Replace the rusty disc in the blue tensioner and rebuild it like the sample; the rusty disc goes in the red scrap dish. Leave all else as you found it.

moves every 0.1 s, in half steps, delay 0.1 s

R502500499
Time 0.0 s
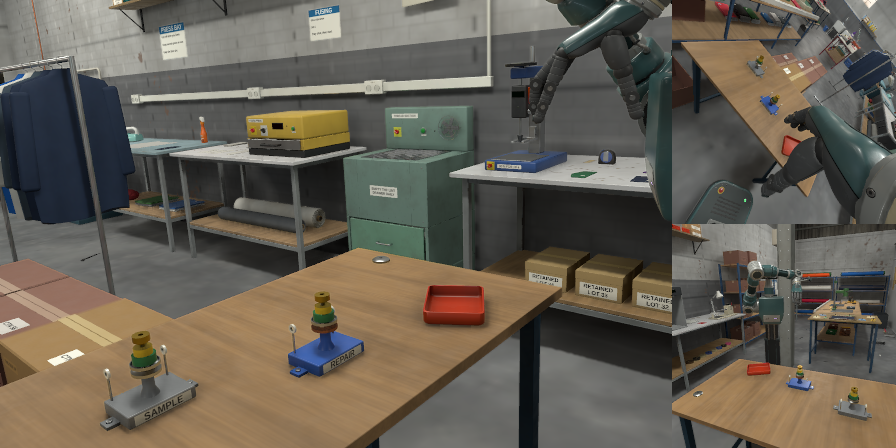C514 R580512445499600500408499540096t515488623i521606624m504606625r487607622l472604602e599456518

B501503500
B504511500
B508523500
B511535500
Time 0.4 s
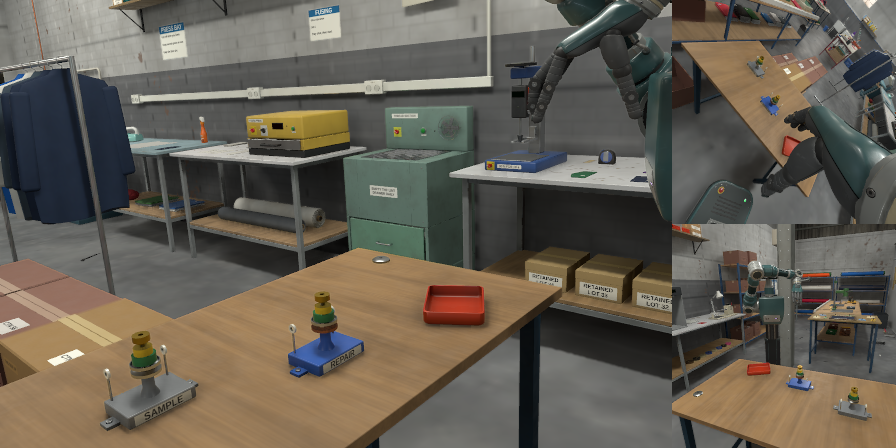C514 R579512443499600500408499540096t515488623i521606624m504606625r487607622l472604602e596456515

R496502491 B514545501
B517552501
B519556501
B520558500
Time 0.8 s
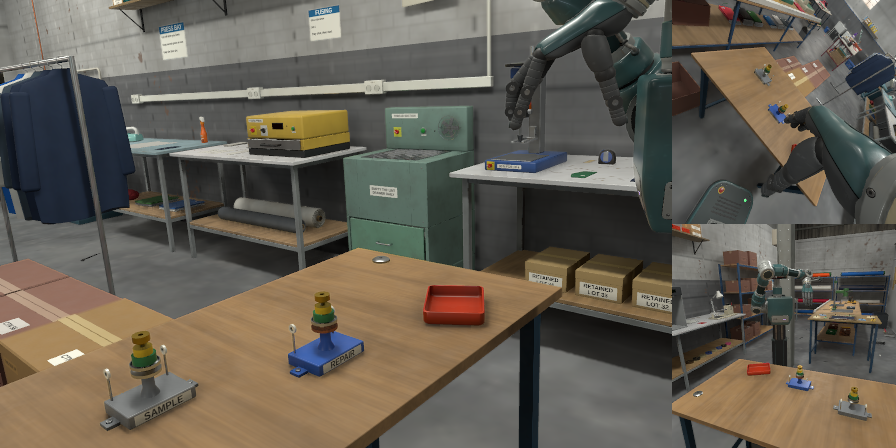C514 R566512428499600500408499539096t515488623i521606624m504606625r487607622l472604602e587456503

B519557500
B518555501
B516549501
B514542501
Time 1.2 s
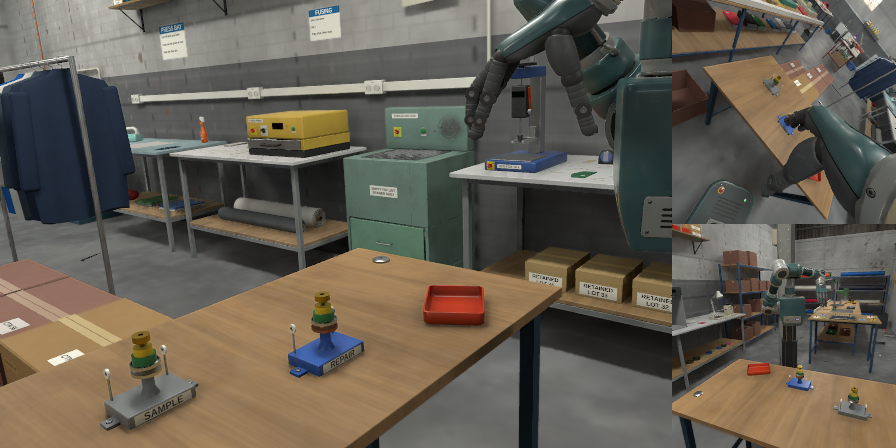C514 R550512410500600500408500539096t515488623i521606624m504606625r487607622l472604602e570456485

B510532500
B507521500
B503509500
hold
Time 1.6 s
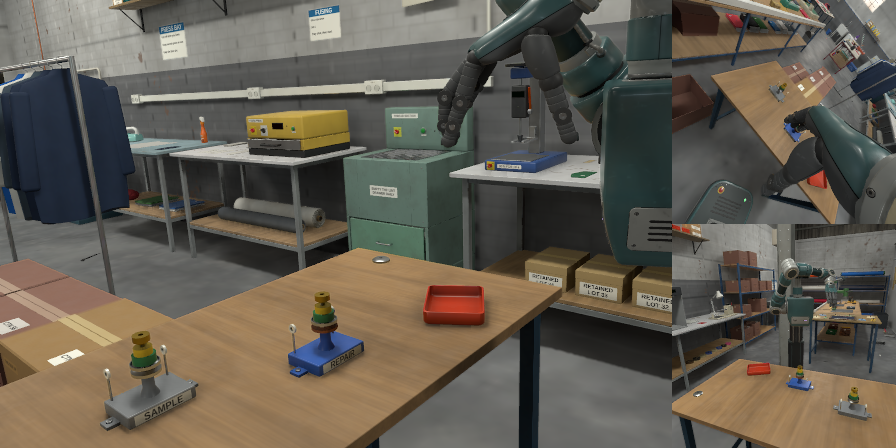C514 R541512400500600500408500539096t515488623i521606624m504606625r487607622l472604602e560456474

hold
hold
hold
hold
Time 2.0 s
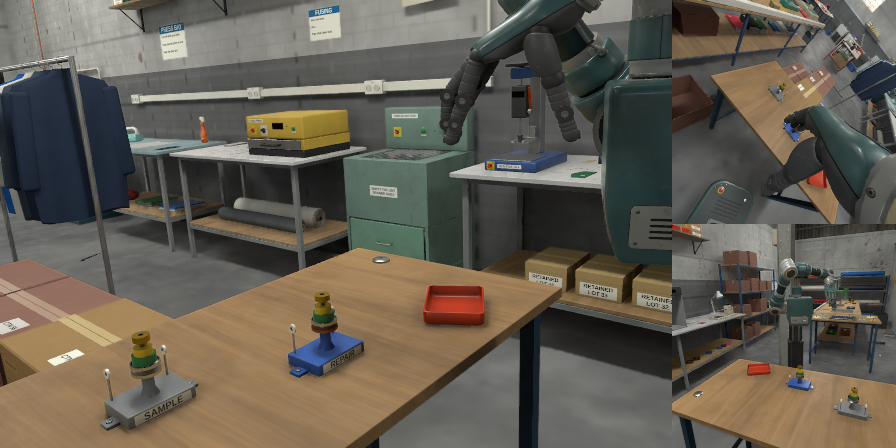C514 R542512401499600500408499539096t515488623i521606624m504606625r487607622l472604602e561456474

hold
hold
hold
hold
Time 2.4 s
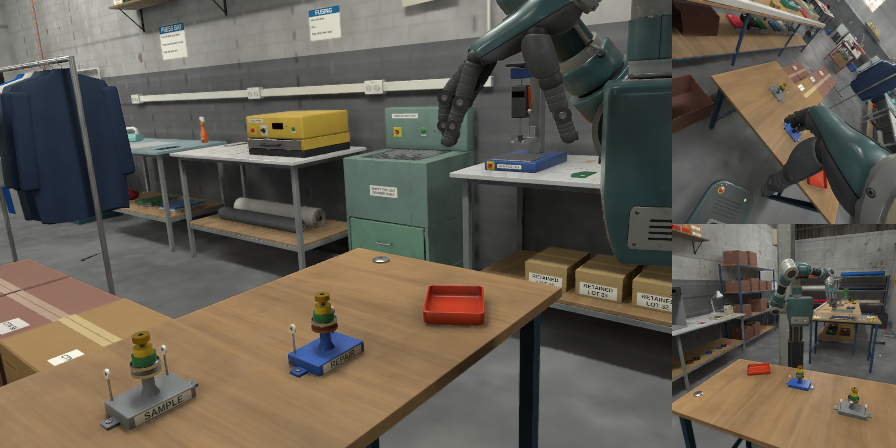C514 R542512401500600500408500539096t515488623i521606624m504606625r487607622l472604602e560456474

R502508499e500508500
R502522499e500524500
R502540499e498540501
R503552501e497548499
R503556501e497548499
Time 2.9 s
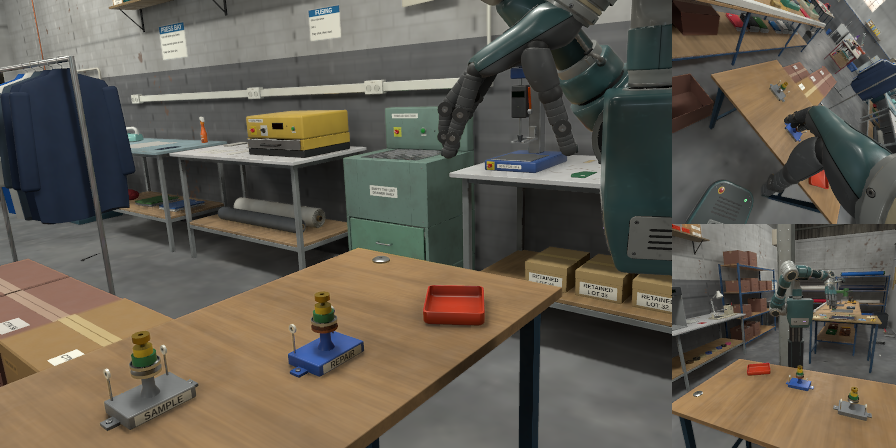C514 R542518401500600500408500539096t515488623i521606624m504606625r487607622l472604602e560463474

R503552498e499546498
R503544498e500544500
R502542499e500544500
R503540501e501544502
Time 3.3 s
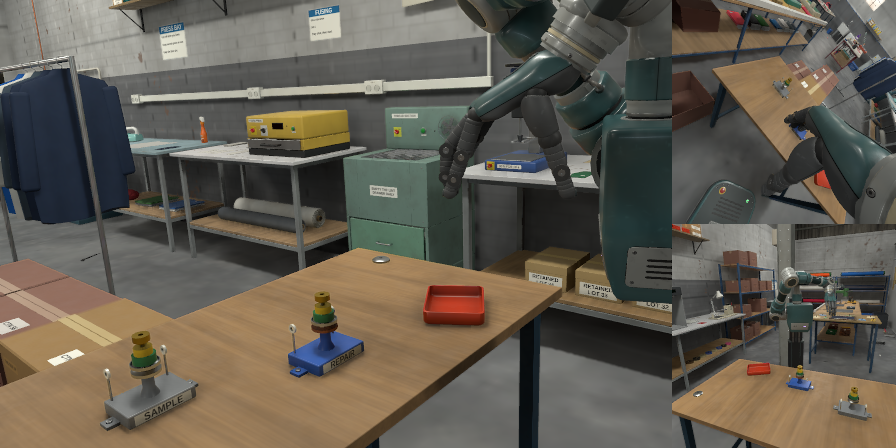C514 R542528401499600500408500539096t515488623i521606624m504606625r487607622l472604602e560472473

R503532501e504542502
hold
R502502499
hold
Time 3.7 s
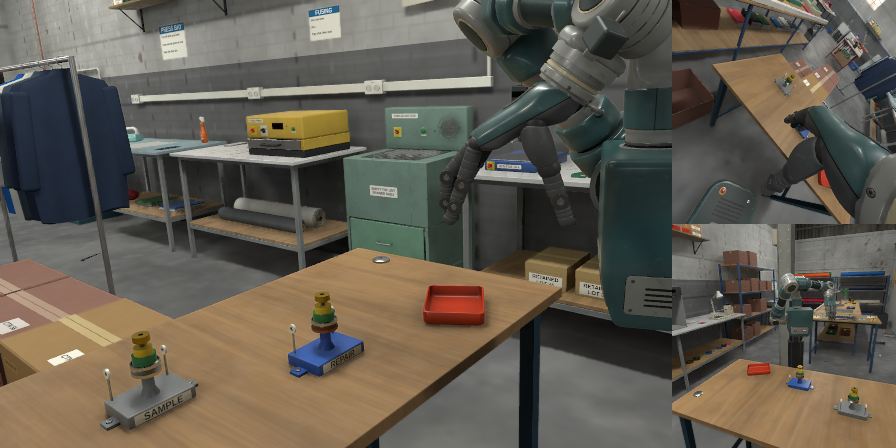C514 R542533401500600500408500539096t515488623i521606624m504606625r487607622l472604602e560478474

hold
hold
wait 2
Ri501500500r500492501l500499501
Ri502500500m501500500r500462496l502480507
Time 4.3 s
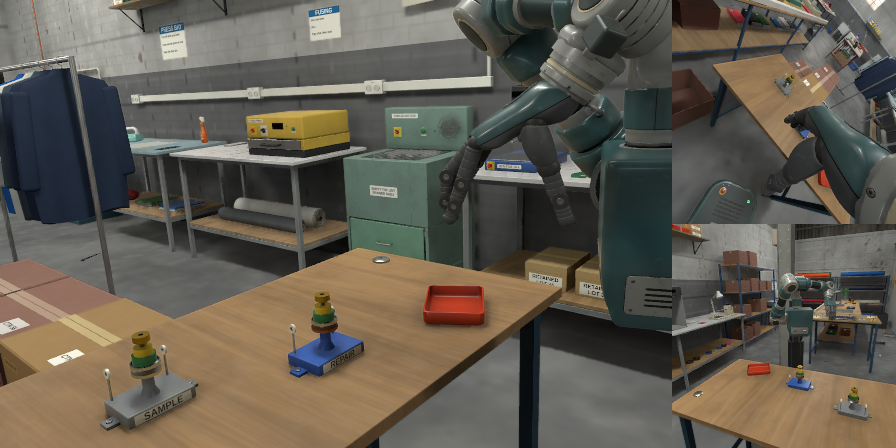C514 R542533401499600500408500539096t515488623i521606624m504606625r487607622l472604602e560478474

Rm502500500r502437471l505448498
Ri502500500m502500500r502447450l507438471
Rr502474452l505459452
Rr501496473l502486462
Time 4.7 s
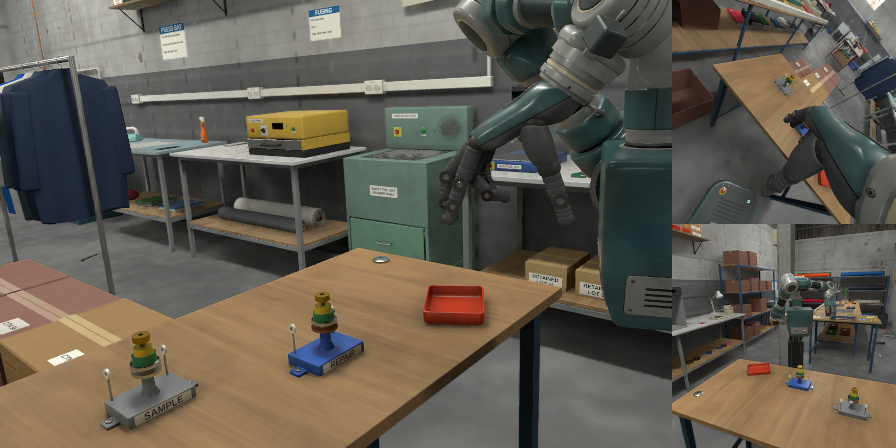C514 R542533401500600500408500539096t515488623i524605624m506606625r489541583l478542589e560478474

Rl500500483
hold
R499504506500502500500t500505501i500492501m500494500r500500499l501501498e506496506
R492508517500504500500t500511501i500486501m500489500r500500499e514488515
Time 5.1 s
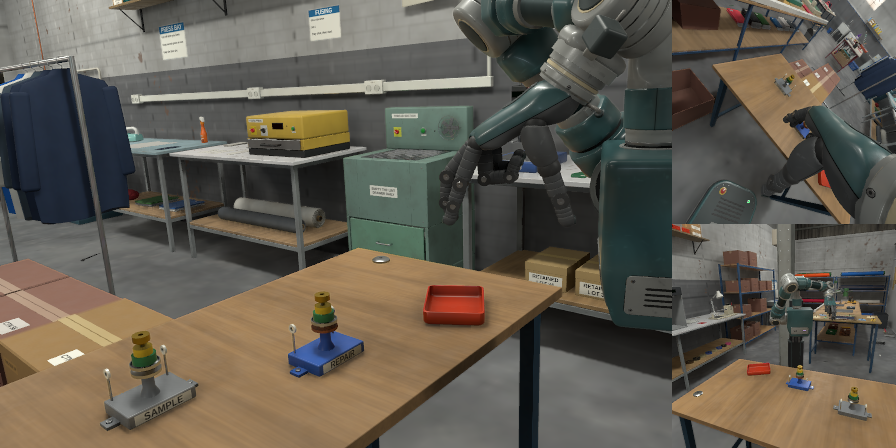C514 R542533401500600500408500539096t515488623i524605624m506606625r490540567l478538561e561477474

R481518537500508500500t500512501i500486500m500488500e528476527
R466528558500512500500t500513500i500489500m500488500l500500499e517486544
R457538576500514500500t500512500i500488500m500488500
R451544585500516500500t500513500i500488500m500488500
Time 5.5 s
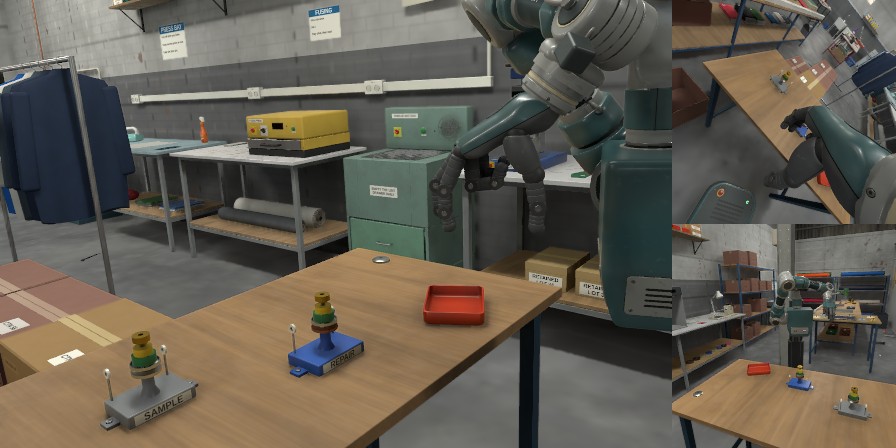C514 R537538409499600500411500545071t515503624i524588625m506591625r490540566l479539560e563475482

R447546590500518500500t500511500i500495500m500488500
R447546587500520500500t500504500i500496500m500495500
R449546586500518500500t500503500m500496500
R449546586503518501500t500503500i500497500
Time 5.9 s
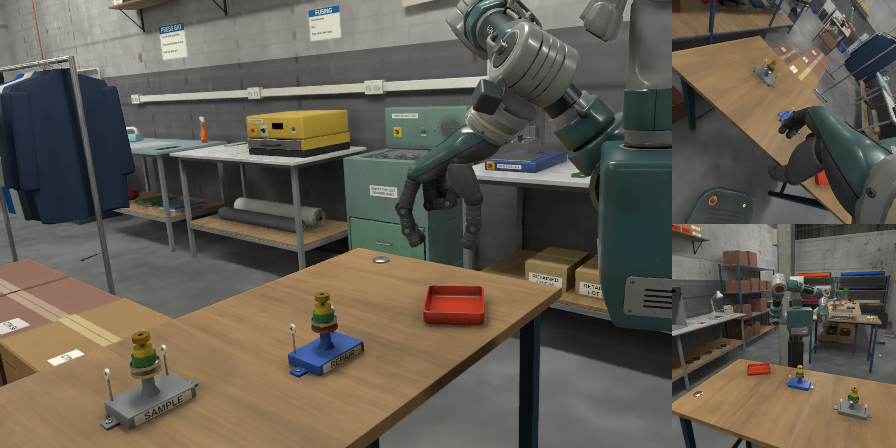C514 R527546425500600499416500554050t515514624i524579625m506579625r490540566l479539560e560479492

R447546587500518500500t501517498i499491499m500491498r500500498l500501498
R447546587500518500500t500502500i500499500m500498500r500500499l500501500
R446546588500518500500t500497500i500502500m500501500r500500501l500500501e496526553
R447544587503520501500r500500501
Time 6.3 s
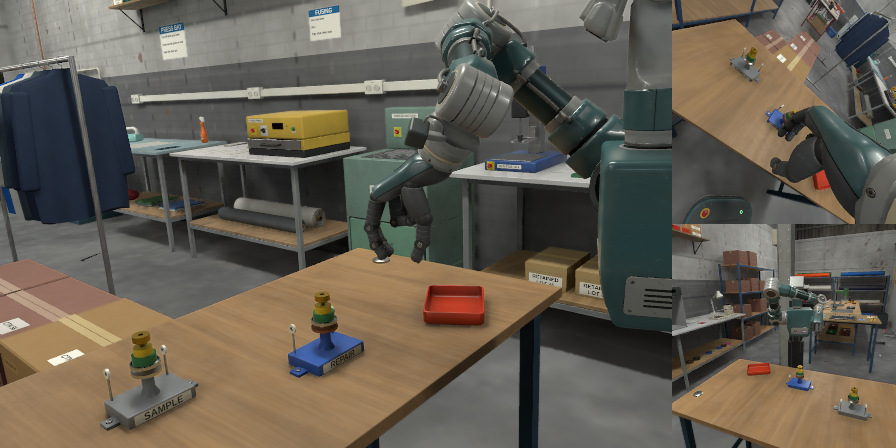C514 R516555444500600499424501564034t516524624i523572625m506573624r490540565l478540558e558485505

R446544586501520502500
R446546586501518502500i500501500
R446546586500518500500
R446544586500518500500
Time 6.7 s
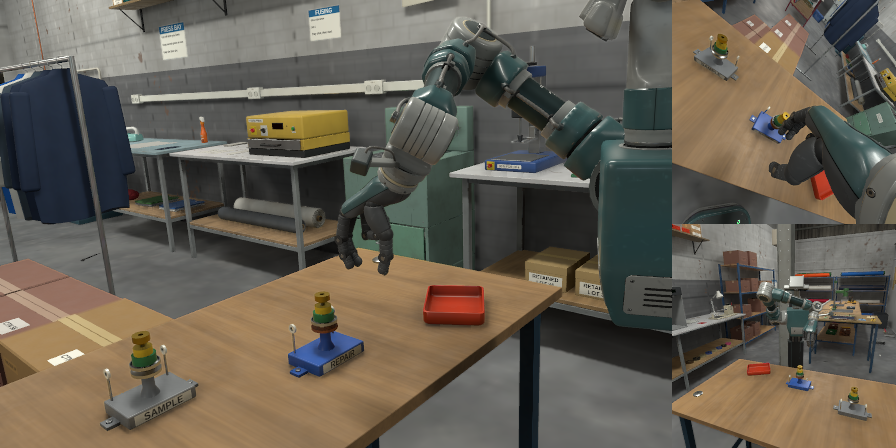C514 R503566465500600500434500575045t515516624i524577625m506577625r490540566l478539560e557493517

R447544583501518502500e496532531
R451542578501516502500
R460534562501514502500
R472522545500510500500
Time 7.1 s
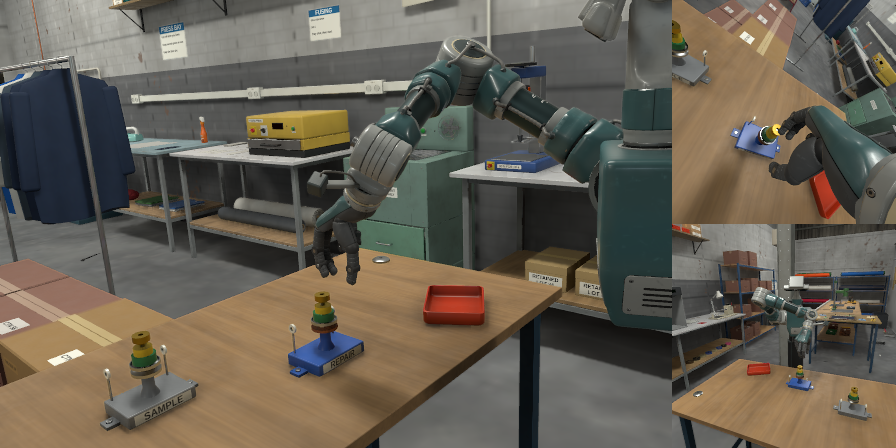C514 R493575482500600500443500582046t515516624i524577625m506577625r490540566l478539560e557500523

R485512524500506500500
R494504509
hold
hold
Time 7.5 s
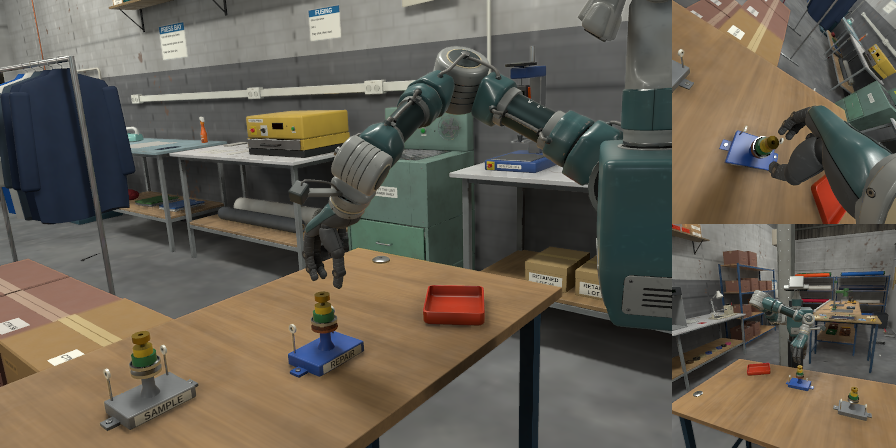C514 R490577487500600499446501584046t515516624i524577625m506577625r490540566l478539560e557501524

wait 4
R504498495
hold
hold
hold
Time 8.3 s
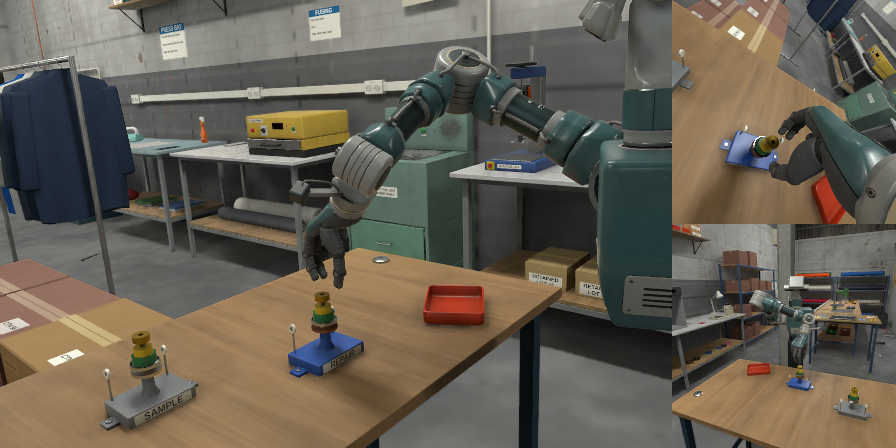C514 R490577487500600499446501584046t515516624i524577625m506577625r490540566l478539560e557501524

R497502502501510502500
R493506507501520502500
R491510511502528499500
R490512514502532499500
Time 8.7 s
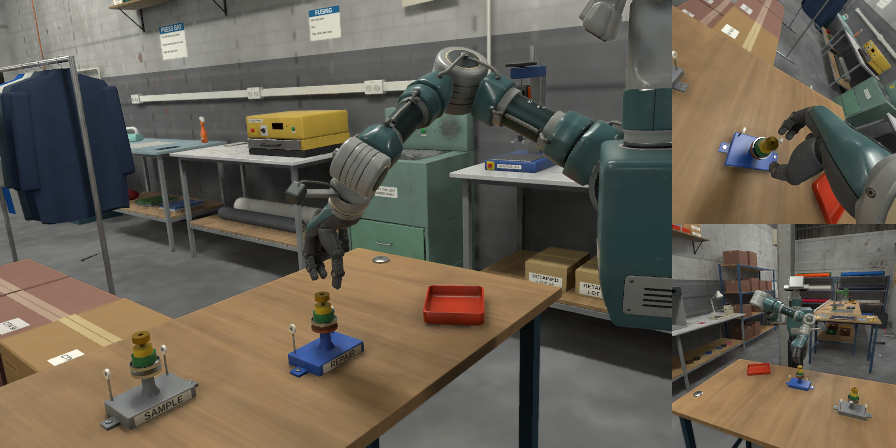C514 R490578488500600500452500588046t515516624i524577625m506577625r490540566l478539560e555502523

R492516513500534500500
R495522511500536500500e478516481
R499530506502536499500e476518478
R500534500502534499500e473524477
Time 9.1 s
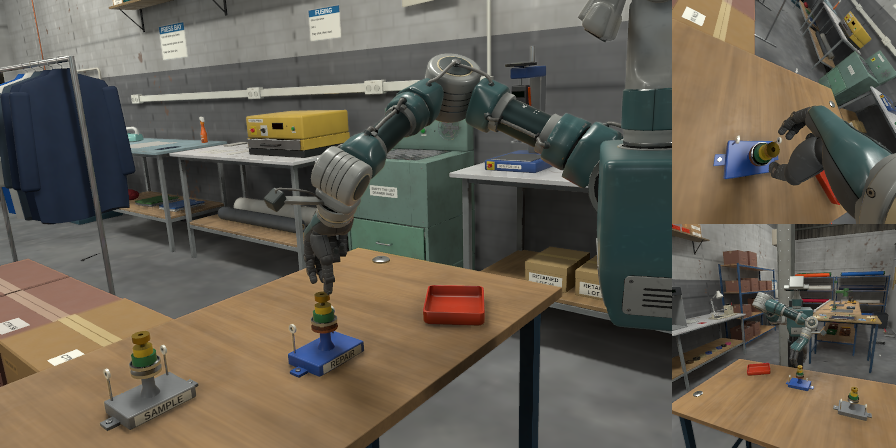C514 R488581491500600500474500596046t515516624i524577625m506577625r490540566l478539560e551505520

R501532497500530500500e476524482
R501528497500524500500
R501516497501514502500
R502506496
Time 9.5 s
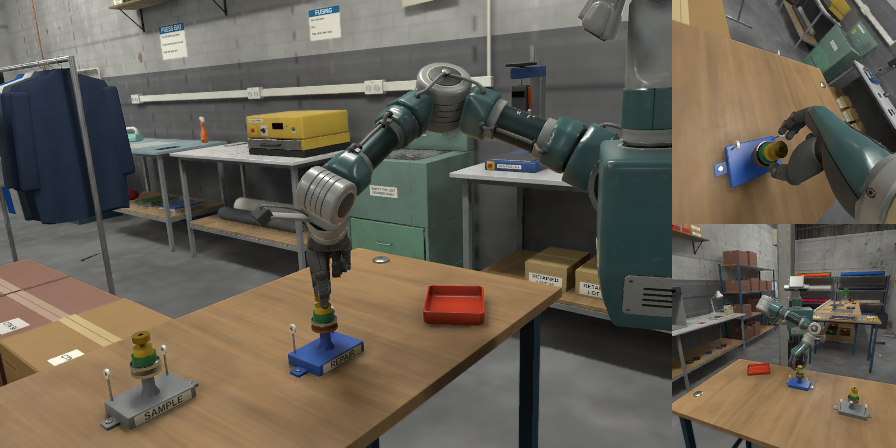C514 R487588491500600500496500600046t515516624i524577625m506577625r490540566l478539560e546509516

hold
hold
hold
R502496496t500503500i500497500m500498500
R501494494499498498500t500505500i500495500m500495500
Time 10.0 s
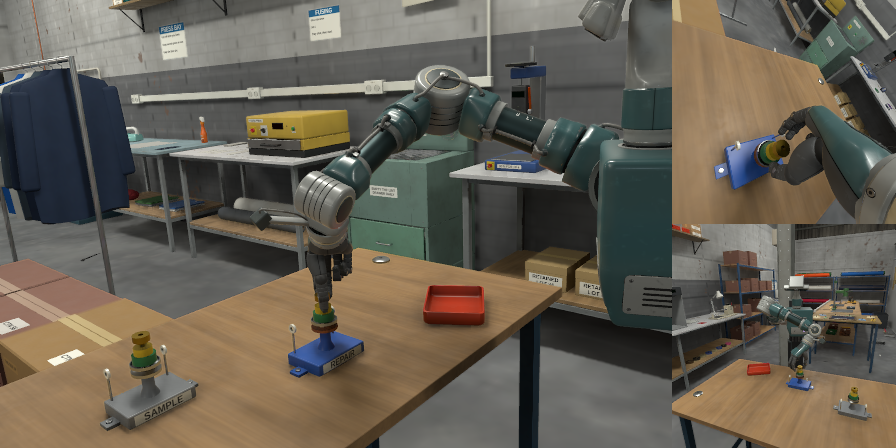C514 R487588491500600500497500600045t515516624i524577625m506577625r490540566l478539560e546509516

R501494494
R501496494500498500500t500504500i500495500m500495500
R502496496t500504500i500495500m500496500
R502496496500496500500i500495500m500496500
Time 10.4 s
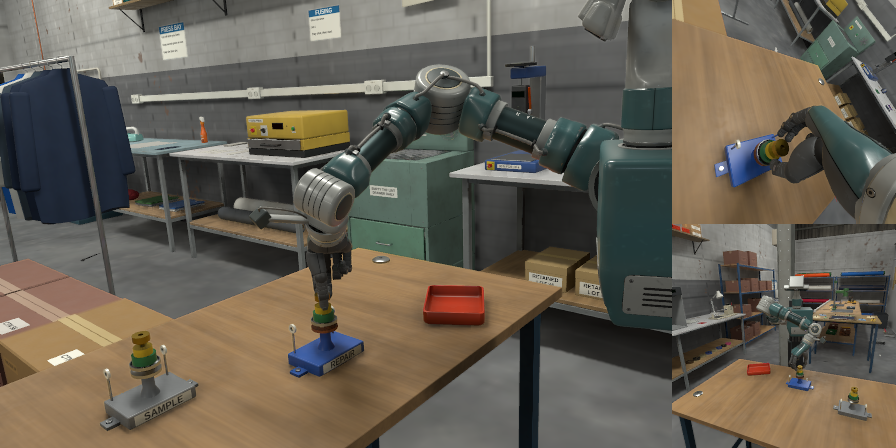C514 R488588491500600500496500600036t515521624i524572625m506572625r490540566l478539560e547509516

Rt500504500i500495500m500496500
Rt500504500i500495500m500496500
R501500497502498499500t499504500i500495500m500496500
Rt499504500i500495500m500496500
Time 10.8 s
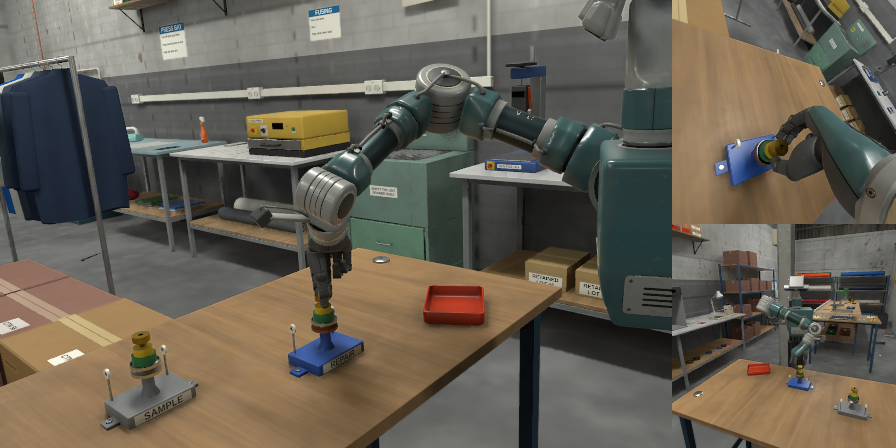C514 R488587490500600499494501600024t516526624i524565625m506566625r490540566l478539560e547508516

R502498496501496502500t500499500i500500499m500496500
R502498496501494502500i500501500m500495500
R502498496500480500500m500495500
R501500497500460500500t500502500i500499500m501500500e515508531
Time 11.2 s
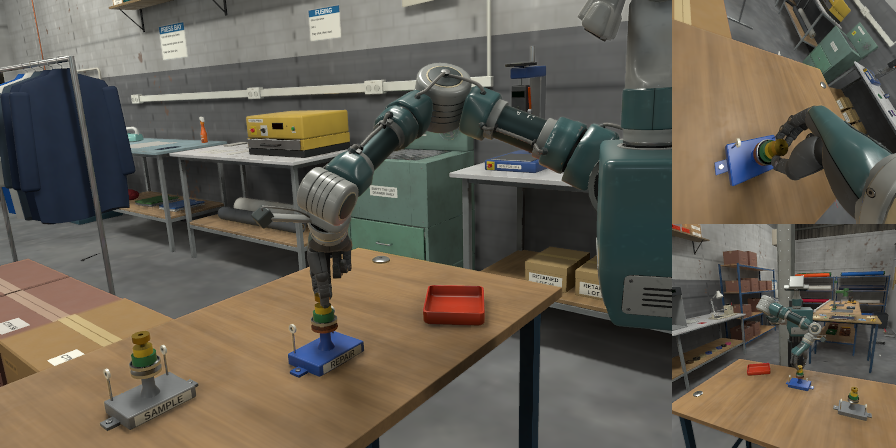C514 R488587490500600500490500600023t515526624i524565626m506562626r490540566l478539560e548508517

R501500497498428501500t501515497i499493498m500495497r500500498l501500498
R502500496498402501500t502527491i498487495m500489494r500500497l501500497
R501496494498386501500t502528490i498485495m499488494r500500497
R500496493498386501500t499523492i498486495m499491496r500500497l501500497
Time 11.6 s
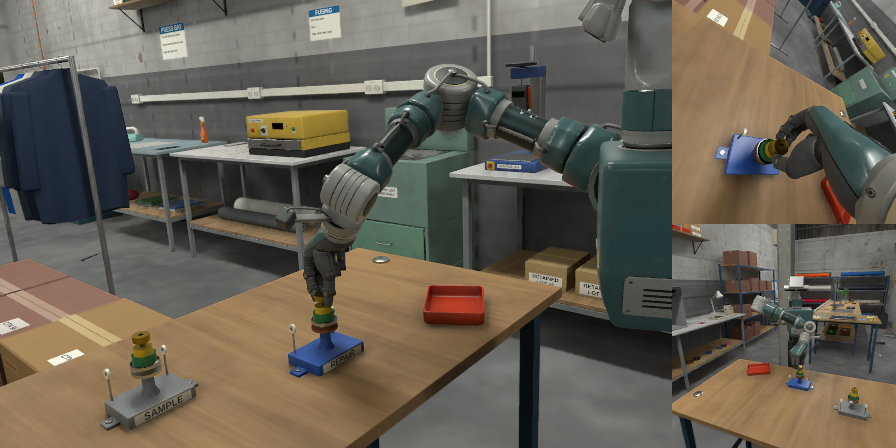C514 R488587491501600500441500581017t519530624i524566625m506559624r490540564l479539558e556509530

R500494493498406504500t496524491i497483495m500491496r500500497e560514569
R499494491498430504500t493526489i497481493m501491496r500500497l501500498
R498494489499460503500t495527488i497479492r500500497l500500498
Rt499528488i497475491m500492496l500500498
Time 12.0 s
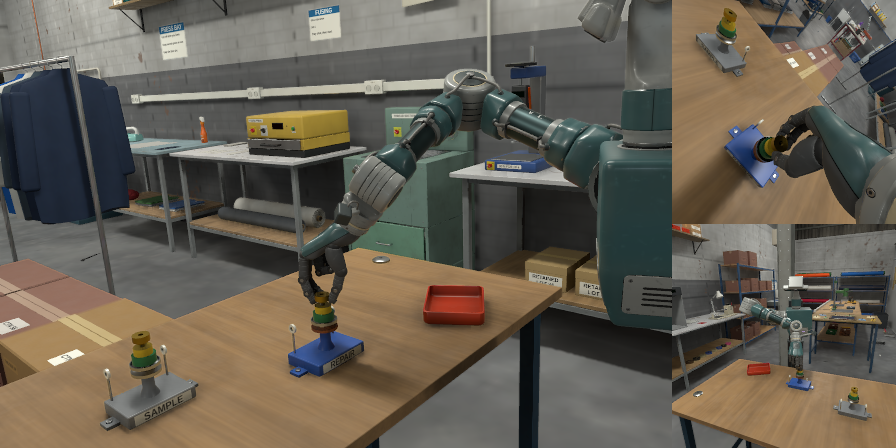C514 R488588492501600500406500534012t517534623i524567626m506554623r490540561l479539555e566512540

Rm500493497r500501497l500500498
R497492485498498501500l500501498
hold
R500492486
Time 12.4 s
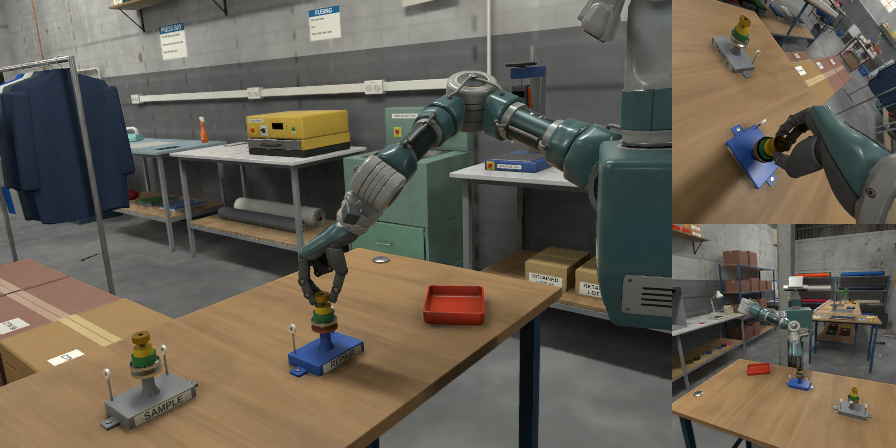C514 R488588492501600501405500531011t515533623i526565626m506554623r490541557l479540552e566512541

Ri495477492r499501499l500501499
R497490485t501515495i497488497m500497499r500501500
R496488486t501500500i500500499m500499500r500500501l500499500
R493488486t500499500i501501500m500501500r500499501l500499501
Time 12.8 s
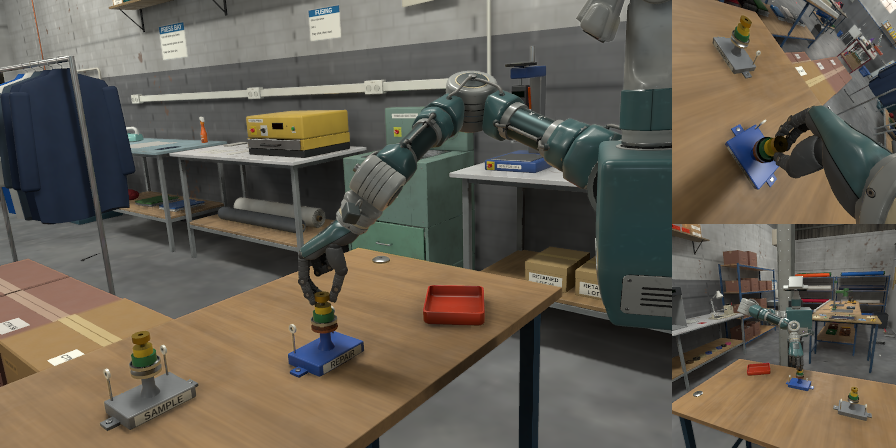C514 R488588492501600501405500531013t514533624i525566626m506555624r490541557l478541551e566512541

Rt500499499i501501499m500501499
Rt500499499i500502500m500502499
R494492487t501499500i500503500m501503500
R485494481t501493501i499507500m501514501r500500502l501500502
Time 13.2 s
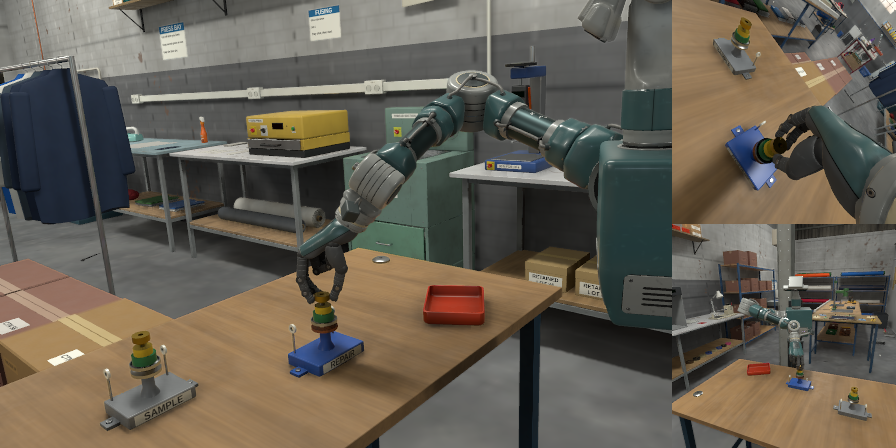C514 R487587492500600501405500530017t514529623i526567626m505556624r490540558l478540552e566511540

R473494470t501485501i499511500m502523501r500500504l501499504
R473500477t502485500i498508499m502523499r500499504l500499503
R485502503t501491500i499503500m500511500r500500502l500500502
R498500523t500499500i499500500m499500501r500500502l500500502
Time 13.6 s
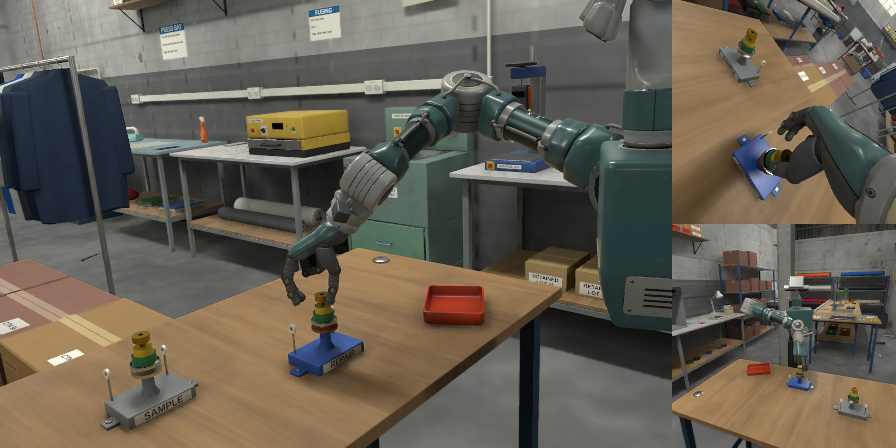C514 R482586487500600500404500529050t515514624i524578625m507580624r490540562l478539556e562512537

R505498533t499503500m499496501r500500502e517498515
R502498528r500500502
R492498527t498505500r500500502l501500502
R480500520t499506500r500500502
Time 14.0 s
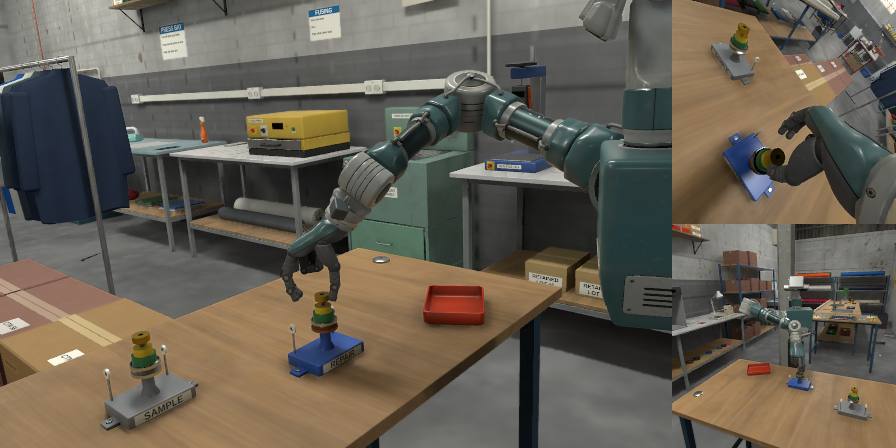C514 R483586493500600500405500530051t516511625i524578626m506578625r490540564l478539558e565512540

R470498513t499508500
R467498498t501510500l500500501
R471498481t504511499
R483500471t505507499
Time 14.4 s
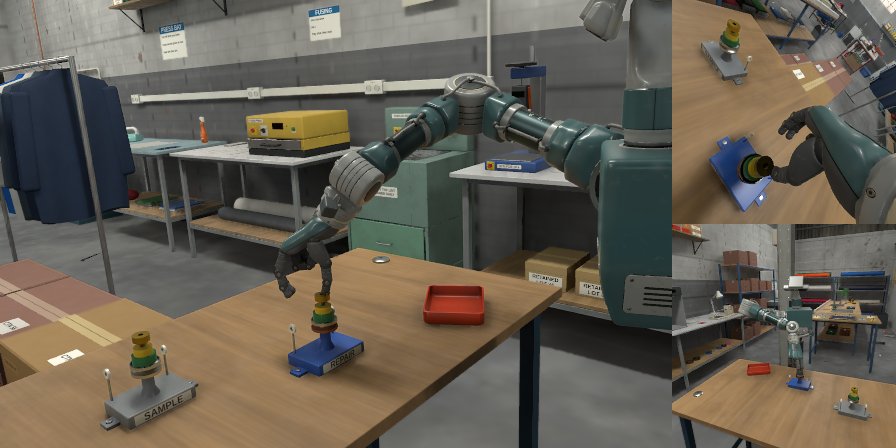C514 R478586497500600500405500530048t511515625i524578626m506578625r490540566l479539559e564513540

R496498464t507504500
R511498466t507499501
R523500473t505496501
R531500485t504492501e507494503
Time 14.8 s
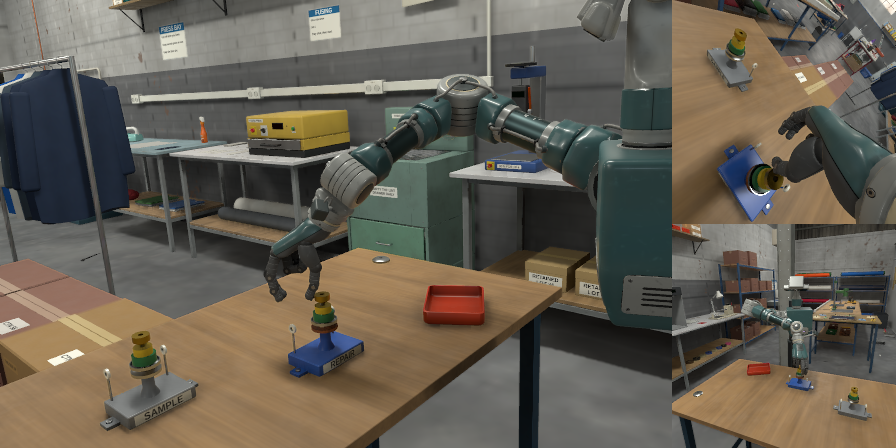C514 R477586491500600500405500530036t516526623i524578626m506578625r490540566l479539560e561513537

R532500498t501491501e515490509
R528500510t497488501
R520500520t495490501
R509500528t492492500
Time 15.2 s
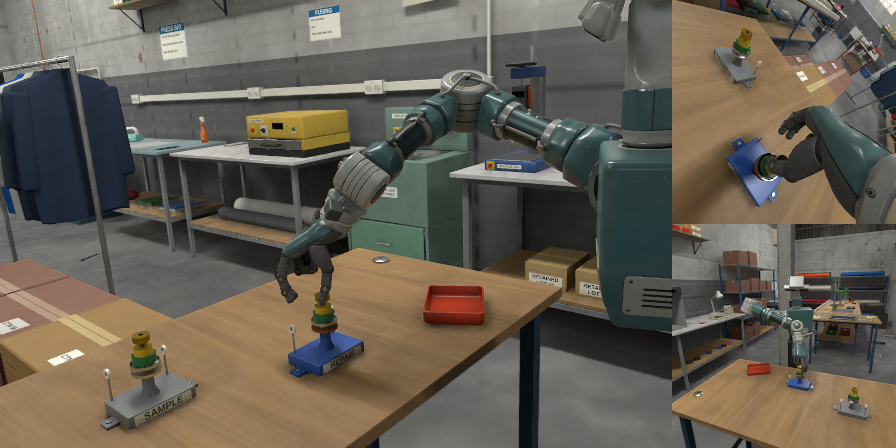C514 R482586490500600500405500530045t523518624i524578626m506578625r490540566l479539560e564511539

R494500530t492497500
R481500522t493502500
R472500509t495505500
R471500495t498506500
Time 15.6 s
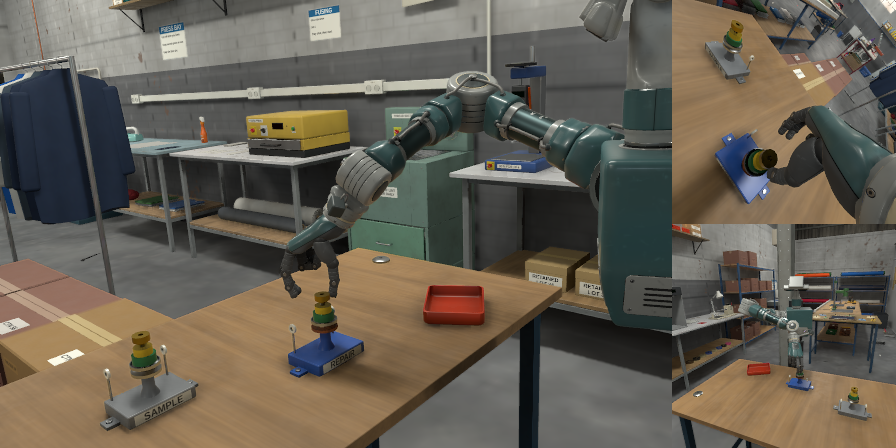C514 R482586496500600500405500531053t513509624i524578626m506578625r490540566l479539560e565512541

R475498483t502508500
R482498473t505507500
R494498466t509506500
R506500462t513506501
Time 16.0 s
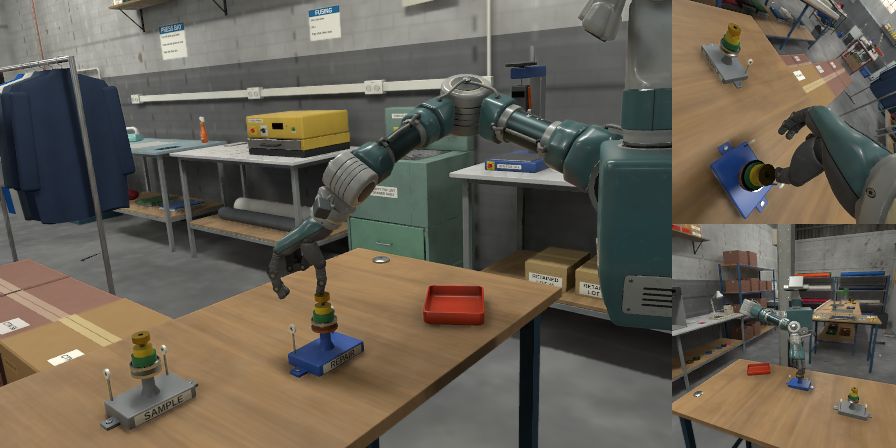C514 R477586495500600500405500530049t504514623i524578626m506578625r490540566l479539560e562513538

R520500465t517502501e497490492
R528500470t522500502
R532500476t525495502
R533500485t526489503
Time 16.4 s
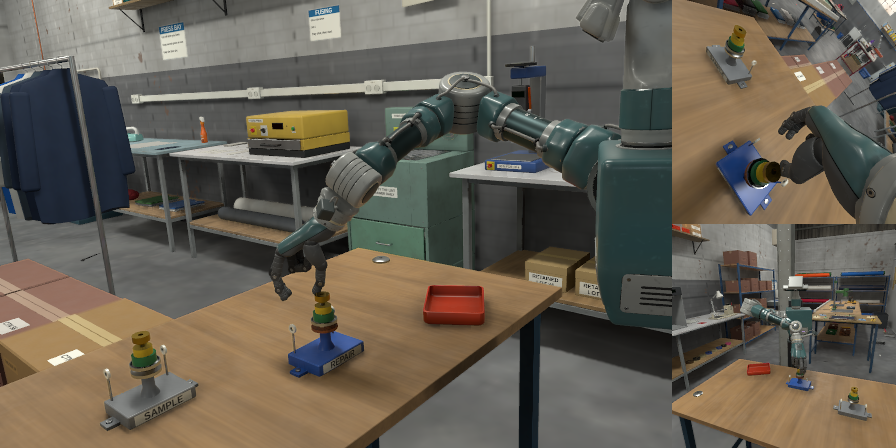C514 R479586493500600501405500530033t502530621i524578626m506578625r490540566l479539560e563511538

R529500497t528483503
R527500501t528477504
R529500500t525472503
R531500485t521467503
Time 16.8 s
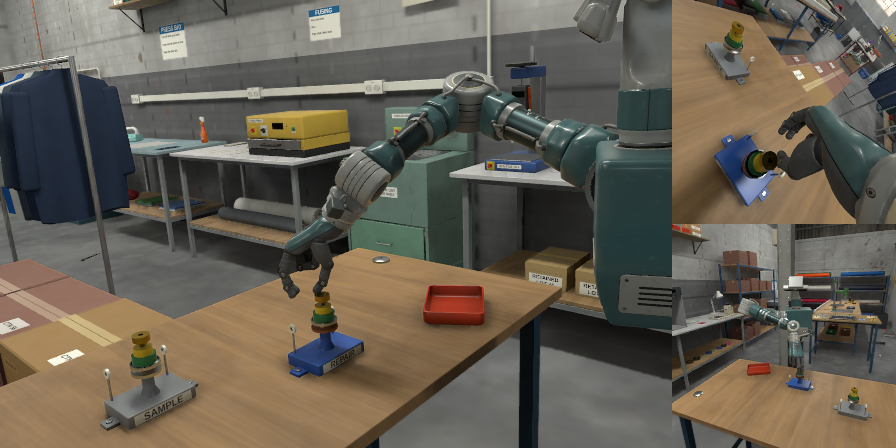C514 R482586496499600501405499530026t514536620i524578626m506578625r490540566l479539560e565511540

R532498462t518462502
R531500449t516457502
R521506452t517456501
Rt501486500
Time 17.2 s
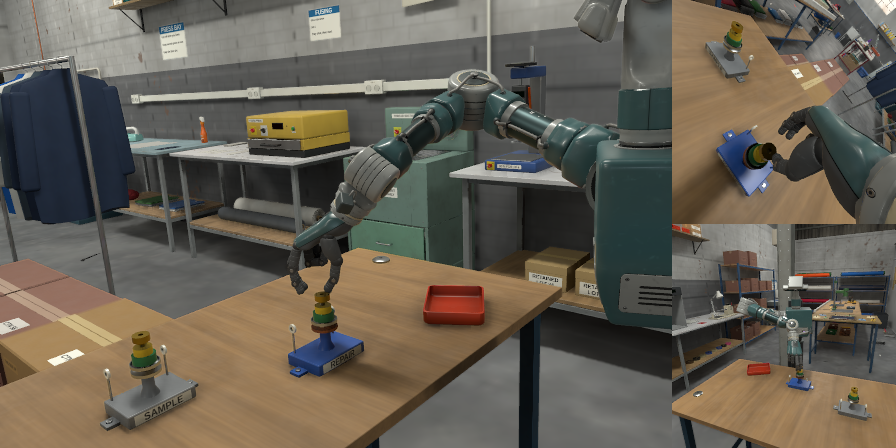C514 R487585491500600500405500530058t530505624i524578626m506578625r490540566l479539560e566511540

Rt486512502
Rt484520502
Rt489516500
hold
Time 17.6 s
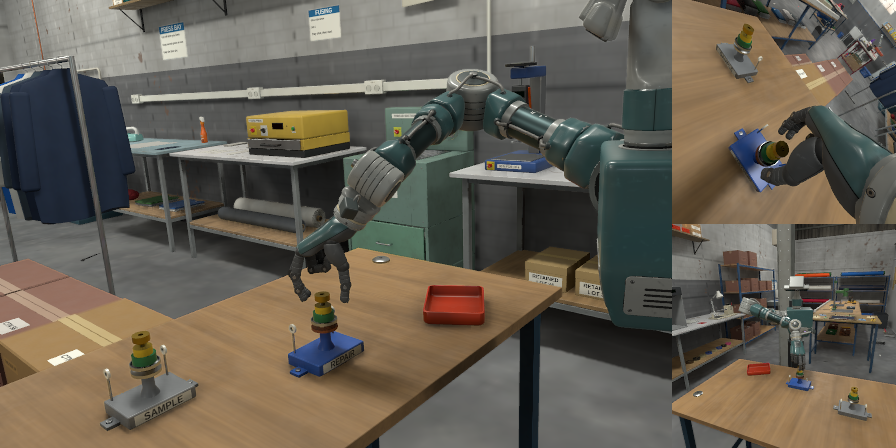C514 R487586490500600500405500530052t518511625i524578626m506578625r490540566l479539560e566511540

hold
R488502486
R474506479e473500477
R474506486
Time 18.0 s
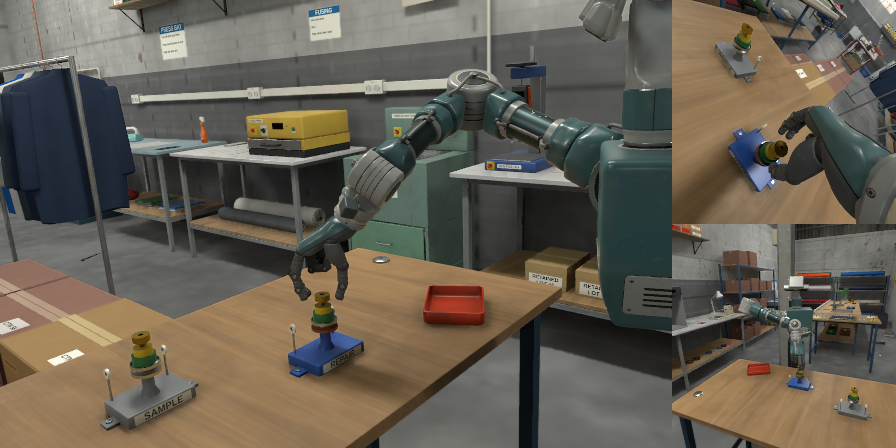C514 R485586489500600500405500530047t515516624i524578626m506578625r490540566l479539560e563511538

R488502503
R503498522
R506498532
R499498532
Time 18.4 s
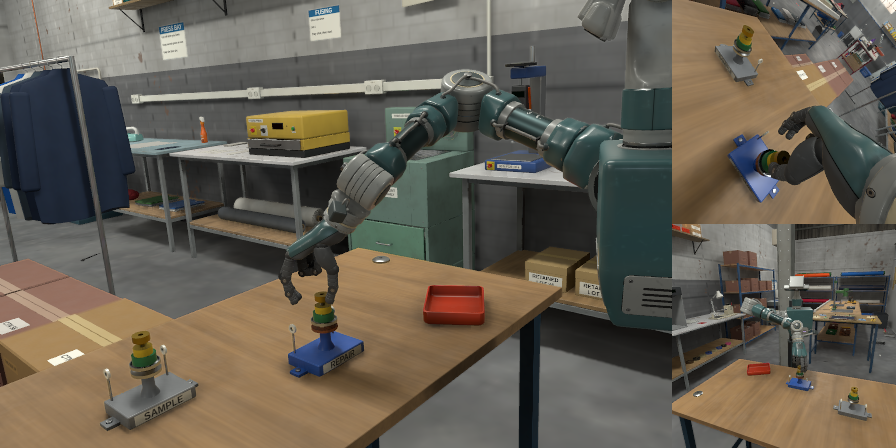C514 R483586491500600500405500530049t517514624i524578626m506578625r490540566l479539560e564512540

R487498528t498503500
R473498518t498505500
R467498508t499507500
R467498490t501509500
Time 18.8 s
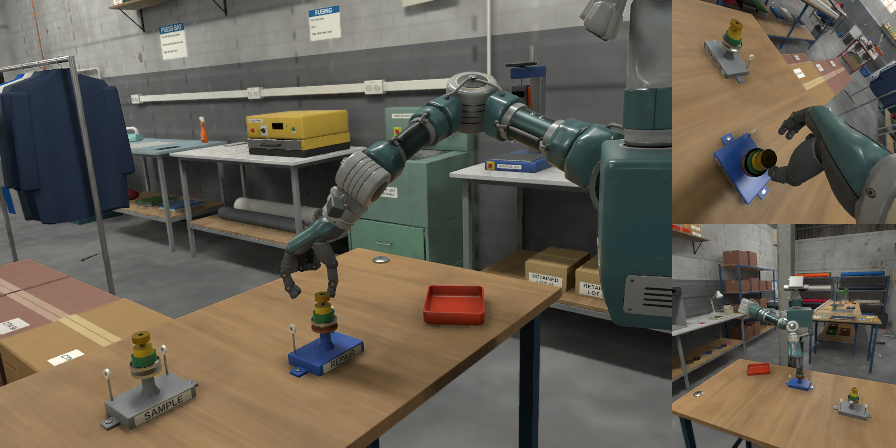C514 R481586496500600500405500530052t513511624i524578626m506578625r490540566l479539560e565513541

R473498477t504507500
R487498466t506505500
R501500461t506501500e483494482
R516500466t506497500e492492488
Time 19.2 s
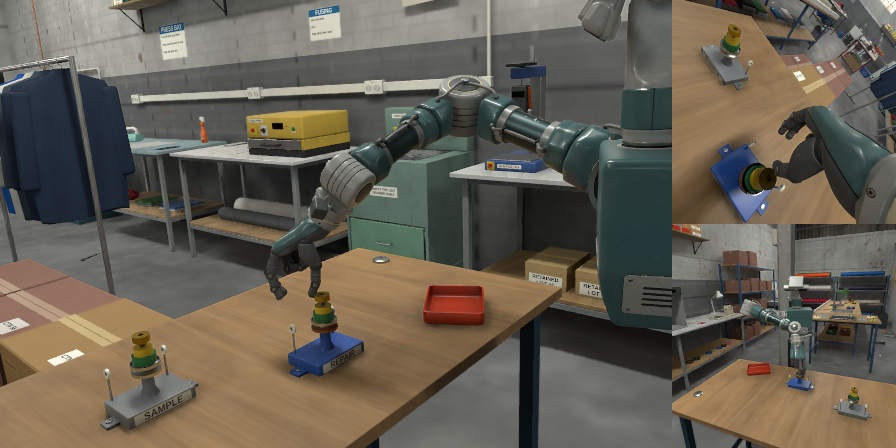C514 R476586494500600500405500530040t512522624i524578626m506578625r490540566l479539560e561513538

R527498472t504494501e503490498
R534500487t502492501
R536500500t499491501
R527500516t498493500
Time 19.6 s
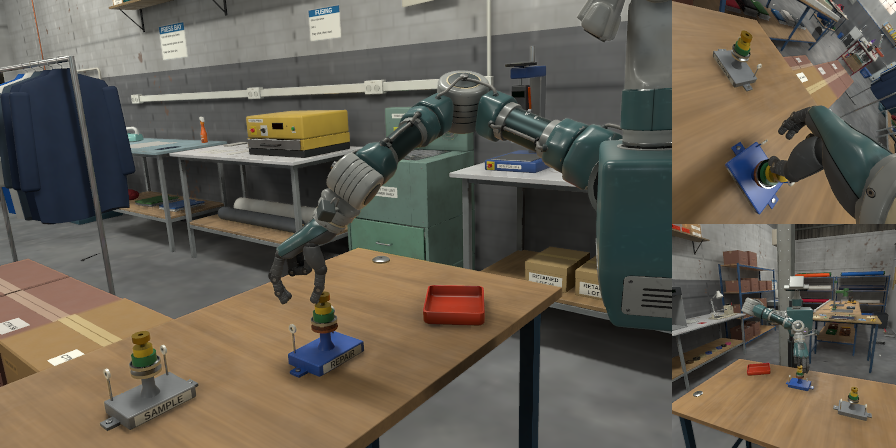C514 R479586489500600500405500530042t519521624i524578626m506578625r490540566l479539560e561511537

R518498527t495493500
R503498529t495497500
R488498529t494501500
R476500518t496503500
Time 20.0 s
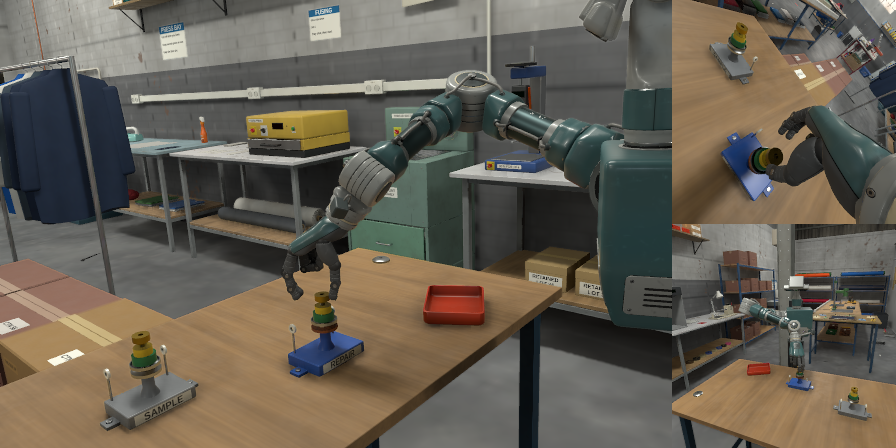C514 R483586494500600500405500530052t517511625i524578626m506578625r490540566l479539560e565512540

R468500506t498505500
R469498489t500506500
R475498476t503506500e476498478
R486498468t506506500e478494478
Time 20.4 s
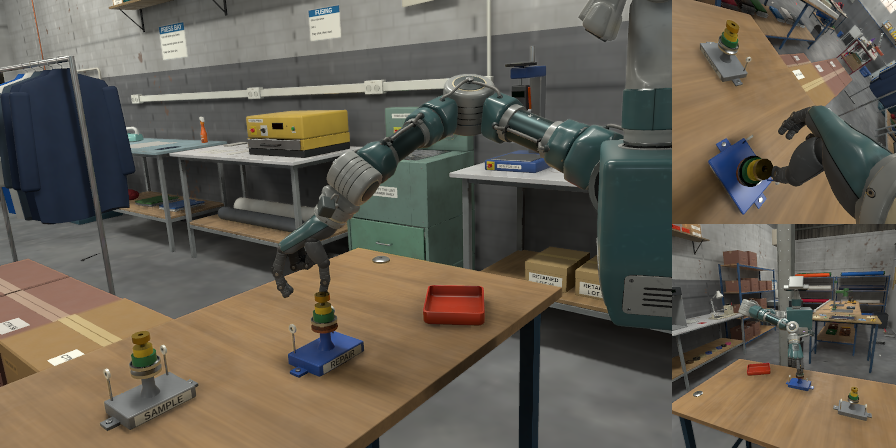C514 R477586496500600500405500530050t508513624i524578626m506578625r490540566l479539560e563513539

R499500462t509504500
R515500461t510500501
R527502468t509496501
R537502483t507491501
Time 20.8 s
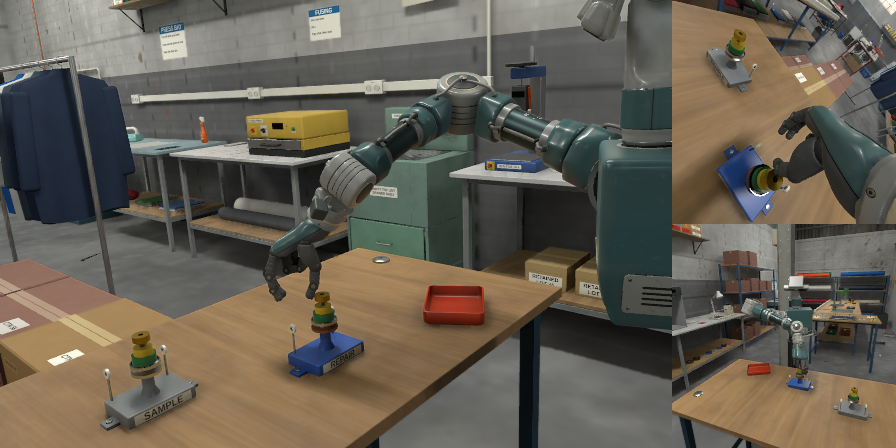C514 R477586490500600500405500530037t515525623i524578626m506578625r490540566l479539560e560512536

R537500502t502491501
R530498516t499494501
R520500527t496496500
R515500526t495498500
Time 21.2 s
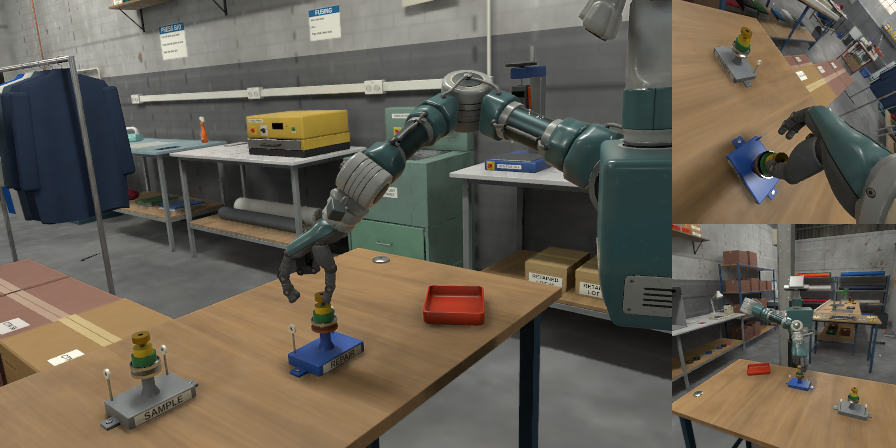C514 R483586491500600500405500530048t521514625i524578626m506578625r490540566l479539560e565512540

R513500520t495501500
R516498495t497502500e507492500
R516496470t499502500
R513496465t500502500
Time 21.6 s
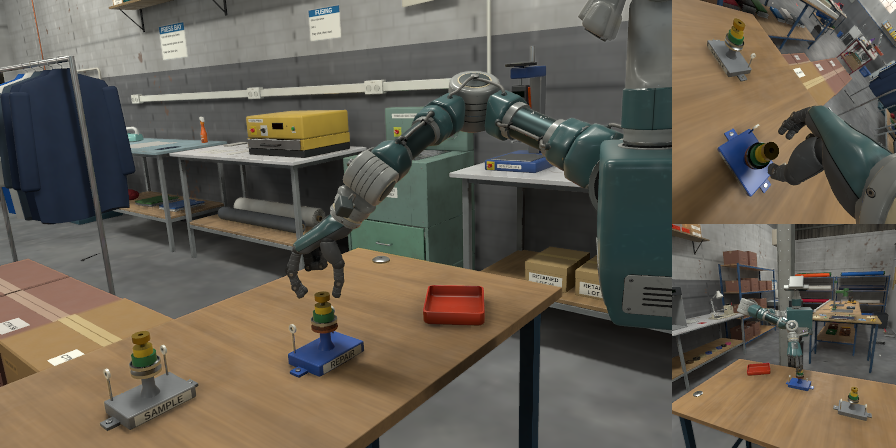C514 R485586495500600500405500531049t515514625i524578626m506578625r490540566l479539560e567511542

hold
hold
hold
hold
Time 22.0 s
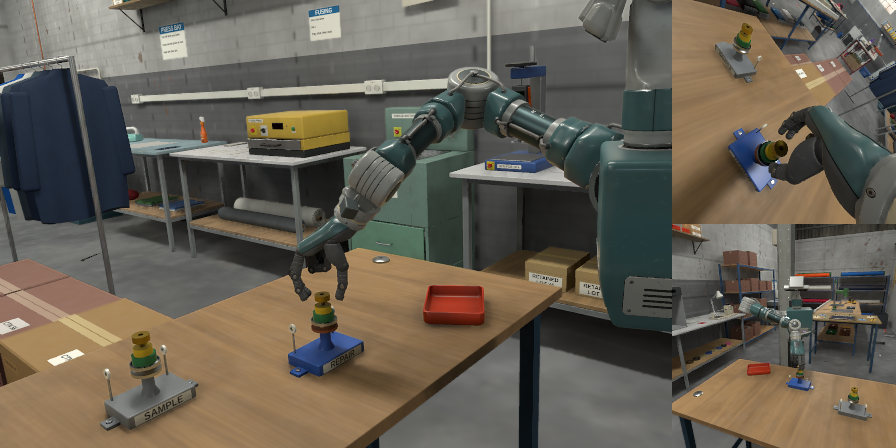C514 R487585490500600500405500530047t515516625i524578626m506578625r490540566l479539560e566510540

R485502484
R472504475
R477504487
R491502508
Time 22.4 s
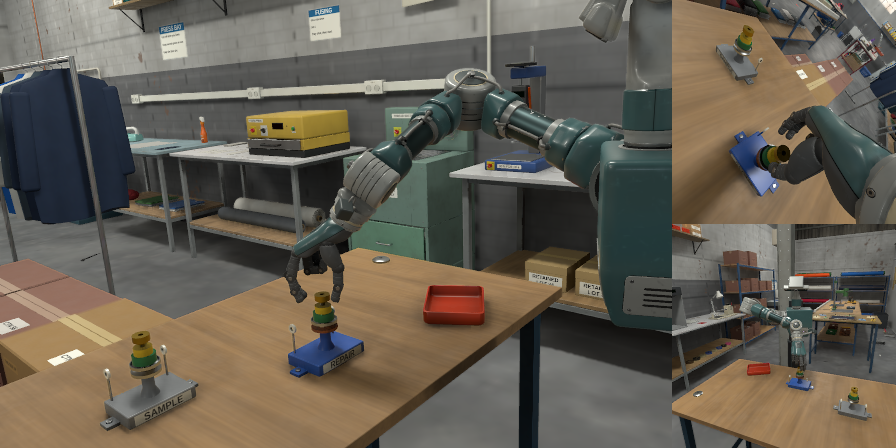C514 R483586488500600500405500530047t515516625i524578626m506578625r490540566l479539560e562511537

R503498527
R505498530
R496498531
R484500527t497504499
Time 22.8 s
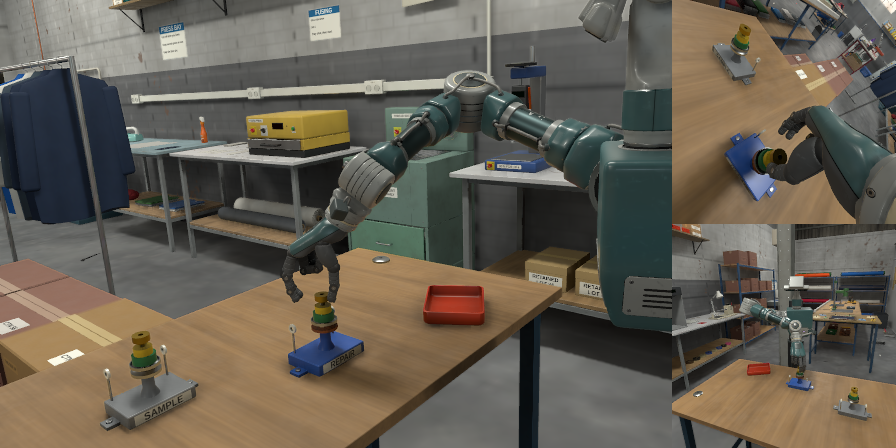C514 R483586493500600500405500530050t517513625i524578626m506578625r490540566l479539560e565512540

R473500518e493504497
R466498506t499508499e485500488
R466496489t502509500
R476498475t504507500
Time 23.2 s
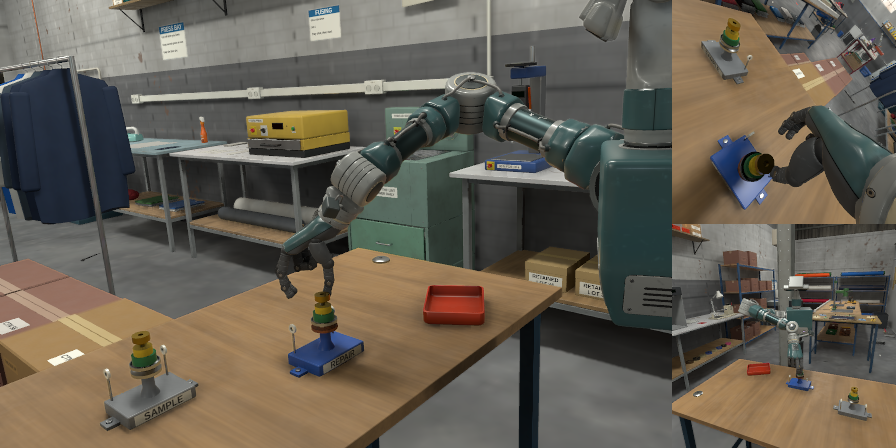C514 R479586497500600500405500530049t511514624i524578626m506578625r490540566l479539560e564513540

R490498466t506505500
R504498462t507500500
R518500466t506497501
R528500474t504493501
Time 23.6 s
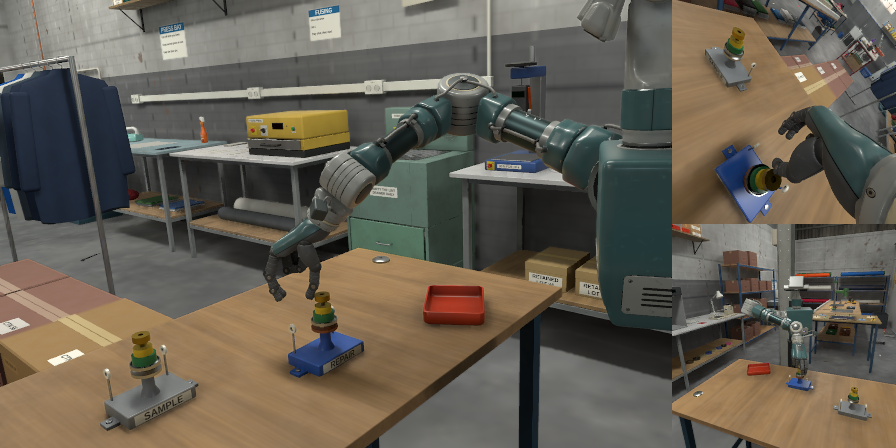C514 R476586492500600500405500530038t514524623i524578626m506578625r490540566l479539560e561512537

R535500491t501492501
R534500504t498490501
R527498518t497492501e523492516
R515498526t494494501e521496517
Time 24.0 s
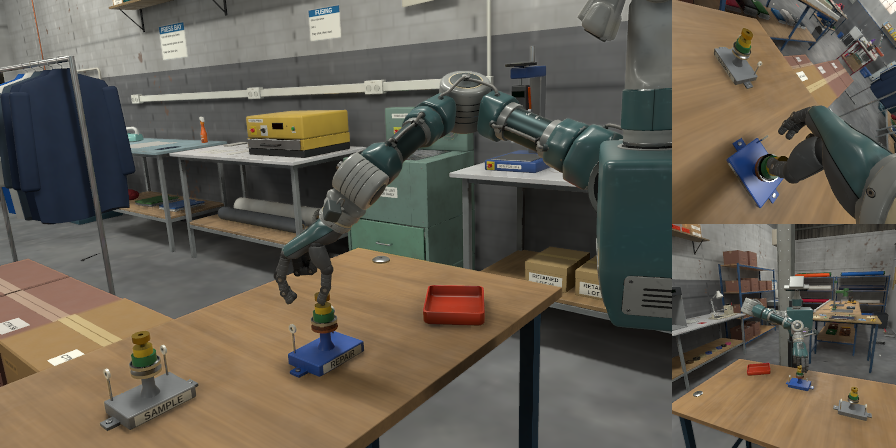C514 R482586490500600500405500530046t520517624i524578626m506578625r490540566l479539560e564511539

R498498530t495498500
R486500526t496501500
R474500515t497503500
R468498502t499505500
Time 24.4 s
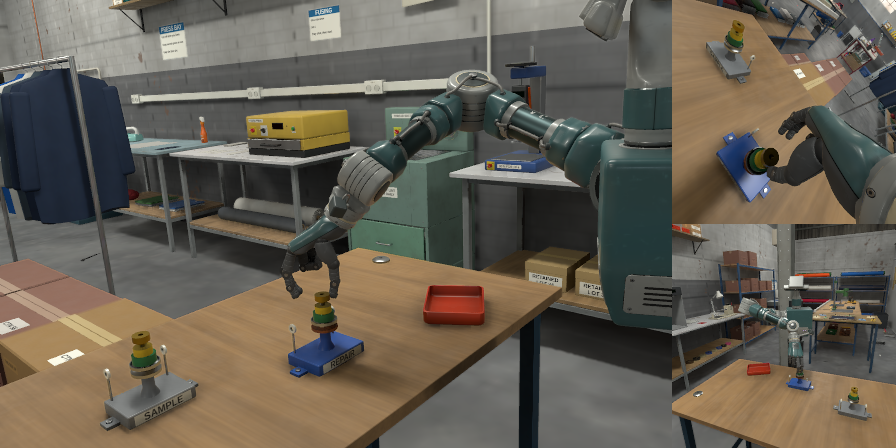C514 R482586496500600500405500531052t514510625i524578626m506578625r490540566l479539560e566512541

R468498488t501507500
R475498476t504508500
R488498467t507507500
R502500460t510505500
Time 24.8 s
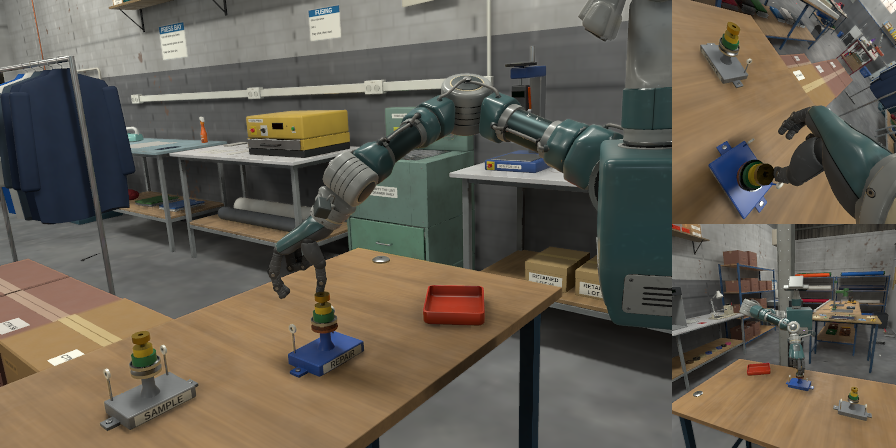C514 R476586496500600500405500530048t507515624i524578626m506578625r490540566l479539560e562513538

R518500462t511500500e492492488
R529500471t508495500e502490496
R537500487t505491501e512492507
R537500505t501492501
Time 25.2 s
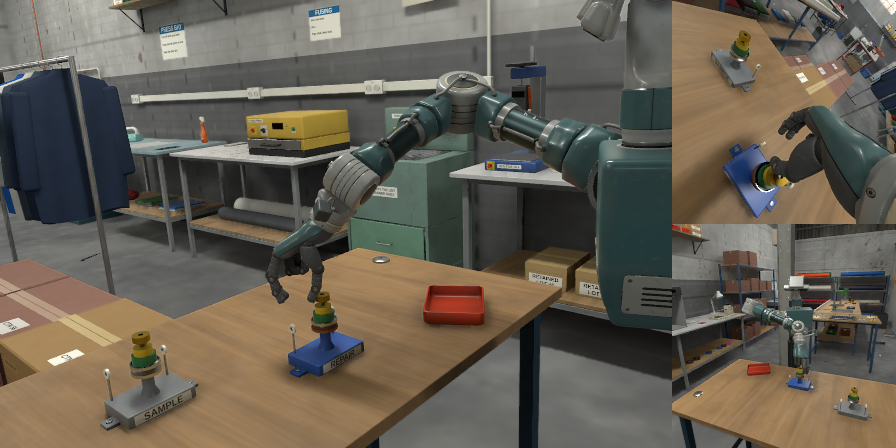C514 R478586489500600500405500530039t519523623i524578626m506578625r490540566l479539560e560511536

R528500520t497496501
R519500526t495497500
R514500524t494499500
R513500516t495502500
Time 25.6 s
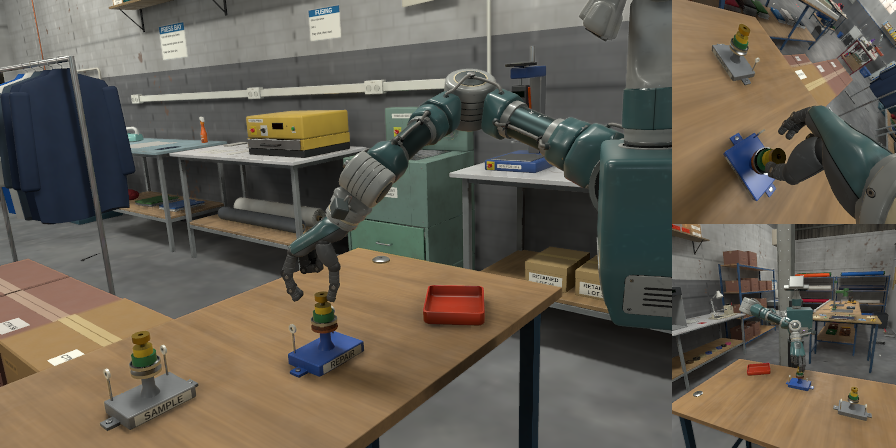C514 R484586492500600500405500530049t519514625i524578626m506578625r490540566l479539560e565511540

R515498490
R517496467t500502500
R512496468
hold
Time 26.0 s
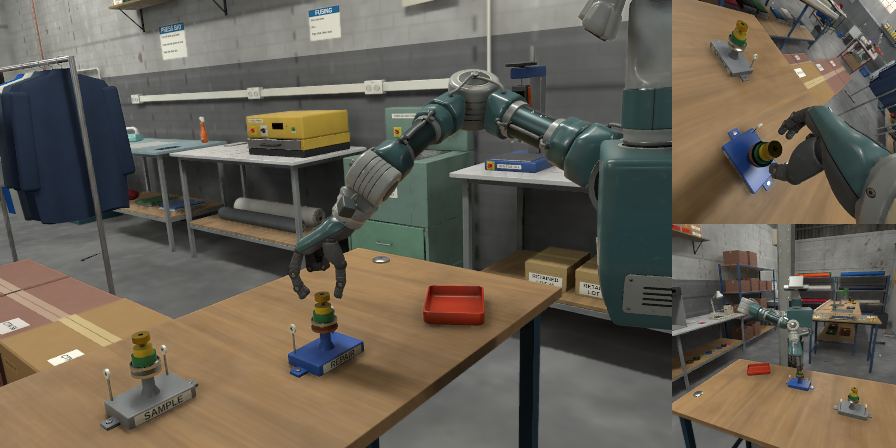C514 R486586492500600500405500530047t514516625i524578626m506578625r490540566l479539560e566511541

hold
hold
hold
R501502497500522500500t500503500i500497500m500497500e486492483
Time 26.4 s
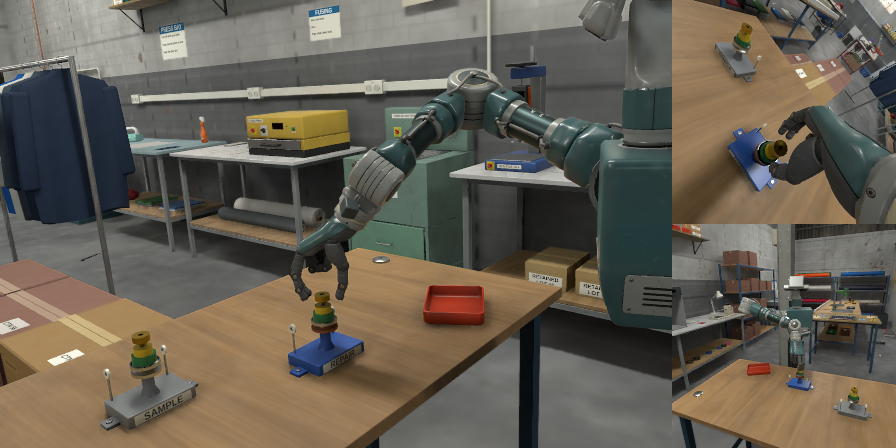C514 R487586491500600500405500530046t515516624i524578626m506578625r490540566l479539560e566511540

R501502497502546499500t500506499
R499502496502574499500t502525495i499487498m500488497r500501498l500501498
R499500496502596499500t500501500i500498500m500499500r500501500l501500500e439492433
R501502497502608499500t501517496i499489498m500490498r500500499l500500499
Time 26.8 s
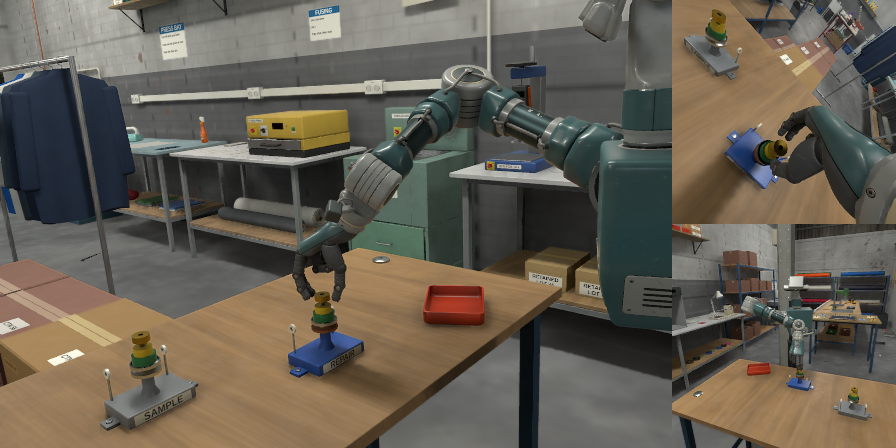C514 R487586491500600500417500556033t515525623i523573625m506573625r490540565l479539559e561509535

R499500498502606499500t500491502i501504501m500503502r500500501l500500501e439508425
R501502497502588499500r500500501
R502500499502566499500t501489502
R503498498502536499500t500496500i500502500m500502500
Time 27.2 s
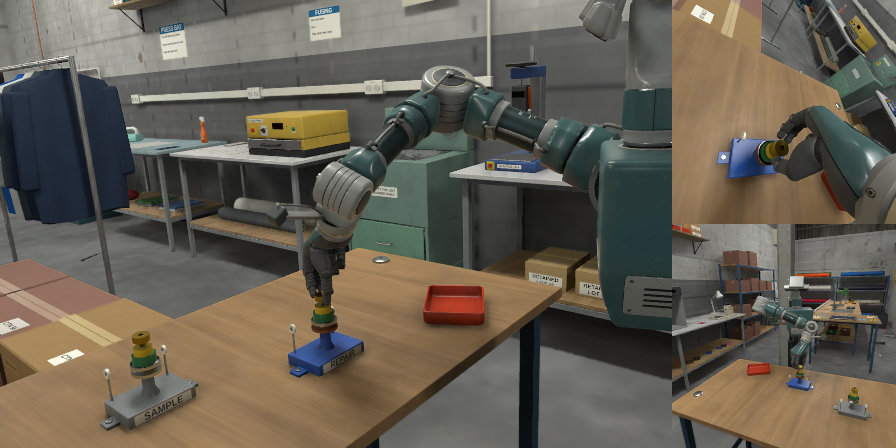C514 R487586490500600500478500598035t515522625i524572626m506572626r490540566l478539559e548510520

R503498498502514499500t500500499
hold
R501500497t500501500
hold
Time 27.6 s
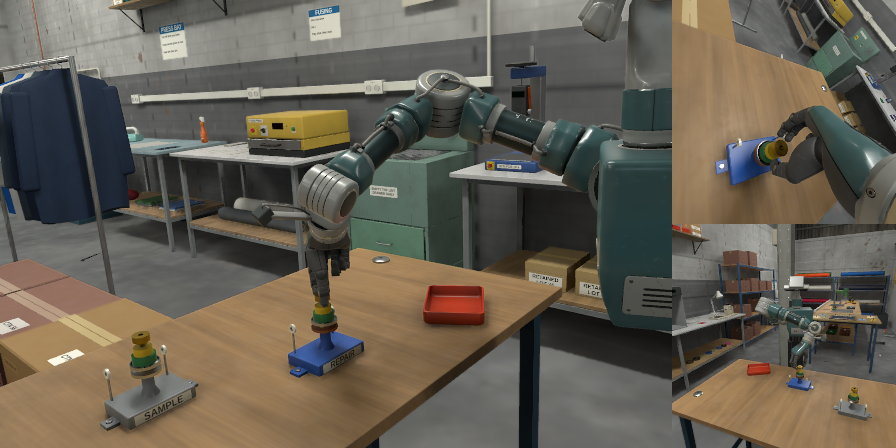C514 R487586490500600500489500599037t515520624i524573625m506573625r490540566l478539559e547511518

Rt500504500i500495500m500495500
Rt500505500
R501500497498498501500t500505500i500495500m500495500
Rt500504500i500494500m500495500
R502500499500498500500t500504500i500495500m500495500
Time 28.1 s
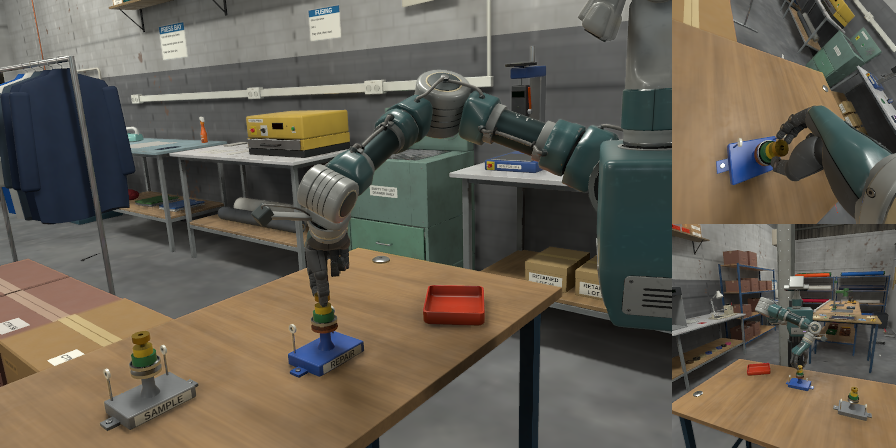C514 R487586490500600500488500599027t515525624i524567626m506567625r490540566l478539559e547511518

R501500497502498499500t500504500i500494500m500495500
R501498497500498500500t500499500m500495500
R502498496500498500500t500507499i499496499m500497499
R502500496500496500500t502522493i498489496m500490495r500500498l501500498
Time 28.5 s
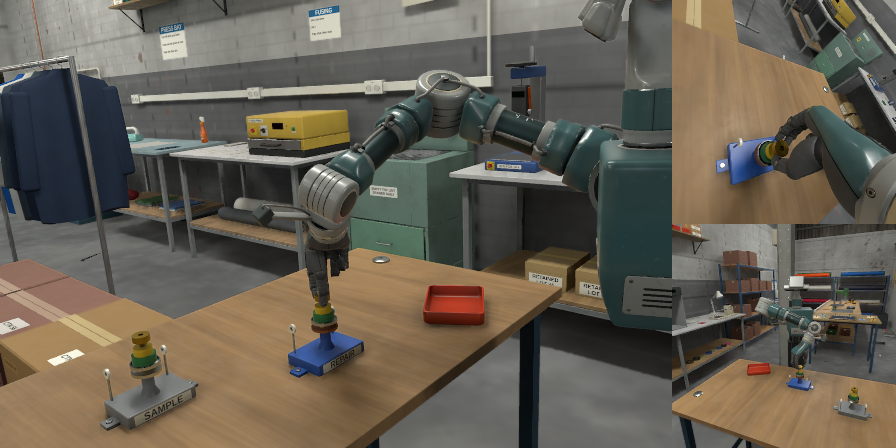C514 R487586490500600500487500599022t515526625i524563626m506563626r490540566l478539559e547511519

Rt504536485i497483493m499485492r500500497
R502498496500488500500t504537483i497481492m499482491l501500497
R502498499500474500500t504537483i497479492m499481491r500500497e513490513
R502498499498448501500r500500497l500500498
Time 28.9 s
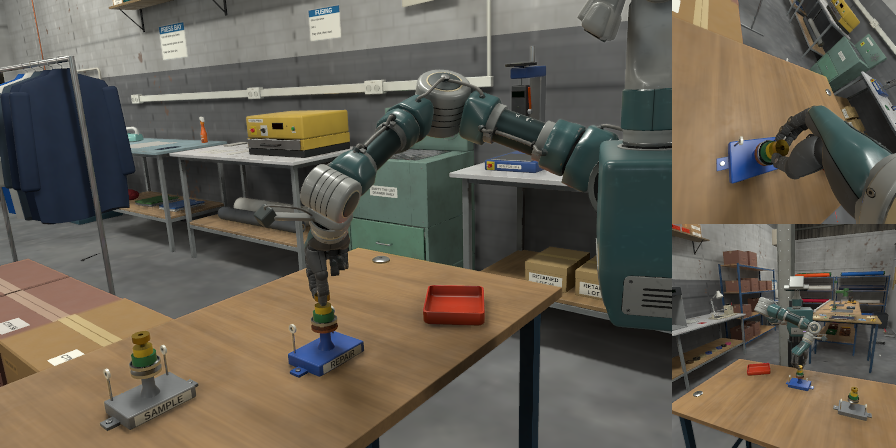C514 R487586490501600500481500598017t518530624i524562625m506562625r490540563l479539557e548511519

R501498497498418501500t500536483l500500498
R501498497498398501500r500500497l500500498e555494569
R501498497499390503500
R498496494498400504500t497536483i494480491m500486492r500501497l500501498e560508569
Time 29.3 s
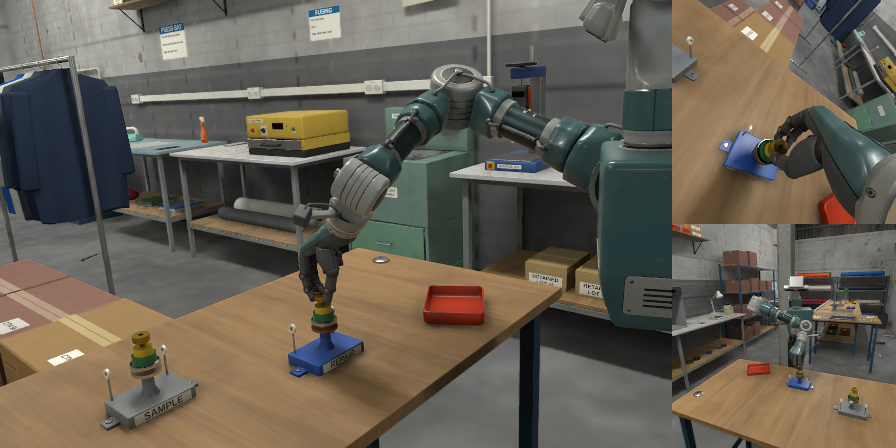C514 R487586491501600500424501565014t522531624i527562626m505558624r491540559l479540554e559509532

R498496494499420503500i494479491m500488493l500501498
R498496494498450501500t495533486i494481492m501488494r499501498l500501498
R499496496500476500500t497525490i495486494m501490495r499501498l500501498
Rt501528489i495484494m501486494
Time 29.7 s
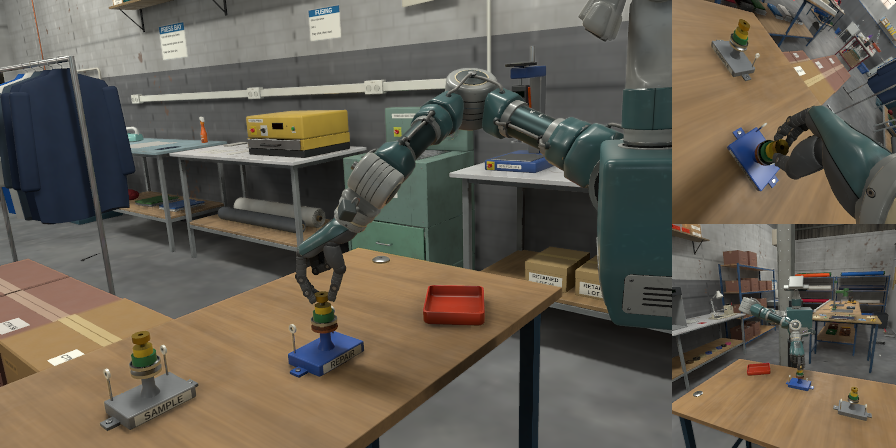C514 R487586490500600500405500530016t514530624i526561625m506562625r490541557l478541552e565511540

Rt502527489i496485494m500486494r500501499l500501499
Rr500502499
Rt504531487i495484493m500484492
Rt504534484i495482492m500482491
Rt503528489i496485494m500486493
R501498497t501510497i499495498m499495498
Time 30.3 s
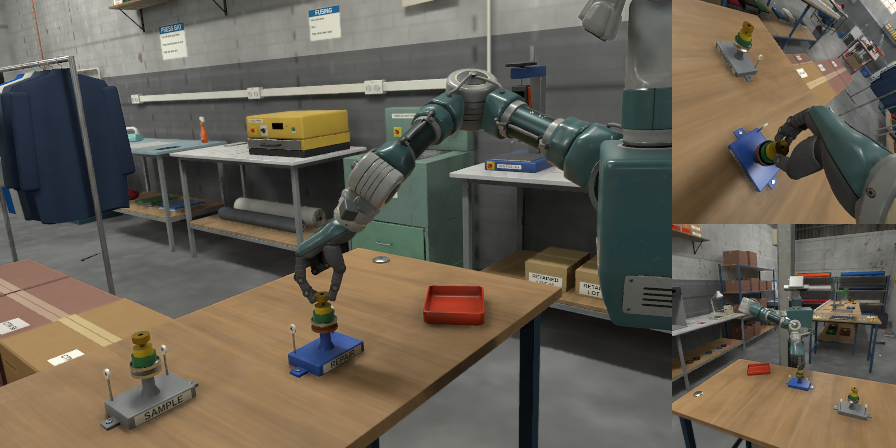C514 R487586490500600500405500530016t514530624i526561625m507562625r490543555l478542551e565511540

R501500497t500499500i500501500m499500500r500499500
R500500500t500499500i500502500m500501500
Rt500499500i500502500m500502500
R500500500t500499500i500502500m500502500
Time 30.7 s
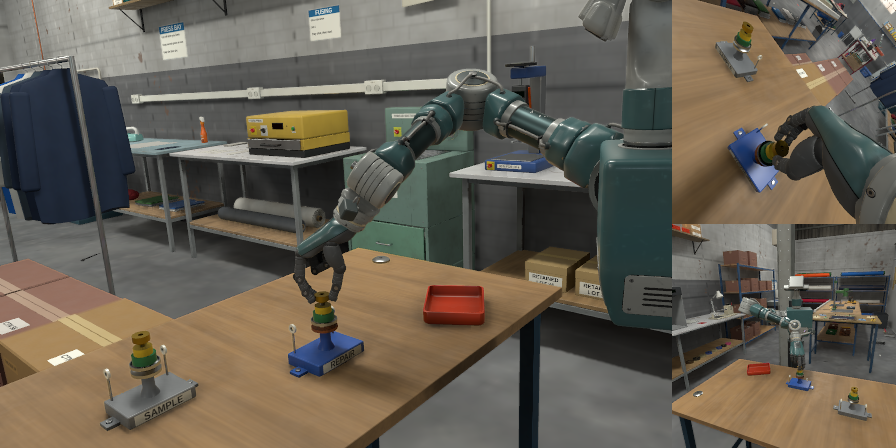C514 R487586491500600500405500530021t514527624i526563625m506564625r490542556l478542551e566511540

R498500497t500496500i500506500m500506500r500500501l500499501
R486500485t501490500i499511500m500510500r500499504
R475500476t501487500i498512500m500511500r500498507l501498505
R478500488500500500500t502489500l501499503
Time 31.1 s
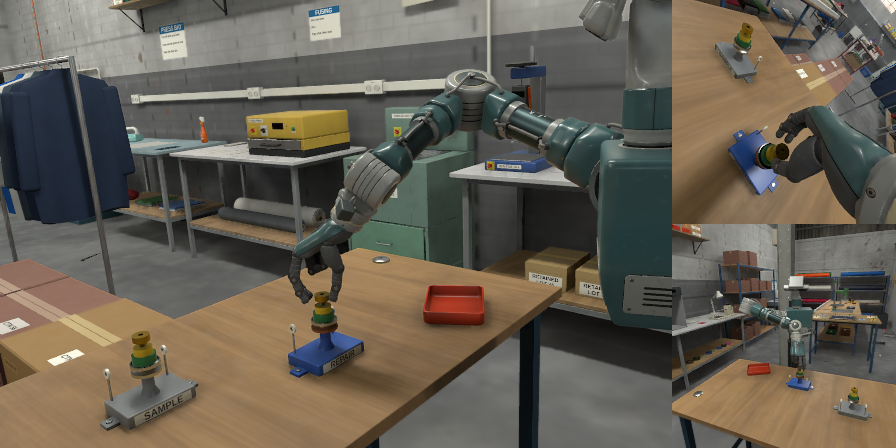C514 R484586489500600500405500530040t514518624i525573625m506574625r490541559l478541553e563511538

R491500508t501496500r500500504l501499506
R502498525t500502500r500501503
R504498528r500500502l500499504e517500515
R497498528r500500502l500500502e514498510
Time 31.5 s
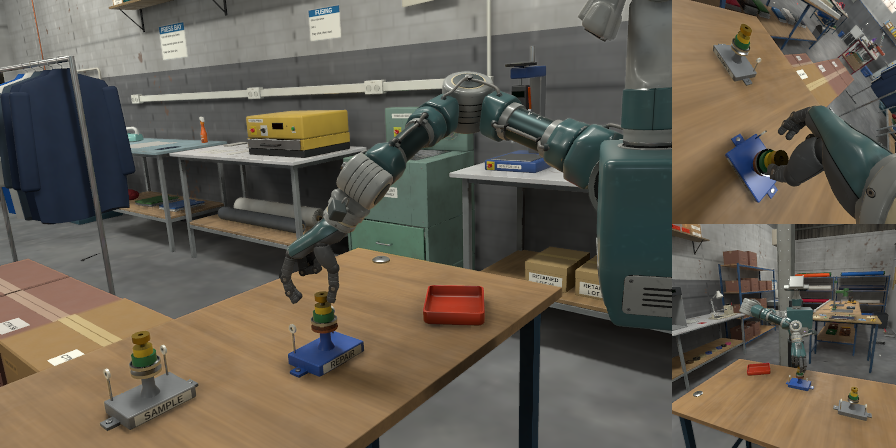C514 R483586491500600500405500530050t517512624i524577625m506577625r490541564l479539558e563512539

R486498526t497506500l500500501
R475498517t497508500r500499501
R468500506t499510499
R470498491t502511499
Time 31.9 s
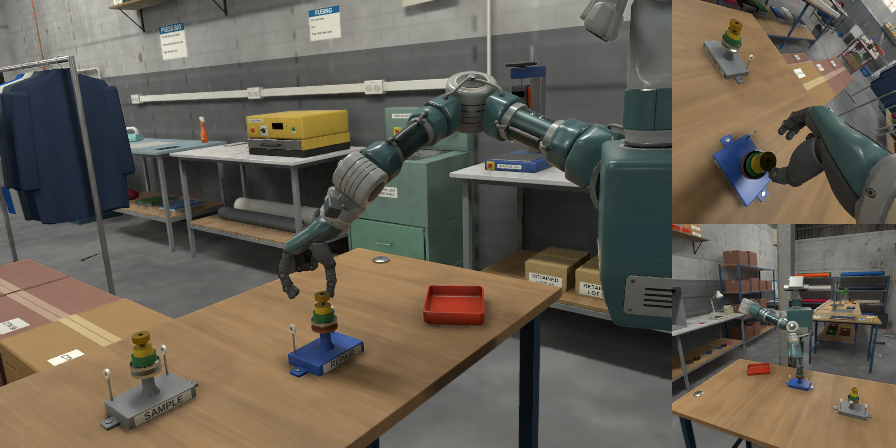C514 R480586497501600500405501530051t511511624i524577625m506577625r490540566l479539559e565512540

R476498478t505510499
R488496467t506507500
R502498463t507503501
R517500467t507498501
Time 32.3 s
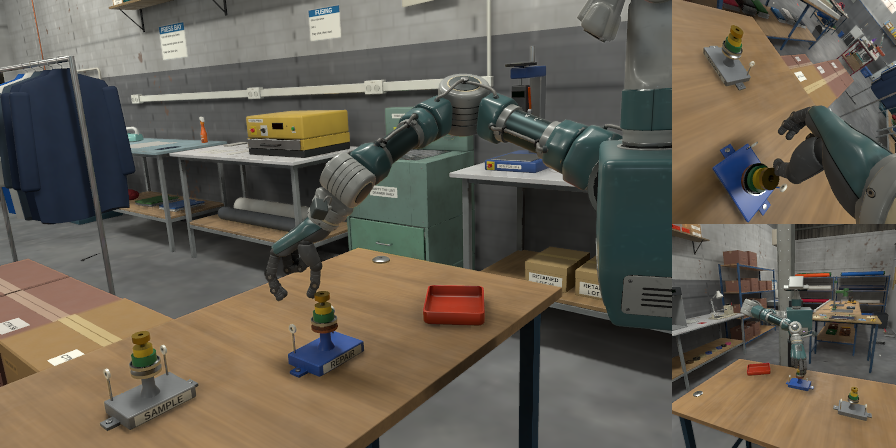C514 R476586493500600500405500530036t513526623i524577625m506577625r490540566l479539559e561513537

R528500477t506494501
R534500490t504491501
R533502502t500488502e519492514
R527502516t496486502
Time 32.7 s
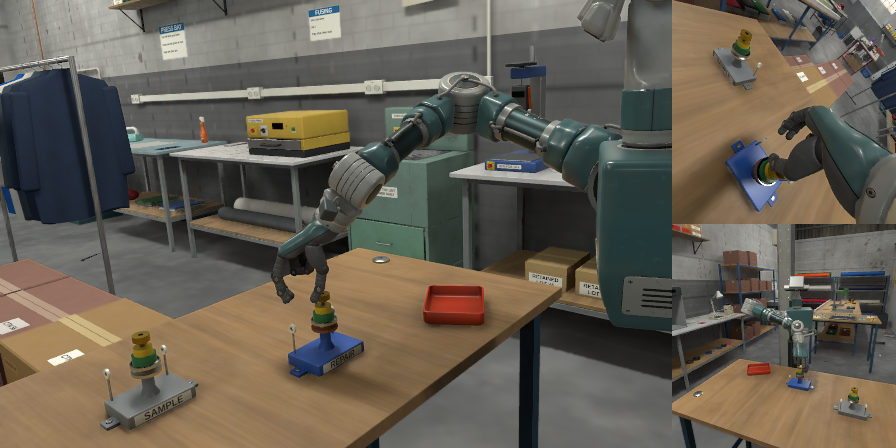C514 R480586489500600500405500530036t522526623i524577625m506577625r490540566l479539559e561512537

R517502525t493488501
R503502529t491492500
R487500528t490498499
R475500517t492503499
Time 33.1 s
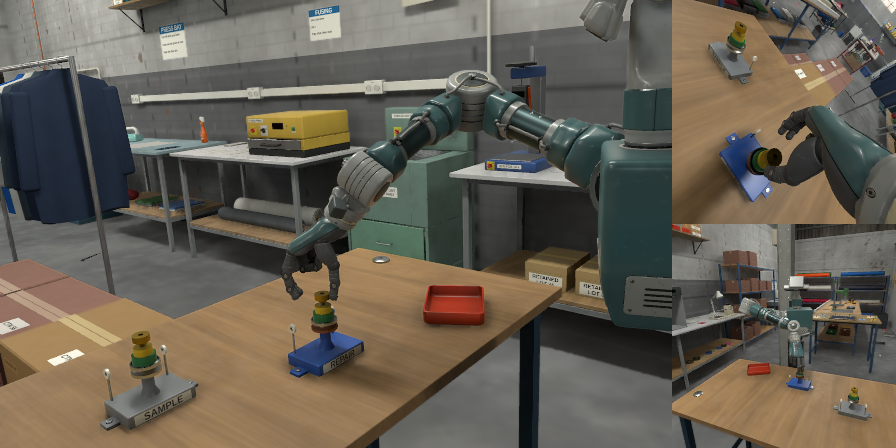C514 R482586496500600500405500530054t515508625i524577625m506577625r490540566l479539559e566512541

R471500503t496505500
R472498487t500507500
R480498477t503507500
R490498471t507508500
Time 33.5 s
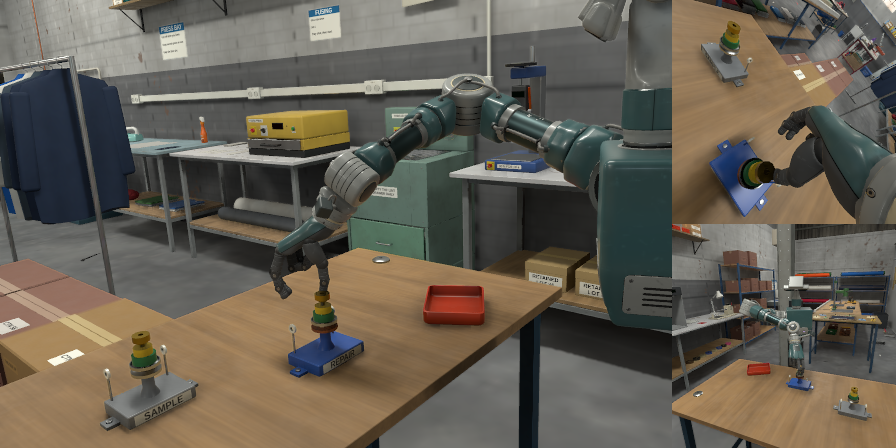C514 R477586496501600500405501530051t506511624i524577625m506577625r490540566l479539559e563513539

R501500466t510506501
R515500464t512502501e493492490
R528502470t513496502e502488496
R535502484t511490502e513492508
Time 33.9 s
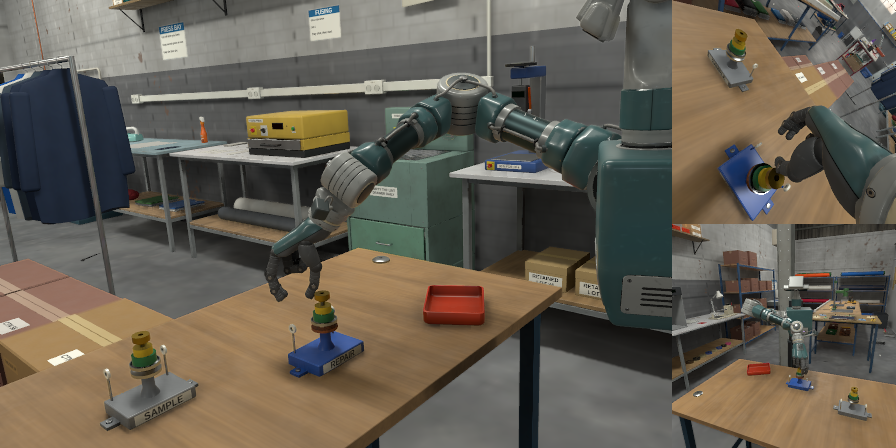C514 R477586491500600500405500530034t513528623i524577625m506577625r490540566l479539559e561512537

R537504502t505487502
R529502519t500488501
R522502526t496491500
R517500525t494495500
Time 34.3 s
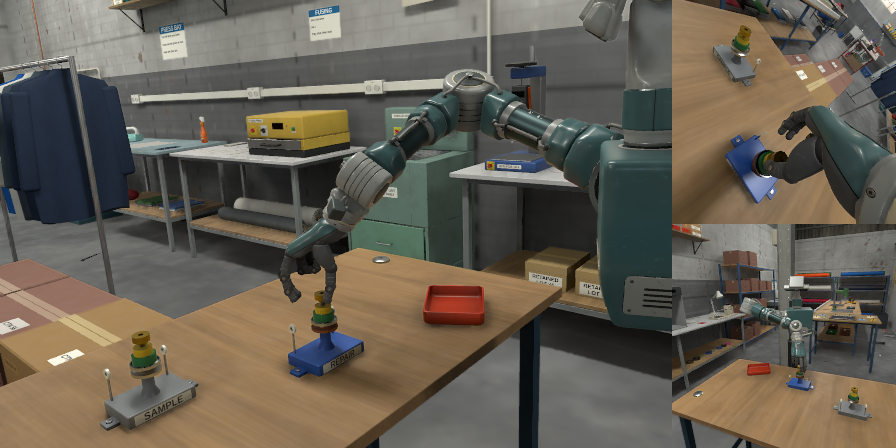C514 R483586491500600500405500530048t524514625i524577625m506577625r490540566l479539559e564511539

R517500518t493499500
R518498491t495503500
R517496467t497505500
R512496468
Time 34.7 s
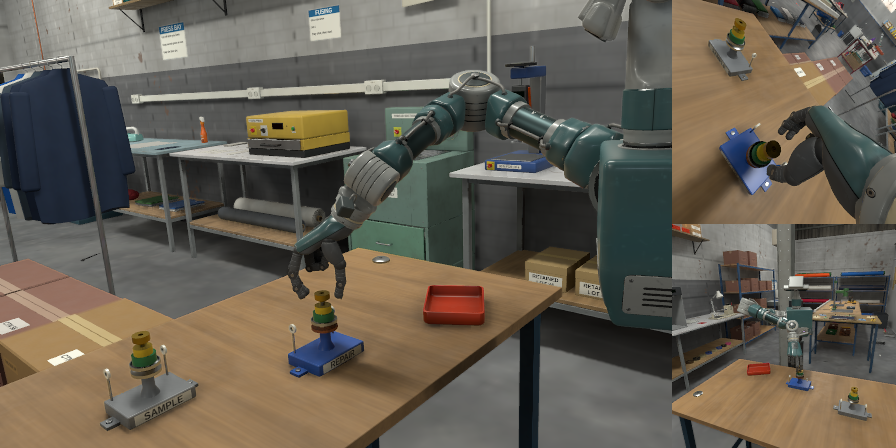C514 R486586494500600500405500530049t516513625i524577625m506577625r490540566l479539559e567512542

R506498484
hold
hold
hold
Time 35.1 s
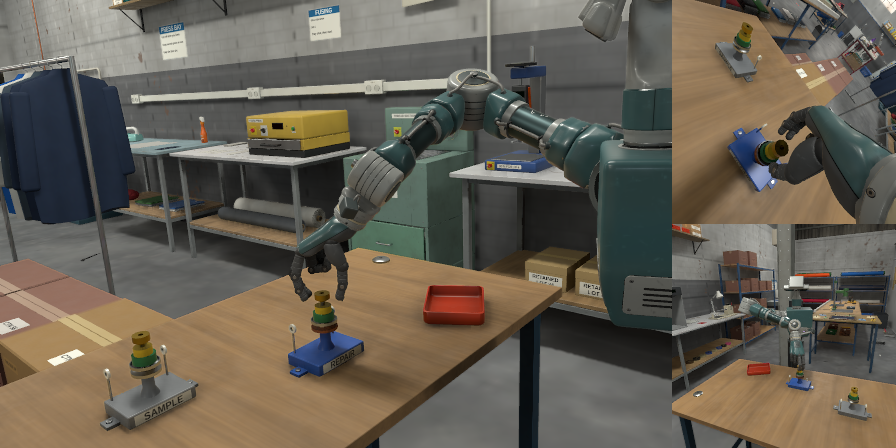C514 R487586491500600500405500530046t515516625i524577625m506577625r490540566l479539559e566511540

R486500485
R470502477e472500475
R474502486
R489500509
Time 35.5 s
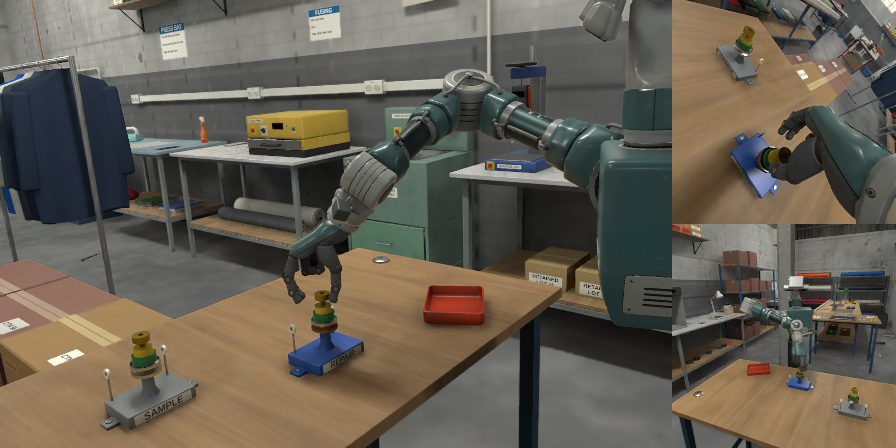C514 R482586488501600500405501530046t515516625i524577625m506577625r490540566l479539559e562511537

R502498528
R504500531
R495500529
R486500526t496505499
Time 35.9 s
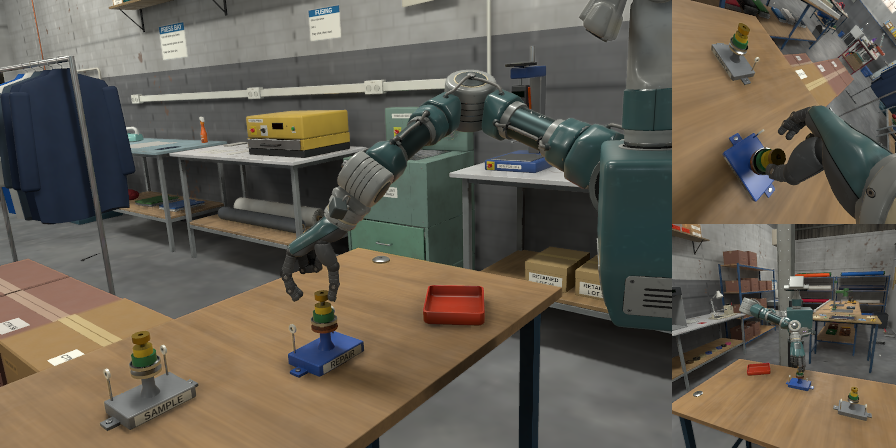C514 R483586493500600500405501530050t518511625i524577625m506577625r490540566l479539559e564512539

R475500517t496508499
R470500505t498511499
R469498489t501511499
R477498477t504509500e481496482
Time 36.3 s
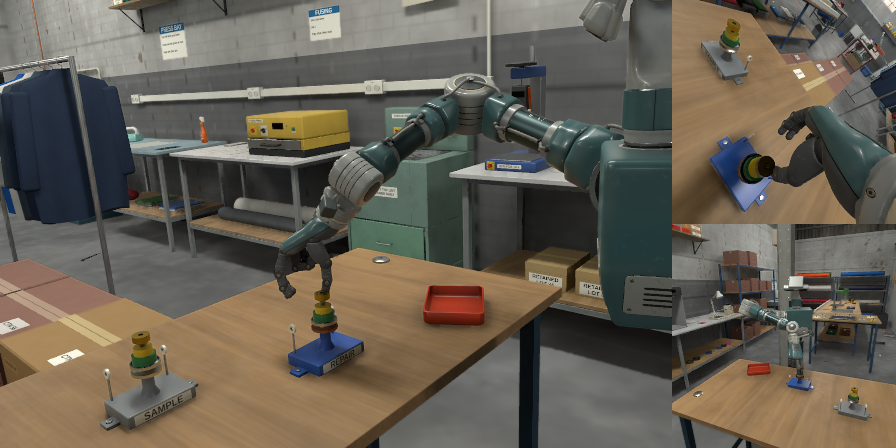C514 R479586497501600500405501530048t510514624i524577625m506577625r490540566l479539559e564513540

R488498467t506506500
R503498465t508502501
R517500467t508498501
R527500475t507493501
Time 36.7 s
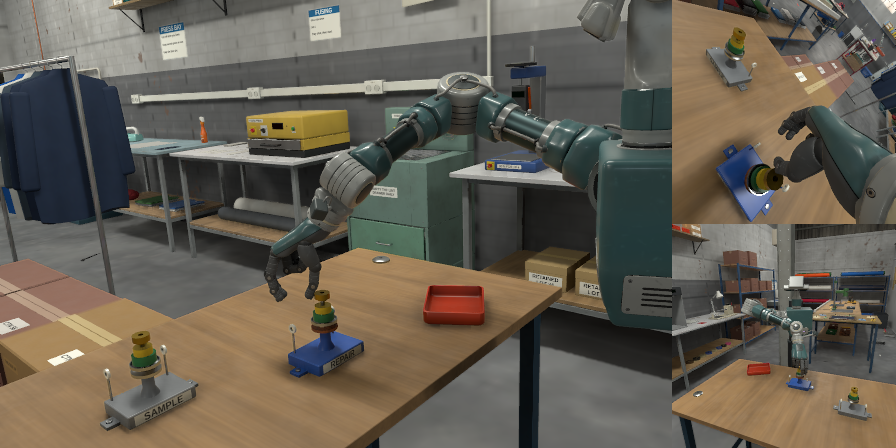C514 R476586492500600500405500530035t513527623i524577625m506577625r490540566l479539559e561512537

R533502488t504489501
R534502501t501487502
R530502516t497486501
R522502526t494488501
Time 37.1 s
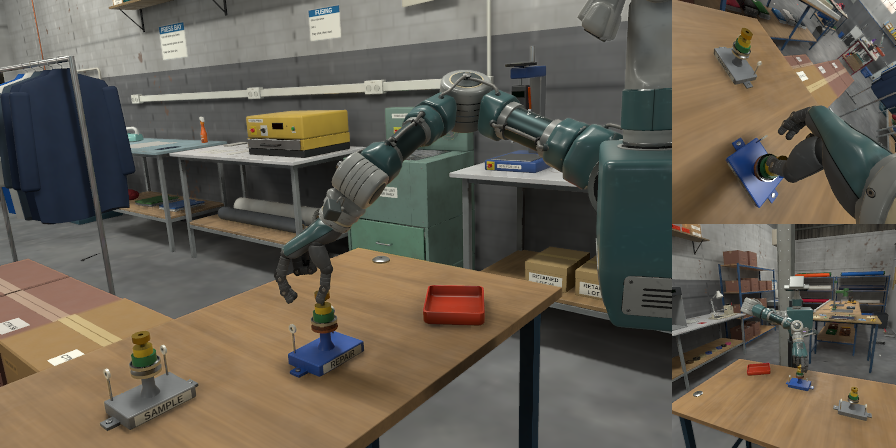C514 R481586490500600500405500530042t523520624i524577625m506577625r490540566l479539559e562511538

R518500527t492493500
R517500518t492499500
R518498491t497503500e506492501
R517496467t499505500
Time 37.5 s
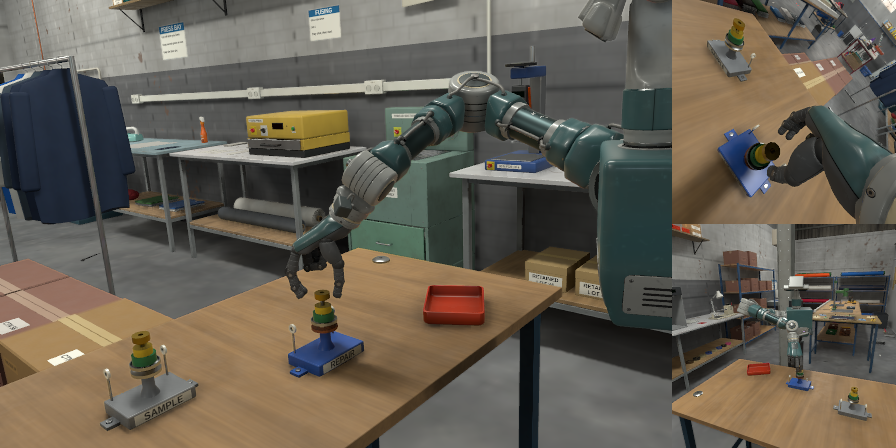C514 R486586495500600500405500530051t514511625i524577625m506577625r490540566l479539559e567511542

R512496468t501505500
R506498484
hold
hold
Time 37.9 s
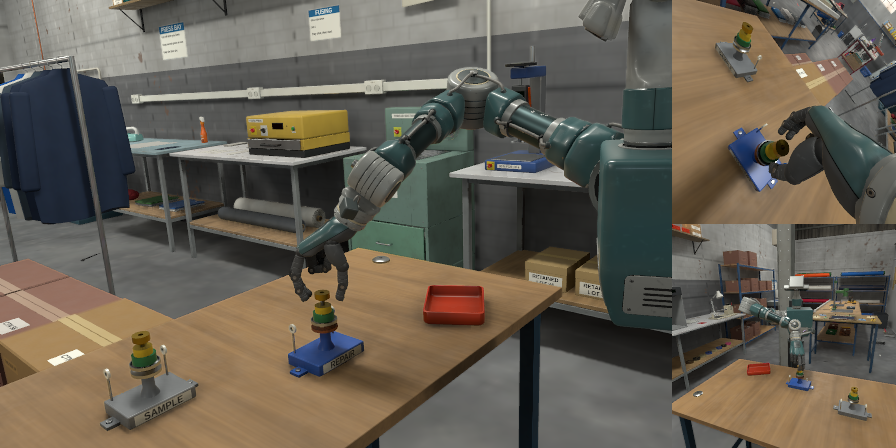C514 R487586491500600500405500530046t515516625i524577625m506577625r490540566l479539559e566510540

hold
R495500511
R489502524
R482502524
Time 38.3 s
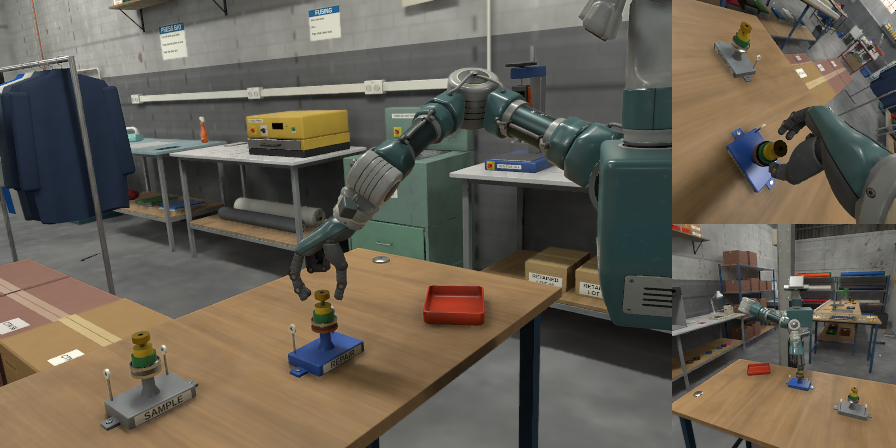C514 R486586492500600500405500530046t515516625i524577625m506577625r490540566l479539559e566511540

R477500513
R473500506
R472500504
R469500501
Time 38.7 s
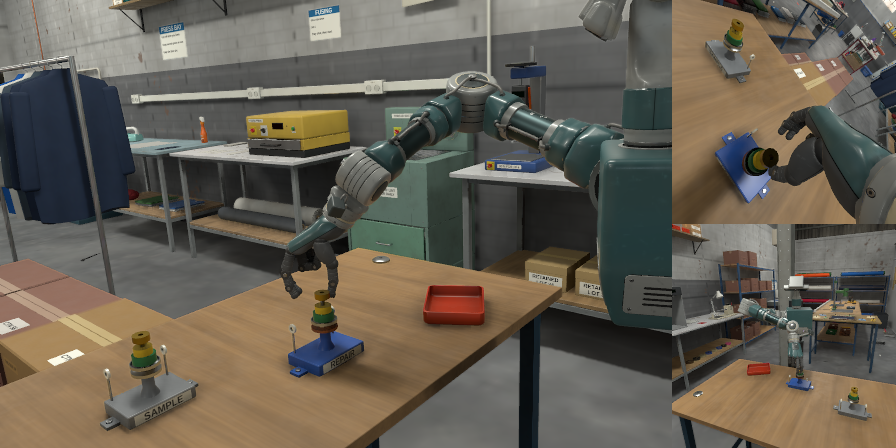C514 R482586496501600500405501530051t513511625i524577625m506577625r490540566l479539559e566512541

R468498492t503508500e482500483
R474498479t505509500
R486498468t508509500
R502500463t510505500
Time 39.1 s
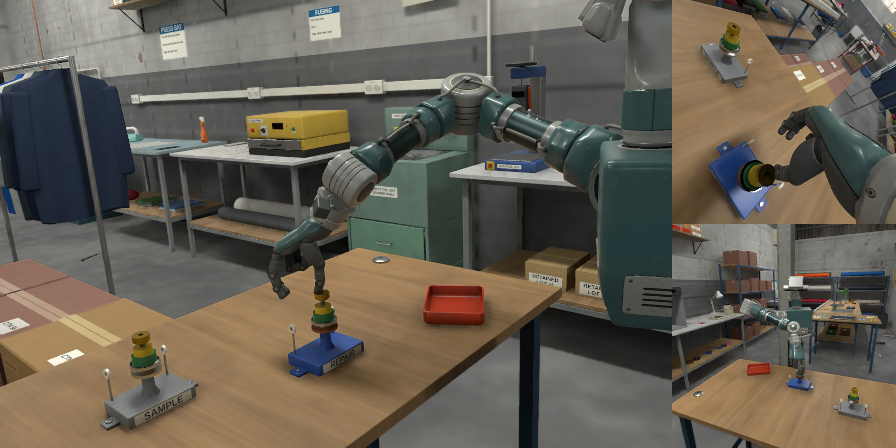C514 R476586496501600500405500530043t509518624i524577625m506577625r490540566l479539559e563513538

R516500466t510499500
R528502474t509493501
R534502487t505490501
R533502502t501489501
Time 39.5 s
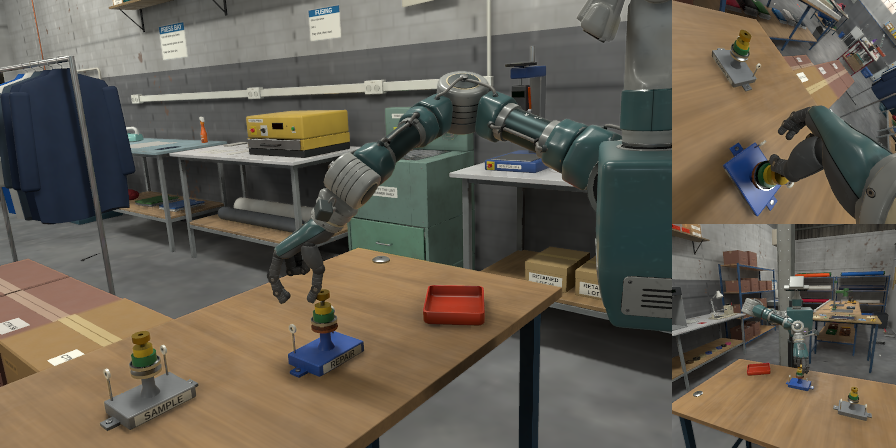C514 R478586489500600500405500530037t521525623i524577625m506577625r490540566l479539559e561512536

R527502516t497489501
R514500524t495493501
R503500527t492496501e515498512
R488500525t491501500
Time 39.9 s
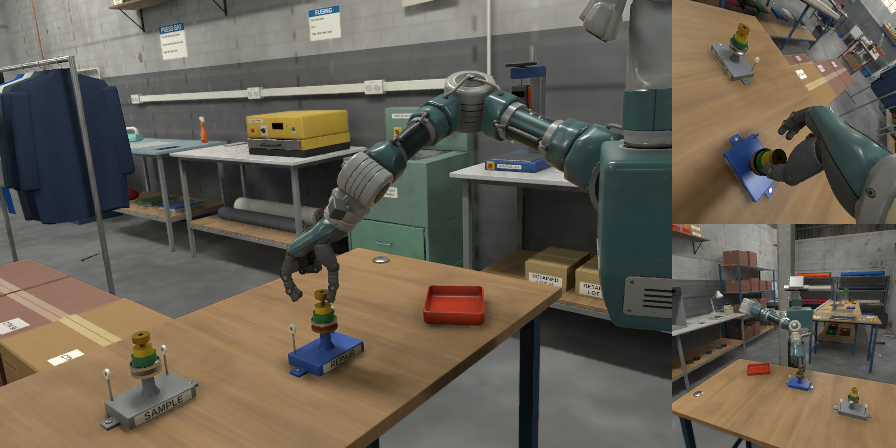C514 R483586494500600500405500530053t520509625i524577625m506577625r490540566l479539559e565512540

R478498517t493505500
R471498503t496508500
R470498491t500509500
R476498478t503510500
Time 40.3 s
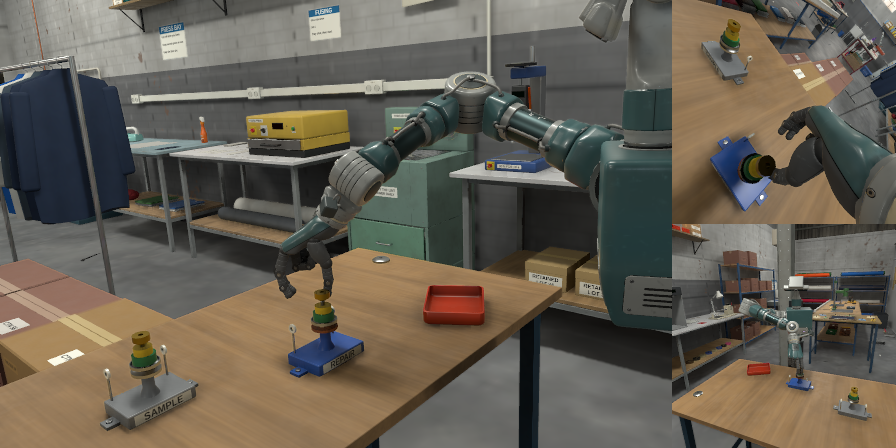C514 R479586497501600500405501530052t509510624i524577625m506577625r490540566l479539559e565512540

R486498468t507509500
R502498463t509506500
R515500464t511501500
R527502472t511494501
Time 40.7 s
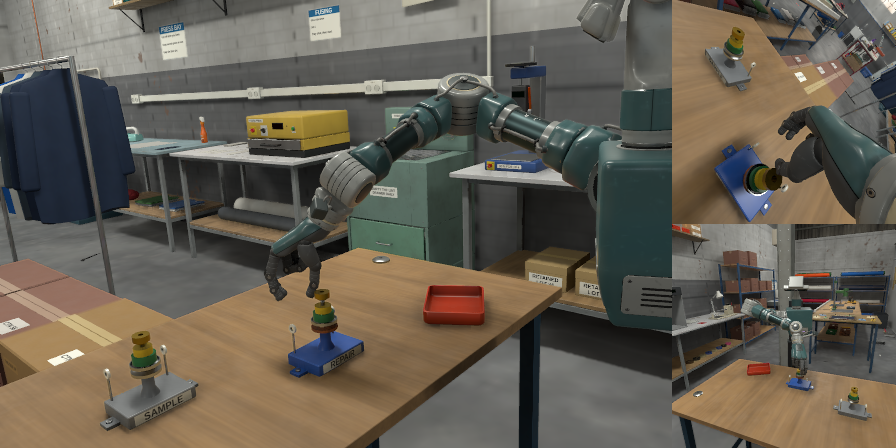C514 R476586492500600500405500530034t512528623i524577625m506577625r490540566l479539559e561512537

R535502484t508489502e508492504
R534502501t503486502
R529502515t498486501
R518502524t495489501
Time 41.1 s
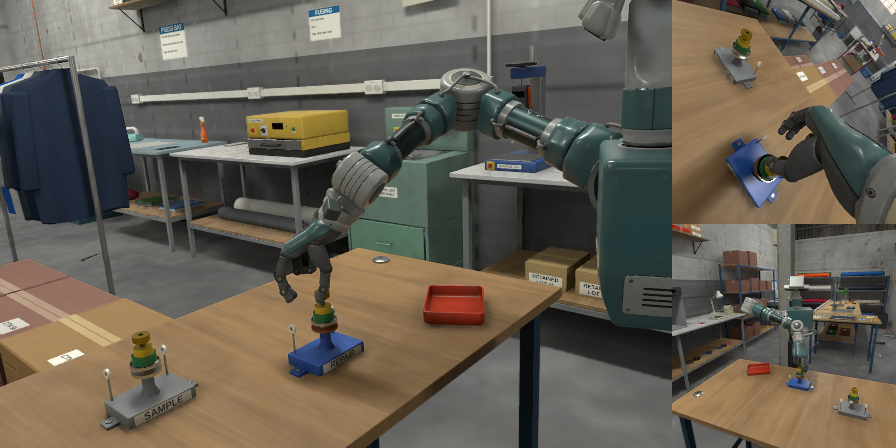C514 R481586490500600500405500530042t523519624i524577625m506577625r490540566l479539559e562511537

R504500528t492493500
R489500527t491498500
R478500522t494503500
R478500517t496506500
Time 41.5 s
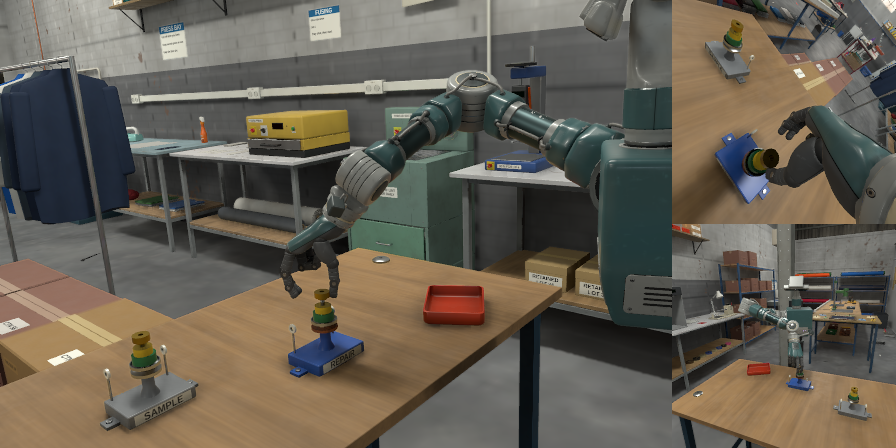C514 R482586496500600500405500530054t515508624i524577625m506577625r490540566l479539559e566512541

R487498516t499507500
R516498506t501507500
R543496493t502504500e523490513
R548496464e510484501
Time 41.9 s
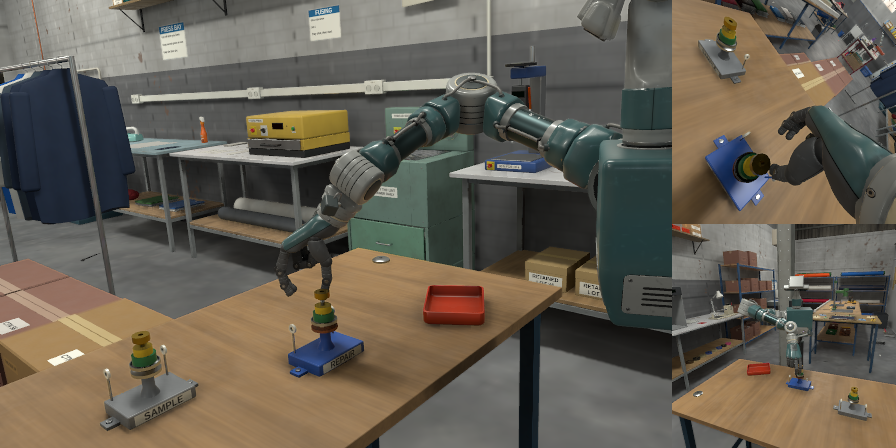C514 R483586498500600500405500530046t514516624i524577625m506577625r490540566l479539559e568512542

R534494442e489484483
R516498451
hold
hold
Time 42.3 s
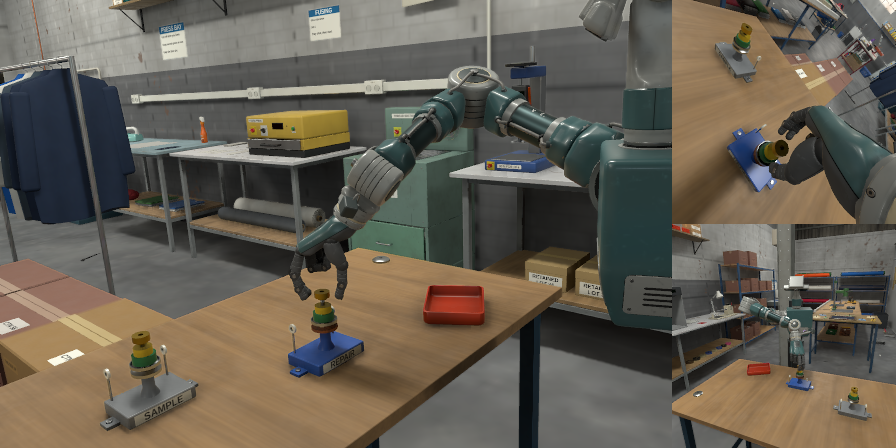C514 R487585490500600500405500530046t515516624i524577625m506577625r490540566l479539559e566510540

R502498499
hold
hold
hold
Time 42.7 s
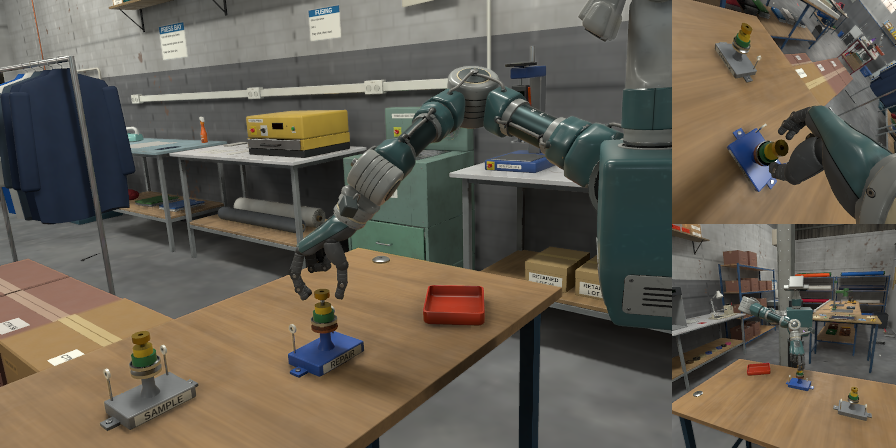C514 R487585491500600500405500530046t515516624i524577625m506577625r490540566l479539559e566510540

Rt500505500i499495500m501495500
R502500499500498500500
Rt500505500i500495500m500495500
R502500496500498500500t500504500i500495500m500495500
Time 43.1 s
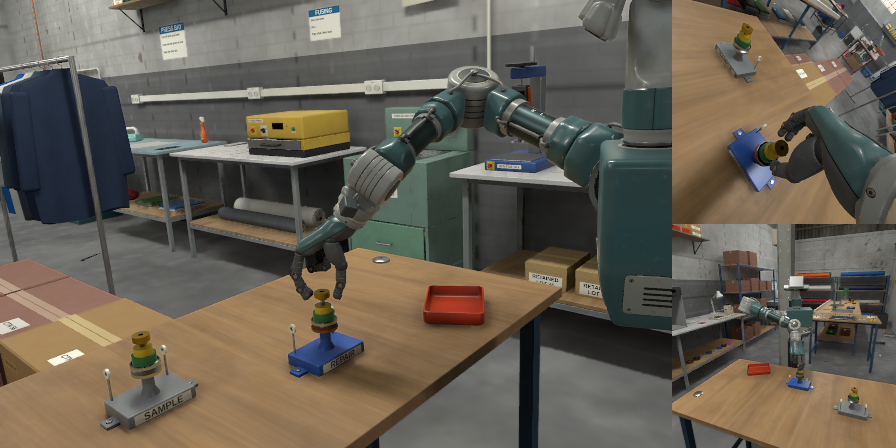C514 R487585491500600500404500529036t515521625i523572625m507572625r490540566l479539559e566510540

R502500496500498500500t500504500i500495500m500495500
Rt500504500i500495500m500495500
R501498497500498500500t500505500i500495500m500495500
Rt500505500i500495500m500495500
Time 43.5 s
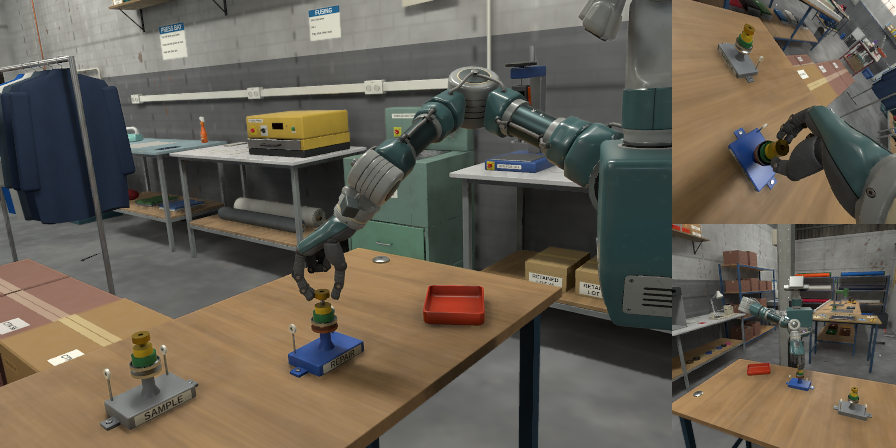C514 R487585491500600500404501528026t515525625i524566625m506566626r490540566l479539559e566510540

R501498497500498500500t500505500i500495500m500495500
R502500499501494502500t500505500i500500499m500500499
R503500498501476502500t500505498i500497499m500497498
R502498496500456500500t501512496i499494498m500493497r500501498l500500498
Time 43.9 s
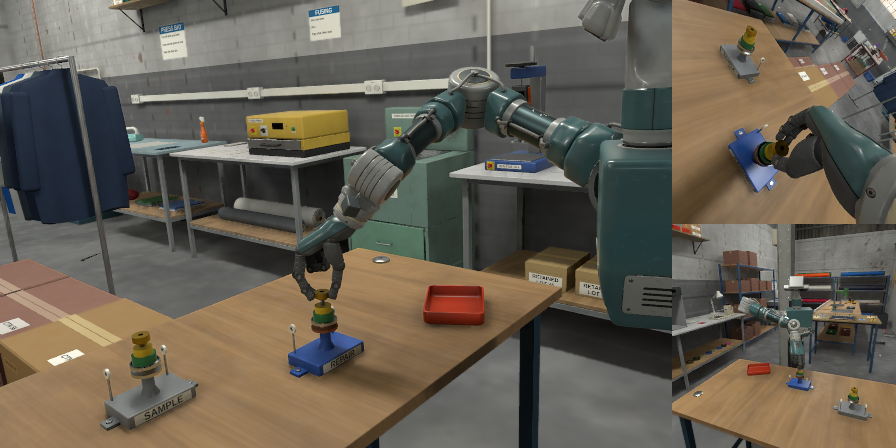C514 R487585491500600500403500525022t515528625i524565625m506565626r490540566l479539559e567510541

R501498497498440501500t502518494i498490497m499489496r500500497l501500497e528510525
R501498497498428501500t501518494i498490497r500500497
R502496496499424503500t501519494r500500497l501501497e523520523
R499496496499424503500t500518494r500500497
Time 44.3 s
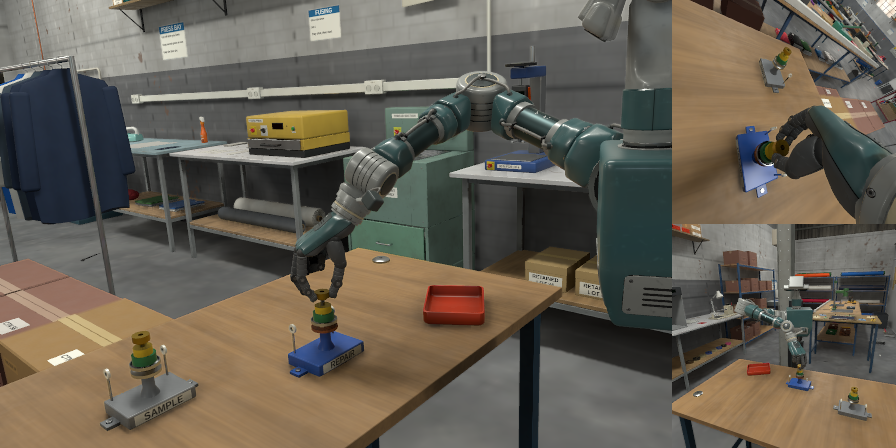C514 R487586491501600500402501482018t516530624i524563625m505563625r490540563l479539557e572512545

R499494496499426503500t499514496i499493498m500492497r500500497l500500498e504574528
R501494497499428503500t499512497i499494499m501493498r500500497l500500498e496600527
R499492498499436503500t499515496l500500498e492592517
R501490497501448502500t499517495i499493498m500492497r500501497l500501498e488556503
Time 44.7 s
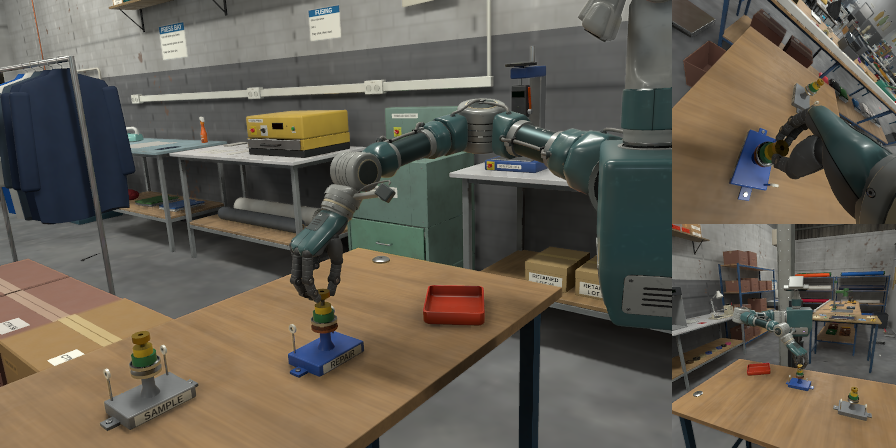C514 R487586491500600500426500433019t516529624i524563625m506563626r490540559l479540553e573529551

R501488497501468502500t499519494i499491497m500491496l500501498e489526498
R501486497e496502498
R501486497r499501499l500501499e499494498
R501486497e499494498
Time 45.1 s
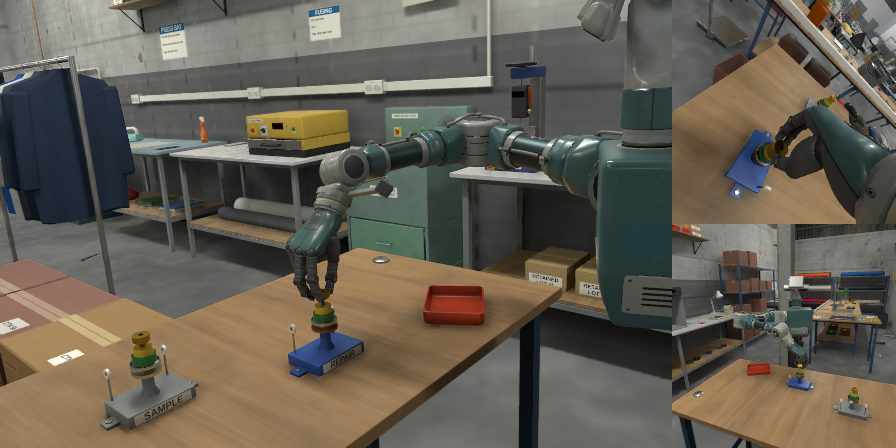C514 R487585491500600500436500423019t516529624i524562625m507564626r490541557l478541551e572532551

Re496500498
Rm499490495r500502499
Rt499517495i498493498m499491496r500501499
R501494497500502500500t500508498i499497499m500496498
R501498497t500499500i500501500m501500500r500499501
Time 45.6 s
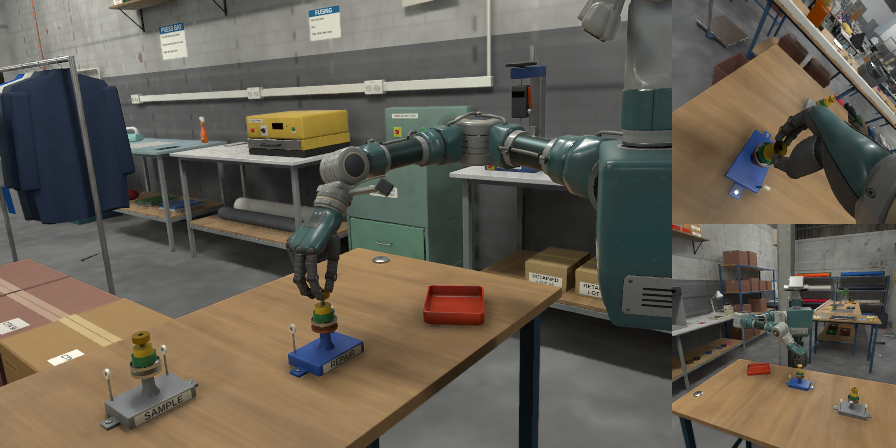C514 R487585491500600500436500423019t515529624i524562625m506563626r490543556l478542551e572532551

Rm501501500
R501502497502502499500t500499500i500502500m500502500
R501506497t500499500i500502500m500503500
R502506499500504500500t500497500i500504500m500504500
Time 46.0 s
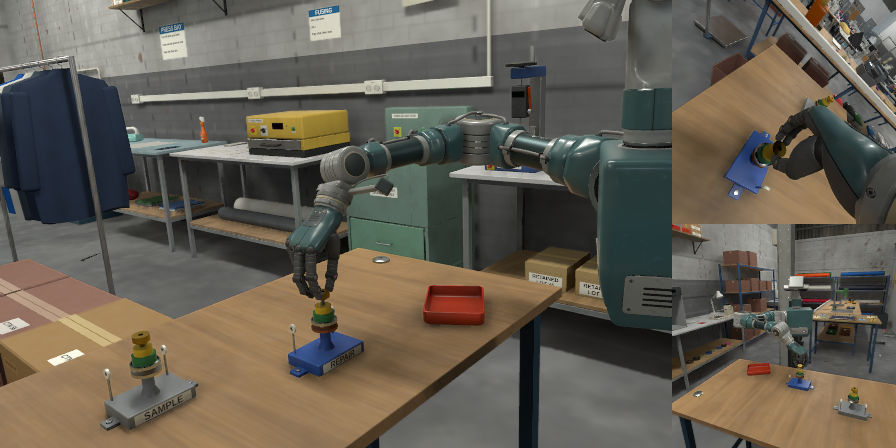C514 R487584491500600500435500424023t516526625i524565625m507565626r490542557l478542551e571531551

R503504498500518500500t500491500i500509500m500509500r500500503l501498502
R503502498500538500500m499507500r500499504l501497503
R502500496502558499500t499496500l500498505
R502500496502570499500r500499506
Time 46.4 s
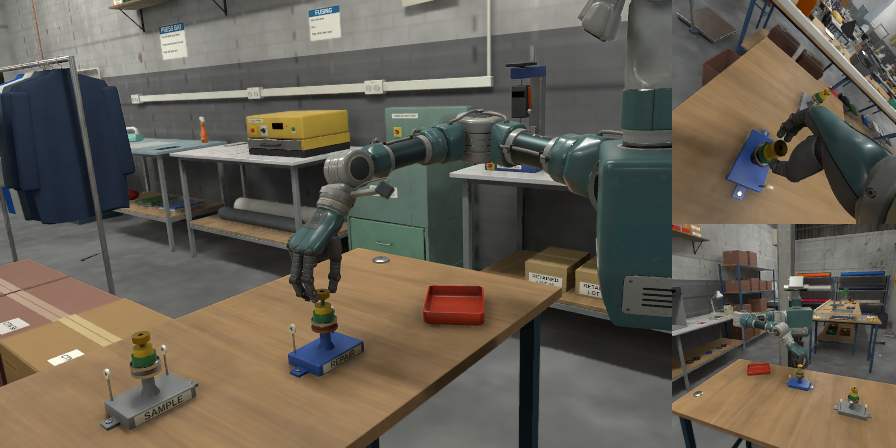C514 R487585491500600500422500437040t516519625i524573625m506574626r490541560l479539554e573528551

R502500496502576499500
R502502496499582498500t500501500r500500504l501500502
R501502497499586498500
R501500497502594499500r500500501l501500502
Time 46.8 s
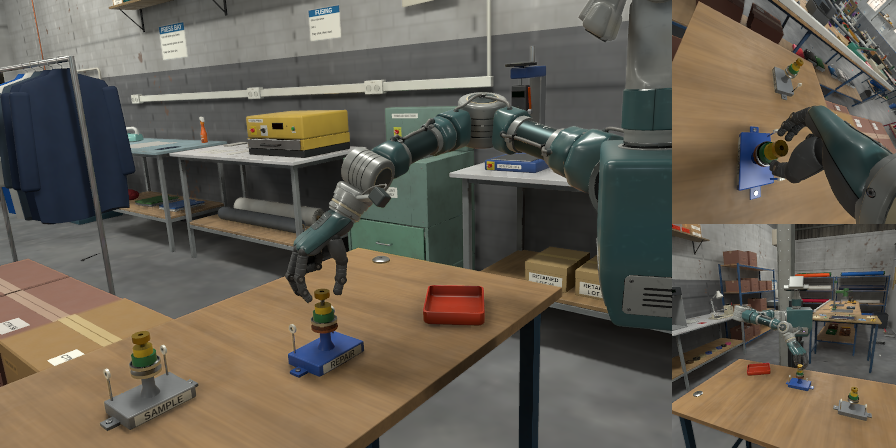C514 R487585491500600500402500478040t515519625i524574625m506574626r490540565l478539557e573521549

R501498497502604499500l500500502
R499500496502610499500
R501500497502614499500e427486429
R501500497503614498500
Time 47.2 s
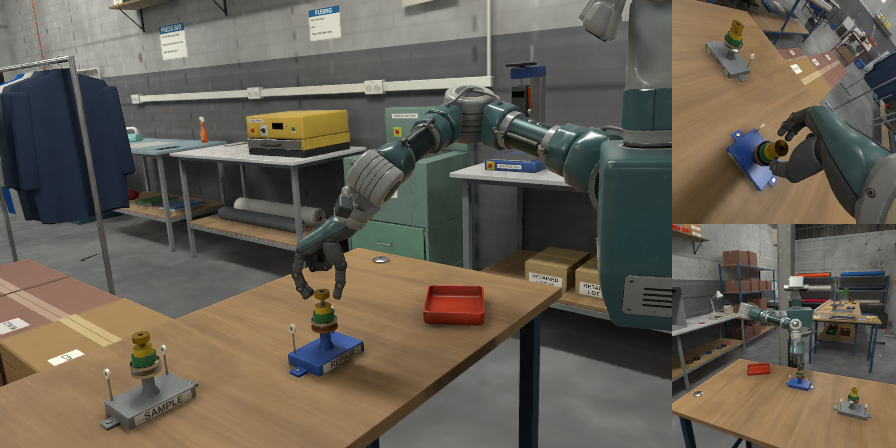C514 R487585491500600499416500554039t515520625i524574625m506574626r490540566l479539559e559517537

R501500497502614496500e430498419
R502502496501614497500
R503500498501616497500
R503500498501616497500e452512427
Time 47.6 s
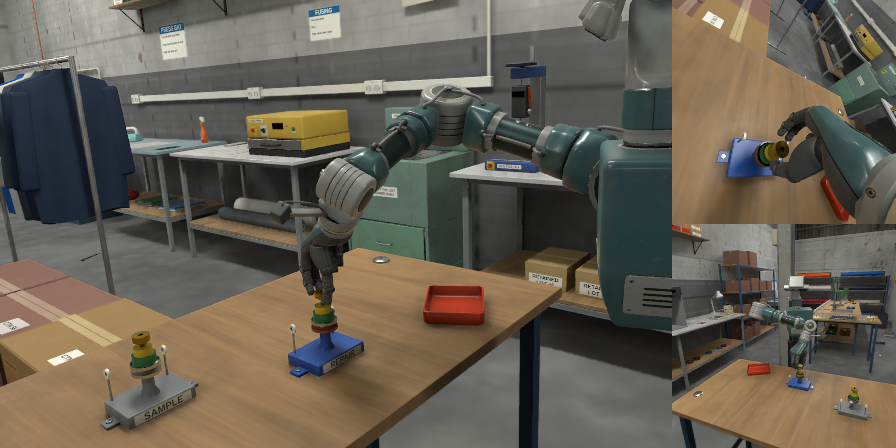C514 R487585490499600500480500598039t515520625i524574625m506574626r490540566l479539559e547519523

R502502496502614496500e462484417
R502498496503612498500e468484423
R502498496502612499500e473498437
R502500499501604497500e481500446
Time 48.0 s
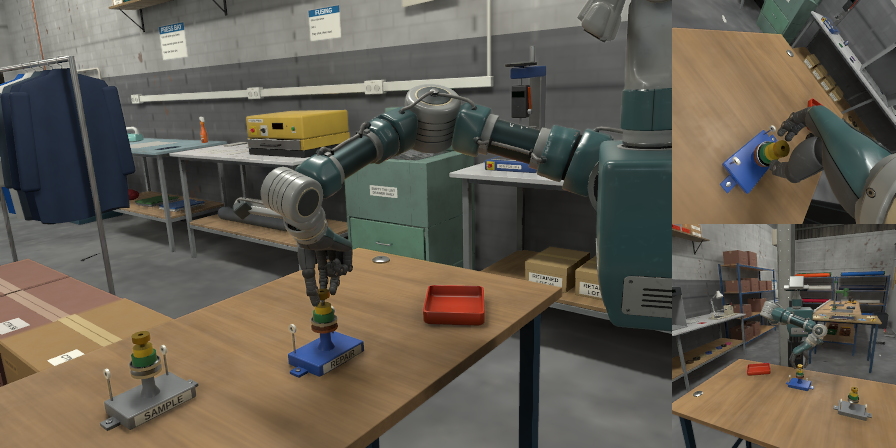C514 R487585490500600500556500583039t515520625i524574625m506574626r490540566l479539559e540517508

R502500499501580497500e488474434
R503500498500556500500e495458427
R502498496501532502500e497470445
hold
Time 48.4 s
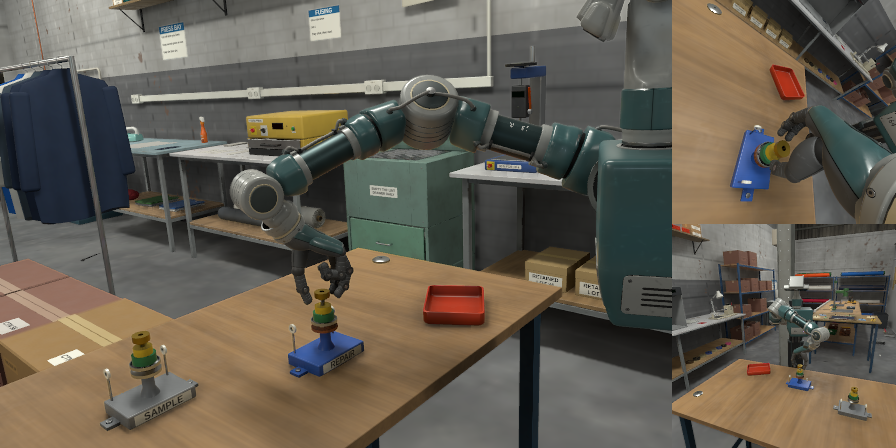C514 R487586490501600500588499547039t515520625i524574625m506574626r490540566l479539559e539512498

hold
hold
hold
R503498498
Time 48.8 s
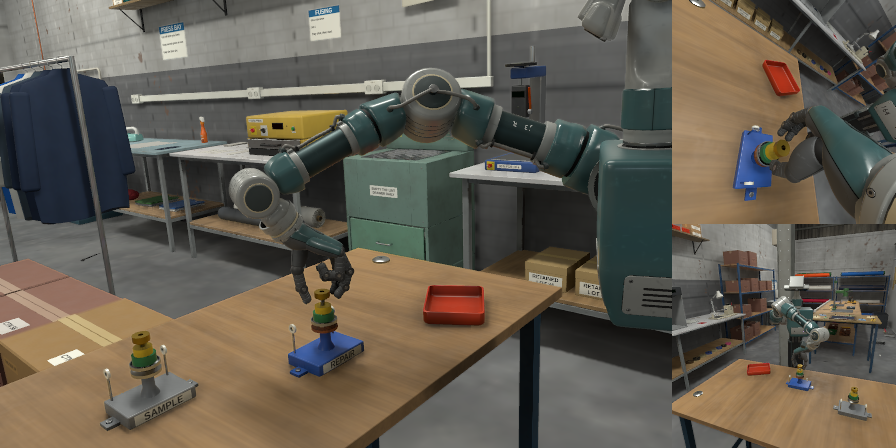C514 R487585490500600500591500542039t515520625i524574625m506574626r490540566l479539559e538510495

hold
hold
R503498498
hold
hold
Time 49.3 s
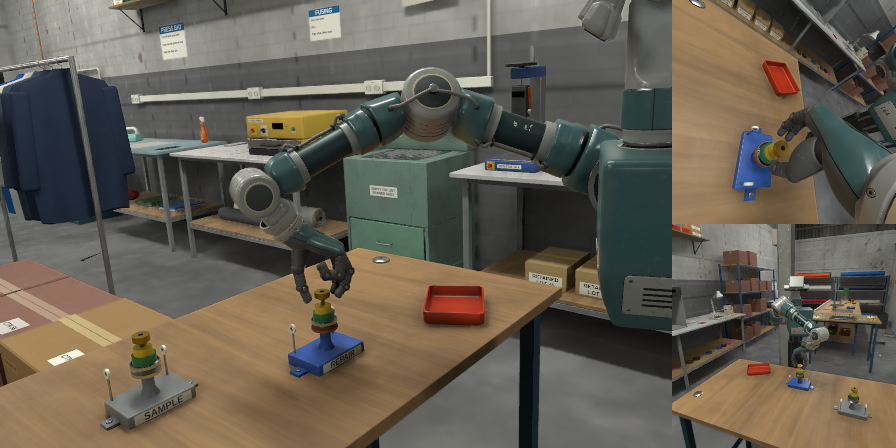C514 R487585490500600500591500542039t515520625i524574625m506574626r490540566l479539559e539510496

R502500499
hold
Rt500506500i500495500m500494500
hold
Rt500506500i500495500m500494500
R503500498500498500500t500505500i499495500m500494500
Rt500505500i500495500m500494500
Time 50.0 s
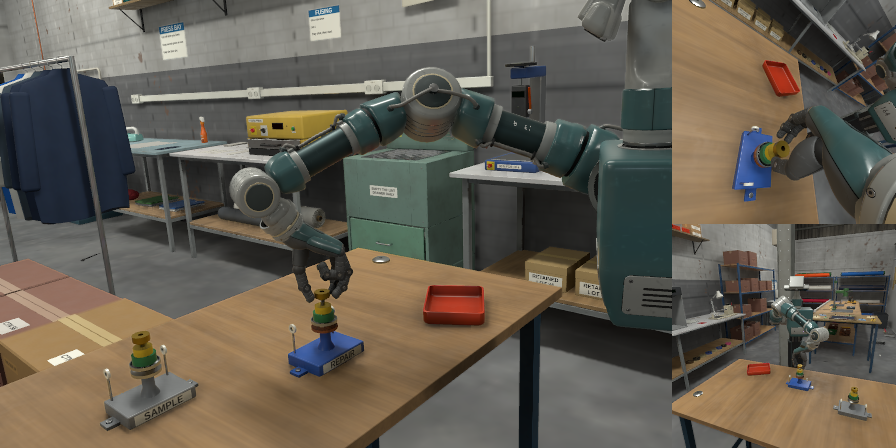C514 R487585490500600500591500542028t515525625i524569625m506568626r490540566l479539559e539510496

R502500499500498500500t500500499i500495500m500494499
R502500499500488500500t500500499i500495500m500494499e499508510
R503500498500468500500i500495500m500499499e503506519
R503500498498442501500e506504532
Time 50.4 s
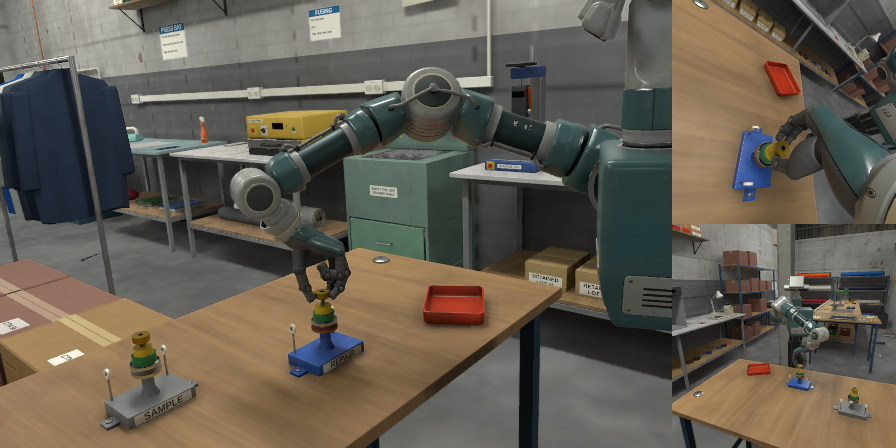C514 R487585490500600500588500548022t515525624i524563626m506562626r490540566l479539559e539510498

R502500499498414501500t500508499i499497499m500497499e515500548
R501498497499394503500t501515497i498494498m500493498r500500497l501500498
R501498497499384503500t501521494i498491496m500490496e530472550
R502498496499382503500r500500497l501500497e535482563
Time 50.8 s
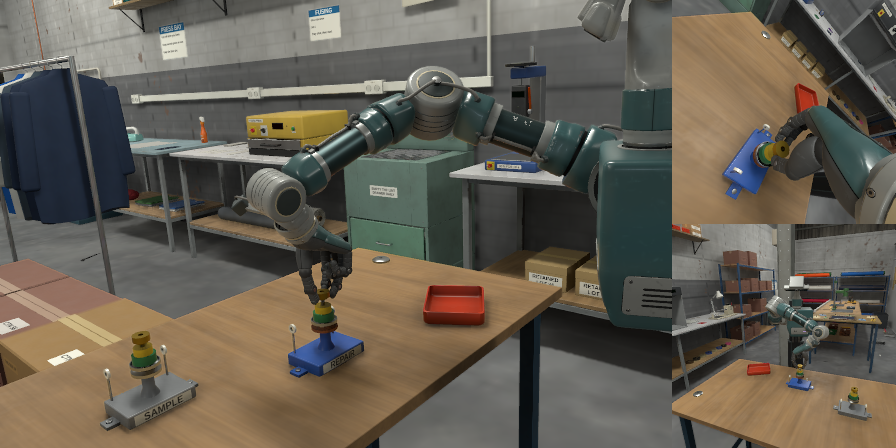C514 R487585490500600500544500590019t516527624i523561626m506562625r490540564l479539558e543507507

R503498498498382501500t500520494i499490497m500489496r500500497l501500497e539504585
R502496499498384501500r500500497
R502496499498384501500t499519494i498489497r500500497l500500498
R502496496499384503500t499520494r500500497l500500498
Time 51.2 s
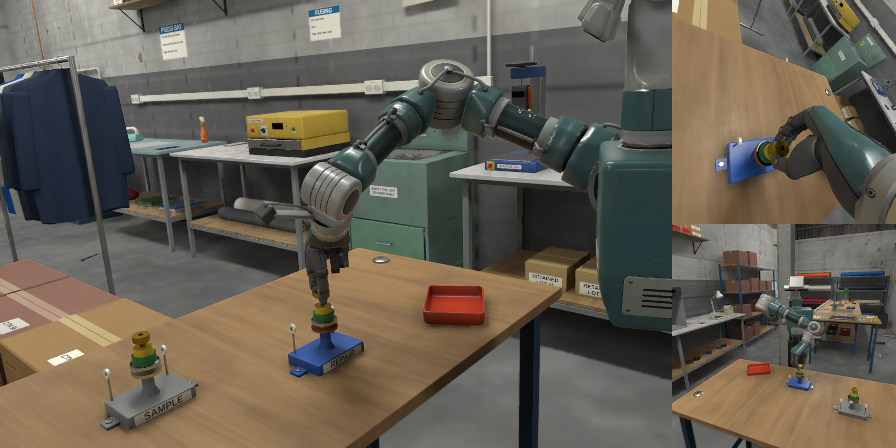C514 R487585491501600500464501593018t517528624i524561626m507562626r490540561l479539555e553506523

R502498496499382503500e569506586
R503498498497384502500m499488495r500501498l500501498
R503496498498386501500e572522580
R503496498498392501500
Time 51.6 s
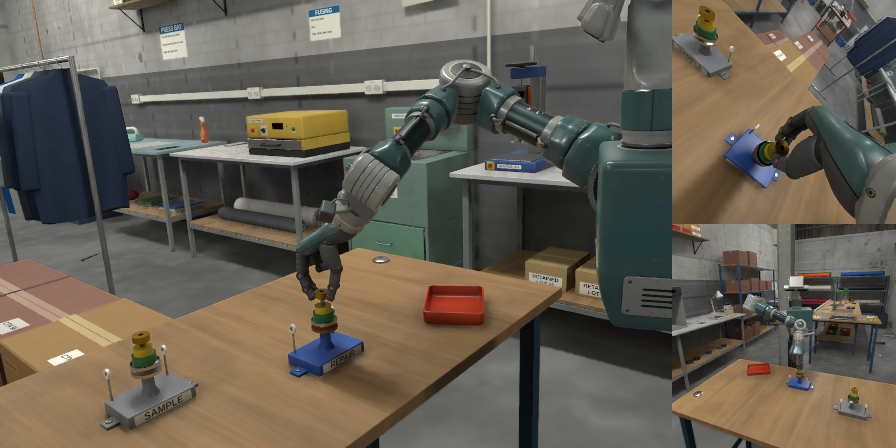C514 R487586491500600500407500538018t517529624i524562626m506562626r491540558l479540553e566509540

R503496498498406501500t498518494i498488496r499501498l500501499
R503496498496420501500e532528534
R503496498497426502500
R501498497498428501500r500502499l500501499e511554528
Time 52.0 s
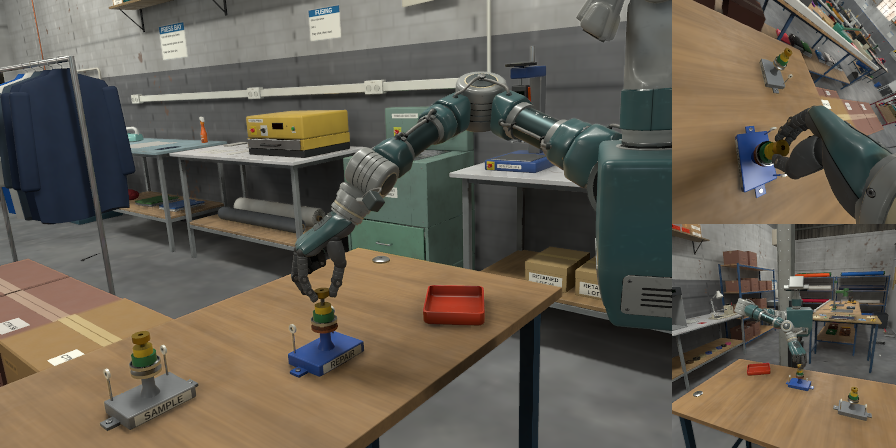C514 R487585491500600500403500475018t514529624i525561626m506562626r490541556l478541552e574514547

R497498499498428501500e499584527
R496500501500426500500e491606523
R498500501500418500500t503519494i498491496e476616507
R500500500501406502500
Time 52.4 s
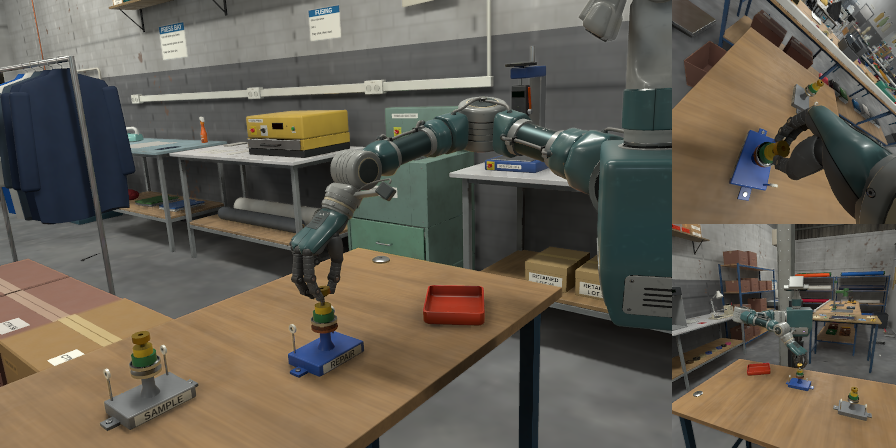C514 R487585491500600500423500436018t513528624i525560625m506562626r490543556l478542551e573527551

R501498497499408503500
R501494497499422503500
R501492497498448501500
R502490499500474500500t503517495i498492498m500490495
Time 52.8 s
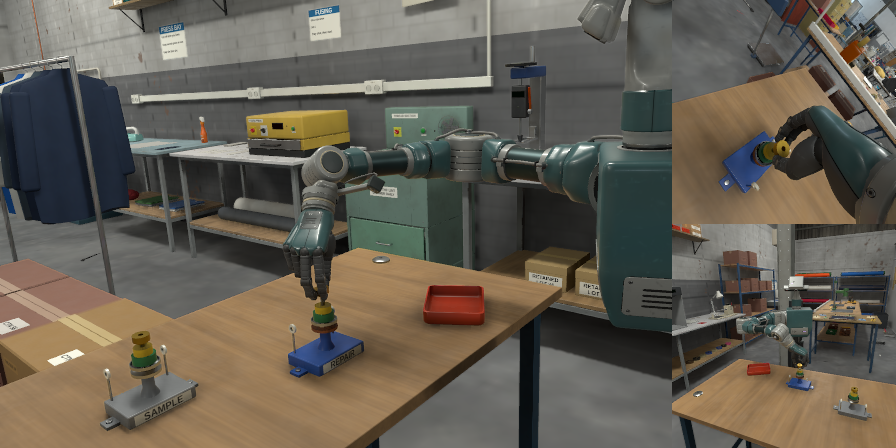C514 R487585491500600500473500404018t514528624i525560625m506562626r490543556l478542551e565541547

R502492499t502514496i498494498m500491496
hold
R501498497
hold
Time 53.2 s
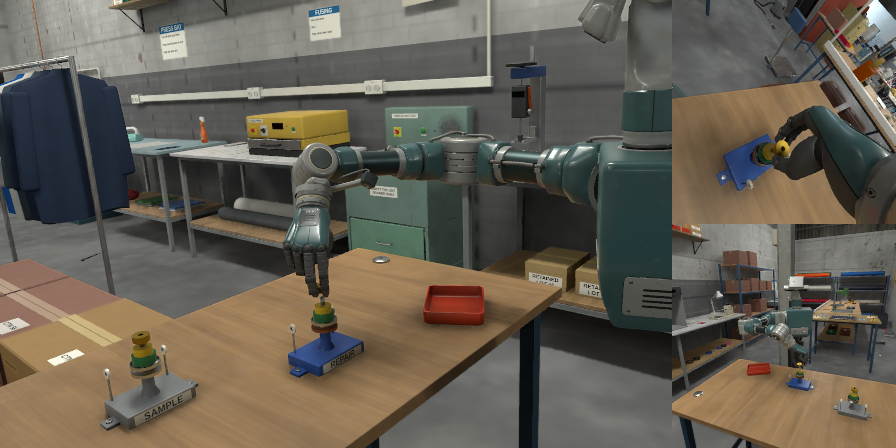C514 R487584491500600499484499401019t515527624i524561625m506561626r490543556l478542551e563541545

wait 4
R499500496
hold
hold
R502498499
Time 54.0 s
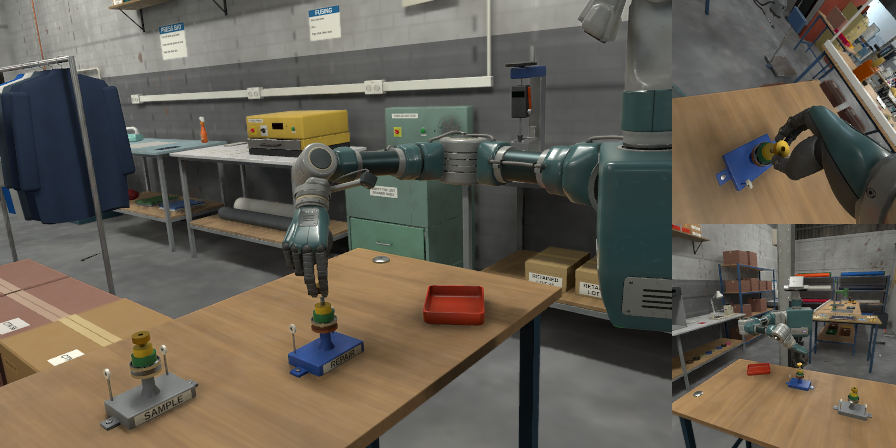C514 R487584491500600500484500401019t515527624i524561625m506561626r490543556l478542551e562541545

hold
R501496497
R499488496500502500500
R500480493500506500500
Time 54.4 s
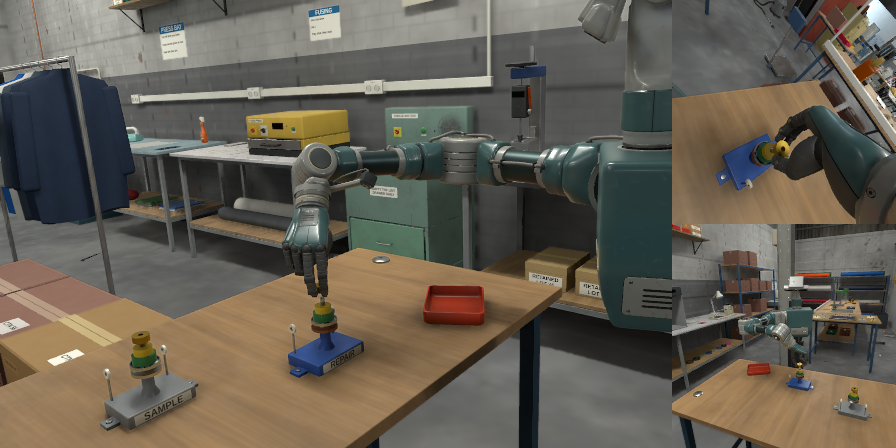C514 R487584491500600500484500401019t515527624i524561625m506561626r490543556l478542551e562541545

R496480486500516500500
R491488479500528500500
R485496474500536500500
R486498471500540500500
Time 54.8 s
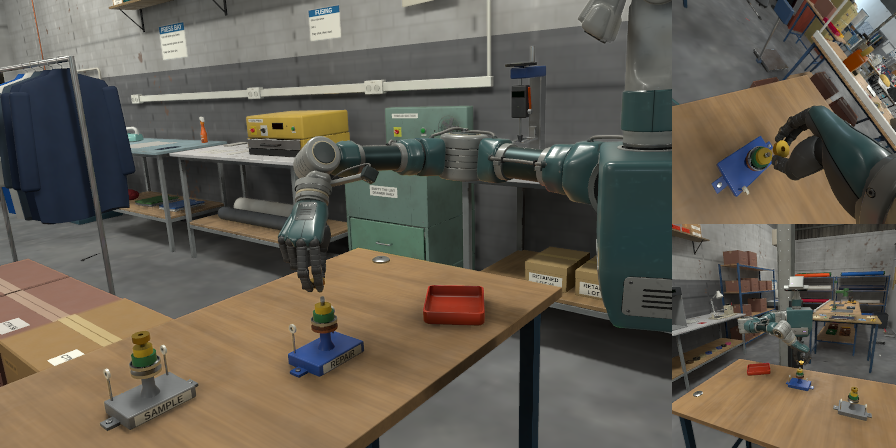C514 R485581488500600499471499404019t515527624i524561625m506561626r490543556l478542551e563539545

R486500471500540500500
R487498473500540500500
R485500474500540500500e498476497
R484498472500540500500
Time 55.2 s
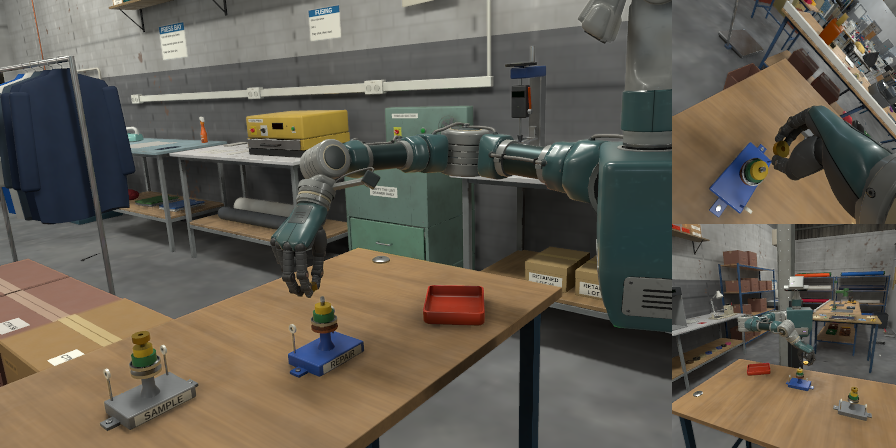C514 R482581483500600499445500416019t515527624i524561625m506561626r490543556l478542551e563537546

R486500471502538499500
R487500470502538499500
R486500471500540500500
R484498472500540500500
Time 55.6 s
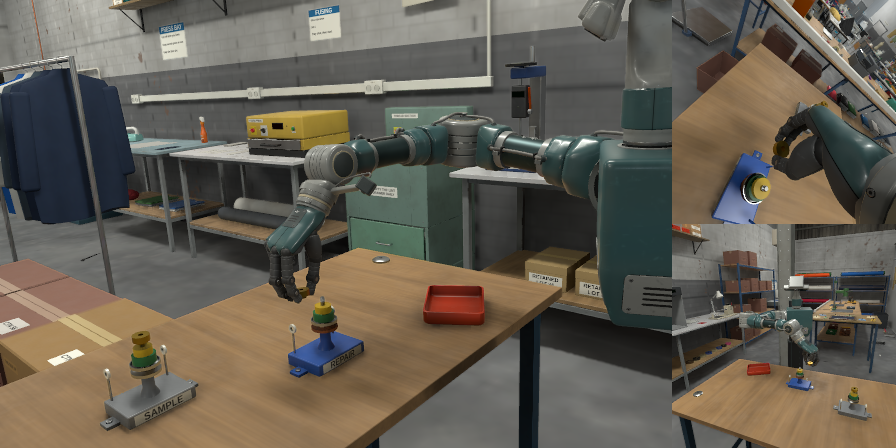C514 R478581478500600500425500434019t515527624i524561625m506561626r490543556l478542551e562531544

R485500474500540500500e482468476
R485500474500540500500e483464475
R486510471500540500500
R486526471502540499500
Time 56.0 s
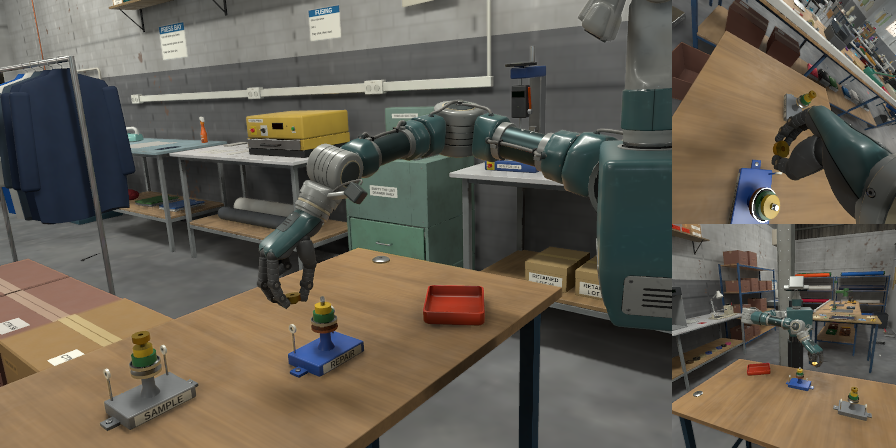C514 R474581473500600499408500461019t515527624i524561625m506561626r490543556l478542551e558523538

R486554471502540499500t502515496
R484574472500542500500
R487590473500542500500t502516496
R485590474500540500500t501515496
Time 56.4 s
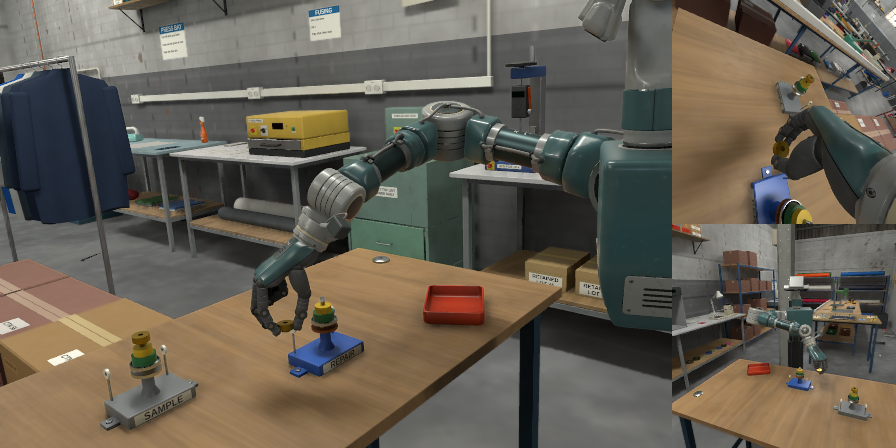C514 R471592468500600500401500485019t516527624i524561625m506561626r490543556l478542551e552525533

R486582471500540500500t501517495i498493498m499490496e459540453
R486572471500540500500t501519495i498492498
R486556471500540500500t502521494i498491497m500489495
R486544476502538499500t501517495i499492498m500490496
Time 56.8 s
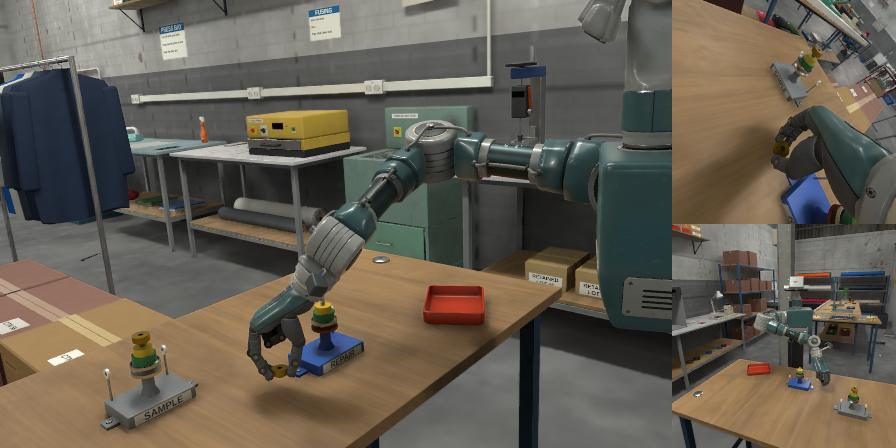C514 R468610462500600499401500516018t516528624i524561625m505561626r490543556l478542551e542535521

R490528481502528499500t500514496i499493498m500491496
R494518487500518500500
R498508494501508502500
Rt500516496
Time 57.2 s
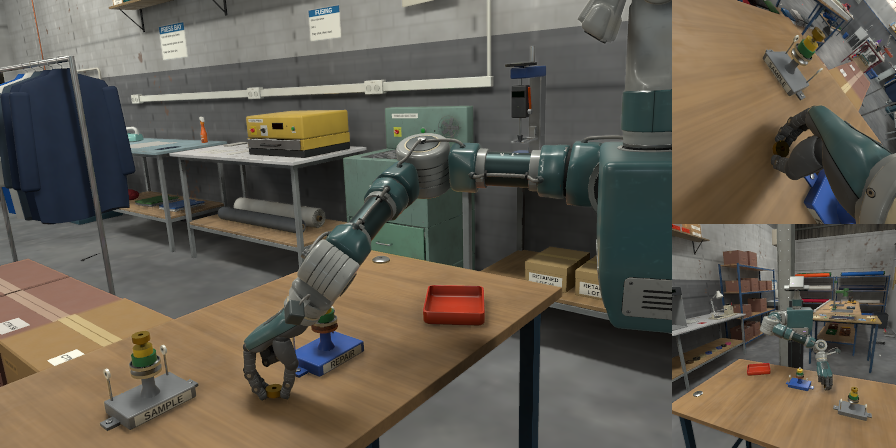C514 R466614460500600500405500530018t516527624i524560625m505561625r490543556l478542551e539538515

Rt501518495i499493498
Rt501520494i499492497m500490496
Rt501521493
R501504497499500498500t500511497i499496499m500495498
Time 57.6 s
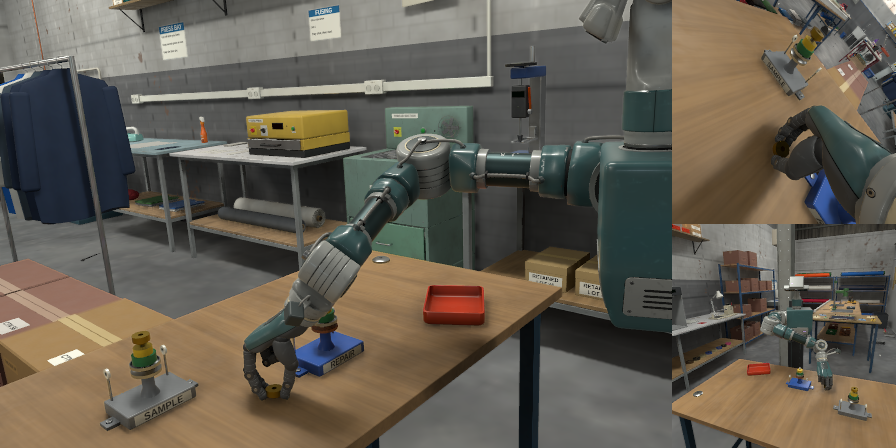C514 R466614460499600500405499530018t516527624i524560625m505560625r490543556l478542551e539538515

R501500497t500499500i499500500m500501500
Ri499501500
R502500499t500499500i500502500m500502500
Rt500499500i500503500m500503500
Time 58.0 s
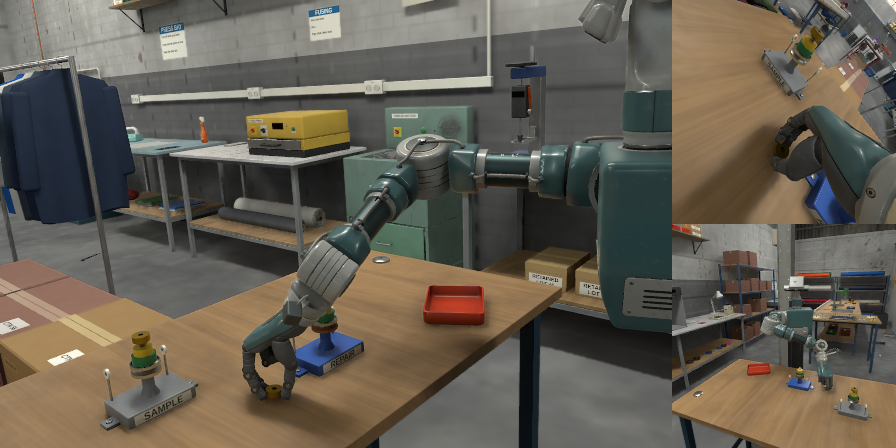C514 R466614460500600500405500531021t516525625i524561625m505561625r490543556l478542551e539538515

Rt500498500i500504500m500504500
Rt500493499i500512500m500511500r500499504l500499503
Ri500513500m501512500
R502492499t500497500i500512500m501511500r500498507l501498506
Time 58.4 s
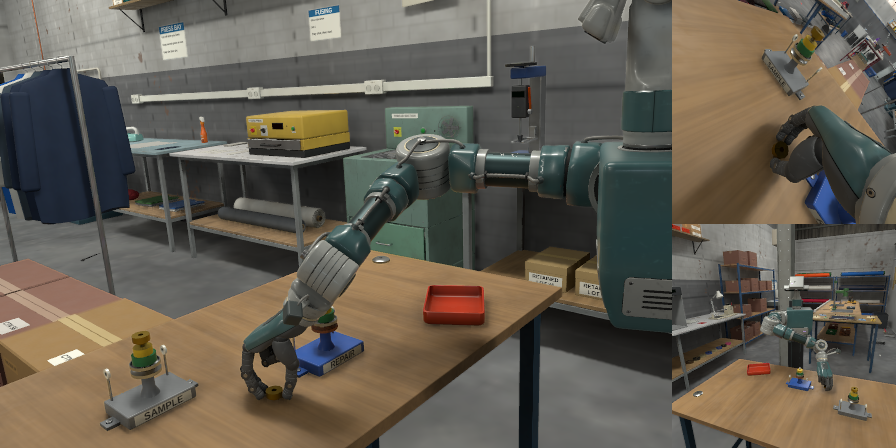C514 R466614460500600500405500530033t515521624i524568625m505569625r490542558l478541552e539538515

R502480499t500502500i500507500l500499503
R501458497t500503501i500500501m501501501r500501503l500500503e503470501
R501434497i500496500m500497500r500500502l500500502
R503416501i500495500m500496500r500500502
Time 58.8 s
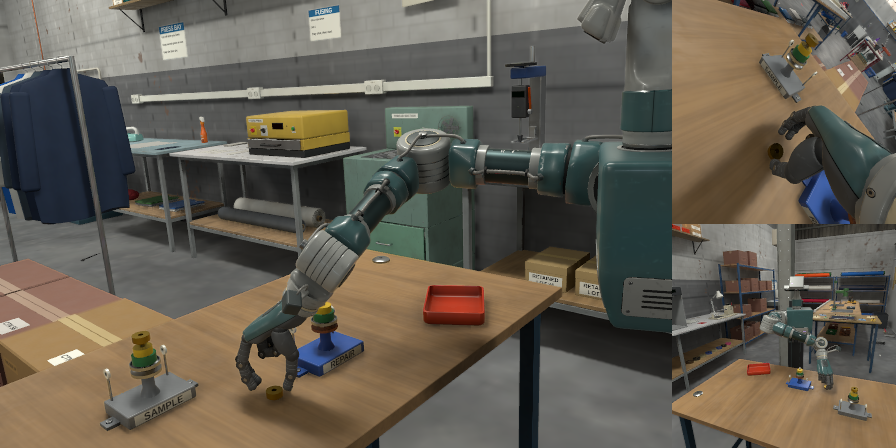C514 R466606460500600500405500530039t516521625i524575625m507576625r490542564l478540557e539533515

R506408506
R514406522m500498500r500499501l501500501e524446525
R528410539r500499501
R543426562
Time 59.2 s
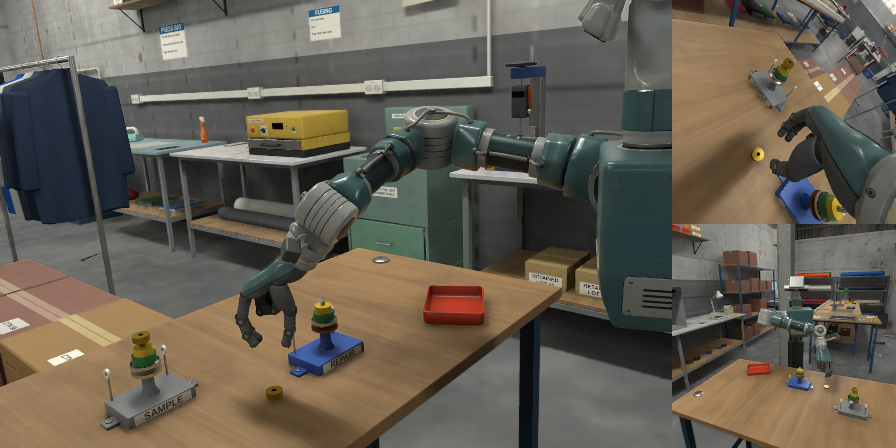C514 R468588464500600499405500531036t516521625i524572625m506572625r490540565l479540559e544522521

R557452580l500499501
R562474591e570482581
R562490591
R553498577
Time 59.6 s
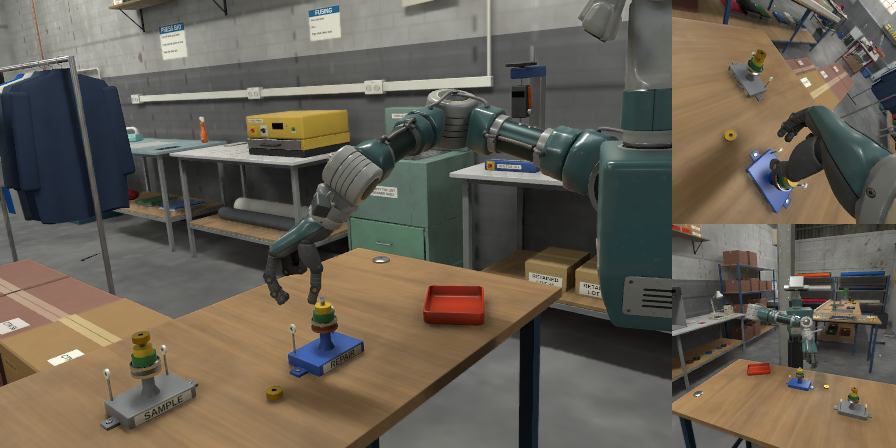C514 R479581479500600499405500531036t516521625i524572625m506572625r490540566l479539560e554519533

R543508558502500499500
R528520535
R513540516
R505548504
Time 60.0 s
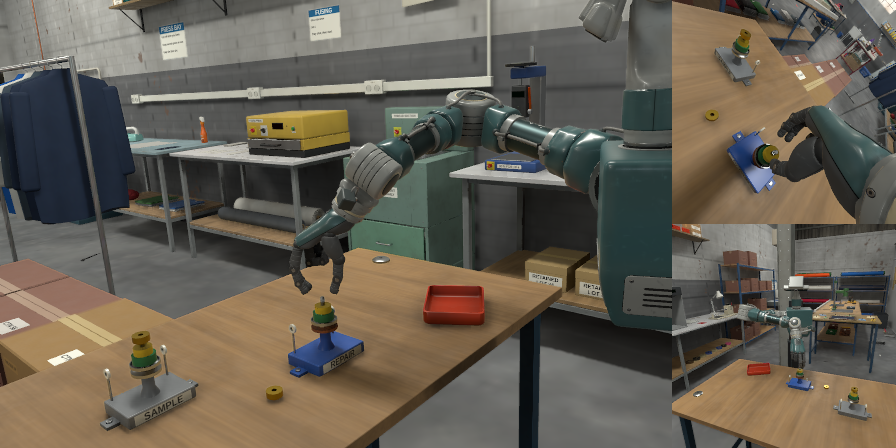C514 R487583490500600500405500531036t516521625i524572625m506572625r490540566l479539560e565520544

R502542499e494518502
R502524496e496510501
R502510496e497504499
Re500502500
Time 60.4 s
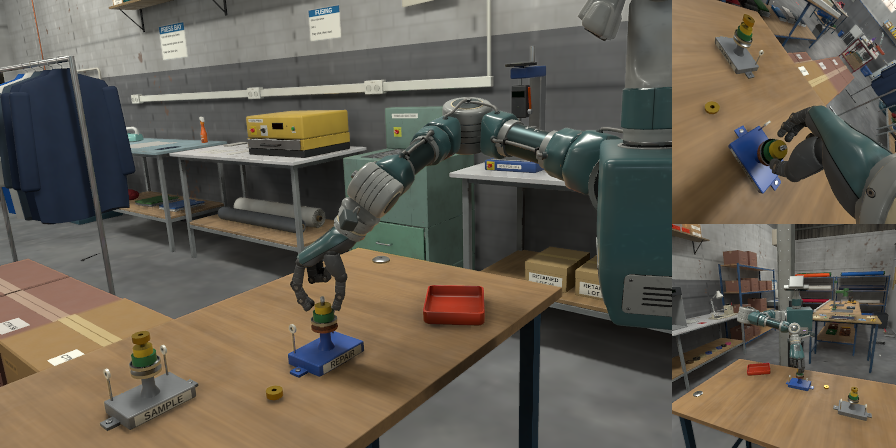C514 R487591491500600500405500531036t516521625i524572625m506572625r490540566l479539560e565524544

hold
R501498497
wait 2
Rt499506499i500496500m500496500
hold
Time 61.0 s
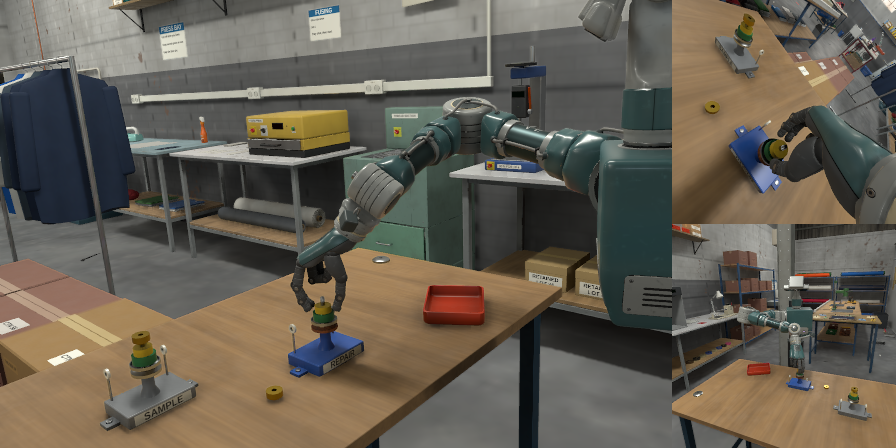C514 R487591491500600500405500531036t515521625i524572625m506572625r490540566l479539560e565524544

Ri500496500m500496500
Rt500503500i500496500m500496500
Rt500503500i500496500m500496500
Rt500498500i500496500m500496500
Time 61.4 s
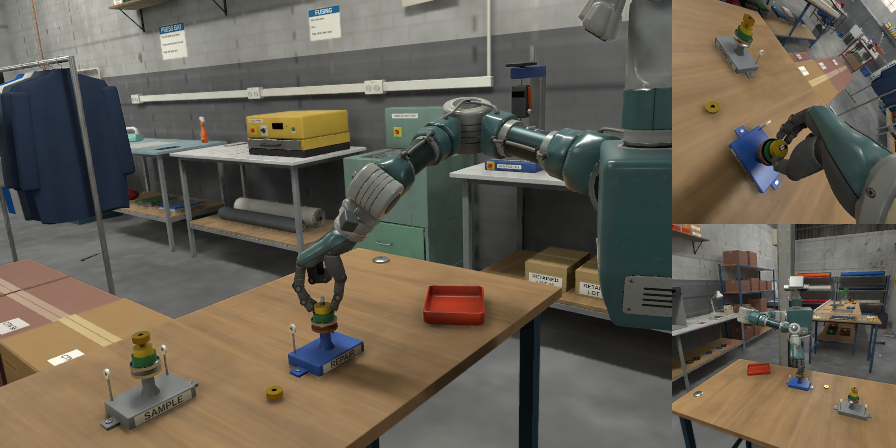C514 R487591491500600500405500531024t515527624i524566625m506566625r490540566l479539560e565524544

Rt501500500i499500500m499500500
Rt501508498i499498499m500498499r500500499l500500499
Rt502517495i499495498m500494497r500500497l501500497
Rt502521494i499491497m500491496
Rt501518495r500500497l501501497
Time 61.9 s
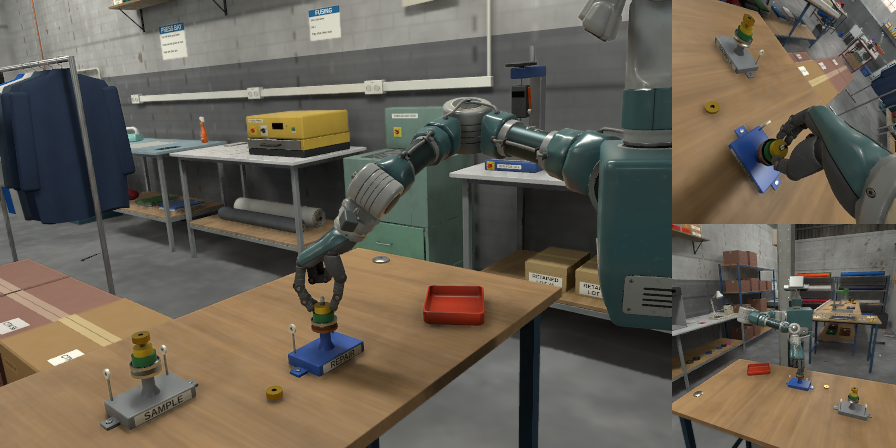C514 R487591491500600500405500531022t515528624i523566625m506565625r490540564l479539558e565524544

Rr500500497l501501497
R501492497r500500497
R501482497r500500497l500500498
R501466497m500493498r500500497l500500498
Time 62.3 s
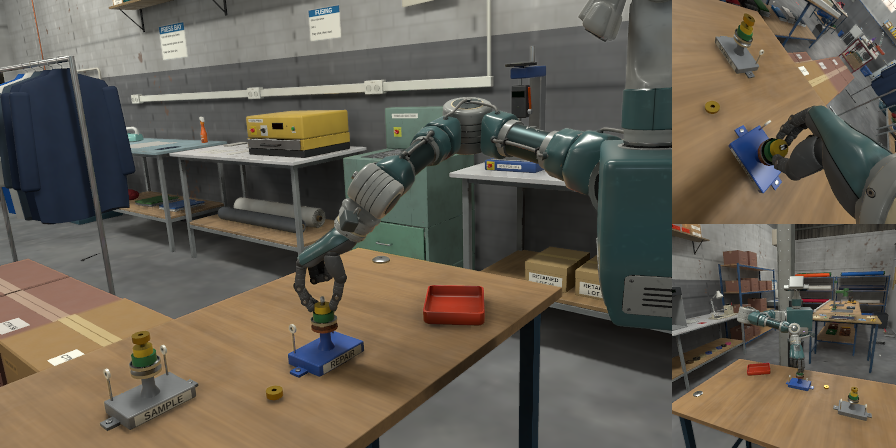C514 R487591491500600500405500531021t515529624i523565625m506564624r490540561l479540555e565524544

R501452497
R501454497
R501470497r500501498l500501499
R501488487
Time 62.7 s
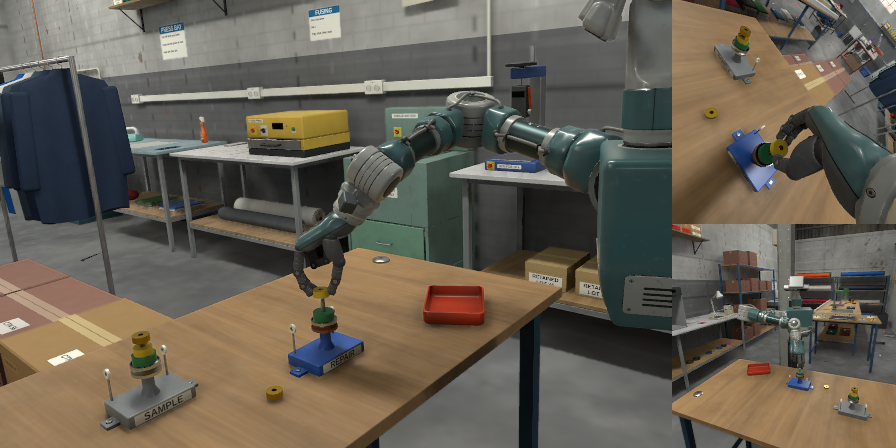C514 R487582491500600500405500531021t515529624i524565625m506564625r491540558l479540553e566520544

R502496467e486490485
R505498442m500492497r499502499l500501499e467490469
R505498417e455490458
R506506400e445494445
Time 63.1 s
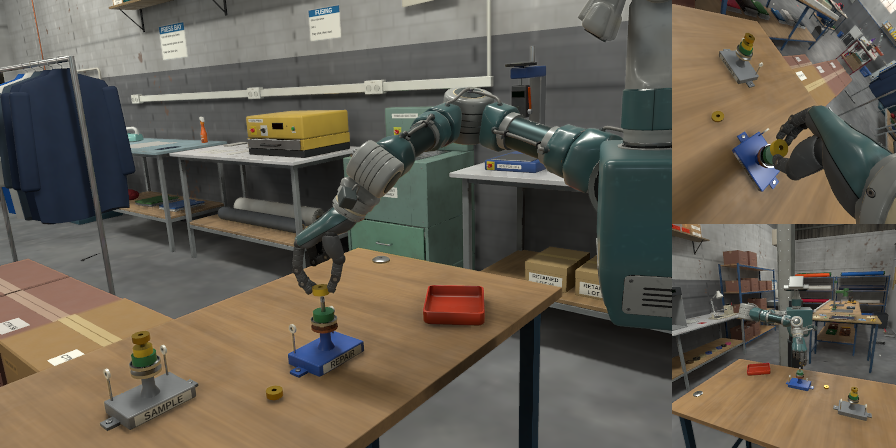C514 R487581483500600500405500531021t515529624i524565625m506564625r490542556l478541551e561518539

R507520390e437500434
R507540395e437512429
R506564407
R505582432
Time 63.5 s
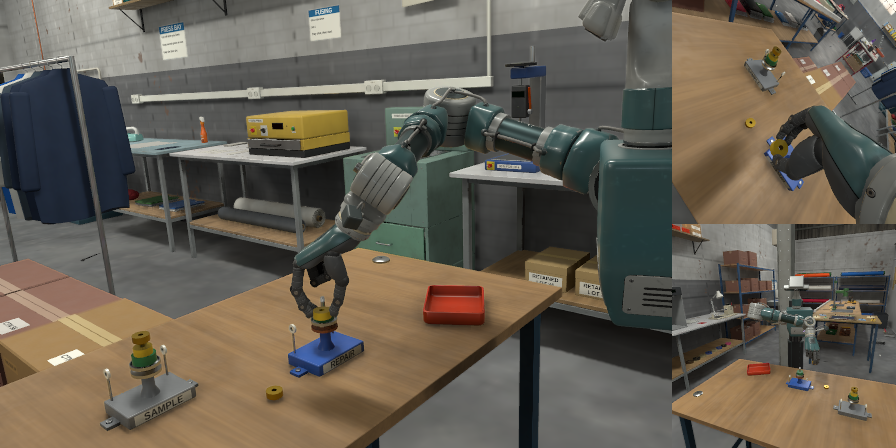C514 R488585464500600500405500531021t515529624i524565625m506564625r490542556l478542551e551518529

R505588456
R503582476e476546478
R502572489
R502560496
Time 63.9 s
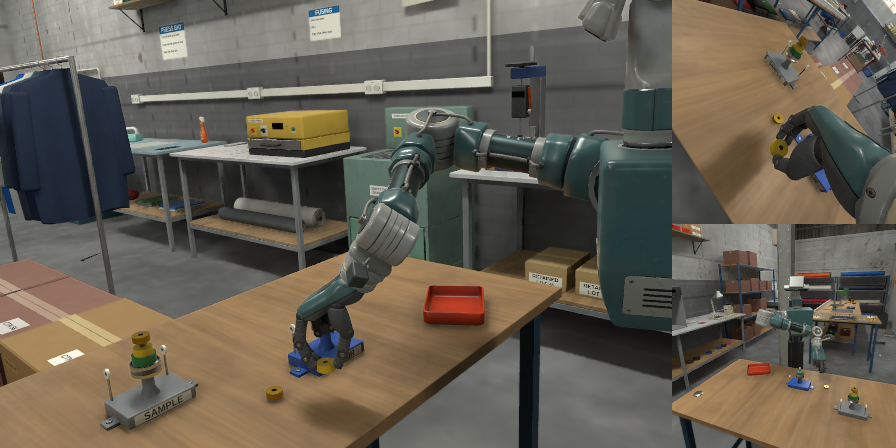C514 R488602454500600500405500531021t515529624i524565625m506564625r490542556l478542551e543528520

R502548499
R502534499
R501520497
R501512497
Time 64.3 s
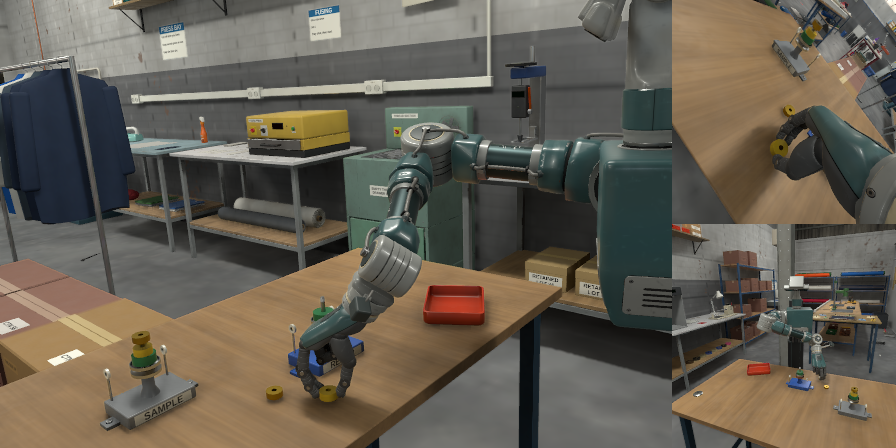C514 R488613454500600500405500530021t515529624i524565625m506564625r490542556l478542551e541535519

hold
hold
Rt502513497i499493499m500494498
R501498497t501504499i500498499m500498499
Rt500499500i500501500m500501500
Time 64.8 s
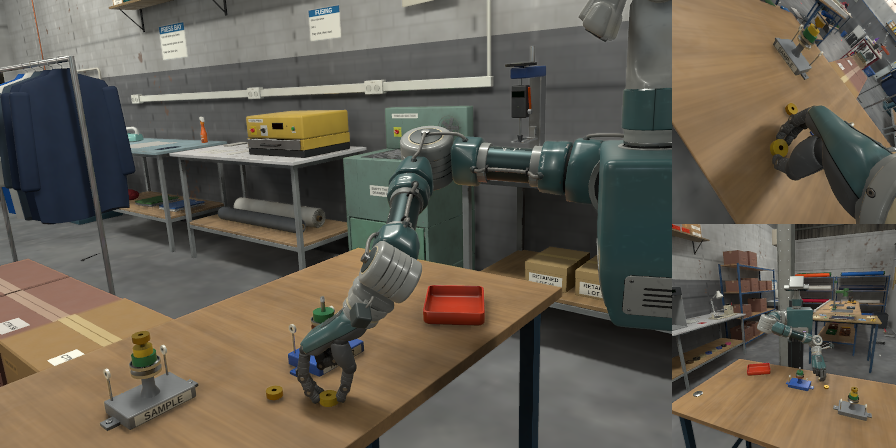C514 R488614454500600500405500530021t515529624i524565625m506564625r490542556l478542551e541535519

Rt500499500
Rt500499500i500502500m500502500
Rt500498500i500502500m500503500
Rt500494500i500506500m500507500r500499501l500499501
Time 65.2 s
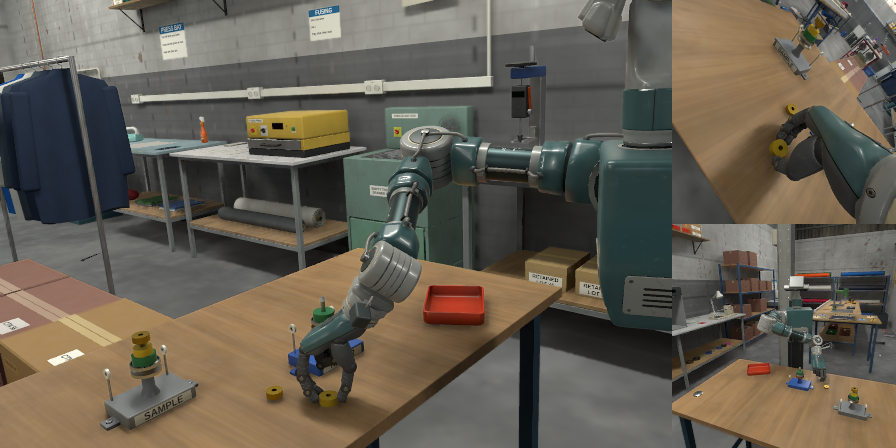C514 R488614454500600500405500530025t515526624i524567625m506566625r490542556l478542551e541535519

R501498497t500492500i500508500m500509500r500497503l500499504
R501488497r500499506l500499503
R501474497r500499505l501499506e503480501
R502450499l501499504e507462503
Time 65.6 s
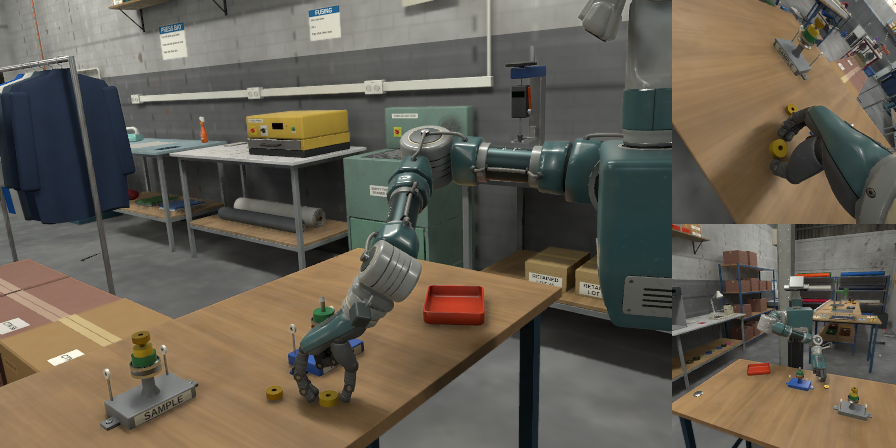C514 R488613454500600500405500530040t515519624i524575625m506575625r490540559l478540554e541535519

R502430499r500500502l501499504
R501416502r500500502
R500414507r500500502
R499412527r500500502l500500501
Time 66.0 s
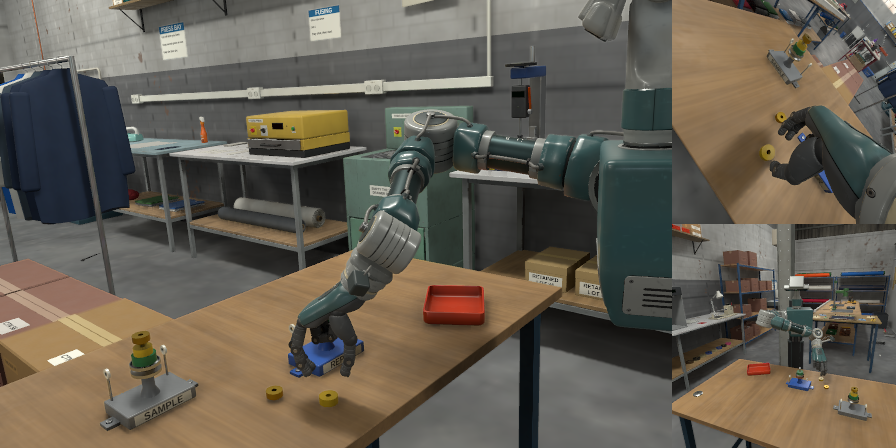C514 R488600454500600500405500530043t515518624i524576625m506576625r490540564l479539559e543526520

R498416547e540452538
R498432573
R497452590
R498474602
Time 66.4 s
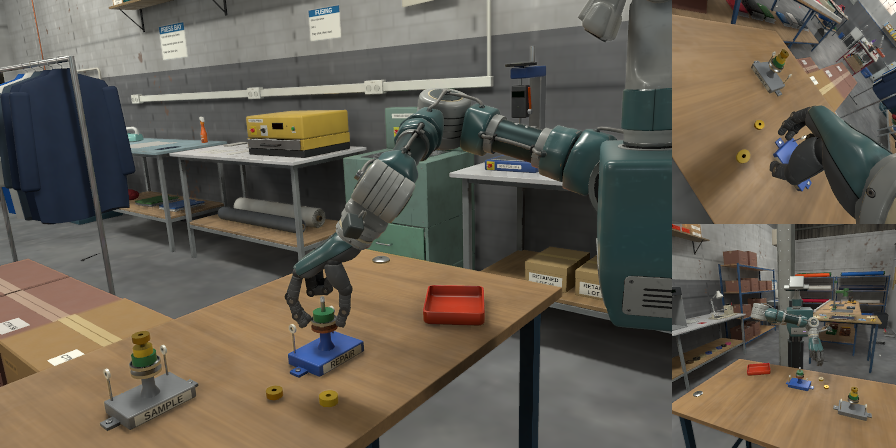C514 R487584463500600500405500531043t515518624i524576625m506576625r490540565l478539560e551517528

R497488600r500500501e559506564
R496498589e554504553
R496502570
R498516544
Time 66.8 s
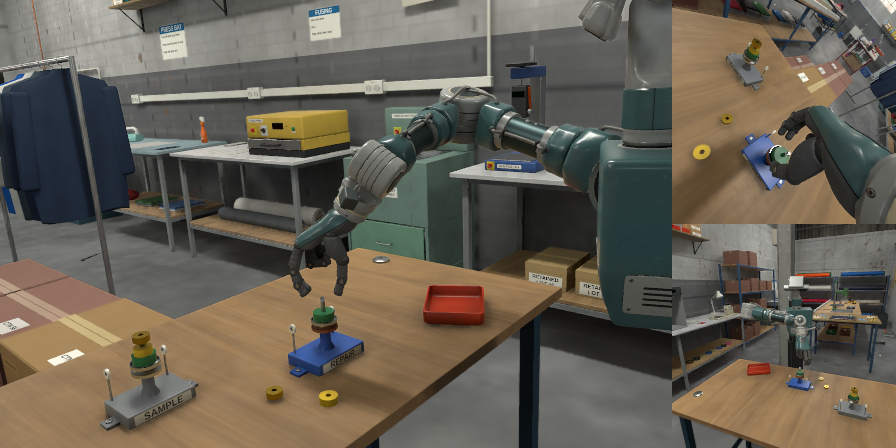C514 R487580484500600499405500530043t515518624i524576625m506576625r490540566l478539560e563518541

R500530522
R502548506
R502556499
R502550496
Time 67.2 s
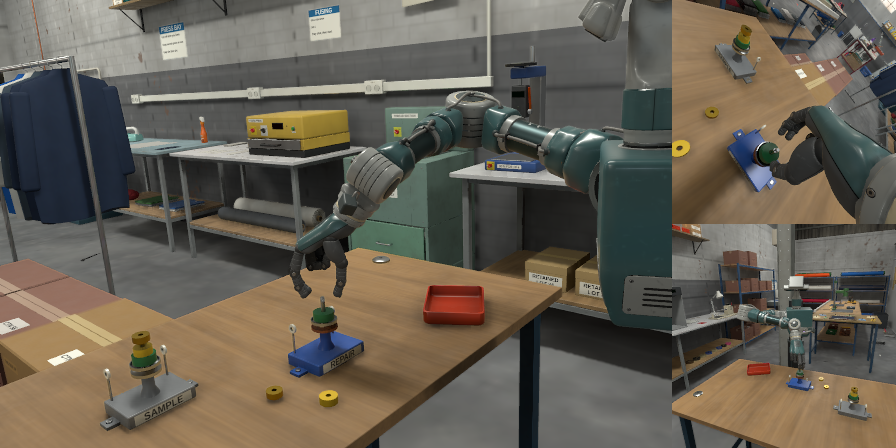C514 R487588491501600500405501531043t515518624i524576625m506576625r490540566l479539560e565523544

R501532497
R501514497
hold
hold
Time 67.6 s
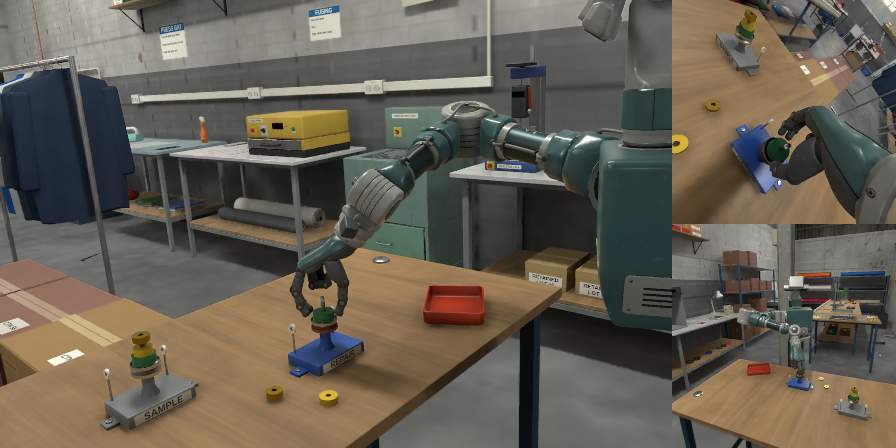C514 R487594491500600500405500531043t515518624i524576625m506576625r490540566l479539560e564526544

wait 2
Rt500504500i500496500m500496500
hold
Rt500504500i500496500m500496500
Rt500504500i500496500m500496500
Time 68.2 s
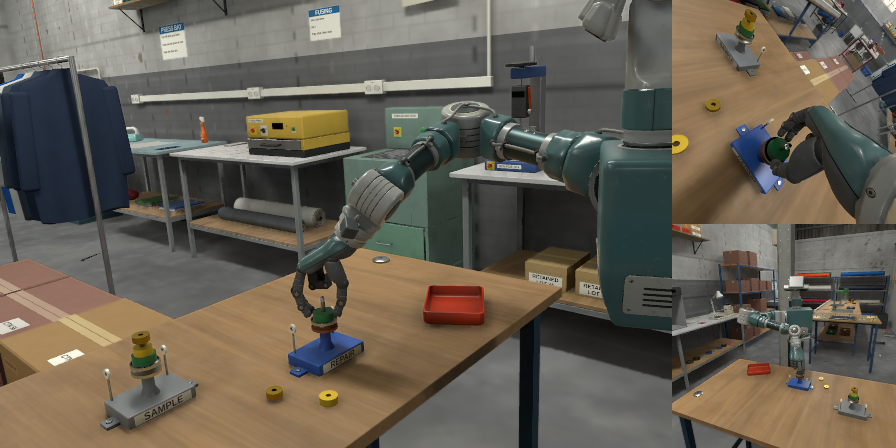C514 R487594491500600500405500531036t515521624i524572625m506572625r490540566l479539560e564526544

Ri500496500m500496500
Rt500503500i500496500m500496500
Rt501500500i500501500m500501500
Rt501508499i499498500m500498499r500501499l500500499
Rt501516497i499494499m500494498r500500497l501500497
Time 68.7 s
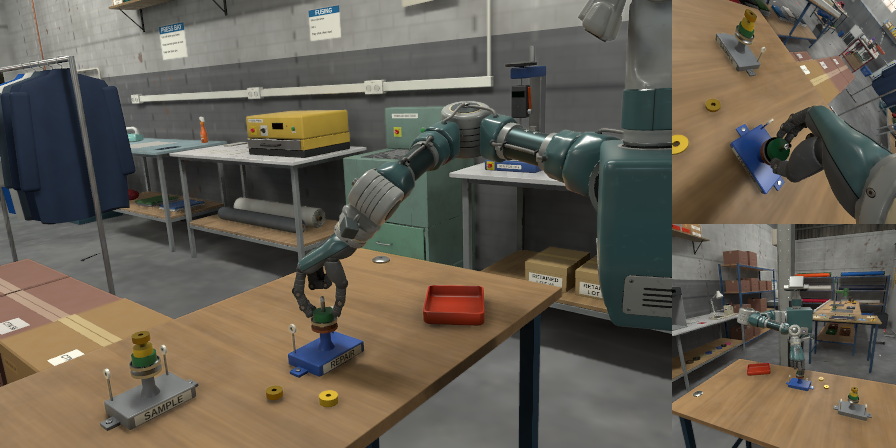C514 R487594491500600500405500531032t515522624i524569625m506569625r490540566l479539560e564526544

Rt501519495i499491498m500491497
Rr500500497l501501497
Rt501519495i499490498m499489497r500500497l501500497
R501496497r500500497l500500498
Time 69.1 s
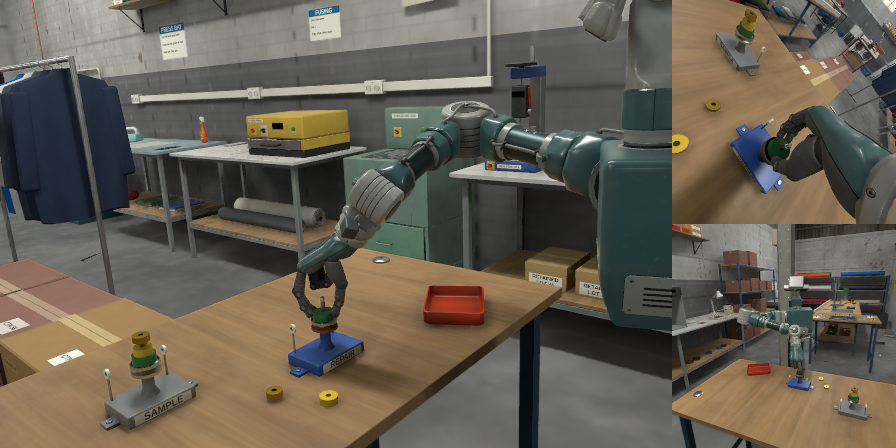C514 R487594491500600500405500531029t515525624i524569625m507569625r490540563l479539557e564526544

R501486497r500500497l500500498
R502470499r500500497l500500498e507480500
R502450499e513468501
R502444499r500501498l500501498
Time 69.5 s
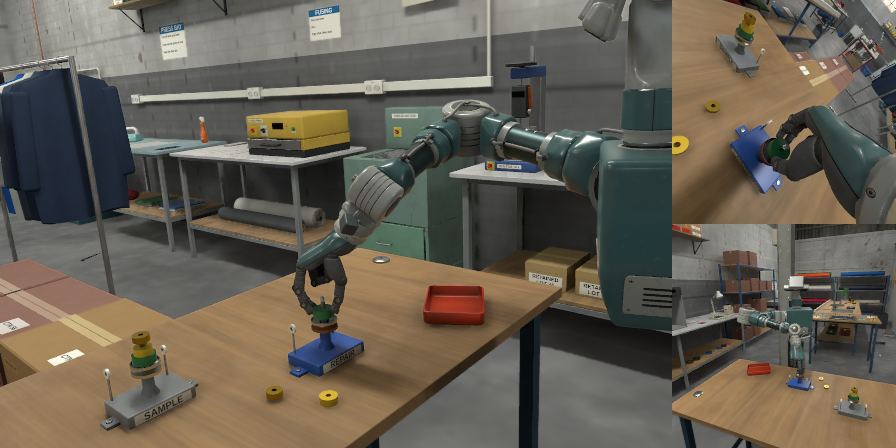C514 R487591491500600500405500531028t516525624i524567625m506568625r490540559l479540554e565524544

R501448497
R502464499
R504480502t500519495r500501499l500501499
R514494510
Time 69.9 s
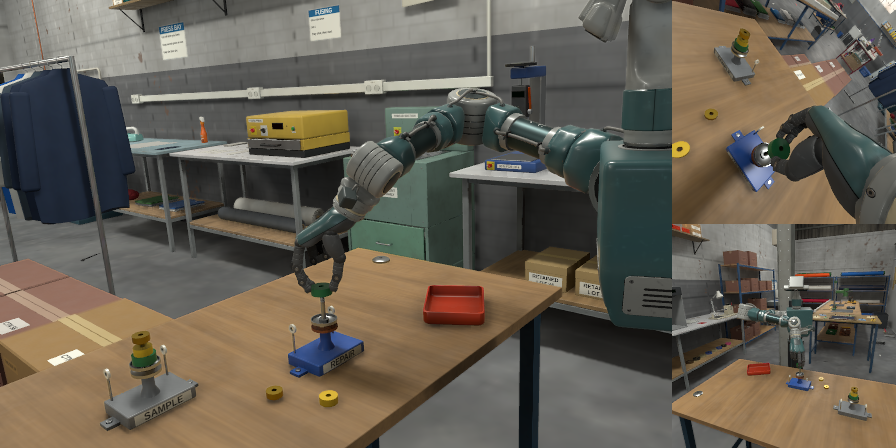C514 R487581491500600500405500531028t516525624i524567625m506568625r490541558l478541552e567519544

R525498524
R540502543r499501499
R553508556e569512546
R562524565e581518550
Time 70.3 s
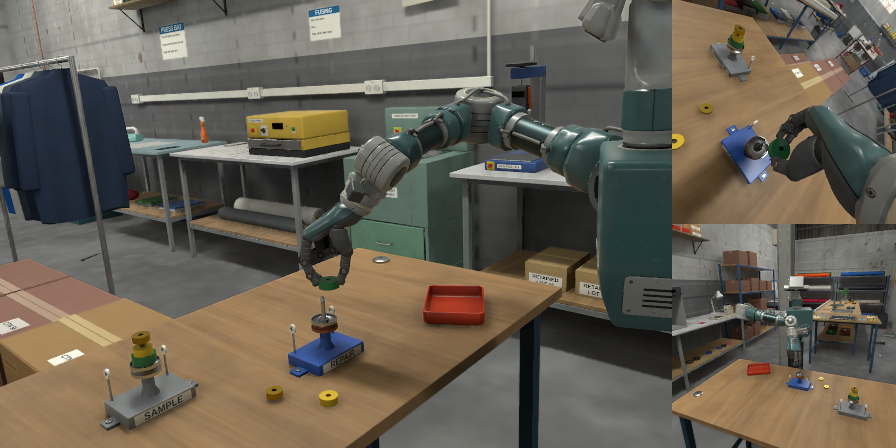C514 R491581496500600500405500531028t515525624i524567625m506568625r490542557l478541551e572520548

R564544568e584530548
R562562565500500500500e581542543
R556576559e574548535
R545578547e561544527
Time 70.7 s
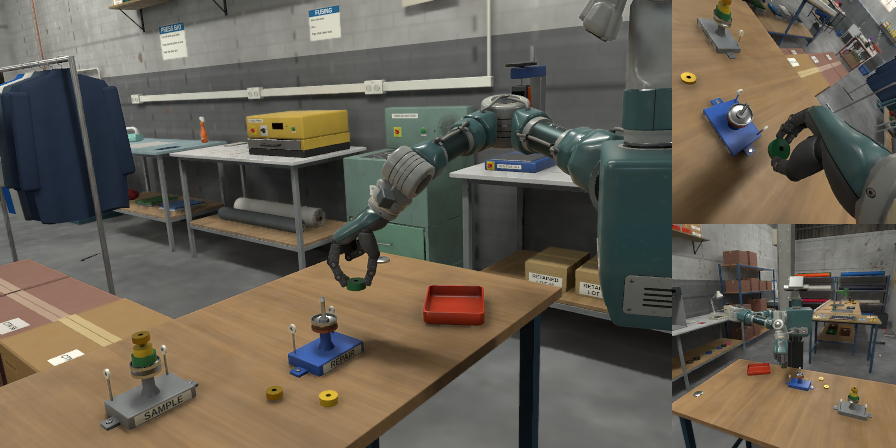C514 R505591511500600499405500531028t515525624i524567625m505568625r490542556l478541551e592528559

R533576531e536540515
R517566515
R508558504
R503546501
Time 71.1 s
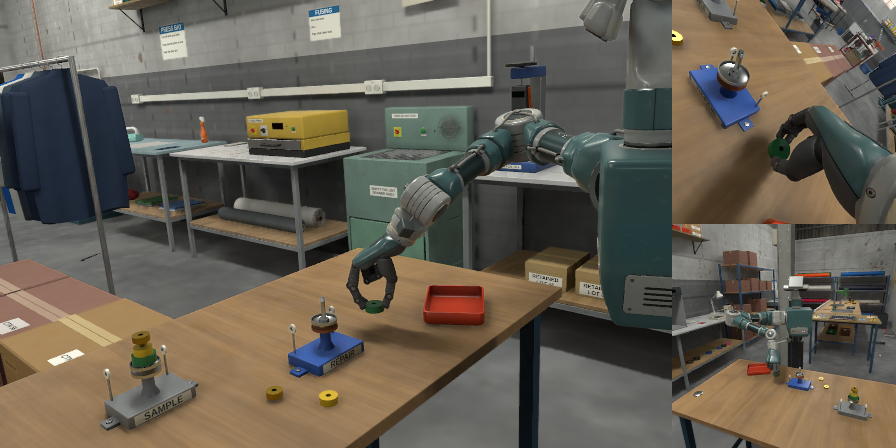C514 R511606518500600500405500530028t515525624i524567625m505568625r490542556l478541551e596535561

R501536497
R501526497501500502500
R501516497
R501508497
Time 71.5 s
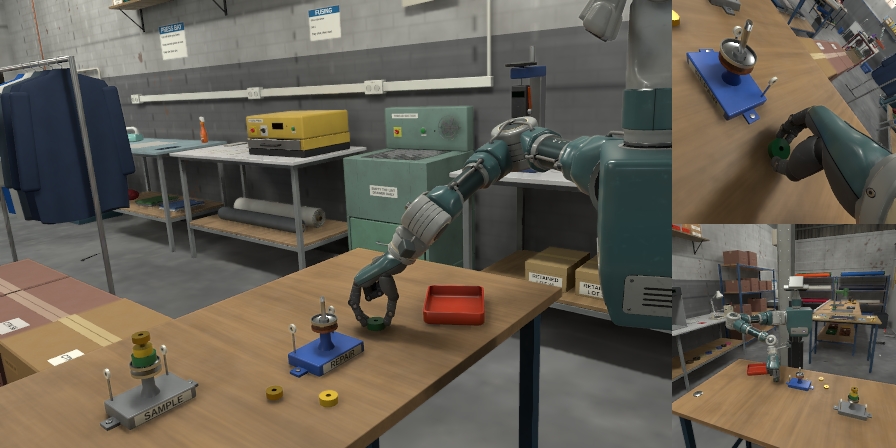C514 R511613518500600500405500530028t515525624i524567625m505568625r490542556l478541551e595537561

hold
hold
R501502497t500515496i499494498m501492497r500501500
R501500497t500505499i499498499m500497499
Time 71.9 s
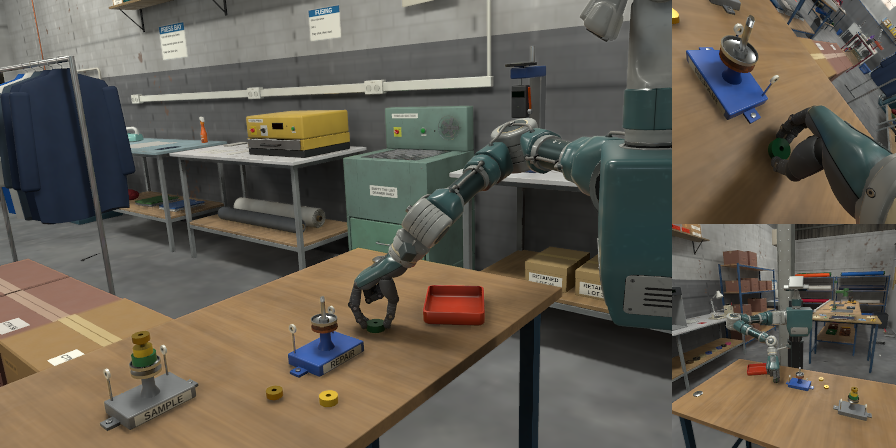C514 R511613518500600500405499530028t515525624i524567625m505568625r490542556l478541551e595538561

Rt500499500i500501500m500501500r500499500
Rt500499500i500501500r500499500
Rt500498500i500502500m500502500
Rt500498500i500503500m500502500
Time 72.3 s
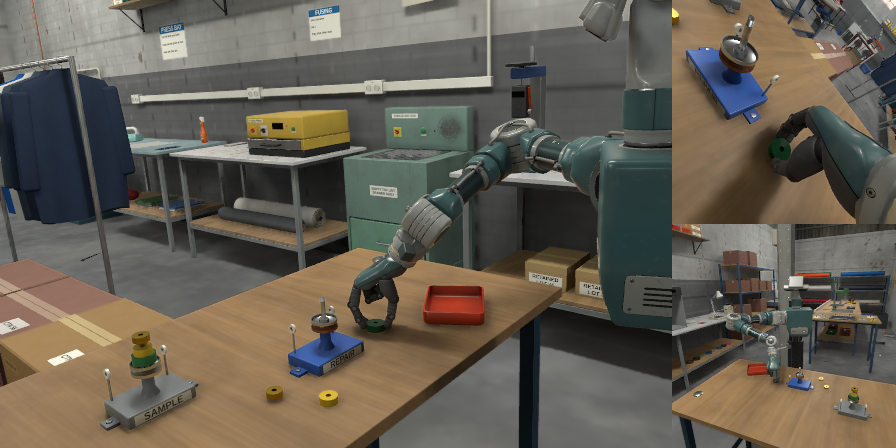C514 R511613518500600500405500530032t515523624i524569625m506570625r490542556l478541551e595538561

Rt500495500i500506500m500506500r500500501l500499501
R501496497t500490500i500511500m500510500r500499502l501498503
R501486497r500499506l501498505
R502472499r500499505l500500504
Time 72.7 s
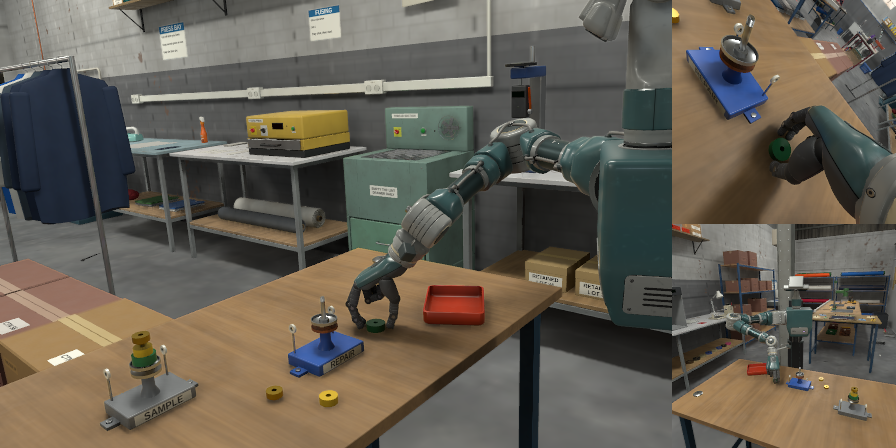C514 R511613518500600500405500530047t514516624i524577625m506578625r490541558l478540553e595538561

R502448499l500500503e513470501
R501428497r500500502
R498414494m501500500r500500502l500500502
R495410489r500500502
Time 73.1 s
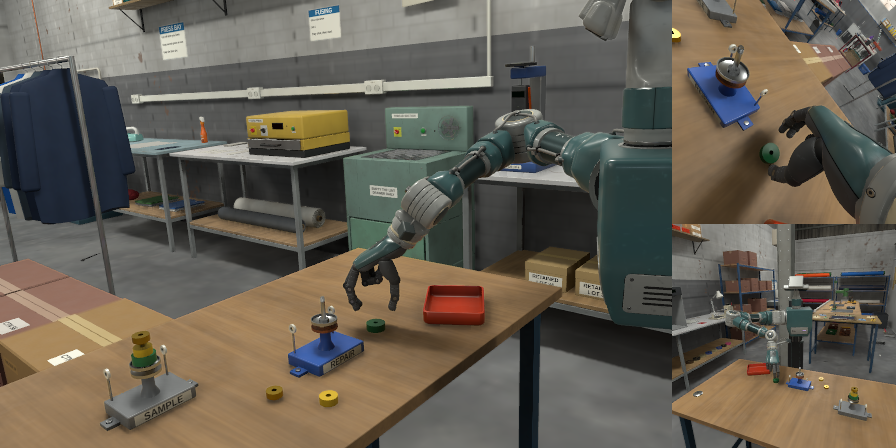C514 R511602518500600500405500530054t514512624i524581625m506581625r490540563l478539557e597533561

R481410474r500500502l500500502
R464418457r500500502l501500501e459452481
R447438437
R435458423l501499501
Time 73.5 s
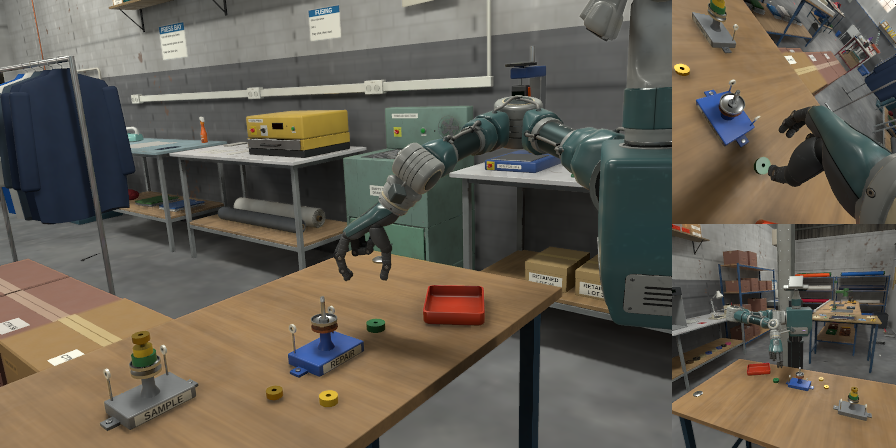C514 R506585512500600500405500530054t514512624i524581625m507581625r490540565l478540559e594525559

R432480418
R433492420e408482448
R445500431
R458506447
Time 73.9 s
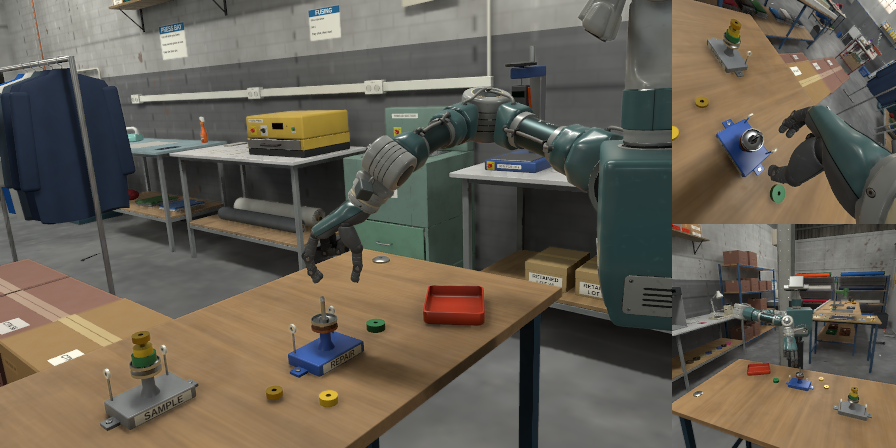C514 R490581495500600500405500530054t514512624i524581625m507581625r490540566l479539560e571519547

R476522468
R490542485
R498560494
R501566497e488530500
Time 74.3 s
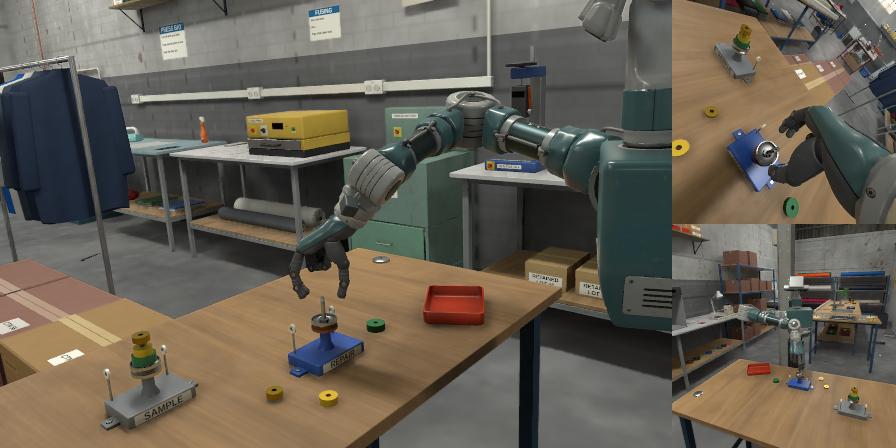C514 R487587491500600500405500531054t514512624i524581625m507581625r490540566l479539560e566521545

R501554497
R502534496
R502516496
hold
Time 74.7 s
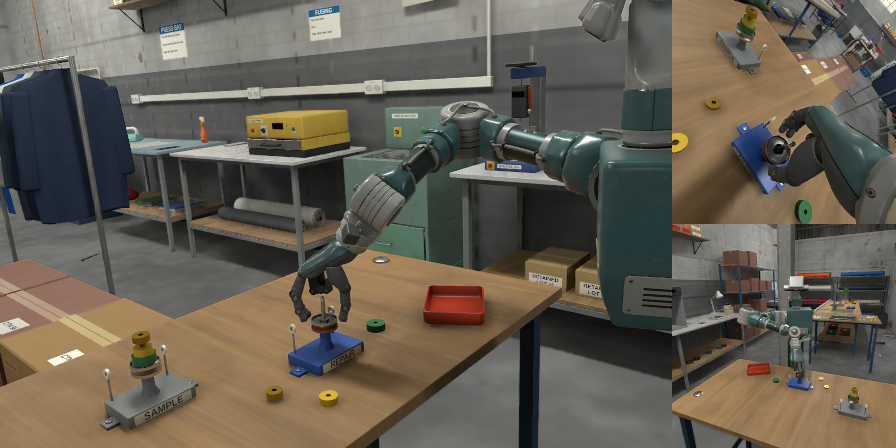C514 R487596491500600500405500530054t514512624i524581625m507581625r490540566l479539560e564526544

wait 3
Rt501505500i500495500m500495500
hold
Rt500505500i500495500m500495500
Rt500504500i499495500m500495500
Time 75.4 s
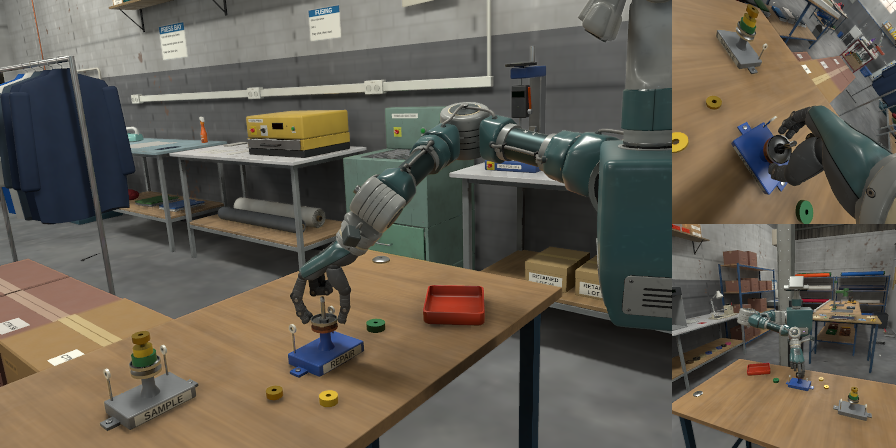C514 R487597491499600500405500530047t515515624i524577625m507577625r490540566l479539560e564526544

Rt500504500i500495500m500495500
Rt500499500m499500500
Rt500504500i500499500m500499500
Rt501509499i499498500m500497499r500500498l500501498
Rt501513498i499496499m500494498r500500497l501500497
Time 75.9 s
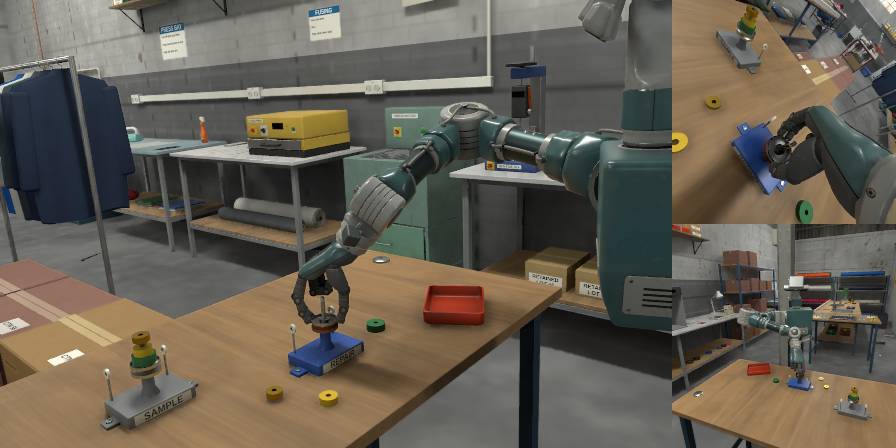C514 R487597491499600500405500530043t515516624i524573625m506575626r490540566l479539560e564526544

Rt501511498l501500497
Rt500512498i499493499m500492498r500500497l501500497
Rr500500497
R501494497r500500497l500500498
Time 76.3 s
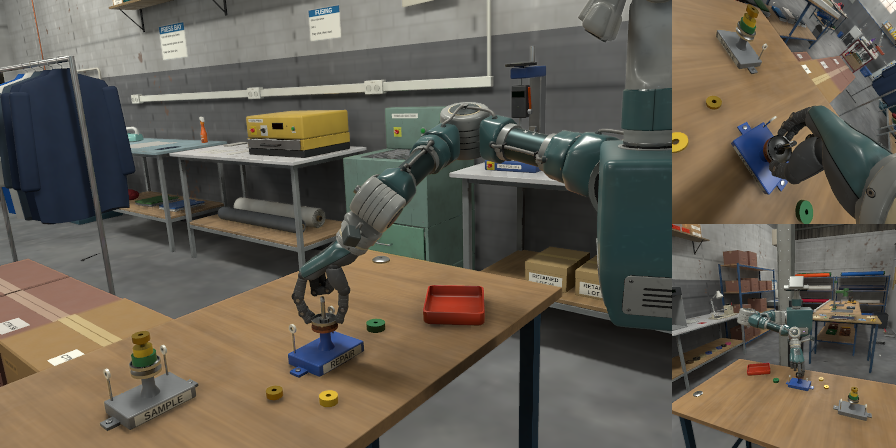C514 R487597491499600500405500530040t515519624i524574625m506574625r490540563l479539556e564526544

R501482497r500500497l500500498
R501460497
R502438499m500493499r500501497l500501498
R501432497
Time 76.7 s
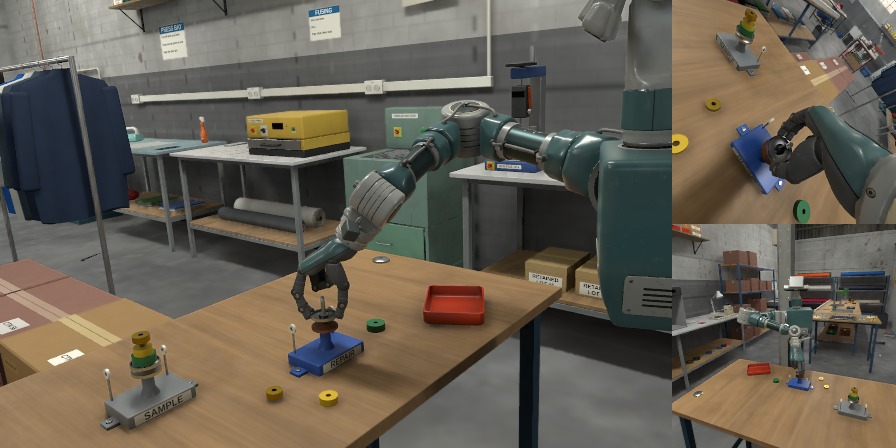C514 R487592491499600500405500530040t515518624i524573625m507574625r490540559l479539554e565523545

R501442497e511468498
R501462497r499501499l500501499
R502482499
R502496511
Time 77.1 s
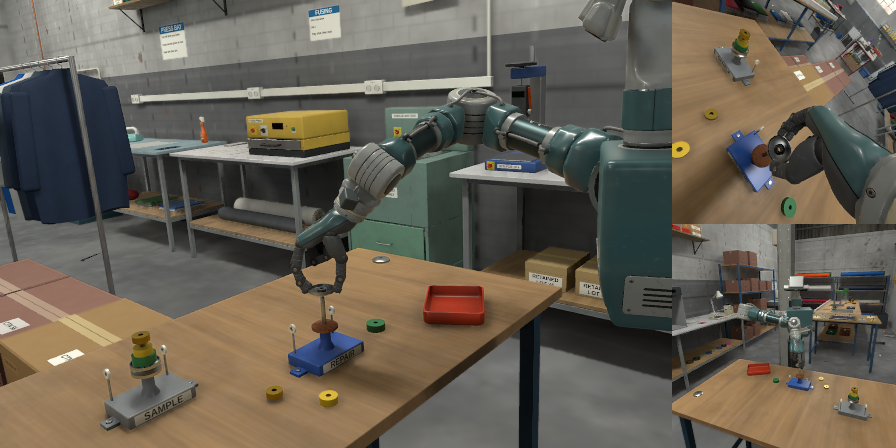C514 R487582491499600500405499530040t515518624i524573625m507574626r490541557l479540552e567519544

R504500528r500501499l500501499
R506500553
R508500578
R509504597e561516541
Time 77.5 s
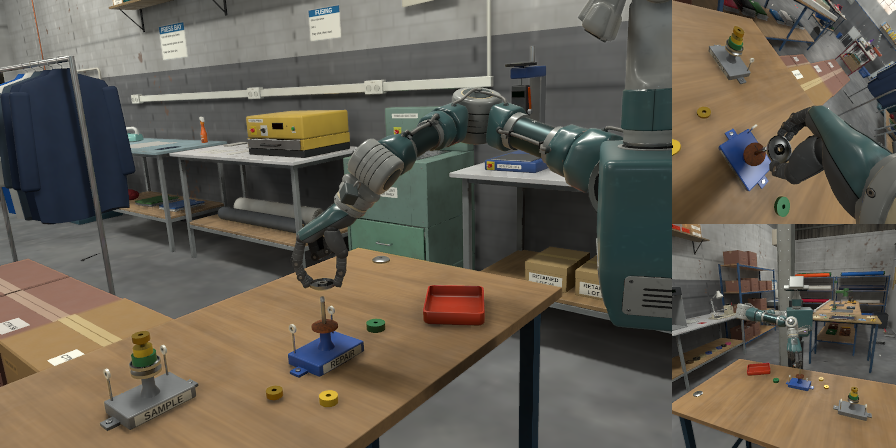C514 R488581498500600500405500530040t515518624i524573625m507574626r490542556l478542551e573521549

R509514604e560518537
R509532597e555526533
R508560585e542540527
R506578563e524540518
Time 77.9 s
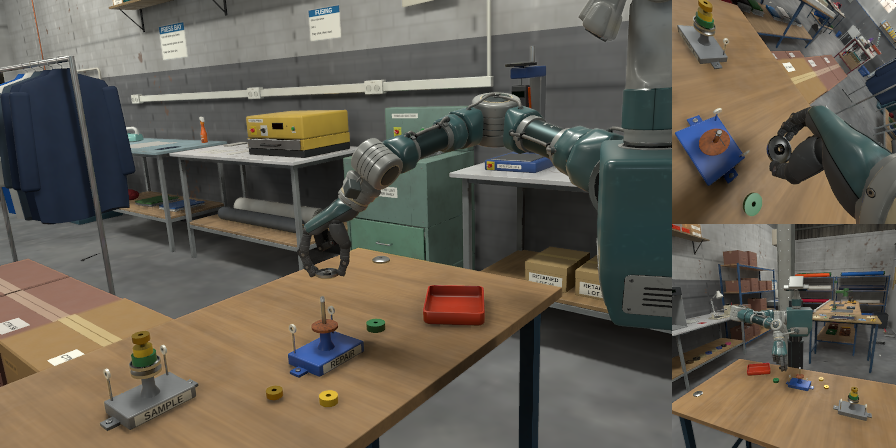C514 R490586519500600500405500530040t515518624i524573625m507574626r490542556l478542551e584526556

R504588536
R502584513
R503574501
R502562496
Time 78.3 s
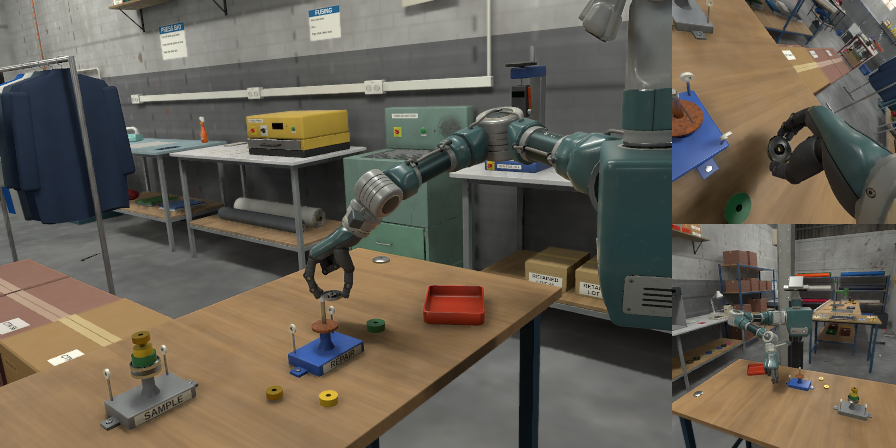C514 R490603527500600500405500530040t515518624i524573625m507574626r490542556l478542551e585533558

R501548497
R501536497
R501522497
R502512496
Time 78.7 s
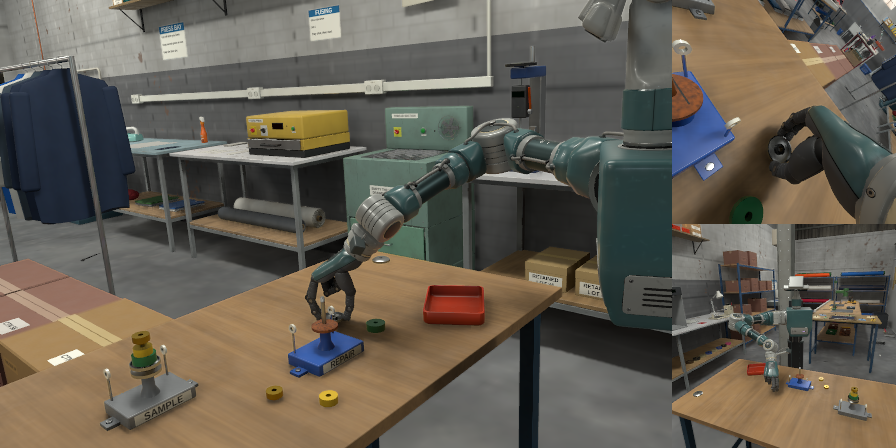C514 R490612527500600500405500530040t515518624i524573625m507574626r490542556l478542551e583537557

hold
hold
Rt500506499i500497499m500496499
R499498498t500499500i500499500m500499500
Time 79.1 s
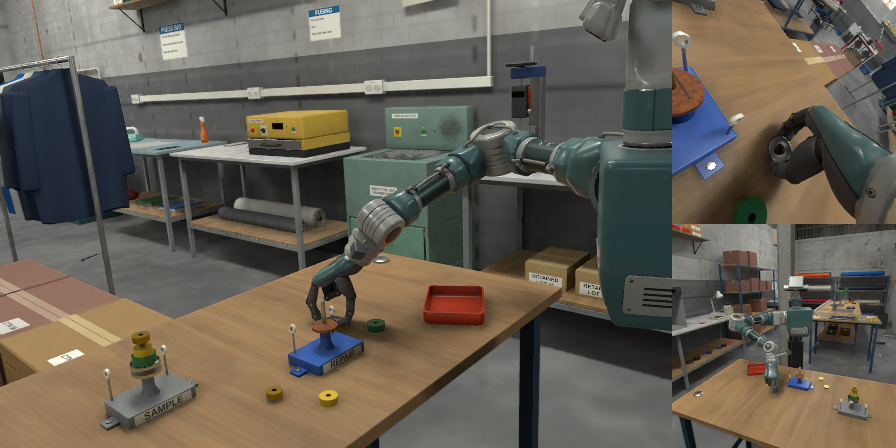C514 R490614527500600500405500530040t515518624i524573625m507574626r490542556l478542551e583538557

Ri500501500m500501500
Rt500499500i500502500m500502500
Rt500499500i500503500m500503500
Rt500498500i500503500m500503500
Rt500495500i500506500m500507500r500500503l501498502
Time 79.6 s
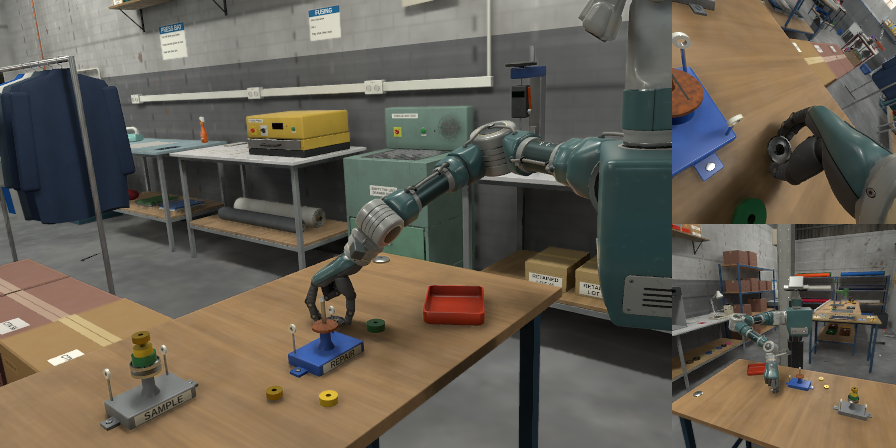C514 R490614527500600500405500530045t515515624i524575625m507576626r490542556l478542551e583538557

R501496497t500497500m500505500r500499504l500499503
R503484498r500498507l501498506
R503468498l500500504e506482501
R501442497r500500504l500500502e511468502
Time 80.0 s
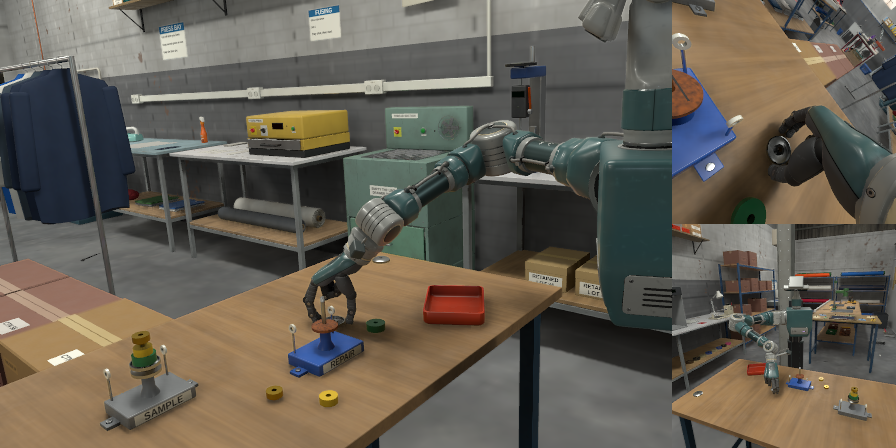C514 R490613527500600500405500530054t515512624i524580625m507581626r490541560l478540554e583538557

R499422496r500500502l500500502e509460499
R501408494r500500502
R500404488r500500502
R498408468l500500501
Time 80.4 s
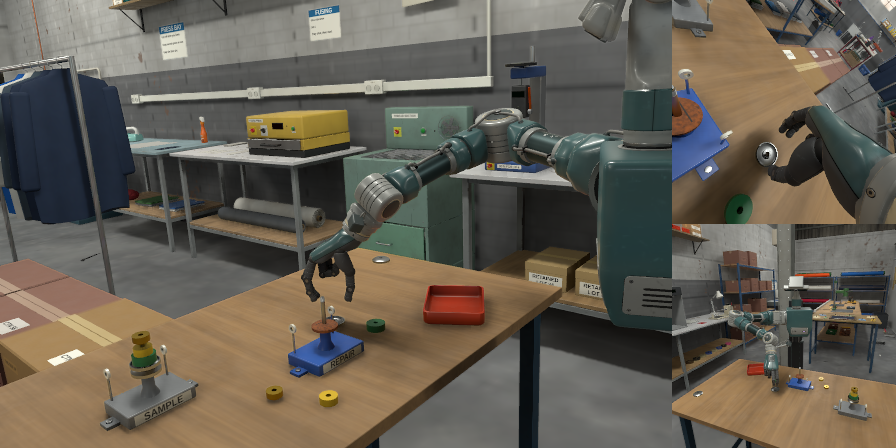C514 R490596526500600500405500530054t515512624i524581625m507581626r490540565l478540558e586529557

R496418443
R495442412e459464474
R493466395e444466465
R493486385l501499501e435474459
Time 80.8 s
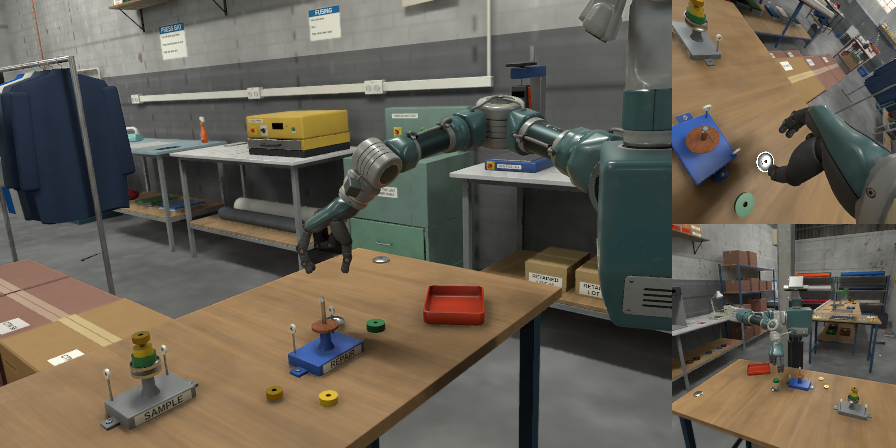C514 R489582516500600500405500531054t515512624i524581625m507581626r490540566l478540559e582523555

R492496390e436482458
R496504410
R498510435
R500530464
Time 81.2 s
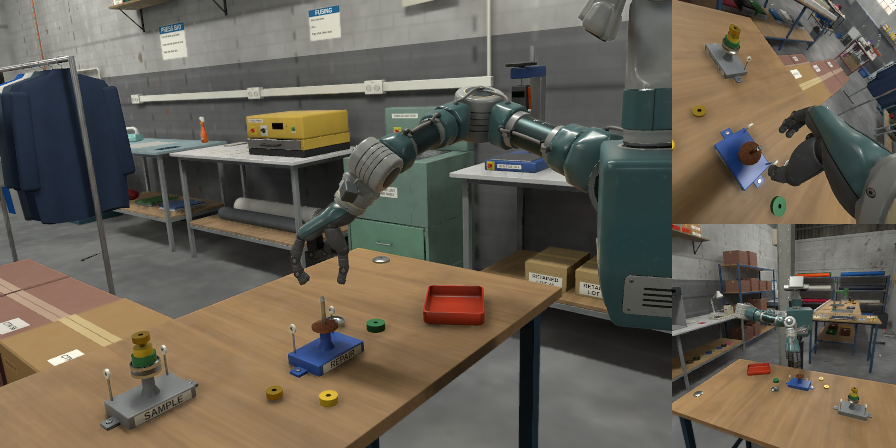C514 R487581493500600500405500530054t515512624i524581625m507581626r490540566l479539560e568519545

R502552484
R499572496
R501578497e484538498
R501564497
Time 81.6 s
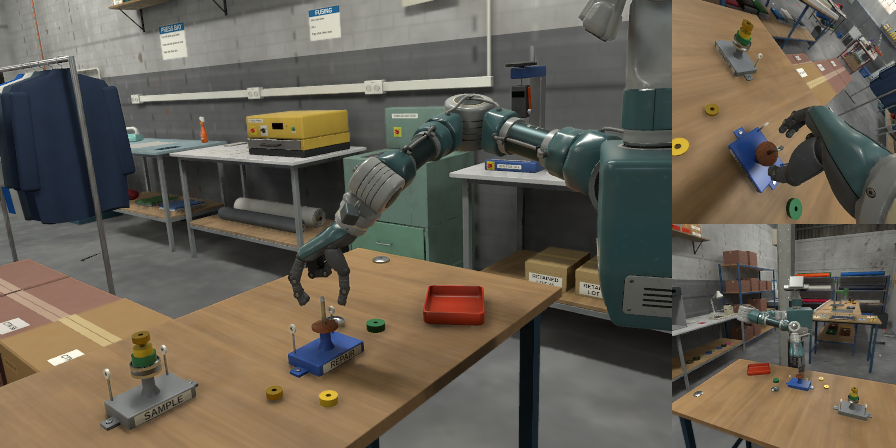C514 R487592491500600500405500530054t515512624i524581625m507581626r490540566l479539560e564525544

R502538496500500500500
R502516496
hold
R502500499
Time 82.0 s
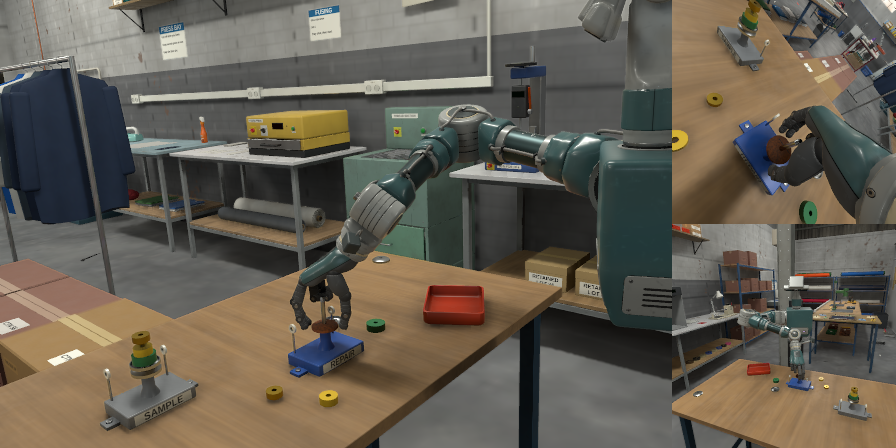C514 R487600490500600500405500530054t515512624i524581625m507581626r490540566l479539560e563528544

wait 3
Rt500505500i500495500m500494499
hold
Rt500505500i500495500m500494500
Rt500504500i500495500m500495500
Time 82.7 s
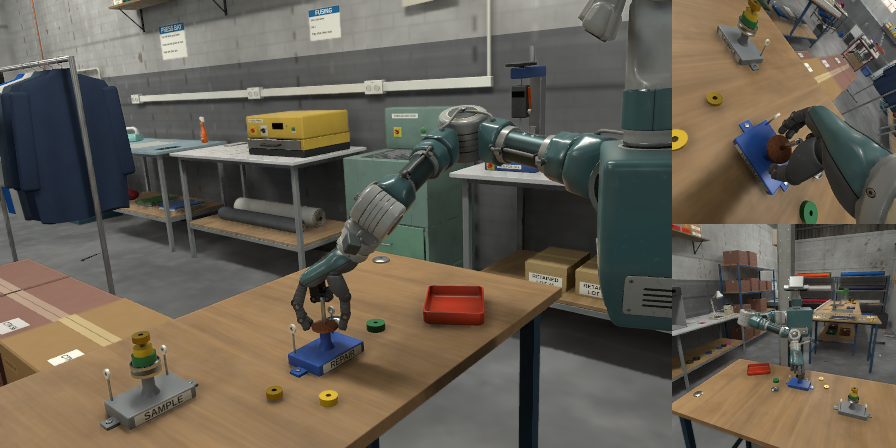C514 R487600491500600500405500530047t515515624i524577625m507577625r490540566l479539560e563528544

Rt500504500i500495500m500495500
Rt500499500i500498500m499500500
Rt501504499m500498499r500500499
Rt501509498i499497499m500496498r500500497l500500498
Rt501513498i499495499m500494498l501500497
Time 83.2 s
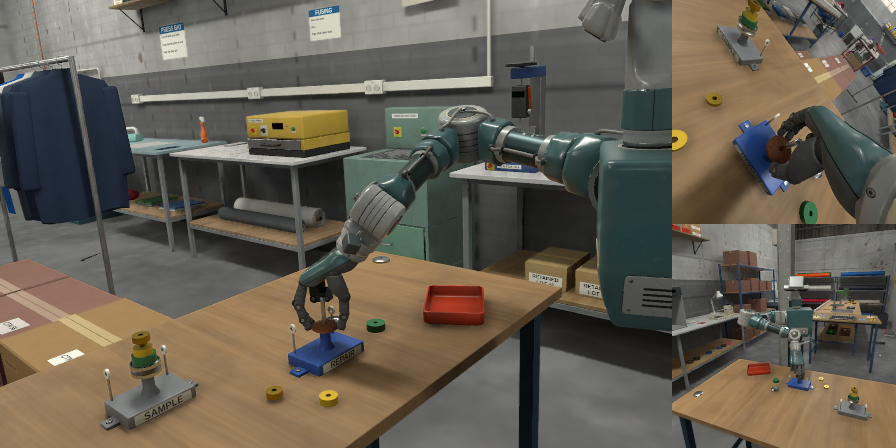C514 R487600491500600500405500530042t515517624i524574626m506574625r490540566l479539560e563528544

Rt500511499r500500497
Rt500511499i499494499m500494499r500500497l501501497
Rr500500497
R501494497r500500497l500500498
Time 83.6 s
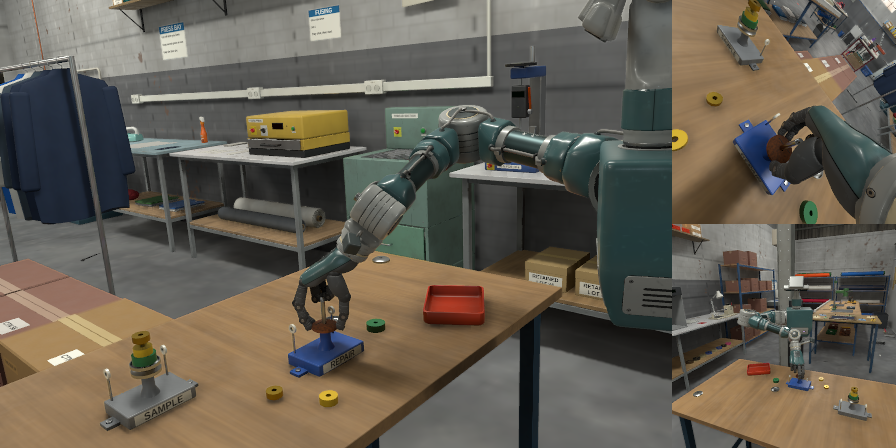C514 R487600491500600500405500530040t515518624i524574625m506574625r490540562l479539556e563528544

R501488497r500500497l500500498
R501474497
R501458497r500501497l500501498
R501446497
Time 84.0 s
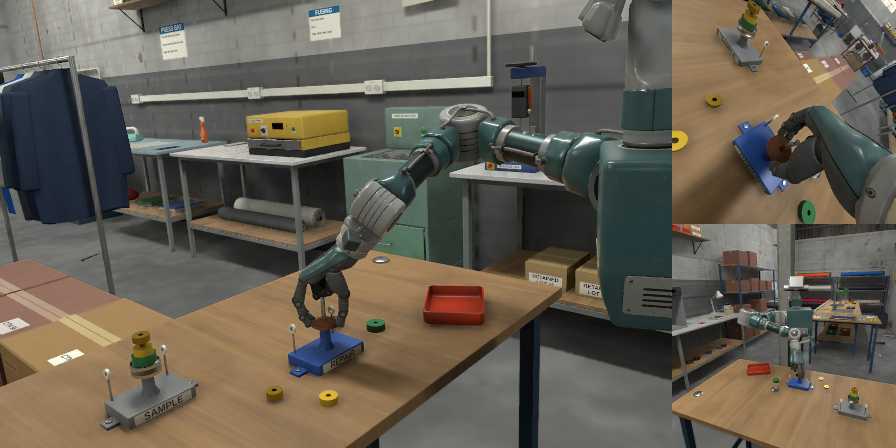C514 R487598491500600500405500530040t515518624i524573625m507574625r490540559l479540554e564527544

R502442499e511466498
R501446497r499501499l500501499
R501450497
R506460501502498499500
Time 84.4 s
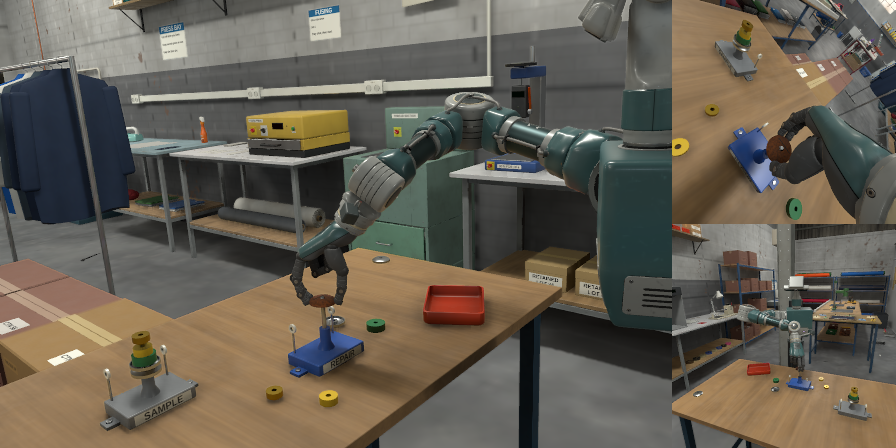C514 R487587491500600500405500530040t515518624i524573625m507574625r490541557l479541552e566521544

R513474506502494499500r500502499l500501499
R526488514500488500500
R543496525500482500500
R557498536500476500500
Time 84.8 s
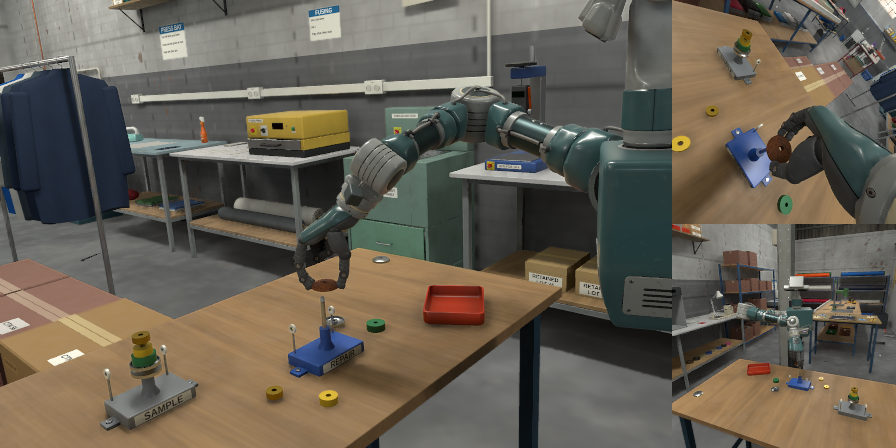C514 R489581492500600500404500526040t515518624i524573625m507574625r490543556l478542551e570519546

R569498543500472500500e593514554
R573498545498468501500e601516548
R575498544500468500500
R575500544500468500500
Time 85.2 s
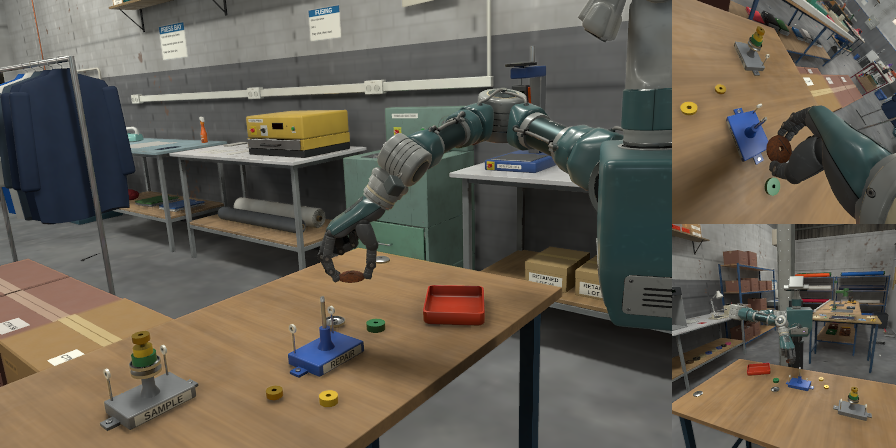C514 R504581502500600500400500505040t515518624i524573625m507574625r490543556l478542551e592522558

R576500546500468500500
R574498547500468500500
R574498547500468500500
R573500545500468500500
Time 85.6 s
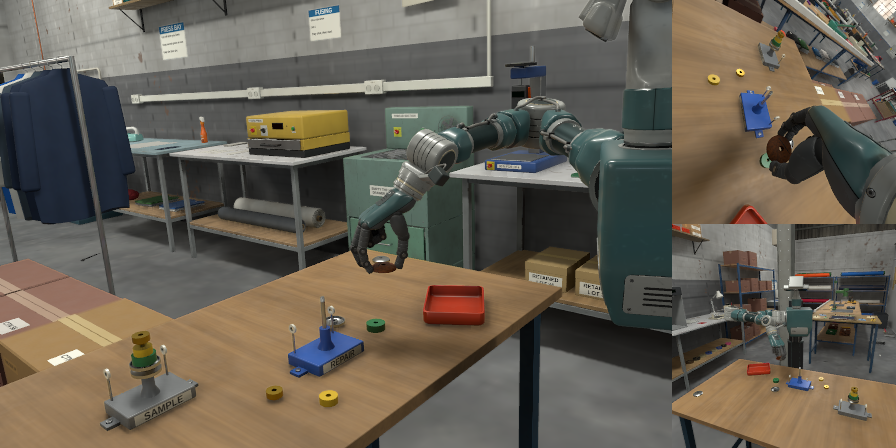C514 R517581511500600500401500486040t515518624i524573625m507574625r490543556l478542551e609528562

R574504547500468500500
R574514547502468499500
R574528547502466499500
R573544545500466500500
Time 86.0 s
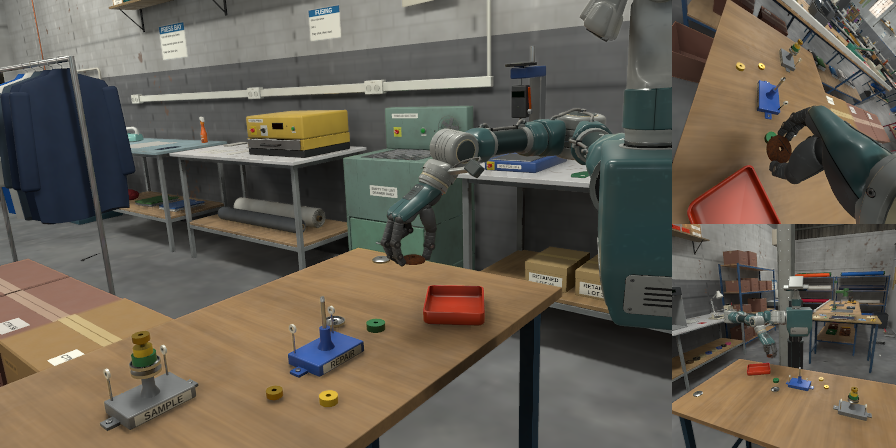C514 R533582521500600500407500464040t515518624i524573625m507574625r490543556l478542551e630536562

R572562548500468500500
R567566544501470502500
R561562539503474501500
R548546529502480499500
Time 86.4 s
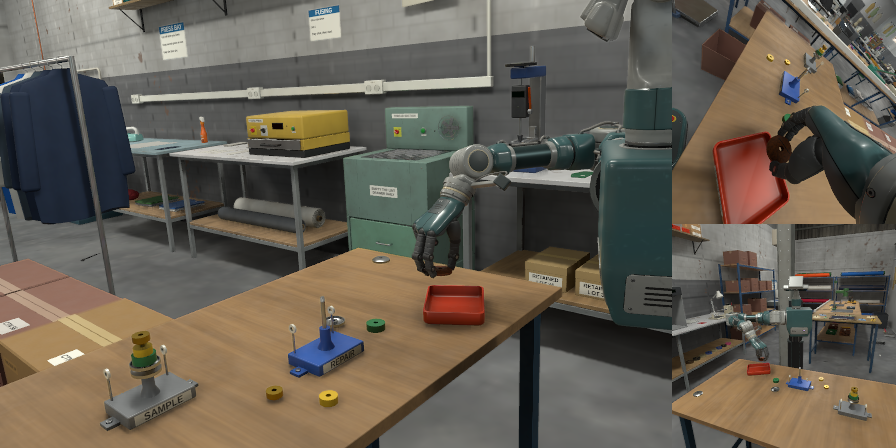C514 R549595531500600499418499443040t515518624i524573625m507574625r490543556l478542551e649544557

R531532518502486499500
R515516509500492500500
R506506501500496500500
R502500499
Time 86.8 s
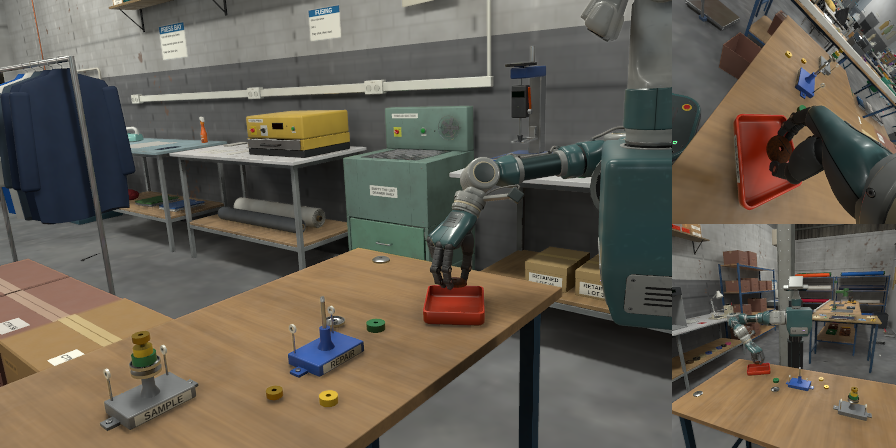C514 R555601535500600500423500436040t515518624i524573625m507574625r490543556l478542551e652545555

hold
hold
hold
R499510496
R498524494t499511498i500495499
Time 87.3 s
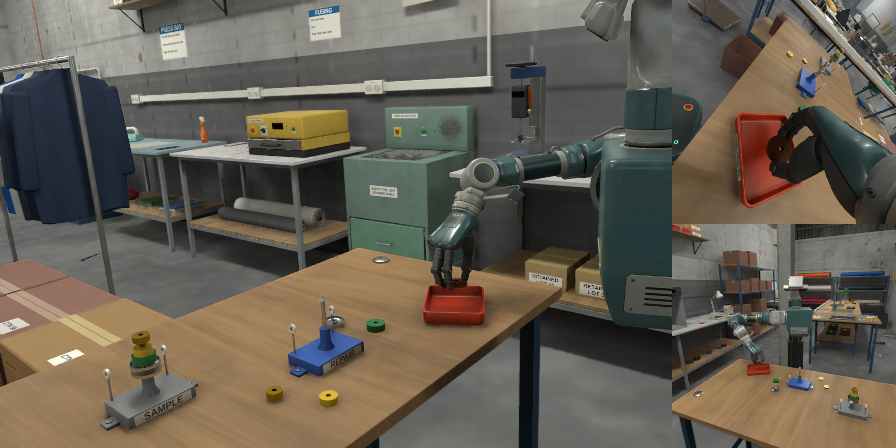C514 R555601535500600500424500435040t515518624i524573625m507574625r490543556l478542551e652545556

R496540493
R494548494
R496544493
R499530496
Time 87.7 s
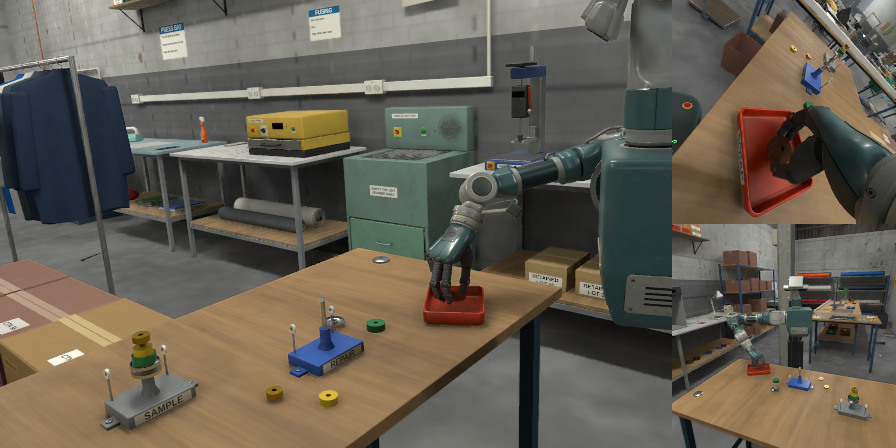C514 R553611535500600500424500435040t513518624i524573625m507574625r490543556l478542551e649544557

R502514496t502512498
hold
hold
hold
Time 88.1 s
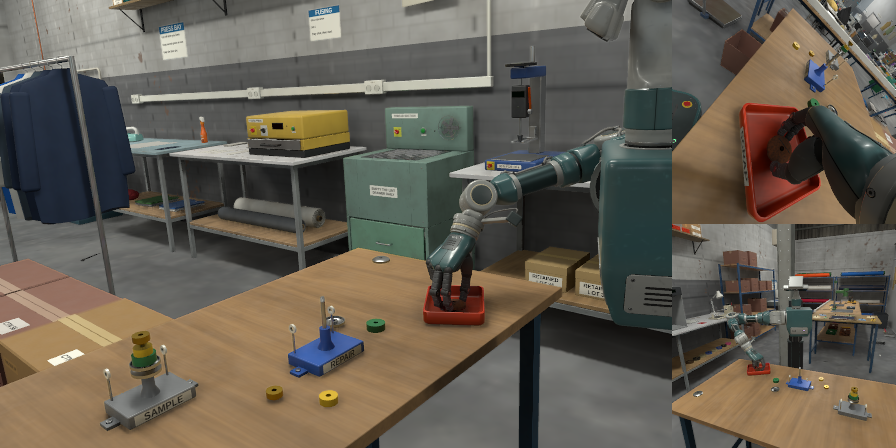C514 R554613534500600500424500435040t514518624i524573625m507574625r490543556l478542551e649544557

Rt501509499i499496500m499495499
Rt500503500i500499500m500498500
Rt500499500i500501500m500501500
Rt500499500
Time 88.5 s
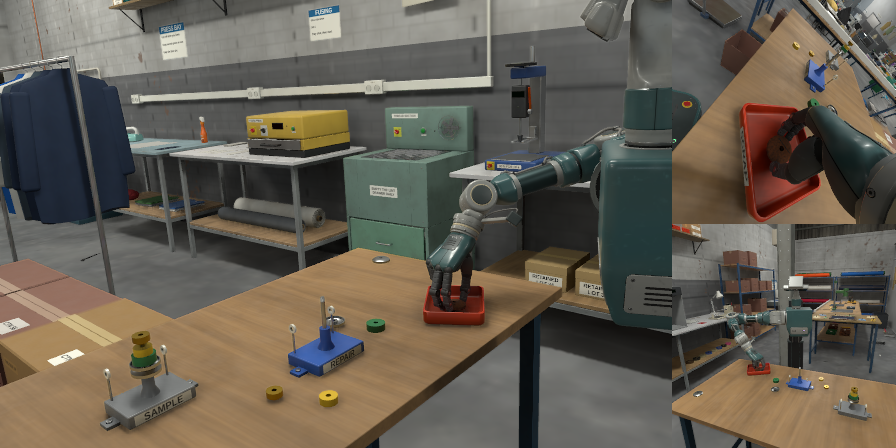C514 R554613534500600500424500435042t514517625i524574625m506574626r490543556l478542551e649544557

Rt500498500i500502500m500502500
Rt500498500i500503500m500503500
Rt500496500i500505500m500505500r500498504l500498503
Rt501498500r500499503l500499503
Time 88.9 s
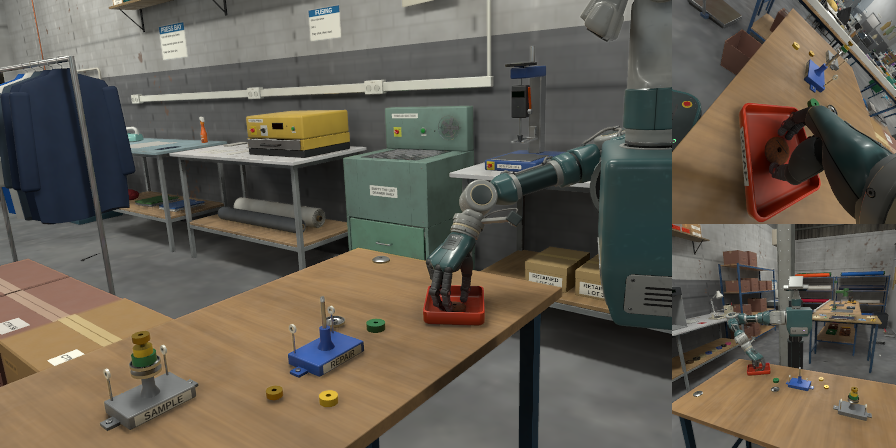C514 R554613534500600500424500435046t514515625i524576625m507577625r490543556l478542551e649544557

Rr500498507l501498505
hold
Rr500500504l500500503
Rr500500502l500500502
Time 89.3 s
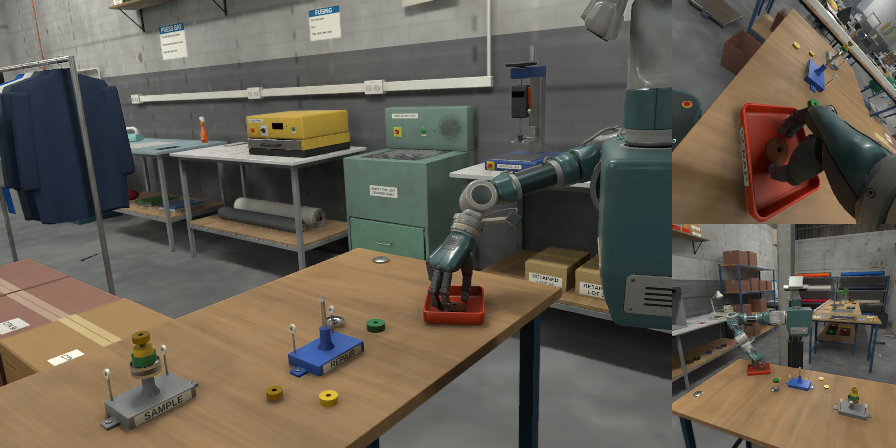C514 R554613534500600500424500435051t515514625i524579625m507580625r490541563l478540556e649544557

Rr500500502
Rl500500501
Rr500500502l501500501
hold
R501496497
R501486497l500499501
R502474499
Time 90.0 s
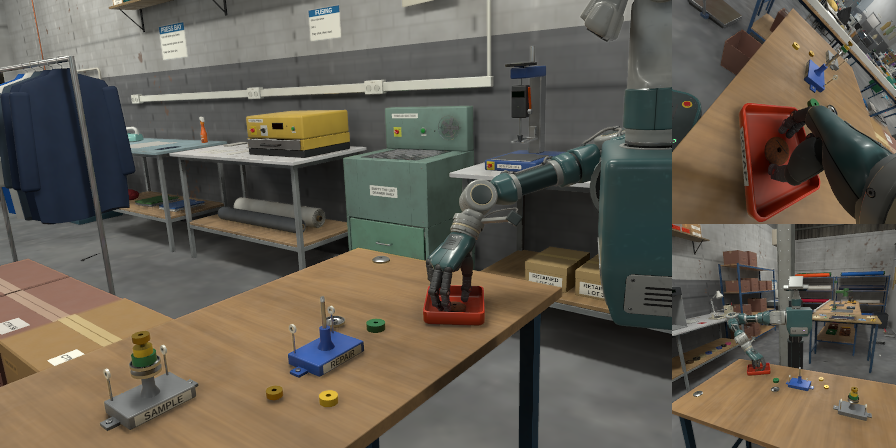C514 R554612534500600500424500435051t515514625i524579625m507580625r490541566l479540559e649544557

R502454499
R501442497e512506492
R501446497e508508494
R501464497e504508495
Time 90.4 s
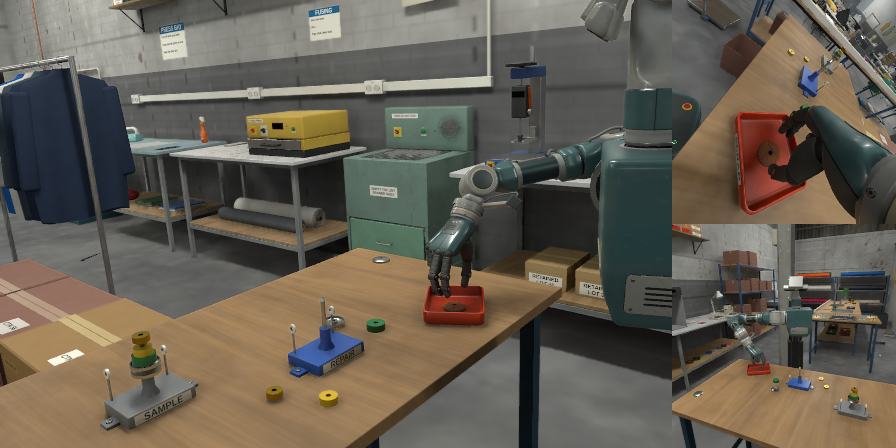C514 R554602535500600500424500435051t515514625i524579625m507580625r490541566l478539559e651545556

R501480497
R501492497
hold
hold
hold
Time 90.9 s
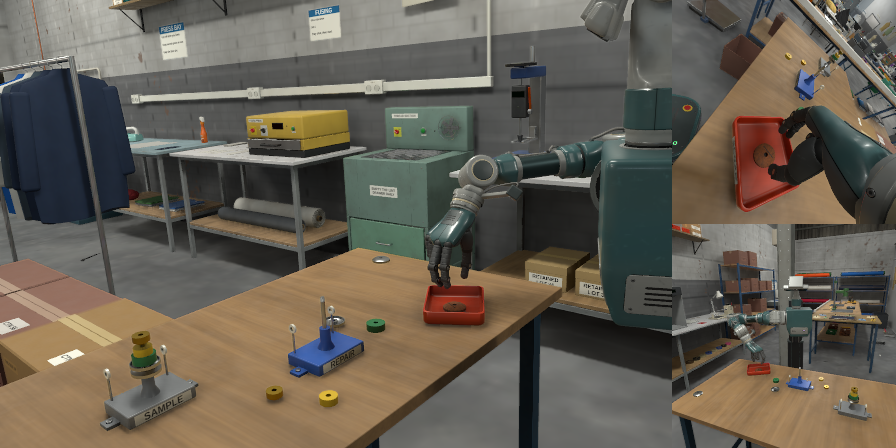C514 R554600535500600500424500435051t515514625i524579625m507580625r490541566l478539559e651546556

Rt500499500i499502500m500499500
Rt500494501i498508502m499489495
Rt500485501i495517501m498471479
Rt500479499i494521498m499466460
Rt500481498i493517497m501477458
Rm501492475
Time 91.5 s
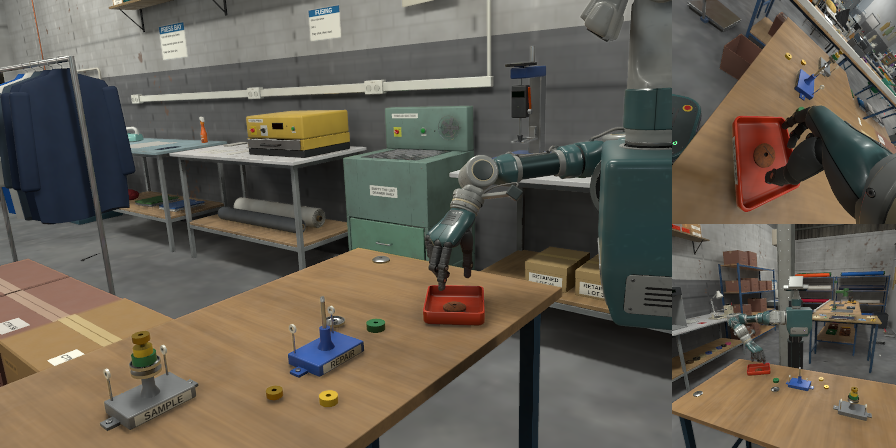C514 R554600535500600500424500435059t515499625i519596626m505551603r490541566l478539559e651546556

Rm501499489
Rm500500495
hold
R498498504500502500500t500509501i500489502m500500498
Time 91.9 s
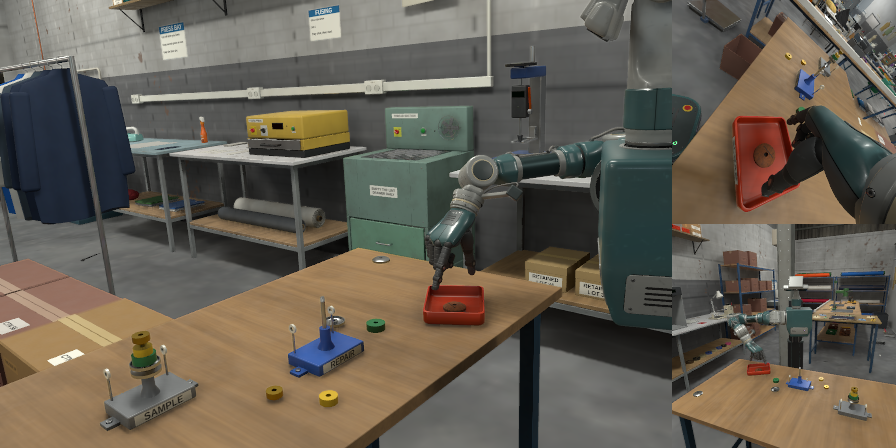C514 R554600535500600500424500435071t515488623i515606624m506543576r490541566l478539559e651546556

R494498516500506500500t500515501i500483500
R486500538500514500500t500515499i500484497
R477500563499522498500t500511493i500488489
R471500586497528499500t500508491i500495492
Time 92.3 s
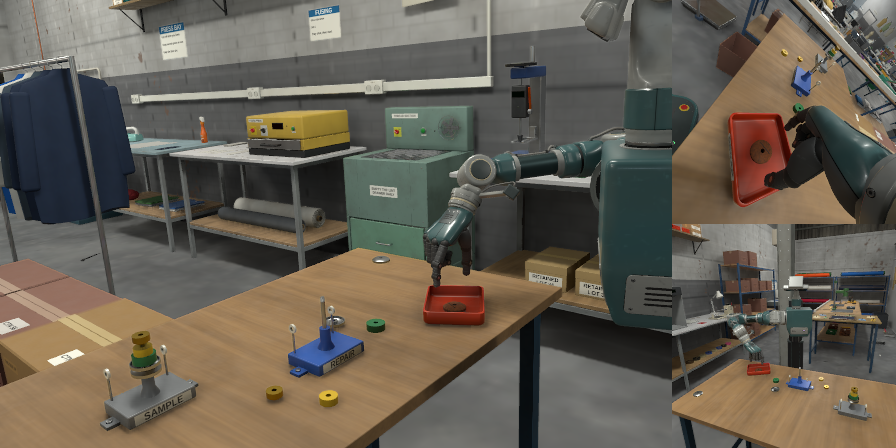C514 R552600538500600499421500439049t515502624i515589624m506543574r490541566l478539559e651545556

R463498601497532499500t500503494i500496492
R462498606498536501500t500504493
R462498606498536501500t500508498i500493499m500500499r500500499
R464500605497536499500t500502496i500500499m500500501r500499500
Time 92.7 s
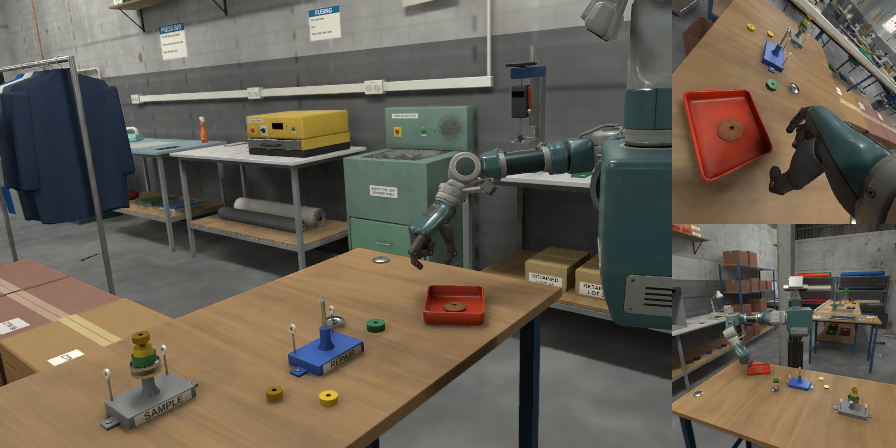C514 R546600558500600497410499457038t515510615i515582613m506543574r490541566l478539559e646544558

R462498606497536499500t500500498m500500501
R462498606499538498500
R462498606499538498500
R462498606497536499500e437480510
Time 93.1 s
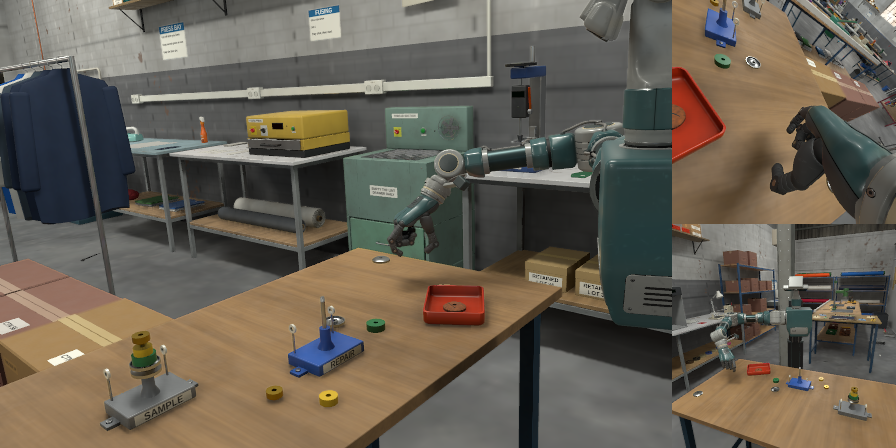C514 R538600580500600494402499482035t515513612i515581612m506543575r490540566l478539559e637541561

R463498608498536501500
R463502608500536500500
R464512605499536498500
R464528602497536499500
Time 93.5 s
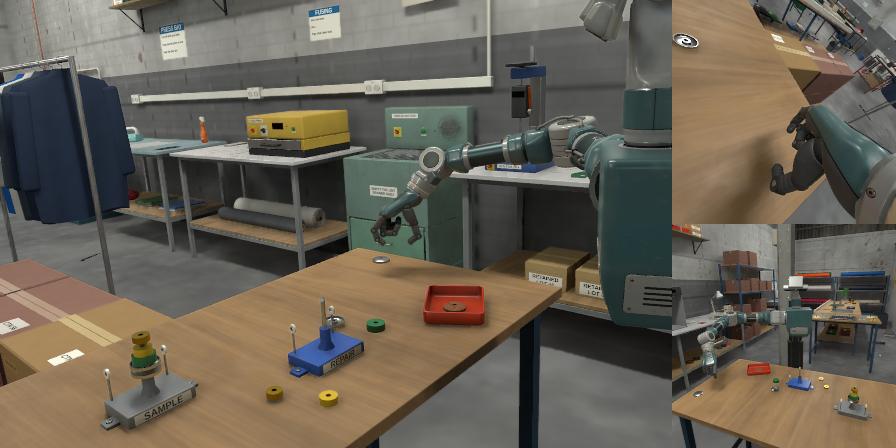C514 R531600602499600492400499507035t515512611i515582612m506543575r490540566l478539559e624538563

R466548597497534499500
R475556579500528500500
R482546553500518500500
R492526527502510499500
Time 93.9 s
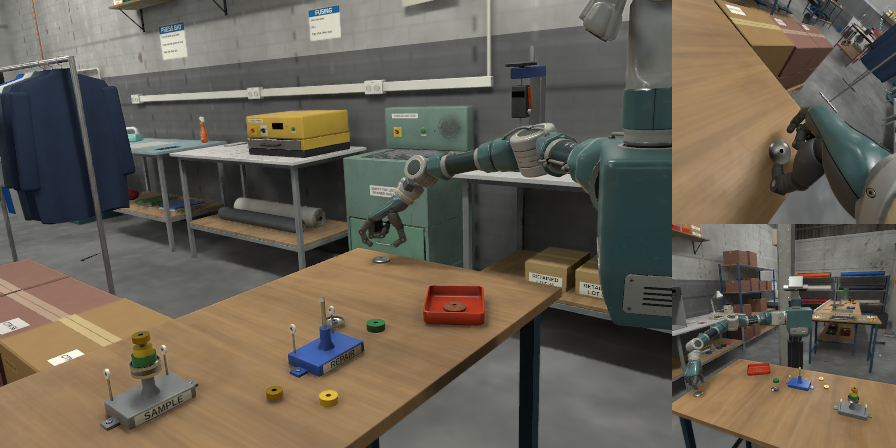C514 R524608622497599490404500530035t515512611i515582612m506543575r490540566l478539559e604542563

R497510507
hold
R504498495501500502500
hold
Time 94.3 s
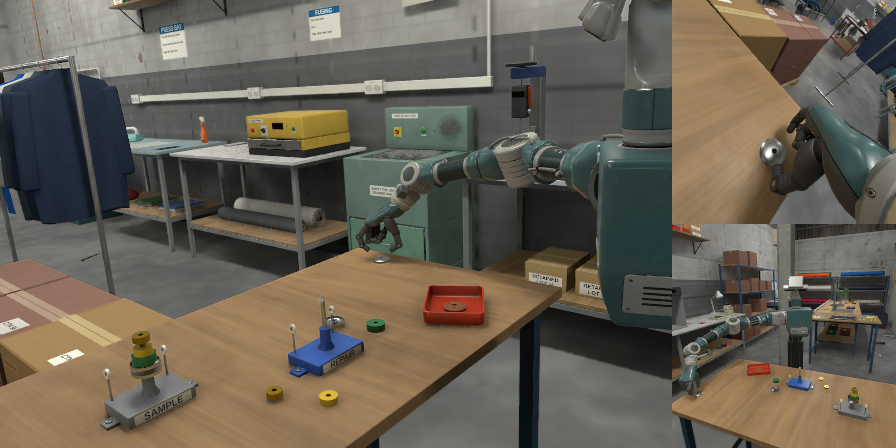C514 R523611626497600491406501534035t515512611i515582612m506543575r490540566l478539559e598546562

hold
hold
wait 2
R503496493
R503494493
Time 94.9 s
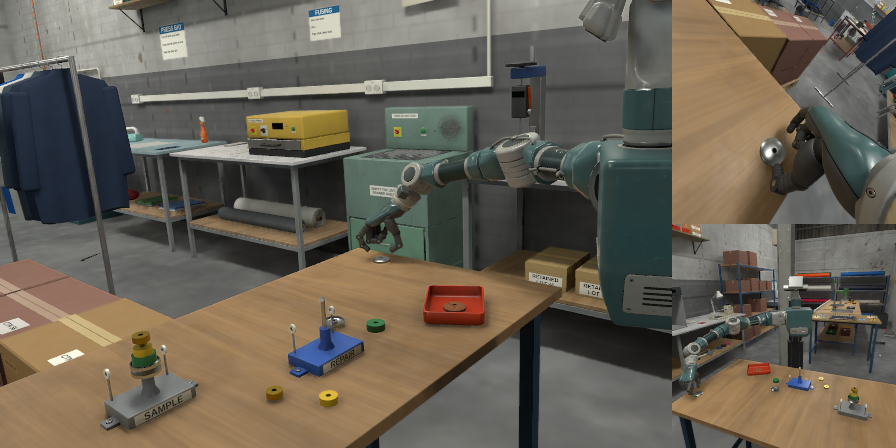C514 R523611626497600491406500534035t515512611i515582612m506543575r490540566l478539559e599546562

hold
hold
hold
R504506488
R506514484
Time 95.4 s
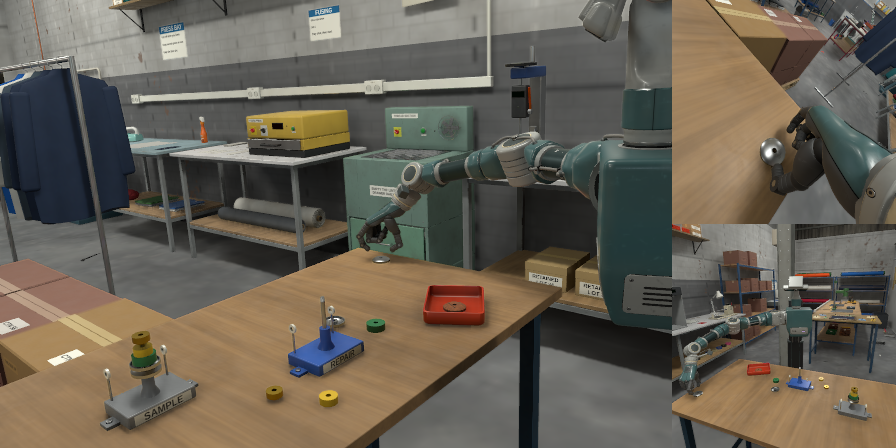C514 R523611626497600491406500534035t515512611i515582612m506543575r490540566l478539559e599545562

R507524486
R504530492
R502528496
R502520496
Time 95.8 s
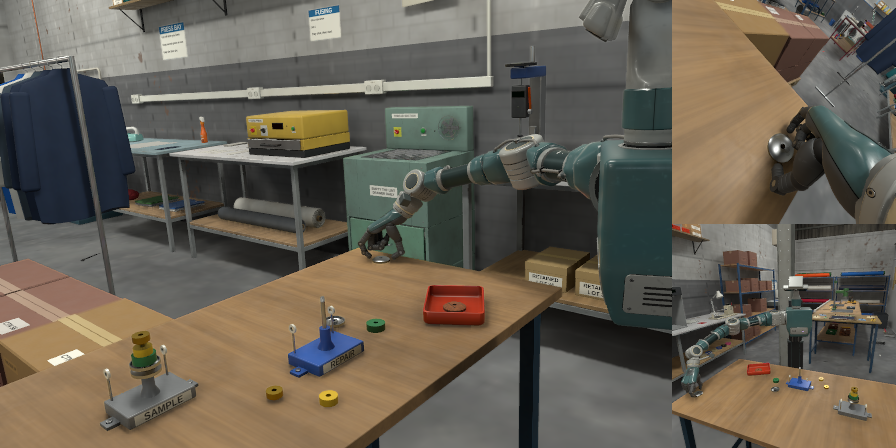C514 R524617625496599491406500534035t516512611i515582612m506543575r490540566l478539559e600548562

R501512494
hold
hold
R499512496500500500500t500505496i501495495
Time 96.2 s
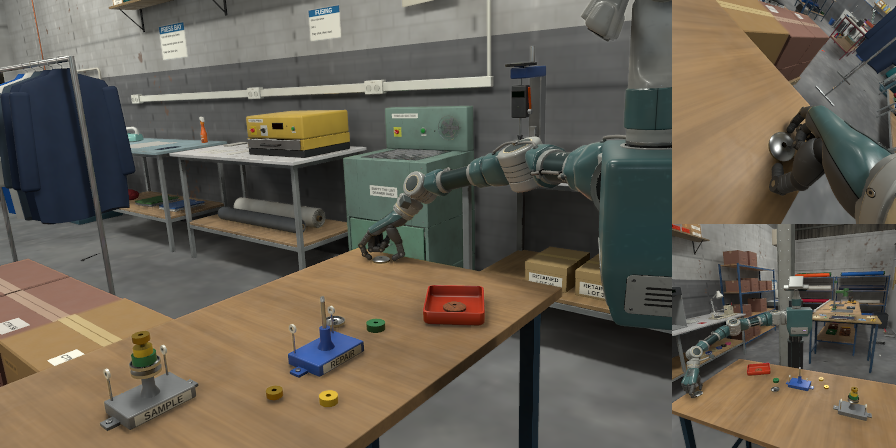C514 R524617625497600491406500534035t516513610i515582612m506543575r490540566l478539559e599548562

hold
Rt500504497i501495497
R502502496t501505500i501496500
Rt501505500i501495500
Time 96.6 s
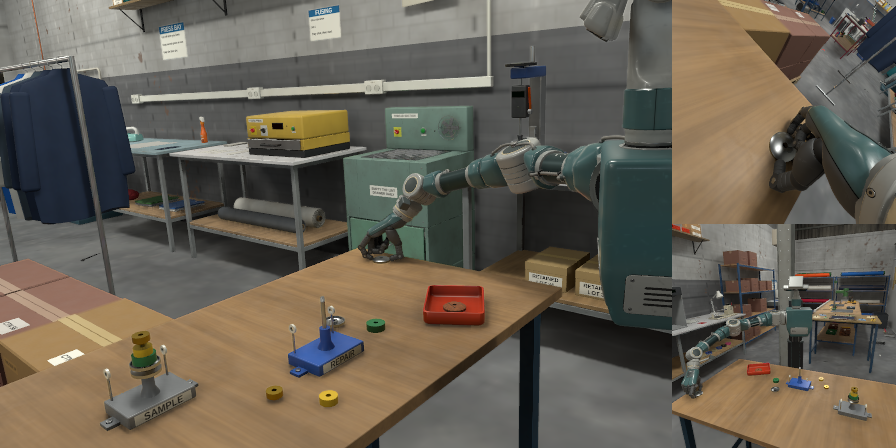C514 R524618625497599490406500534027t516517606i516576607m506543575r490540566l478539559e599549562

Ri499500500
Rt500501499i500498499m500500499
Rt499503499i500496499m500500497r500501498l501501498
Rr500500497
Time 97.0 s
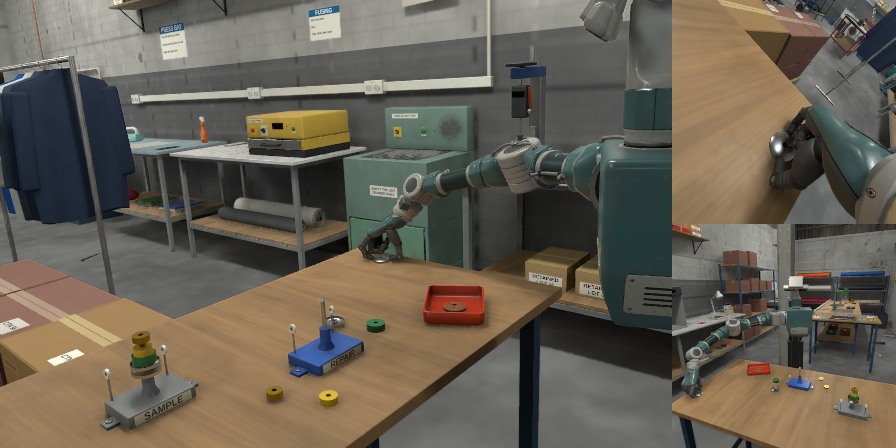C514 R524618625497599491406500534025t517519606i516575607m506544574r490540566l479539559e599549562

Rt500503500m500500497r500500497l501500497
R501496494m500500497r500500497l500500498
R501490494
R501482494m500500497r500501498l500501498
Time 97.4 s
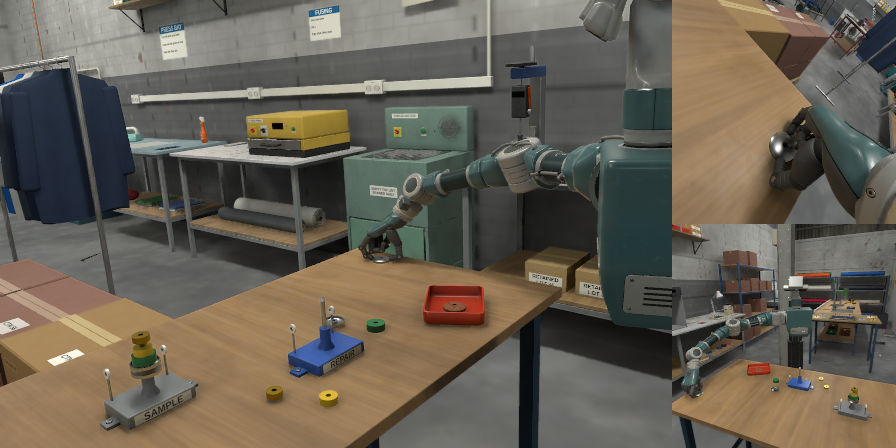C514 R523618625497599490406500534025t516519607i516575607m506544570r490540562l479540556e600549562

R501476494
R502466492t500505499i501495499m500500497r500501498l500501498
R501450487
R499432477t500506498i501494498m500501497r500501497l500501498
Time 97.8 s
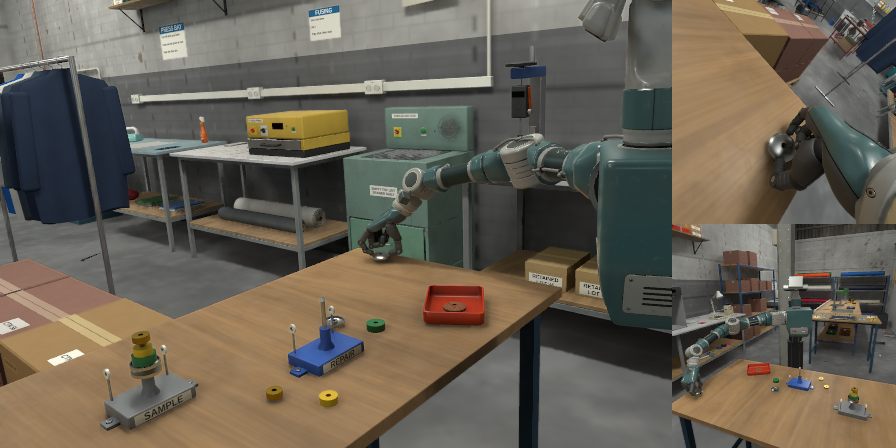C514 R523613624497600491406500534025t516519607i516574608m506544567r490541560l479541554e601547562

R492422459e531454504
R486420439e538452504
R482418421500498500500i501493498m500501498r499501498l500500498e539450501
R479422411e538462499
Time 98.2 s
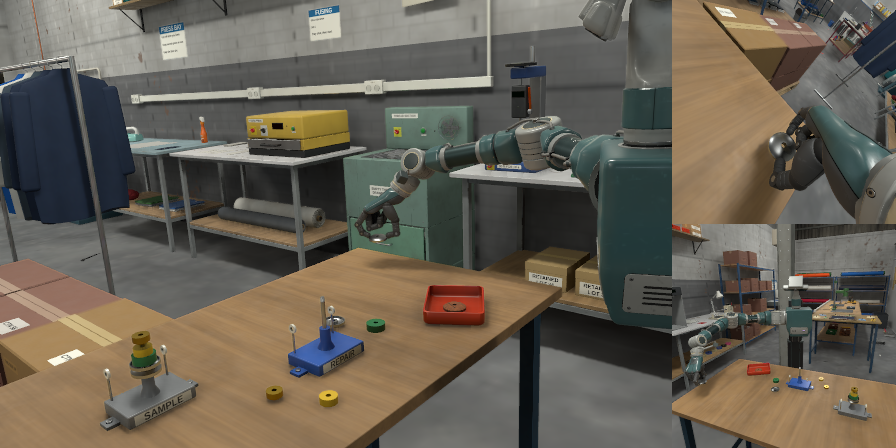C514 R521597614496600491406500534025t517520607i517575608m506545564r490542558l478541552e611535563

R479428406e534468497
R479444406
R478460404499498498500
R478478404e507500500
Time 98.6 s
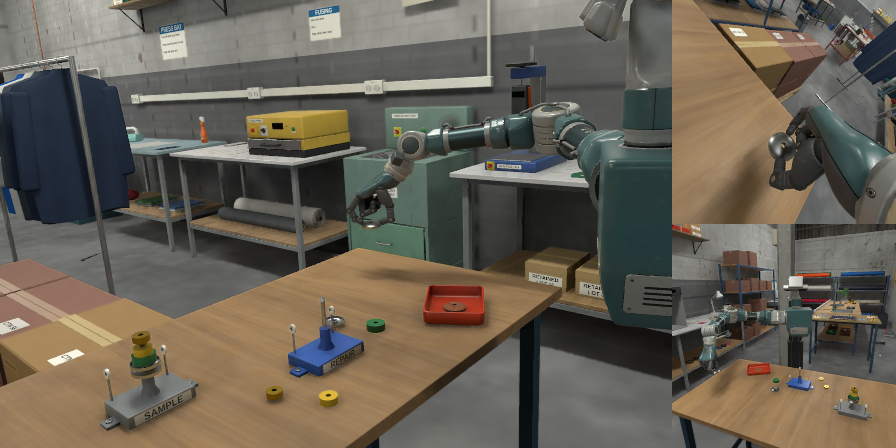C514 R516585596497600491406500533025t517520606i517575608m506545563r490543556l478541551e617530563

R478490404
R479498406
R479498406
R478498404
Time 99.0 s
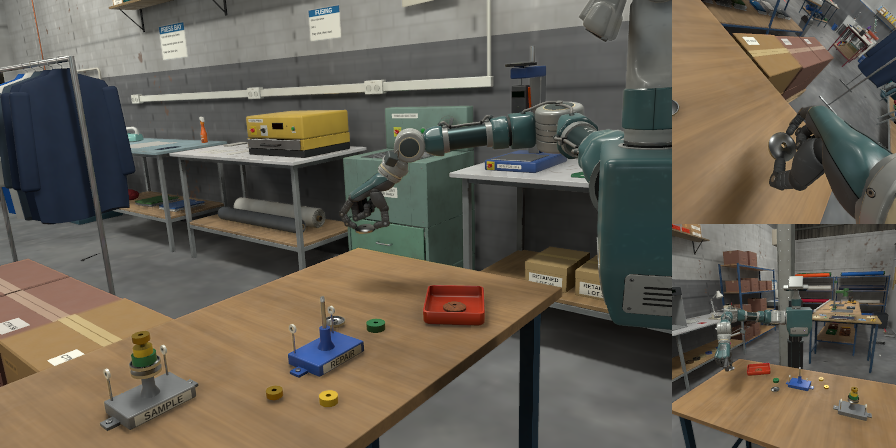C514 R511584577497600491406500533025t517520606i517575608m506545563r490543556l478541551e617529563

R478500404e482486498
R477500407500498500500e476482497
R477500407e471480495
R479498406
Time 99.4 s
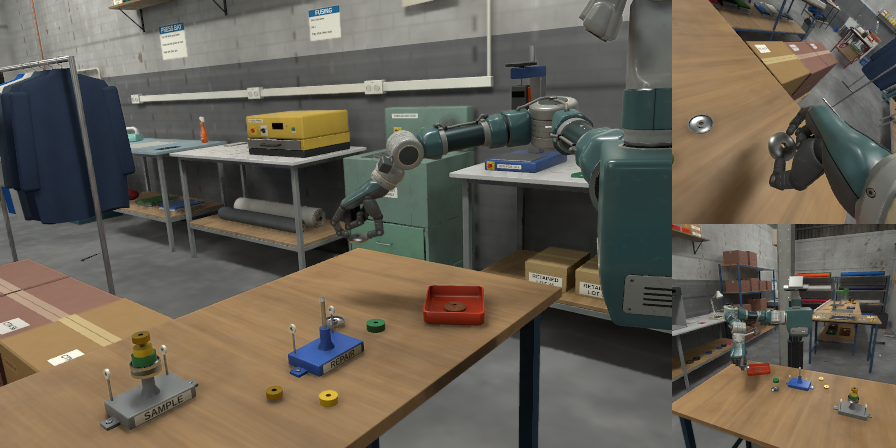C514 R506584561497600491405500532025t517520606i517575608m506545563r490543556l478541551e614527562

R479498406
R479500406499498498500
R479500406e453480490
R479500406e451478487
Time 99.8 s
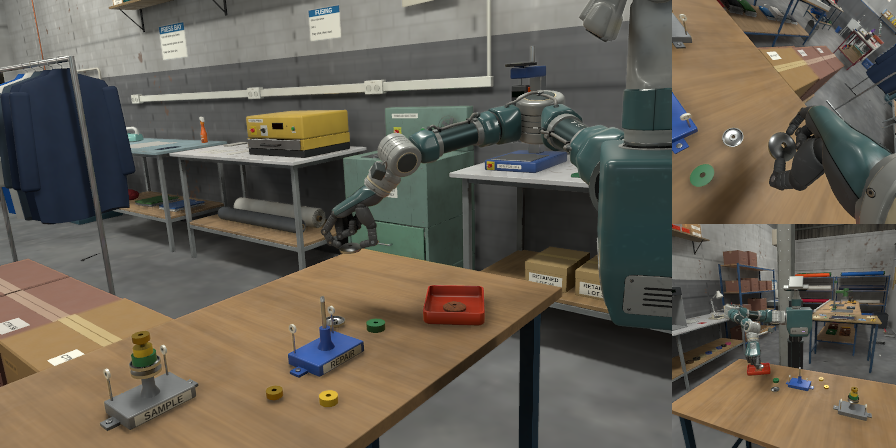C514 R501584543498600491405501532025t517520606i517575608m506545563r490543556l478541551e607524561

R477498407e447480485
R478500409e446482483
R478498409e441482479
R479498406e439482476
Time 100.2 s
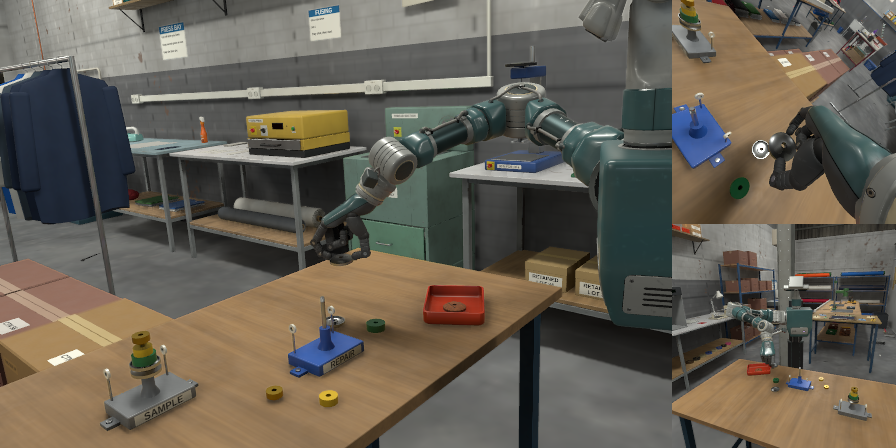C514 R495584522497600491405500532025t517520606i517575608m506545563r490543556l478541551e593518557

R479500406500498500500e436484472
R479500406e436484468
R478500409e435486464
R480500415e437492462
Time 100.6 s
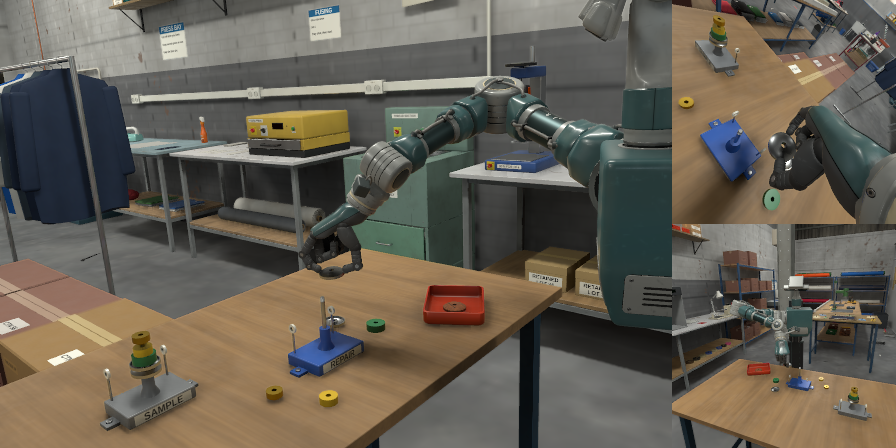C514 R491584503497600491405500531025t517520606i517575608m506545563r490543556l478541551e579514550

R482502426e446492466
R486508442
R492512459
R496512476
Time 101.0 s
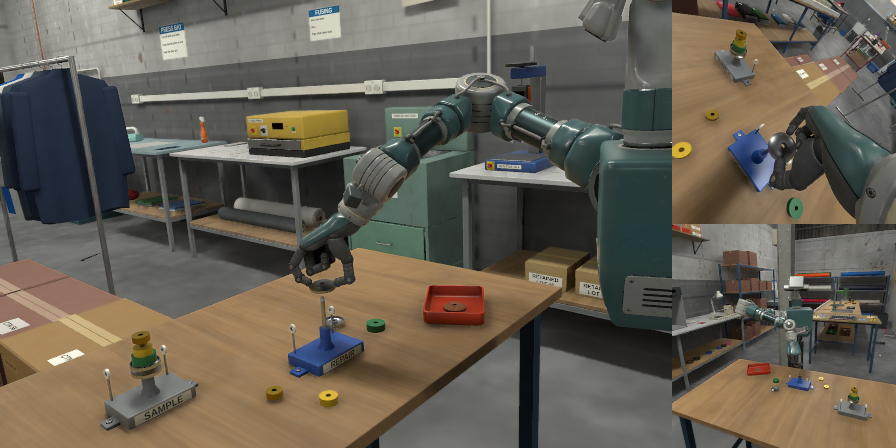C514 R487585492497600491405500531025t517520606i517575608m506545563r490543556l478541551e571513545

hold
hold
hold
hold
hold
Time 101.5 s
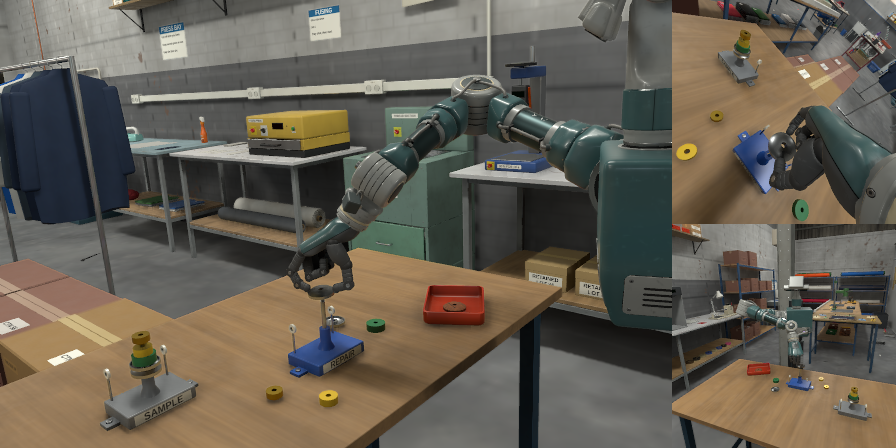C514 R487586490497600490405500531025t517520606i517575608m506545563r490543556l478541551e569514544

hold
hold
R500502500
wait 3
R503502501
R502504503
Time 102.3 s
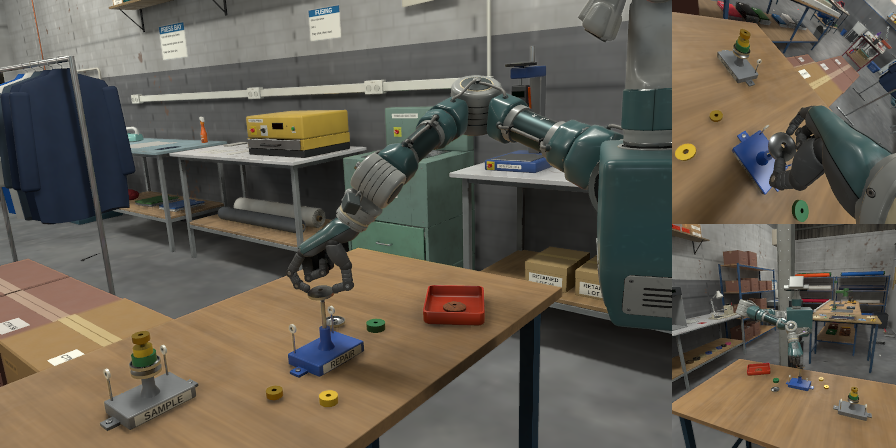C514 R487587491497600491405500531025t517520606i517575608m506545563r490543556l478541551e569514544

R502506503
R502508499
R502510496
R502512496
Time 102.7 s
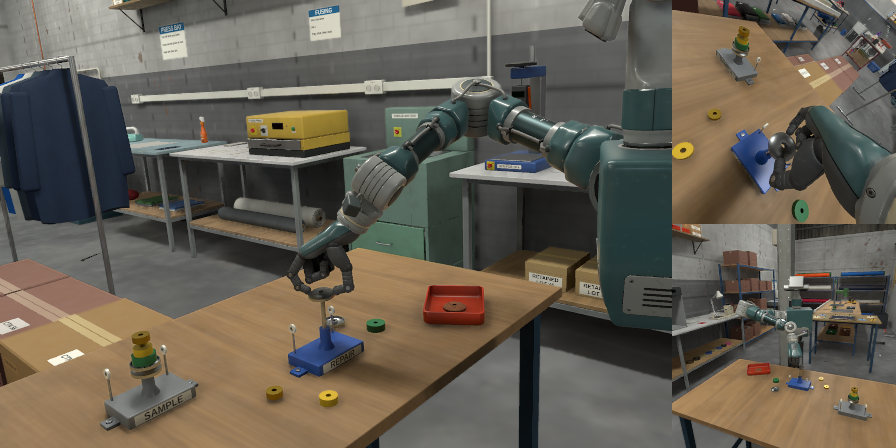C514 R487588491497599490405500531025t517520606i517575608m506545563r490543556l478541551e569515545

hold
hold
hold
R502508499t499506499r500501499
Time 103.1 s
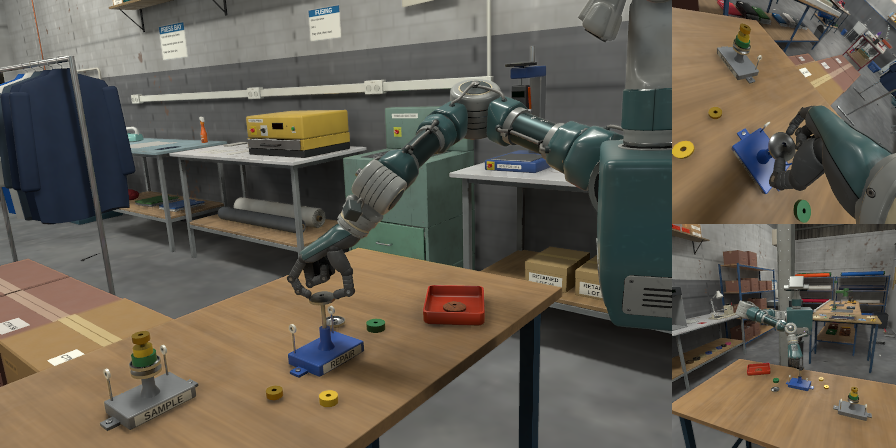C514 R487590491497600491405500531025t517520607i517575608m506545563r490543556l478541551e569516545

R502520499
R501534497
R501540497
R501544497e490518499
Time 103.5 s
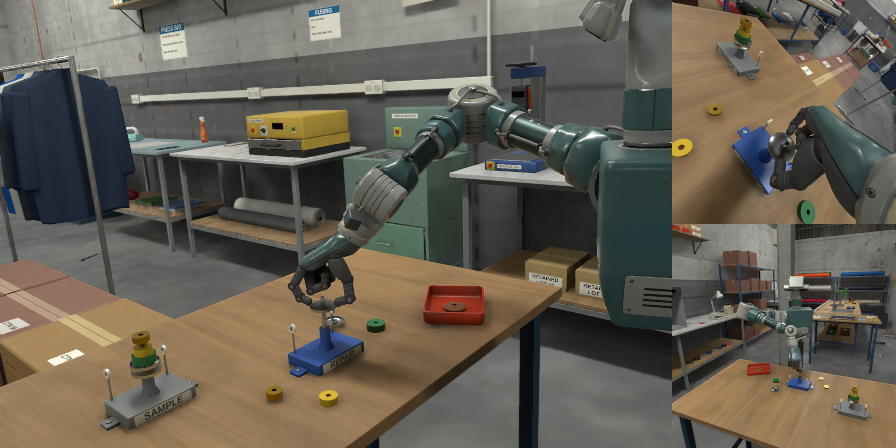C514 R487595491497600491405500531026t516519607i517574608m506545563r490543556l478541551e568518545

R502542496
R502534496
R501524497
hold
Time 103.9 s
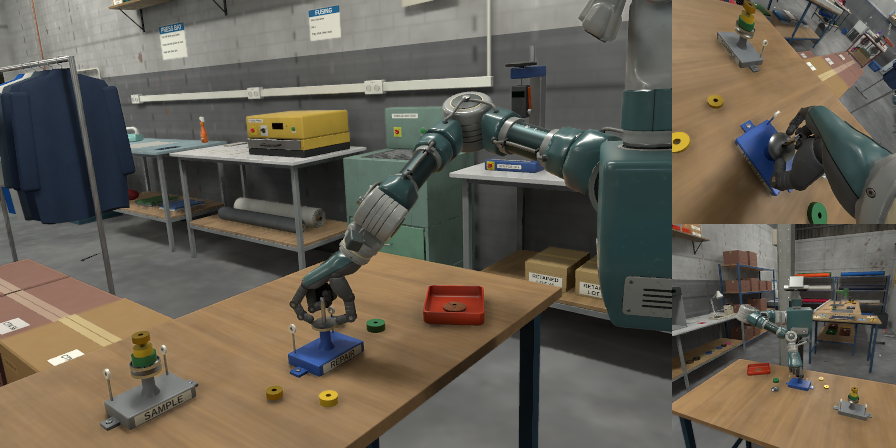C514 R487602491497600491405500531026t516519607i517574608m506545563r490543556l478541551e565522544

hold
Rt500505499i501495499
R501500497t500502500i500498500
Rt500499500i500501500
Rt499498500
Ri500503500
Rt500497501i500503500
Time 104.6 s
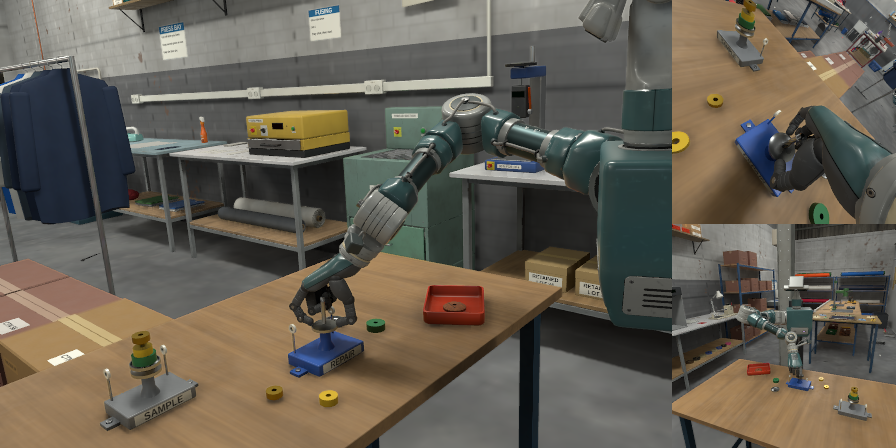C514 R487603491497600491405500531028t515517607i517575607m506545563r490543556l478541551e565523544

Rt500494506i499506505m500499503r500499502l500499501
R502496499t500490512i499508512m500499506r500498505l501498505
R502486499t500493510r500499504l500499504
R501474497i499505507m500500506r500497504
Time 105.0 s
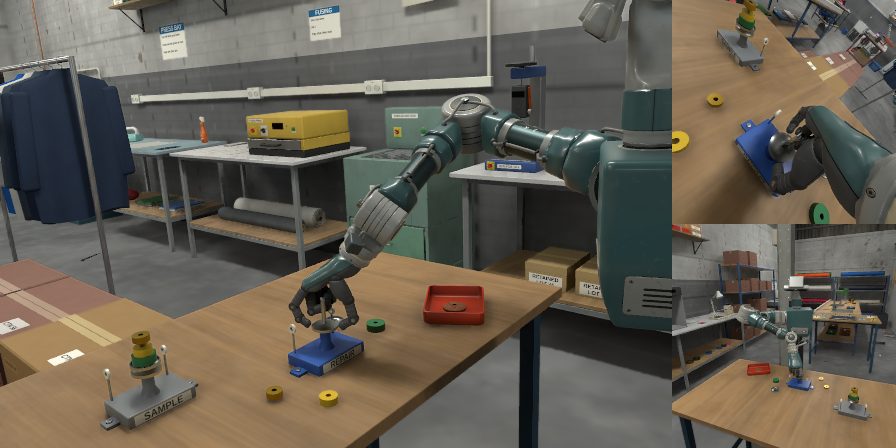C514 R487603491497600491405500531040t515509616i516584617m506544567r490542559l478540554e565523545

R501456497t499499502m500499505r500498504l501499504
R501440497t500499501m500499504l501499504
R501430497m500500503l501499504e519458500
R501430497r500500502
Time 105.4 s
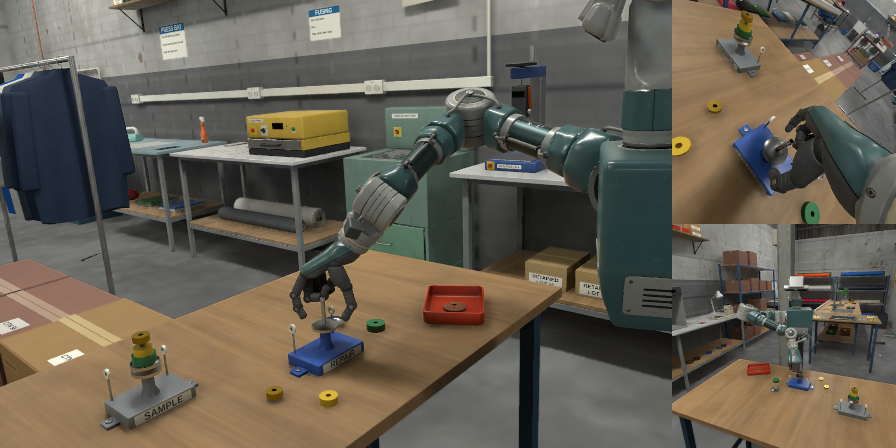C514 R487593491497599490405500531043t515507620i515587621m506543573r490540564l479539558e568517545

R502446496m500500501
R501464497
Rr500501501
R501494497
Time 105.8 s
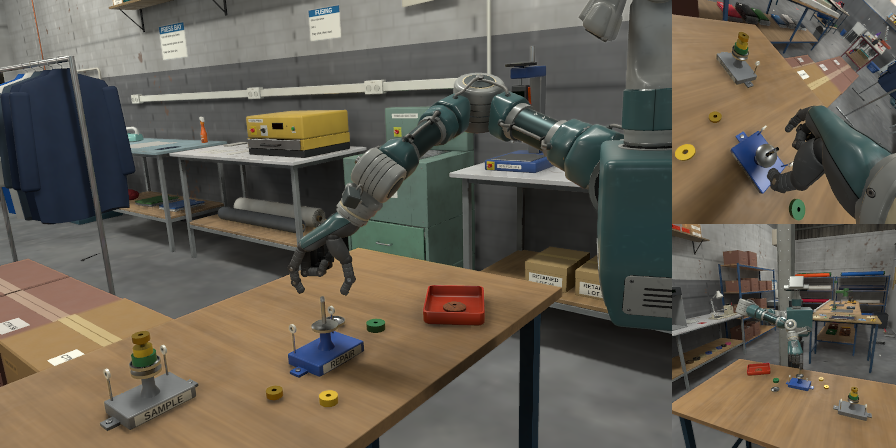C514 R487583491497599490405500531044t515506620i515587621m506544574r490540565l479539560e570512544

hold
hold
Ri500501500
Rt500496502i502506503m499501511
Rt502490504i505510505m499512533
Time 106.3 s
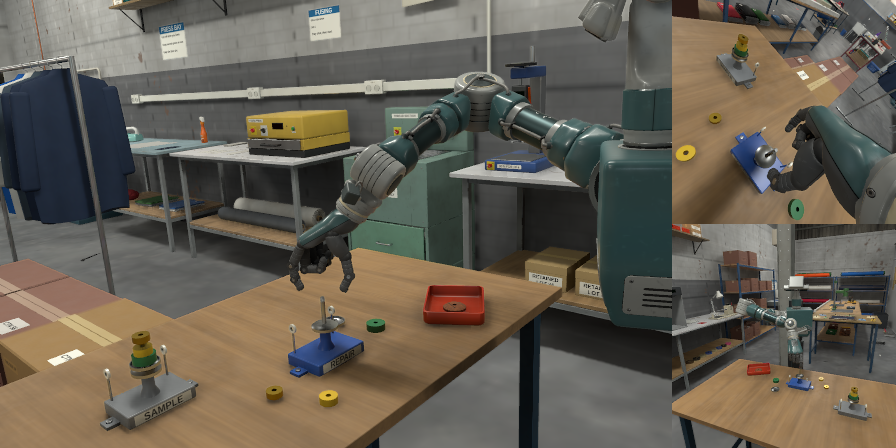C514 R487583491497599490405500531045t515506620i515589622m506543577r490540566l479539560e570512544

Rt501485504i506513504m499541547
Rt501486501i506510501m501555536
Rt500491499i504507499m501548517
Rt499496499m501528502
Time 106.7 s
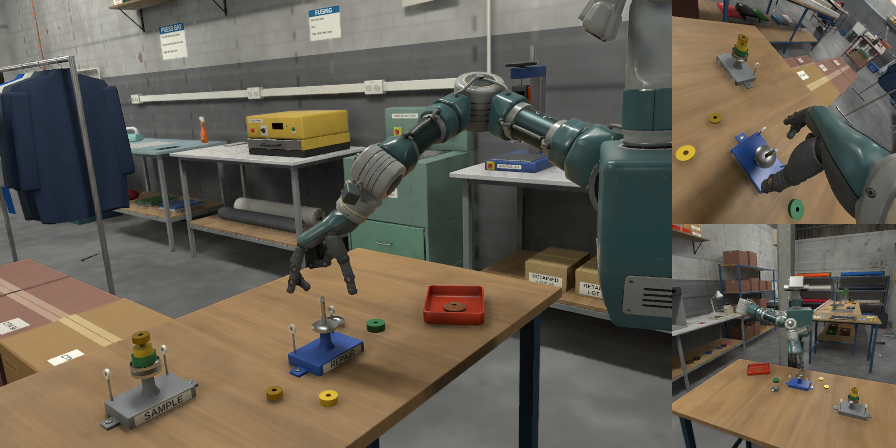C514 R487583491497600490405500531095t516489623i522603625m506595625r490540566l479539560e570512544

hold
hold
R501490509t499510502i501495501m500494500
R503484522502500499500t500512501i500489501m500488500
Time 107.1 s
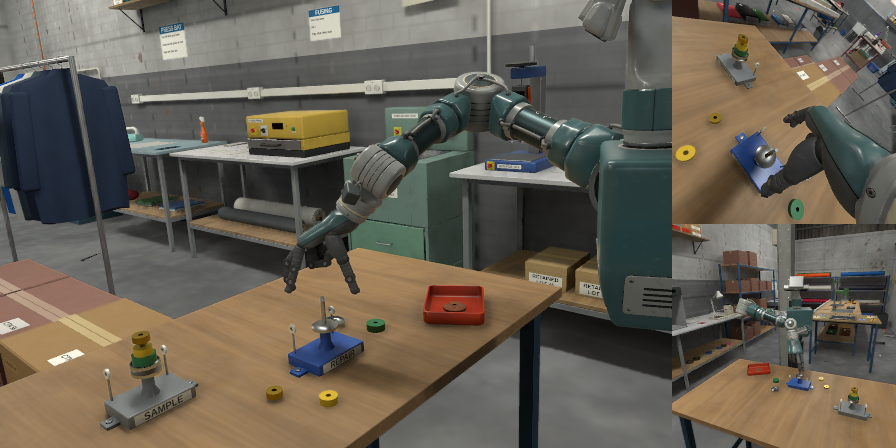C514 R487583491497600490405500531096t515488623i523605624m506606625r490540566l479539560e570512544

R505484544504500499500t500512501i500488501m500487501
R506494563506500498500t500511500i500489500m500487500e533502521
R506506582506500498500t500501500i500501500m500499500e543508529
R506522592506500498500t500517500i500494500m500492499r500500499l500501499e541518530
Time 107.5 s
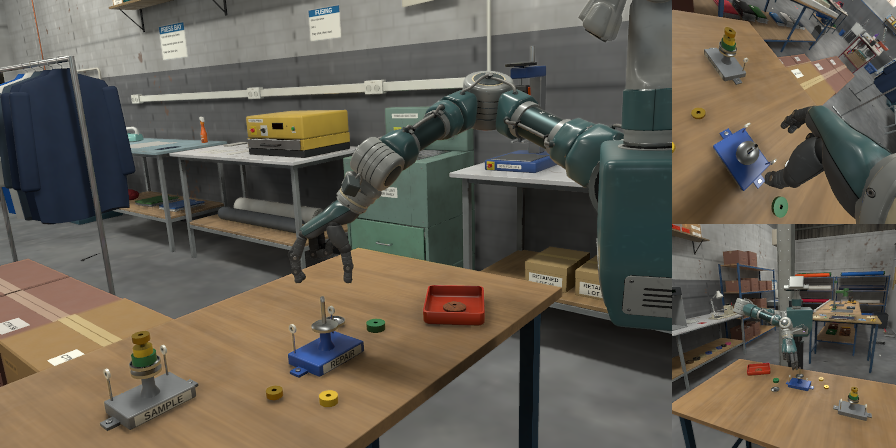C514 R488581504498600494405500531072t515503625i523591626m506590625r490540566l479539560e577513549

R508546593508500497500t500502500i500499500m500498500r500499500l500501500e534534530
R508566588509500499500t500503499m500495500r500500501e528540527
R506580570507500500500i500497499r500500501l500500501e516542521
R505584552504500499500t500499500i500497500e504542514
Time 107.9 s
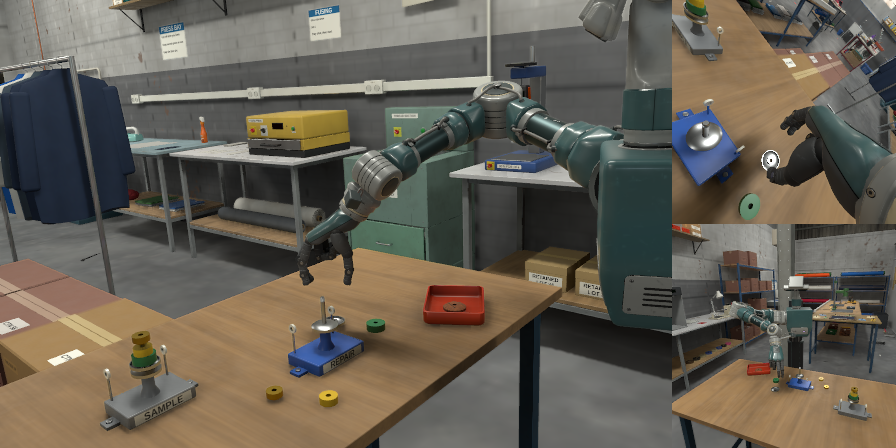C514 R489591521500600498405500531065t515508624i523589626m506587625r490540566l479540559e582518553

R503580527i500497500e493538507
R502568511
R503548501
R502530499
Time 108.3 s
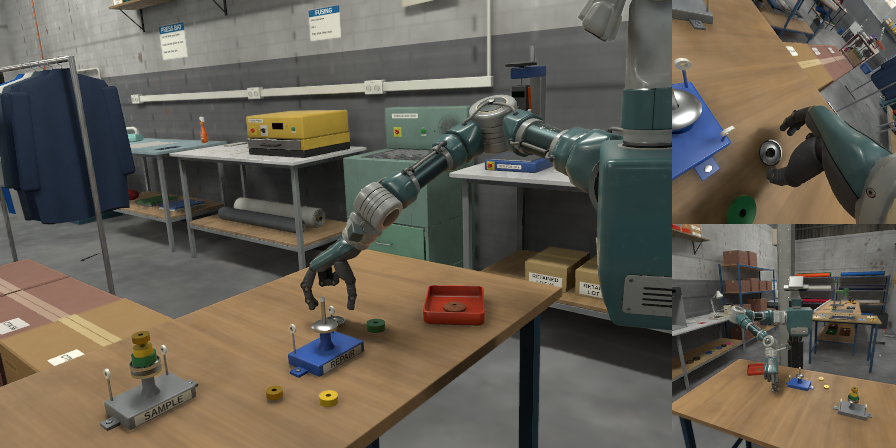C514 R490607527500600500405500530063t515507625i523586626m506586625r490540566l478539560e582525555

R501512497
hold
hold
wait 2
R502508496t500504500i500496500m500495500
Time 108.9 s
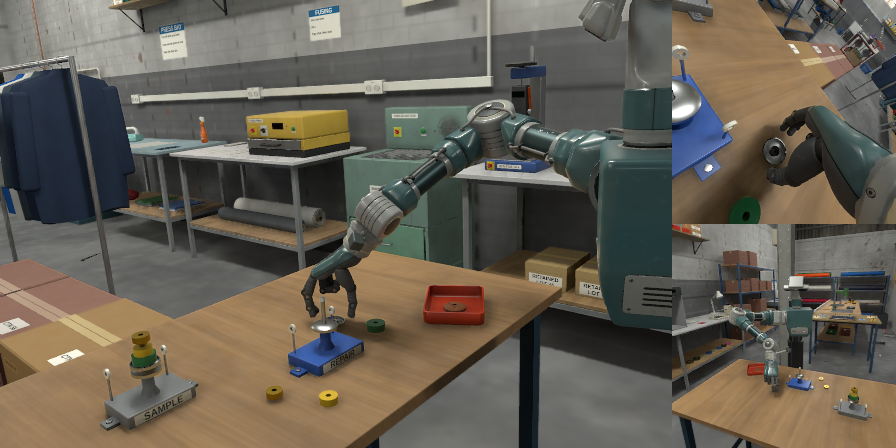C514 R490610527500600500405500531063t515508625i523586626m506586625r490540566l478539560e581527555

R502518496
R501520497t500504500i500496500m500495500
R499516498t500504500i500496500m500496500
Rt500504500i500496500
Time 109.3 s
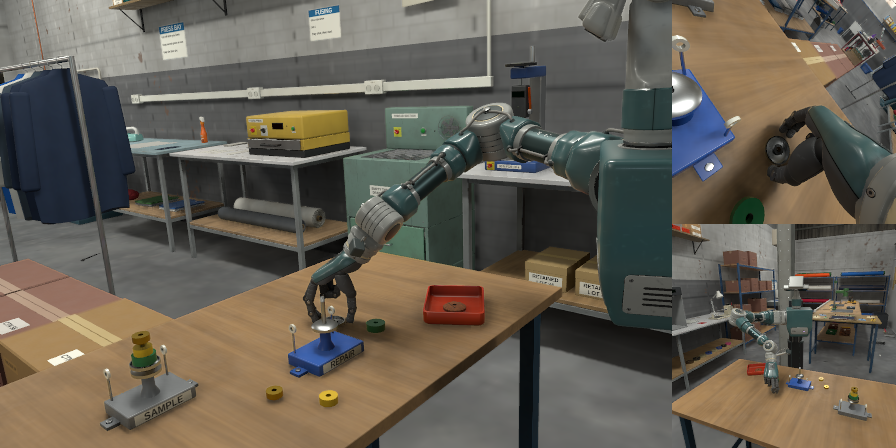C514 R490613527500600500405500530053t515512625i523581626m506580625r490540566l478539560e580529555

Rt500504500i500498500r500500499
R503500498t501519497i500490499m500490498r500500497l501500498
Rt502532492i499483497m500484496l501500497
Rt500497500i500501500m500502500r500500501l501500500
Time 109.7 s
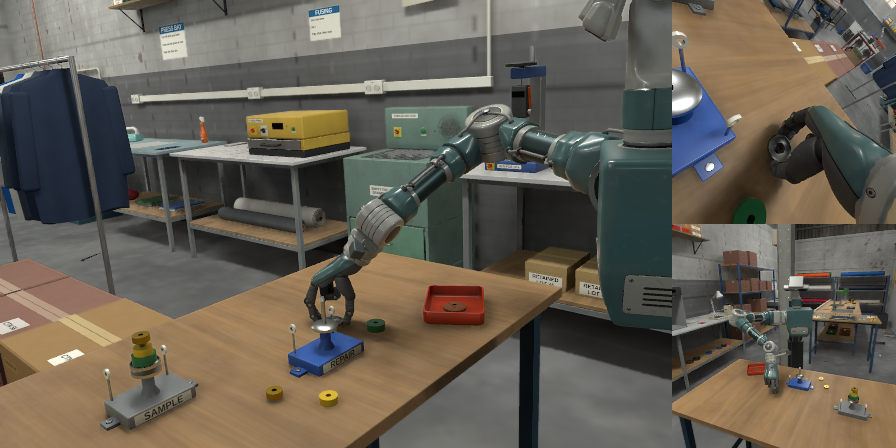C514 R490614527500600500405500530039t516521624i524575625m506575625r490540564l479539558e580530555

Rt499500500i500499500m500499500r500500502l500500501
Rt500505500i500497500m500497500r500501500l499500500
Rt501512498i500494499m500495499r500500497l500500497e501508502
Rm500495499
Rt501512498i499494499m500494499r500500497l501501497
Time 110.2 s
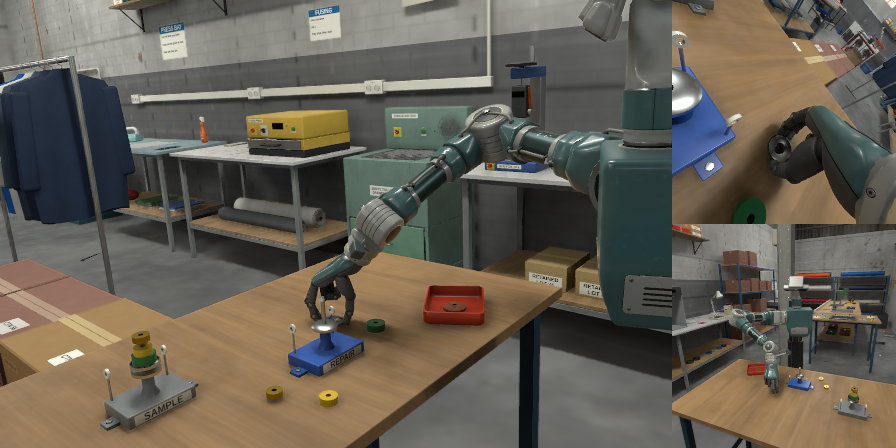C514 R490614527500600500405500530041t515520624i524575626m506576625r490540564l478539558e581530555

Rr500500497l501501498e501510502
Rl501501498
Rr500500497l500500498
hold
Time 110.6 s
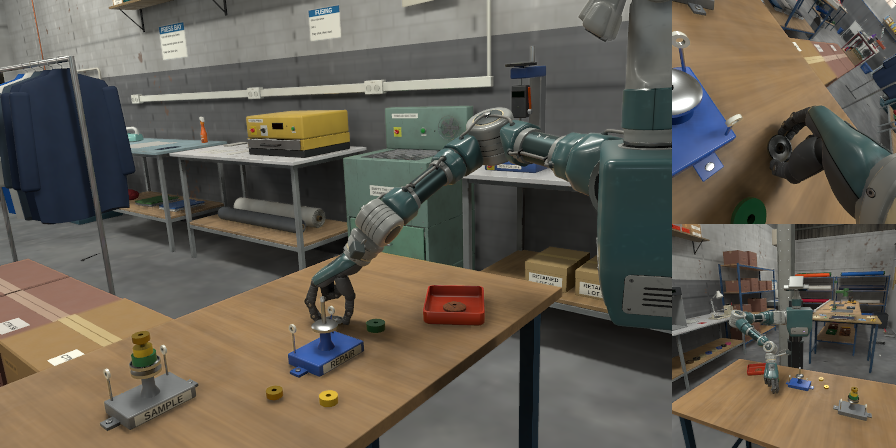C514 R490614527500600500405500530040t515520624i524575625m506575625r490540560l479540554e581532556

Rr500501497l500500498
hold
R502498499
R502494499r500501499l500501499
R501486497
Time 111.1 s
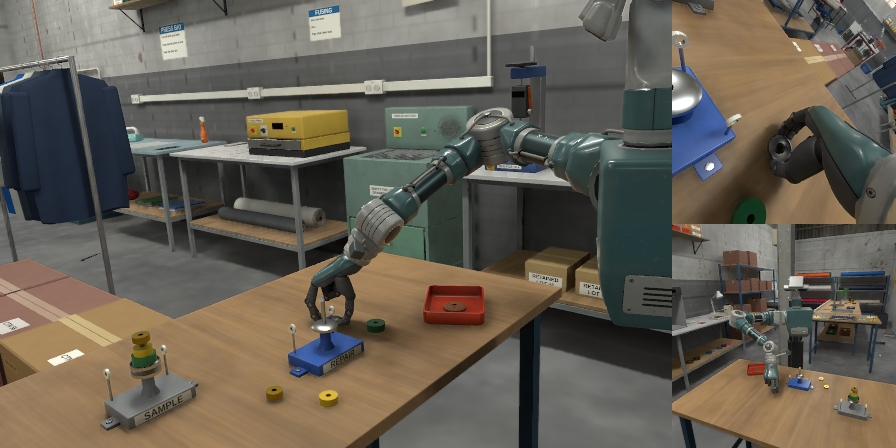C514 R490613527500600500405500531040t515520624i524575625m506575625r490541557l479541552e581531556

R501474497
R501456497r499501499l500501499
R500440493
R499426484
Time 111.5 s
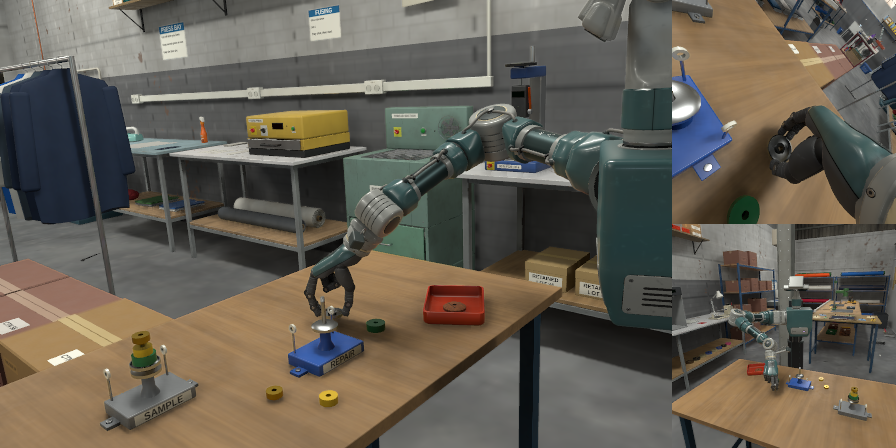C514 R490606527500600500405500531040t515520624i524575625m506575625r490542556l478542551e583528556

R499424469502500499500
R497422452
R496424433e480458480
R497428418e470456472
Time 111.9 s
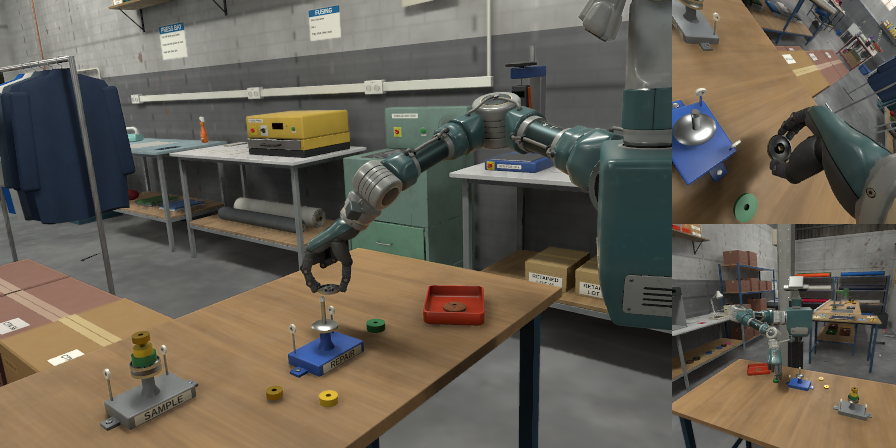C514 R489590518500600500405500531040t515520624i524575625m506575625r490542556l478542551e581521554

R496438410e462460468
R495454405e454468463
R494472411e454476463
R496490421e455486465
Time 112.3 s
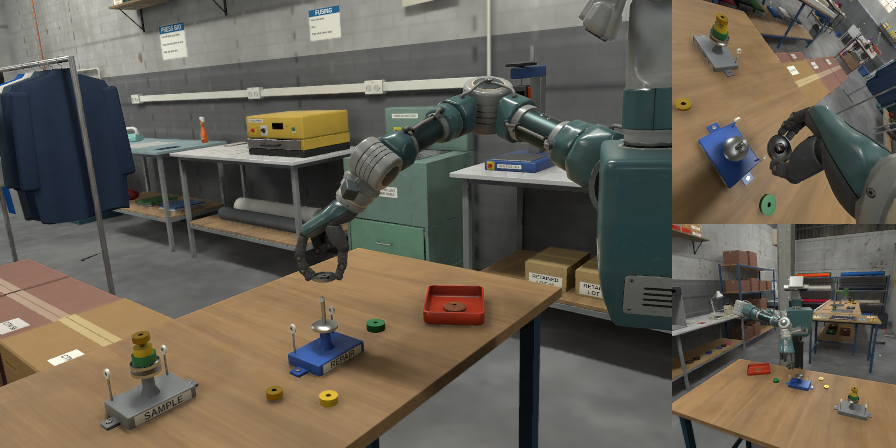C514 R488581502500600500405500531040t515520624i524575625m506575625r490542556l478542551e575515548

R497504437e462494472
R500512457
R500514474500498500500
R501508487
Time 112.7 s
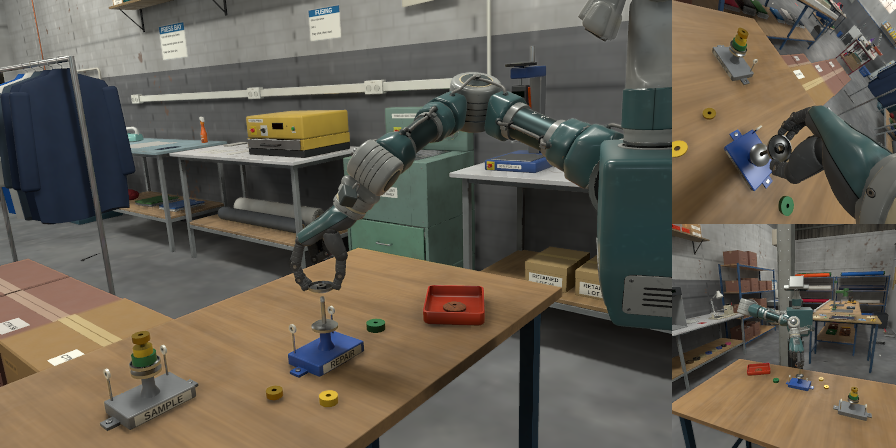C514 R487582491500600500405500530040t515520624i524575625m506575625r490542556l478542551e567513542

hold
hold
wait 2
R502502499
R502504499t502512498m500494498r500501500
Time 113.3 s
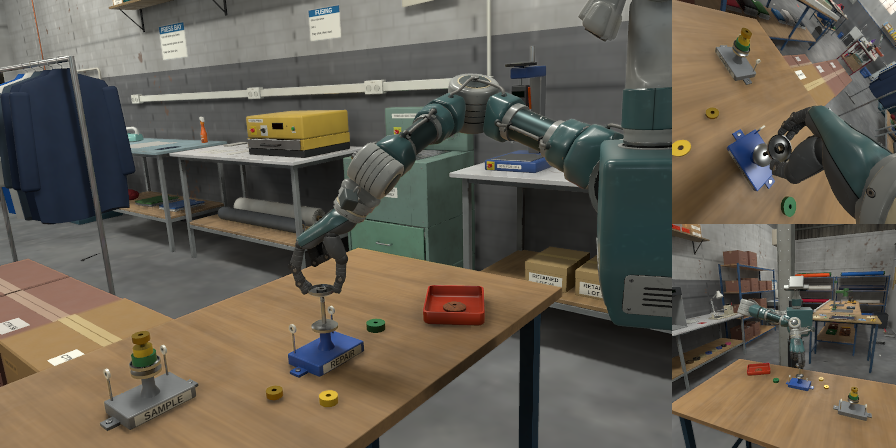C514 R487582490500600500405500530040t515520624i524575625m506575625r490542556l478542551e567513542

R503506498
R502508496
R501512497
R501512497
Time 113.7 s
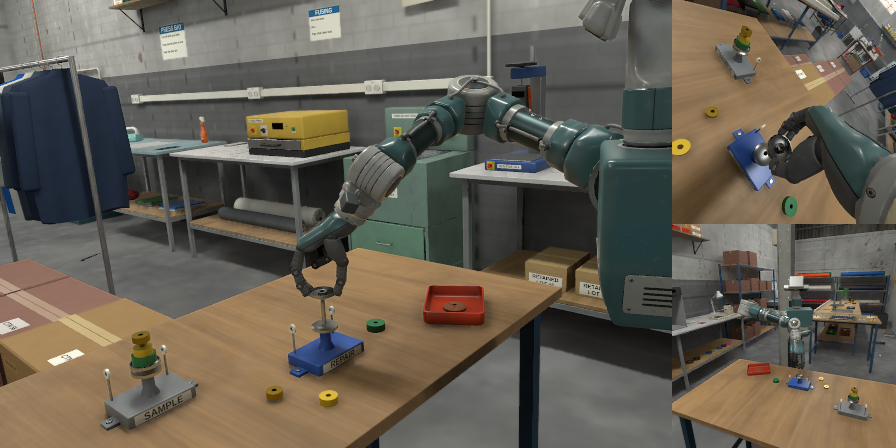C514 R487584490500600500405500530040t517520624i524575625m506575625r490543556l478542551e566514542

R501508497
hold
hold
hold
R502510499
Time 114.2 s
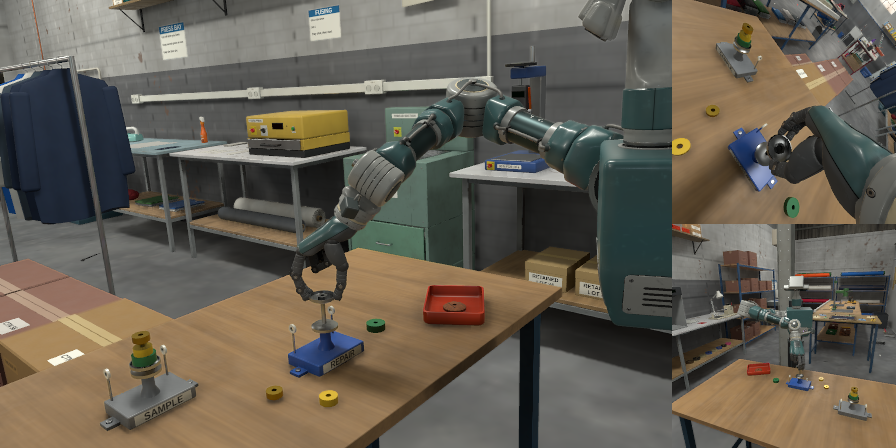C514 R487586490500600500405500530040t517520624i524575625m506575625r490543556l478542551e566515542

R502524499
R502540496
R502546496e488518496
R502540496t500512498e488520496
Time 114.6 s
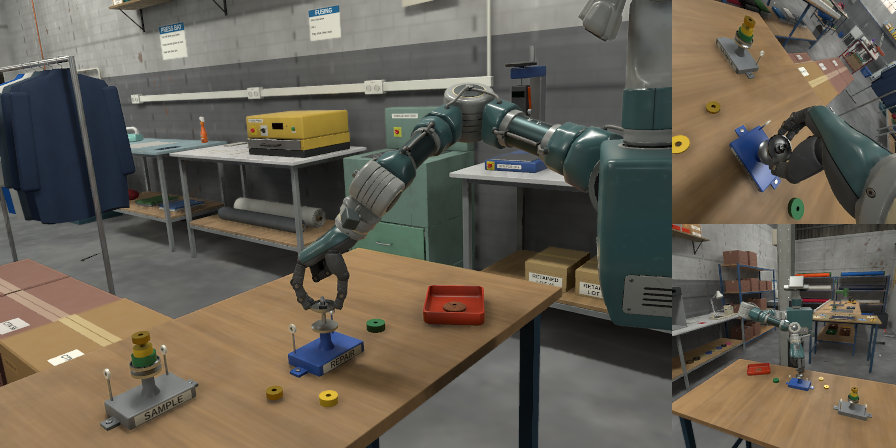C514 R487591490500600500405500530040t517520624i524575625m506575625r490543556l478542551e565517542

R501528497e493516500
R501516497
hold
hold
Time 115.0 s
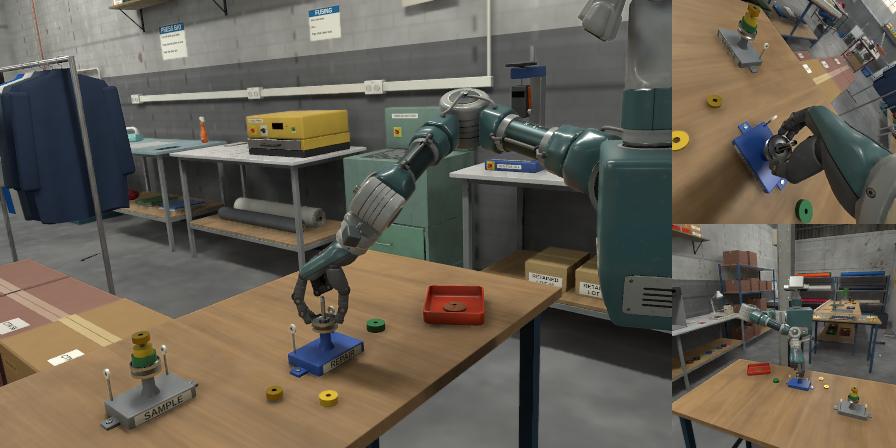C514 R487597490500600500405500530040t516520624i524575625m506575625r490543556l478542551e563520542

Rt500509498i499496499m500496499
Rt500503500i500499500m500499500
Rt500499500i500501500m500501500
R501498497t500499500i500501500m500501500
Rt500498500i500502500m500502500
Rt500498500i500503500m500502500
Rt500496500i500504500m500504500
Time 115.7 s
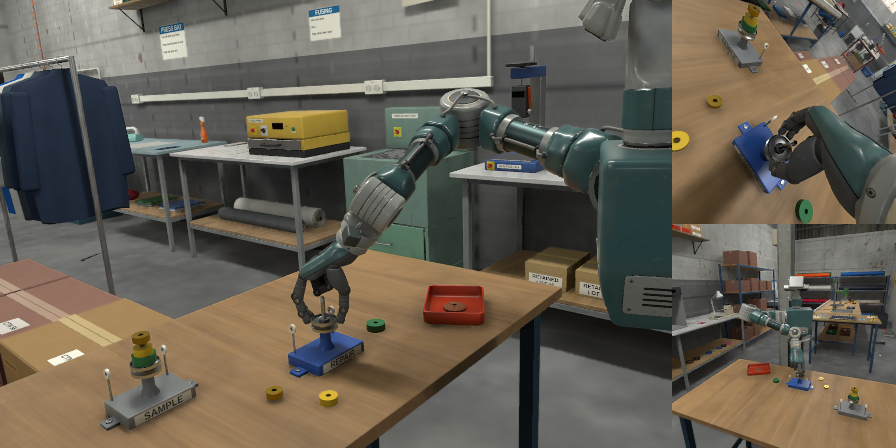C514 R487597490500600500405500530044t516518624i524577625m506577625r490543556l478542551e563520542

Rt500496500m500502500r500499502l500499501
Rr500500504l501498505
Rt499498500m500501500r500499504l500498504
Rr500497505l501498504
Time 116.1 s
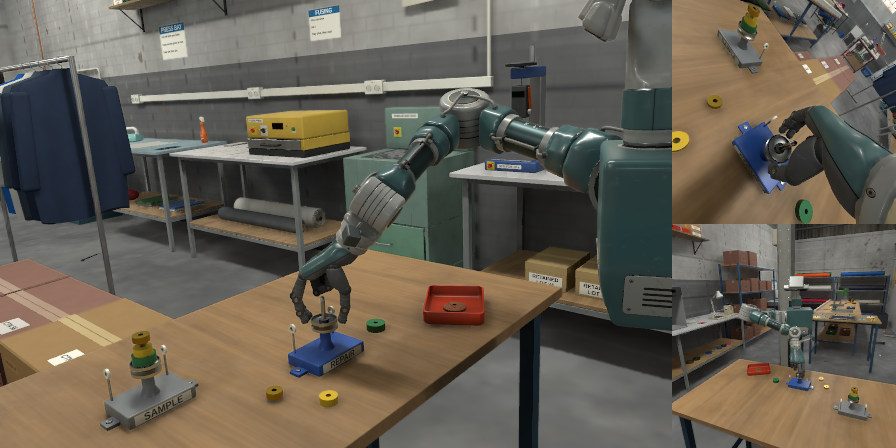C514 R487597490500600500405500530051t516514624i524580625m506580625r490543559l478540554e563520542

Rr500497504l501499504
Rr500499505l501499504
Rl500500503
hold
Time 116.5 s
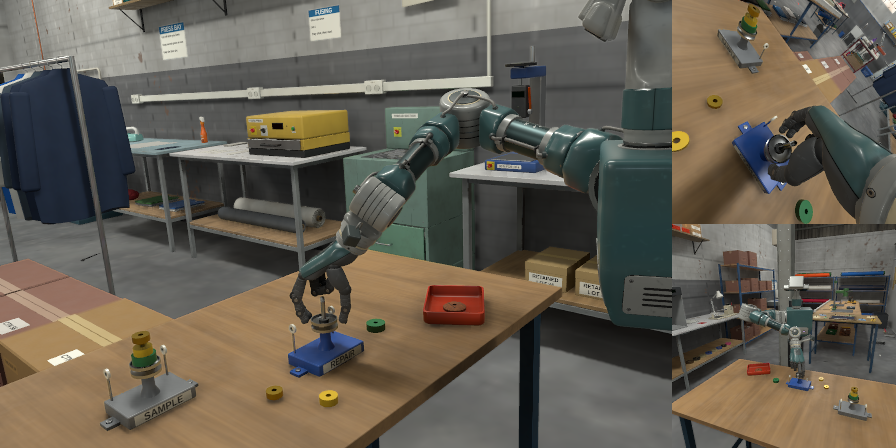C514 R487596490500600500405500530053t515513624i524580625m506581625r490540564l479539558e563520542

hold
R502498499
R502488499
R501476497
R501454497
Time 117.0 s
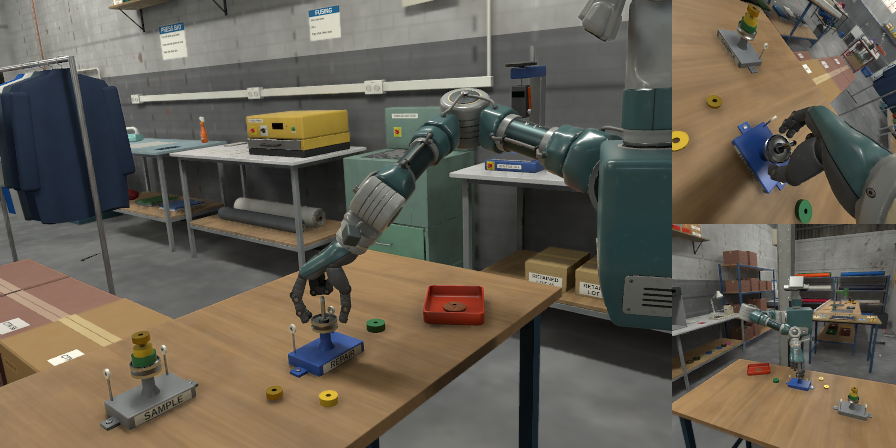C514 R487596491500600500405500530053t515513624i524580625m506581625r490540566l478539559e563520542

R504436499
R514428510e532462508
R525432524
R540452543
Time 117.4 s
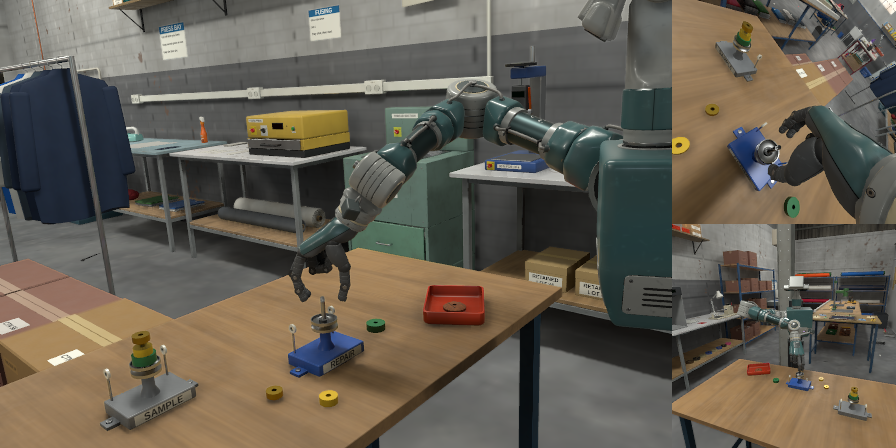C514 R488585491500600500405500530053t515513624i524580625m506581625r490540566l478539559e567514543

R553474559
R562504569
R567526573e588524550
R565554570
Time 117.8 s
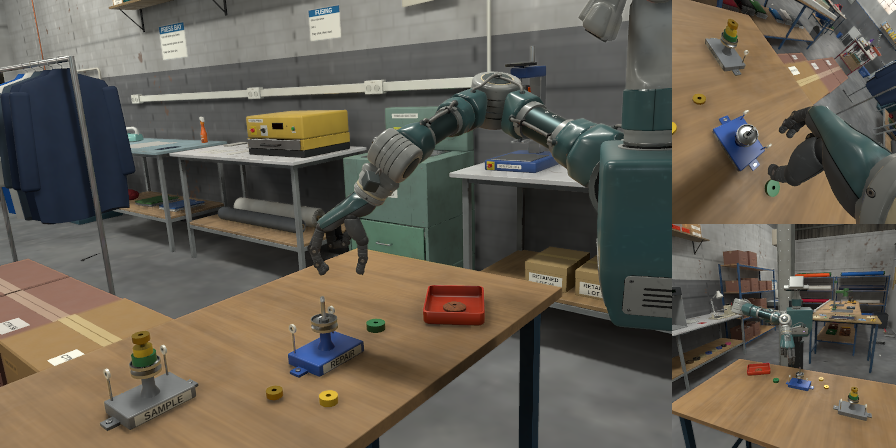C514 R499579505500600500405500530053t515513624i524580625m506581625r490540566l478539559e586515554

R557570561
R544586545500502500500
R530586531
R516580513e507538510
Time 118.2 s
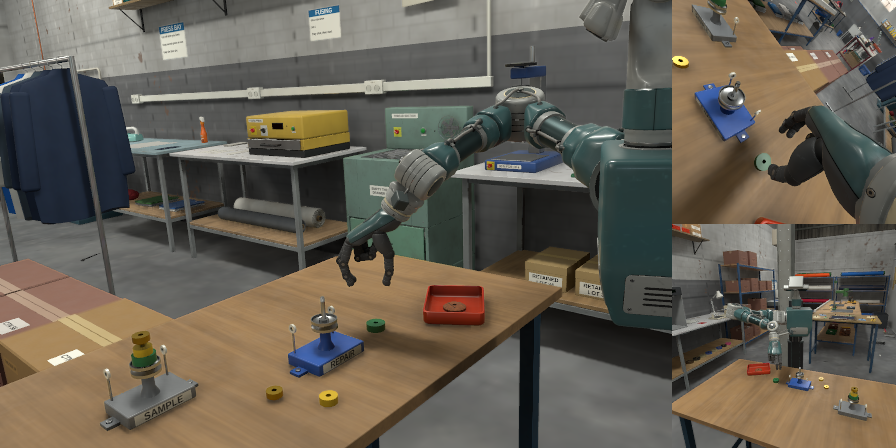C514 R509592516500600500405500530053t515513624i524580625m506581625r490540566l478539559e596522559

R507568503e493528504
R501550497e488520500
R501532497
R501512497
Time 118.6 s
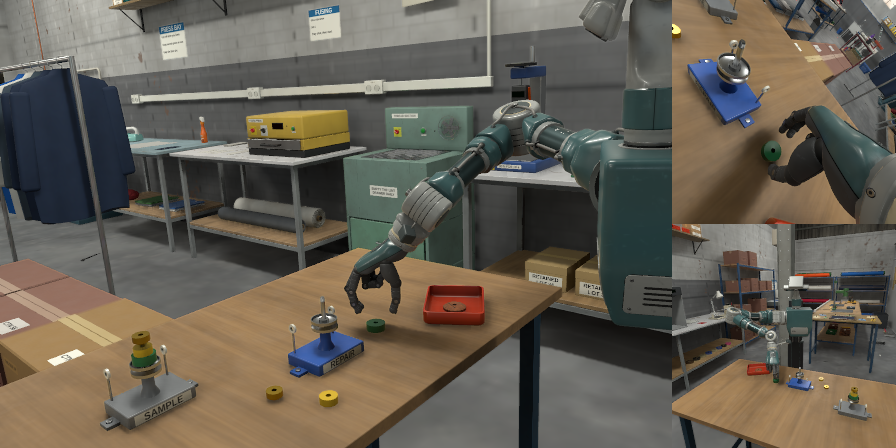C514 R511606518500600500405500531053t515513624i524580625m506581625r490540566l478539559e595529560

hold
R501498497
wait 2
R499510498t500505500i500495500m500496500
R500522500
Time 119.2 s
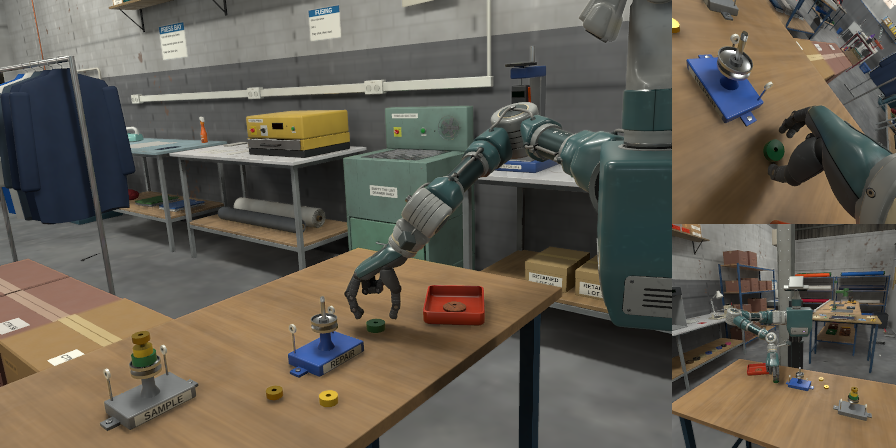C514 R511608518500600500405500531052t515513624i524580625m506581625r490540566l478539559e595530560

R500526500t500505500i500495500m500495500
R502520499t500504500i500496500m500496500
R501510497t500506500m500498500
Rt502523495i499489498m500490498r500500498l501500498
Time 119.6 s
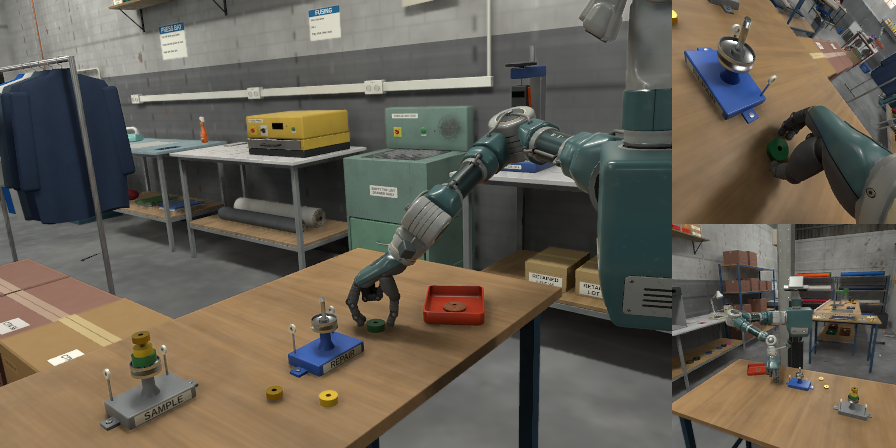C514 R511613518500600500405500531042t515518624i524575625m506575625r490540566l478539559e594532560

Rt500502500i500498500m500499500r500500501l501500500
Rt499495501i500502501r500500501
Rt499492501l500500501
Rt500504500i500498500m500498500
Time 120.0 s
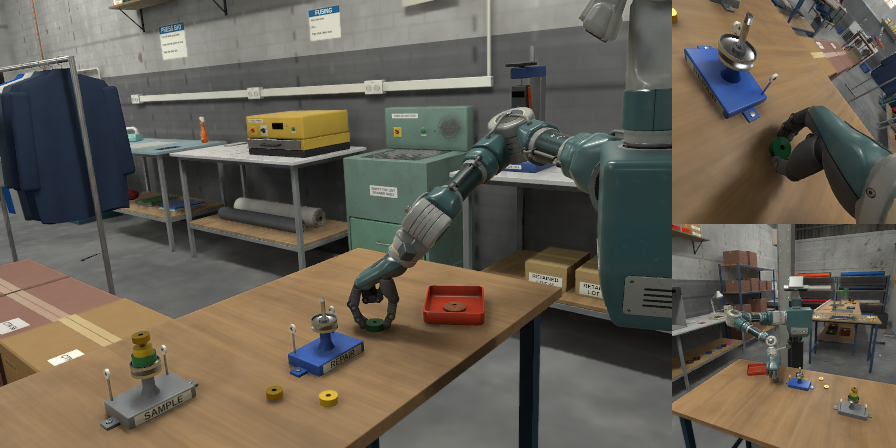C514 R511613518500600500405500531033t515524624i524572625m506573625r490540566l479539559e594532560

Rt501514497i499493498m500494499r500500497l500501498
Rt500504500i500495500m500497501r501500500l500500501
Ri500499500m501500500r500500501l500500501
Rt500507498i500496499m500497499r499500500l501500500
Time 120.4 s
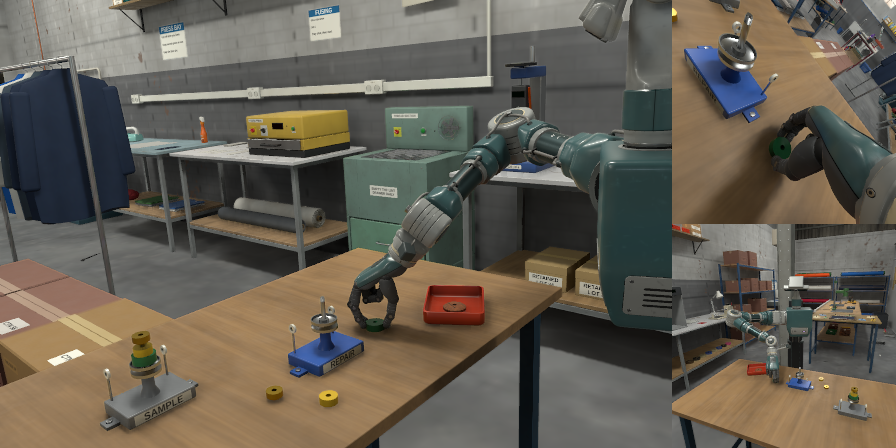C514 R511613518500600500405500531030t515525624i524570626m506571625r491540565l479539559e594532560

Rt501517495i499493498m500494497r500500497l501500497
Rt502521494i499491498m499491497r500500497
Rt502518495r500500497l501500497
Rt502518495i499491498r500500497l500500498
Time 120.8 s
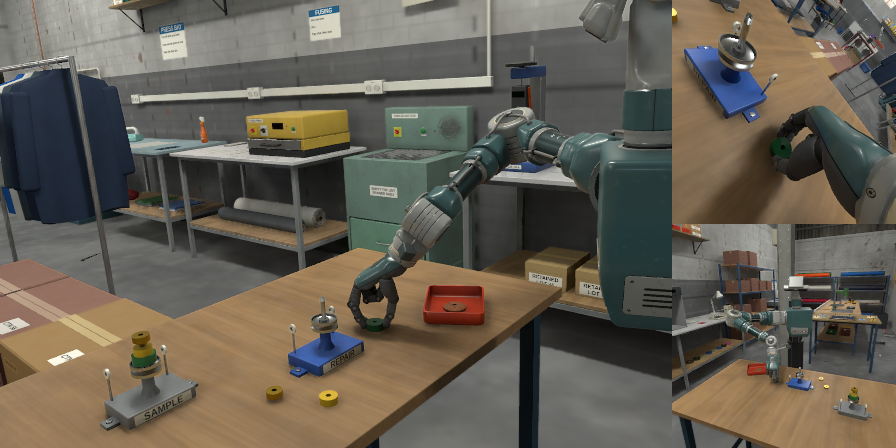C514 R511613518500600500405500531028t515527624i524569625m506571625r490540563l479539557e594532560

Rm500490497l500500498
Rr500500497l500500498
hold
Rr500501497l500501498
R501498497
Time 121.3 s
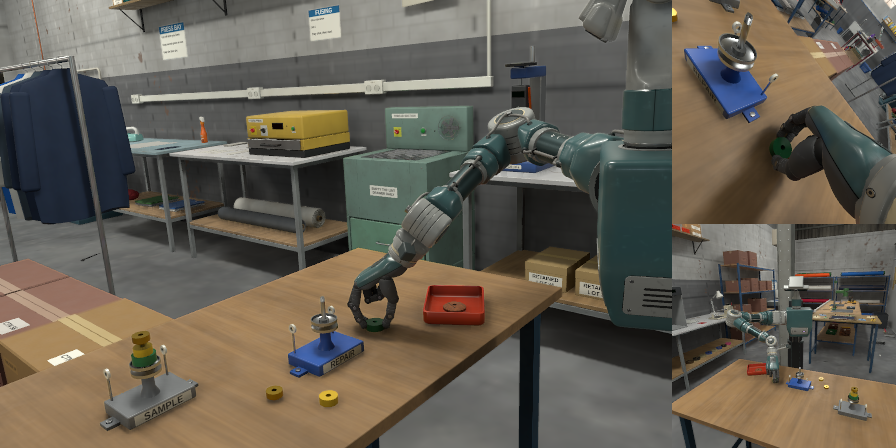C514 R511613518500600500405500531027t515527624i524569625m506571625r490540559l479539554e594532560

R501492497
R501482497r500501499l500501498
R501466497
R502444499e517474501
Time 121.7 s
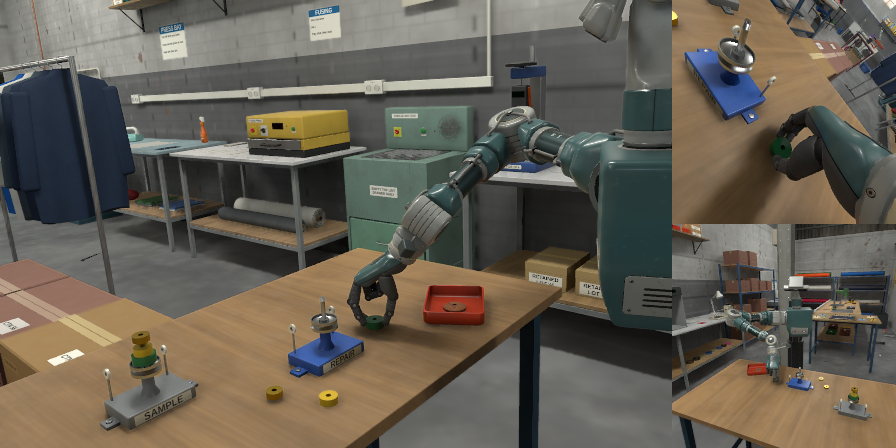C514 R511611518500600500405500531027t515527624i524569625m506571625r490541557l478541552e594532560

R501424497r499501499l500501499e522462500
R499414496e523456499
R496412491
R485414481
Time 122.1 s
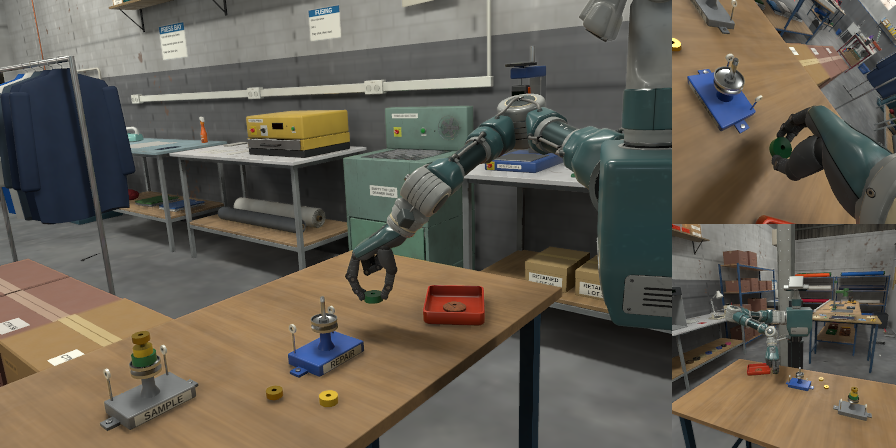C514 R511596518500600500405500531027t515527624i524569625m506571625r490542556l478542551e597525560

R471424464502498499500
R454442444
R442464430e420464462
R436484420e409470452
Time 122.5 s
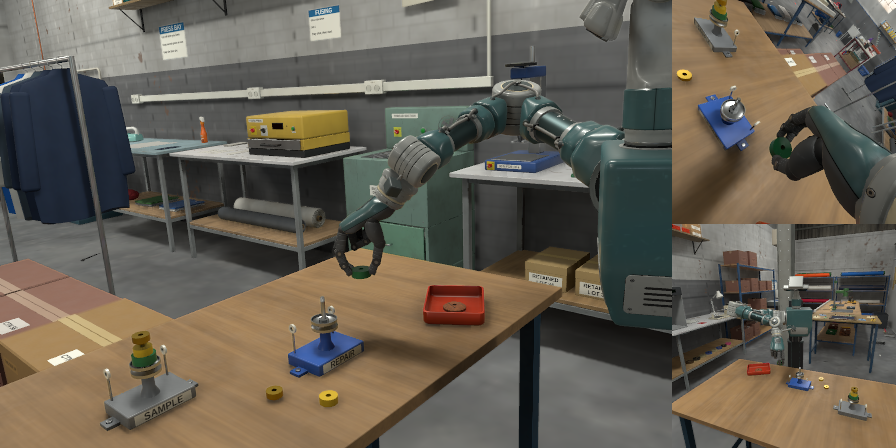C514 R504582510500600500405500530027t515527624i524569625m506571625r490542556l478542551e592517557

R436494420e408480448
R441500424e417490450
R449502438e433496456
R466506455
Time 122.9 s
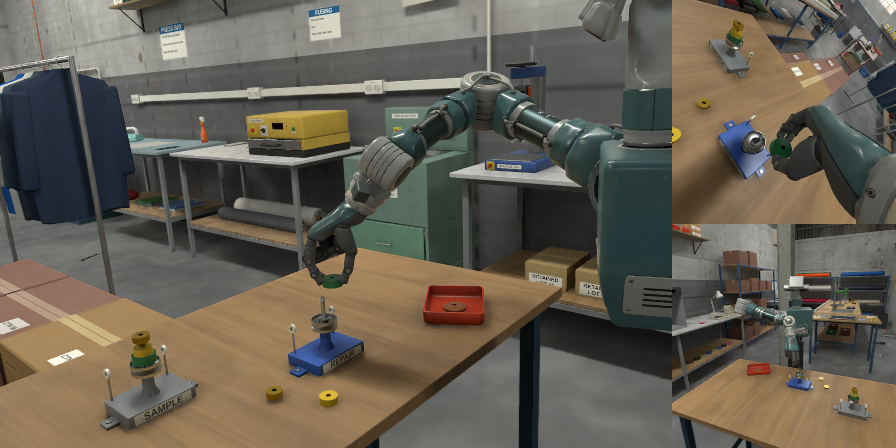C514 R491581495501600500405500530027t515527624i524569625m506571625r490542556l478542551e573512546

R481508474
R492504488
hold
hold
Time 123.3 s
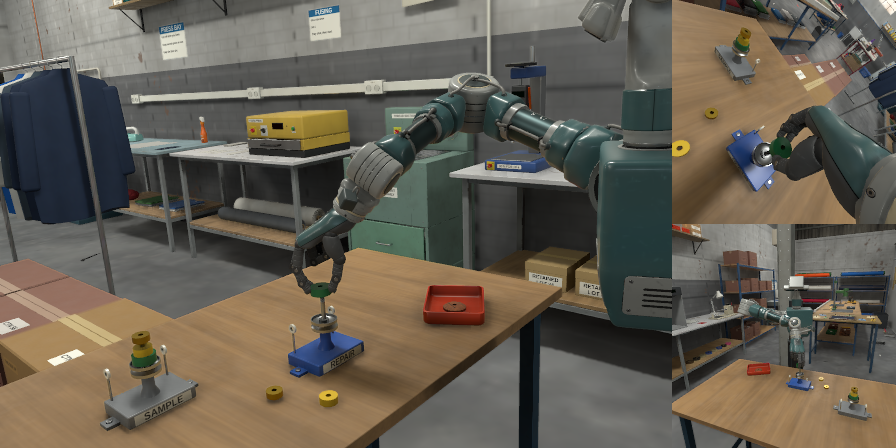C514 R487582491500600500405500530027t515527624i524569625m506571625r490542556l478542551e567513542

hold
R502500496
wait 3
R504500495
R506504494
R504506495
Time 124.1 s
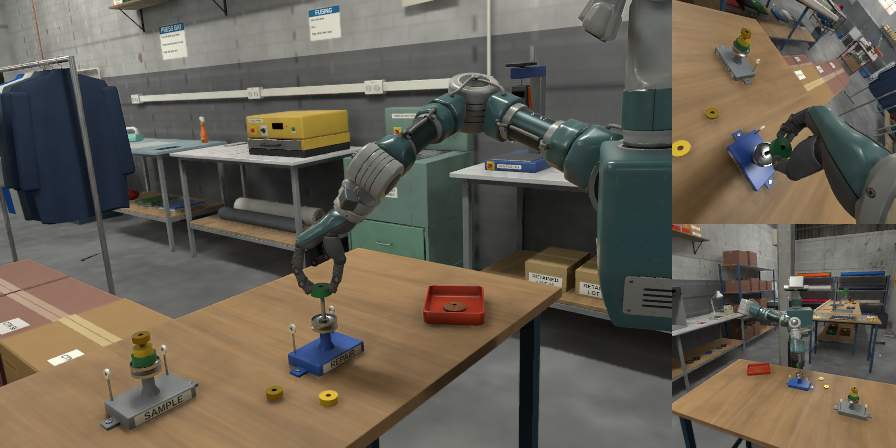C514 R487583490500600500405500530027t515527624i524569625m506571625r490542556l478542551e566513542

R502508496
R501510497
R502512496
hold
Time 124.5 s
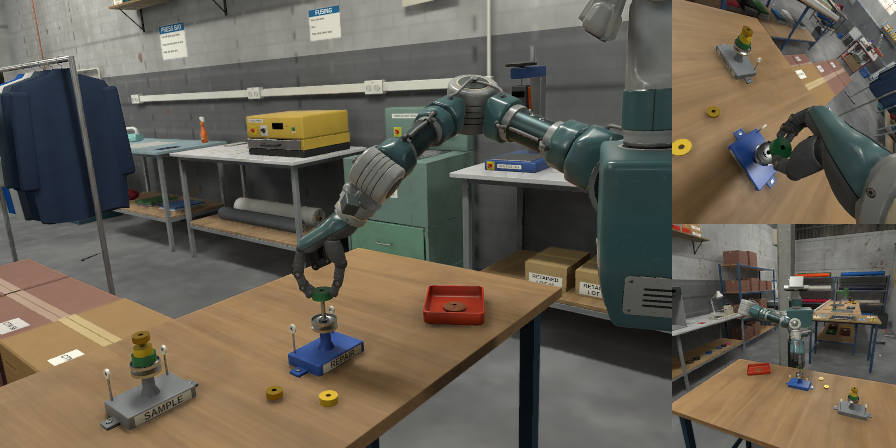C514 R487584490500600500405500530027t515527624i524569625m506571625r490542556l478542551e566513542

hold
R501500497
hold
hold
R502508499
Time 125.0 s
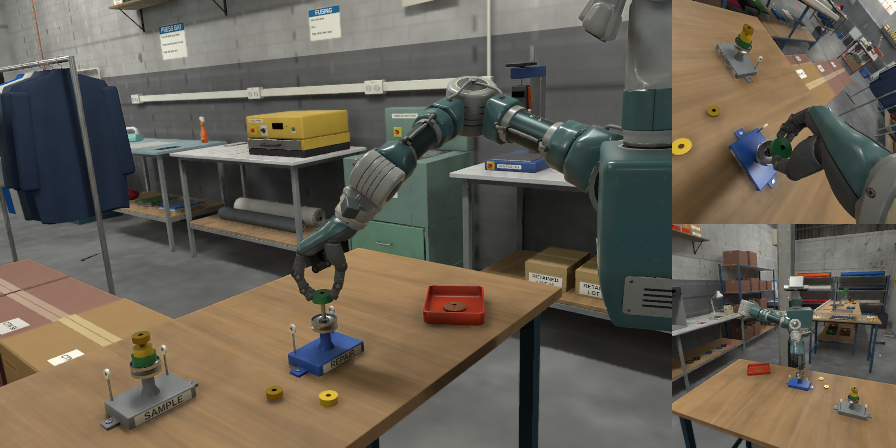C514 R487585490500600500405500530027t515527624i524569625m506571625r490542556l478542551e566514542

R503518498
R503532498
R501542497
R501536497e488516496
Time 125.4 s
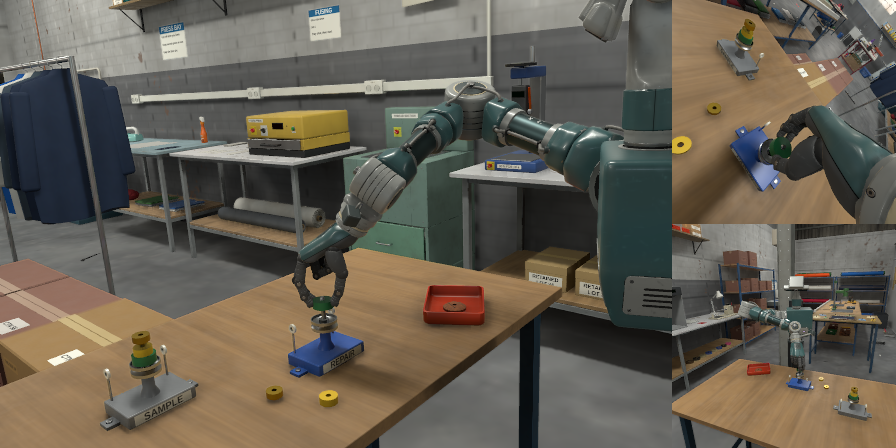C514 R487591490500600500405500530027t516527624i524568625m506571625r490542556l478542551e564517542

R502522499
R503510498
hold
hold
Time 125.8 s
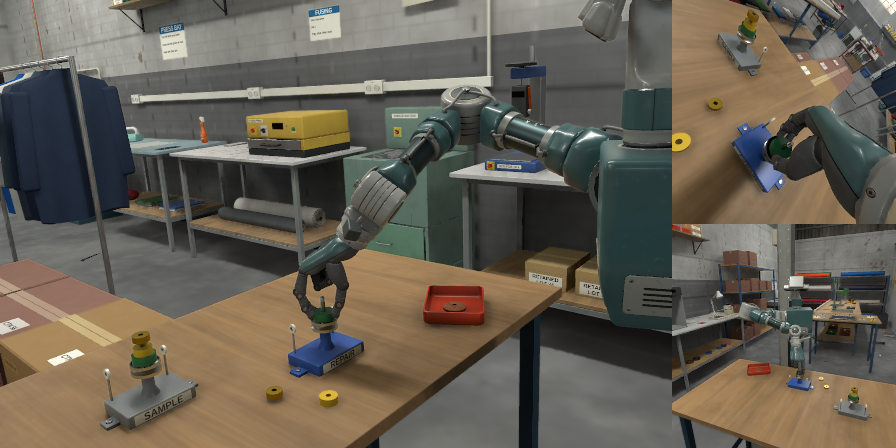C514 R487594490500600500405500530027t516527624i524569625m506571625r490542556l478542551e564518542

R501500497t500510498i499495499m500495499
R501498497t500501500i500499500m500499500
Rt500499500i500501500m500501500
Rt500499500i500502500m500502500
Rt500498500i500502500m500502500
Rt500498500i500503500m500503500
Rt500493500i500505500m500505500r500499502l500499501
R502498499t500493500i500505500r500498506l501498505
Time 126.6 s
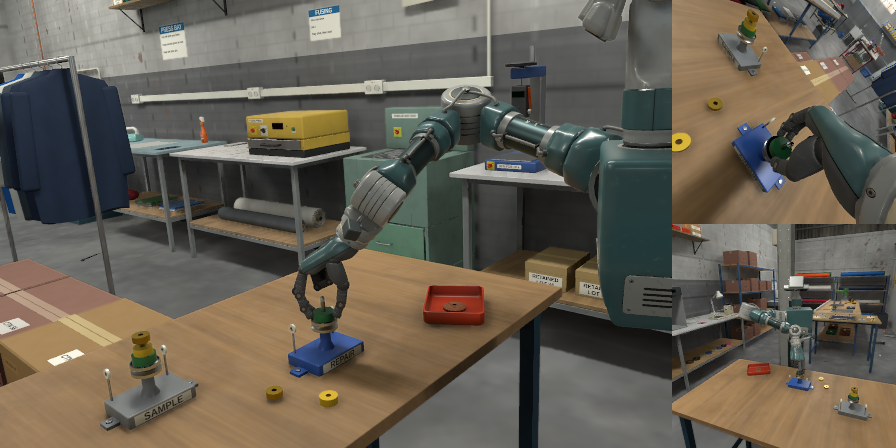C514 R487594490500600500405500530036t516523624i524573625m506575625r490542556l478542551e564518542

R502490499m501501500l500498504
R501478497l501498504
R501460497r500500502l501499504
R501446494r500500502l501500504
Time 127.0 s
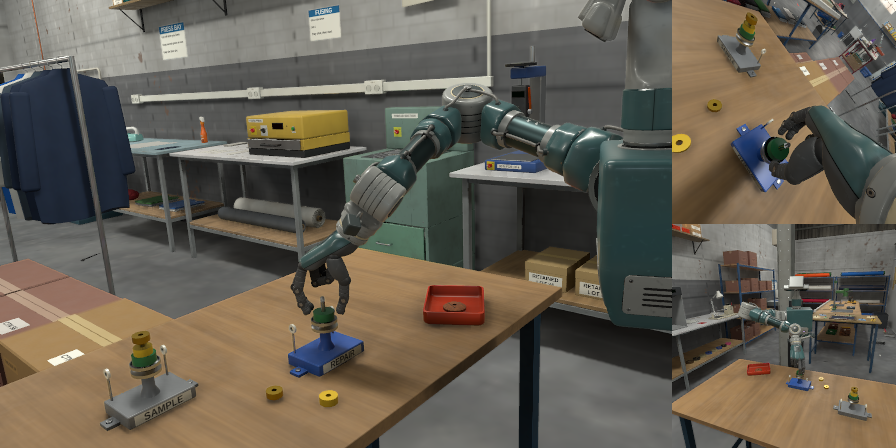C514 R487590490500600500405500530044t515518624i524576625m506577625r490540562l478539556e565516542

R500442486r500500502e506468491
R501450473r500500502l500500502
R501470451r500500502
R502490434
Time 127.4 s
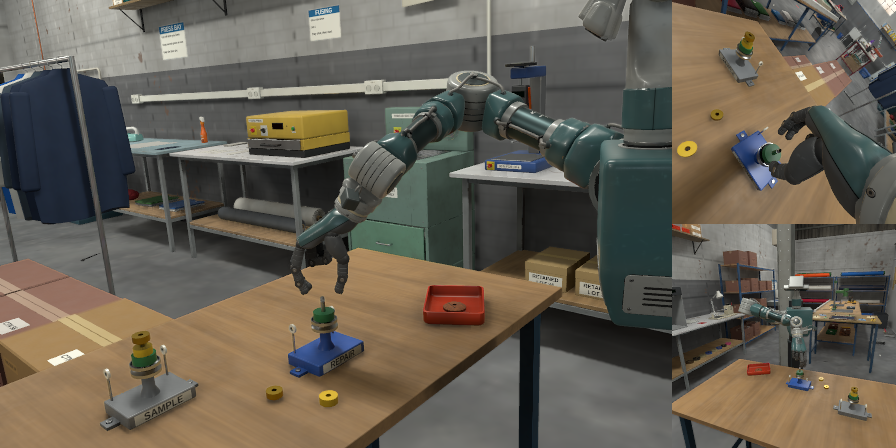C514 R487580485500600500405500530044t515517624i524576625m507577625r490540565l478539560e564511539

R503516417
R504536408e442506440
R504556404e435518435
R504570408500502500500e434532433
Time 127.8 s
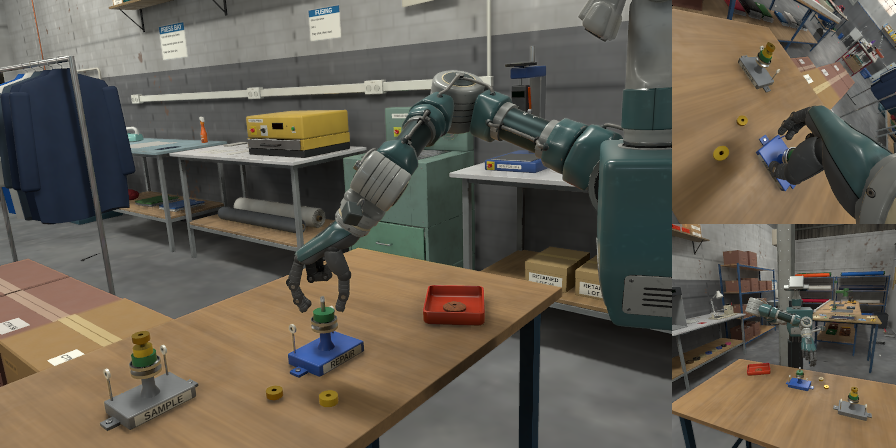C514 R487586468500600500405500530044t515517624i524576625m507577625r490540566l478539560e553512528

R503580421e442544440
R503582438e453548450
R504574462e466546467
R503560479500500500500e478538481
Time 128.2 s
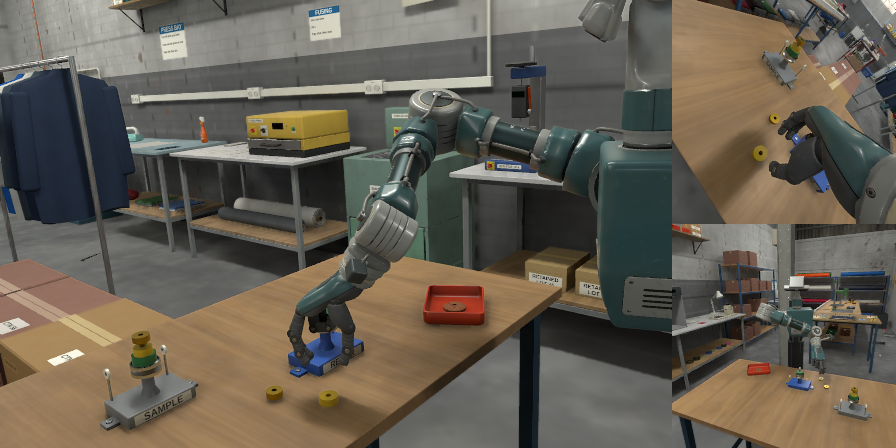C514 R487601455500600500405500531044t515517624i524576625m507576625r490540566l478539560e544518519

R503542491
R502526496
hold
hold
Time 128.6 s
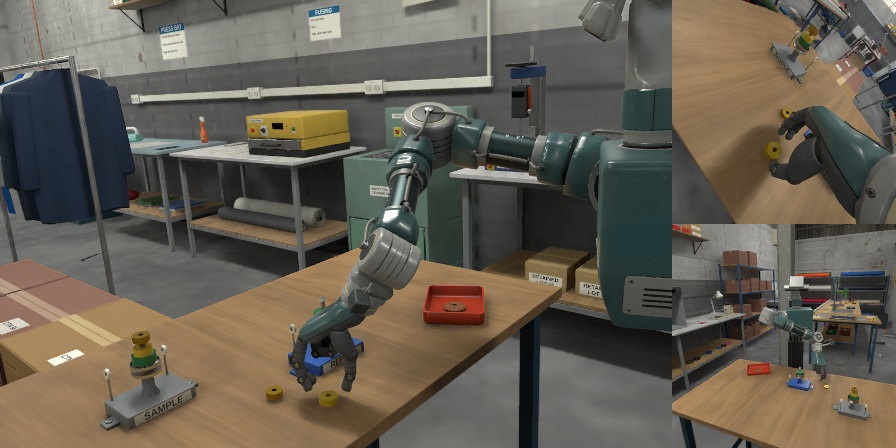C514 R488609454500600500405500531044t515517624i524576625m507576625r490540566l478539560e541525516

hold
R501500497
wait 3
R501510497t500505500i499495500m500496500
R499518496
R499522496i500495500m500496500
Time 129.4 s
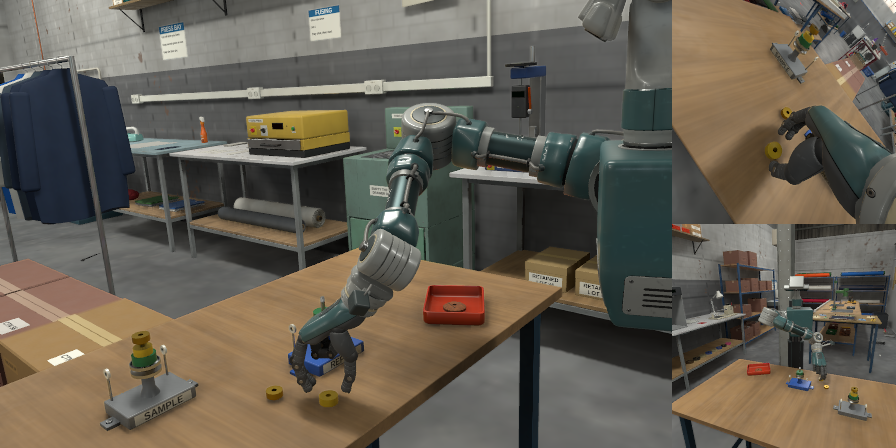C514 R488610454500600500405500531040t516520624i524574625m507574625r490540566l478539560e540526516

R501518497t499504500i500496500m500496500
Rt500513498i500493499m500494499r500500499l500500499
R502504499t499500500i500499500m500499500r500500501l501500500
Rt501508498i500495499m500496499r501500500l501500499
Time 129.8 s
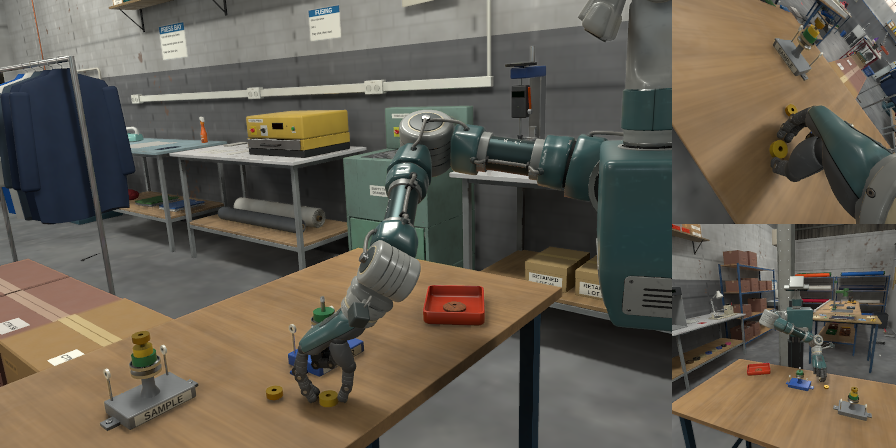C514 R487613454500600500405500531025t515528624i524568625m507569624r490540565l478539559e540528515

Rt500496501i500502500m500501501r500500501l501500500
hold
Ri500501501m500498501
Ri500501500m500495500
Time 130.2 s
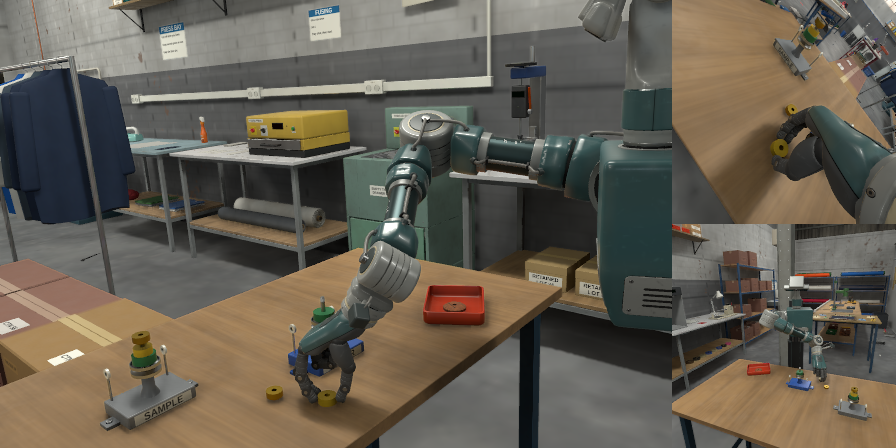C514 R487613454500600500405500531029t515525624i524569625m507569625r490540566l479539559e540528515

Rm500495500
Rm500494500
Rm500495500
Rm500494500
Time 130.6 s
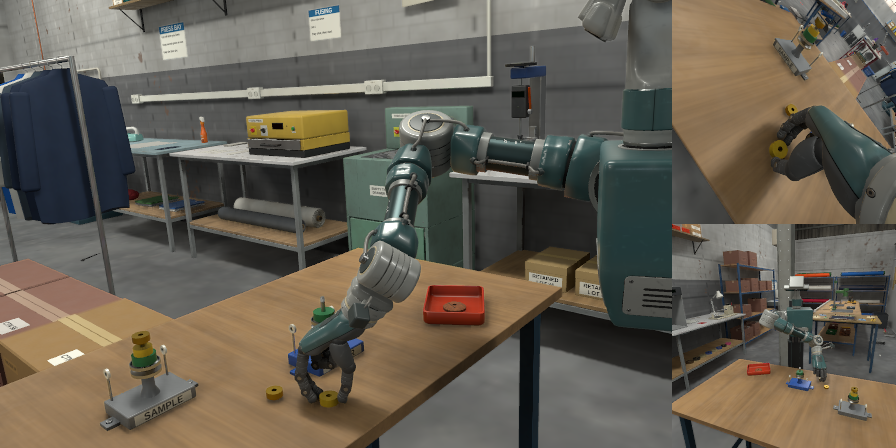C514 R487613454500600500405500531027t515524625i524570625m507563626r490540566l479539559e540528515

Rt500504499m500499499
Rt501510498i500497500m500498498r500500498l500500499
Rt501512498i499496500m499497498r500500497l500500497
hold
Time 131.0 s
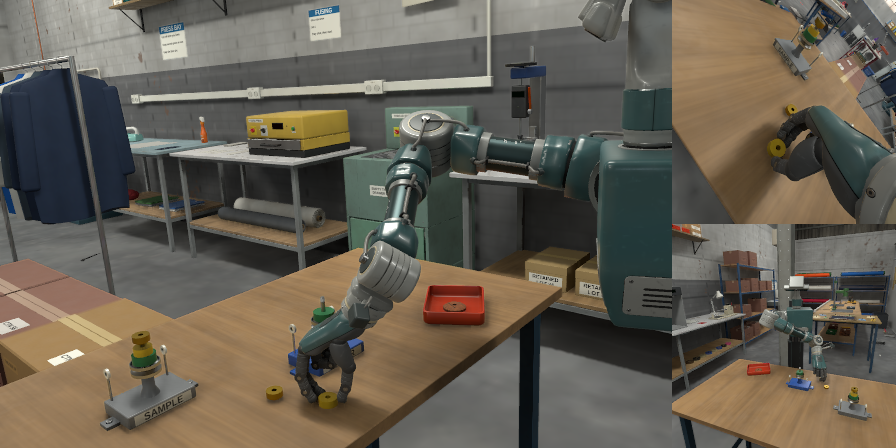C514 R487613454500600500405500531020t516529624i524569625m507560625r490540565l479539559e540528515

Ri499495499m500496499r500500497l501500497
Rt500508498i500493498m500496499r500500497
Rt500510497i499492498l501501498
Rr500500497l500500498
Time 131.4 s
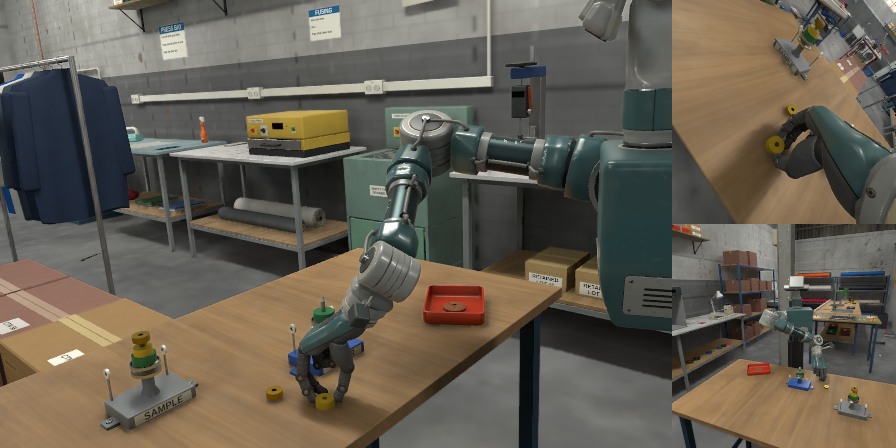C514 R487613454500600500405500531017t515531624i524568625m506557624r490540562l479539556e540528515

Rt502512497i499491498m500497499l500500498
Rt502512497i499490498r500501497l500500498
Rt502513496m500497499l500501498
Rt502513496i498488497r500501498
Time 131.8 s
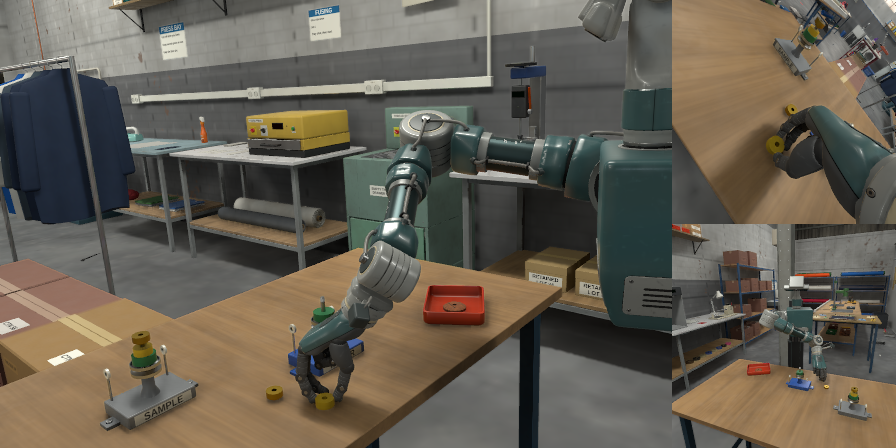C514 R487613454500600500405500531014t515532623i524568625m506555623r490540559l479539553e540528515

R501494497t502514496r500501499l500501499
R502484496i498487497m500498500r500501499l500501499
R501466497e507476503
R502444499t503514495i498487496m500497499r499501499l500501499e512462507
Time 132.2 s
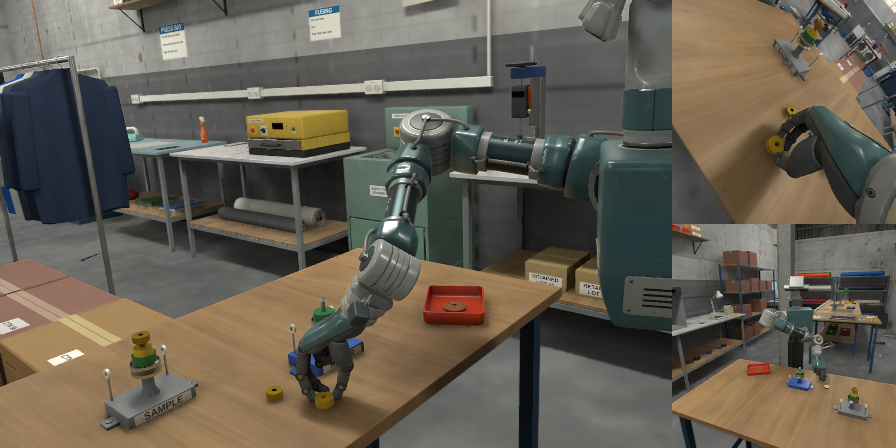C514 R488611454500600500405500531014t514533624i524568626m506554624r490541557l478541551e541526516

R502424499t503515495r499501499e516450506
R502414499i498486496r500502499
R501412504t503516495
R500414522r500501500
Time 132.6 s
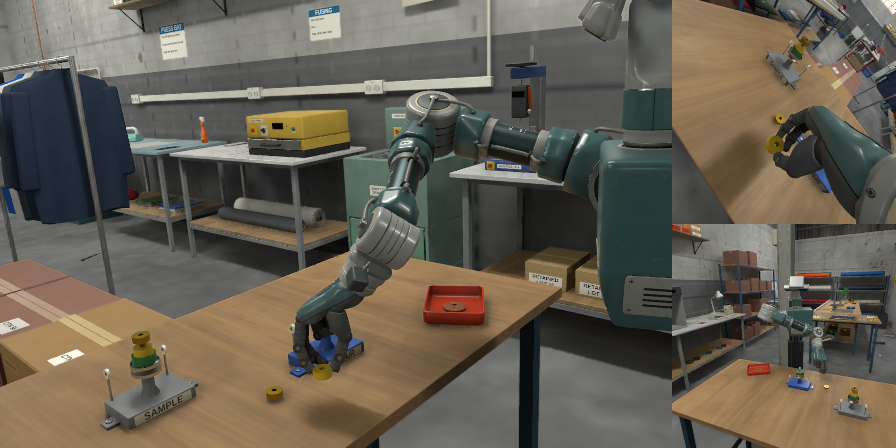C514 R488598454500600500405500531013t515533623i524568626m506553623r490542556l478542551e543518517

R498422544e541460540
R497440569t503517495i497485496e549472556
R498462588e555484565
R498484599
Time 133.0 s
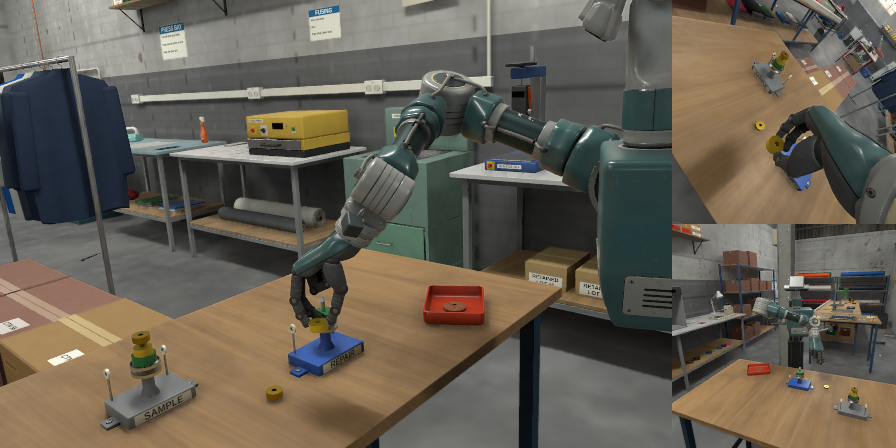C514 R487582464500600500405500531013t515533624i524569626m506553623r490543556l478542551e554510528

R498496599
R498500592
R498502578e546510549
R499506553
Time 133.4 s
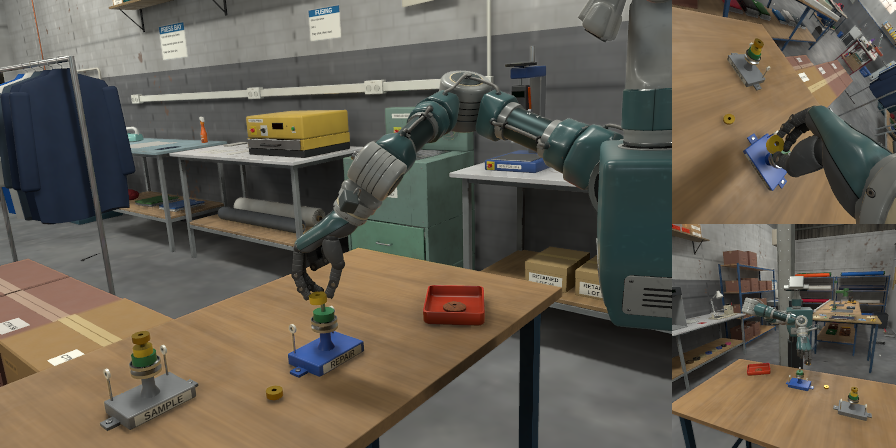C514 R487581485500600500405500531013t515533624i523569626m506553623r490543556l478542551e564512540

R500506529t503516494i498484495m500499500
R499504510
hold
hold
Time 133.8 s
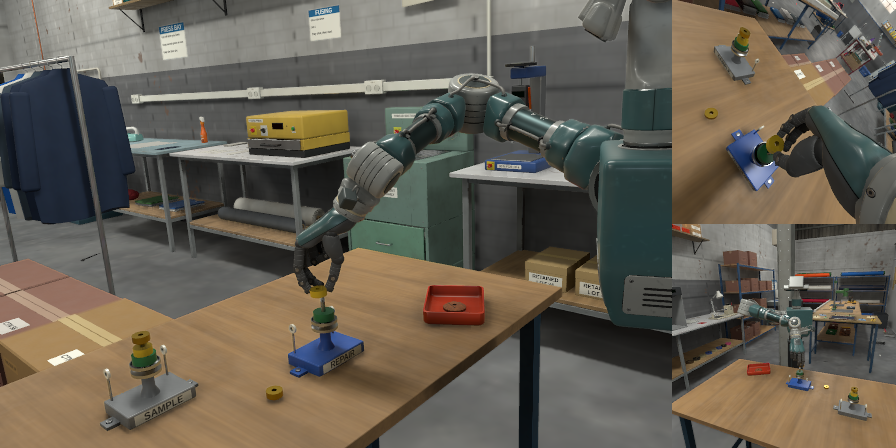C514 R487582491500600500405500531013t515533624i524569626m506553624r490543556l478542551e567513542

R502500496
hold
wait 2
R507500503
R511504509
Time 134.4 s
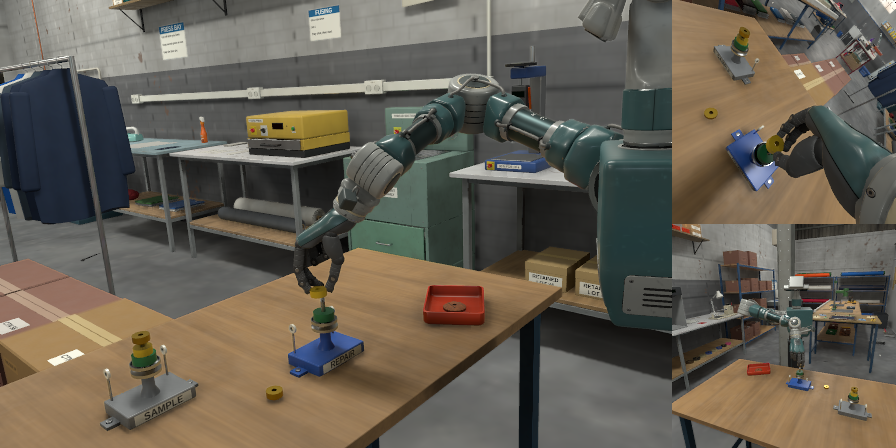C514 R487582491500600500405500531013t515533624i524569626m506553624r490543556l478542551e566513542

R511506509
R505508504
R501510497i498484495m500500501
R499512496
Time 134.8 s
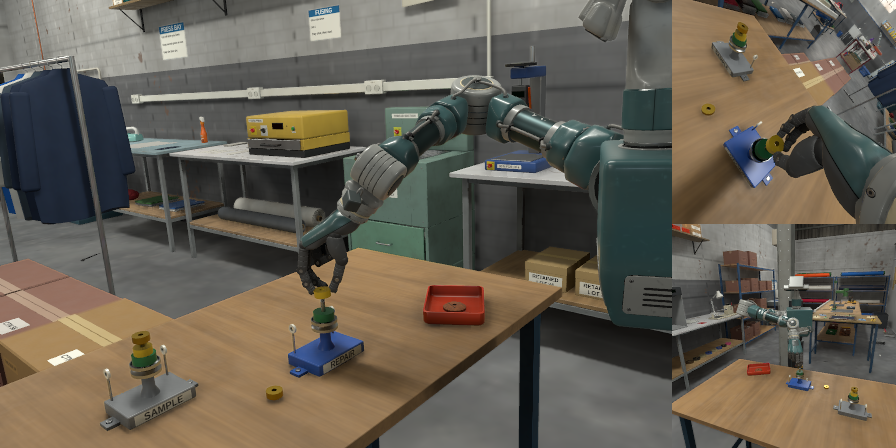C514 R488584493500600500405500531013t515533624i524569626m506553624r490543556l478542551e568514543

R502508496
hold
hold
hold
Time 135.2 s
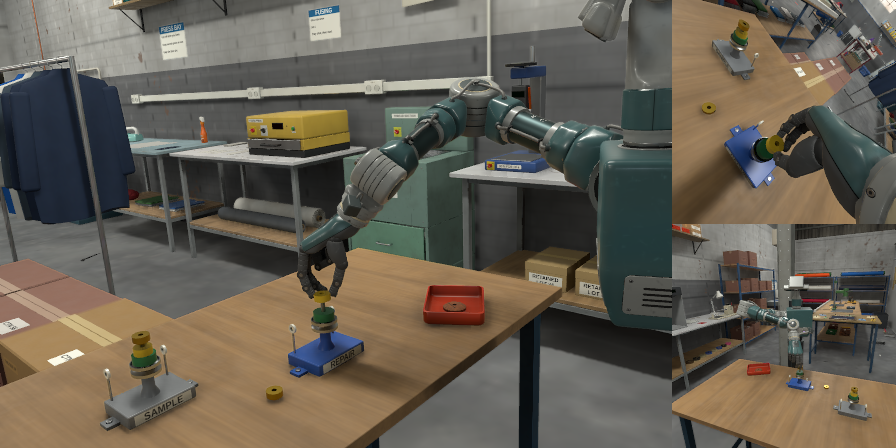C514 R488585493500600500405500531013t515533624i524569626m506553625r490543556l478542551e568515543

R501510497
R501522497
R501528497
R503530498
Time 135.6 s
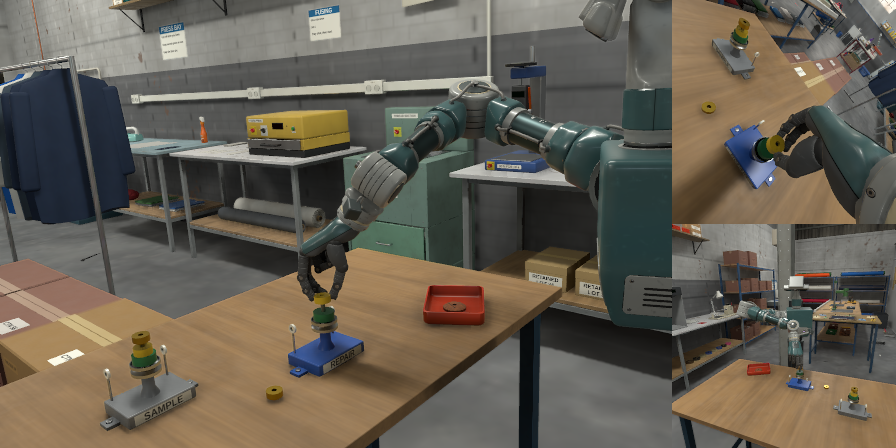C514 R488588493500600501405500531009t513536623i523568625m506553625r490543556l478542551e567516544

R503522493t505513496i498484496m500494496
hold
R501496490498498501500t505508498m500494497
Rt505509497
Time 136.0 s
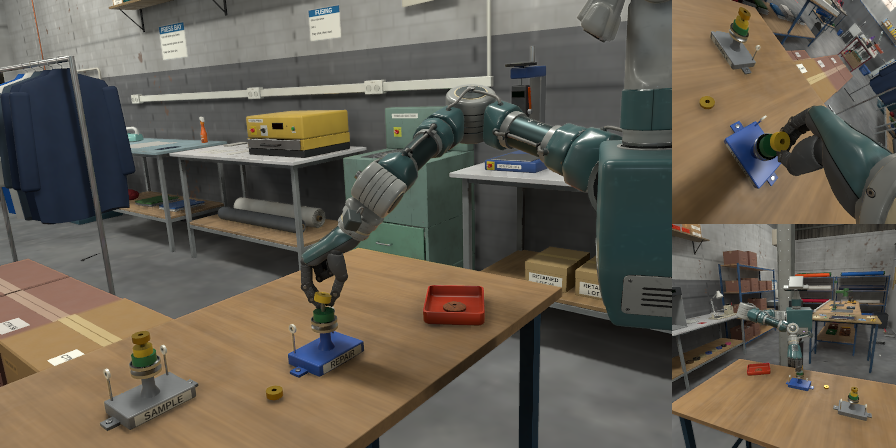C514 R488591493501600500405501531000t513541621i522559623m506550623r490543556l478542551e567518544

Rt505510497i499491497
R500496493t502505499i500496499m500498499e502492499
R501498497t499500500i500499500m500500499e503494501
Rt500499500i500501500m500501500e504498502
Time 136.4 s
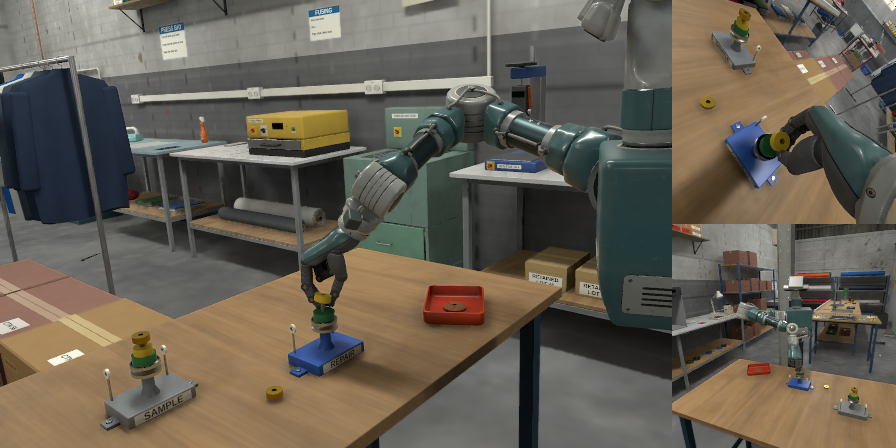C514 R488591493501600500405501531000t513541622i522559624m507551623r490543556l478542551e567518544

Rt500498500i500501500m500502500
Rt501498500i500502500m500502500
Rt501498500i500503500m500503500
R502498499t501488501i500510501m500514501r500498503l500499503
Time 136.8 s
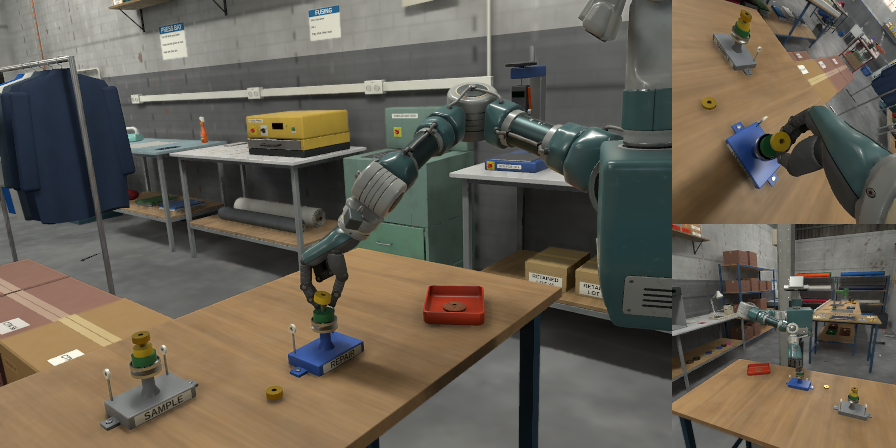C514 R488591493500600500405501530004t513538622i522562624m507553623r490543556l478542551e567517544

Rt502479501i501516501m500521501r500499503
R502494499t501483502i501513501m500518502r500498506l501498506
R501486497t501491501m500510501l501499503
R499472496i501500501
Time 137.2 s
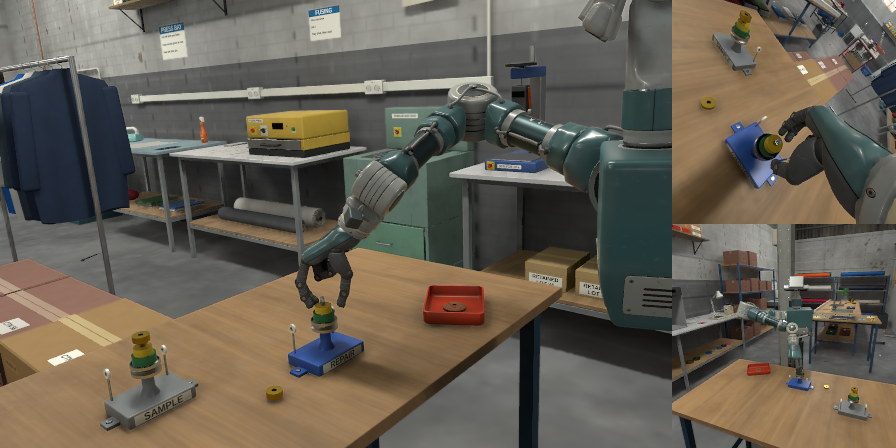C514 R488590493500600500405500530040t514520624i523577625m507573625r490541561l478540555e567517544

R497458492i500498500r500500502l500500502
R491454482i500498500r500500502
R482460469r500500502
R470476450r500500502l500500502
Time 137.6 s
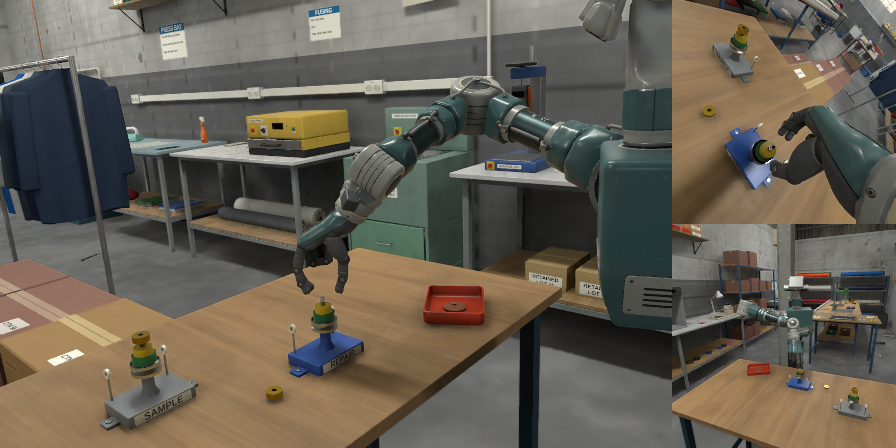C514 R487582491500600500405500530041t515519624i523576625m507575625r490541564l478540558e568514543

R460490435e448490450
R453510425e437502441
R451526422r500499501e434512436
R452546424e433530434
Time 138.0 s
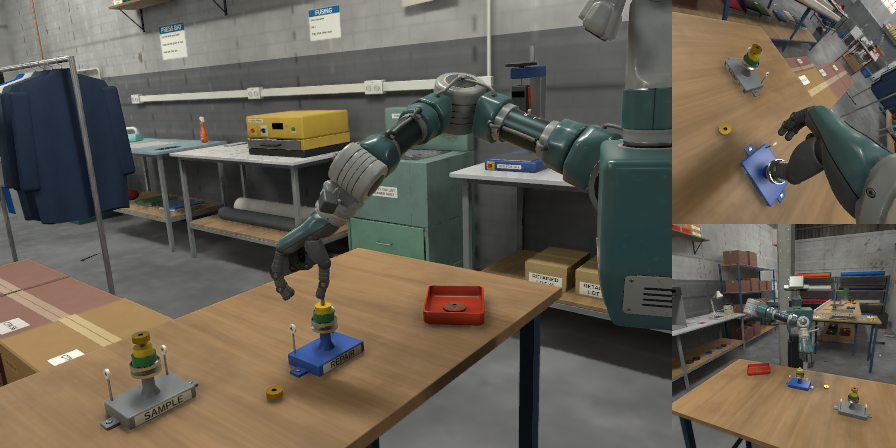C514 R477583477501600500405501530041t515519624i523576625m507575625r490541566l478540559e554513530

R452562424e435538430
R458574429
R466578441
R478574459
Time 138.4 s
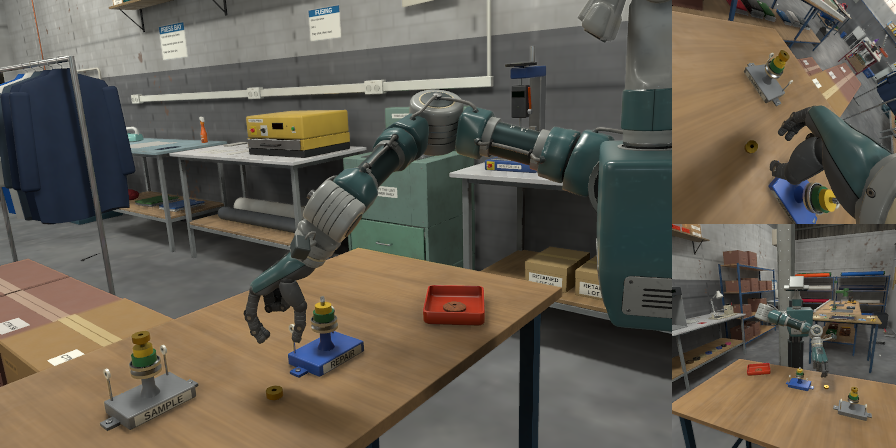C514 R469595464501600500405501530041t515519624i523576625m507575625r490540566l478540559e545519520

R487564477
R495548489
R499532496e493518493
R502518496e496506493
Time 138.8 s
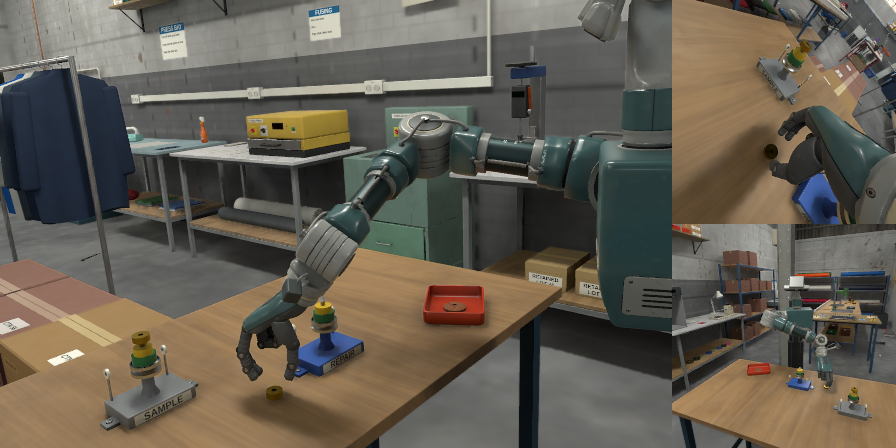C514 R466607460500600500405500530041t515519624i523576625m507575625r490540566l478540559e539528514

hold
R502500499
hold
hold
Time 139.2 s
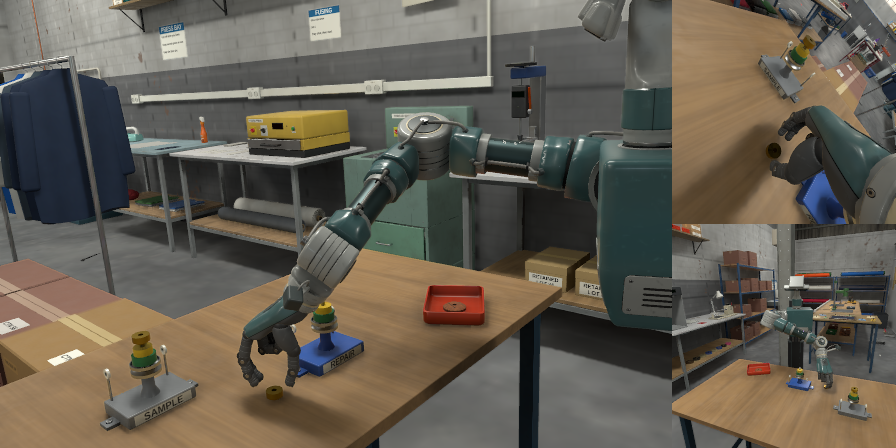C514 R466608460500600500405500530041t515519624i523576625m507575625r490540566l478540559e539529514

hold
R501510497t500502500i500497500m500497500
R502520496t500504500i500495500m500495500
R503526498i500495500
R502520499t500504500i500495500m500496500
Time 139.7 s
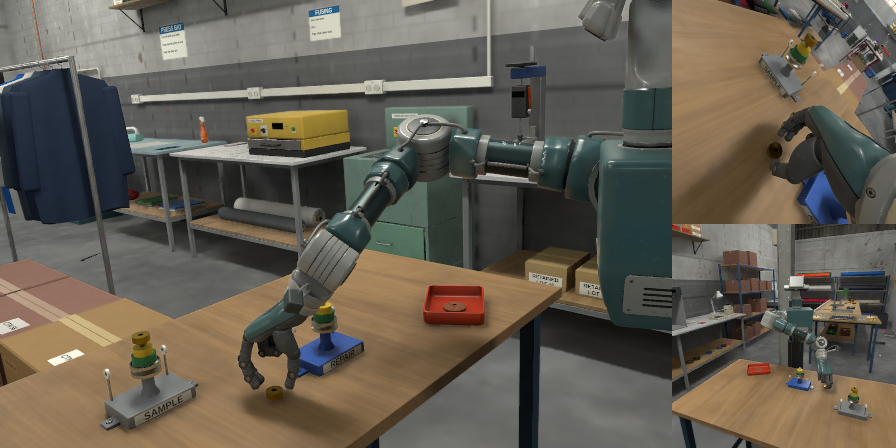C514 R466611460500600500405500530035t515521624i523572625m507571625r490540566l478540559e539531513

R502512499t500503500
Rt500499500i500499500m499500500
Rt501510498i500495499m499495498r500500499l501500499
Rt500501500i500499500m500499500r500501500l501499500
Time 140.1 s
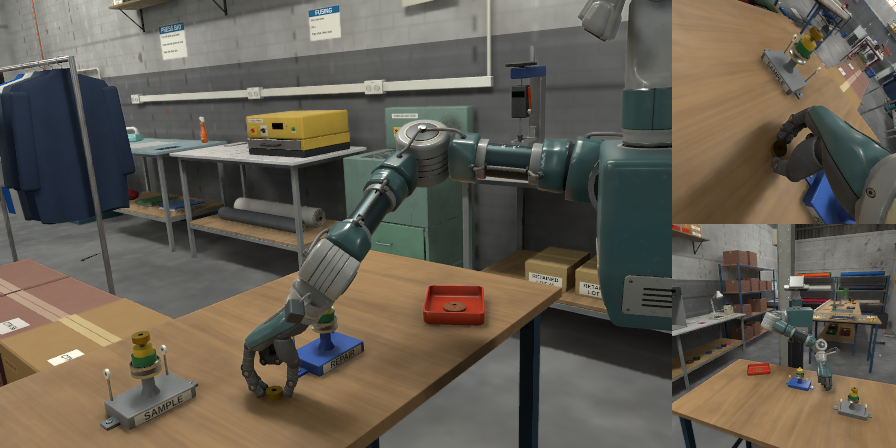C514 R466613460500600500405500530030t515523624i523568625m506569625r490540566l478540559e538532513

Rt501506499i500496499m500497499r500500499
Rt501510498i499494499m500495499r500500497l500500497
Rt501508498i499495499m500496499l501500497
Rt500505499r500500497
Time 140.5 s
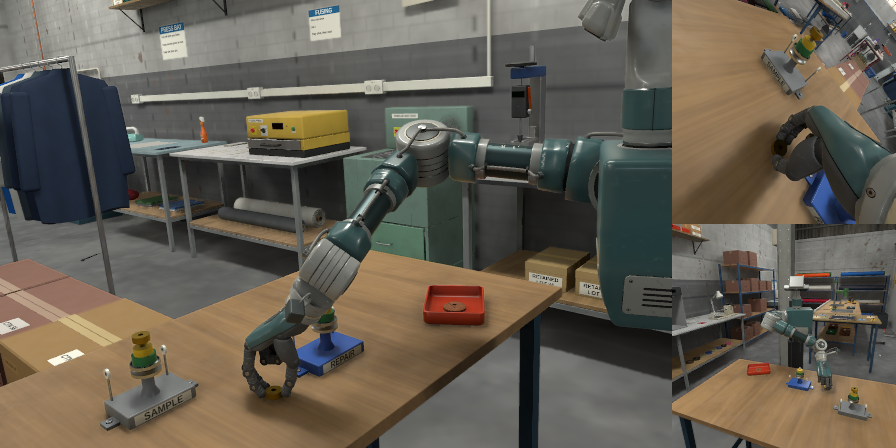C514 R466613460500600500405500530021t515529623i524566625m506564624r490540564l479539557e538532513

Rt500506499i499494499m500498500r500500497l501501498
Rt501509498i499493498m500497499l500500498
Rt501510498r500500497l500500498
Rt502512497i500492498m500495499r500500497l500500498
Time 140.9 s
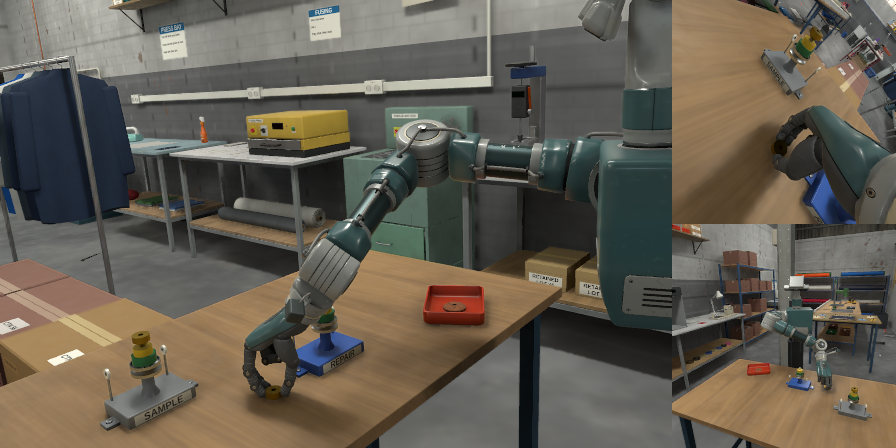C514 R466613460500600500405500530020t515529623i523565625m506564624r490540561l479539555e538532513

Rl500501498
Ri499492498r500501498l500501498
hold
R502492499
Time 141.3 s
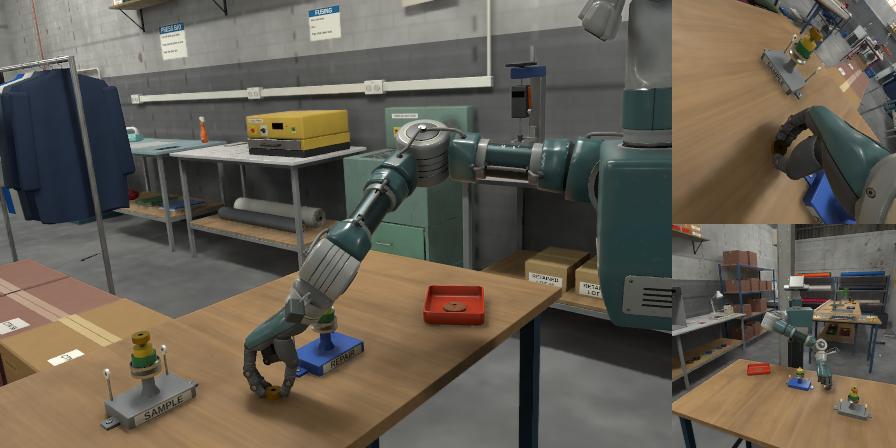C514 R466613460500600500405500530019t515529624i524565625m506563624r490540558l479540552e538532513

R502480499r499501499l500501499
R501460497
R501440497e507462500
R501422497r500501499
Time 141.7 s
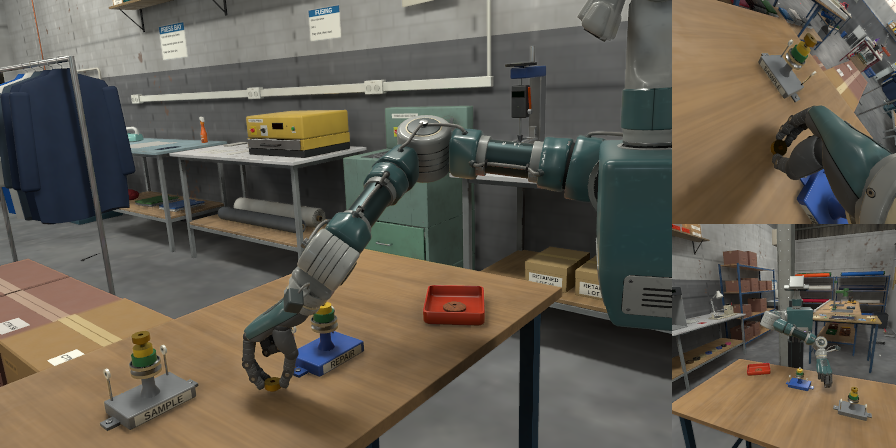C514 R466608460500600500405500530019t515529624i524565625m506563625r490541557l478541551e539530514

R502412499
R507412507
R516414521
R529426541t502514496i499491498m500495498r500501499e536456541
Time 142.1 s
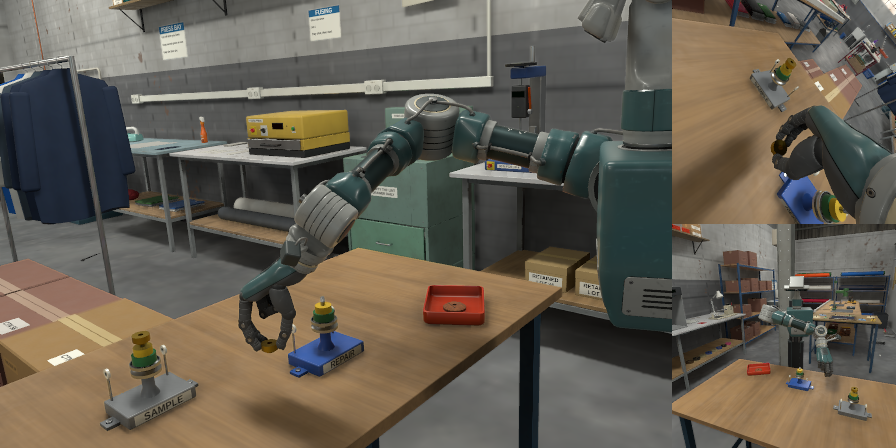C514 R467589462500600500405500530019t515529624i524565625m506562625r490542556l478541551e543518517

R542444561t502516495i498490497m500494497e547464557
R552466576t502517495i498489497m500493497e558474570
R558486584e564488575
R558496581t502511497i499492498m500497499
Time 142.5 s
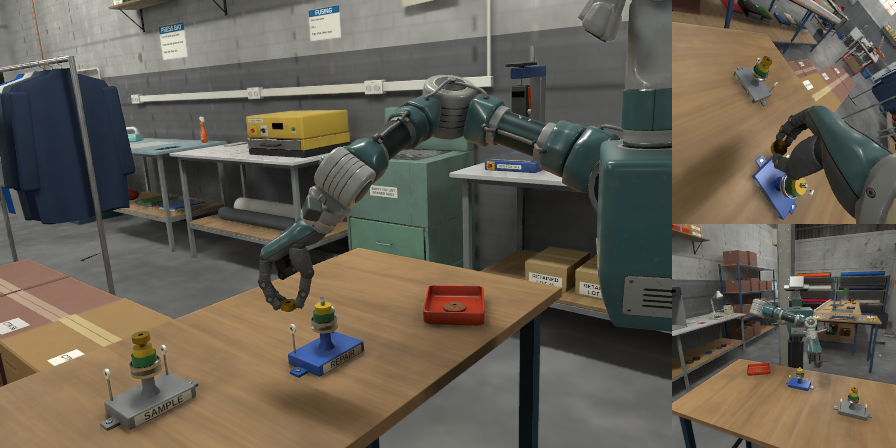C514 R476581474500600499405500530019t515530624i524565625m506562624r490543556l478541551e552513527

R554500575
R543502558
R528506539
R516508521
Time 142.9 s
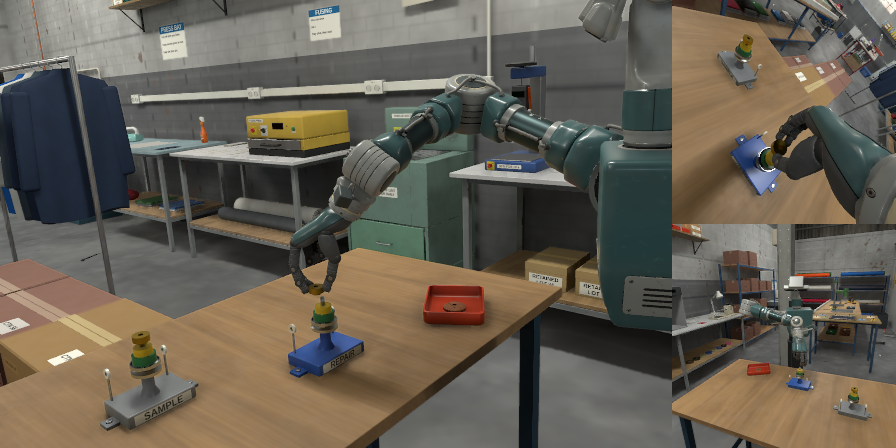C514 R486581489500600499405500530019t515529624i524565626m506562624r490543556l478541551e566513541

hold
hold
hold
hold
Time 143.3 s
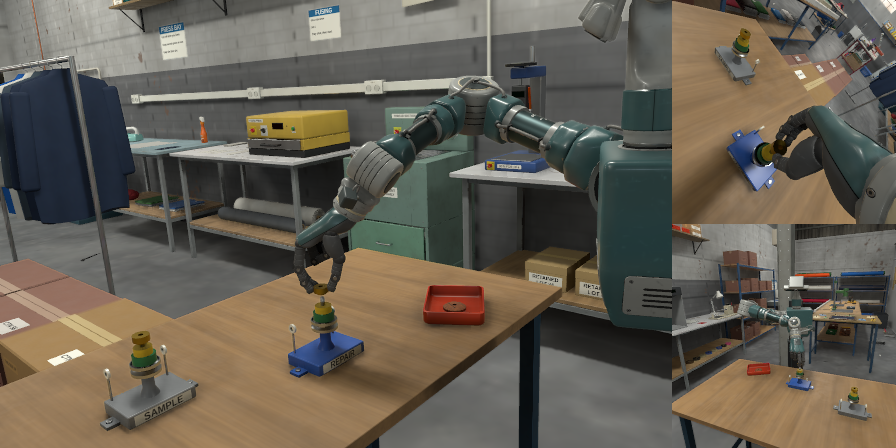C514 R487582491500600499405500530019t515529624i524565626m506562624r490543556l478541551e567514542

hold
R502500499
R503504501
R503508501
R503510498
R503508498
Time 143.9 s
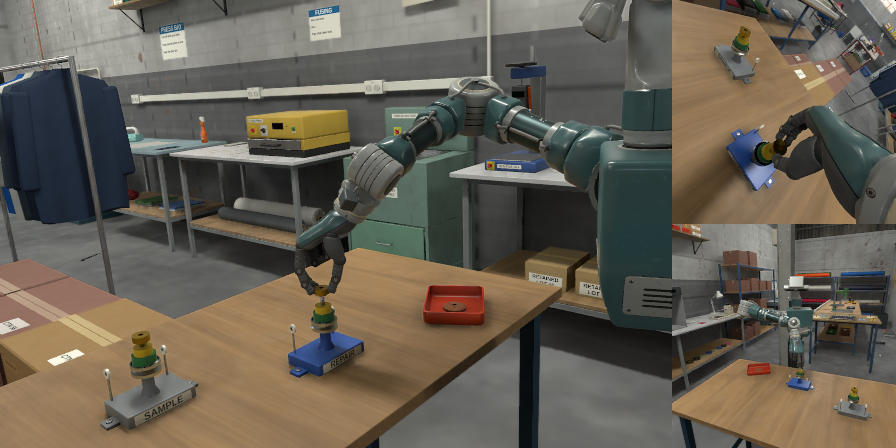C514 R487583491500600500405500530019t515529624i524565626m506562624r490543556l478541551e567515543

R501508497e499496498
Re499496498
hold
hold
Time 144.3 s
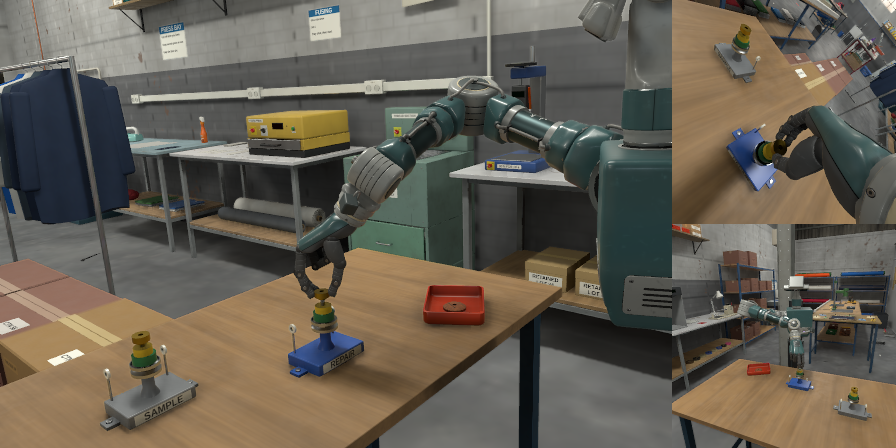C514 R487584491500600500405500530019t516529624i524565626m506562624r490543556l478541551e567514542

R502500496503522501500
R502500496503550501500
R502502496502580499500e448488446
R502502496502602499500t502512497i498491497m500496498
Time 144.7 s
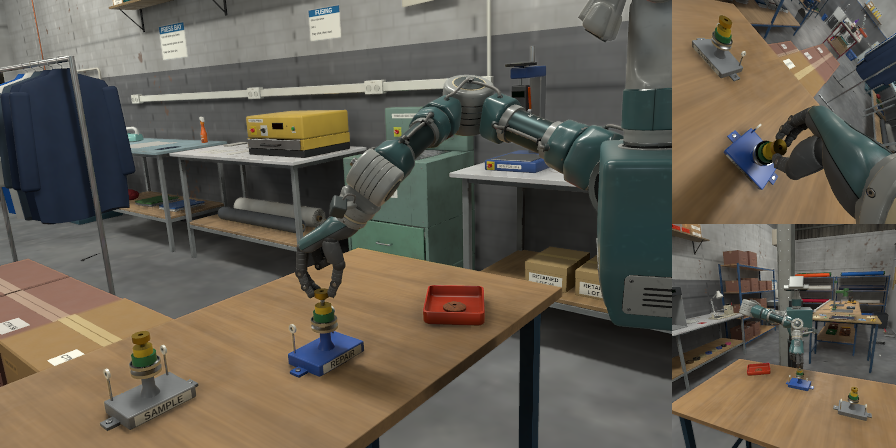C514 R487584491500600500414500551019t515529624i524565626m506562624r490543556l478541551e564513540

R502502496502614499500t502514496i498490497m500495498
R502502496502614499500t502516495i498489497m500494498e434508421
R502500496502596499500t503517495
R502498496502570499500
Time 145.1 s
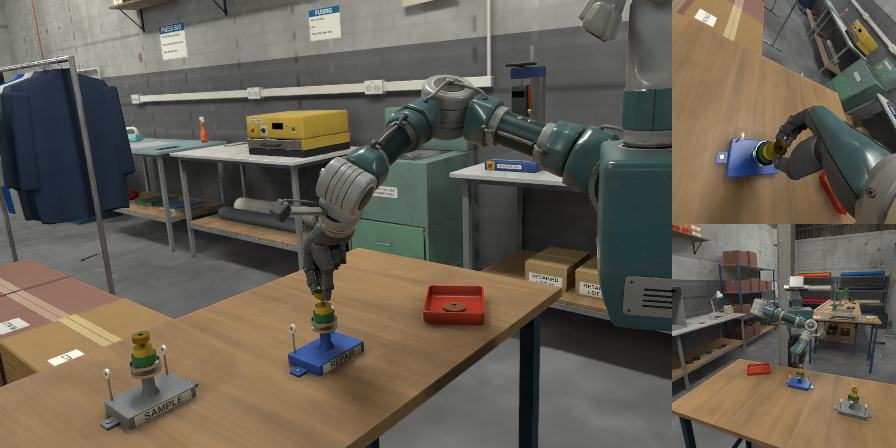C514 R487584490499600500473500596018t515529624i524564625m506562624r490543556l478541551e551513526

R501494497500538500500
R501492497500514500500
R501492497t502511497i498492497m500497498
R501492497500500500500t502513496i498491497m500496498
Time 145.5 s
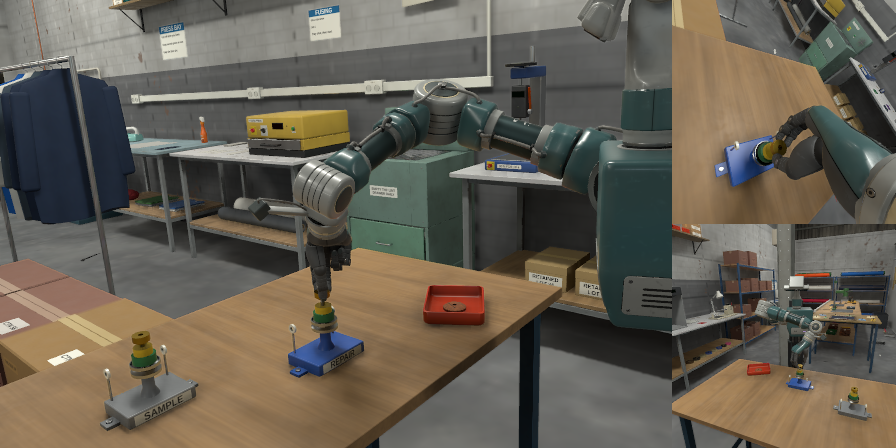C514 R488584490500600500497500600019t515529624i524565625m506562624r490543556l478541551e546514520

Rt503516496i498489497m500495498
Rt503518495m500494498
Ri498488496
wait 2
R499498498t501509498i499494499m500497499
R499500498500498500500t500501500i500500501m500501500
R499504498t500499500i500501500
R499506498500494500500t501499500i500502500m500502500
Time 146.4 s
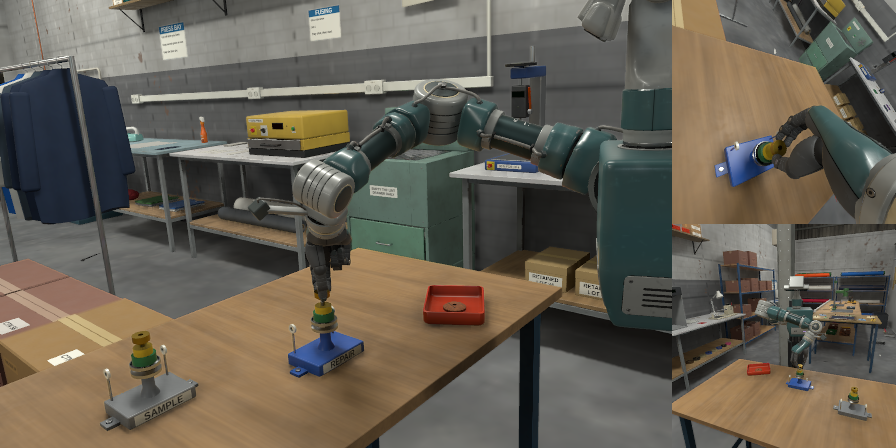C514 R487584490500600500496500600020t515529624i524565626m506562625r490543556l478541551e546514520

R499506498500476500500t501499500i500503500m500502500
R501504497500452500500t501498500i500503500m500503500e519492526
R502500499500422500500t500492500i500508500m500509500r500499504l500500502
R503500498500398500500t500489499i500510499m500513500r500499503l500499503e553488566
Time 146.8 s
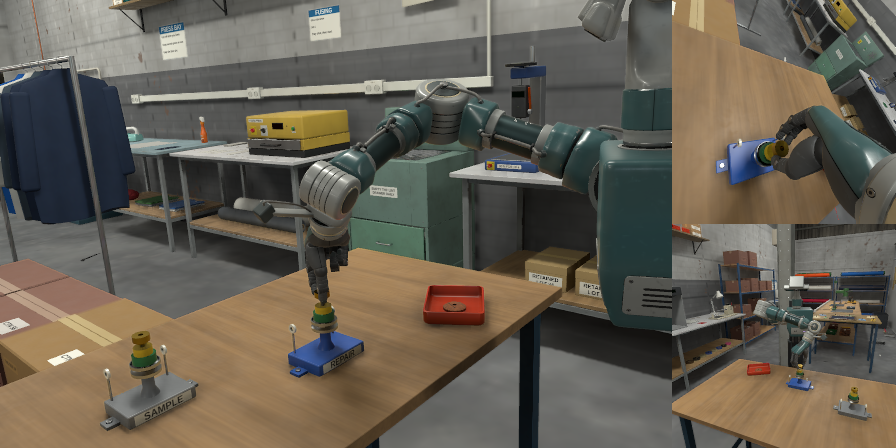C514 R487585490500600500474500597026t516526625i524568626m506566625r490543556l478541551e550513525

R503498498498386501500m500510500r500498507l501498506
R503498498498388501500t500496500r500499504e571506578
R502498496498408501500l500500503
R502498499499432503500r500500502l500500502
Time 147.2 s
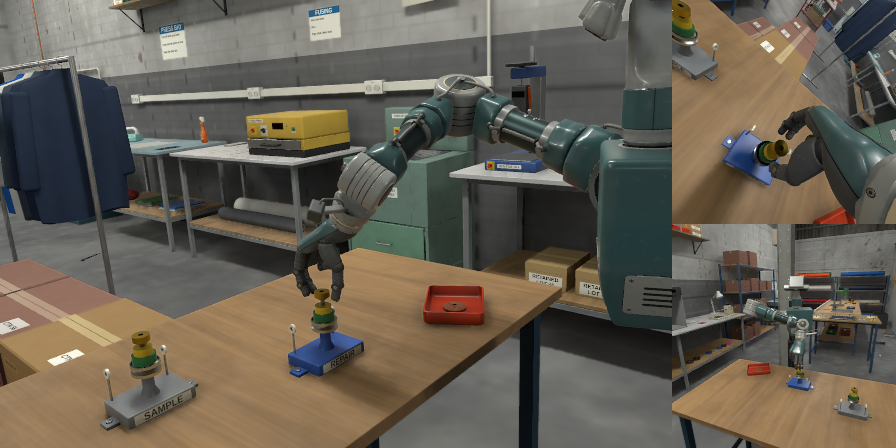C514 R487585491500600501415500552046t515516624i524578625m506577625r490541562l479539557e563514539

R500500514498462501500r500500502
R495498532498484501500r500500502
R485498536r500500502l500500501e516504513
R478500524
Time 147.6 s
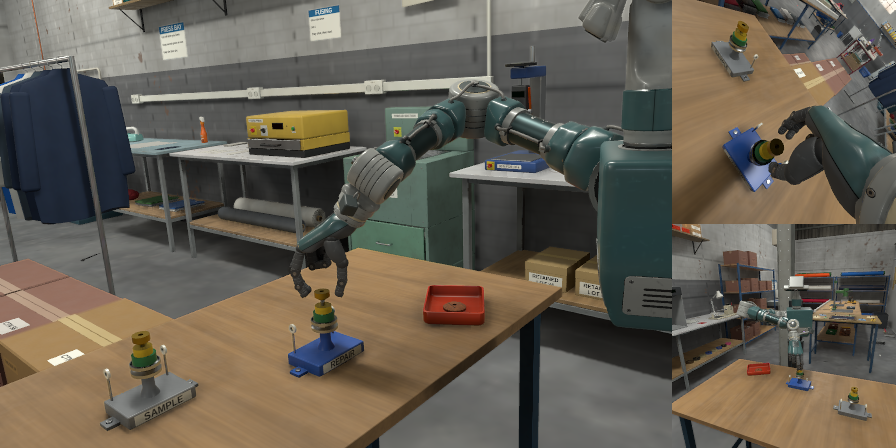C514 R486585495500600500405500530046t515516624i524578625m506578625r490541564l478539558e569516545

R479500502
R490500481
R499498469
R501500466
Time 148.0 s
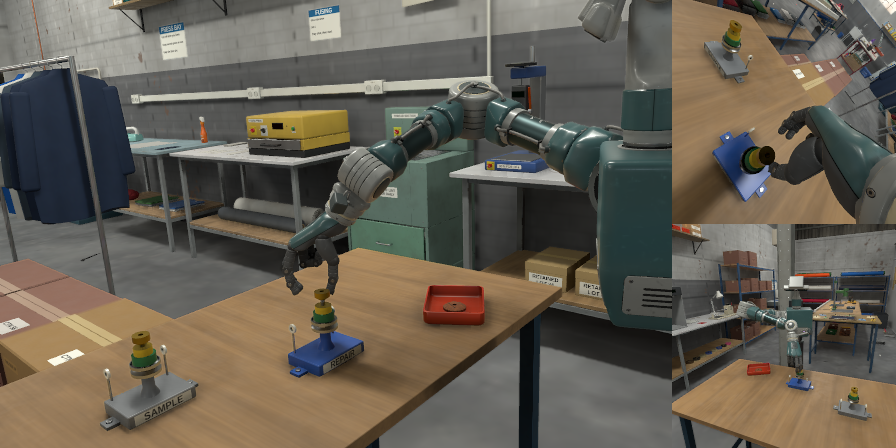C514 R483585496500600500405500530046t515516624i524578625m506578625r490541566l478539559e567516543

R492500467
R483500471
R475498483t504505500
R471500495t503508499
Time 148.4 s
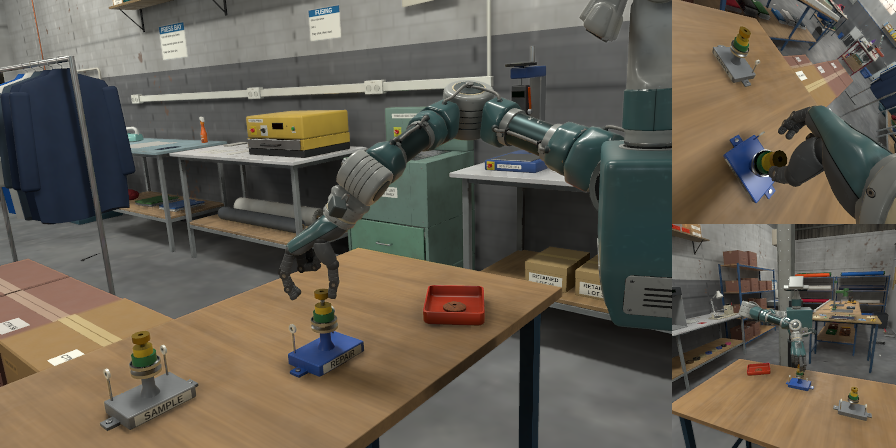C514 R482585490500600500405500530052t514510625i524578625m506578625r490541566l478539559e563516540

R472500511t501509499
R478500522t499509499e500498500
R493498529t496507500e506500506
R505500530t494504500e513502513
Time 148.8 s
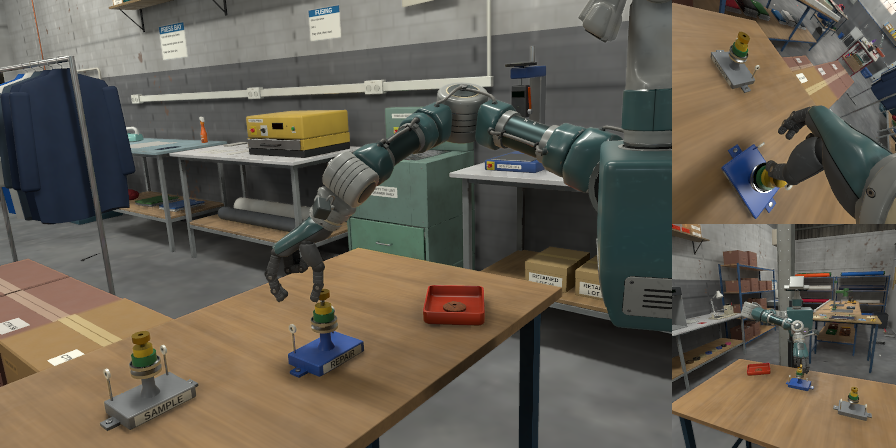C514 R476585492500600500405500530043t521520624i524578625m506578625r490541566l478539559e561516539

R520500523t493500500
R529500515t493495500
R533500500t495492501
R532502486t497490501
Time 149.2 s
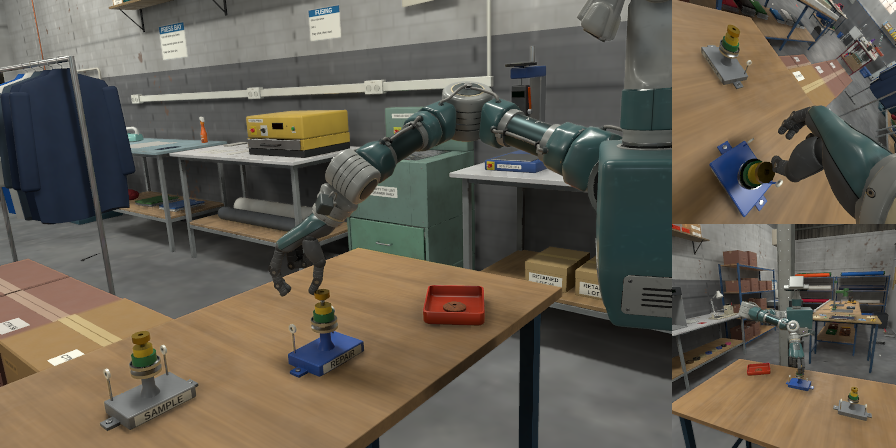C514 R478585496500600500405500530037t514526623i524578625m506578625r490541566l478539559e565516542

R523502473t500491501
R512500468t503492501
R497500466t505495501
R484500472
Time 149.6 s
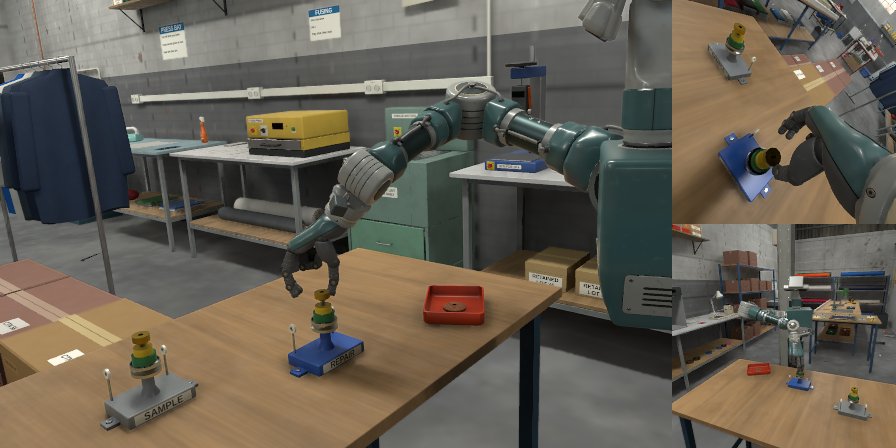C514 R483585493500600500405500530048t509514624i524578625m506578625r490541566l478539559e565516542

R475500483t505502500
R472500497t505505500
R474500512t503507500e493500493
R481500522t500509499
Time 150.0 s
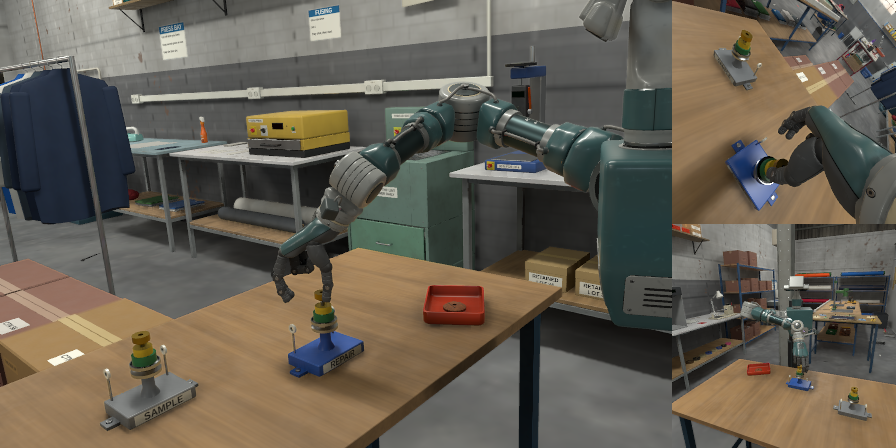C514 R479585489500600500405500530054t517509625i524578625m506578625r490541566l478539559e561517539

R493498529t497509499
R504498531t493507499
R519500526t490503500
R530502516t490498500
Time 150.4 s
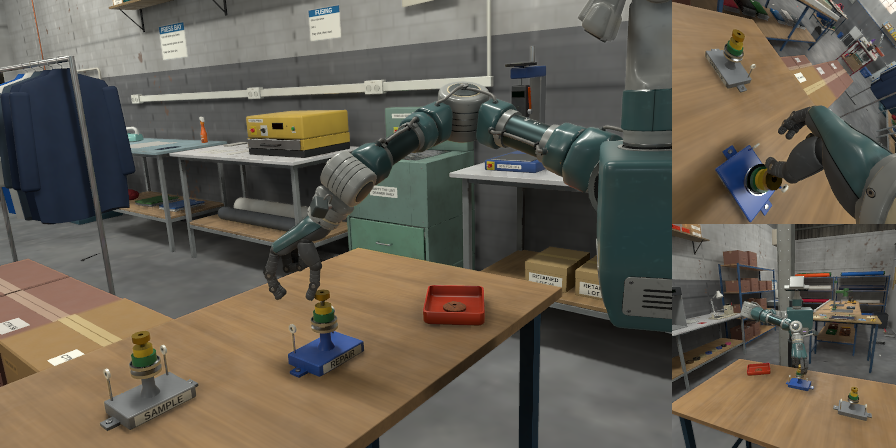C514 R476585494500600500405500530041t522522623i524578625m506578625r490541566l478539559e562517540

R536502500t492493501
R534502487t495490501
R523502473t499490501
R511500469t502492501
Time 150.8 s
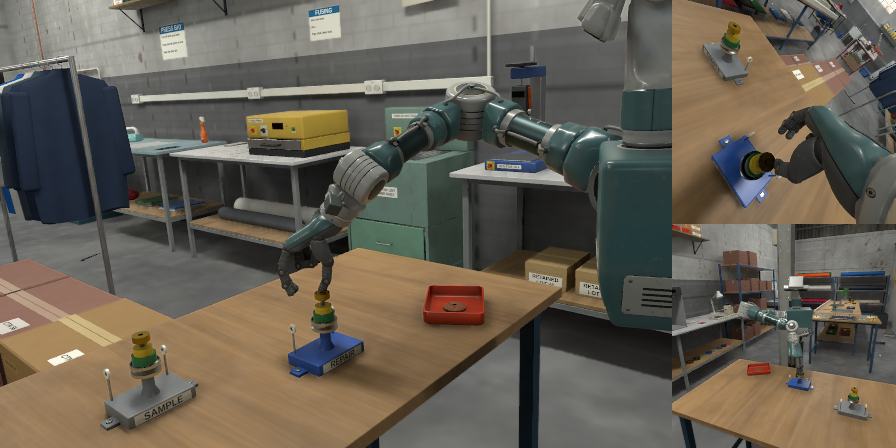C514 R482585495500600500405500530043t509520624i524578625m506578625r490541566l478539559e566516543

R496500469t504494501
R485500474t506498501
R476500485t507501500
R471500495t506505500e483498485
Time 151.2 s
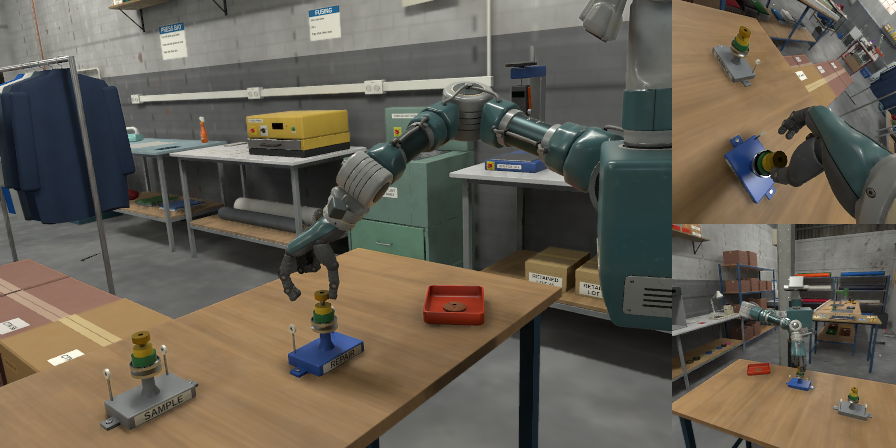C514 R481586490500600500405500530054t512509625i524578625m506578625r490541566l478539559e562517540

R472500511t504508500
R479500523t500509500
R494500530t497509500
R506500532t494507499
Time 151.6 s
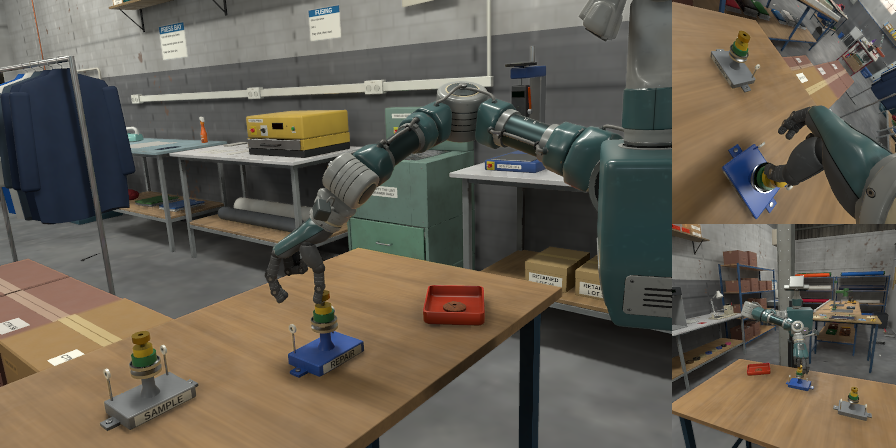C514 R476586491500600500405500530050t522513625i524578625m506578625r490541566l478539559e560516538

R522500526t491503499
R532502515t490498500
R536502500t491492501
R533502485t495489501
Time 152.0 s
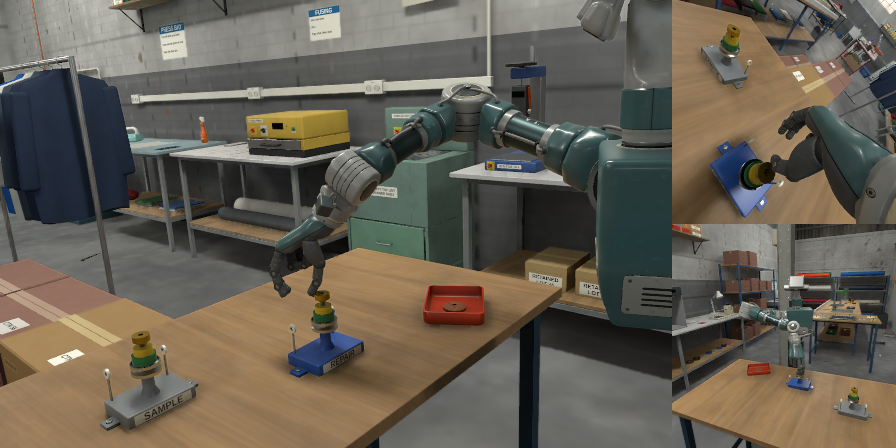C514 R479586497500600500405500531036t514526623i524578625m506578625r490541566l478539559e565517543

R523500473t499489501
R511500466t502491501
R497500466t504495501
R486500468t506498501e477492477
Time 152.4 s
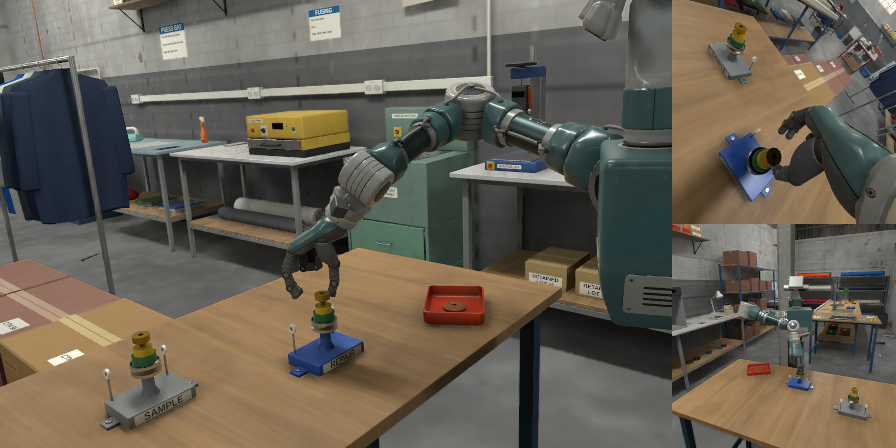C514 R483586492500600500405500530050t509513624i524578625m506578625r490541566l478539559e564516541

R482500473t506502500e477494477
R490500478t504504500e481500482
R510500486t502504500
R529498497t500503500
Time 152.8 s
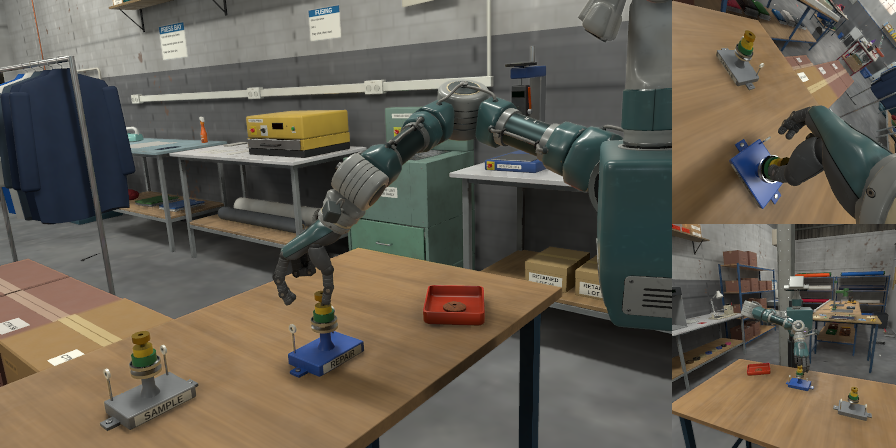C514 R480586487500600500405500530050t515513625i524578625m506578625r490541566l478539559e560516538

R538498514
R533498524
R520500520
hold
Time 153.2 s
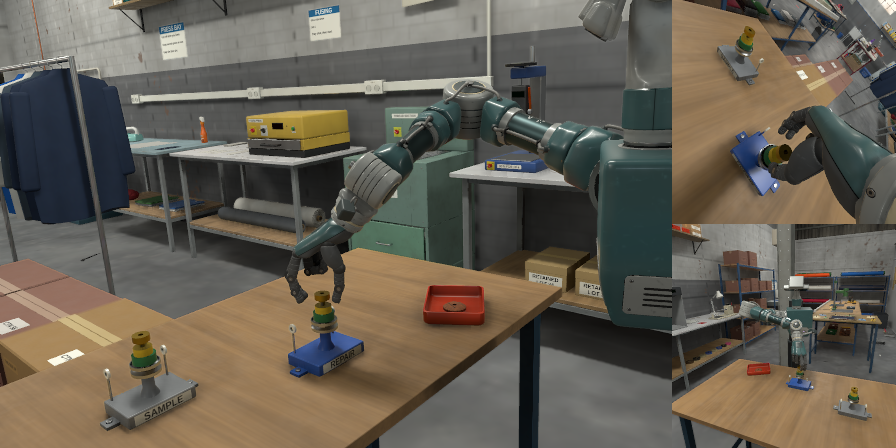C514 R487586490500600500405500530047t515516625i524578625m506578625r490541566l478539559e566516543

R501500497502500499500
hold
hold
hold
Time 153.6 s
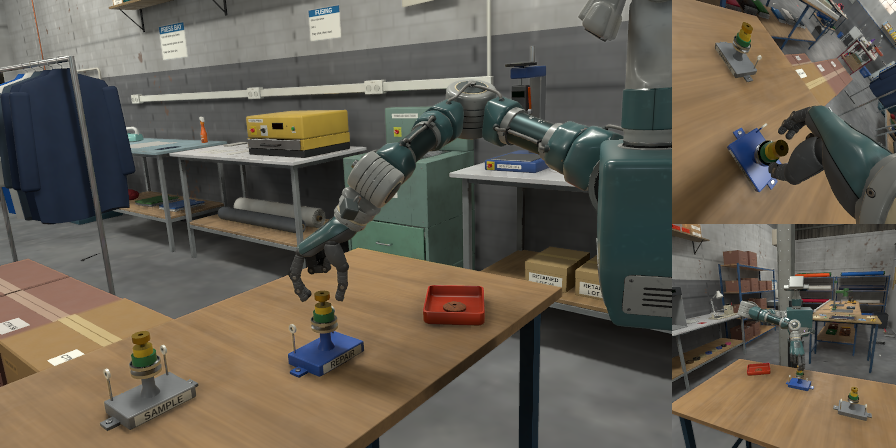C514 R487586491500600500405500530047t515516625i524578625m506578625r490541566l478539559e566516542

R477498484
R455500472
R455500479e468502473
R473500503e492498491
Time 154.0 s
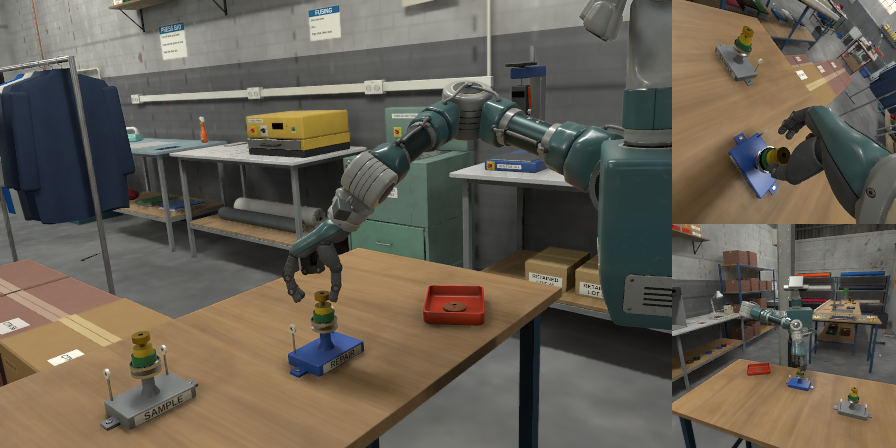C514 R481586488500600500405500530047t515516625i524578625m506578625r490541566l478539559e560516538

R482498519
R481498522
R483500525
R490500528t494503499
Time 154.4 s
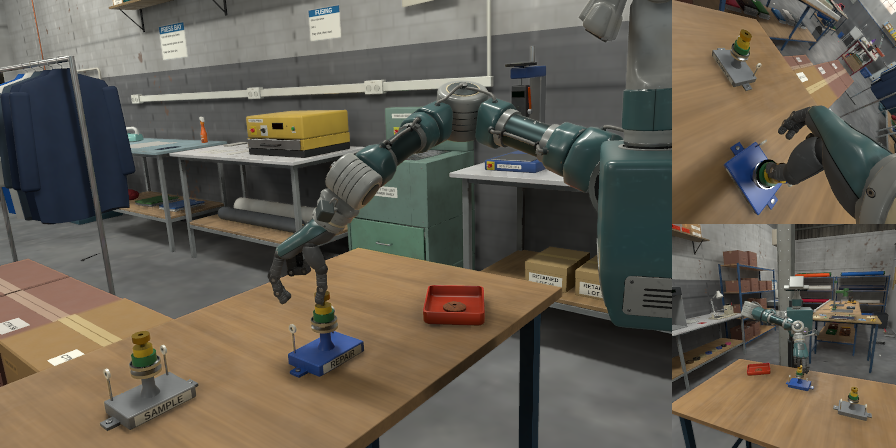C514 R477586490500600500405500530049t520514625i524578625m506578625r490541566l478539559e560516538

R505500533t491504499
R520502530t488501499
R534502518t488496500
R539502505t492493500
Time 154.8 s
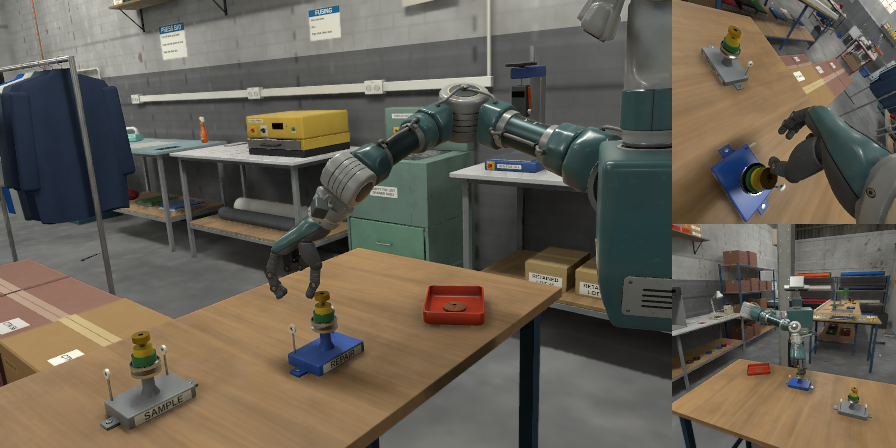C514 R478586497500600500405500531040t514523623i524578625m506578625r490541566l478539559e565517542

R535500499t497493501
R527500494t503497501
R525500476t505499501e502492499
R527500454e490488488
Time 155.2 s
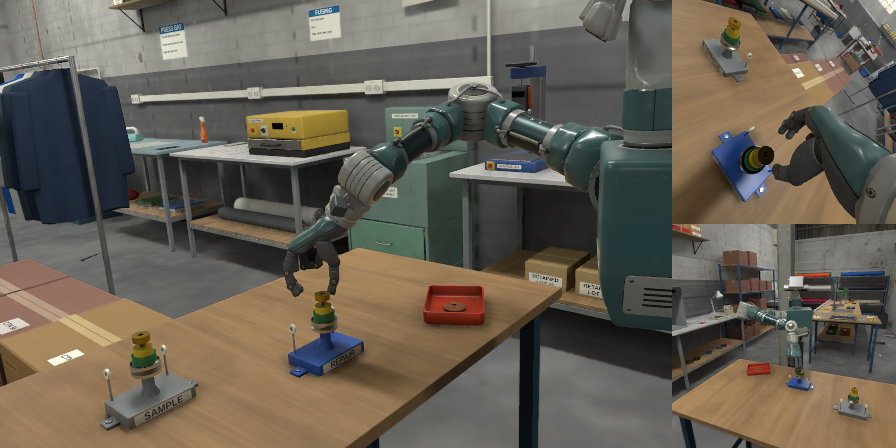C514 R484586497500600500405500530047t511515624i524578625m506578625r490541566l478539559e567516544

R520500458t503501500
hold
hold
R502498499
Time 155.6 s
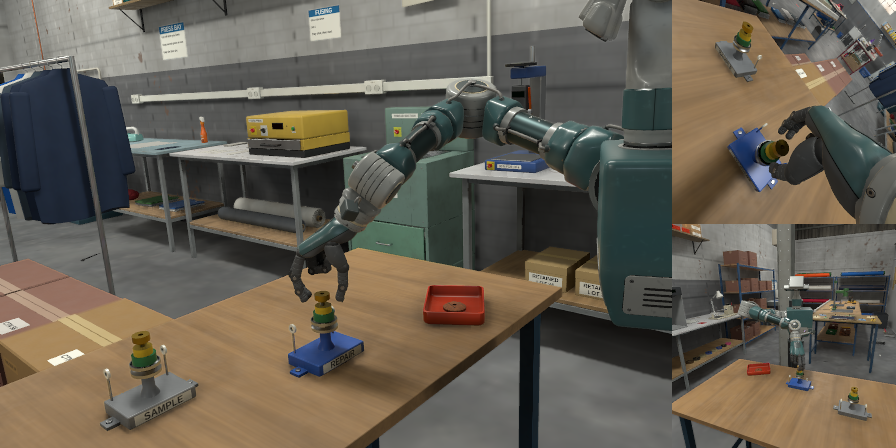C514 R487586491500600500405500530046t515516624i524578625m506578625r490541566l478539559e566515542

hold
hold
hold
R498498518
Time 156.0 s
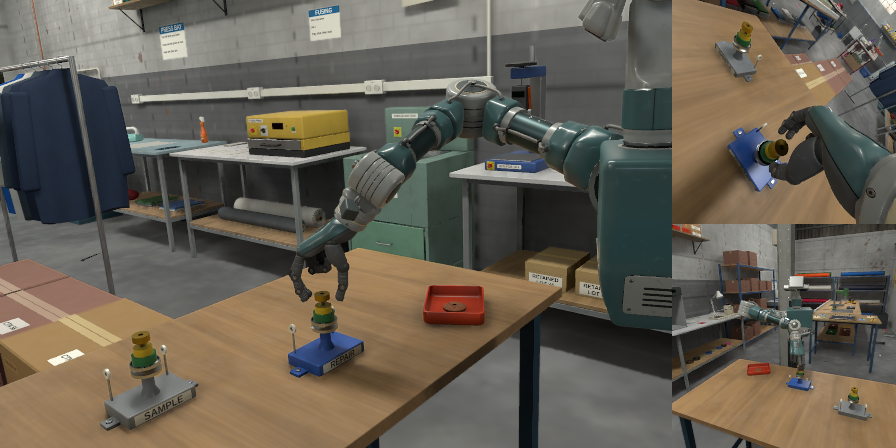C514 R487586491500600500405500530046t515516624i524578625m506578625r490541566l478539559e566515542

R494498538
R483500543
R474500526
R478500500
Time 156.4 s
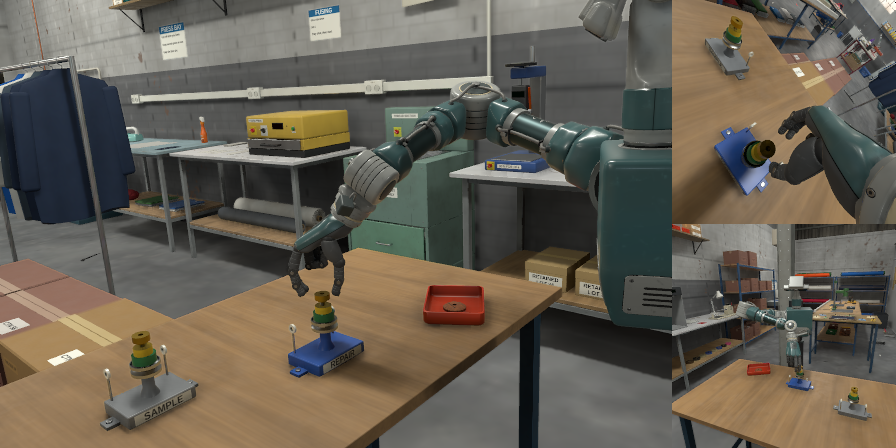C514 R484586498500600500405500530046t515516624i524578625m506578625r490541566l478539559e568517545

R490500478
R503498465
R506498462e485492484
R495498460
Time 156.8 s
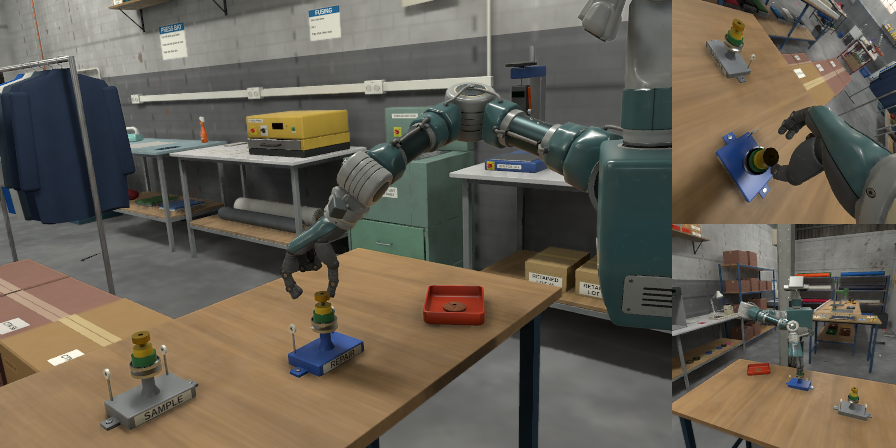C514 R483586493500600500405500530048t512514624i524578625m506578625r490541566l478539559e565516542

R482498462t505502500
R476500468t505504500
R483500478t503506500
R508500487
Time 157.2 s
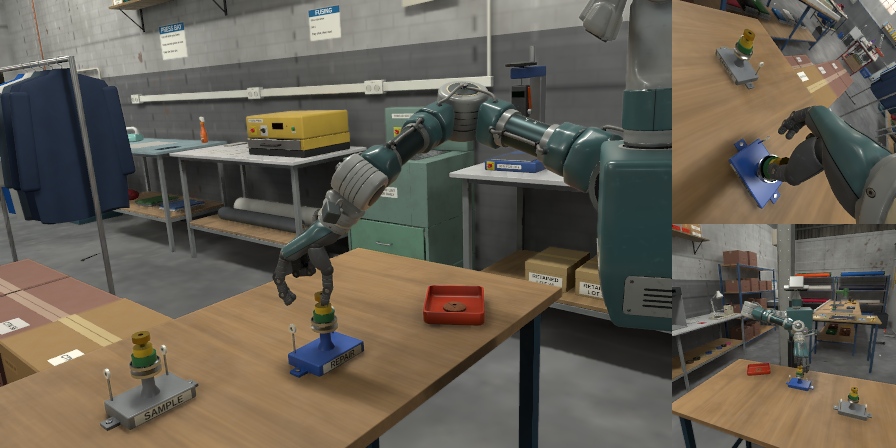C514 R479586487500600500405500530046t517516624i524578625m506578625r490541566l478539559e560516537

R533498495t499501500
R544498512t498499500
R538498525e535492527
R523500521e524496518
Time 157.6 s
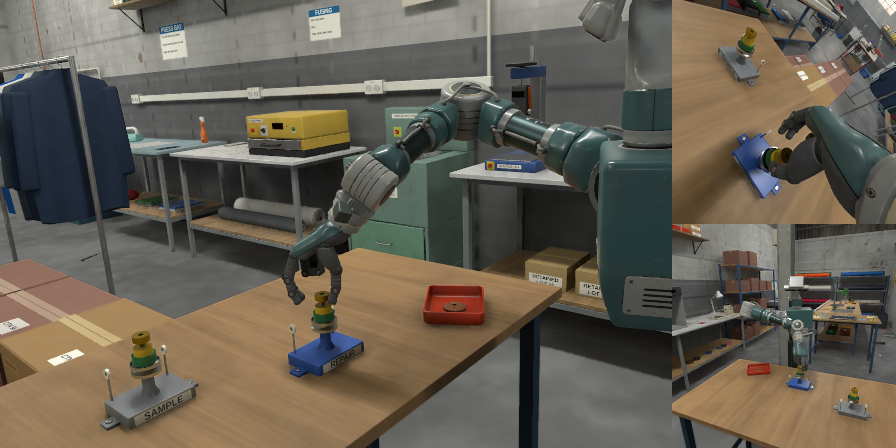C514 R485586488500600500405500530046t516517624i524578625m506578625r490541566l478539559e563516540

R509498506
R501500497
hold
hold
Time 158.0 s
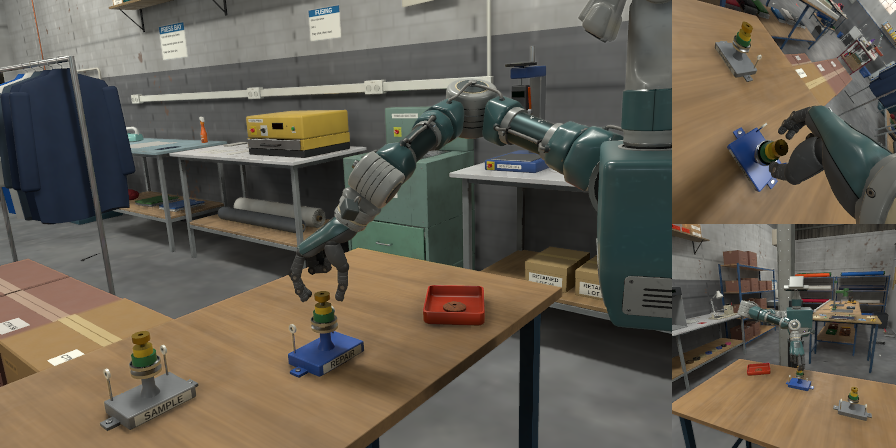C514 R487586491500600500405500530046t515517624i524578625m506578625r490541566l478539559e566515542

hold
Rt500506500i500495500m500495500
R501498497500502500500t500511500i500489500m500489500
Rt500512500i500488500m500489500
R501498497500502500500t500501500i499499500m500499500
Rt501508498i499496499m500497499r500500499l501500499
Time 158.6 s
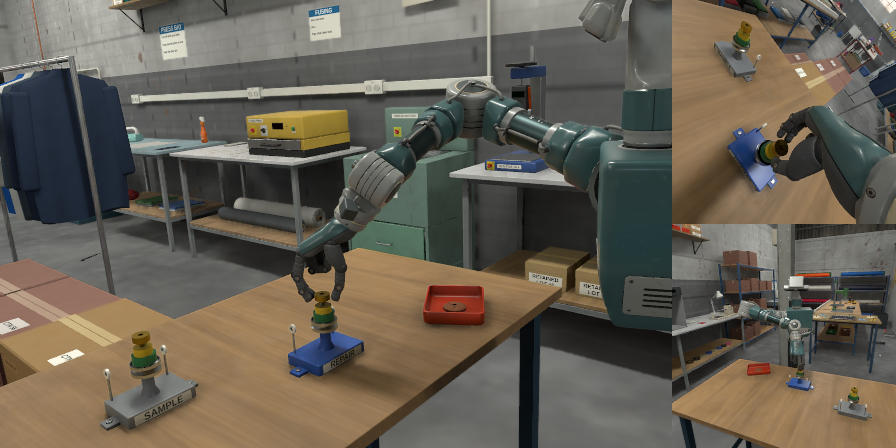C514 R487586491500600500405500531027t515526624i524568625m506568625r490541566l478539559e566515542

R501498497500502500500t500503500i500496500m500496500r500500501l501500501
Rt500505499i500496500m500497500r500499500l501500500
R501498497501506502500t501512497i499495499m500496499r500500498l500500498
R501500497501520502500t502521493i498492497m499493497
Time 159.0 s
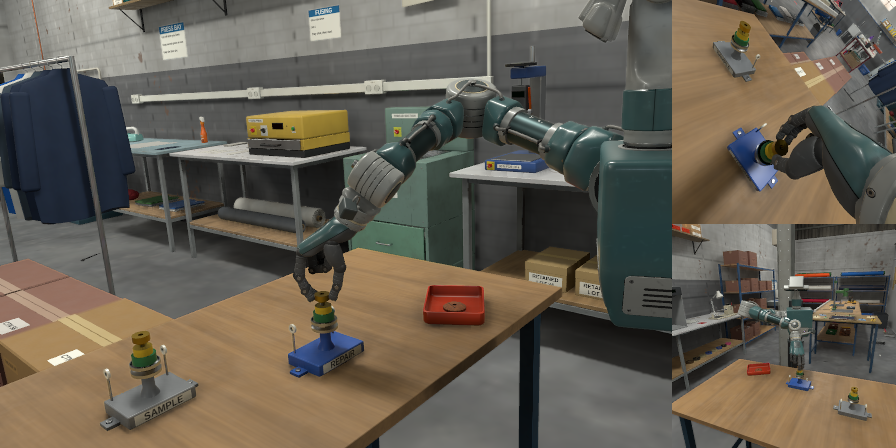C514 R487586491500600500405500532022t515528624i524565625m506565625r490540566l479539559e565515542

R501500497500540500500i499492497r500500497l500500497
R499500498502564499500t503521493i499489497m500491497r500500497l501501498e458488458
R499500498502582499500m500492497r500500497l501501498
R499498498502592499500r500500497l500501498
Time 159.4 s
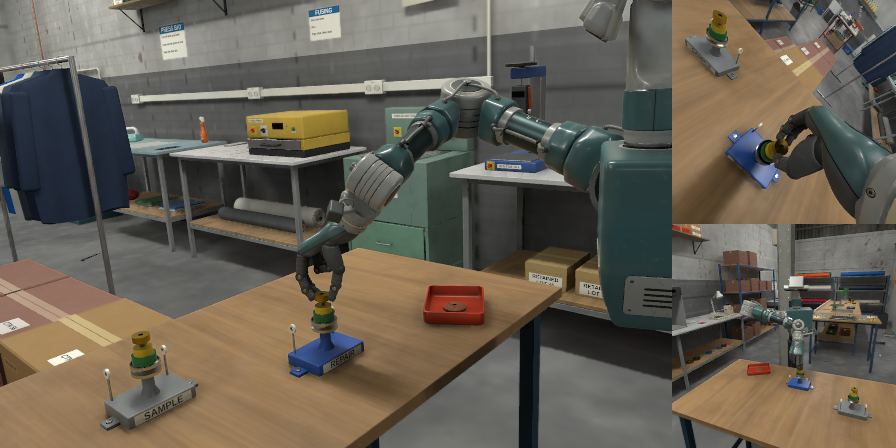C514 R487586490500600500421500561018t515530624i524564625m506563624r490540562l479540556e558513534

R499500498502596499500r500500497l500500498e444502434
R499500498502596499500
R500498500502594499500r500501497l500501498
R500500500502578499500
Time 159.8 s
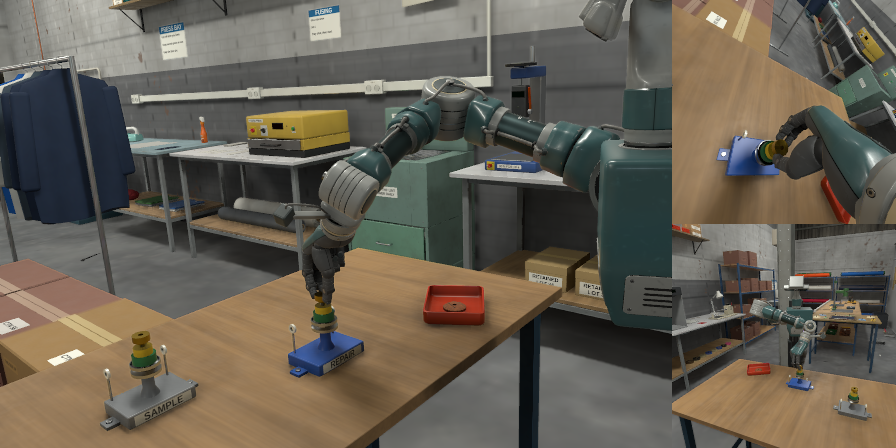C514 R487586490500600500466500594018t514530624i524564625m506563624r490540559l479540554e550514525

R500500500502558499500
R502498499502532499500m500494498r499501499l500501499
R500500500500514500500
hold
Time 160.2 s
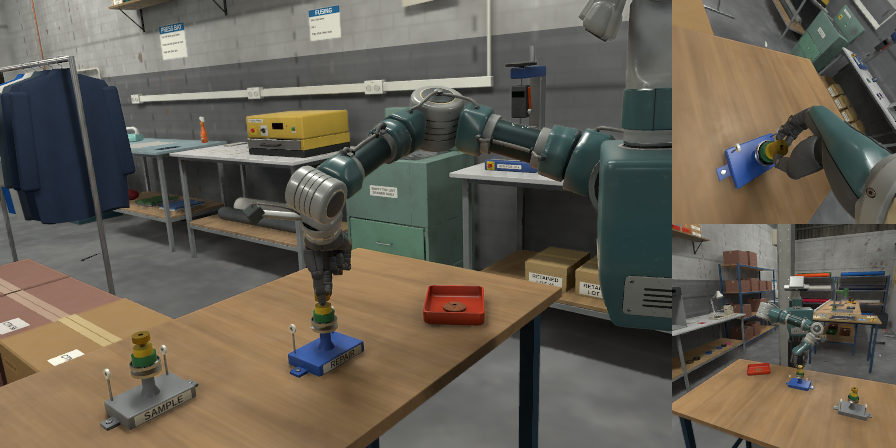C514 R487586490500600500507500600018t514530624i524564625m506563624r490541557l478542552e544517518

Rr500502499
hold
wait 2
R500500500500510500500e497498492
R500500500500526500500
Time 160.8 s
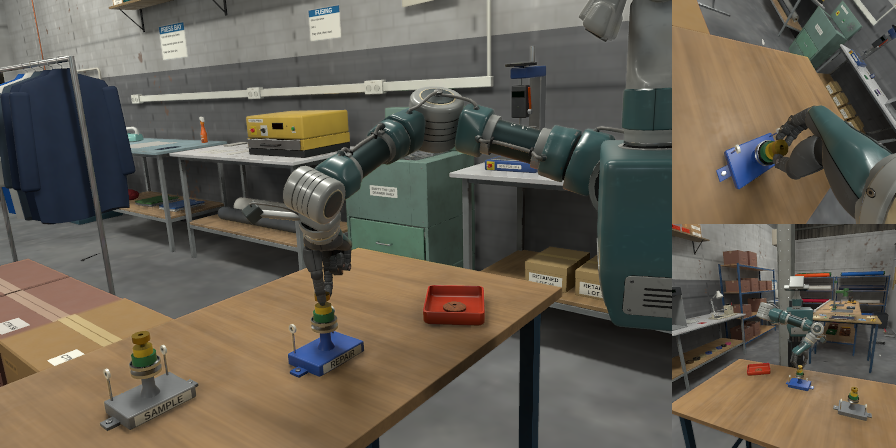C514 R487586490500600500509500600018t514530624i524564625m506563624r490543556l478542551e544517518

R500500500502546499500e485506474
R501500502502566499500e481500460
R501500502502572499500e484488453
R501500502500562500500
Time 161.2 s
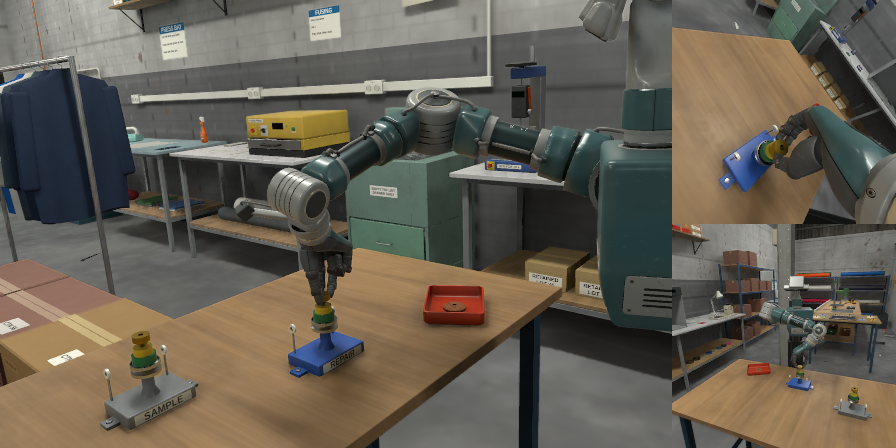C514 R487586490500600500543500590018t514530624i524564625m506563624r490543556l478542551e541517511

R501500502500540500500
R501500502500520500500
Rt505521493m500493497
hold
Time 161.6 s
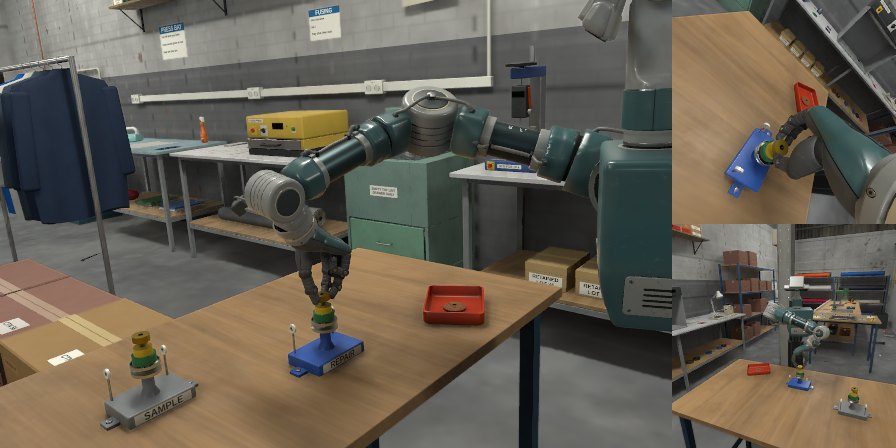C514 R487586490500600500564500577018t514530624i524564625m506563624r490543556l478542551e540518509

hold
R501500502500498500500t502511497i499495499m500497499
Rt499500500i500499500m500500501
R501500502500498500500t499499500i500501500m500501500
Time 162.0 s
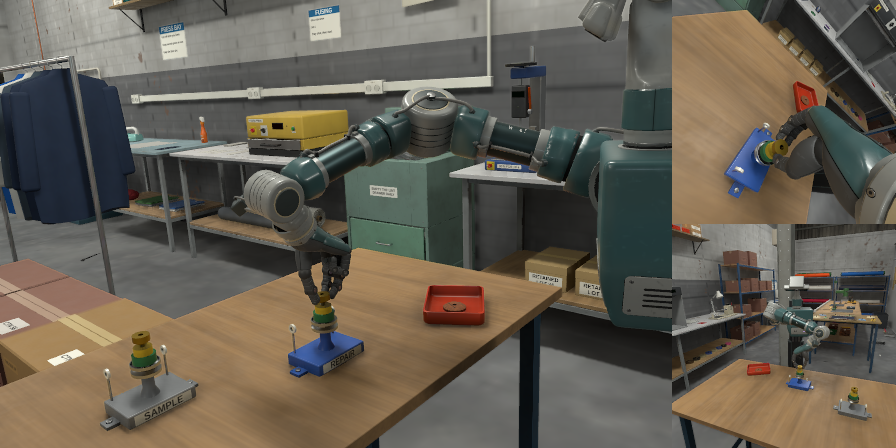C514 R487586490500600500563500577019t515530624i524564625m506563624r490543556l478542551e540518509

R501500502500498500500t500499500i500502500m500502500
R502500499t500499500i500503500m500502500
R503500498500494500500t501499500i500503500m500503500
R503500498500476500500t501493500i500507500m500507500r500498504l501498502e506486501
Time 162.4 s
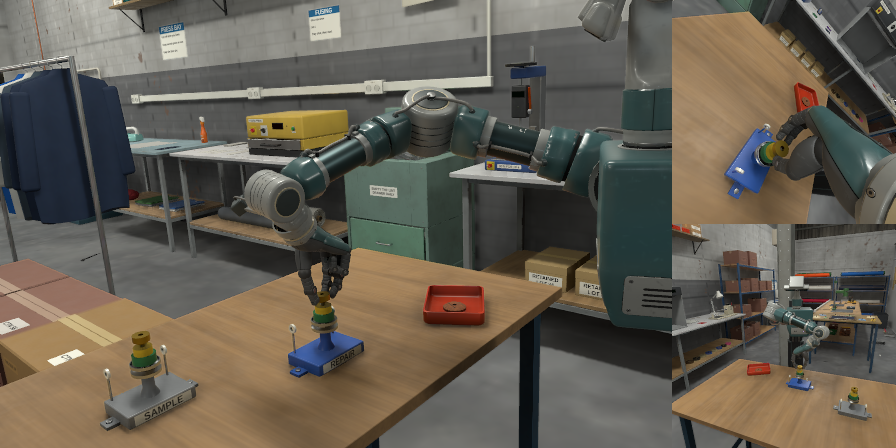C514 R487586490500600500562500578025t513527624i524567625m506566625r490543556l478542551e540517509

R503500498500454500500t502492500m500507500r500499503l500499503
R502498499499426503500t501494500i500505500r500498507l501498505
R503498498498402501500t501498500r500499504l500499503
R503498498498390501500m500501500r500500504e539464548
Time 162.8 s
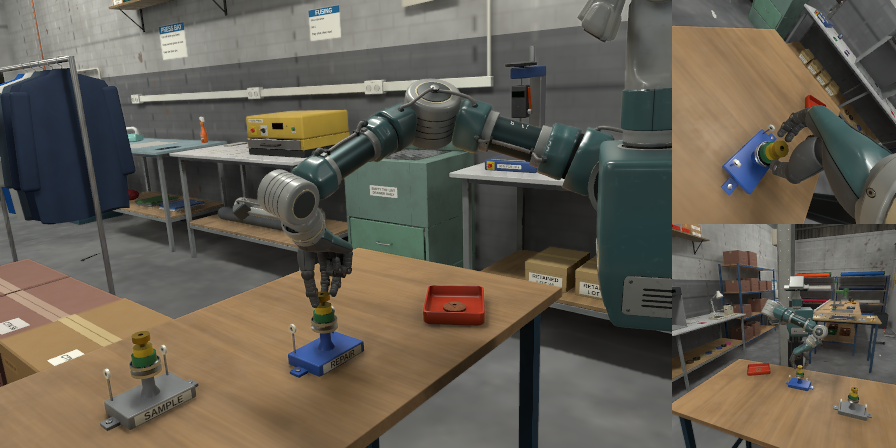C514 R487586490500600500537500593038t515520624i524573625m506573625r490542560l478541554e542514511

R503500498500388500500r500500502l500500502
R501498497500390500500r500500502
R501498497498390501500r500500502e557490572
R501498497498388501500r500500502l500500501
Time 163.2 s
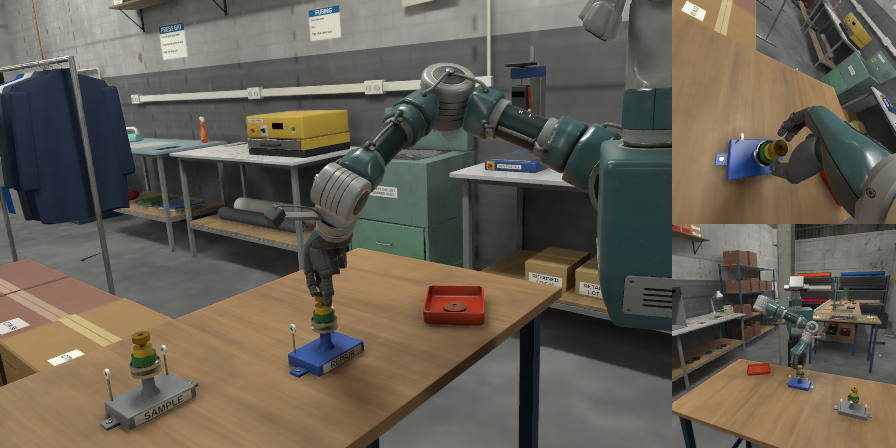C514 R487586490500600500453500588039t515519624i524574625m506574625r490541564l478540558e554507526

R503498498498388501500r500499501l500500501e567508580
R502498496498388501500r500499501
R501498497498392501500e564524568
R501500497497402502500l501499501e552520550
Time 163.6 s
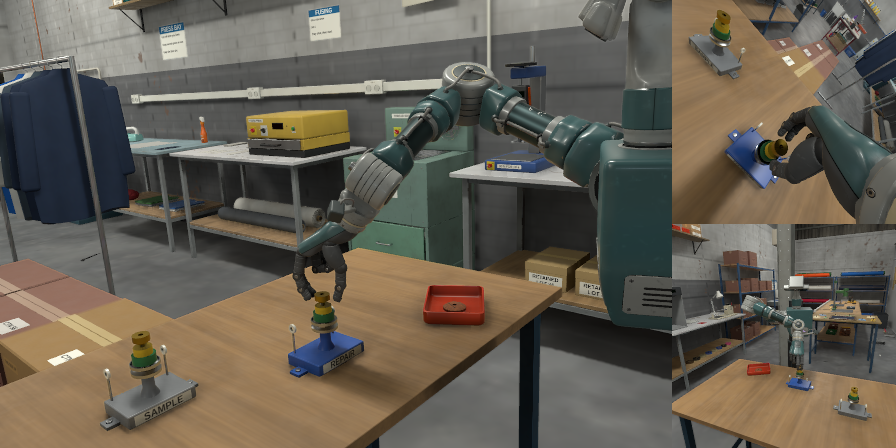C514 R487586490501600501407500538039t515519624i524574625m506574625r490540566l478540559e564509538

R499498498497416502500e538510532
R499498498498424501500
R499498498499434503500
R499500498498446501500
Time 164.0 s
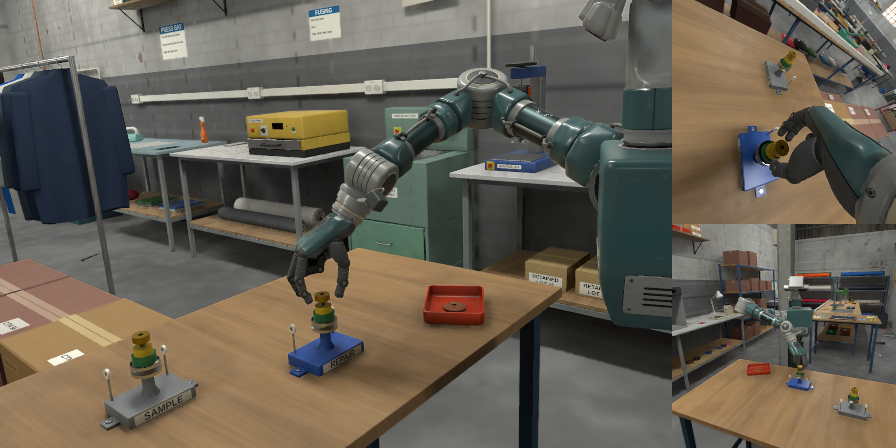C514 R487586490500600501403500476039t515519624i524574625m506574625r490540566l479539560e572512545

R500498500498468501500
R500498500500486500500
R501498497
hold
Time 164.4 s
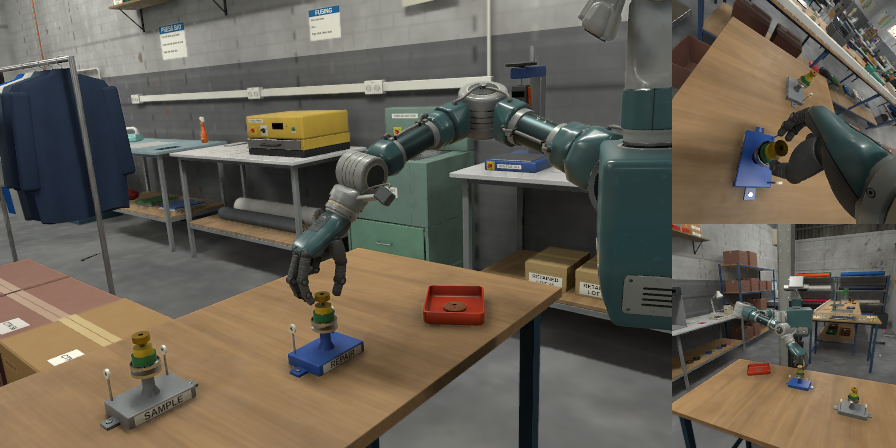C514 R487586491500600500412500452039t515519624i524574625m506574625r490540566l479539560e574517548

R502500496
Rt500506500i500494500m500494500
R502500496500502500500t500511500i500490500m500490500
Rt500506499i500497499m500498499r500500499
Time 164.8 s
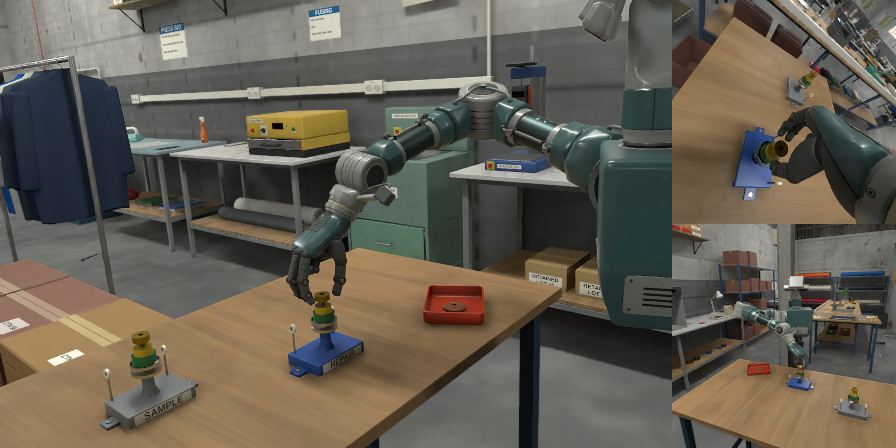C514 R487586491500600500412500452037t515520624i524573625m506572625r490540566l479539560e574517548

R502500496500504500500t499500500i500499500m500499500r499500500
Rt500503500i500497500m500497500r499500500
Rt500506499i499496500m500496500r500500499l500500499
R501500497500514500500t501515496i499493498m500493498r500500497l500500498e496484491
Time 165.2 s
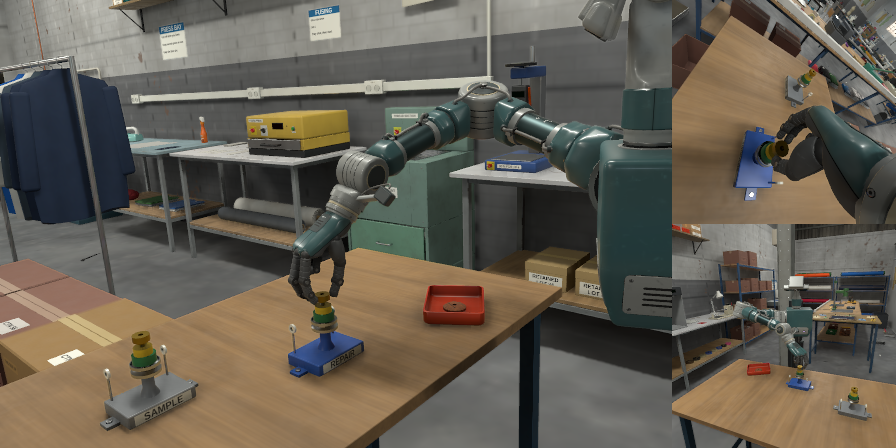C514 R487586490500600500411500454023t515528624i524566625m506566625r490540566l479539560e574517548

R501500497502536499500t502521493i499491497m500490496l501500497
R502500496502556499500r500500497e492474484
R502500496502570499500i499491498m499489496r500500497l501501497e484510494
R501500497500580500500
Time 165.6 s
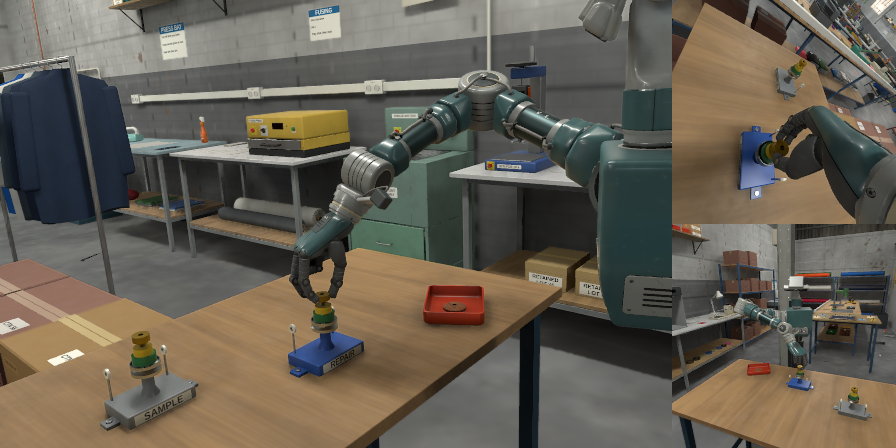C514 R487586490500600500404500474018t515531623i524563624m506565625r490540563l479539557e573512546

R502502499502592499500r500500497l500500498
R501502497502602499500t501519494i498491497m500489496r500501497l500500498
R501502497502608499500
R502502499502608499500r500501498l500501498e432490430
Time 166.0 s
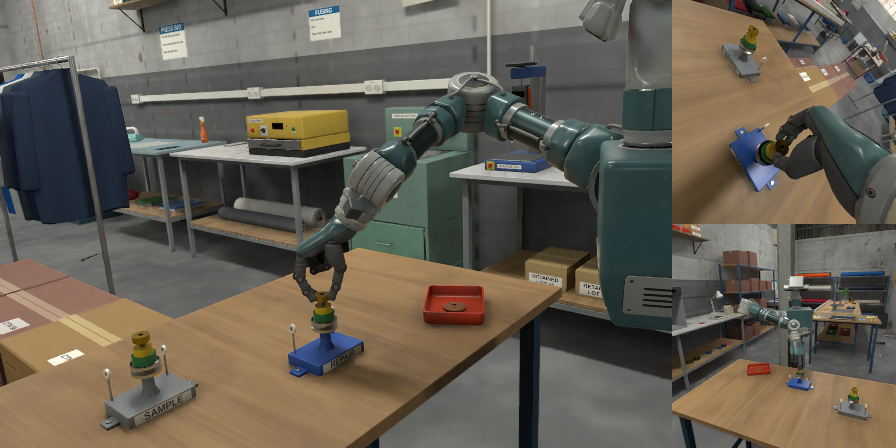C514 R487586490500600500406500534018t516531623i524563625m505565625r490540560l479540554e565512540

R502502499502592499500
R503502501502568499500t500519493r500501498l500501498
R504502499501538497500
R504502499501516497500
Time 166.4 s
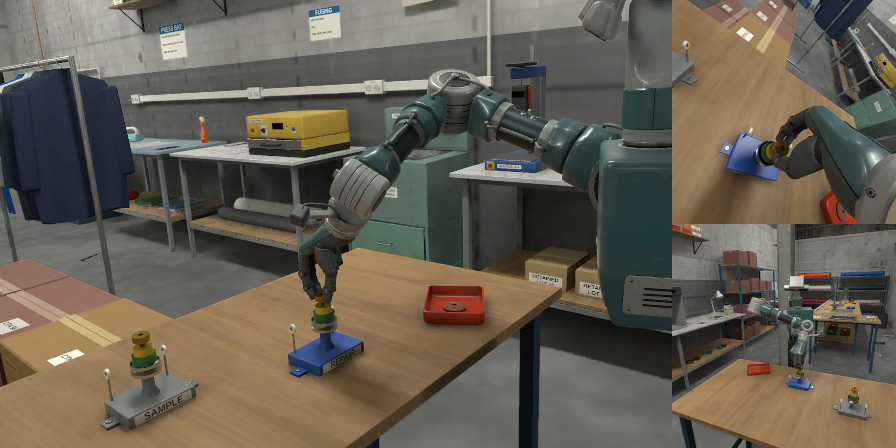C514 R487586490499600500444499583018t516530624i523563625m506565625r490541557l478541552e554511528

Rr500501499l500501500
R504502499500500500500
hold
hold
hold
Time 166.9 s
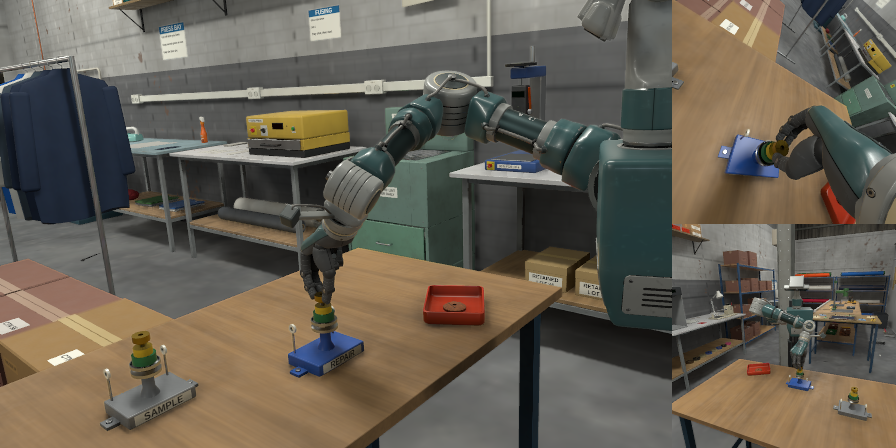C514 R487586490499600501451499587018t516531623i523563625m506565625r490542556l478542551e552511527

R504502499499504498500
R504500499499516498500
R504502499499532498500e483502478
R503502501500552500500
R504502499502564499500
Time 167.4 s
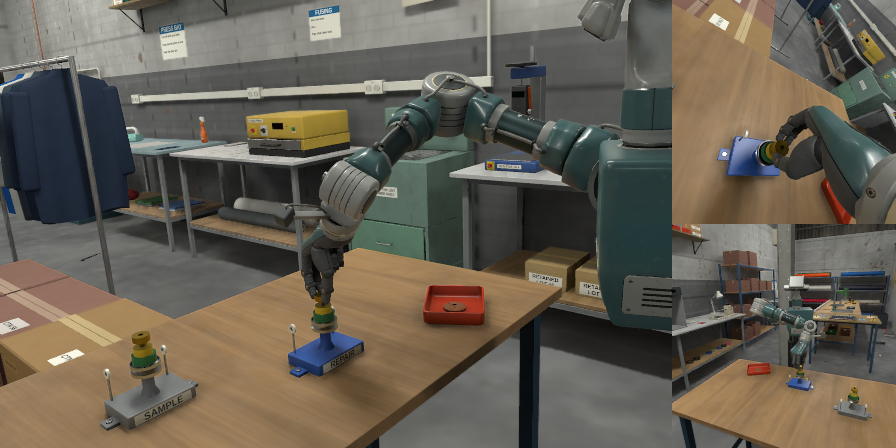C514 R487586490499600500464500593018t515530623i524563625m506565625r490542556l478542551e549511523

R504502499501560497500
R504502499499548498500
R504500499499528498500
hold
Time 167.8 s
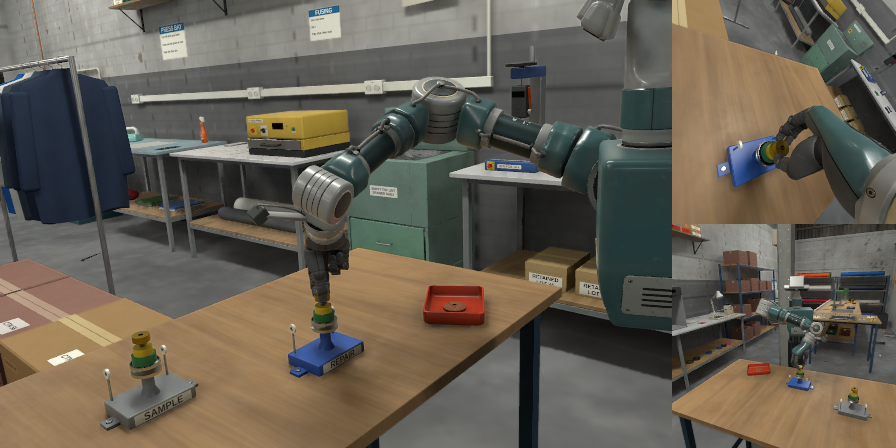C514 R487586490500600501499499600018t513531623i524562624m506565625r490542556l478542551e545514518

hold
Rt506519494r499501500
R507502500500504500500
R507502500500520500500
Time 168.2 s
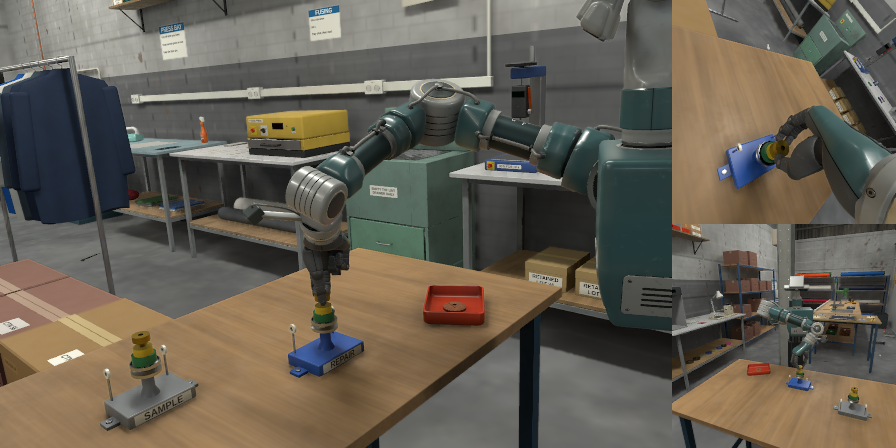C514 R487586490500600501504499600018t512531623i524562624m506565625r490543556l478542551e545514517

R504502499499538498500e488510482
R504500499499548498500
R506500498499546498500t509519494
R503500501498530501500
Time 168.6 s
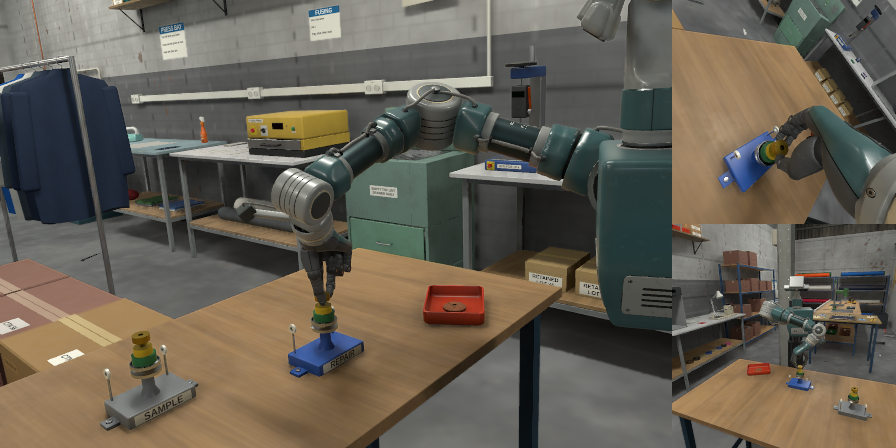C514 R487586490500600501528499596017t511531623i524563625m506563624r489543556l478542551e543516514

R500500500500514500500
R500500500500504500500t510520494i498490497m500492497
hold
Rt511520494
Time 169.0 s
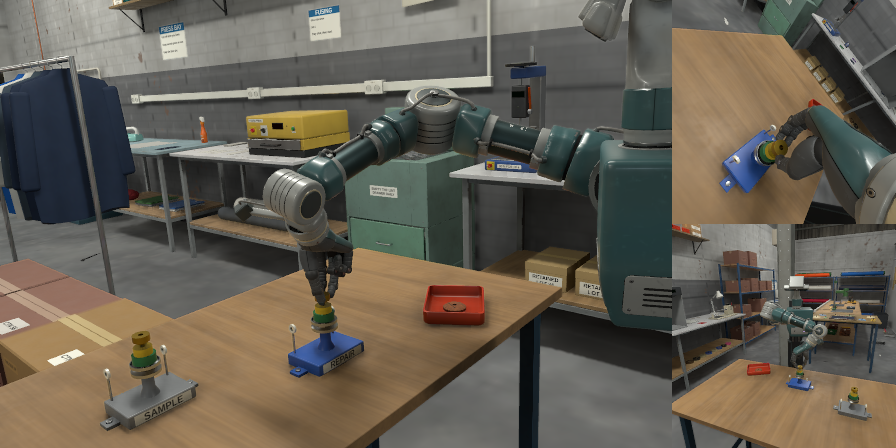C514 R487586490500600501537500593017t510530623i524563625m506563624r489543556l478542551e542517513

Rt506511497i499495498m500496498
Rt500500499i500501500m499500500
Rt500499500m500501500
Rt501499500i500502500m500501500
Rt501499500i500502500m500502500
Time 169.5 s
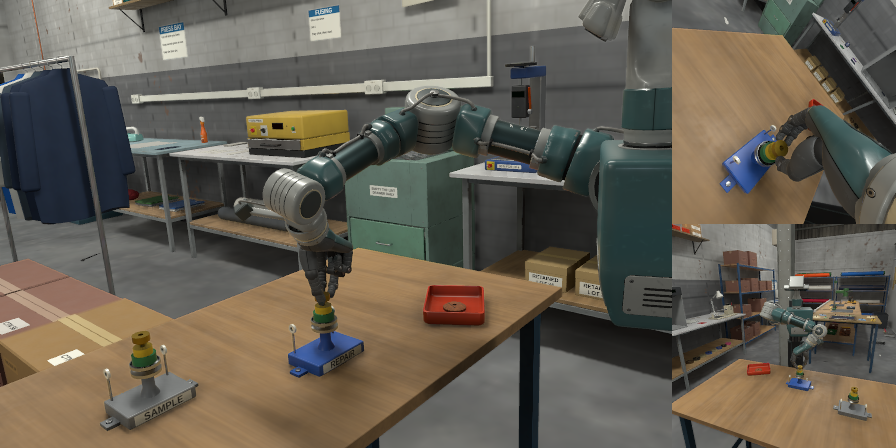C514 R487586490500600500537500593021t509528623i524564625m506564625r489543556l478542551e542517513

Rt501498500i500503500m500503500
Rt503491500i500509500m500509500r500498503l501498502
Rt505484501i500514501m500514501r501497504l500499503
Rt504484501i500516501m500516501r500498506l501498505
Rl500499503
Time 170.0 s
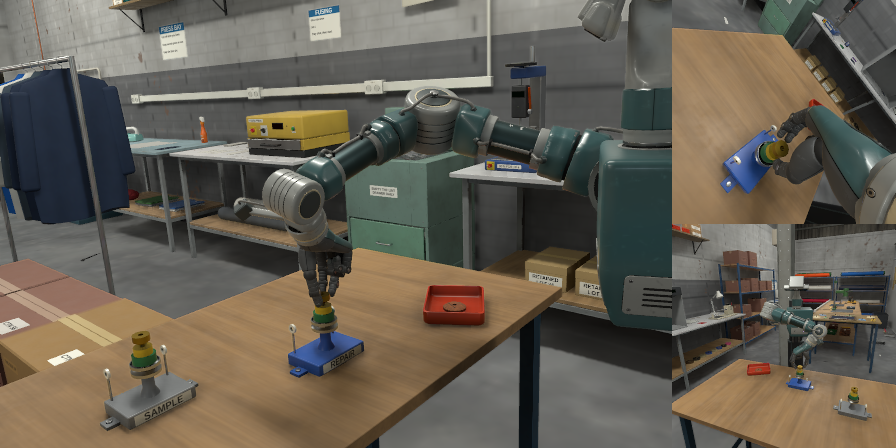C514 R487586490500600500537500593039t512520624i524573625m506573625r490541559l478541553e542517513

Rt501496500r500500503
Rr500500502l500500502
Rr500500502
Rr500500502
Rr500500502l501500502
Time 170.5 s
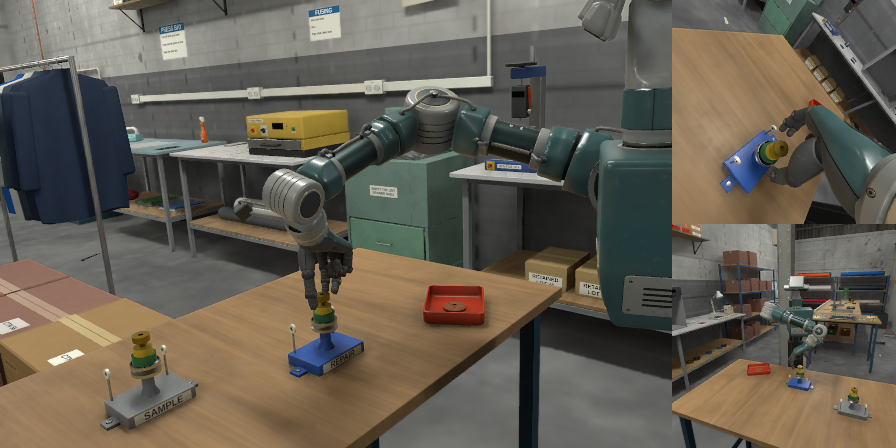C514 R487586490500600500537500593059t515510624i524584626m506584626r490540565l478540559e542517513

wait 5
R502492496
R502482496
R503466498e507474493
R503450498e513454487
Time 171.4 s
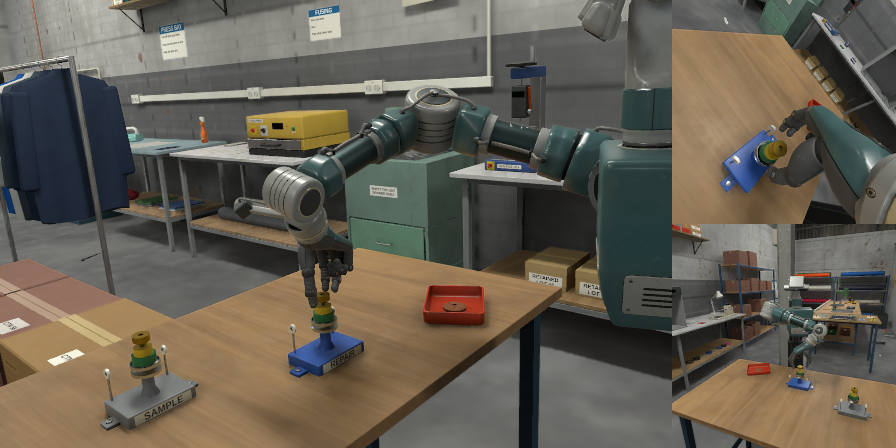C514 R487585490500600500537500593059t515510624i524584626m506584626r490540566l479540559e542517513

R512434497e518446491
R523426495e526438492
R534430497e531438496
R542436494e533444500
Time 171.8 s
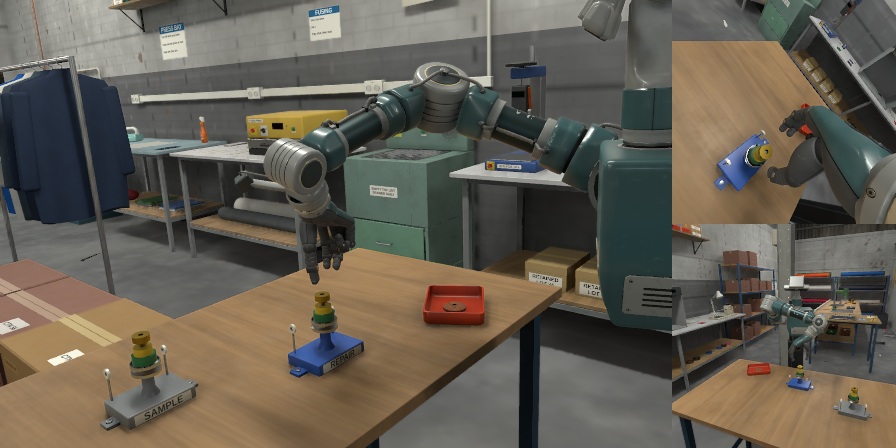C514 R489573490500600500537500593059t515510624i524584626m506584626r490540566l479540559e546506511

R539450494e531452499
R528464496e523462495
R517480496e514476493
hold
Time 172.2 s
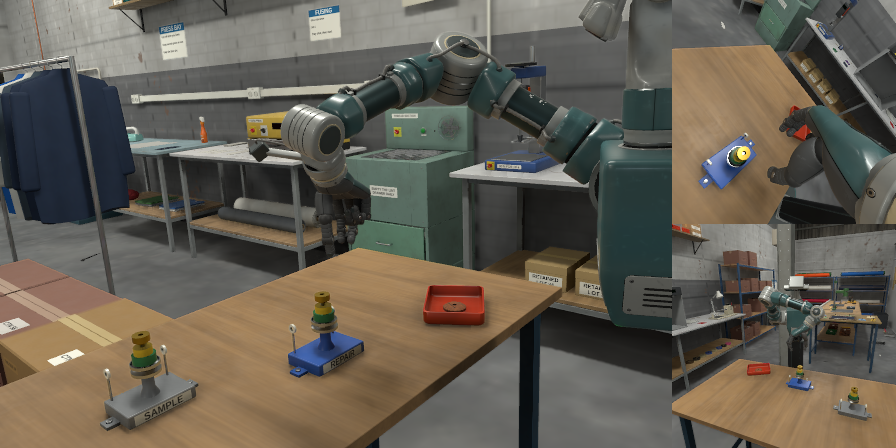C514 R497562489499600500537500593059t515510624i524584626m506584626r490540566l479540559e553494511

hold
hold
hold
hold
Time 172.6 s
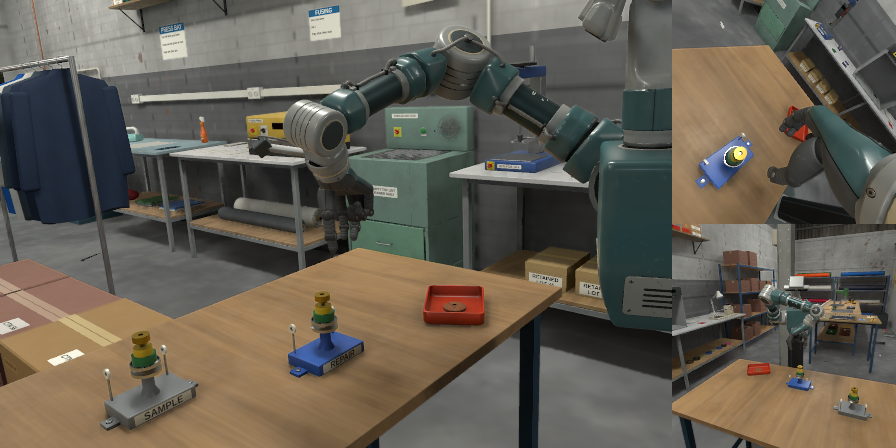C514 R497561489500600500537500593059t515510624i524584626m506584626r490540566l479540559e553494511

hold
hold
hold
hold
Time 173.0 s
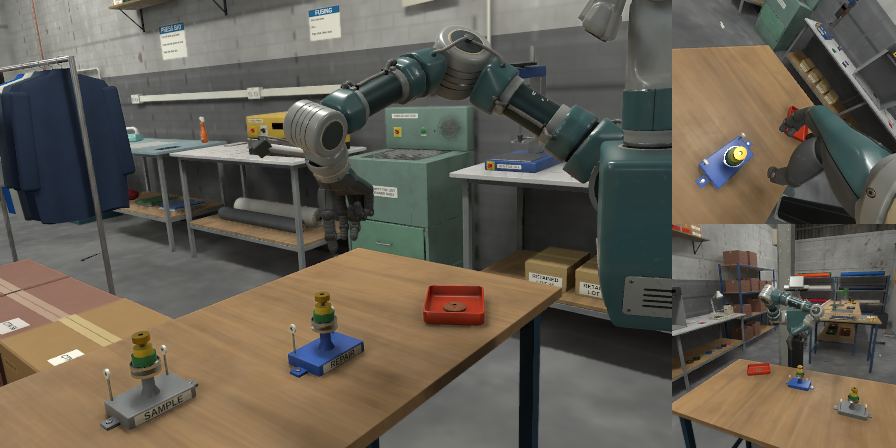C514 R497561489500600500537500593059t515510624i524584626m506584626r490540566l479540559e553494511

hold
hold
hold
hold
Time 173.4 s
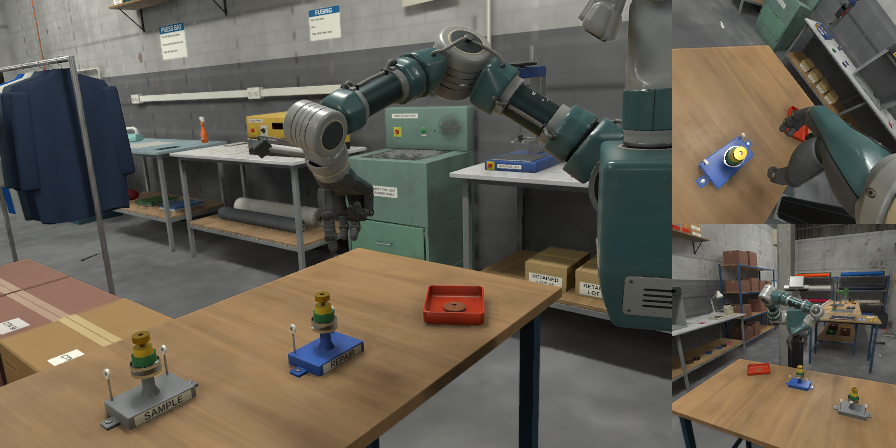C514 R497561489500600500537500593059t515510624i524584626m506584626r490540566l479540559e553494511

done
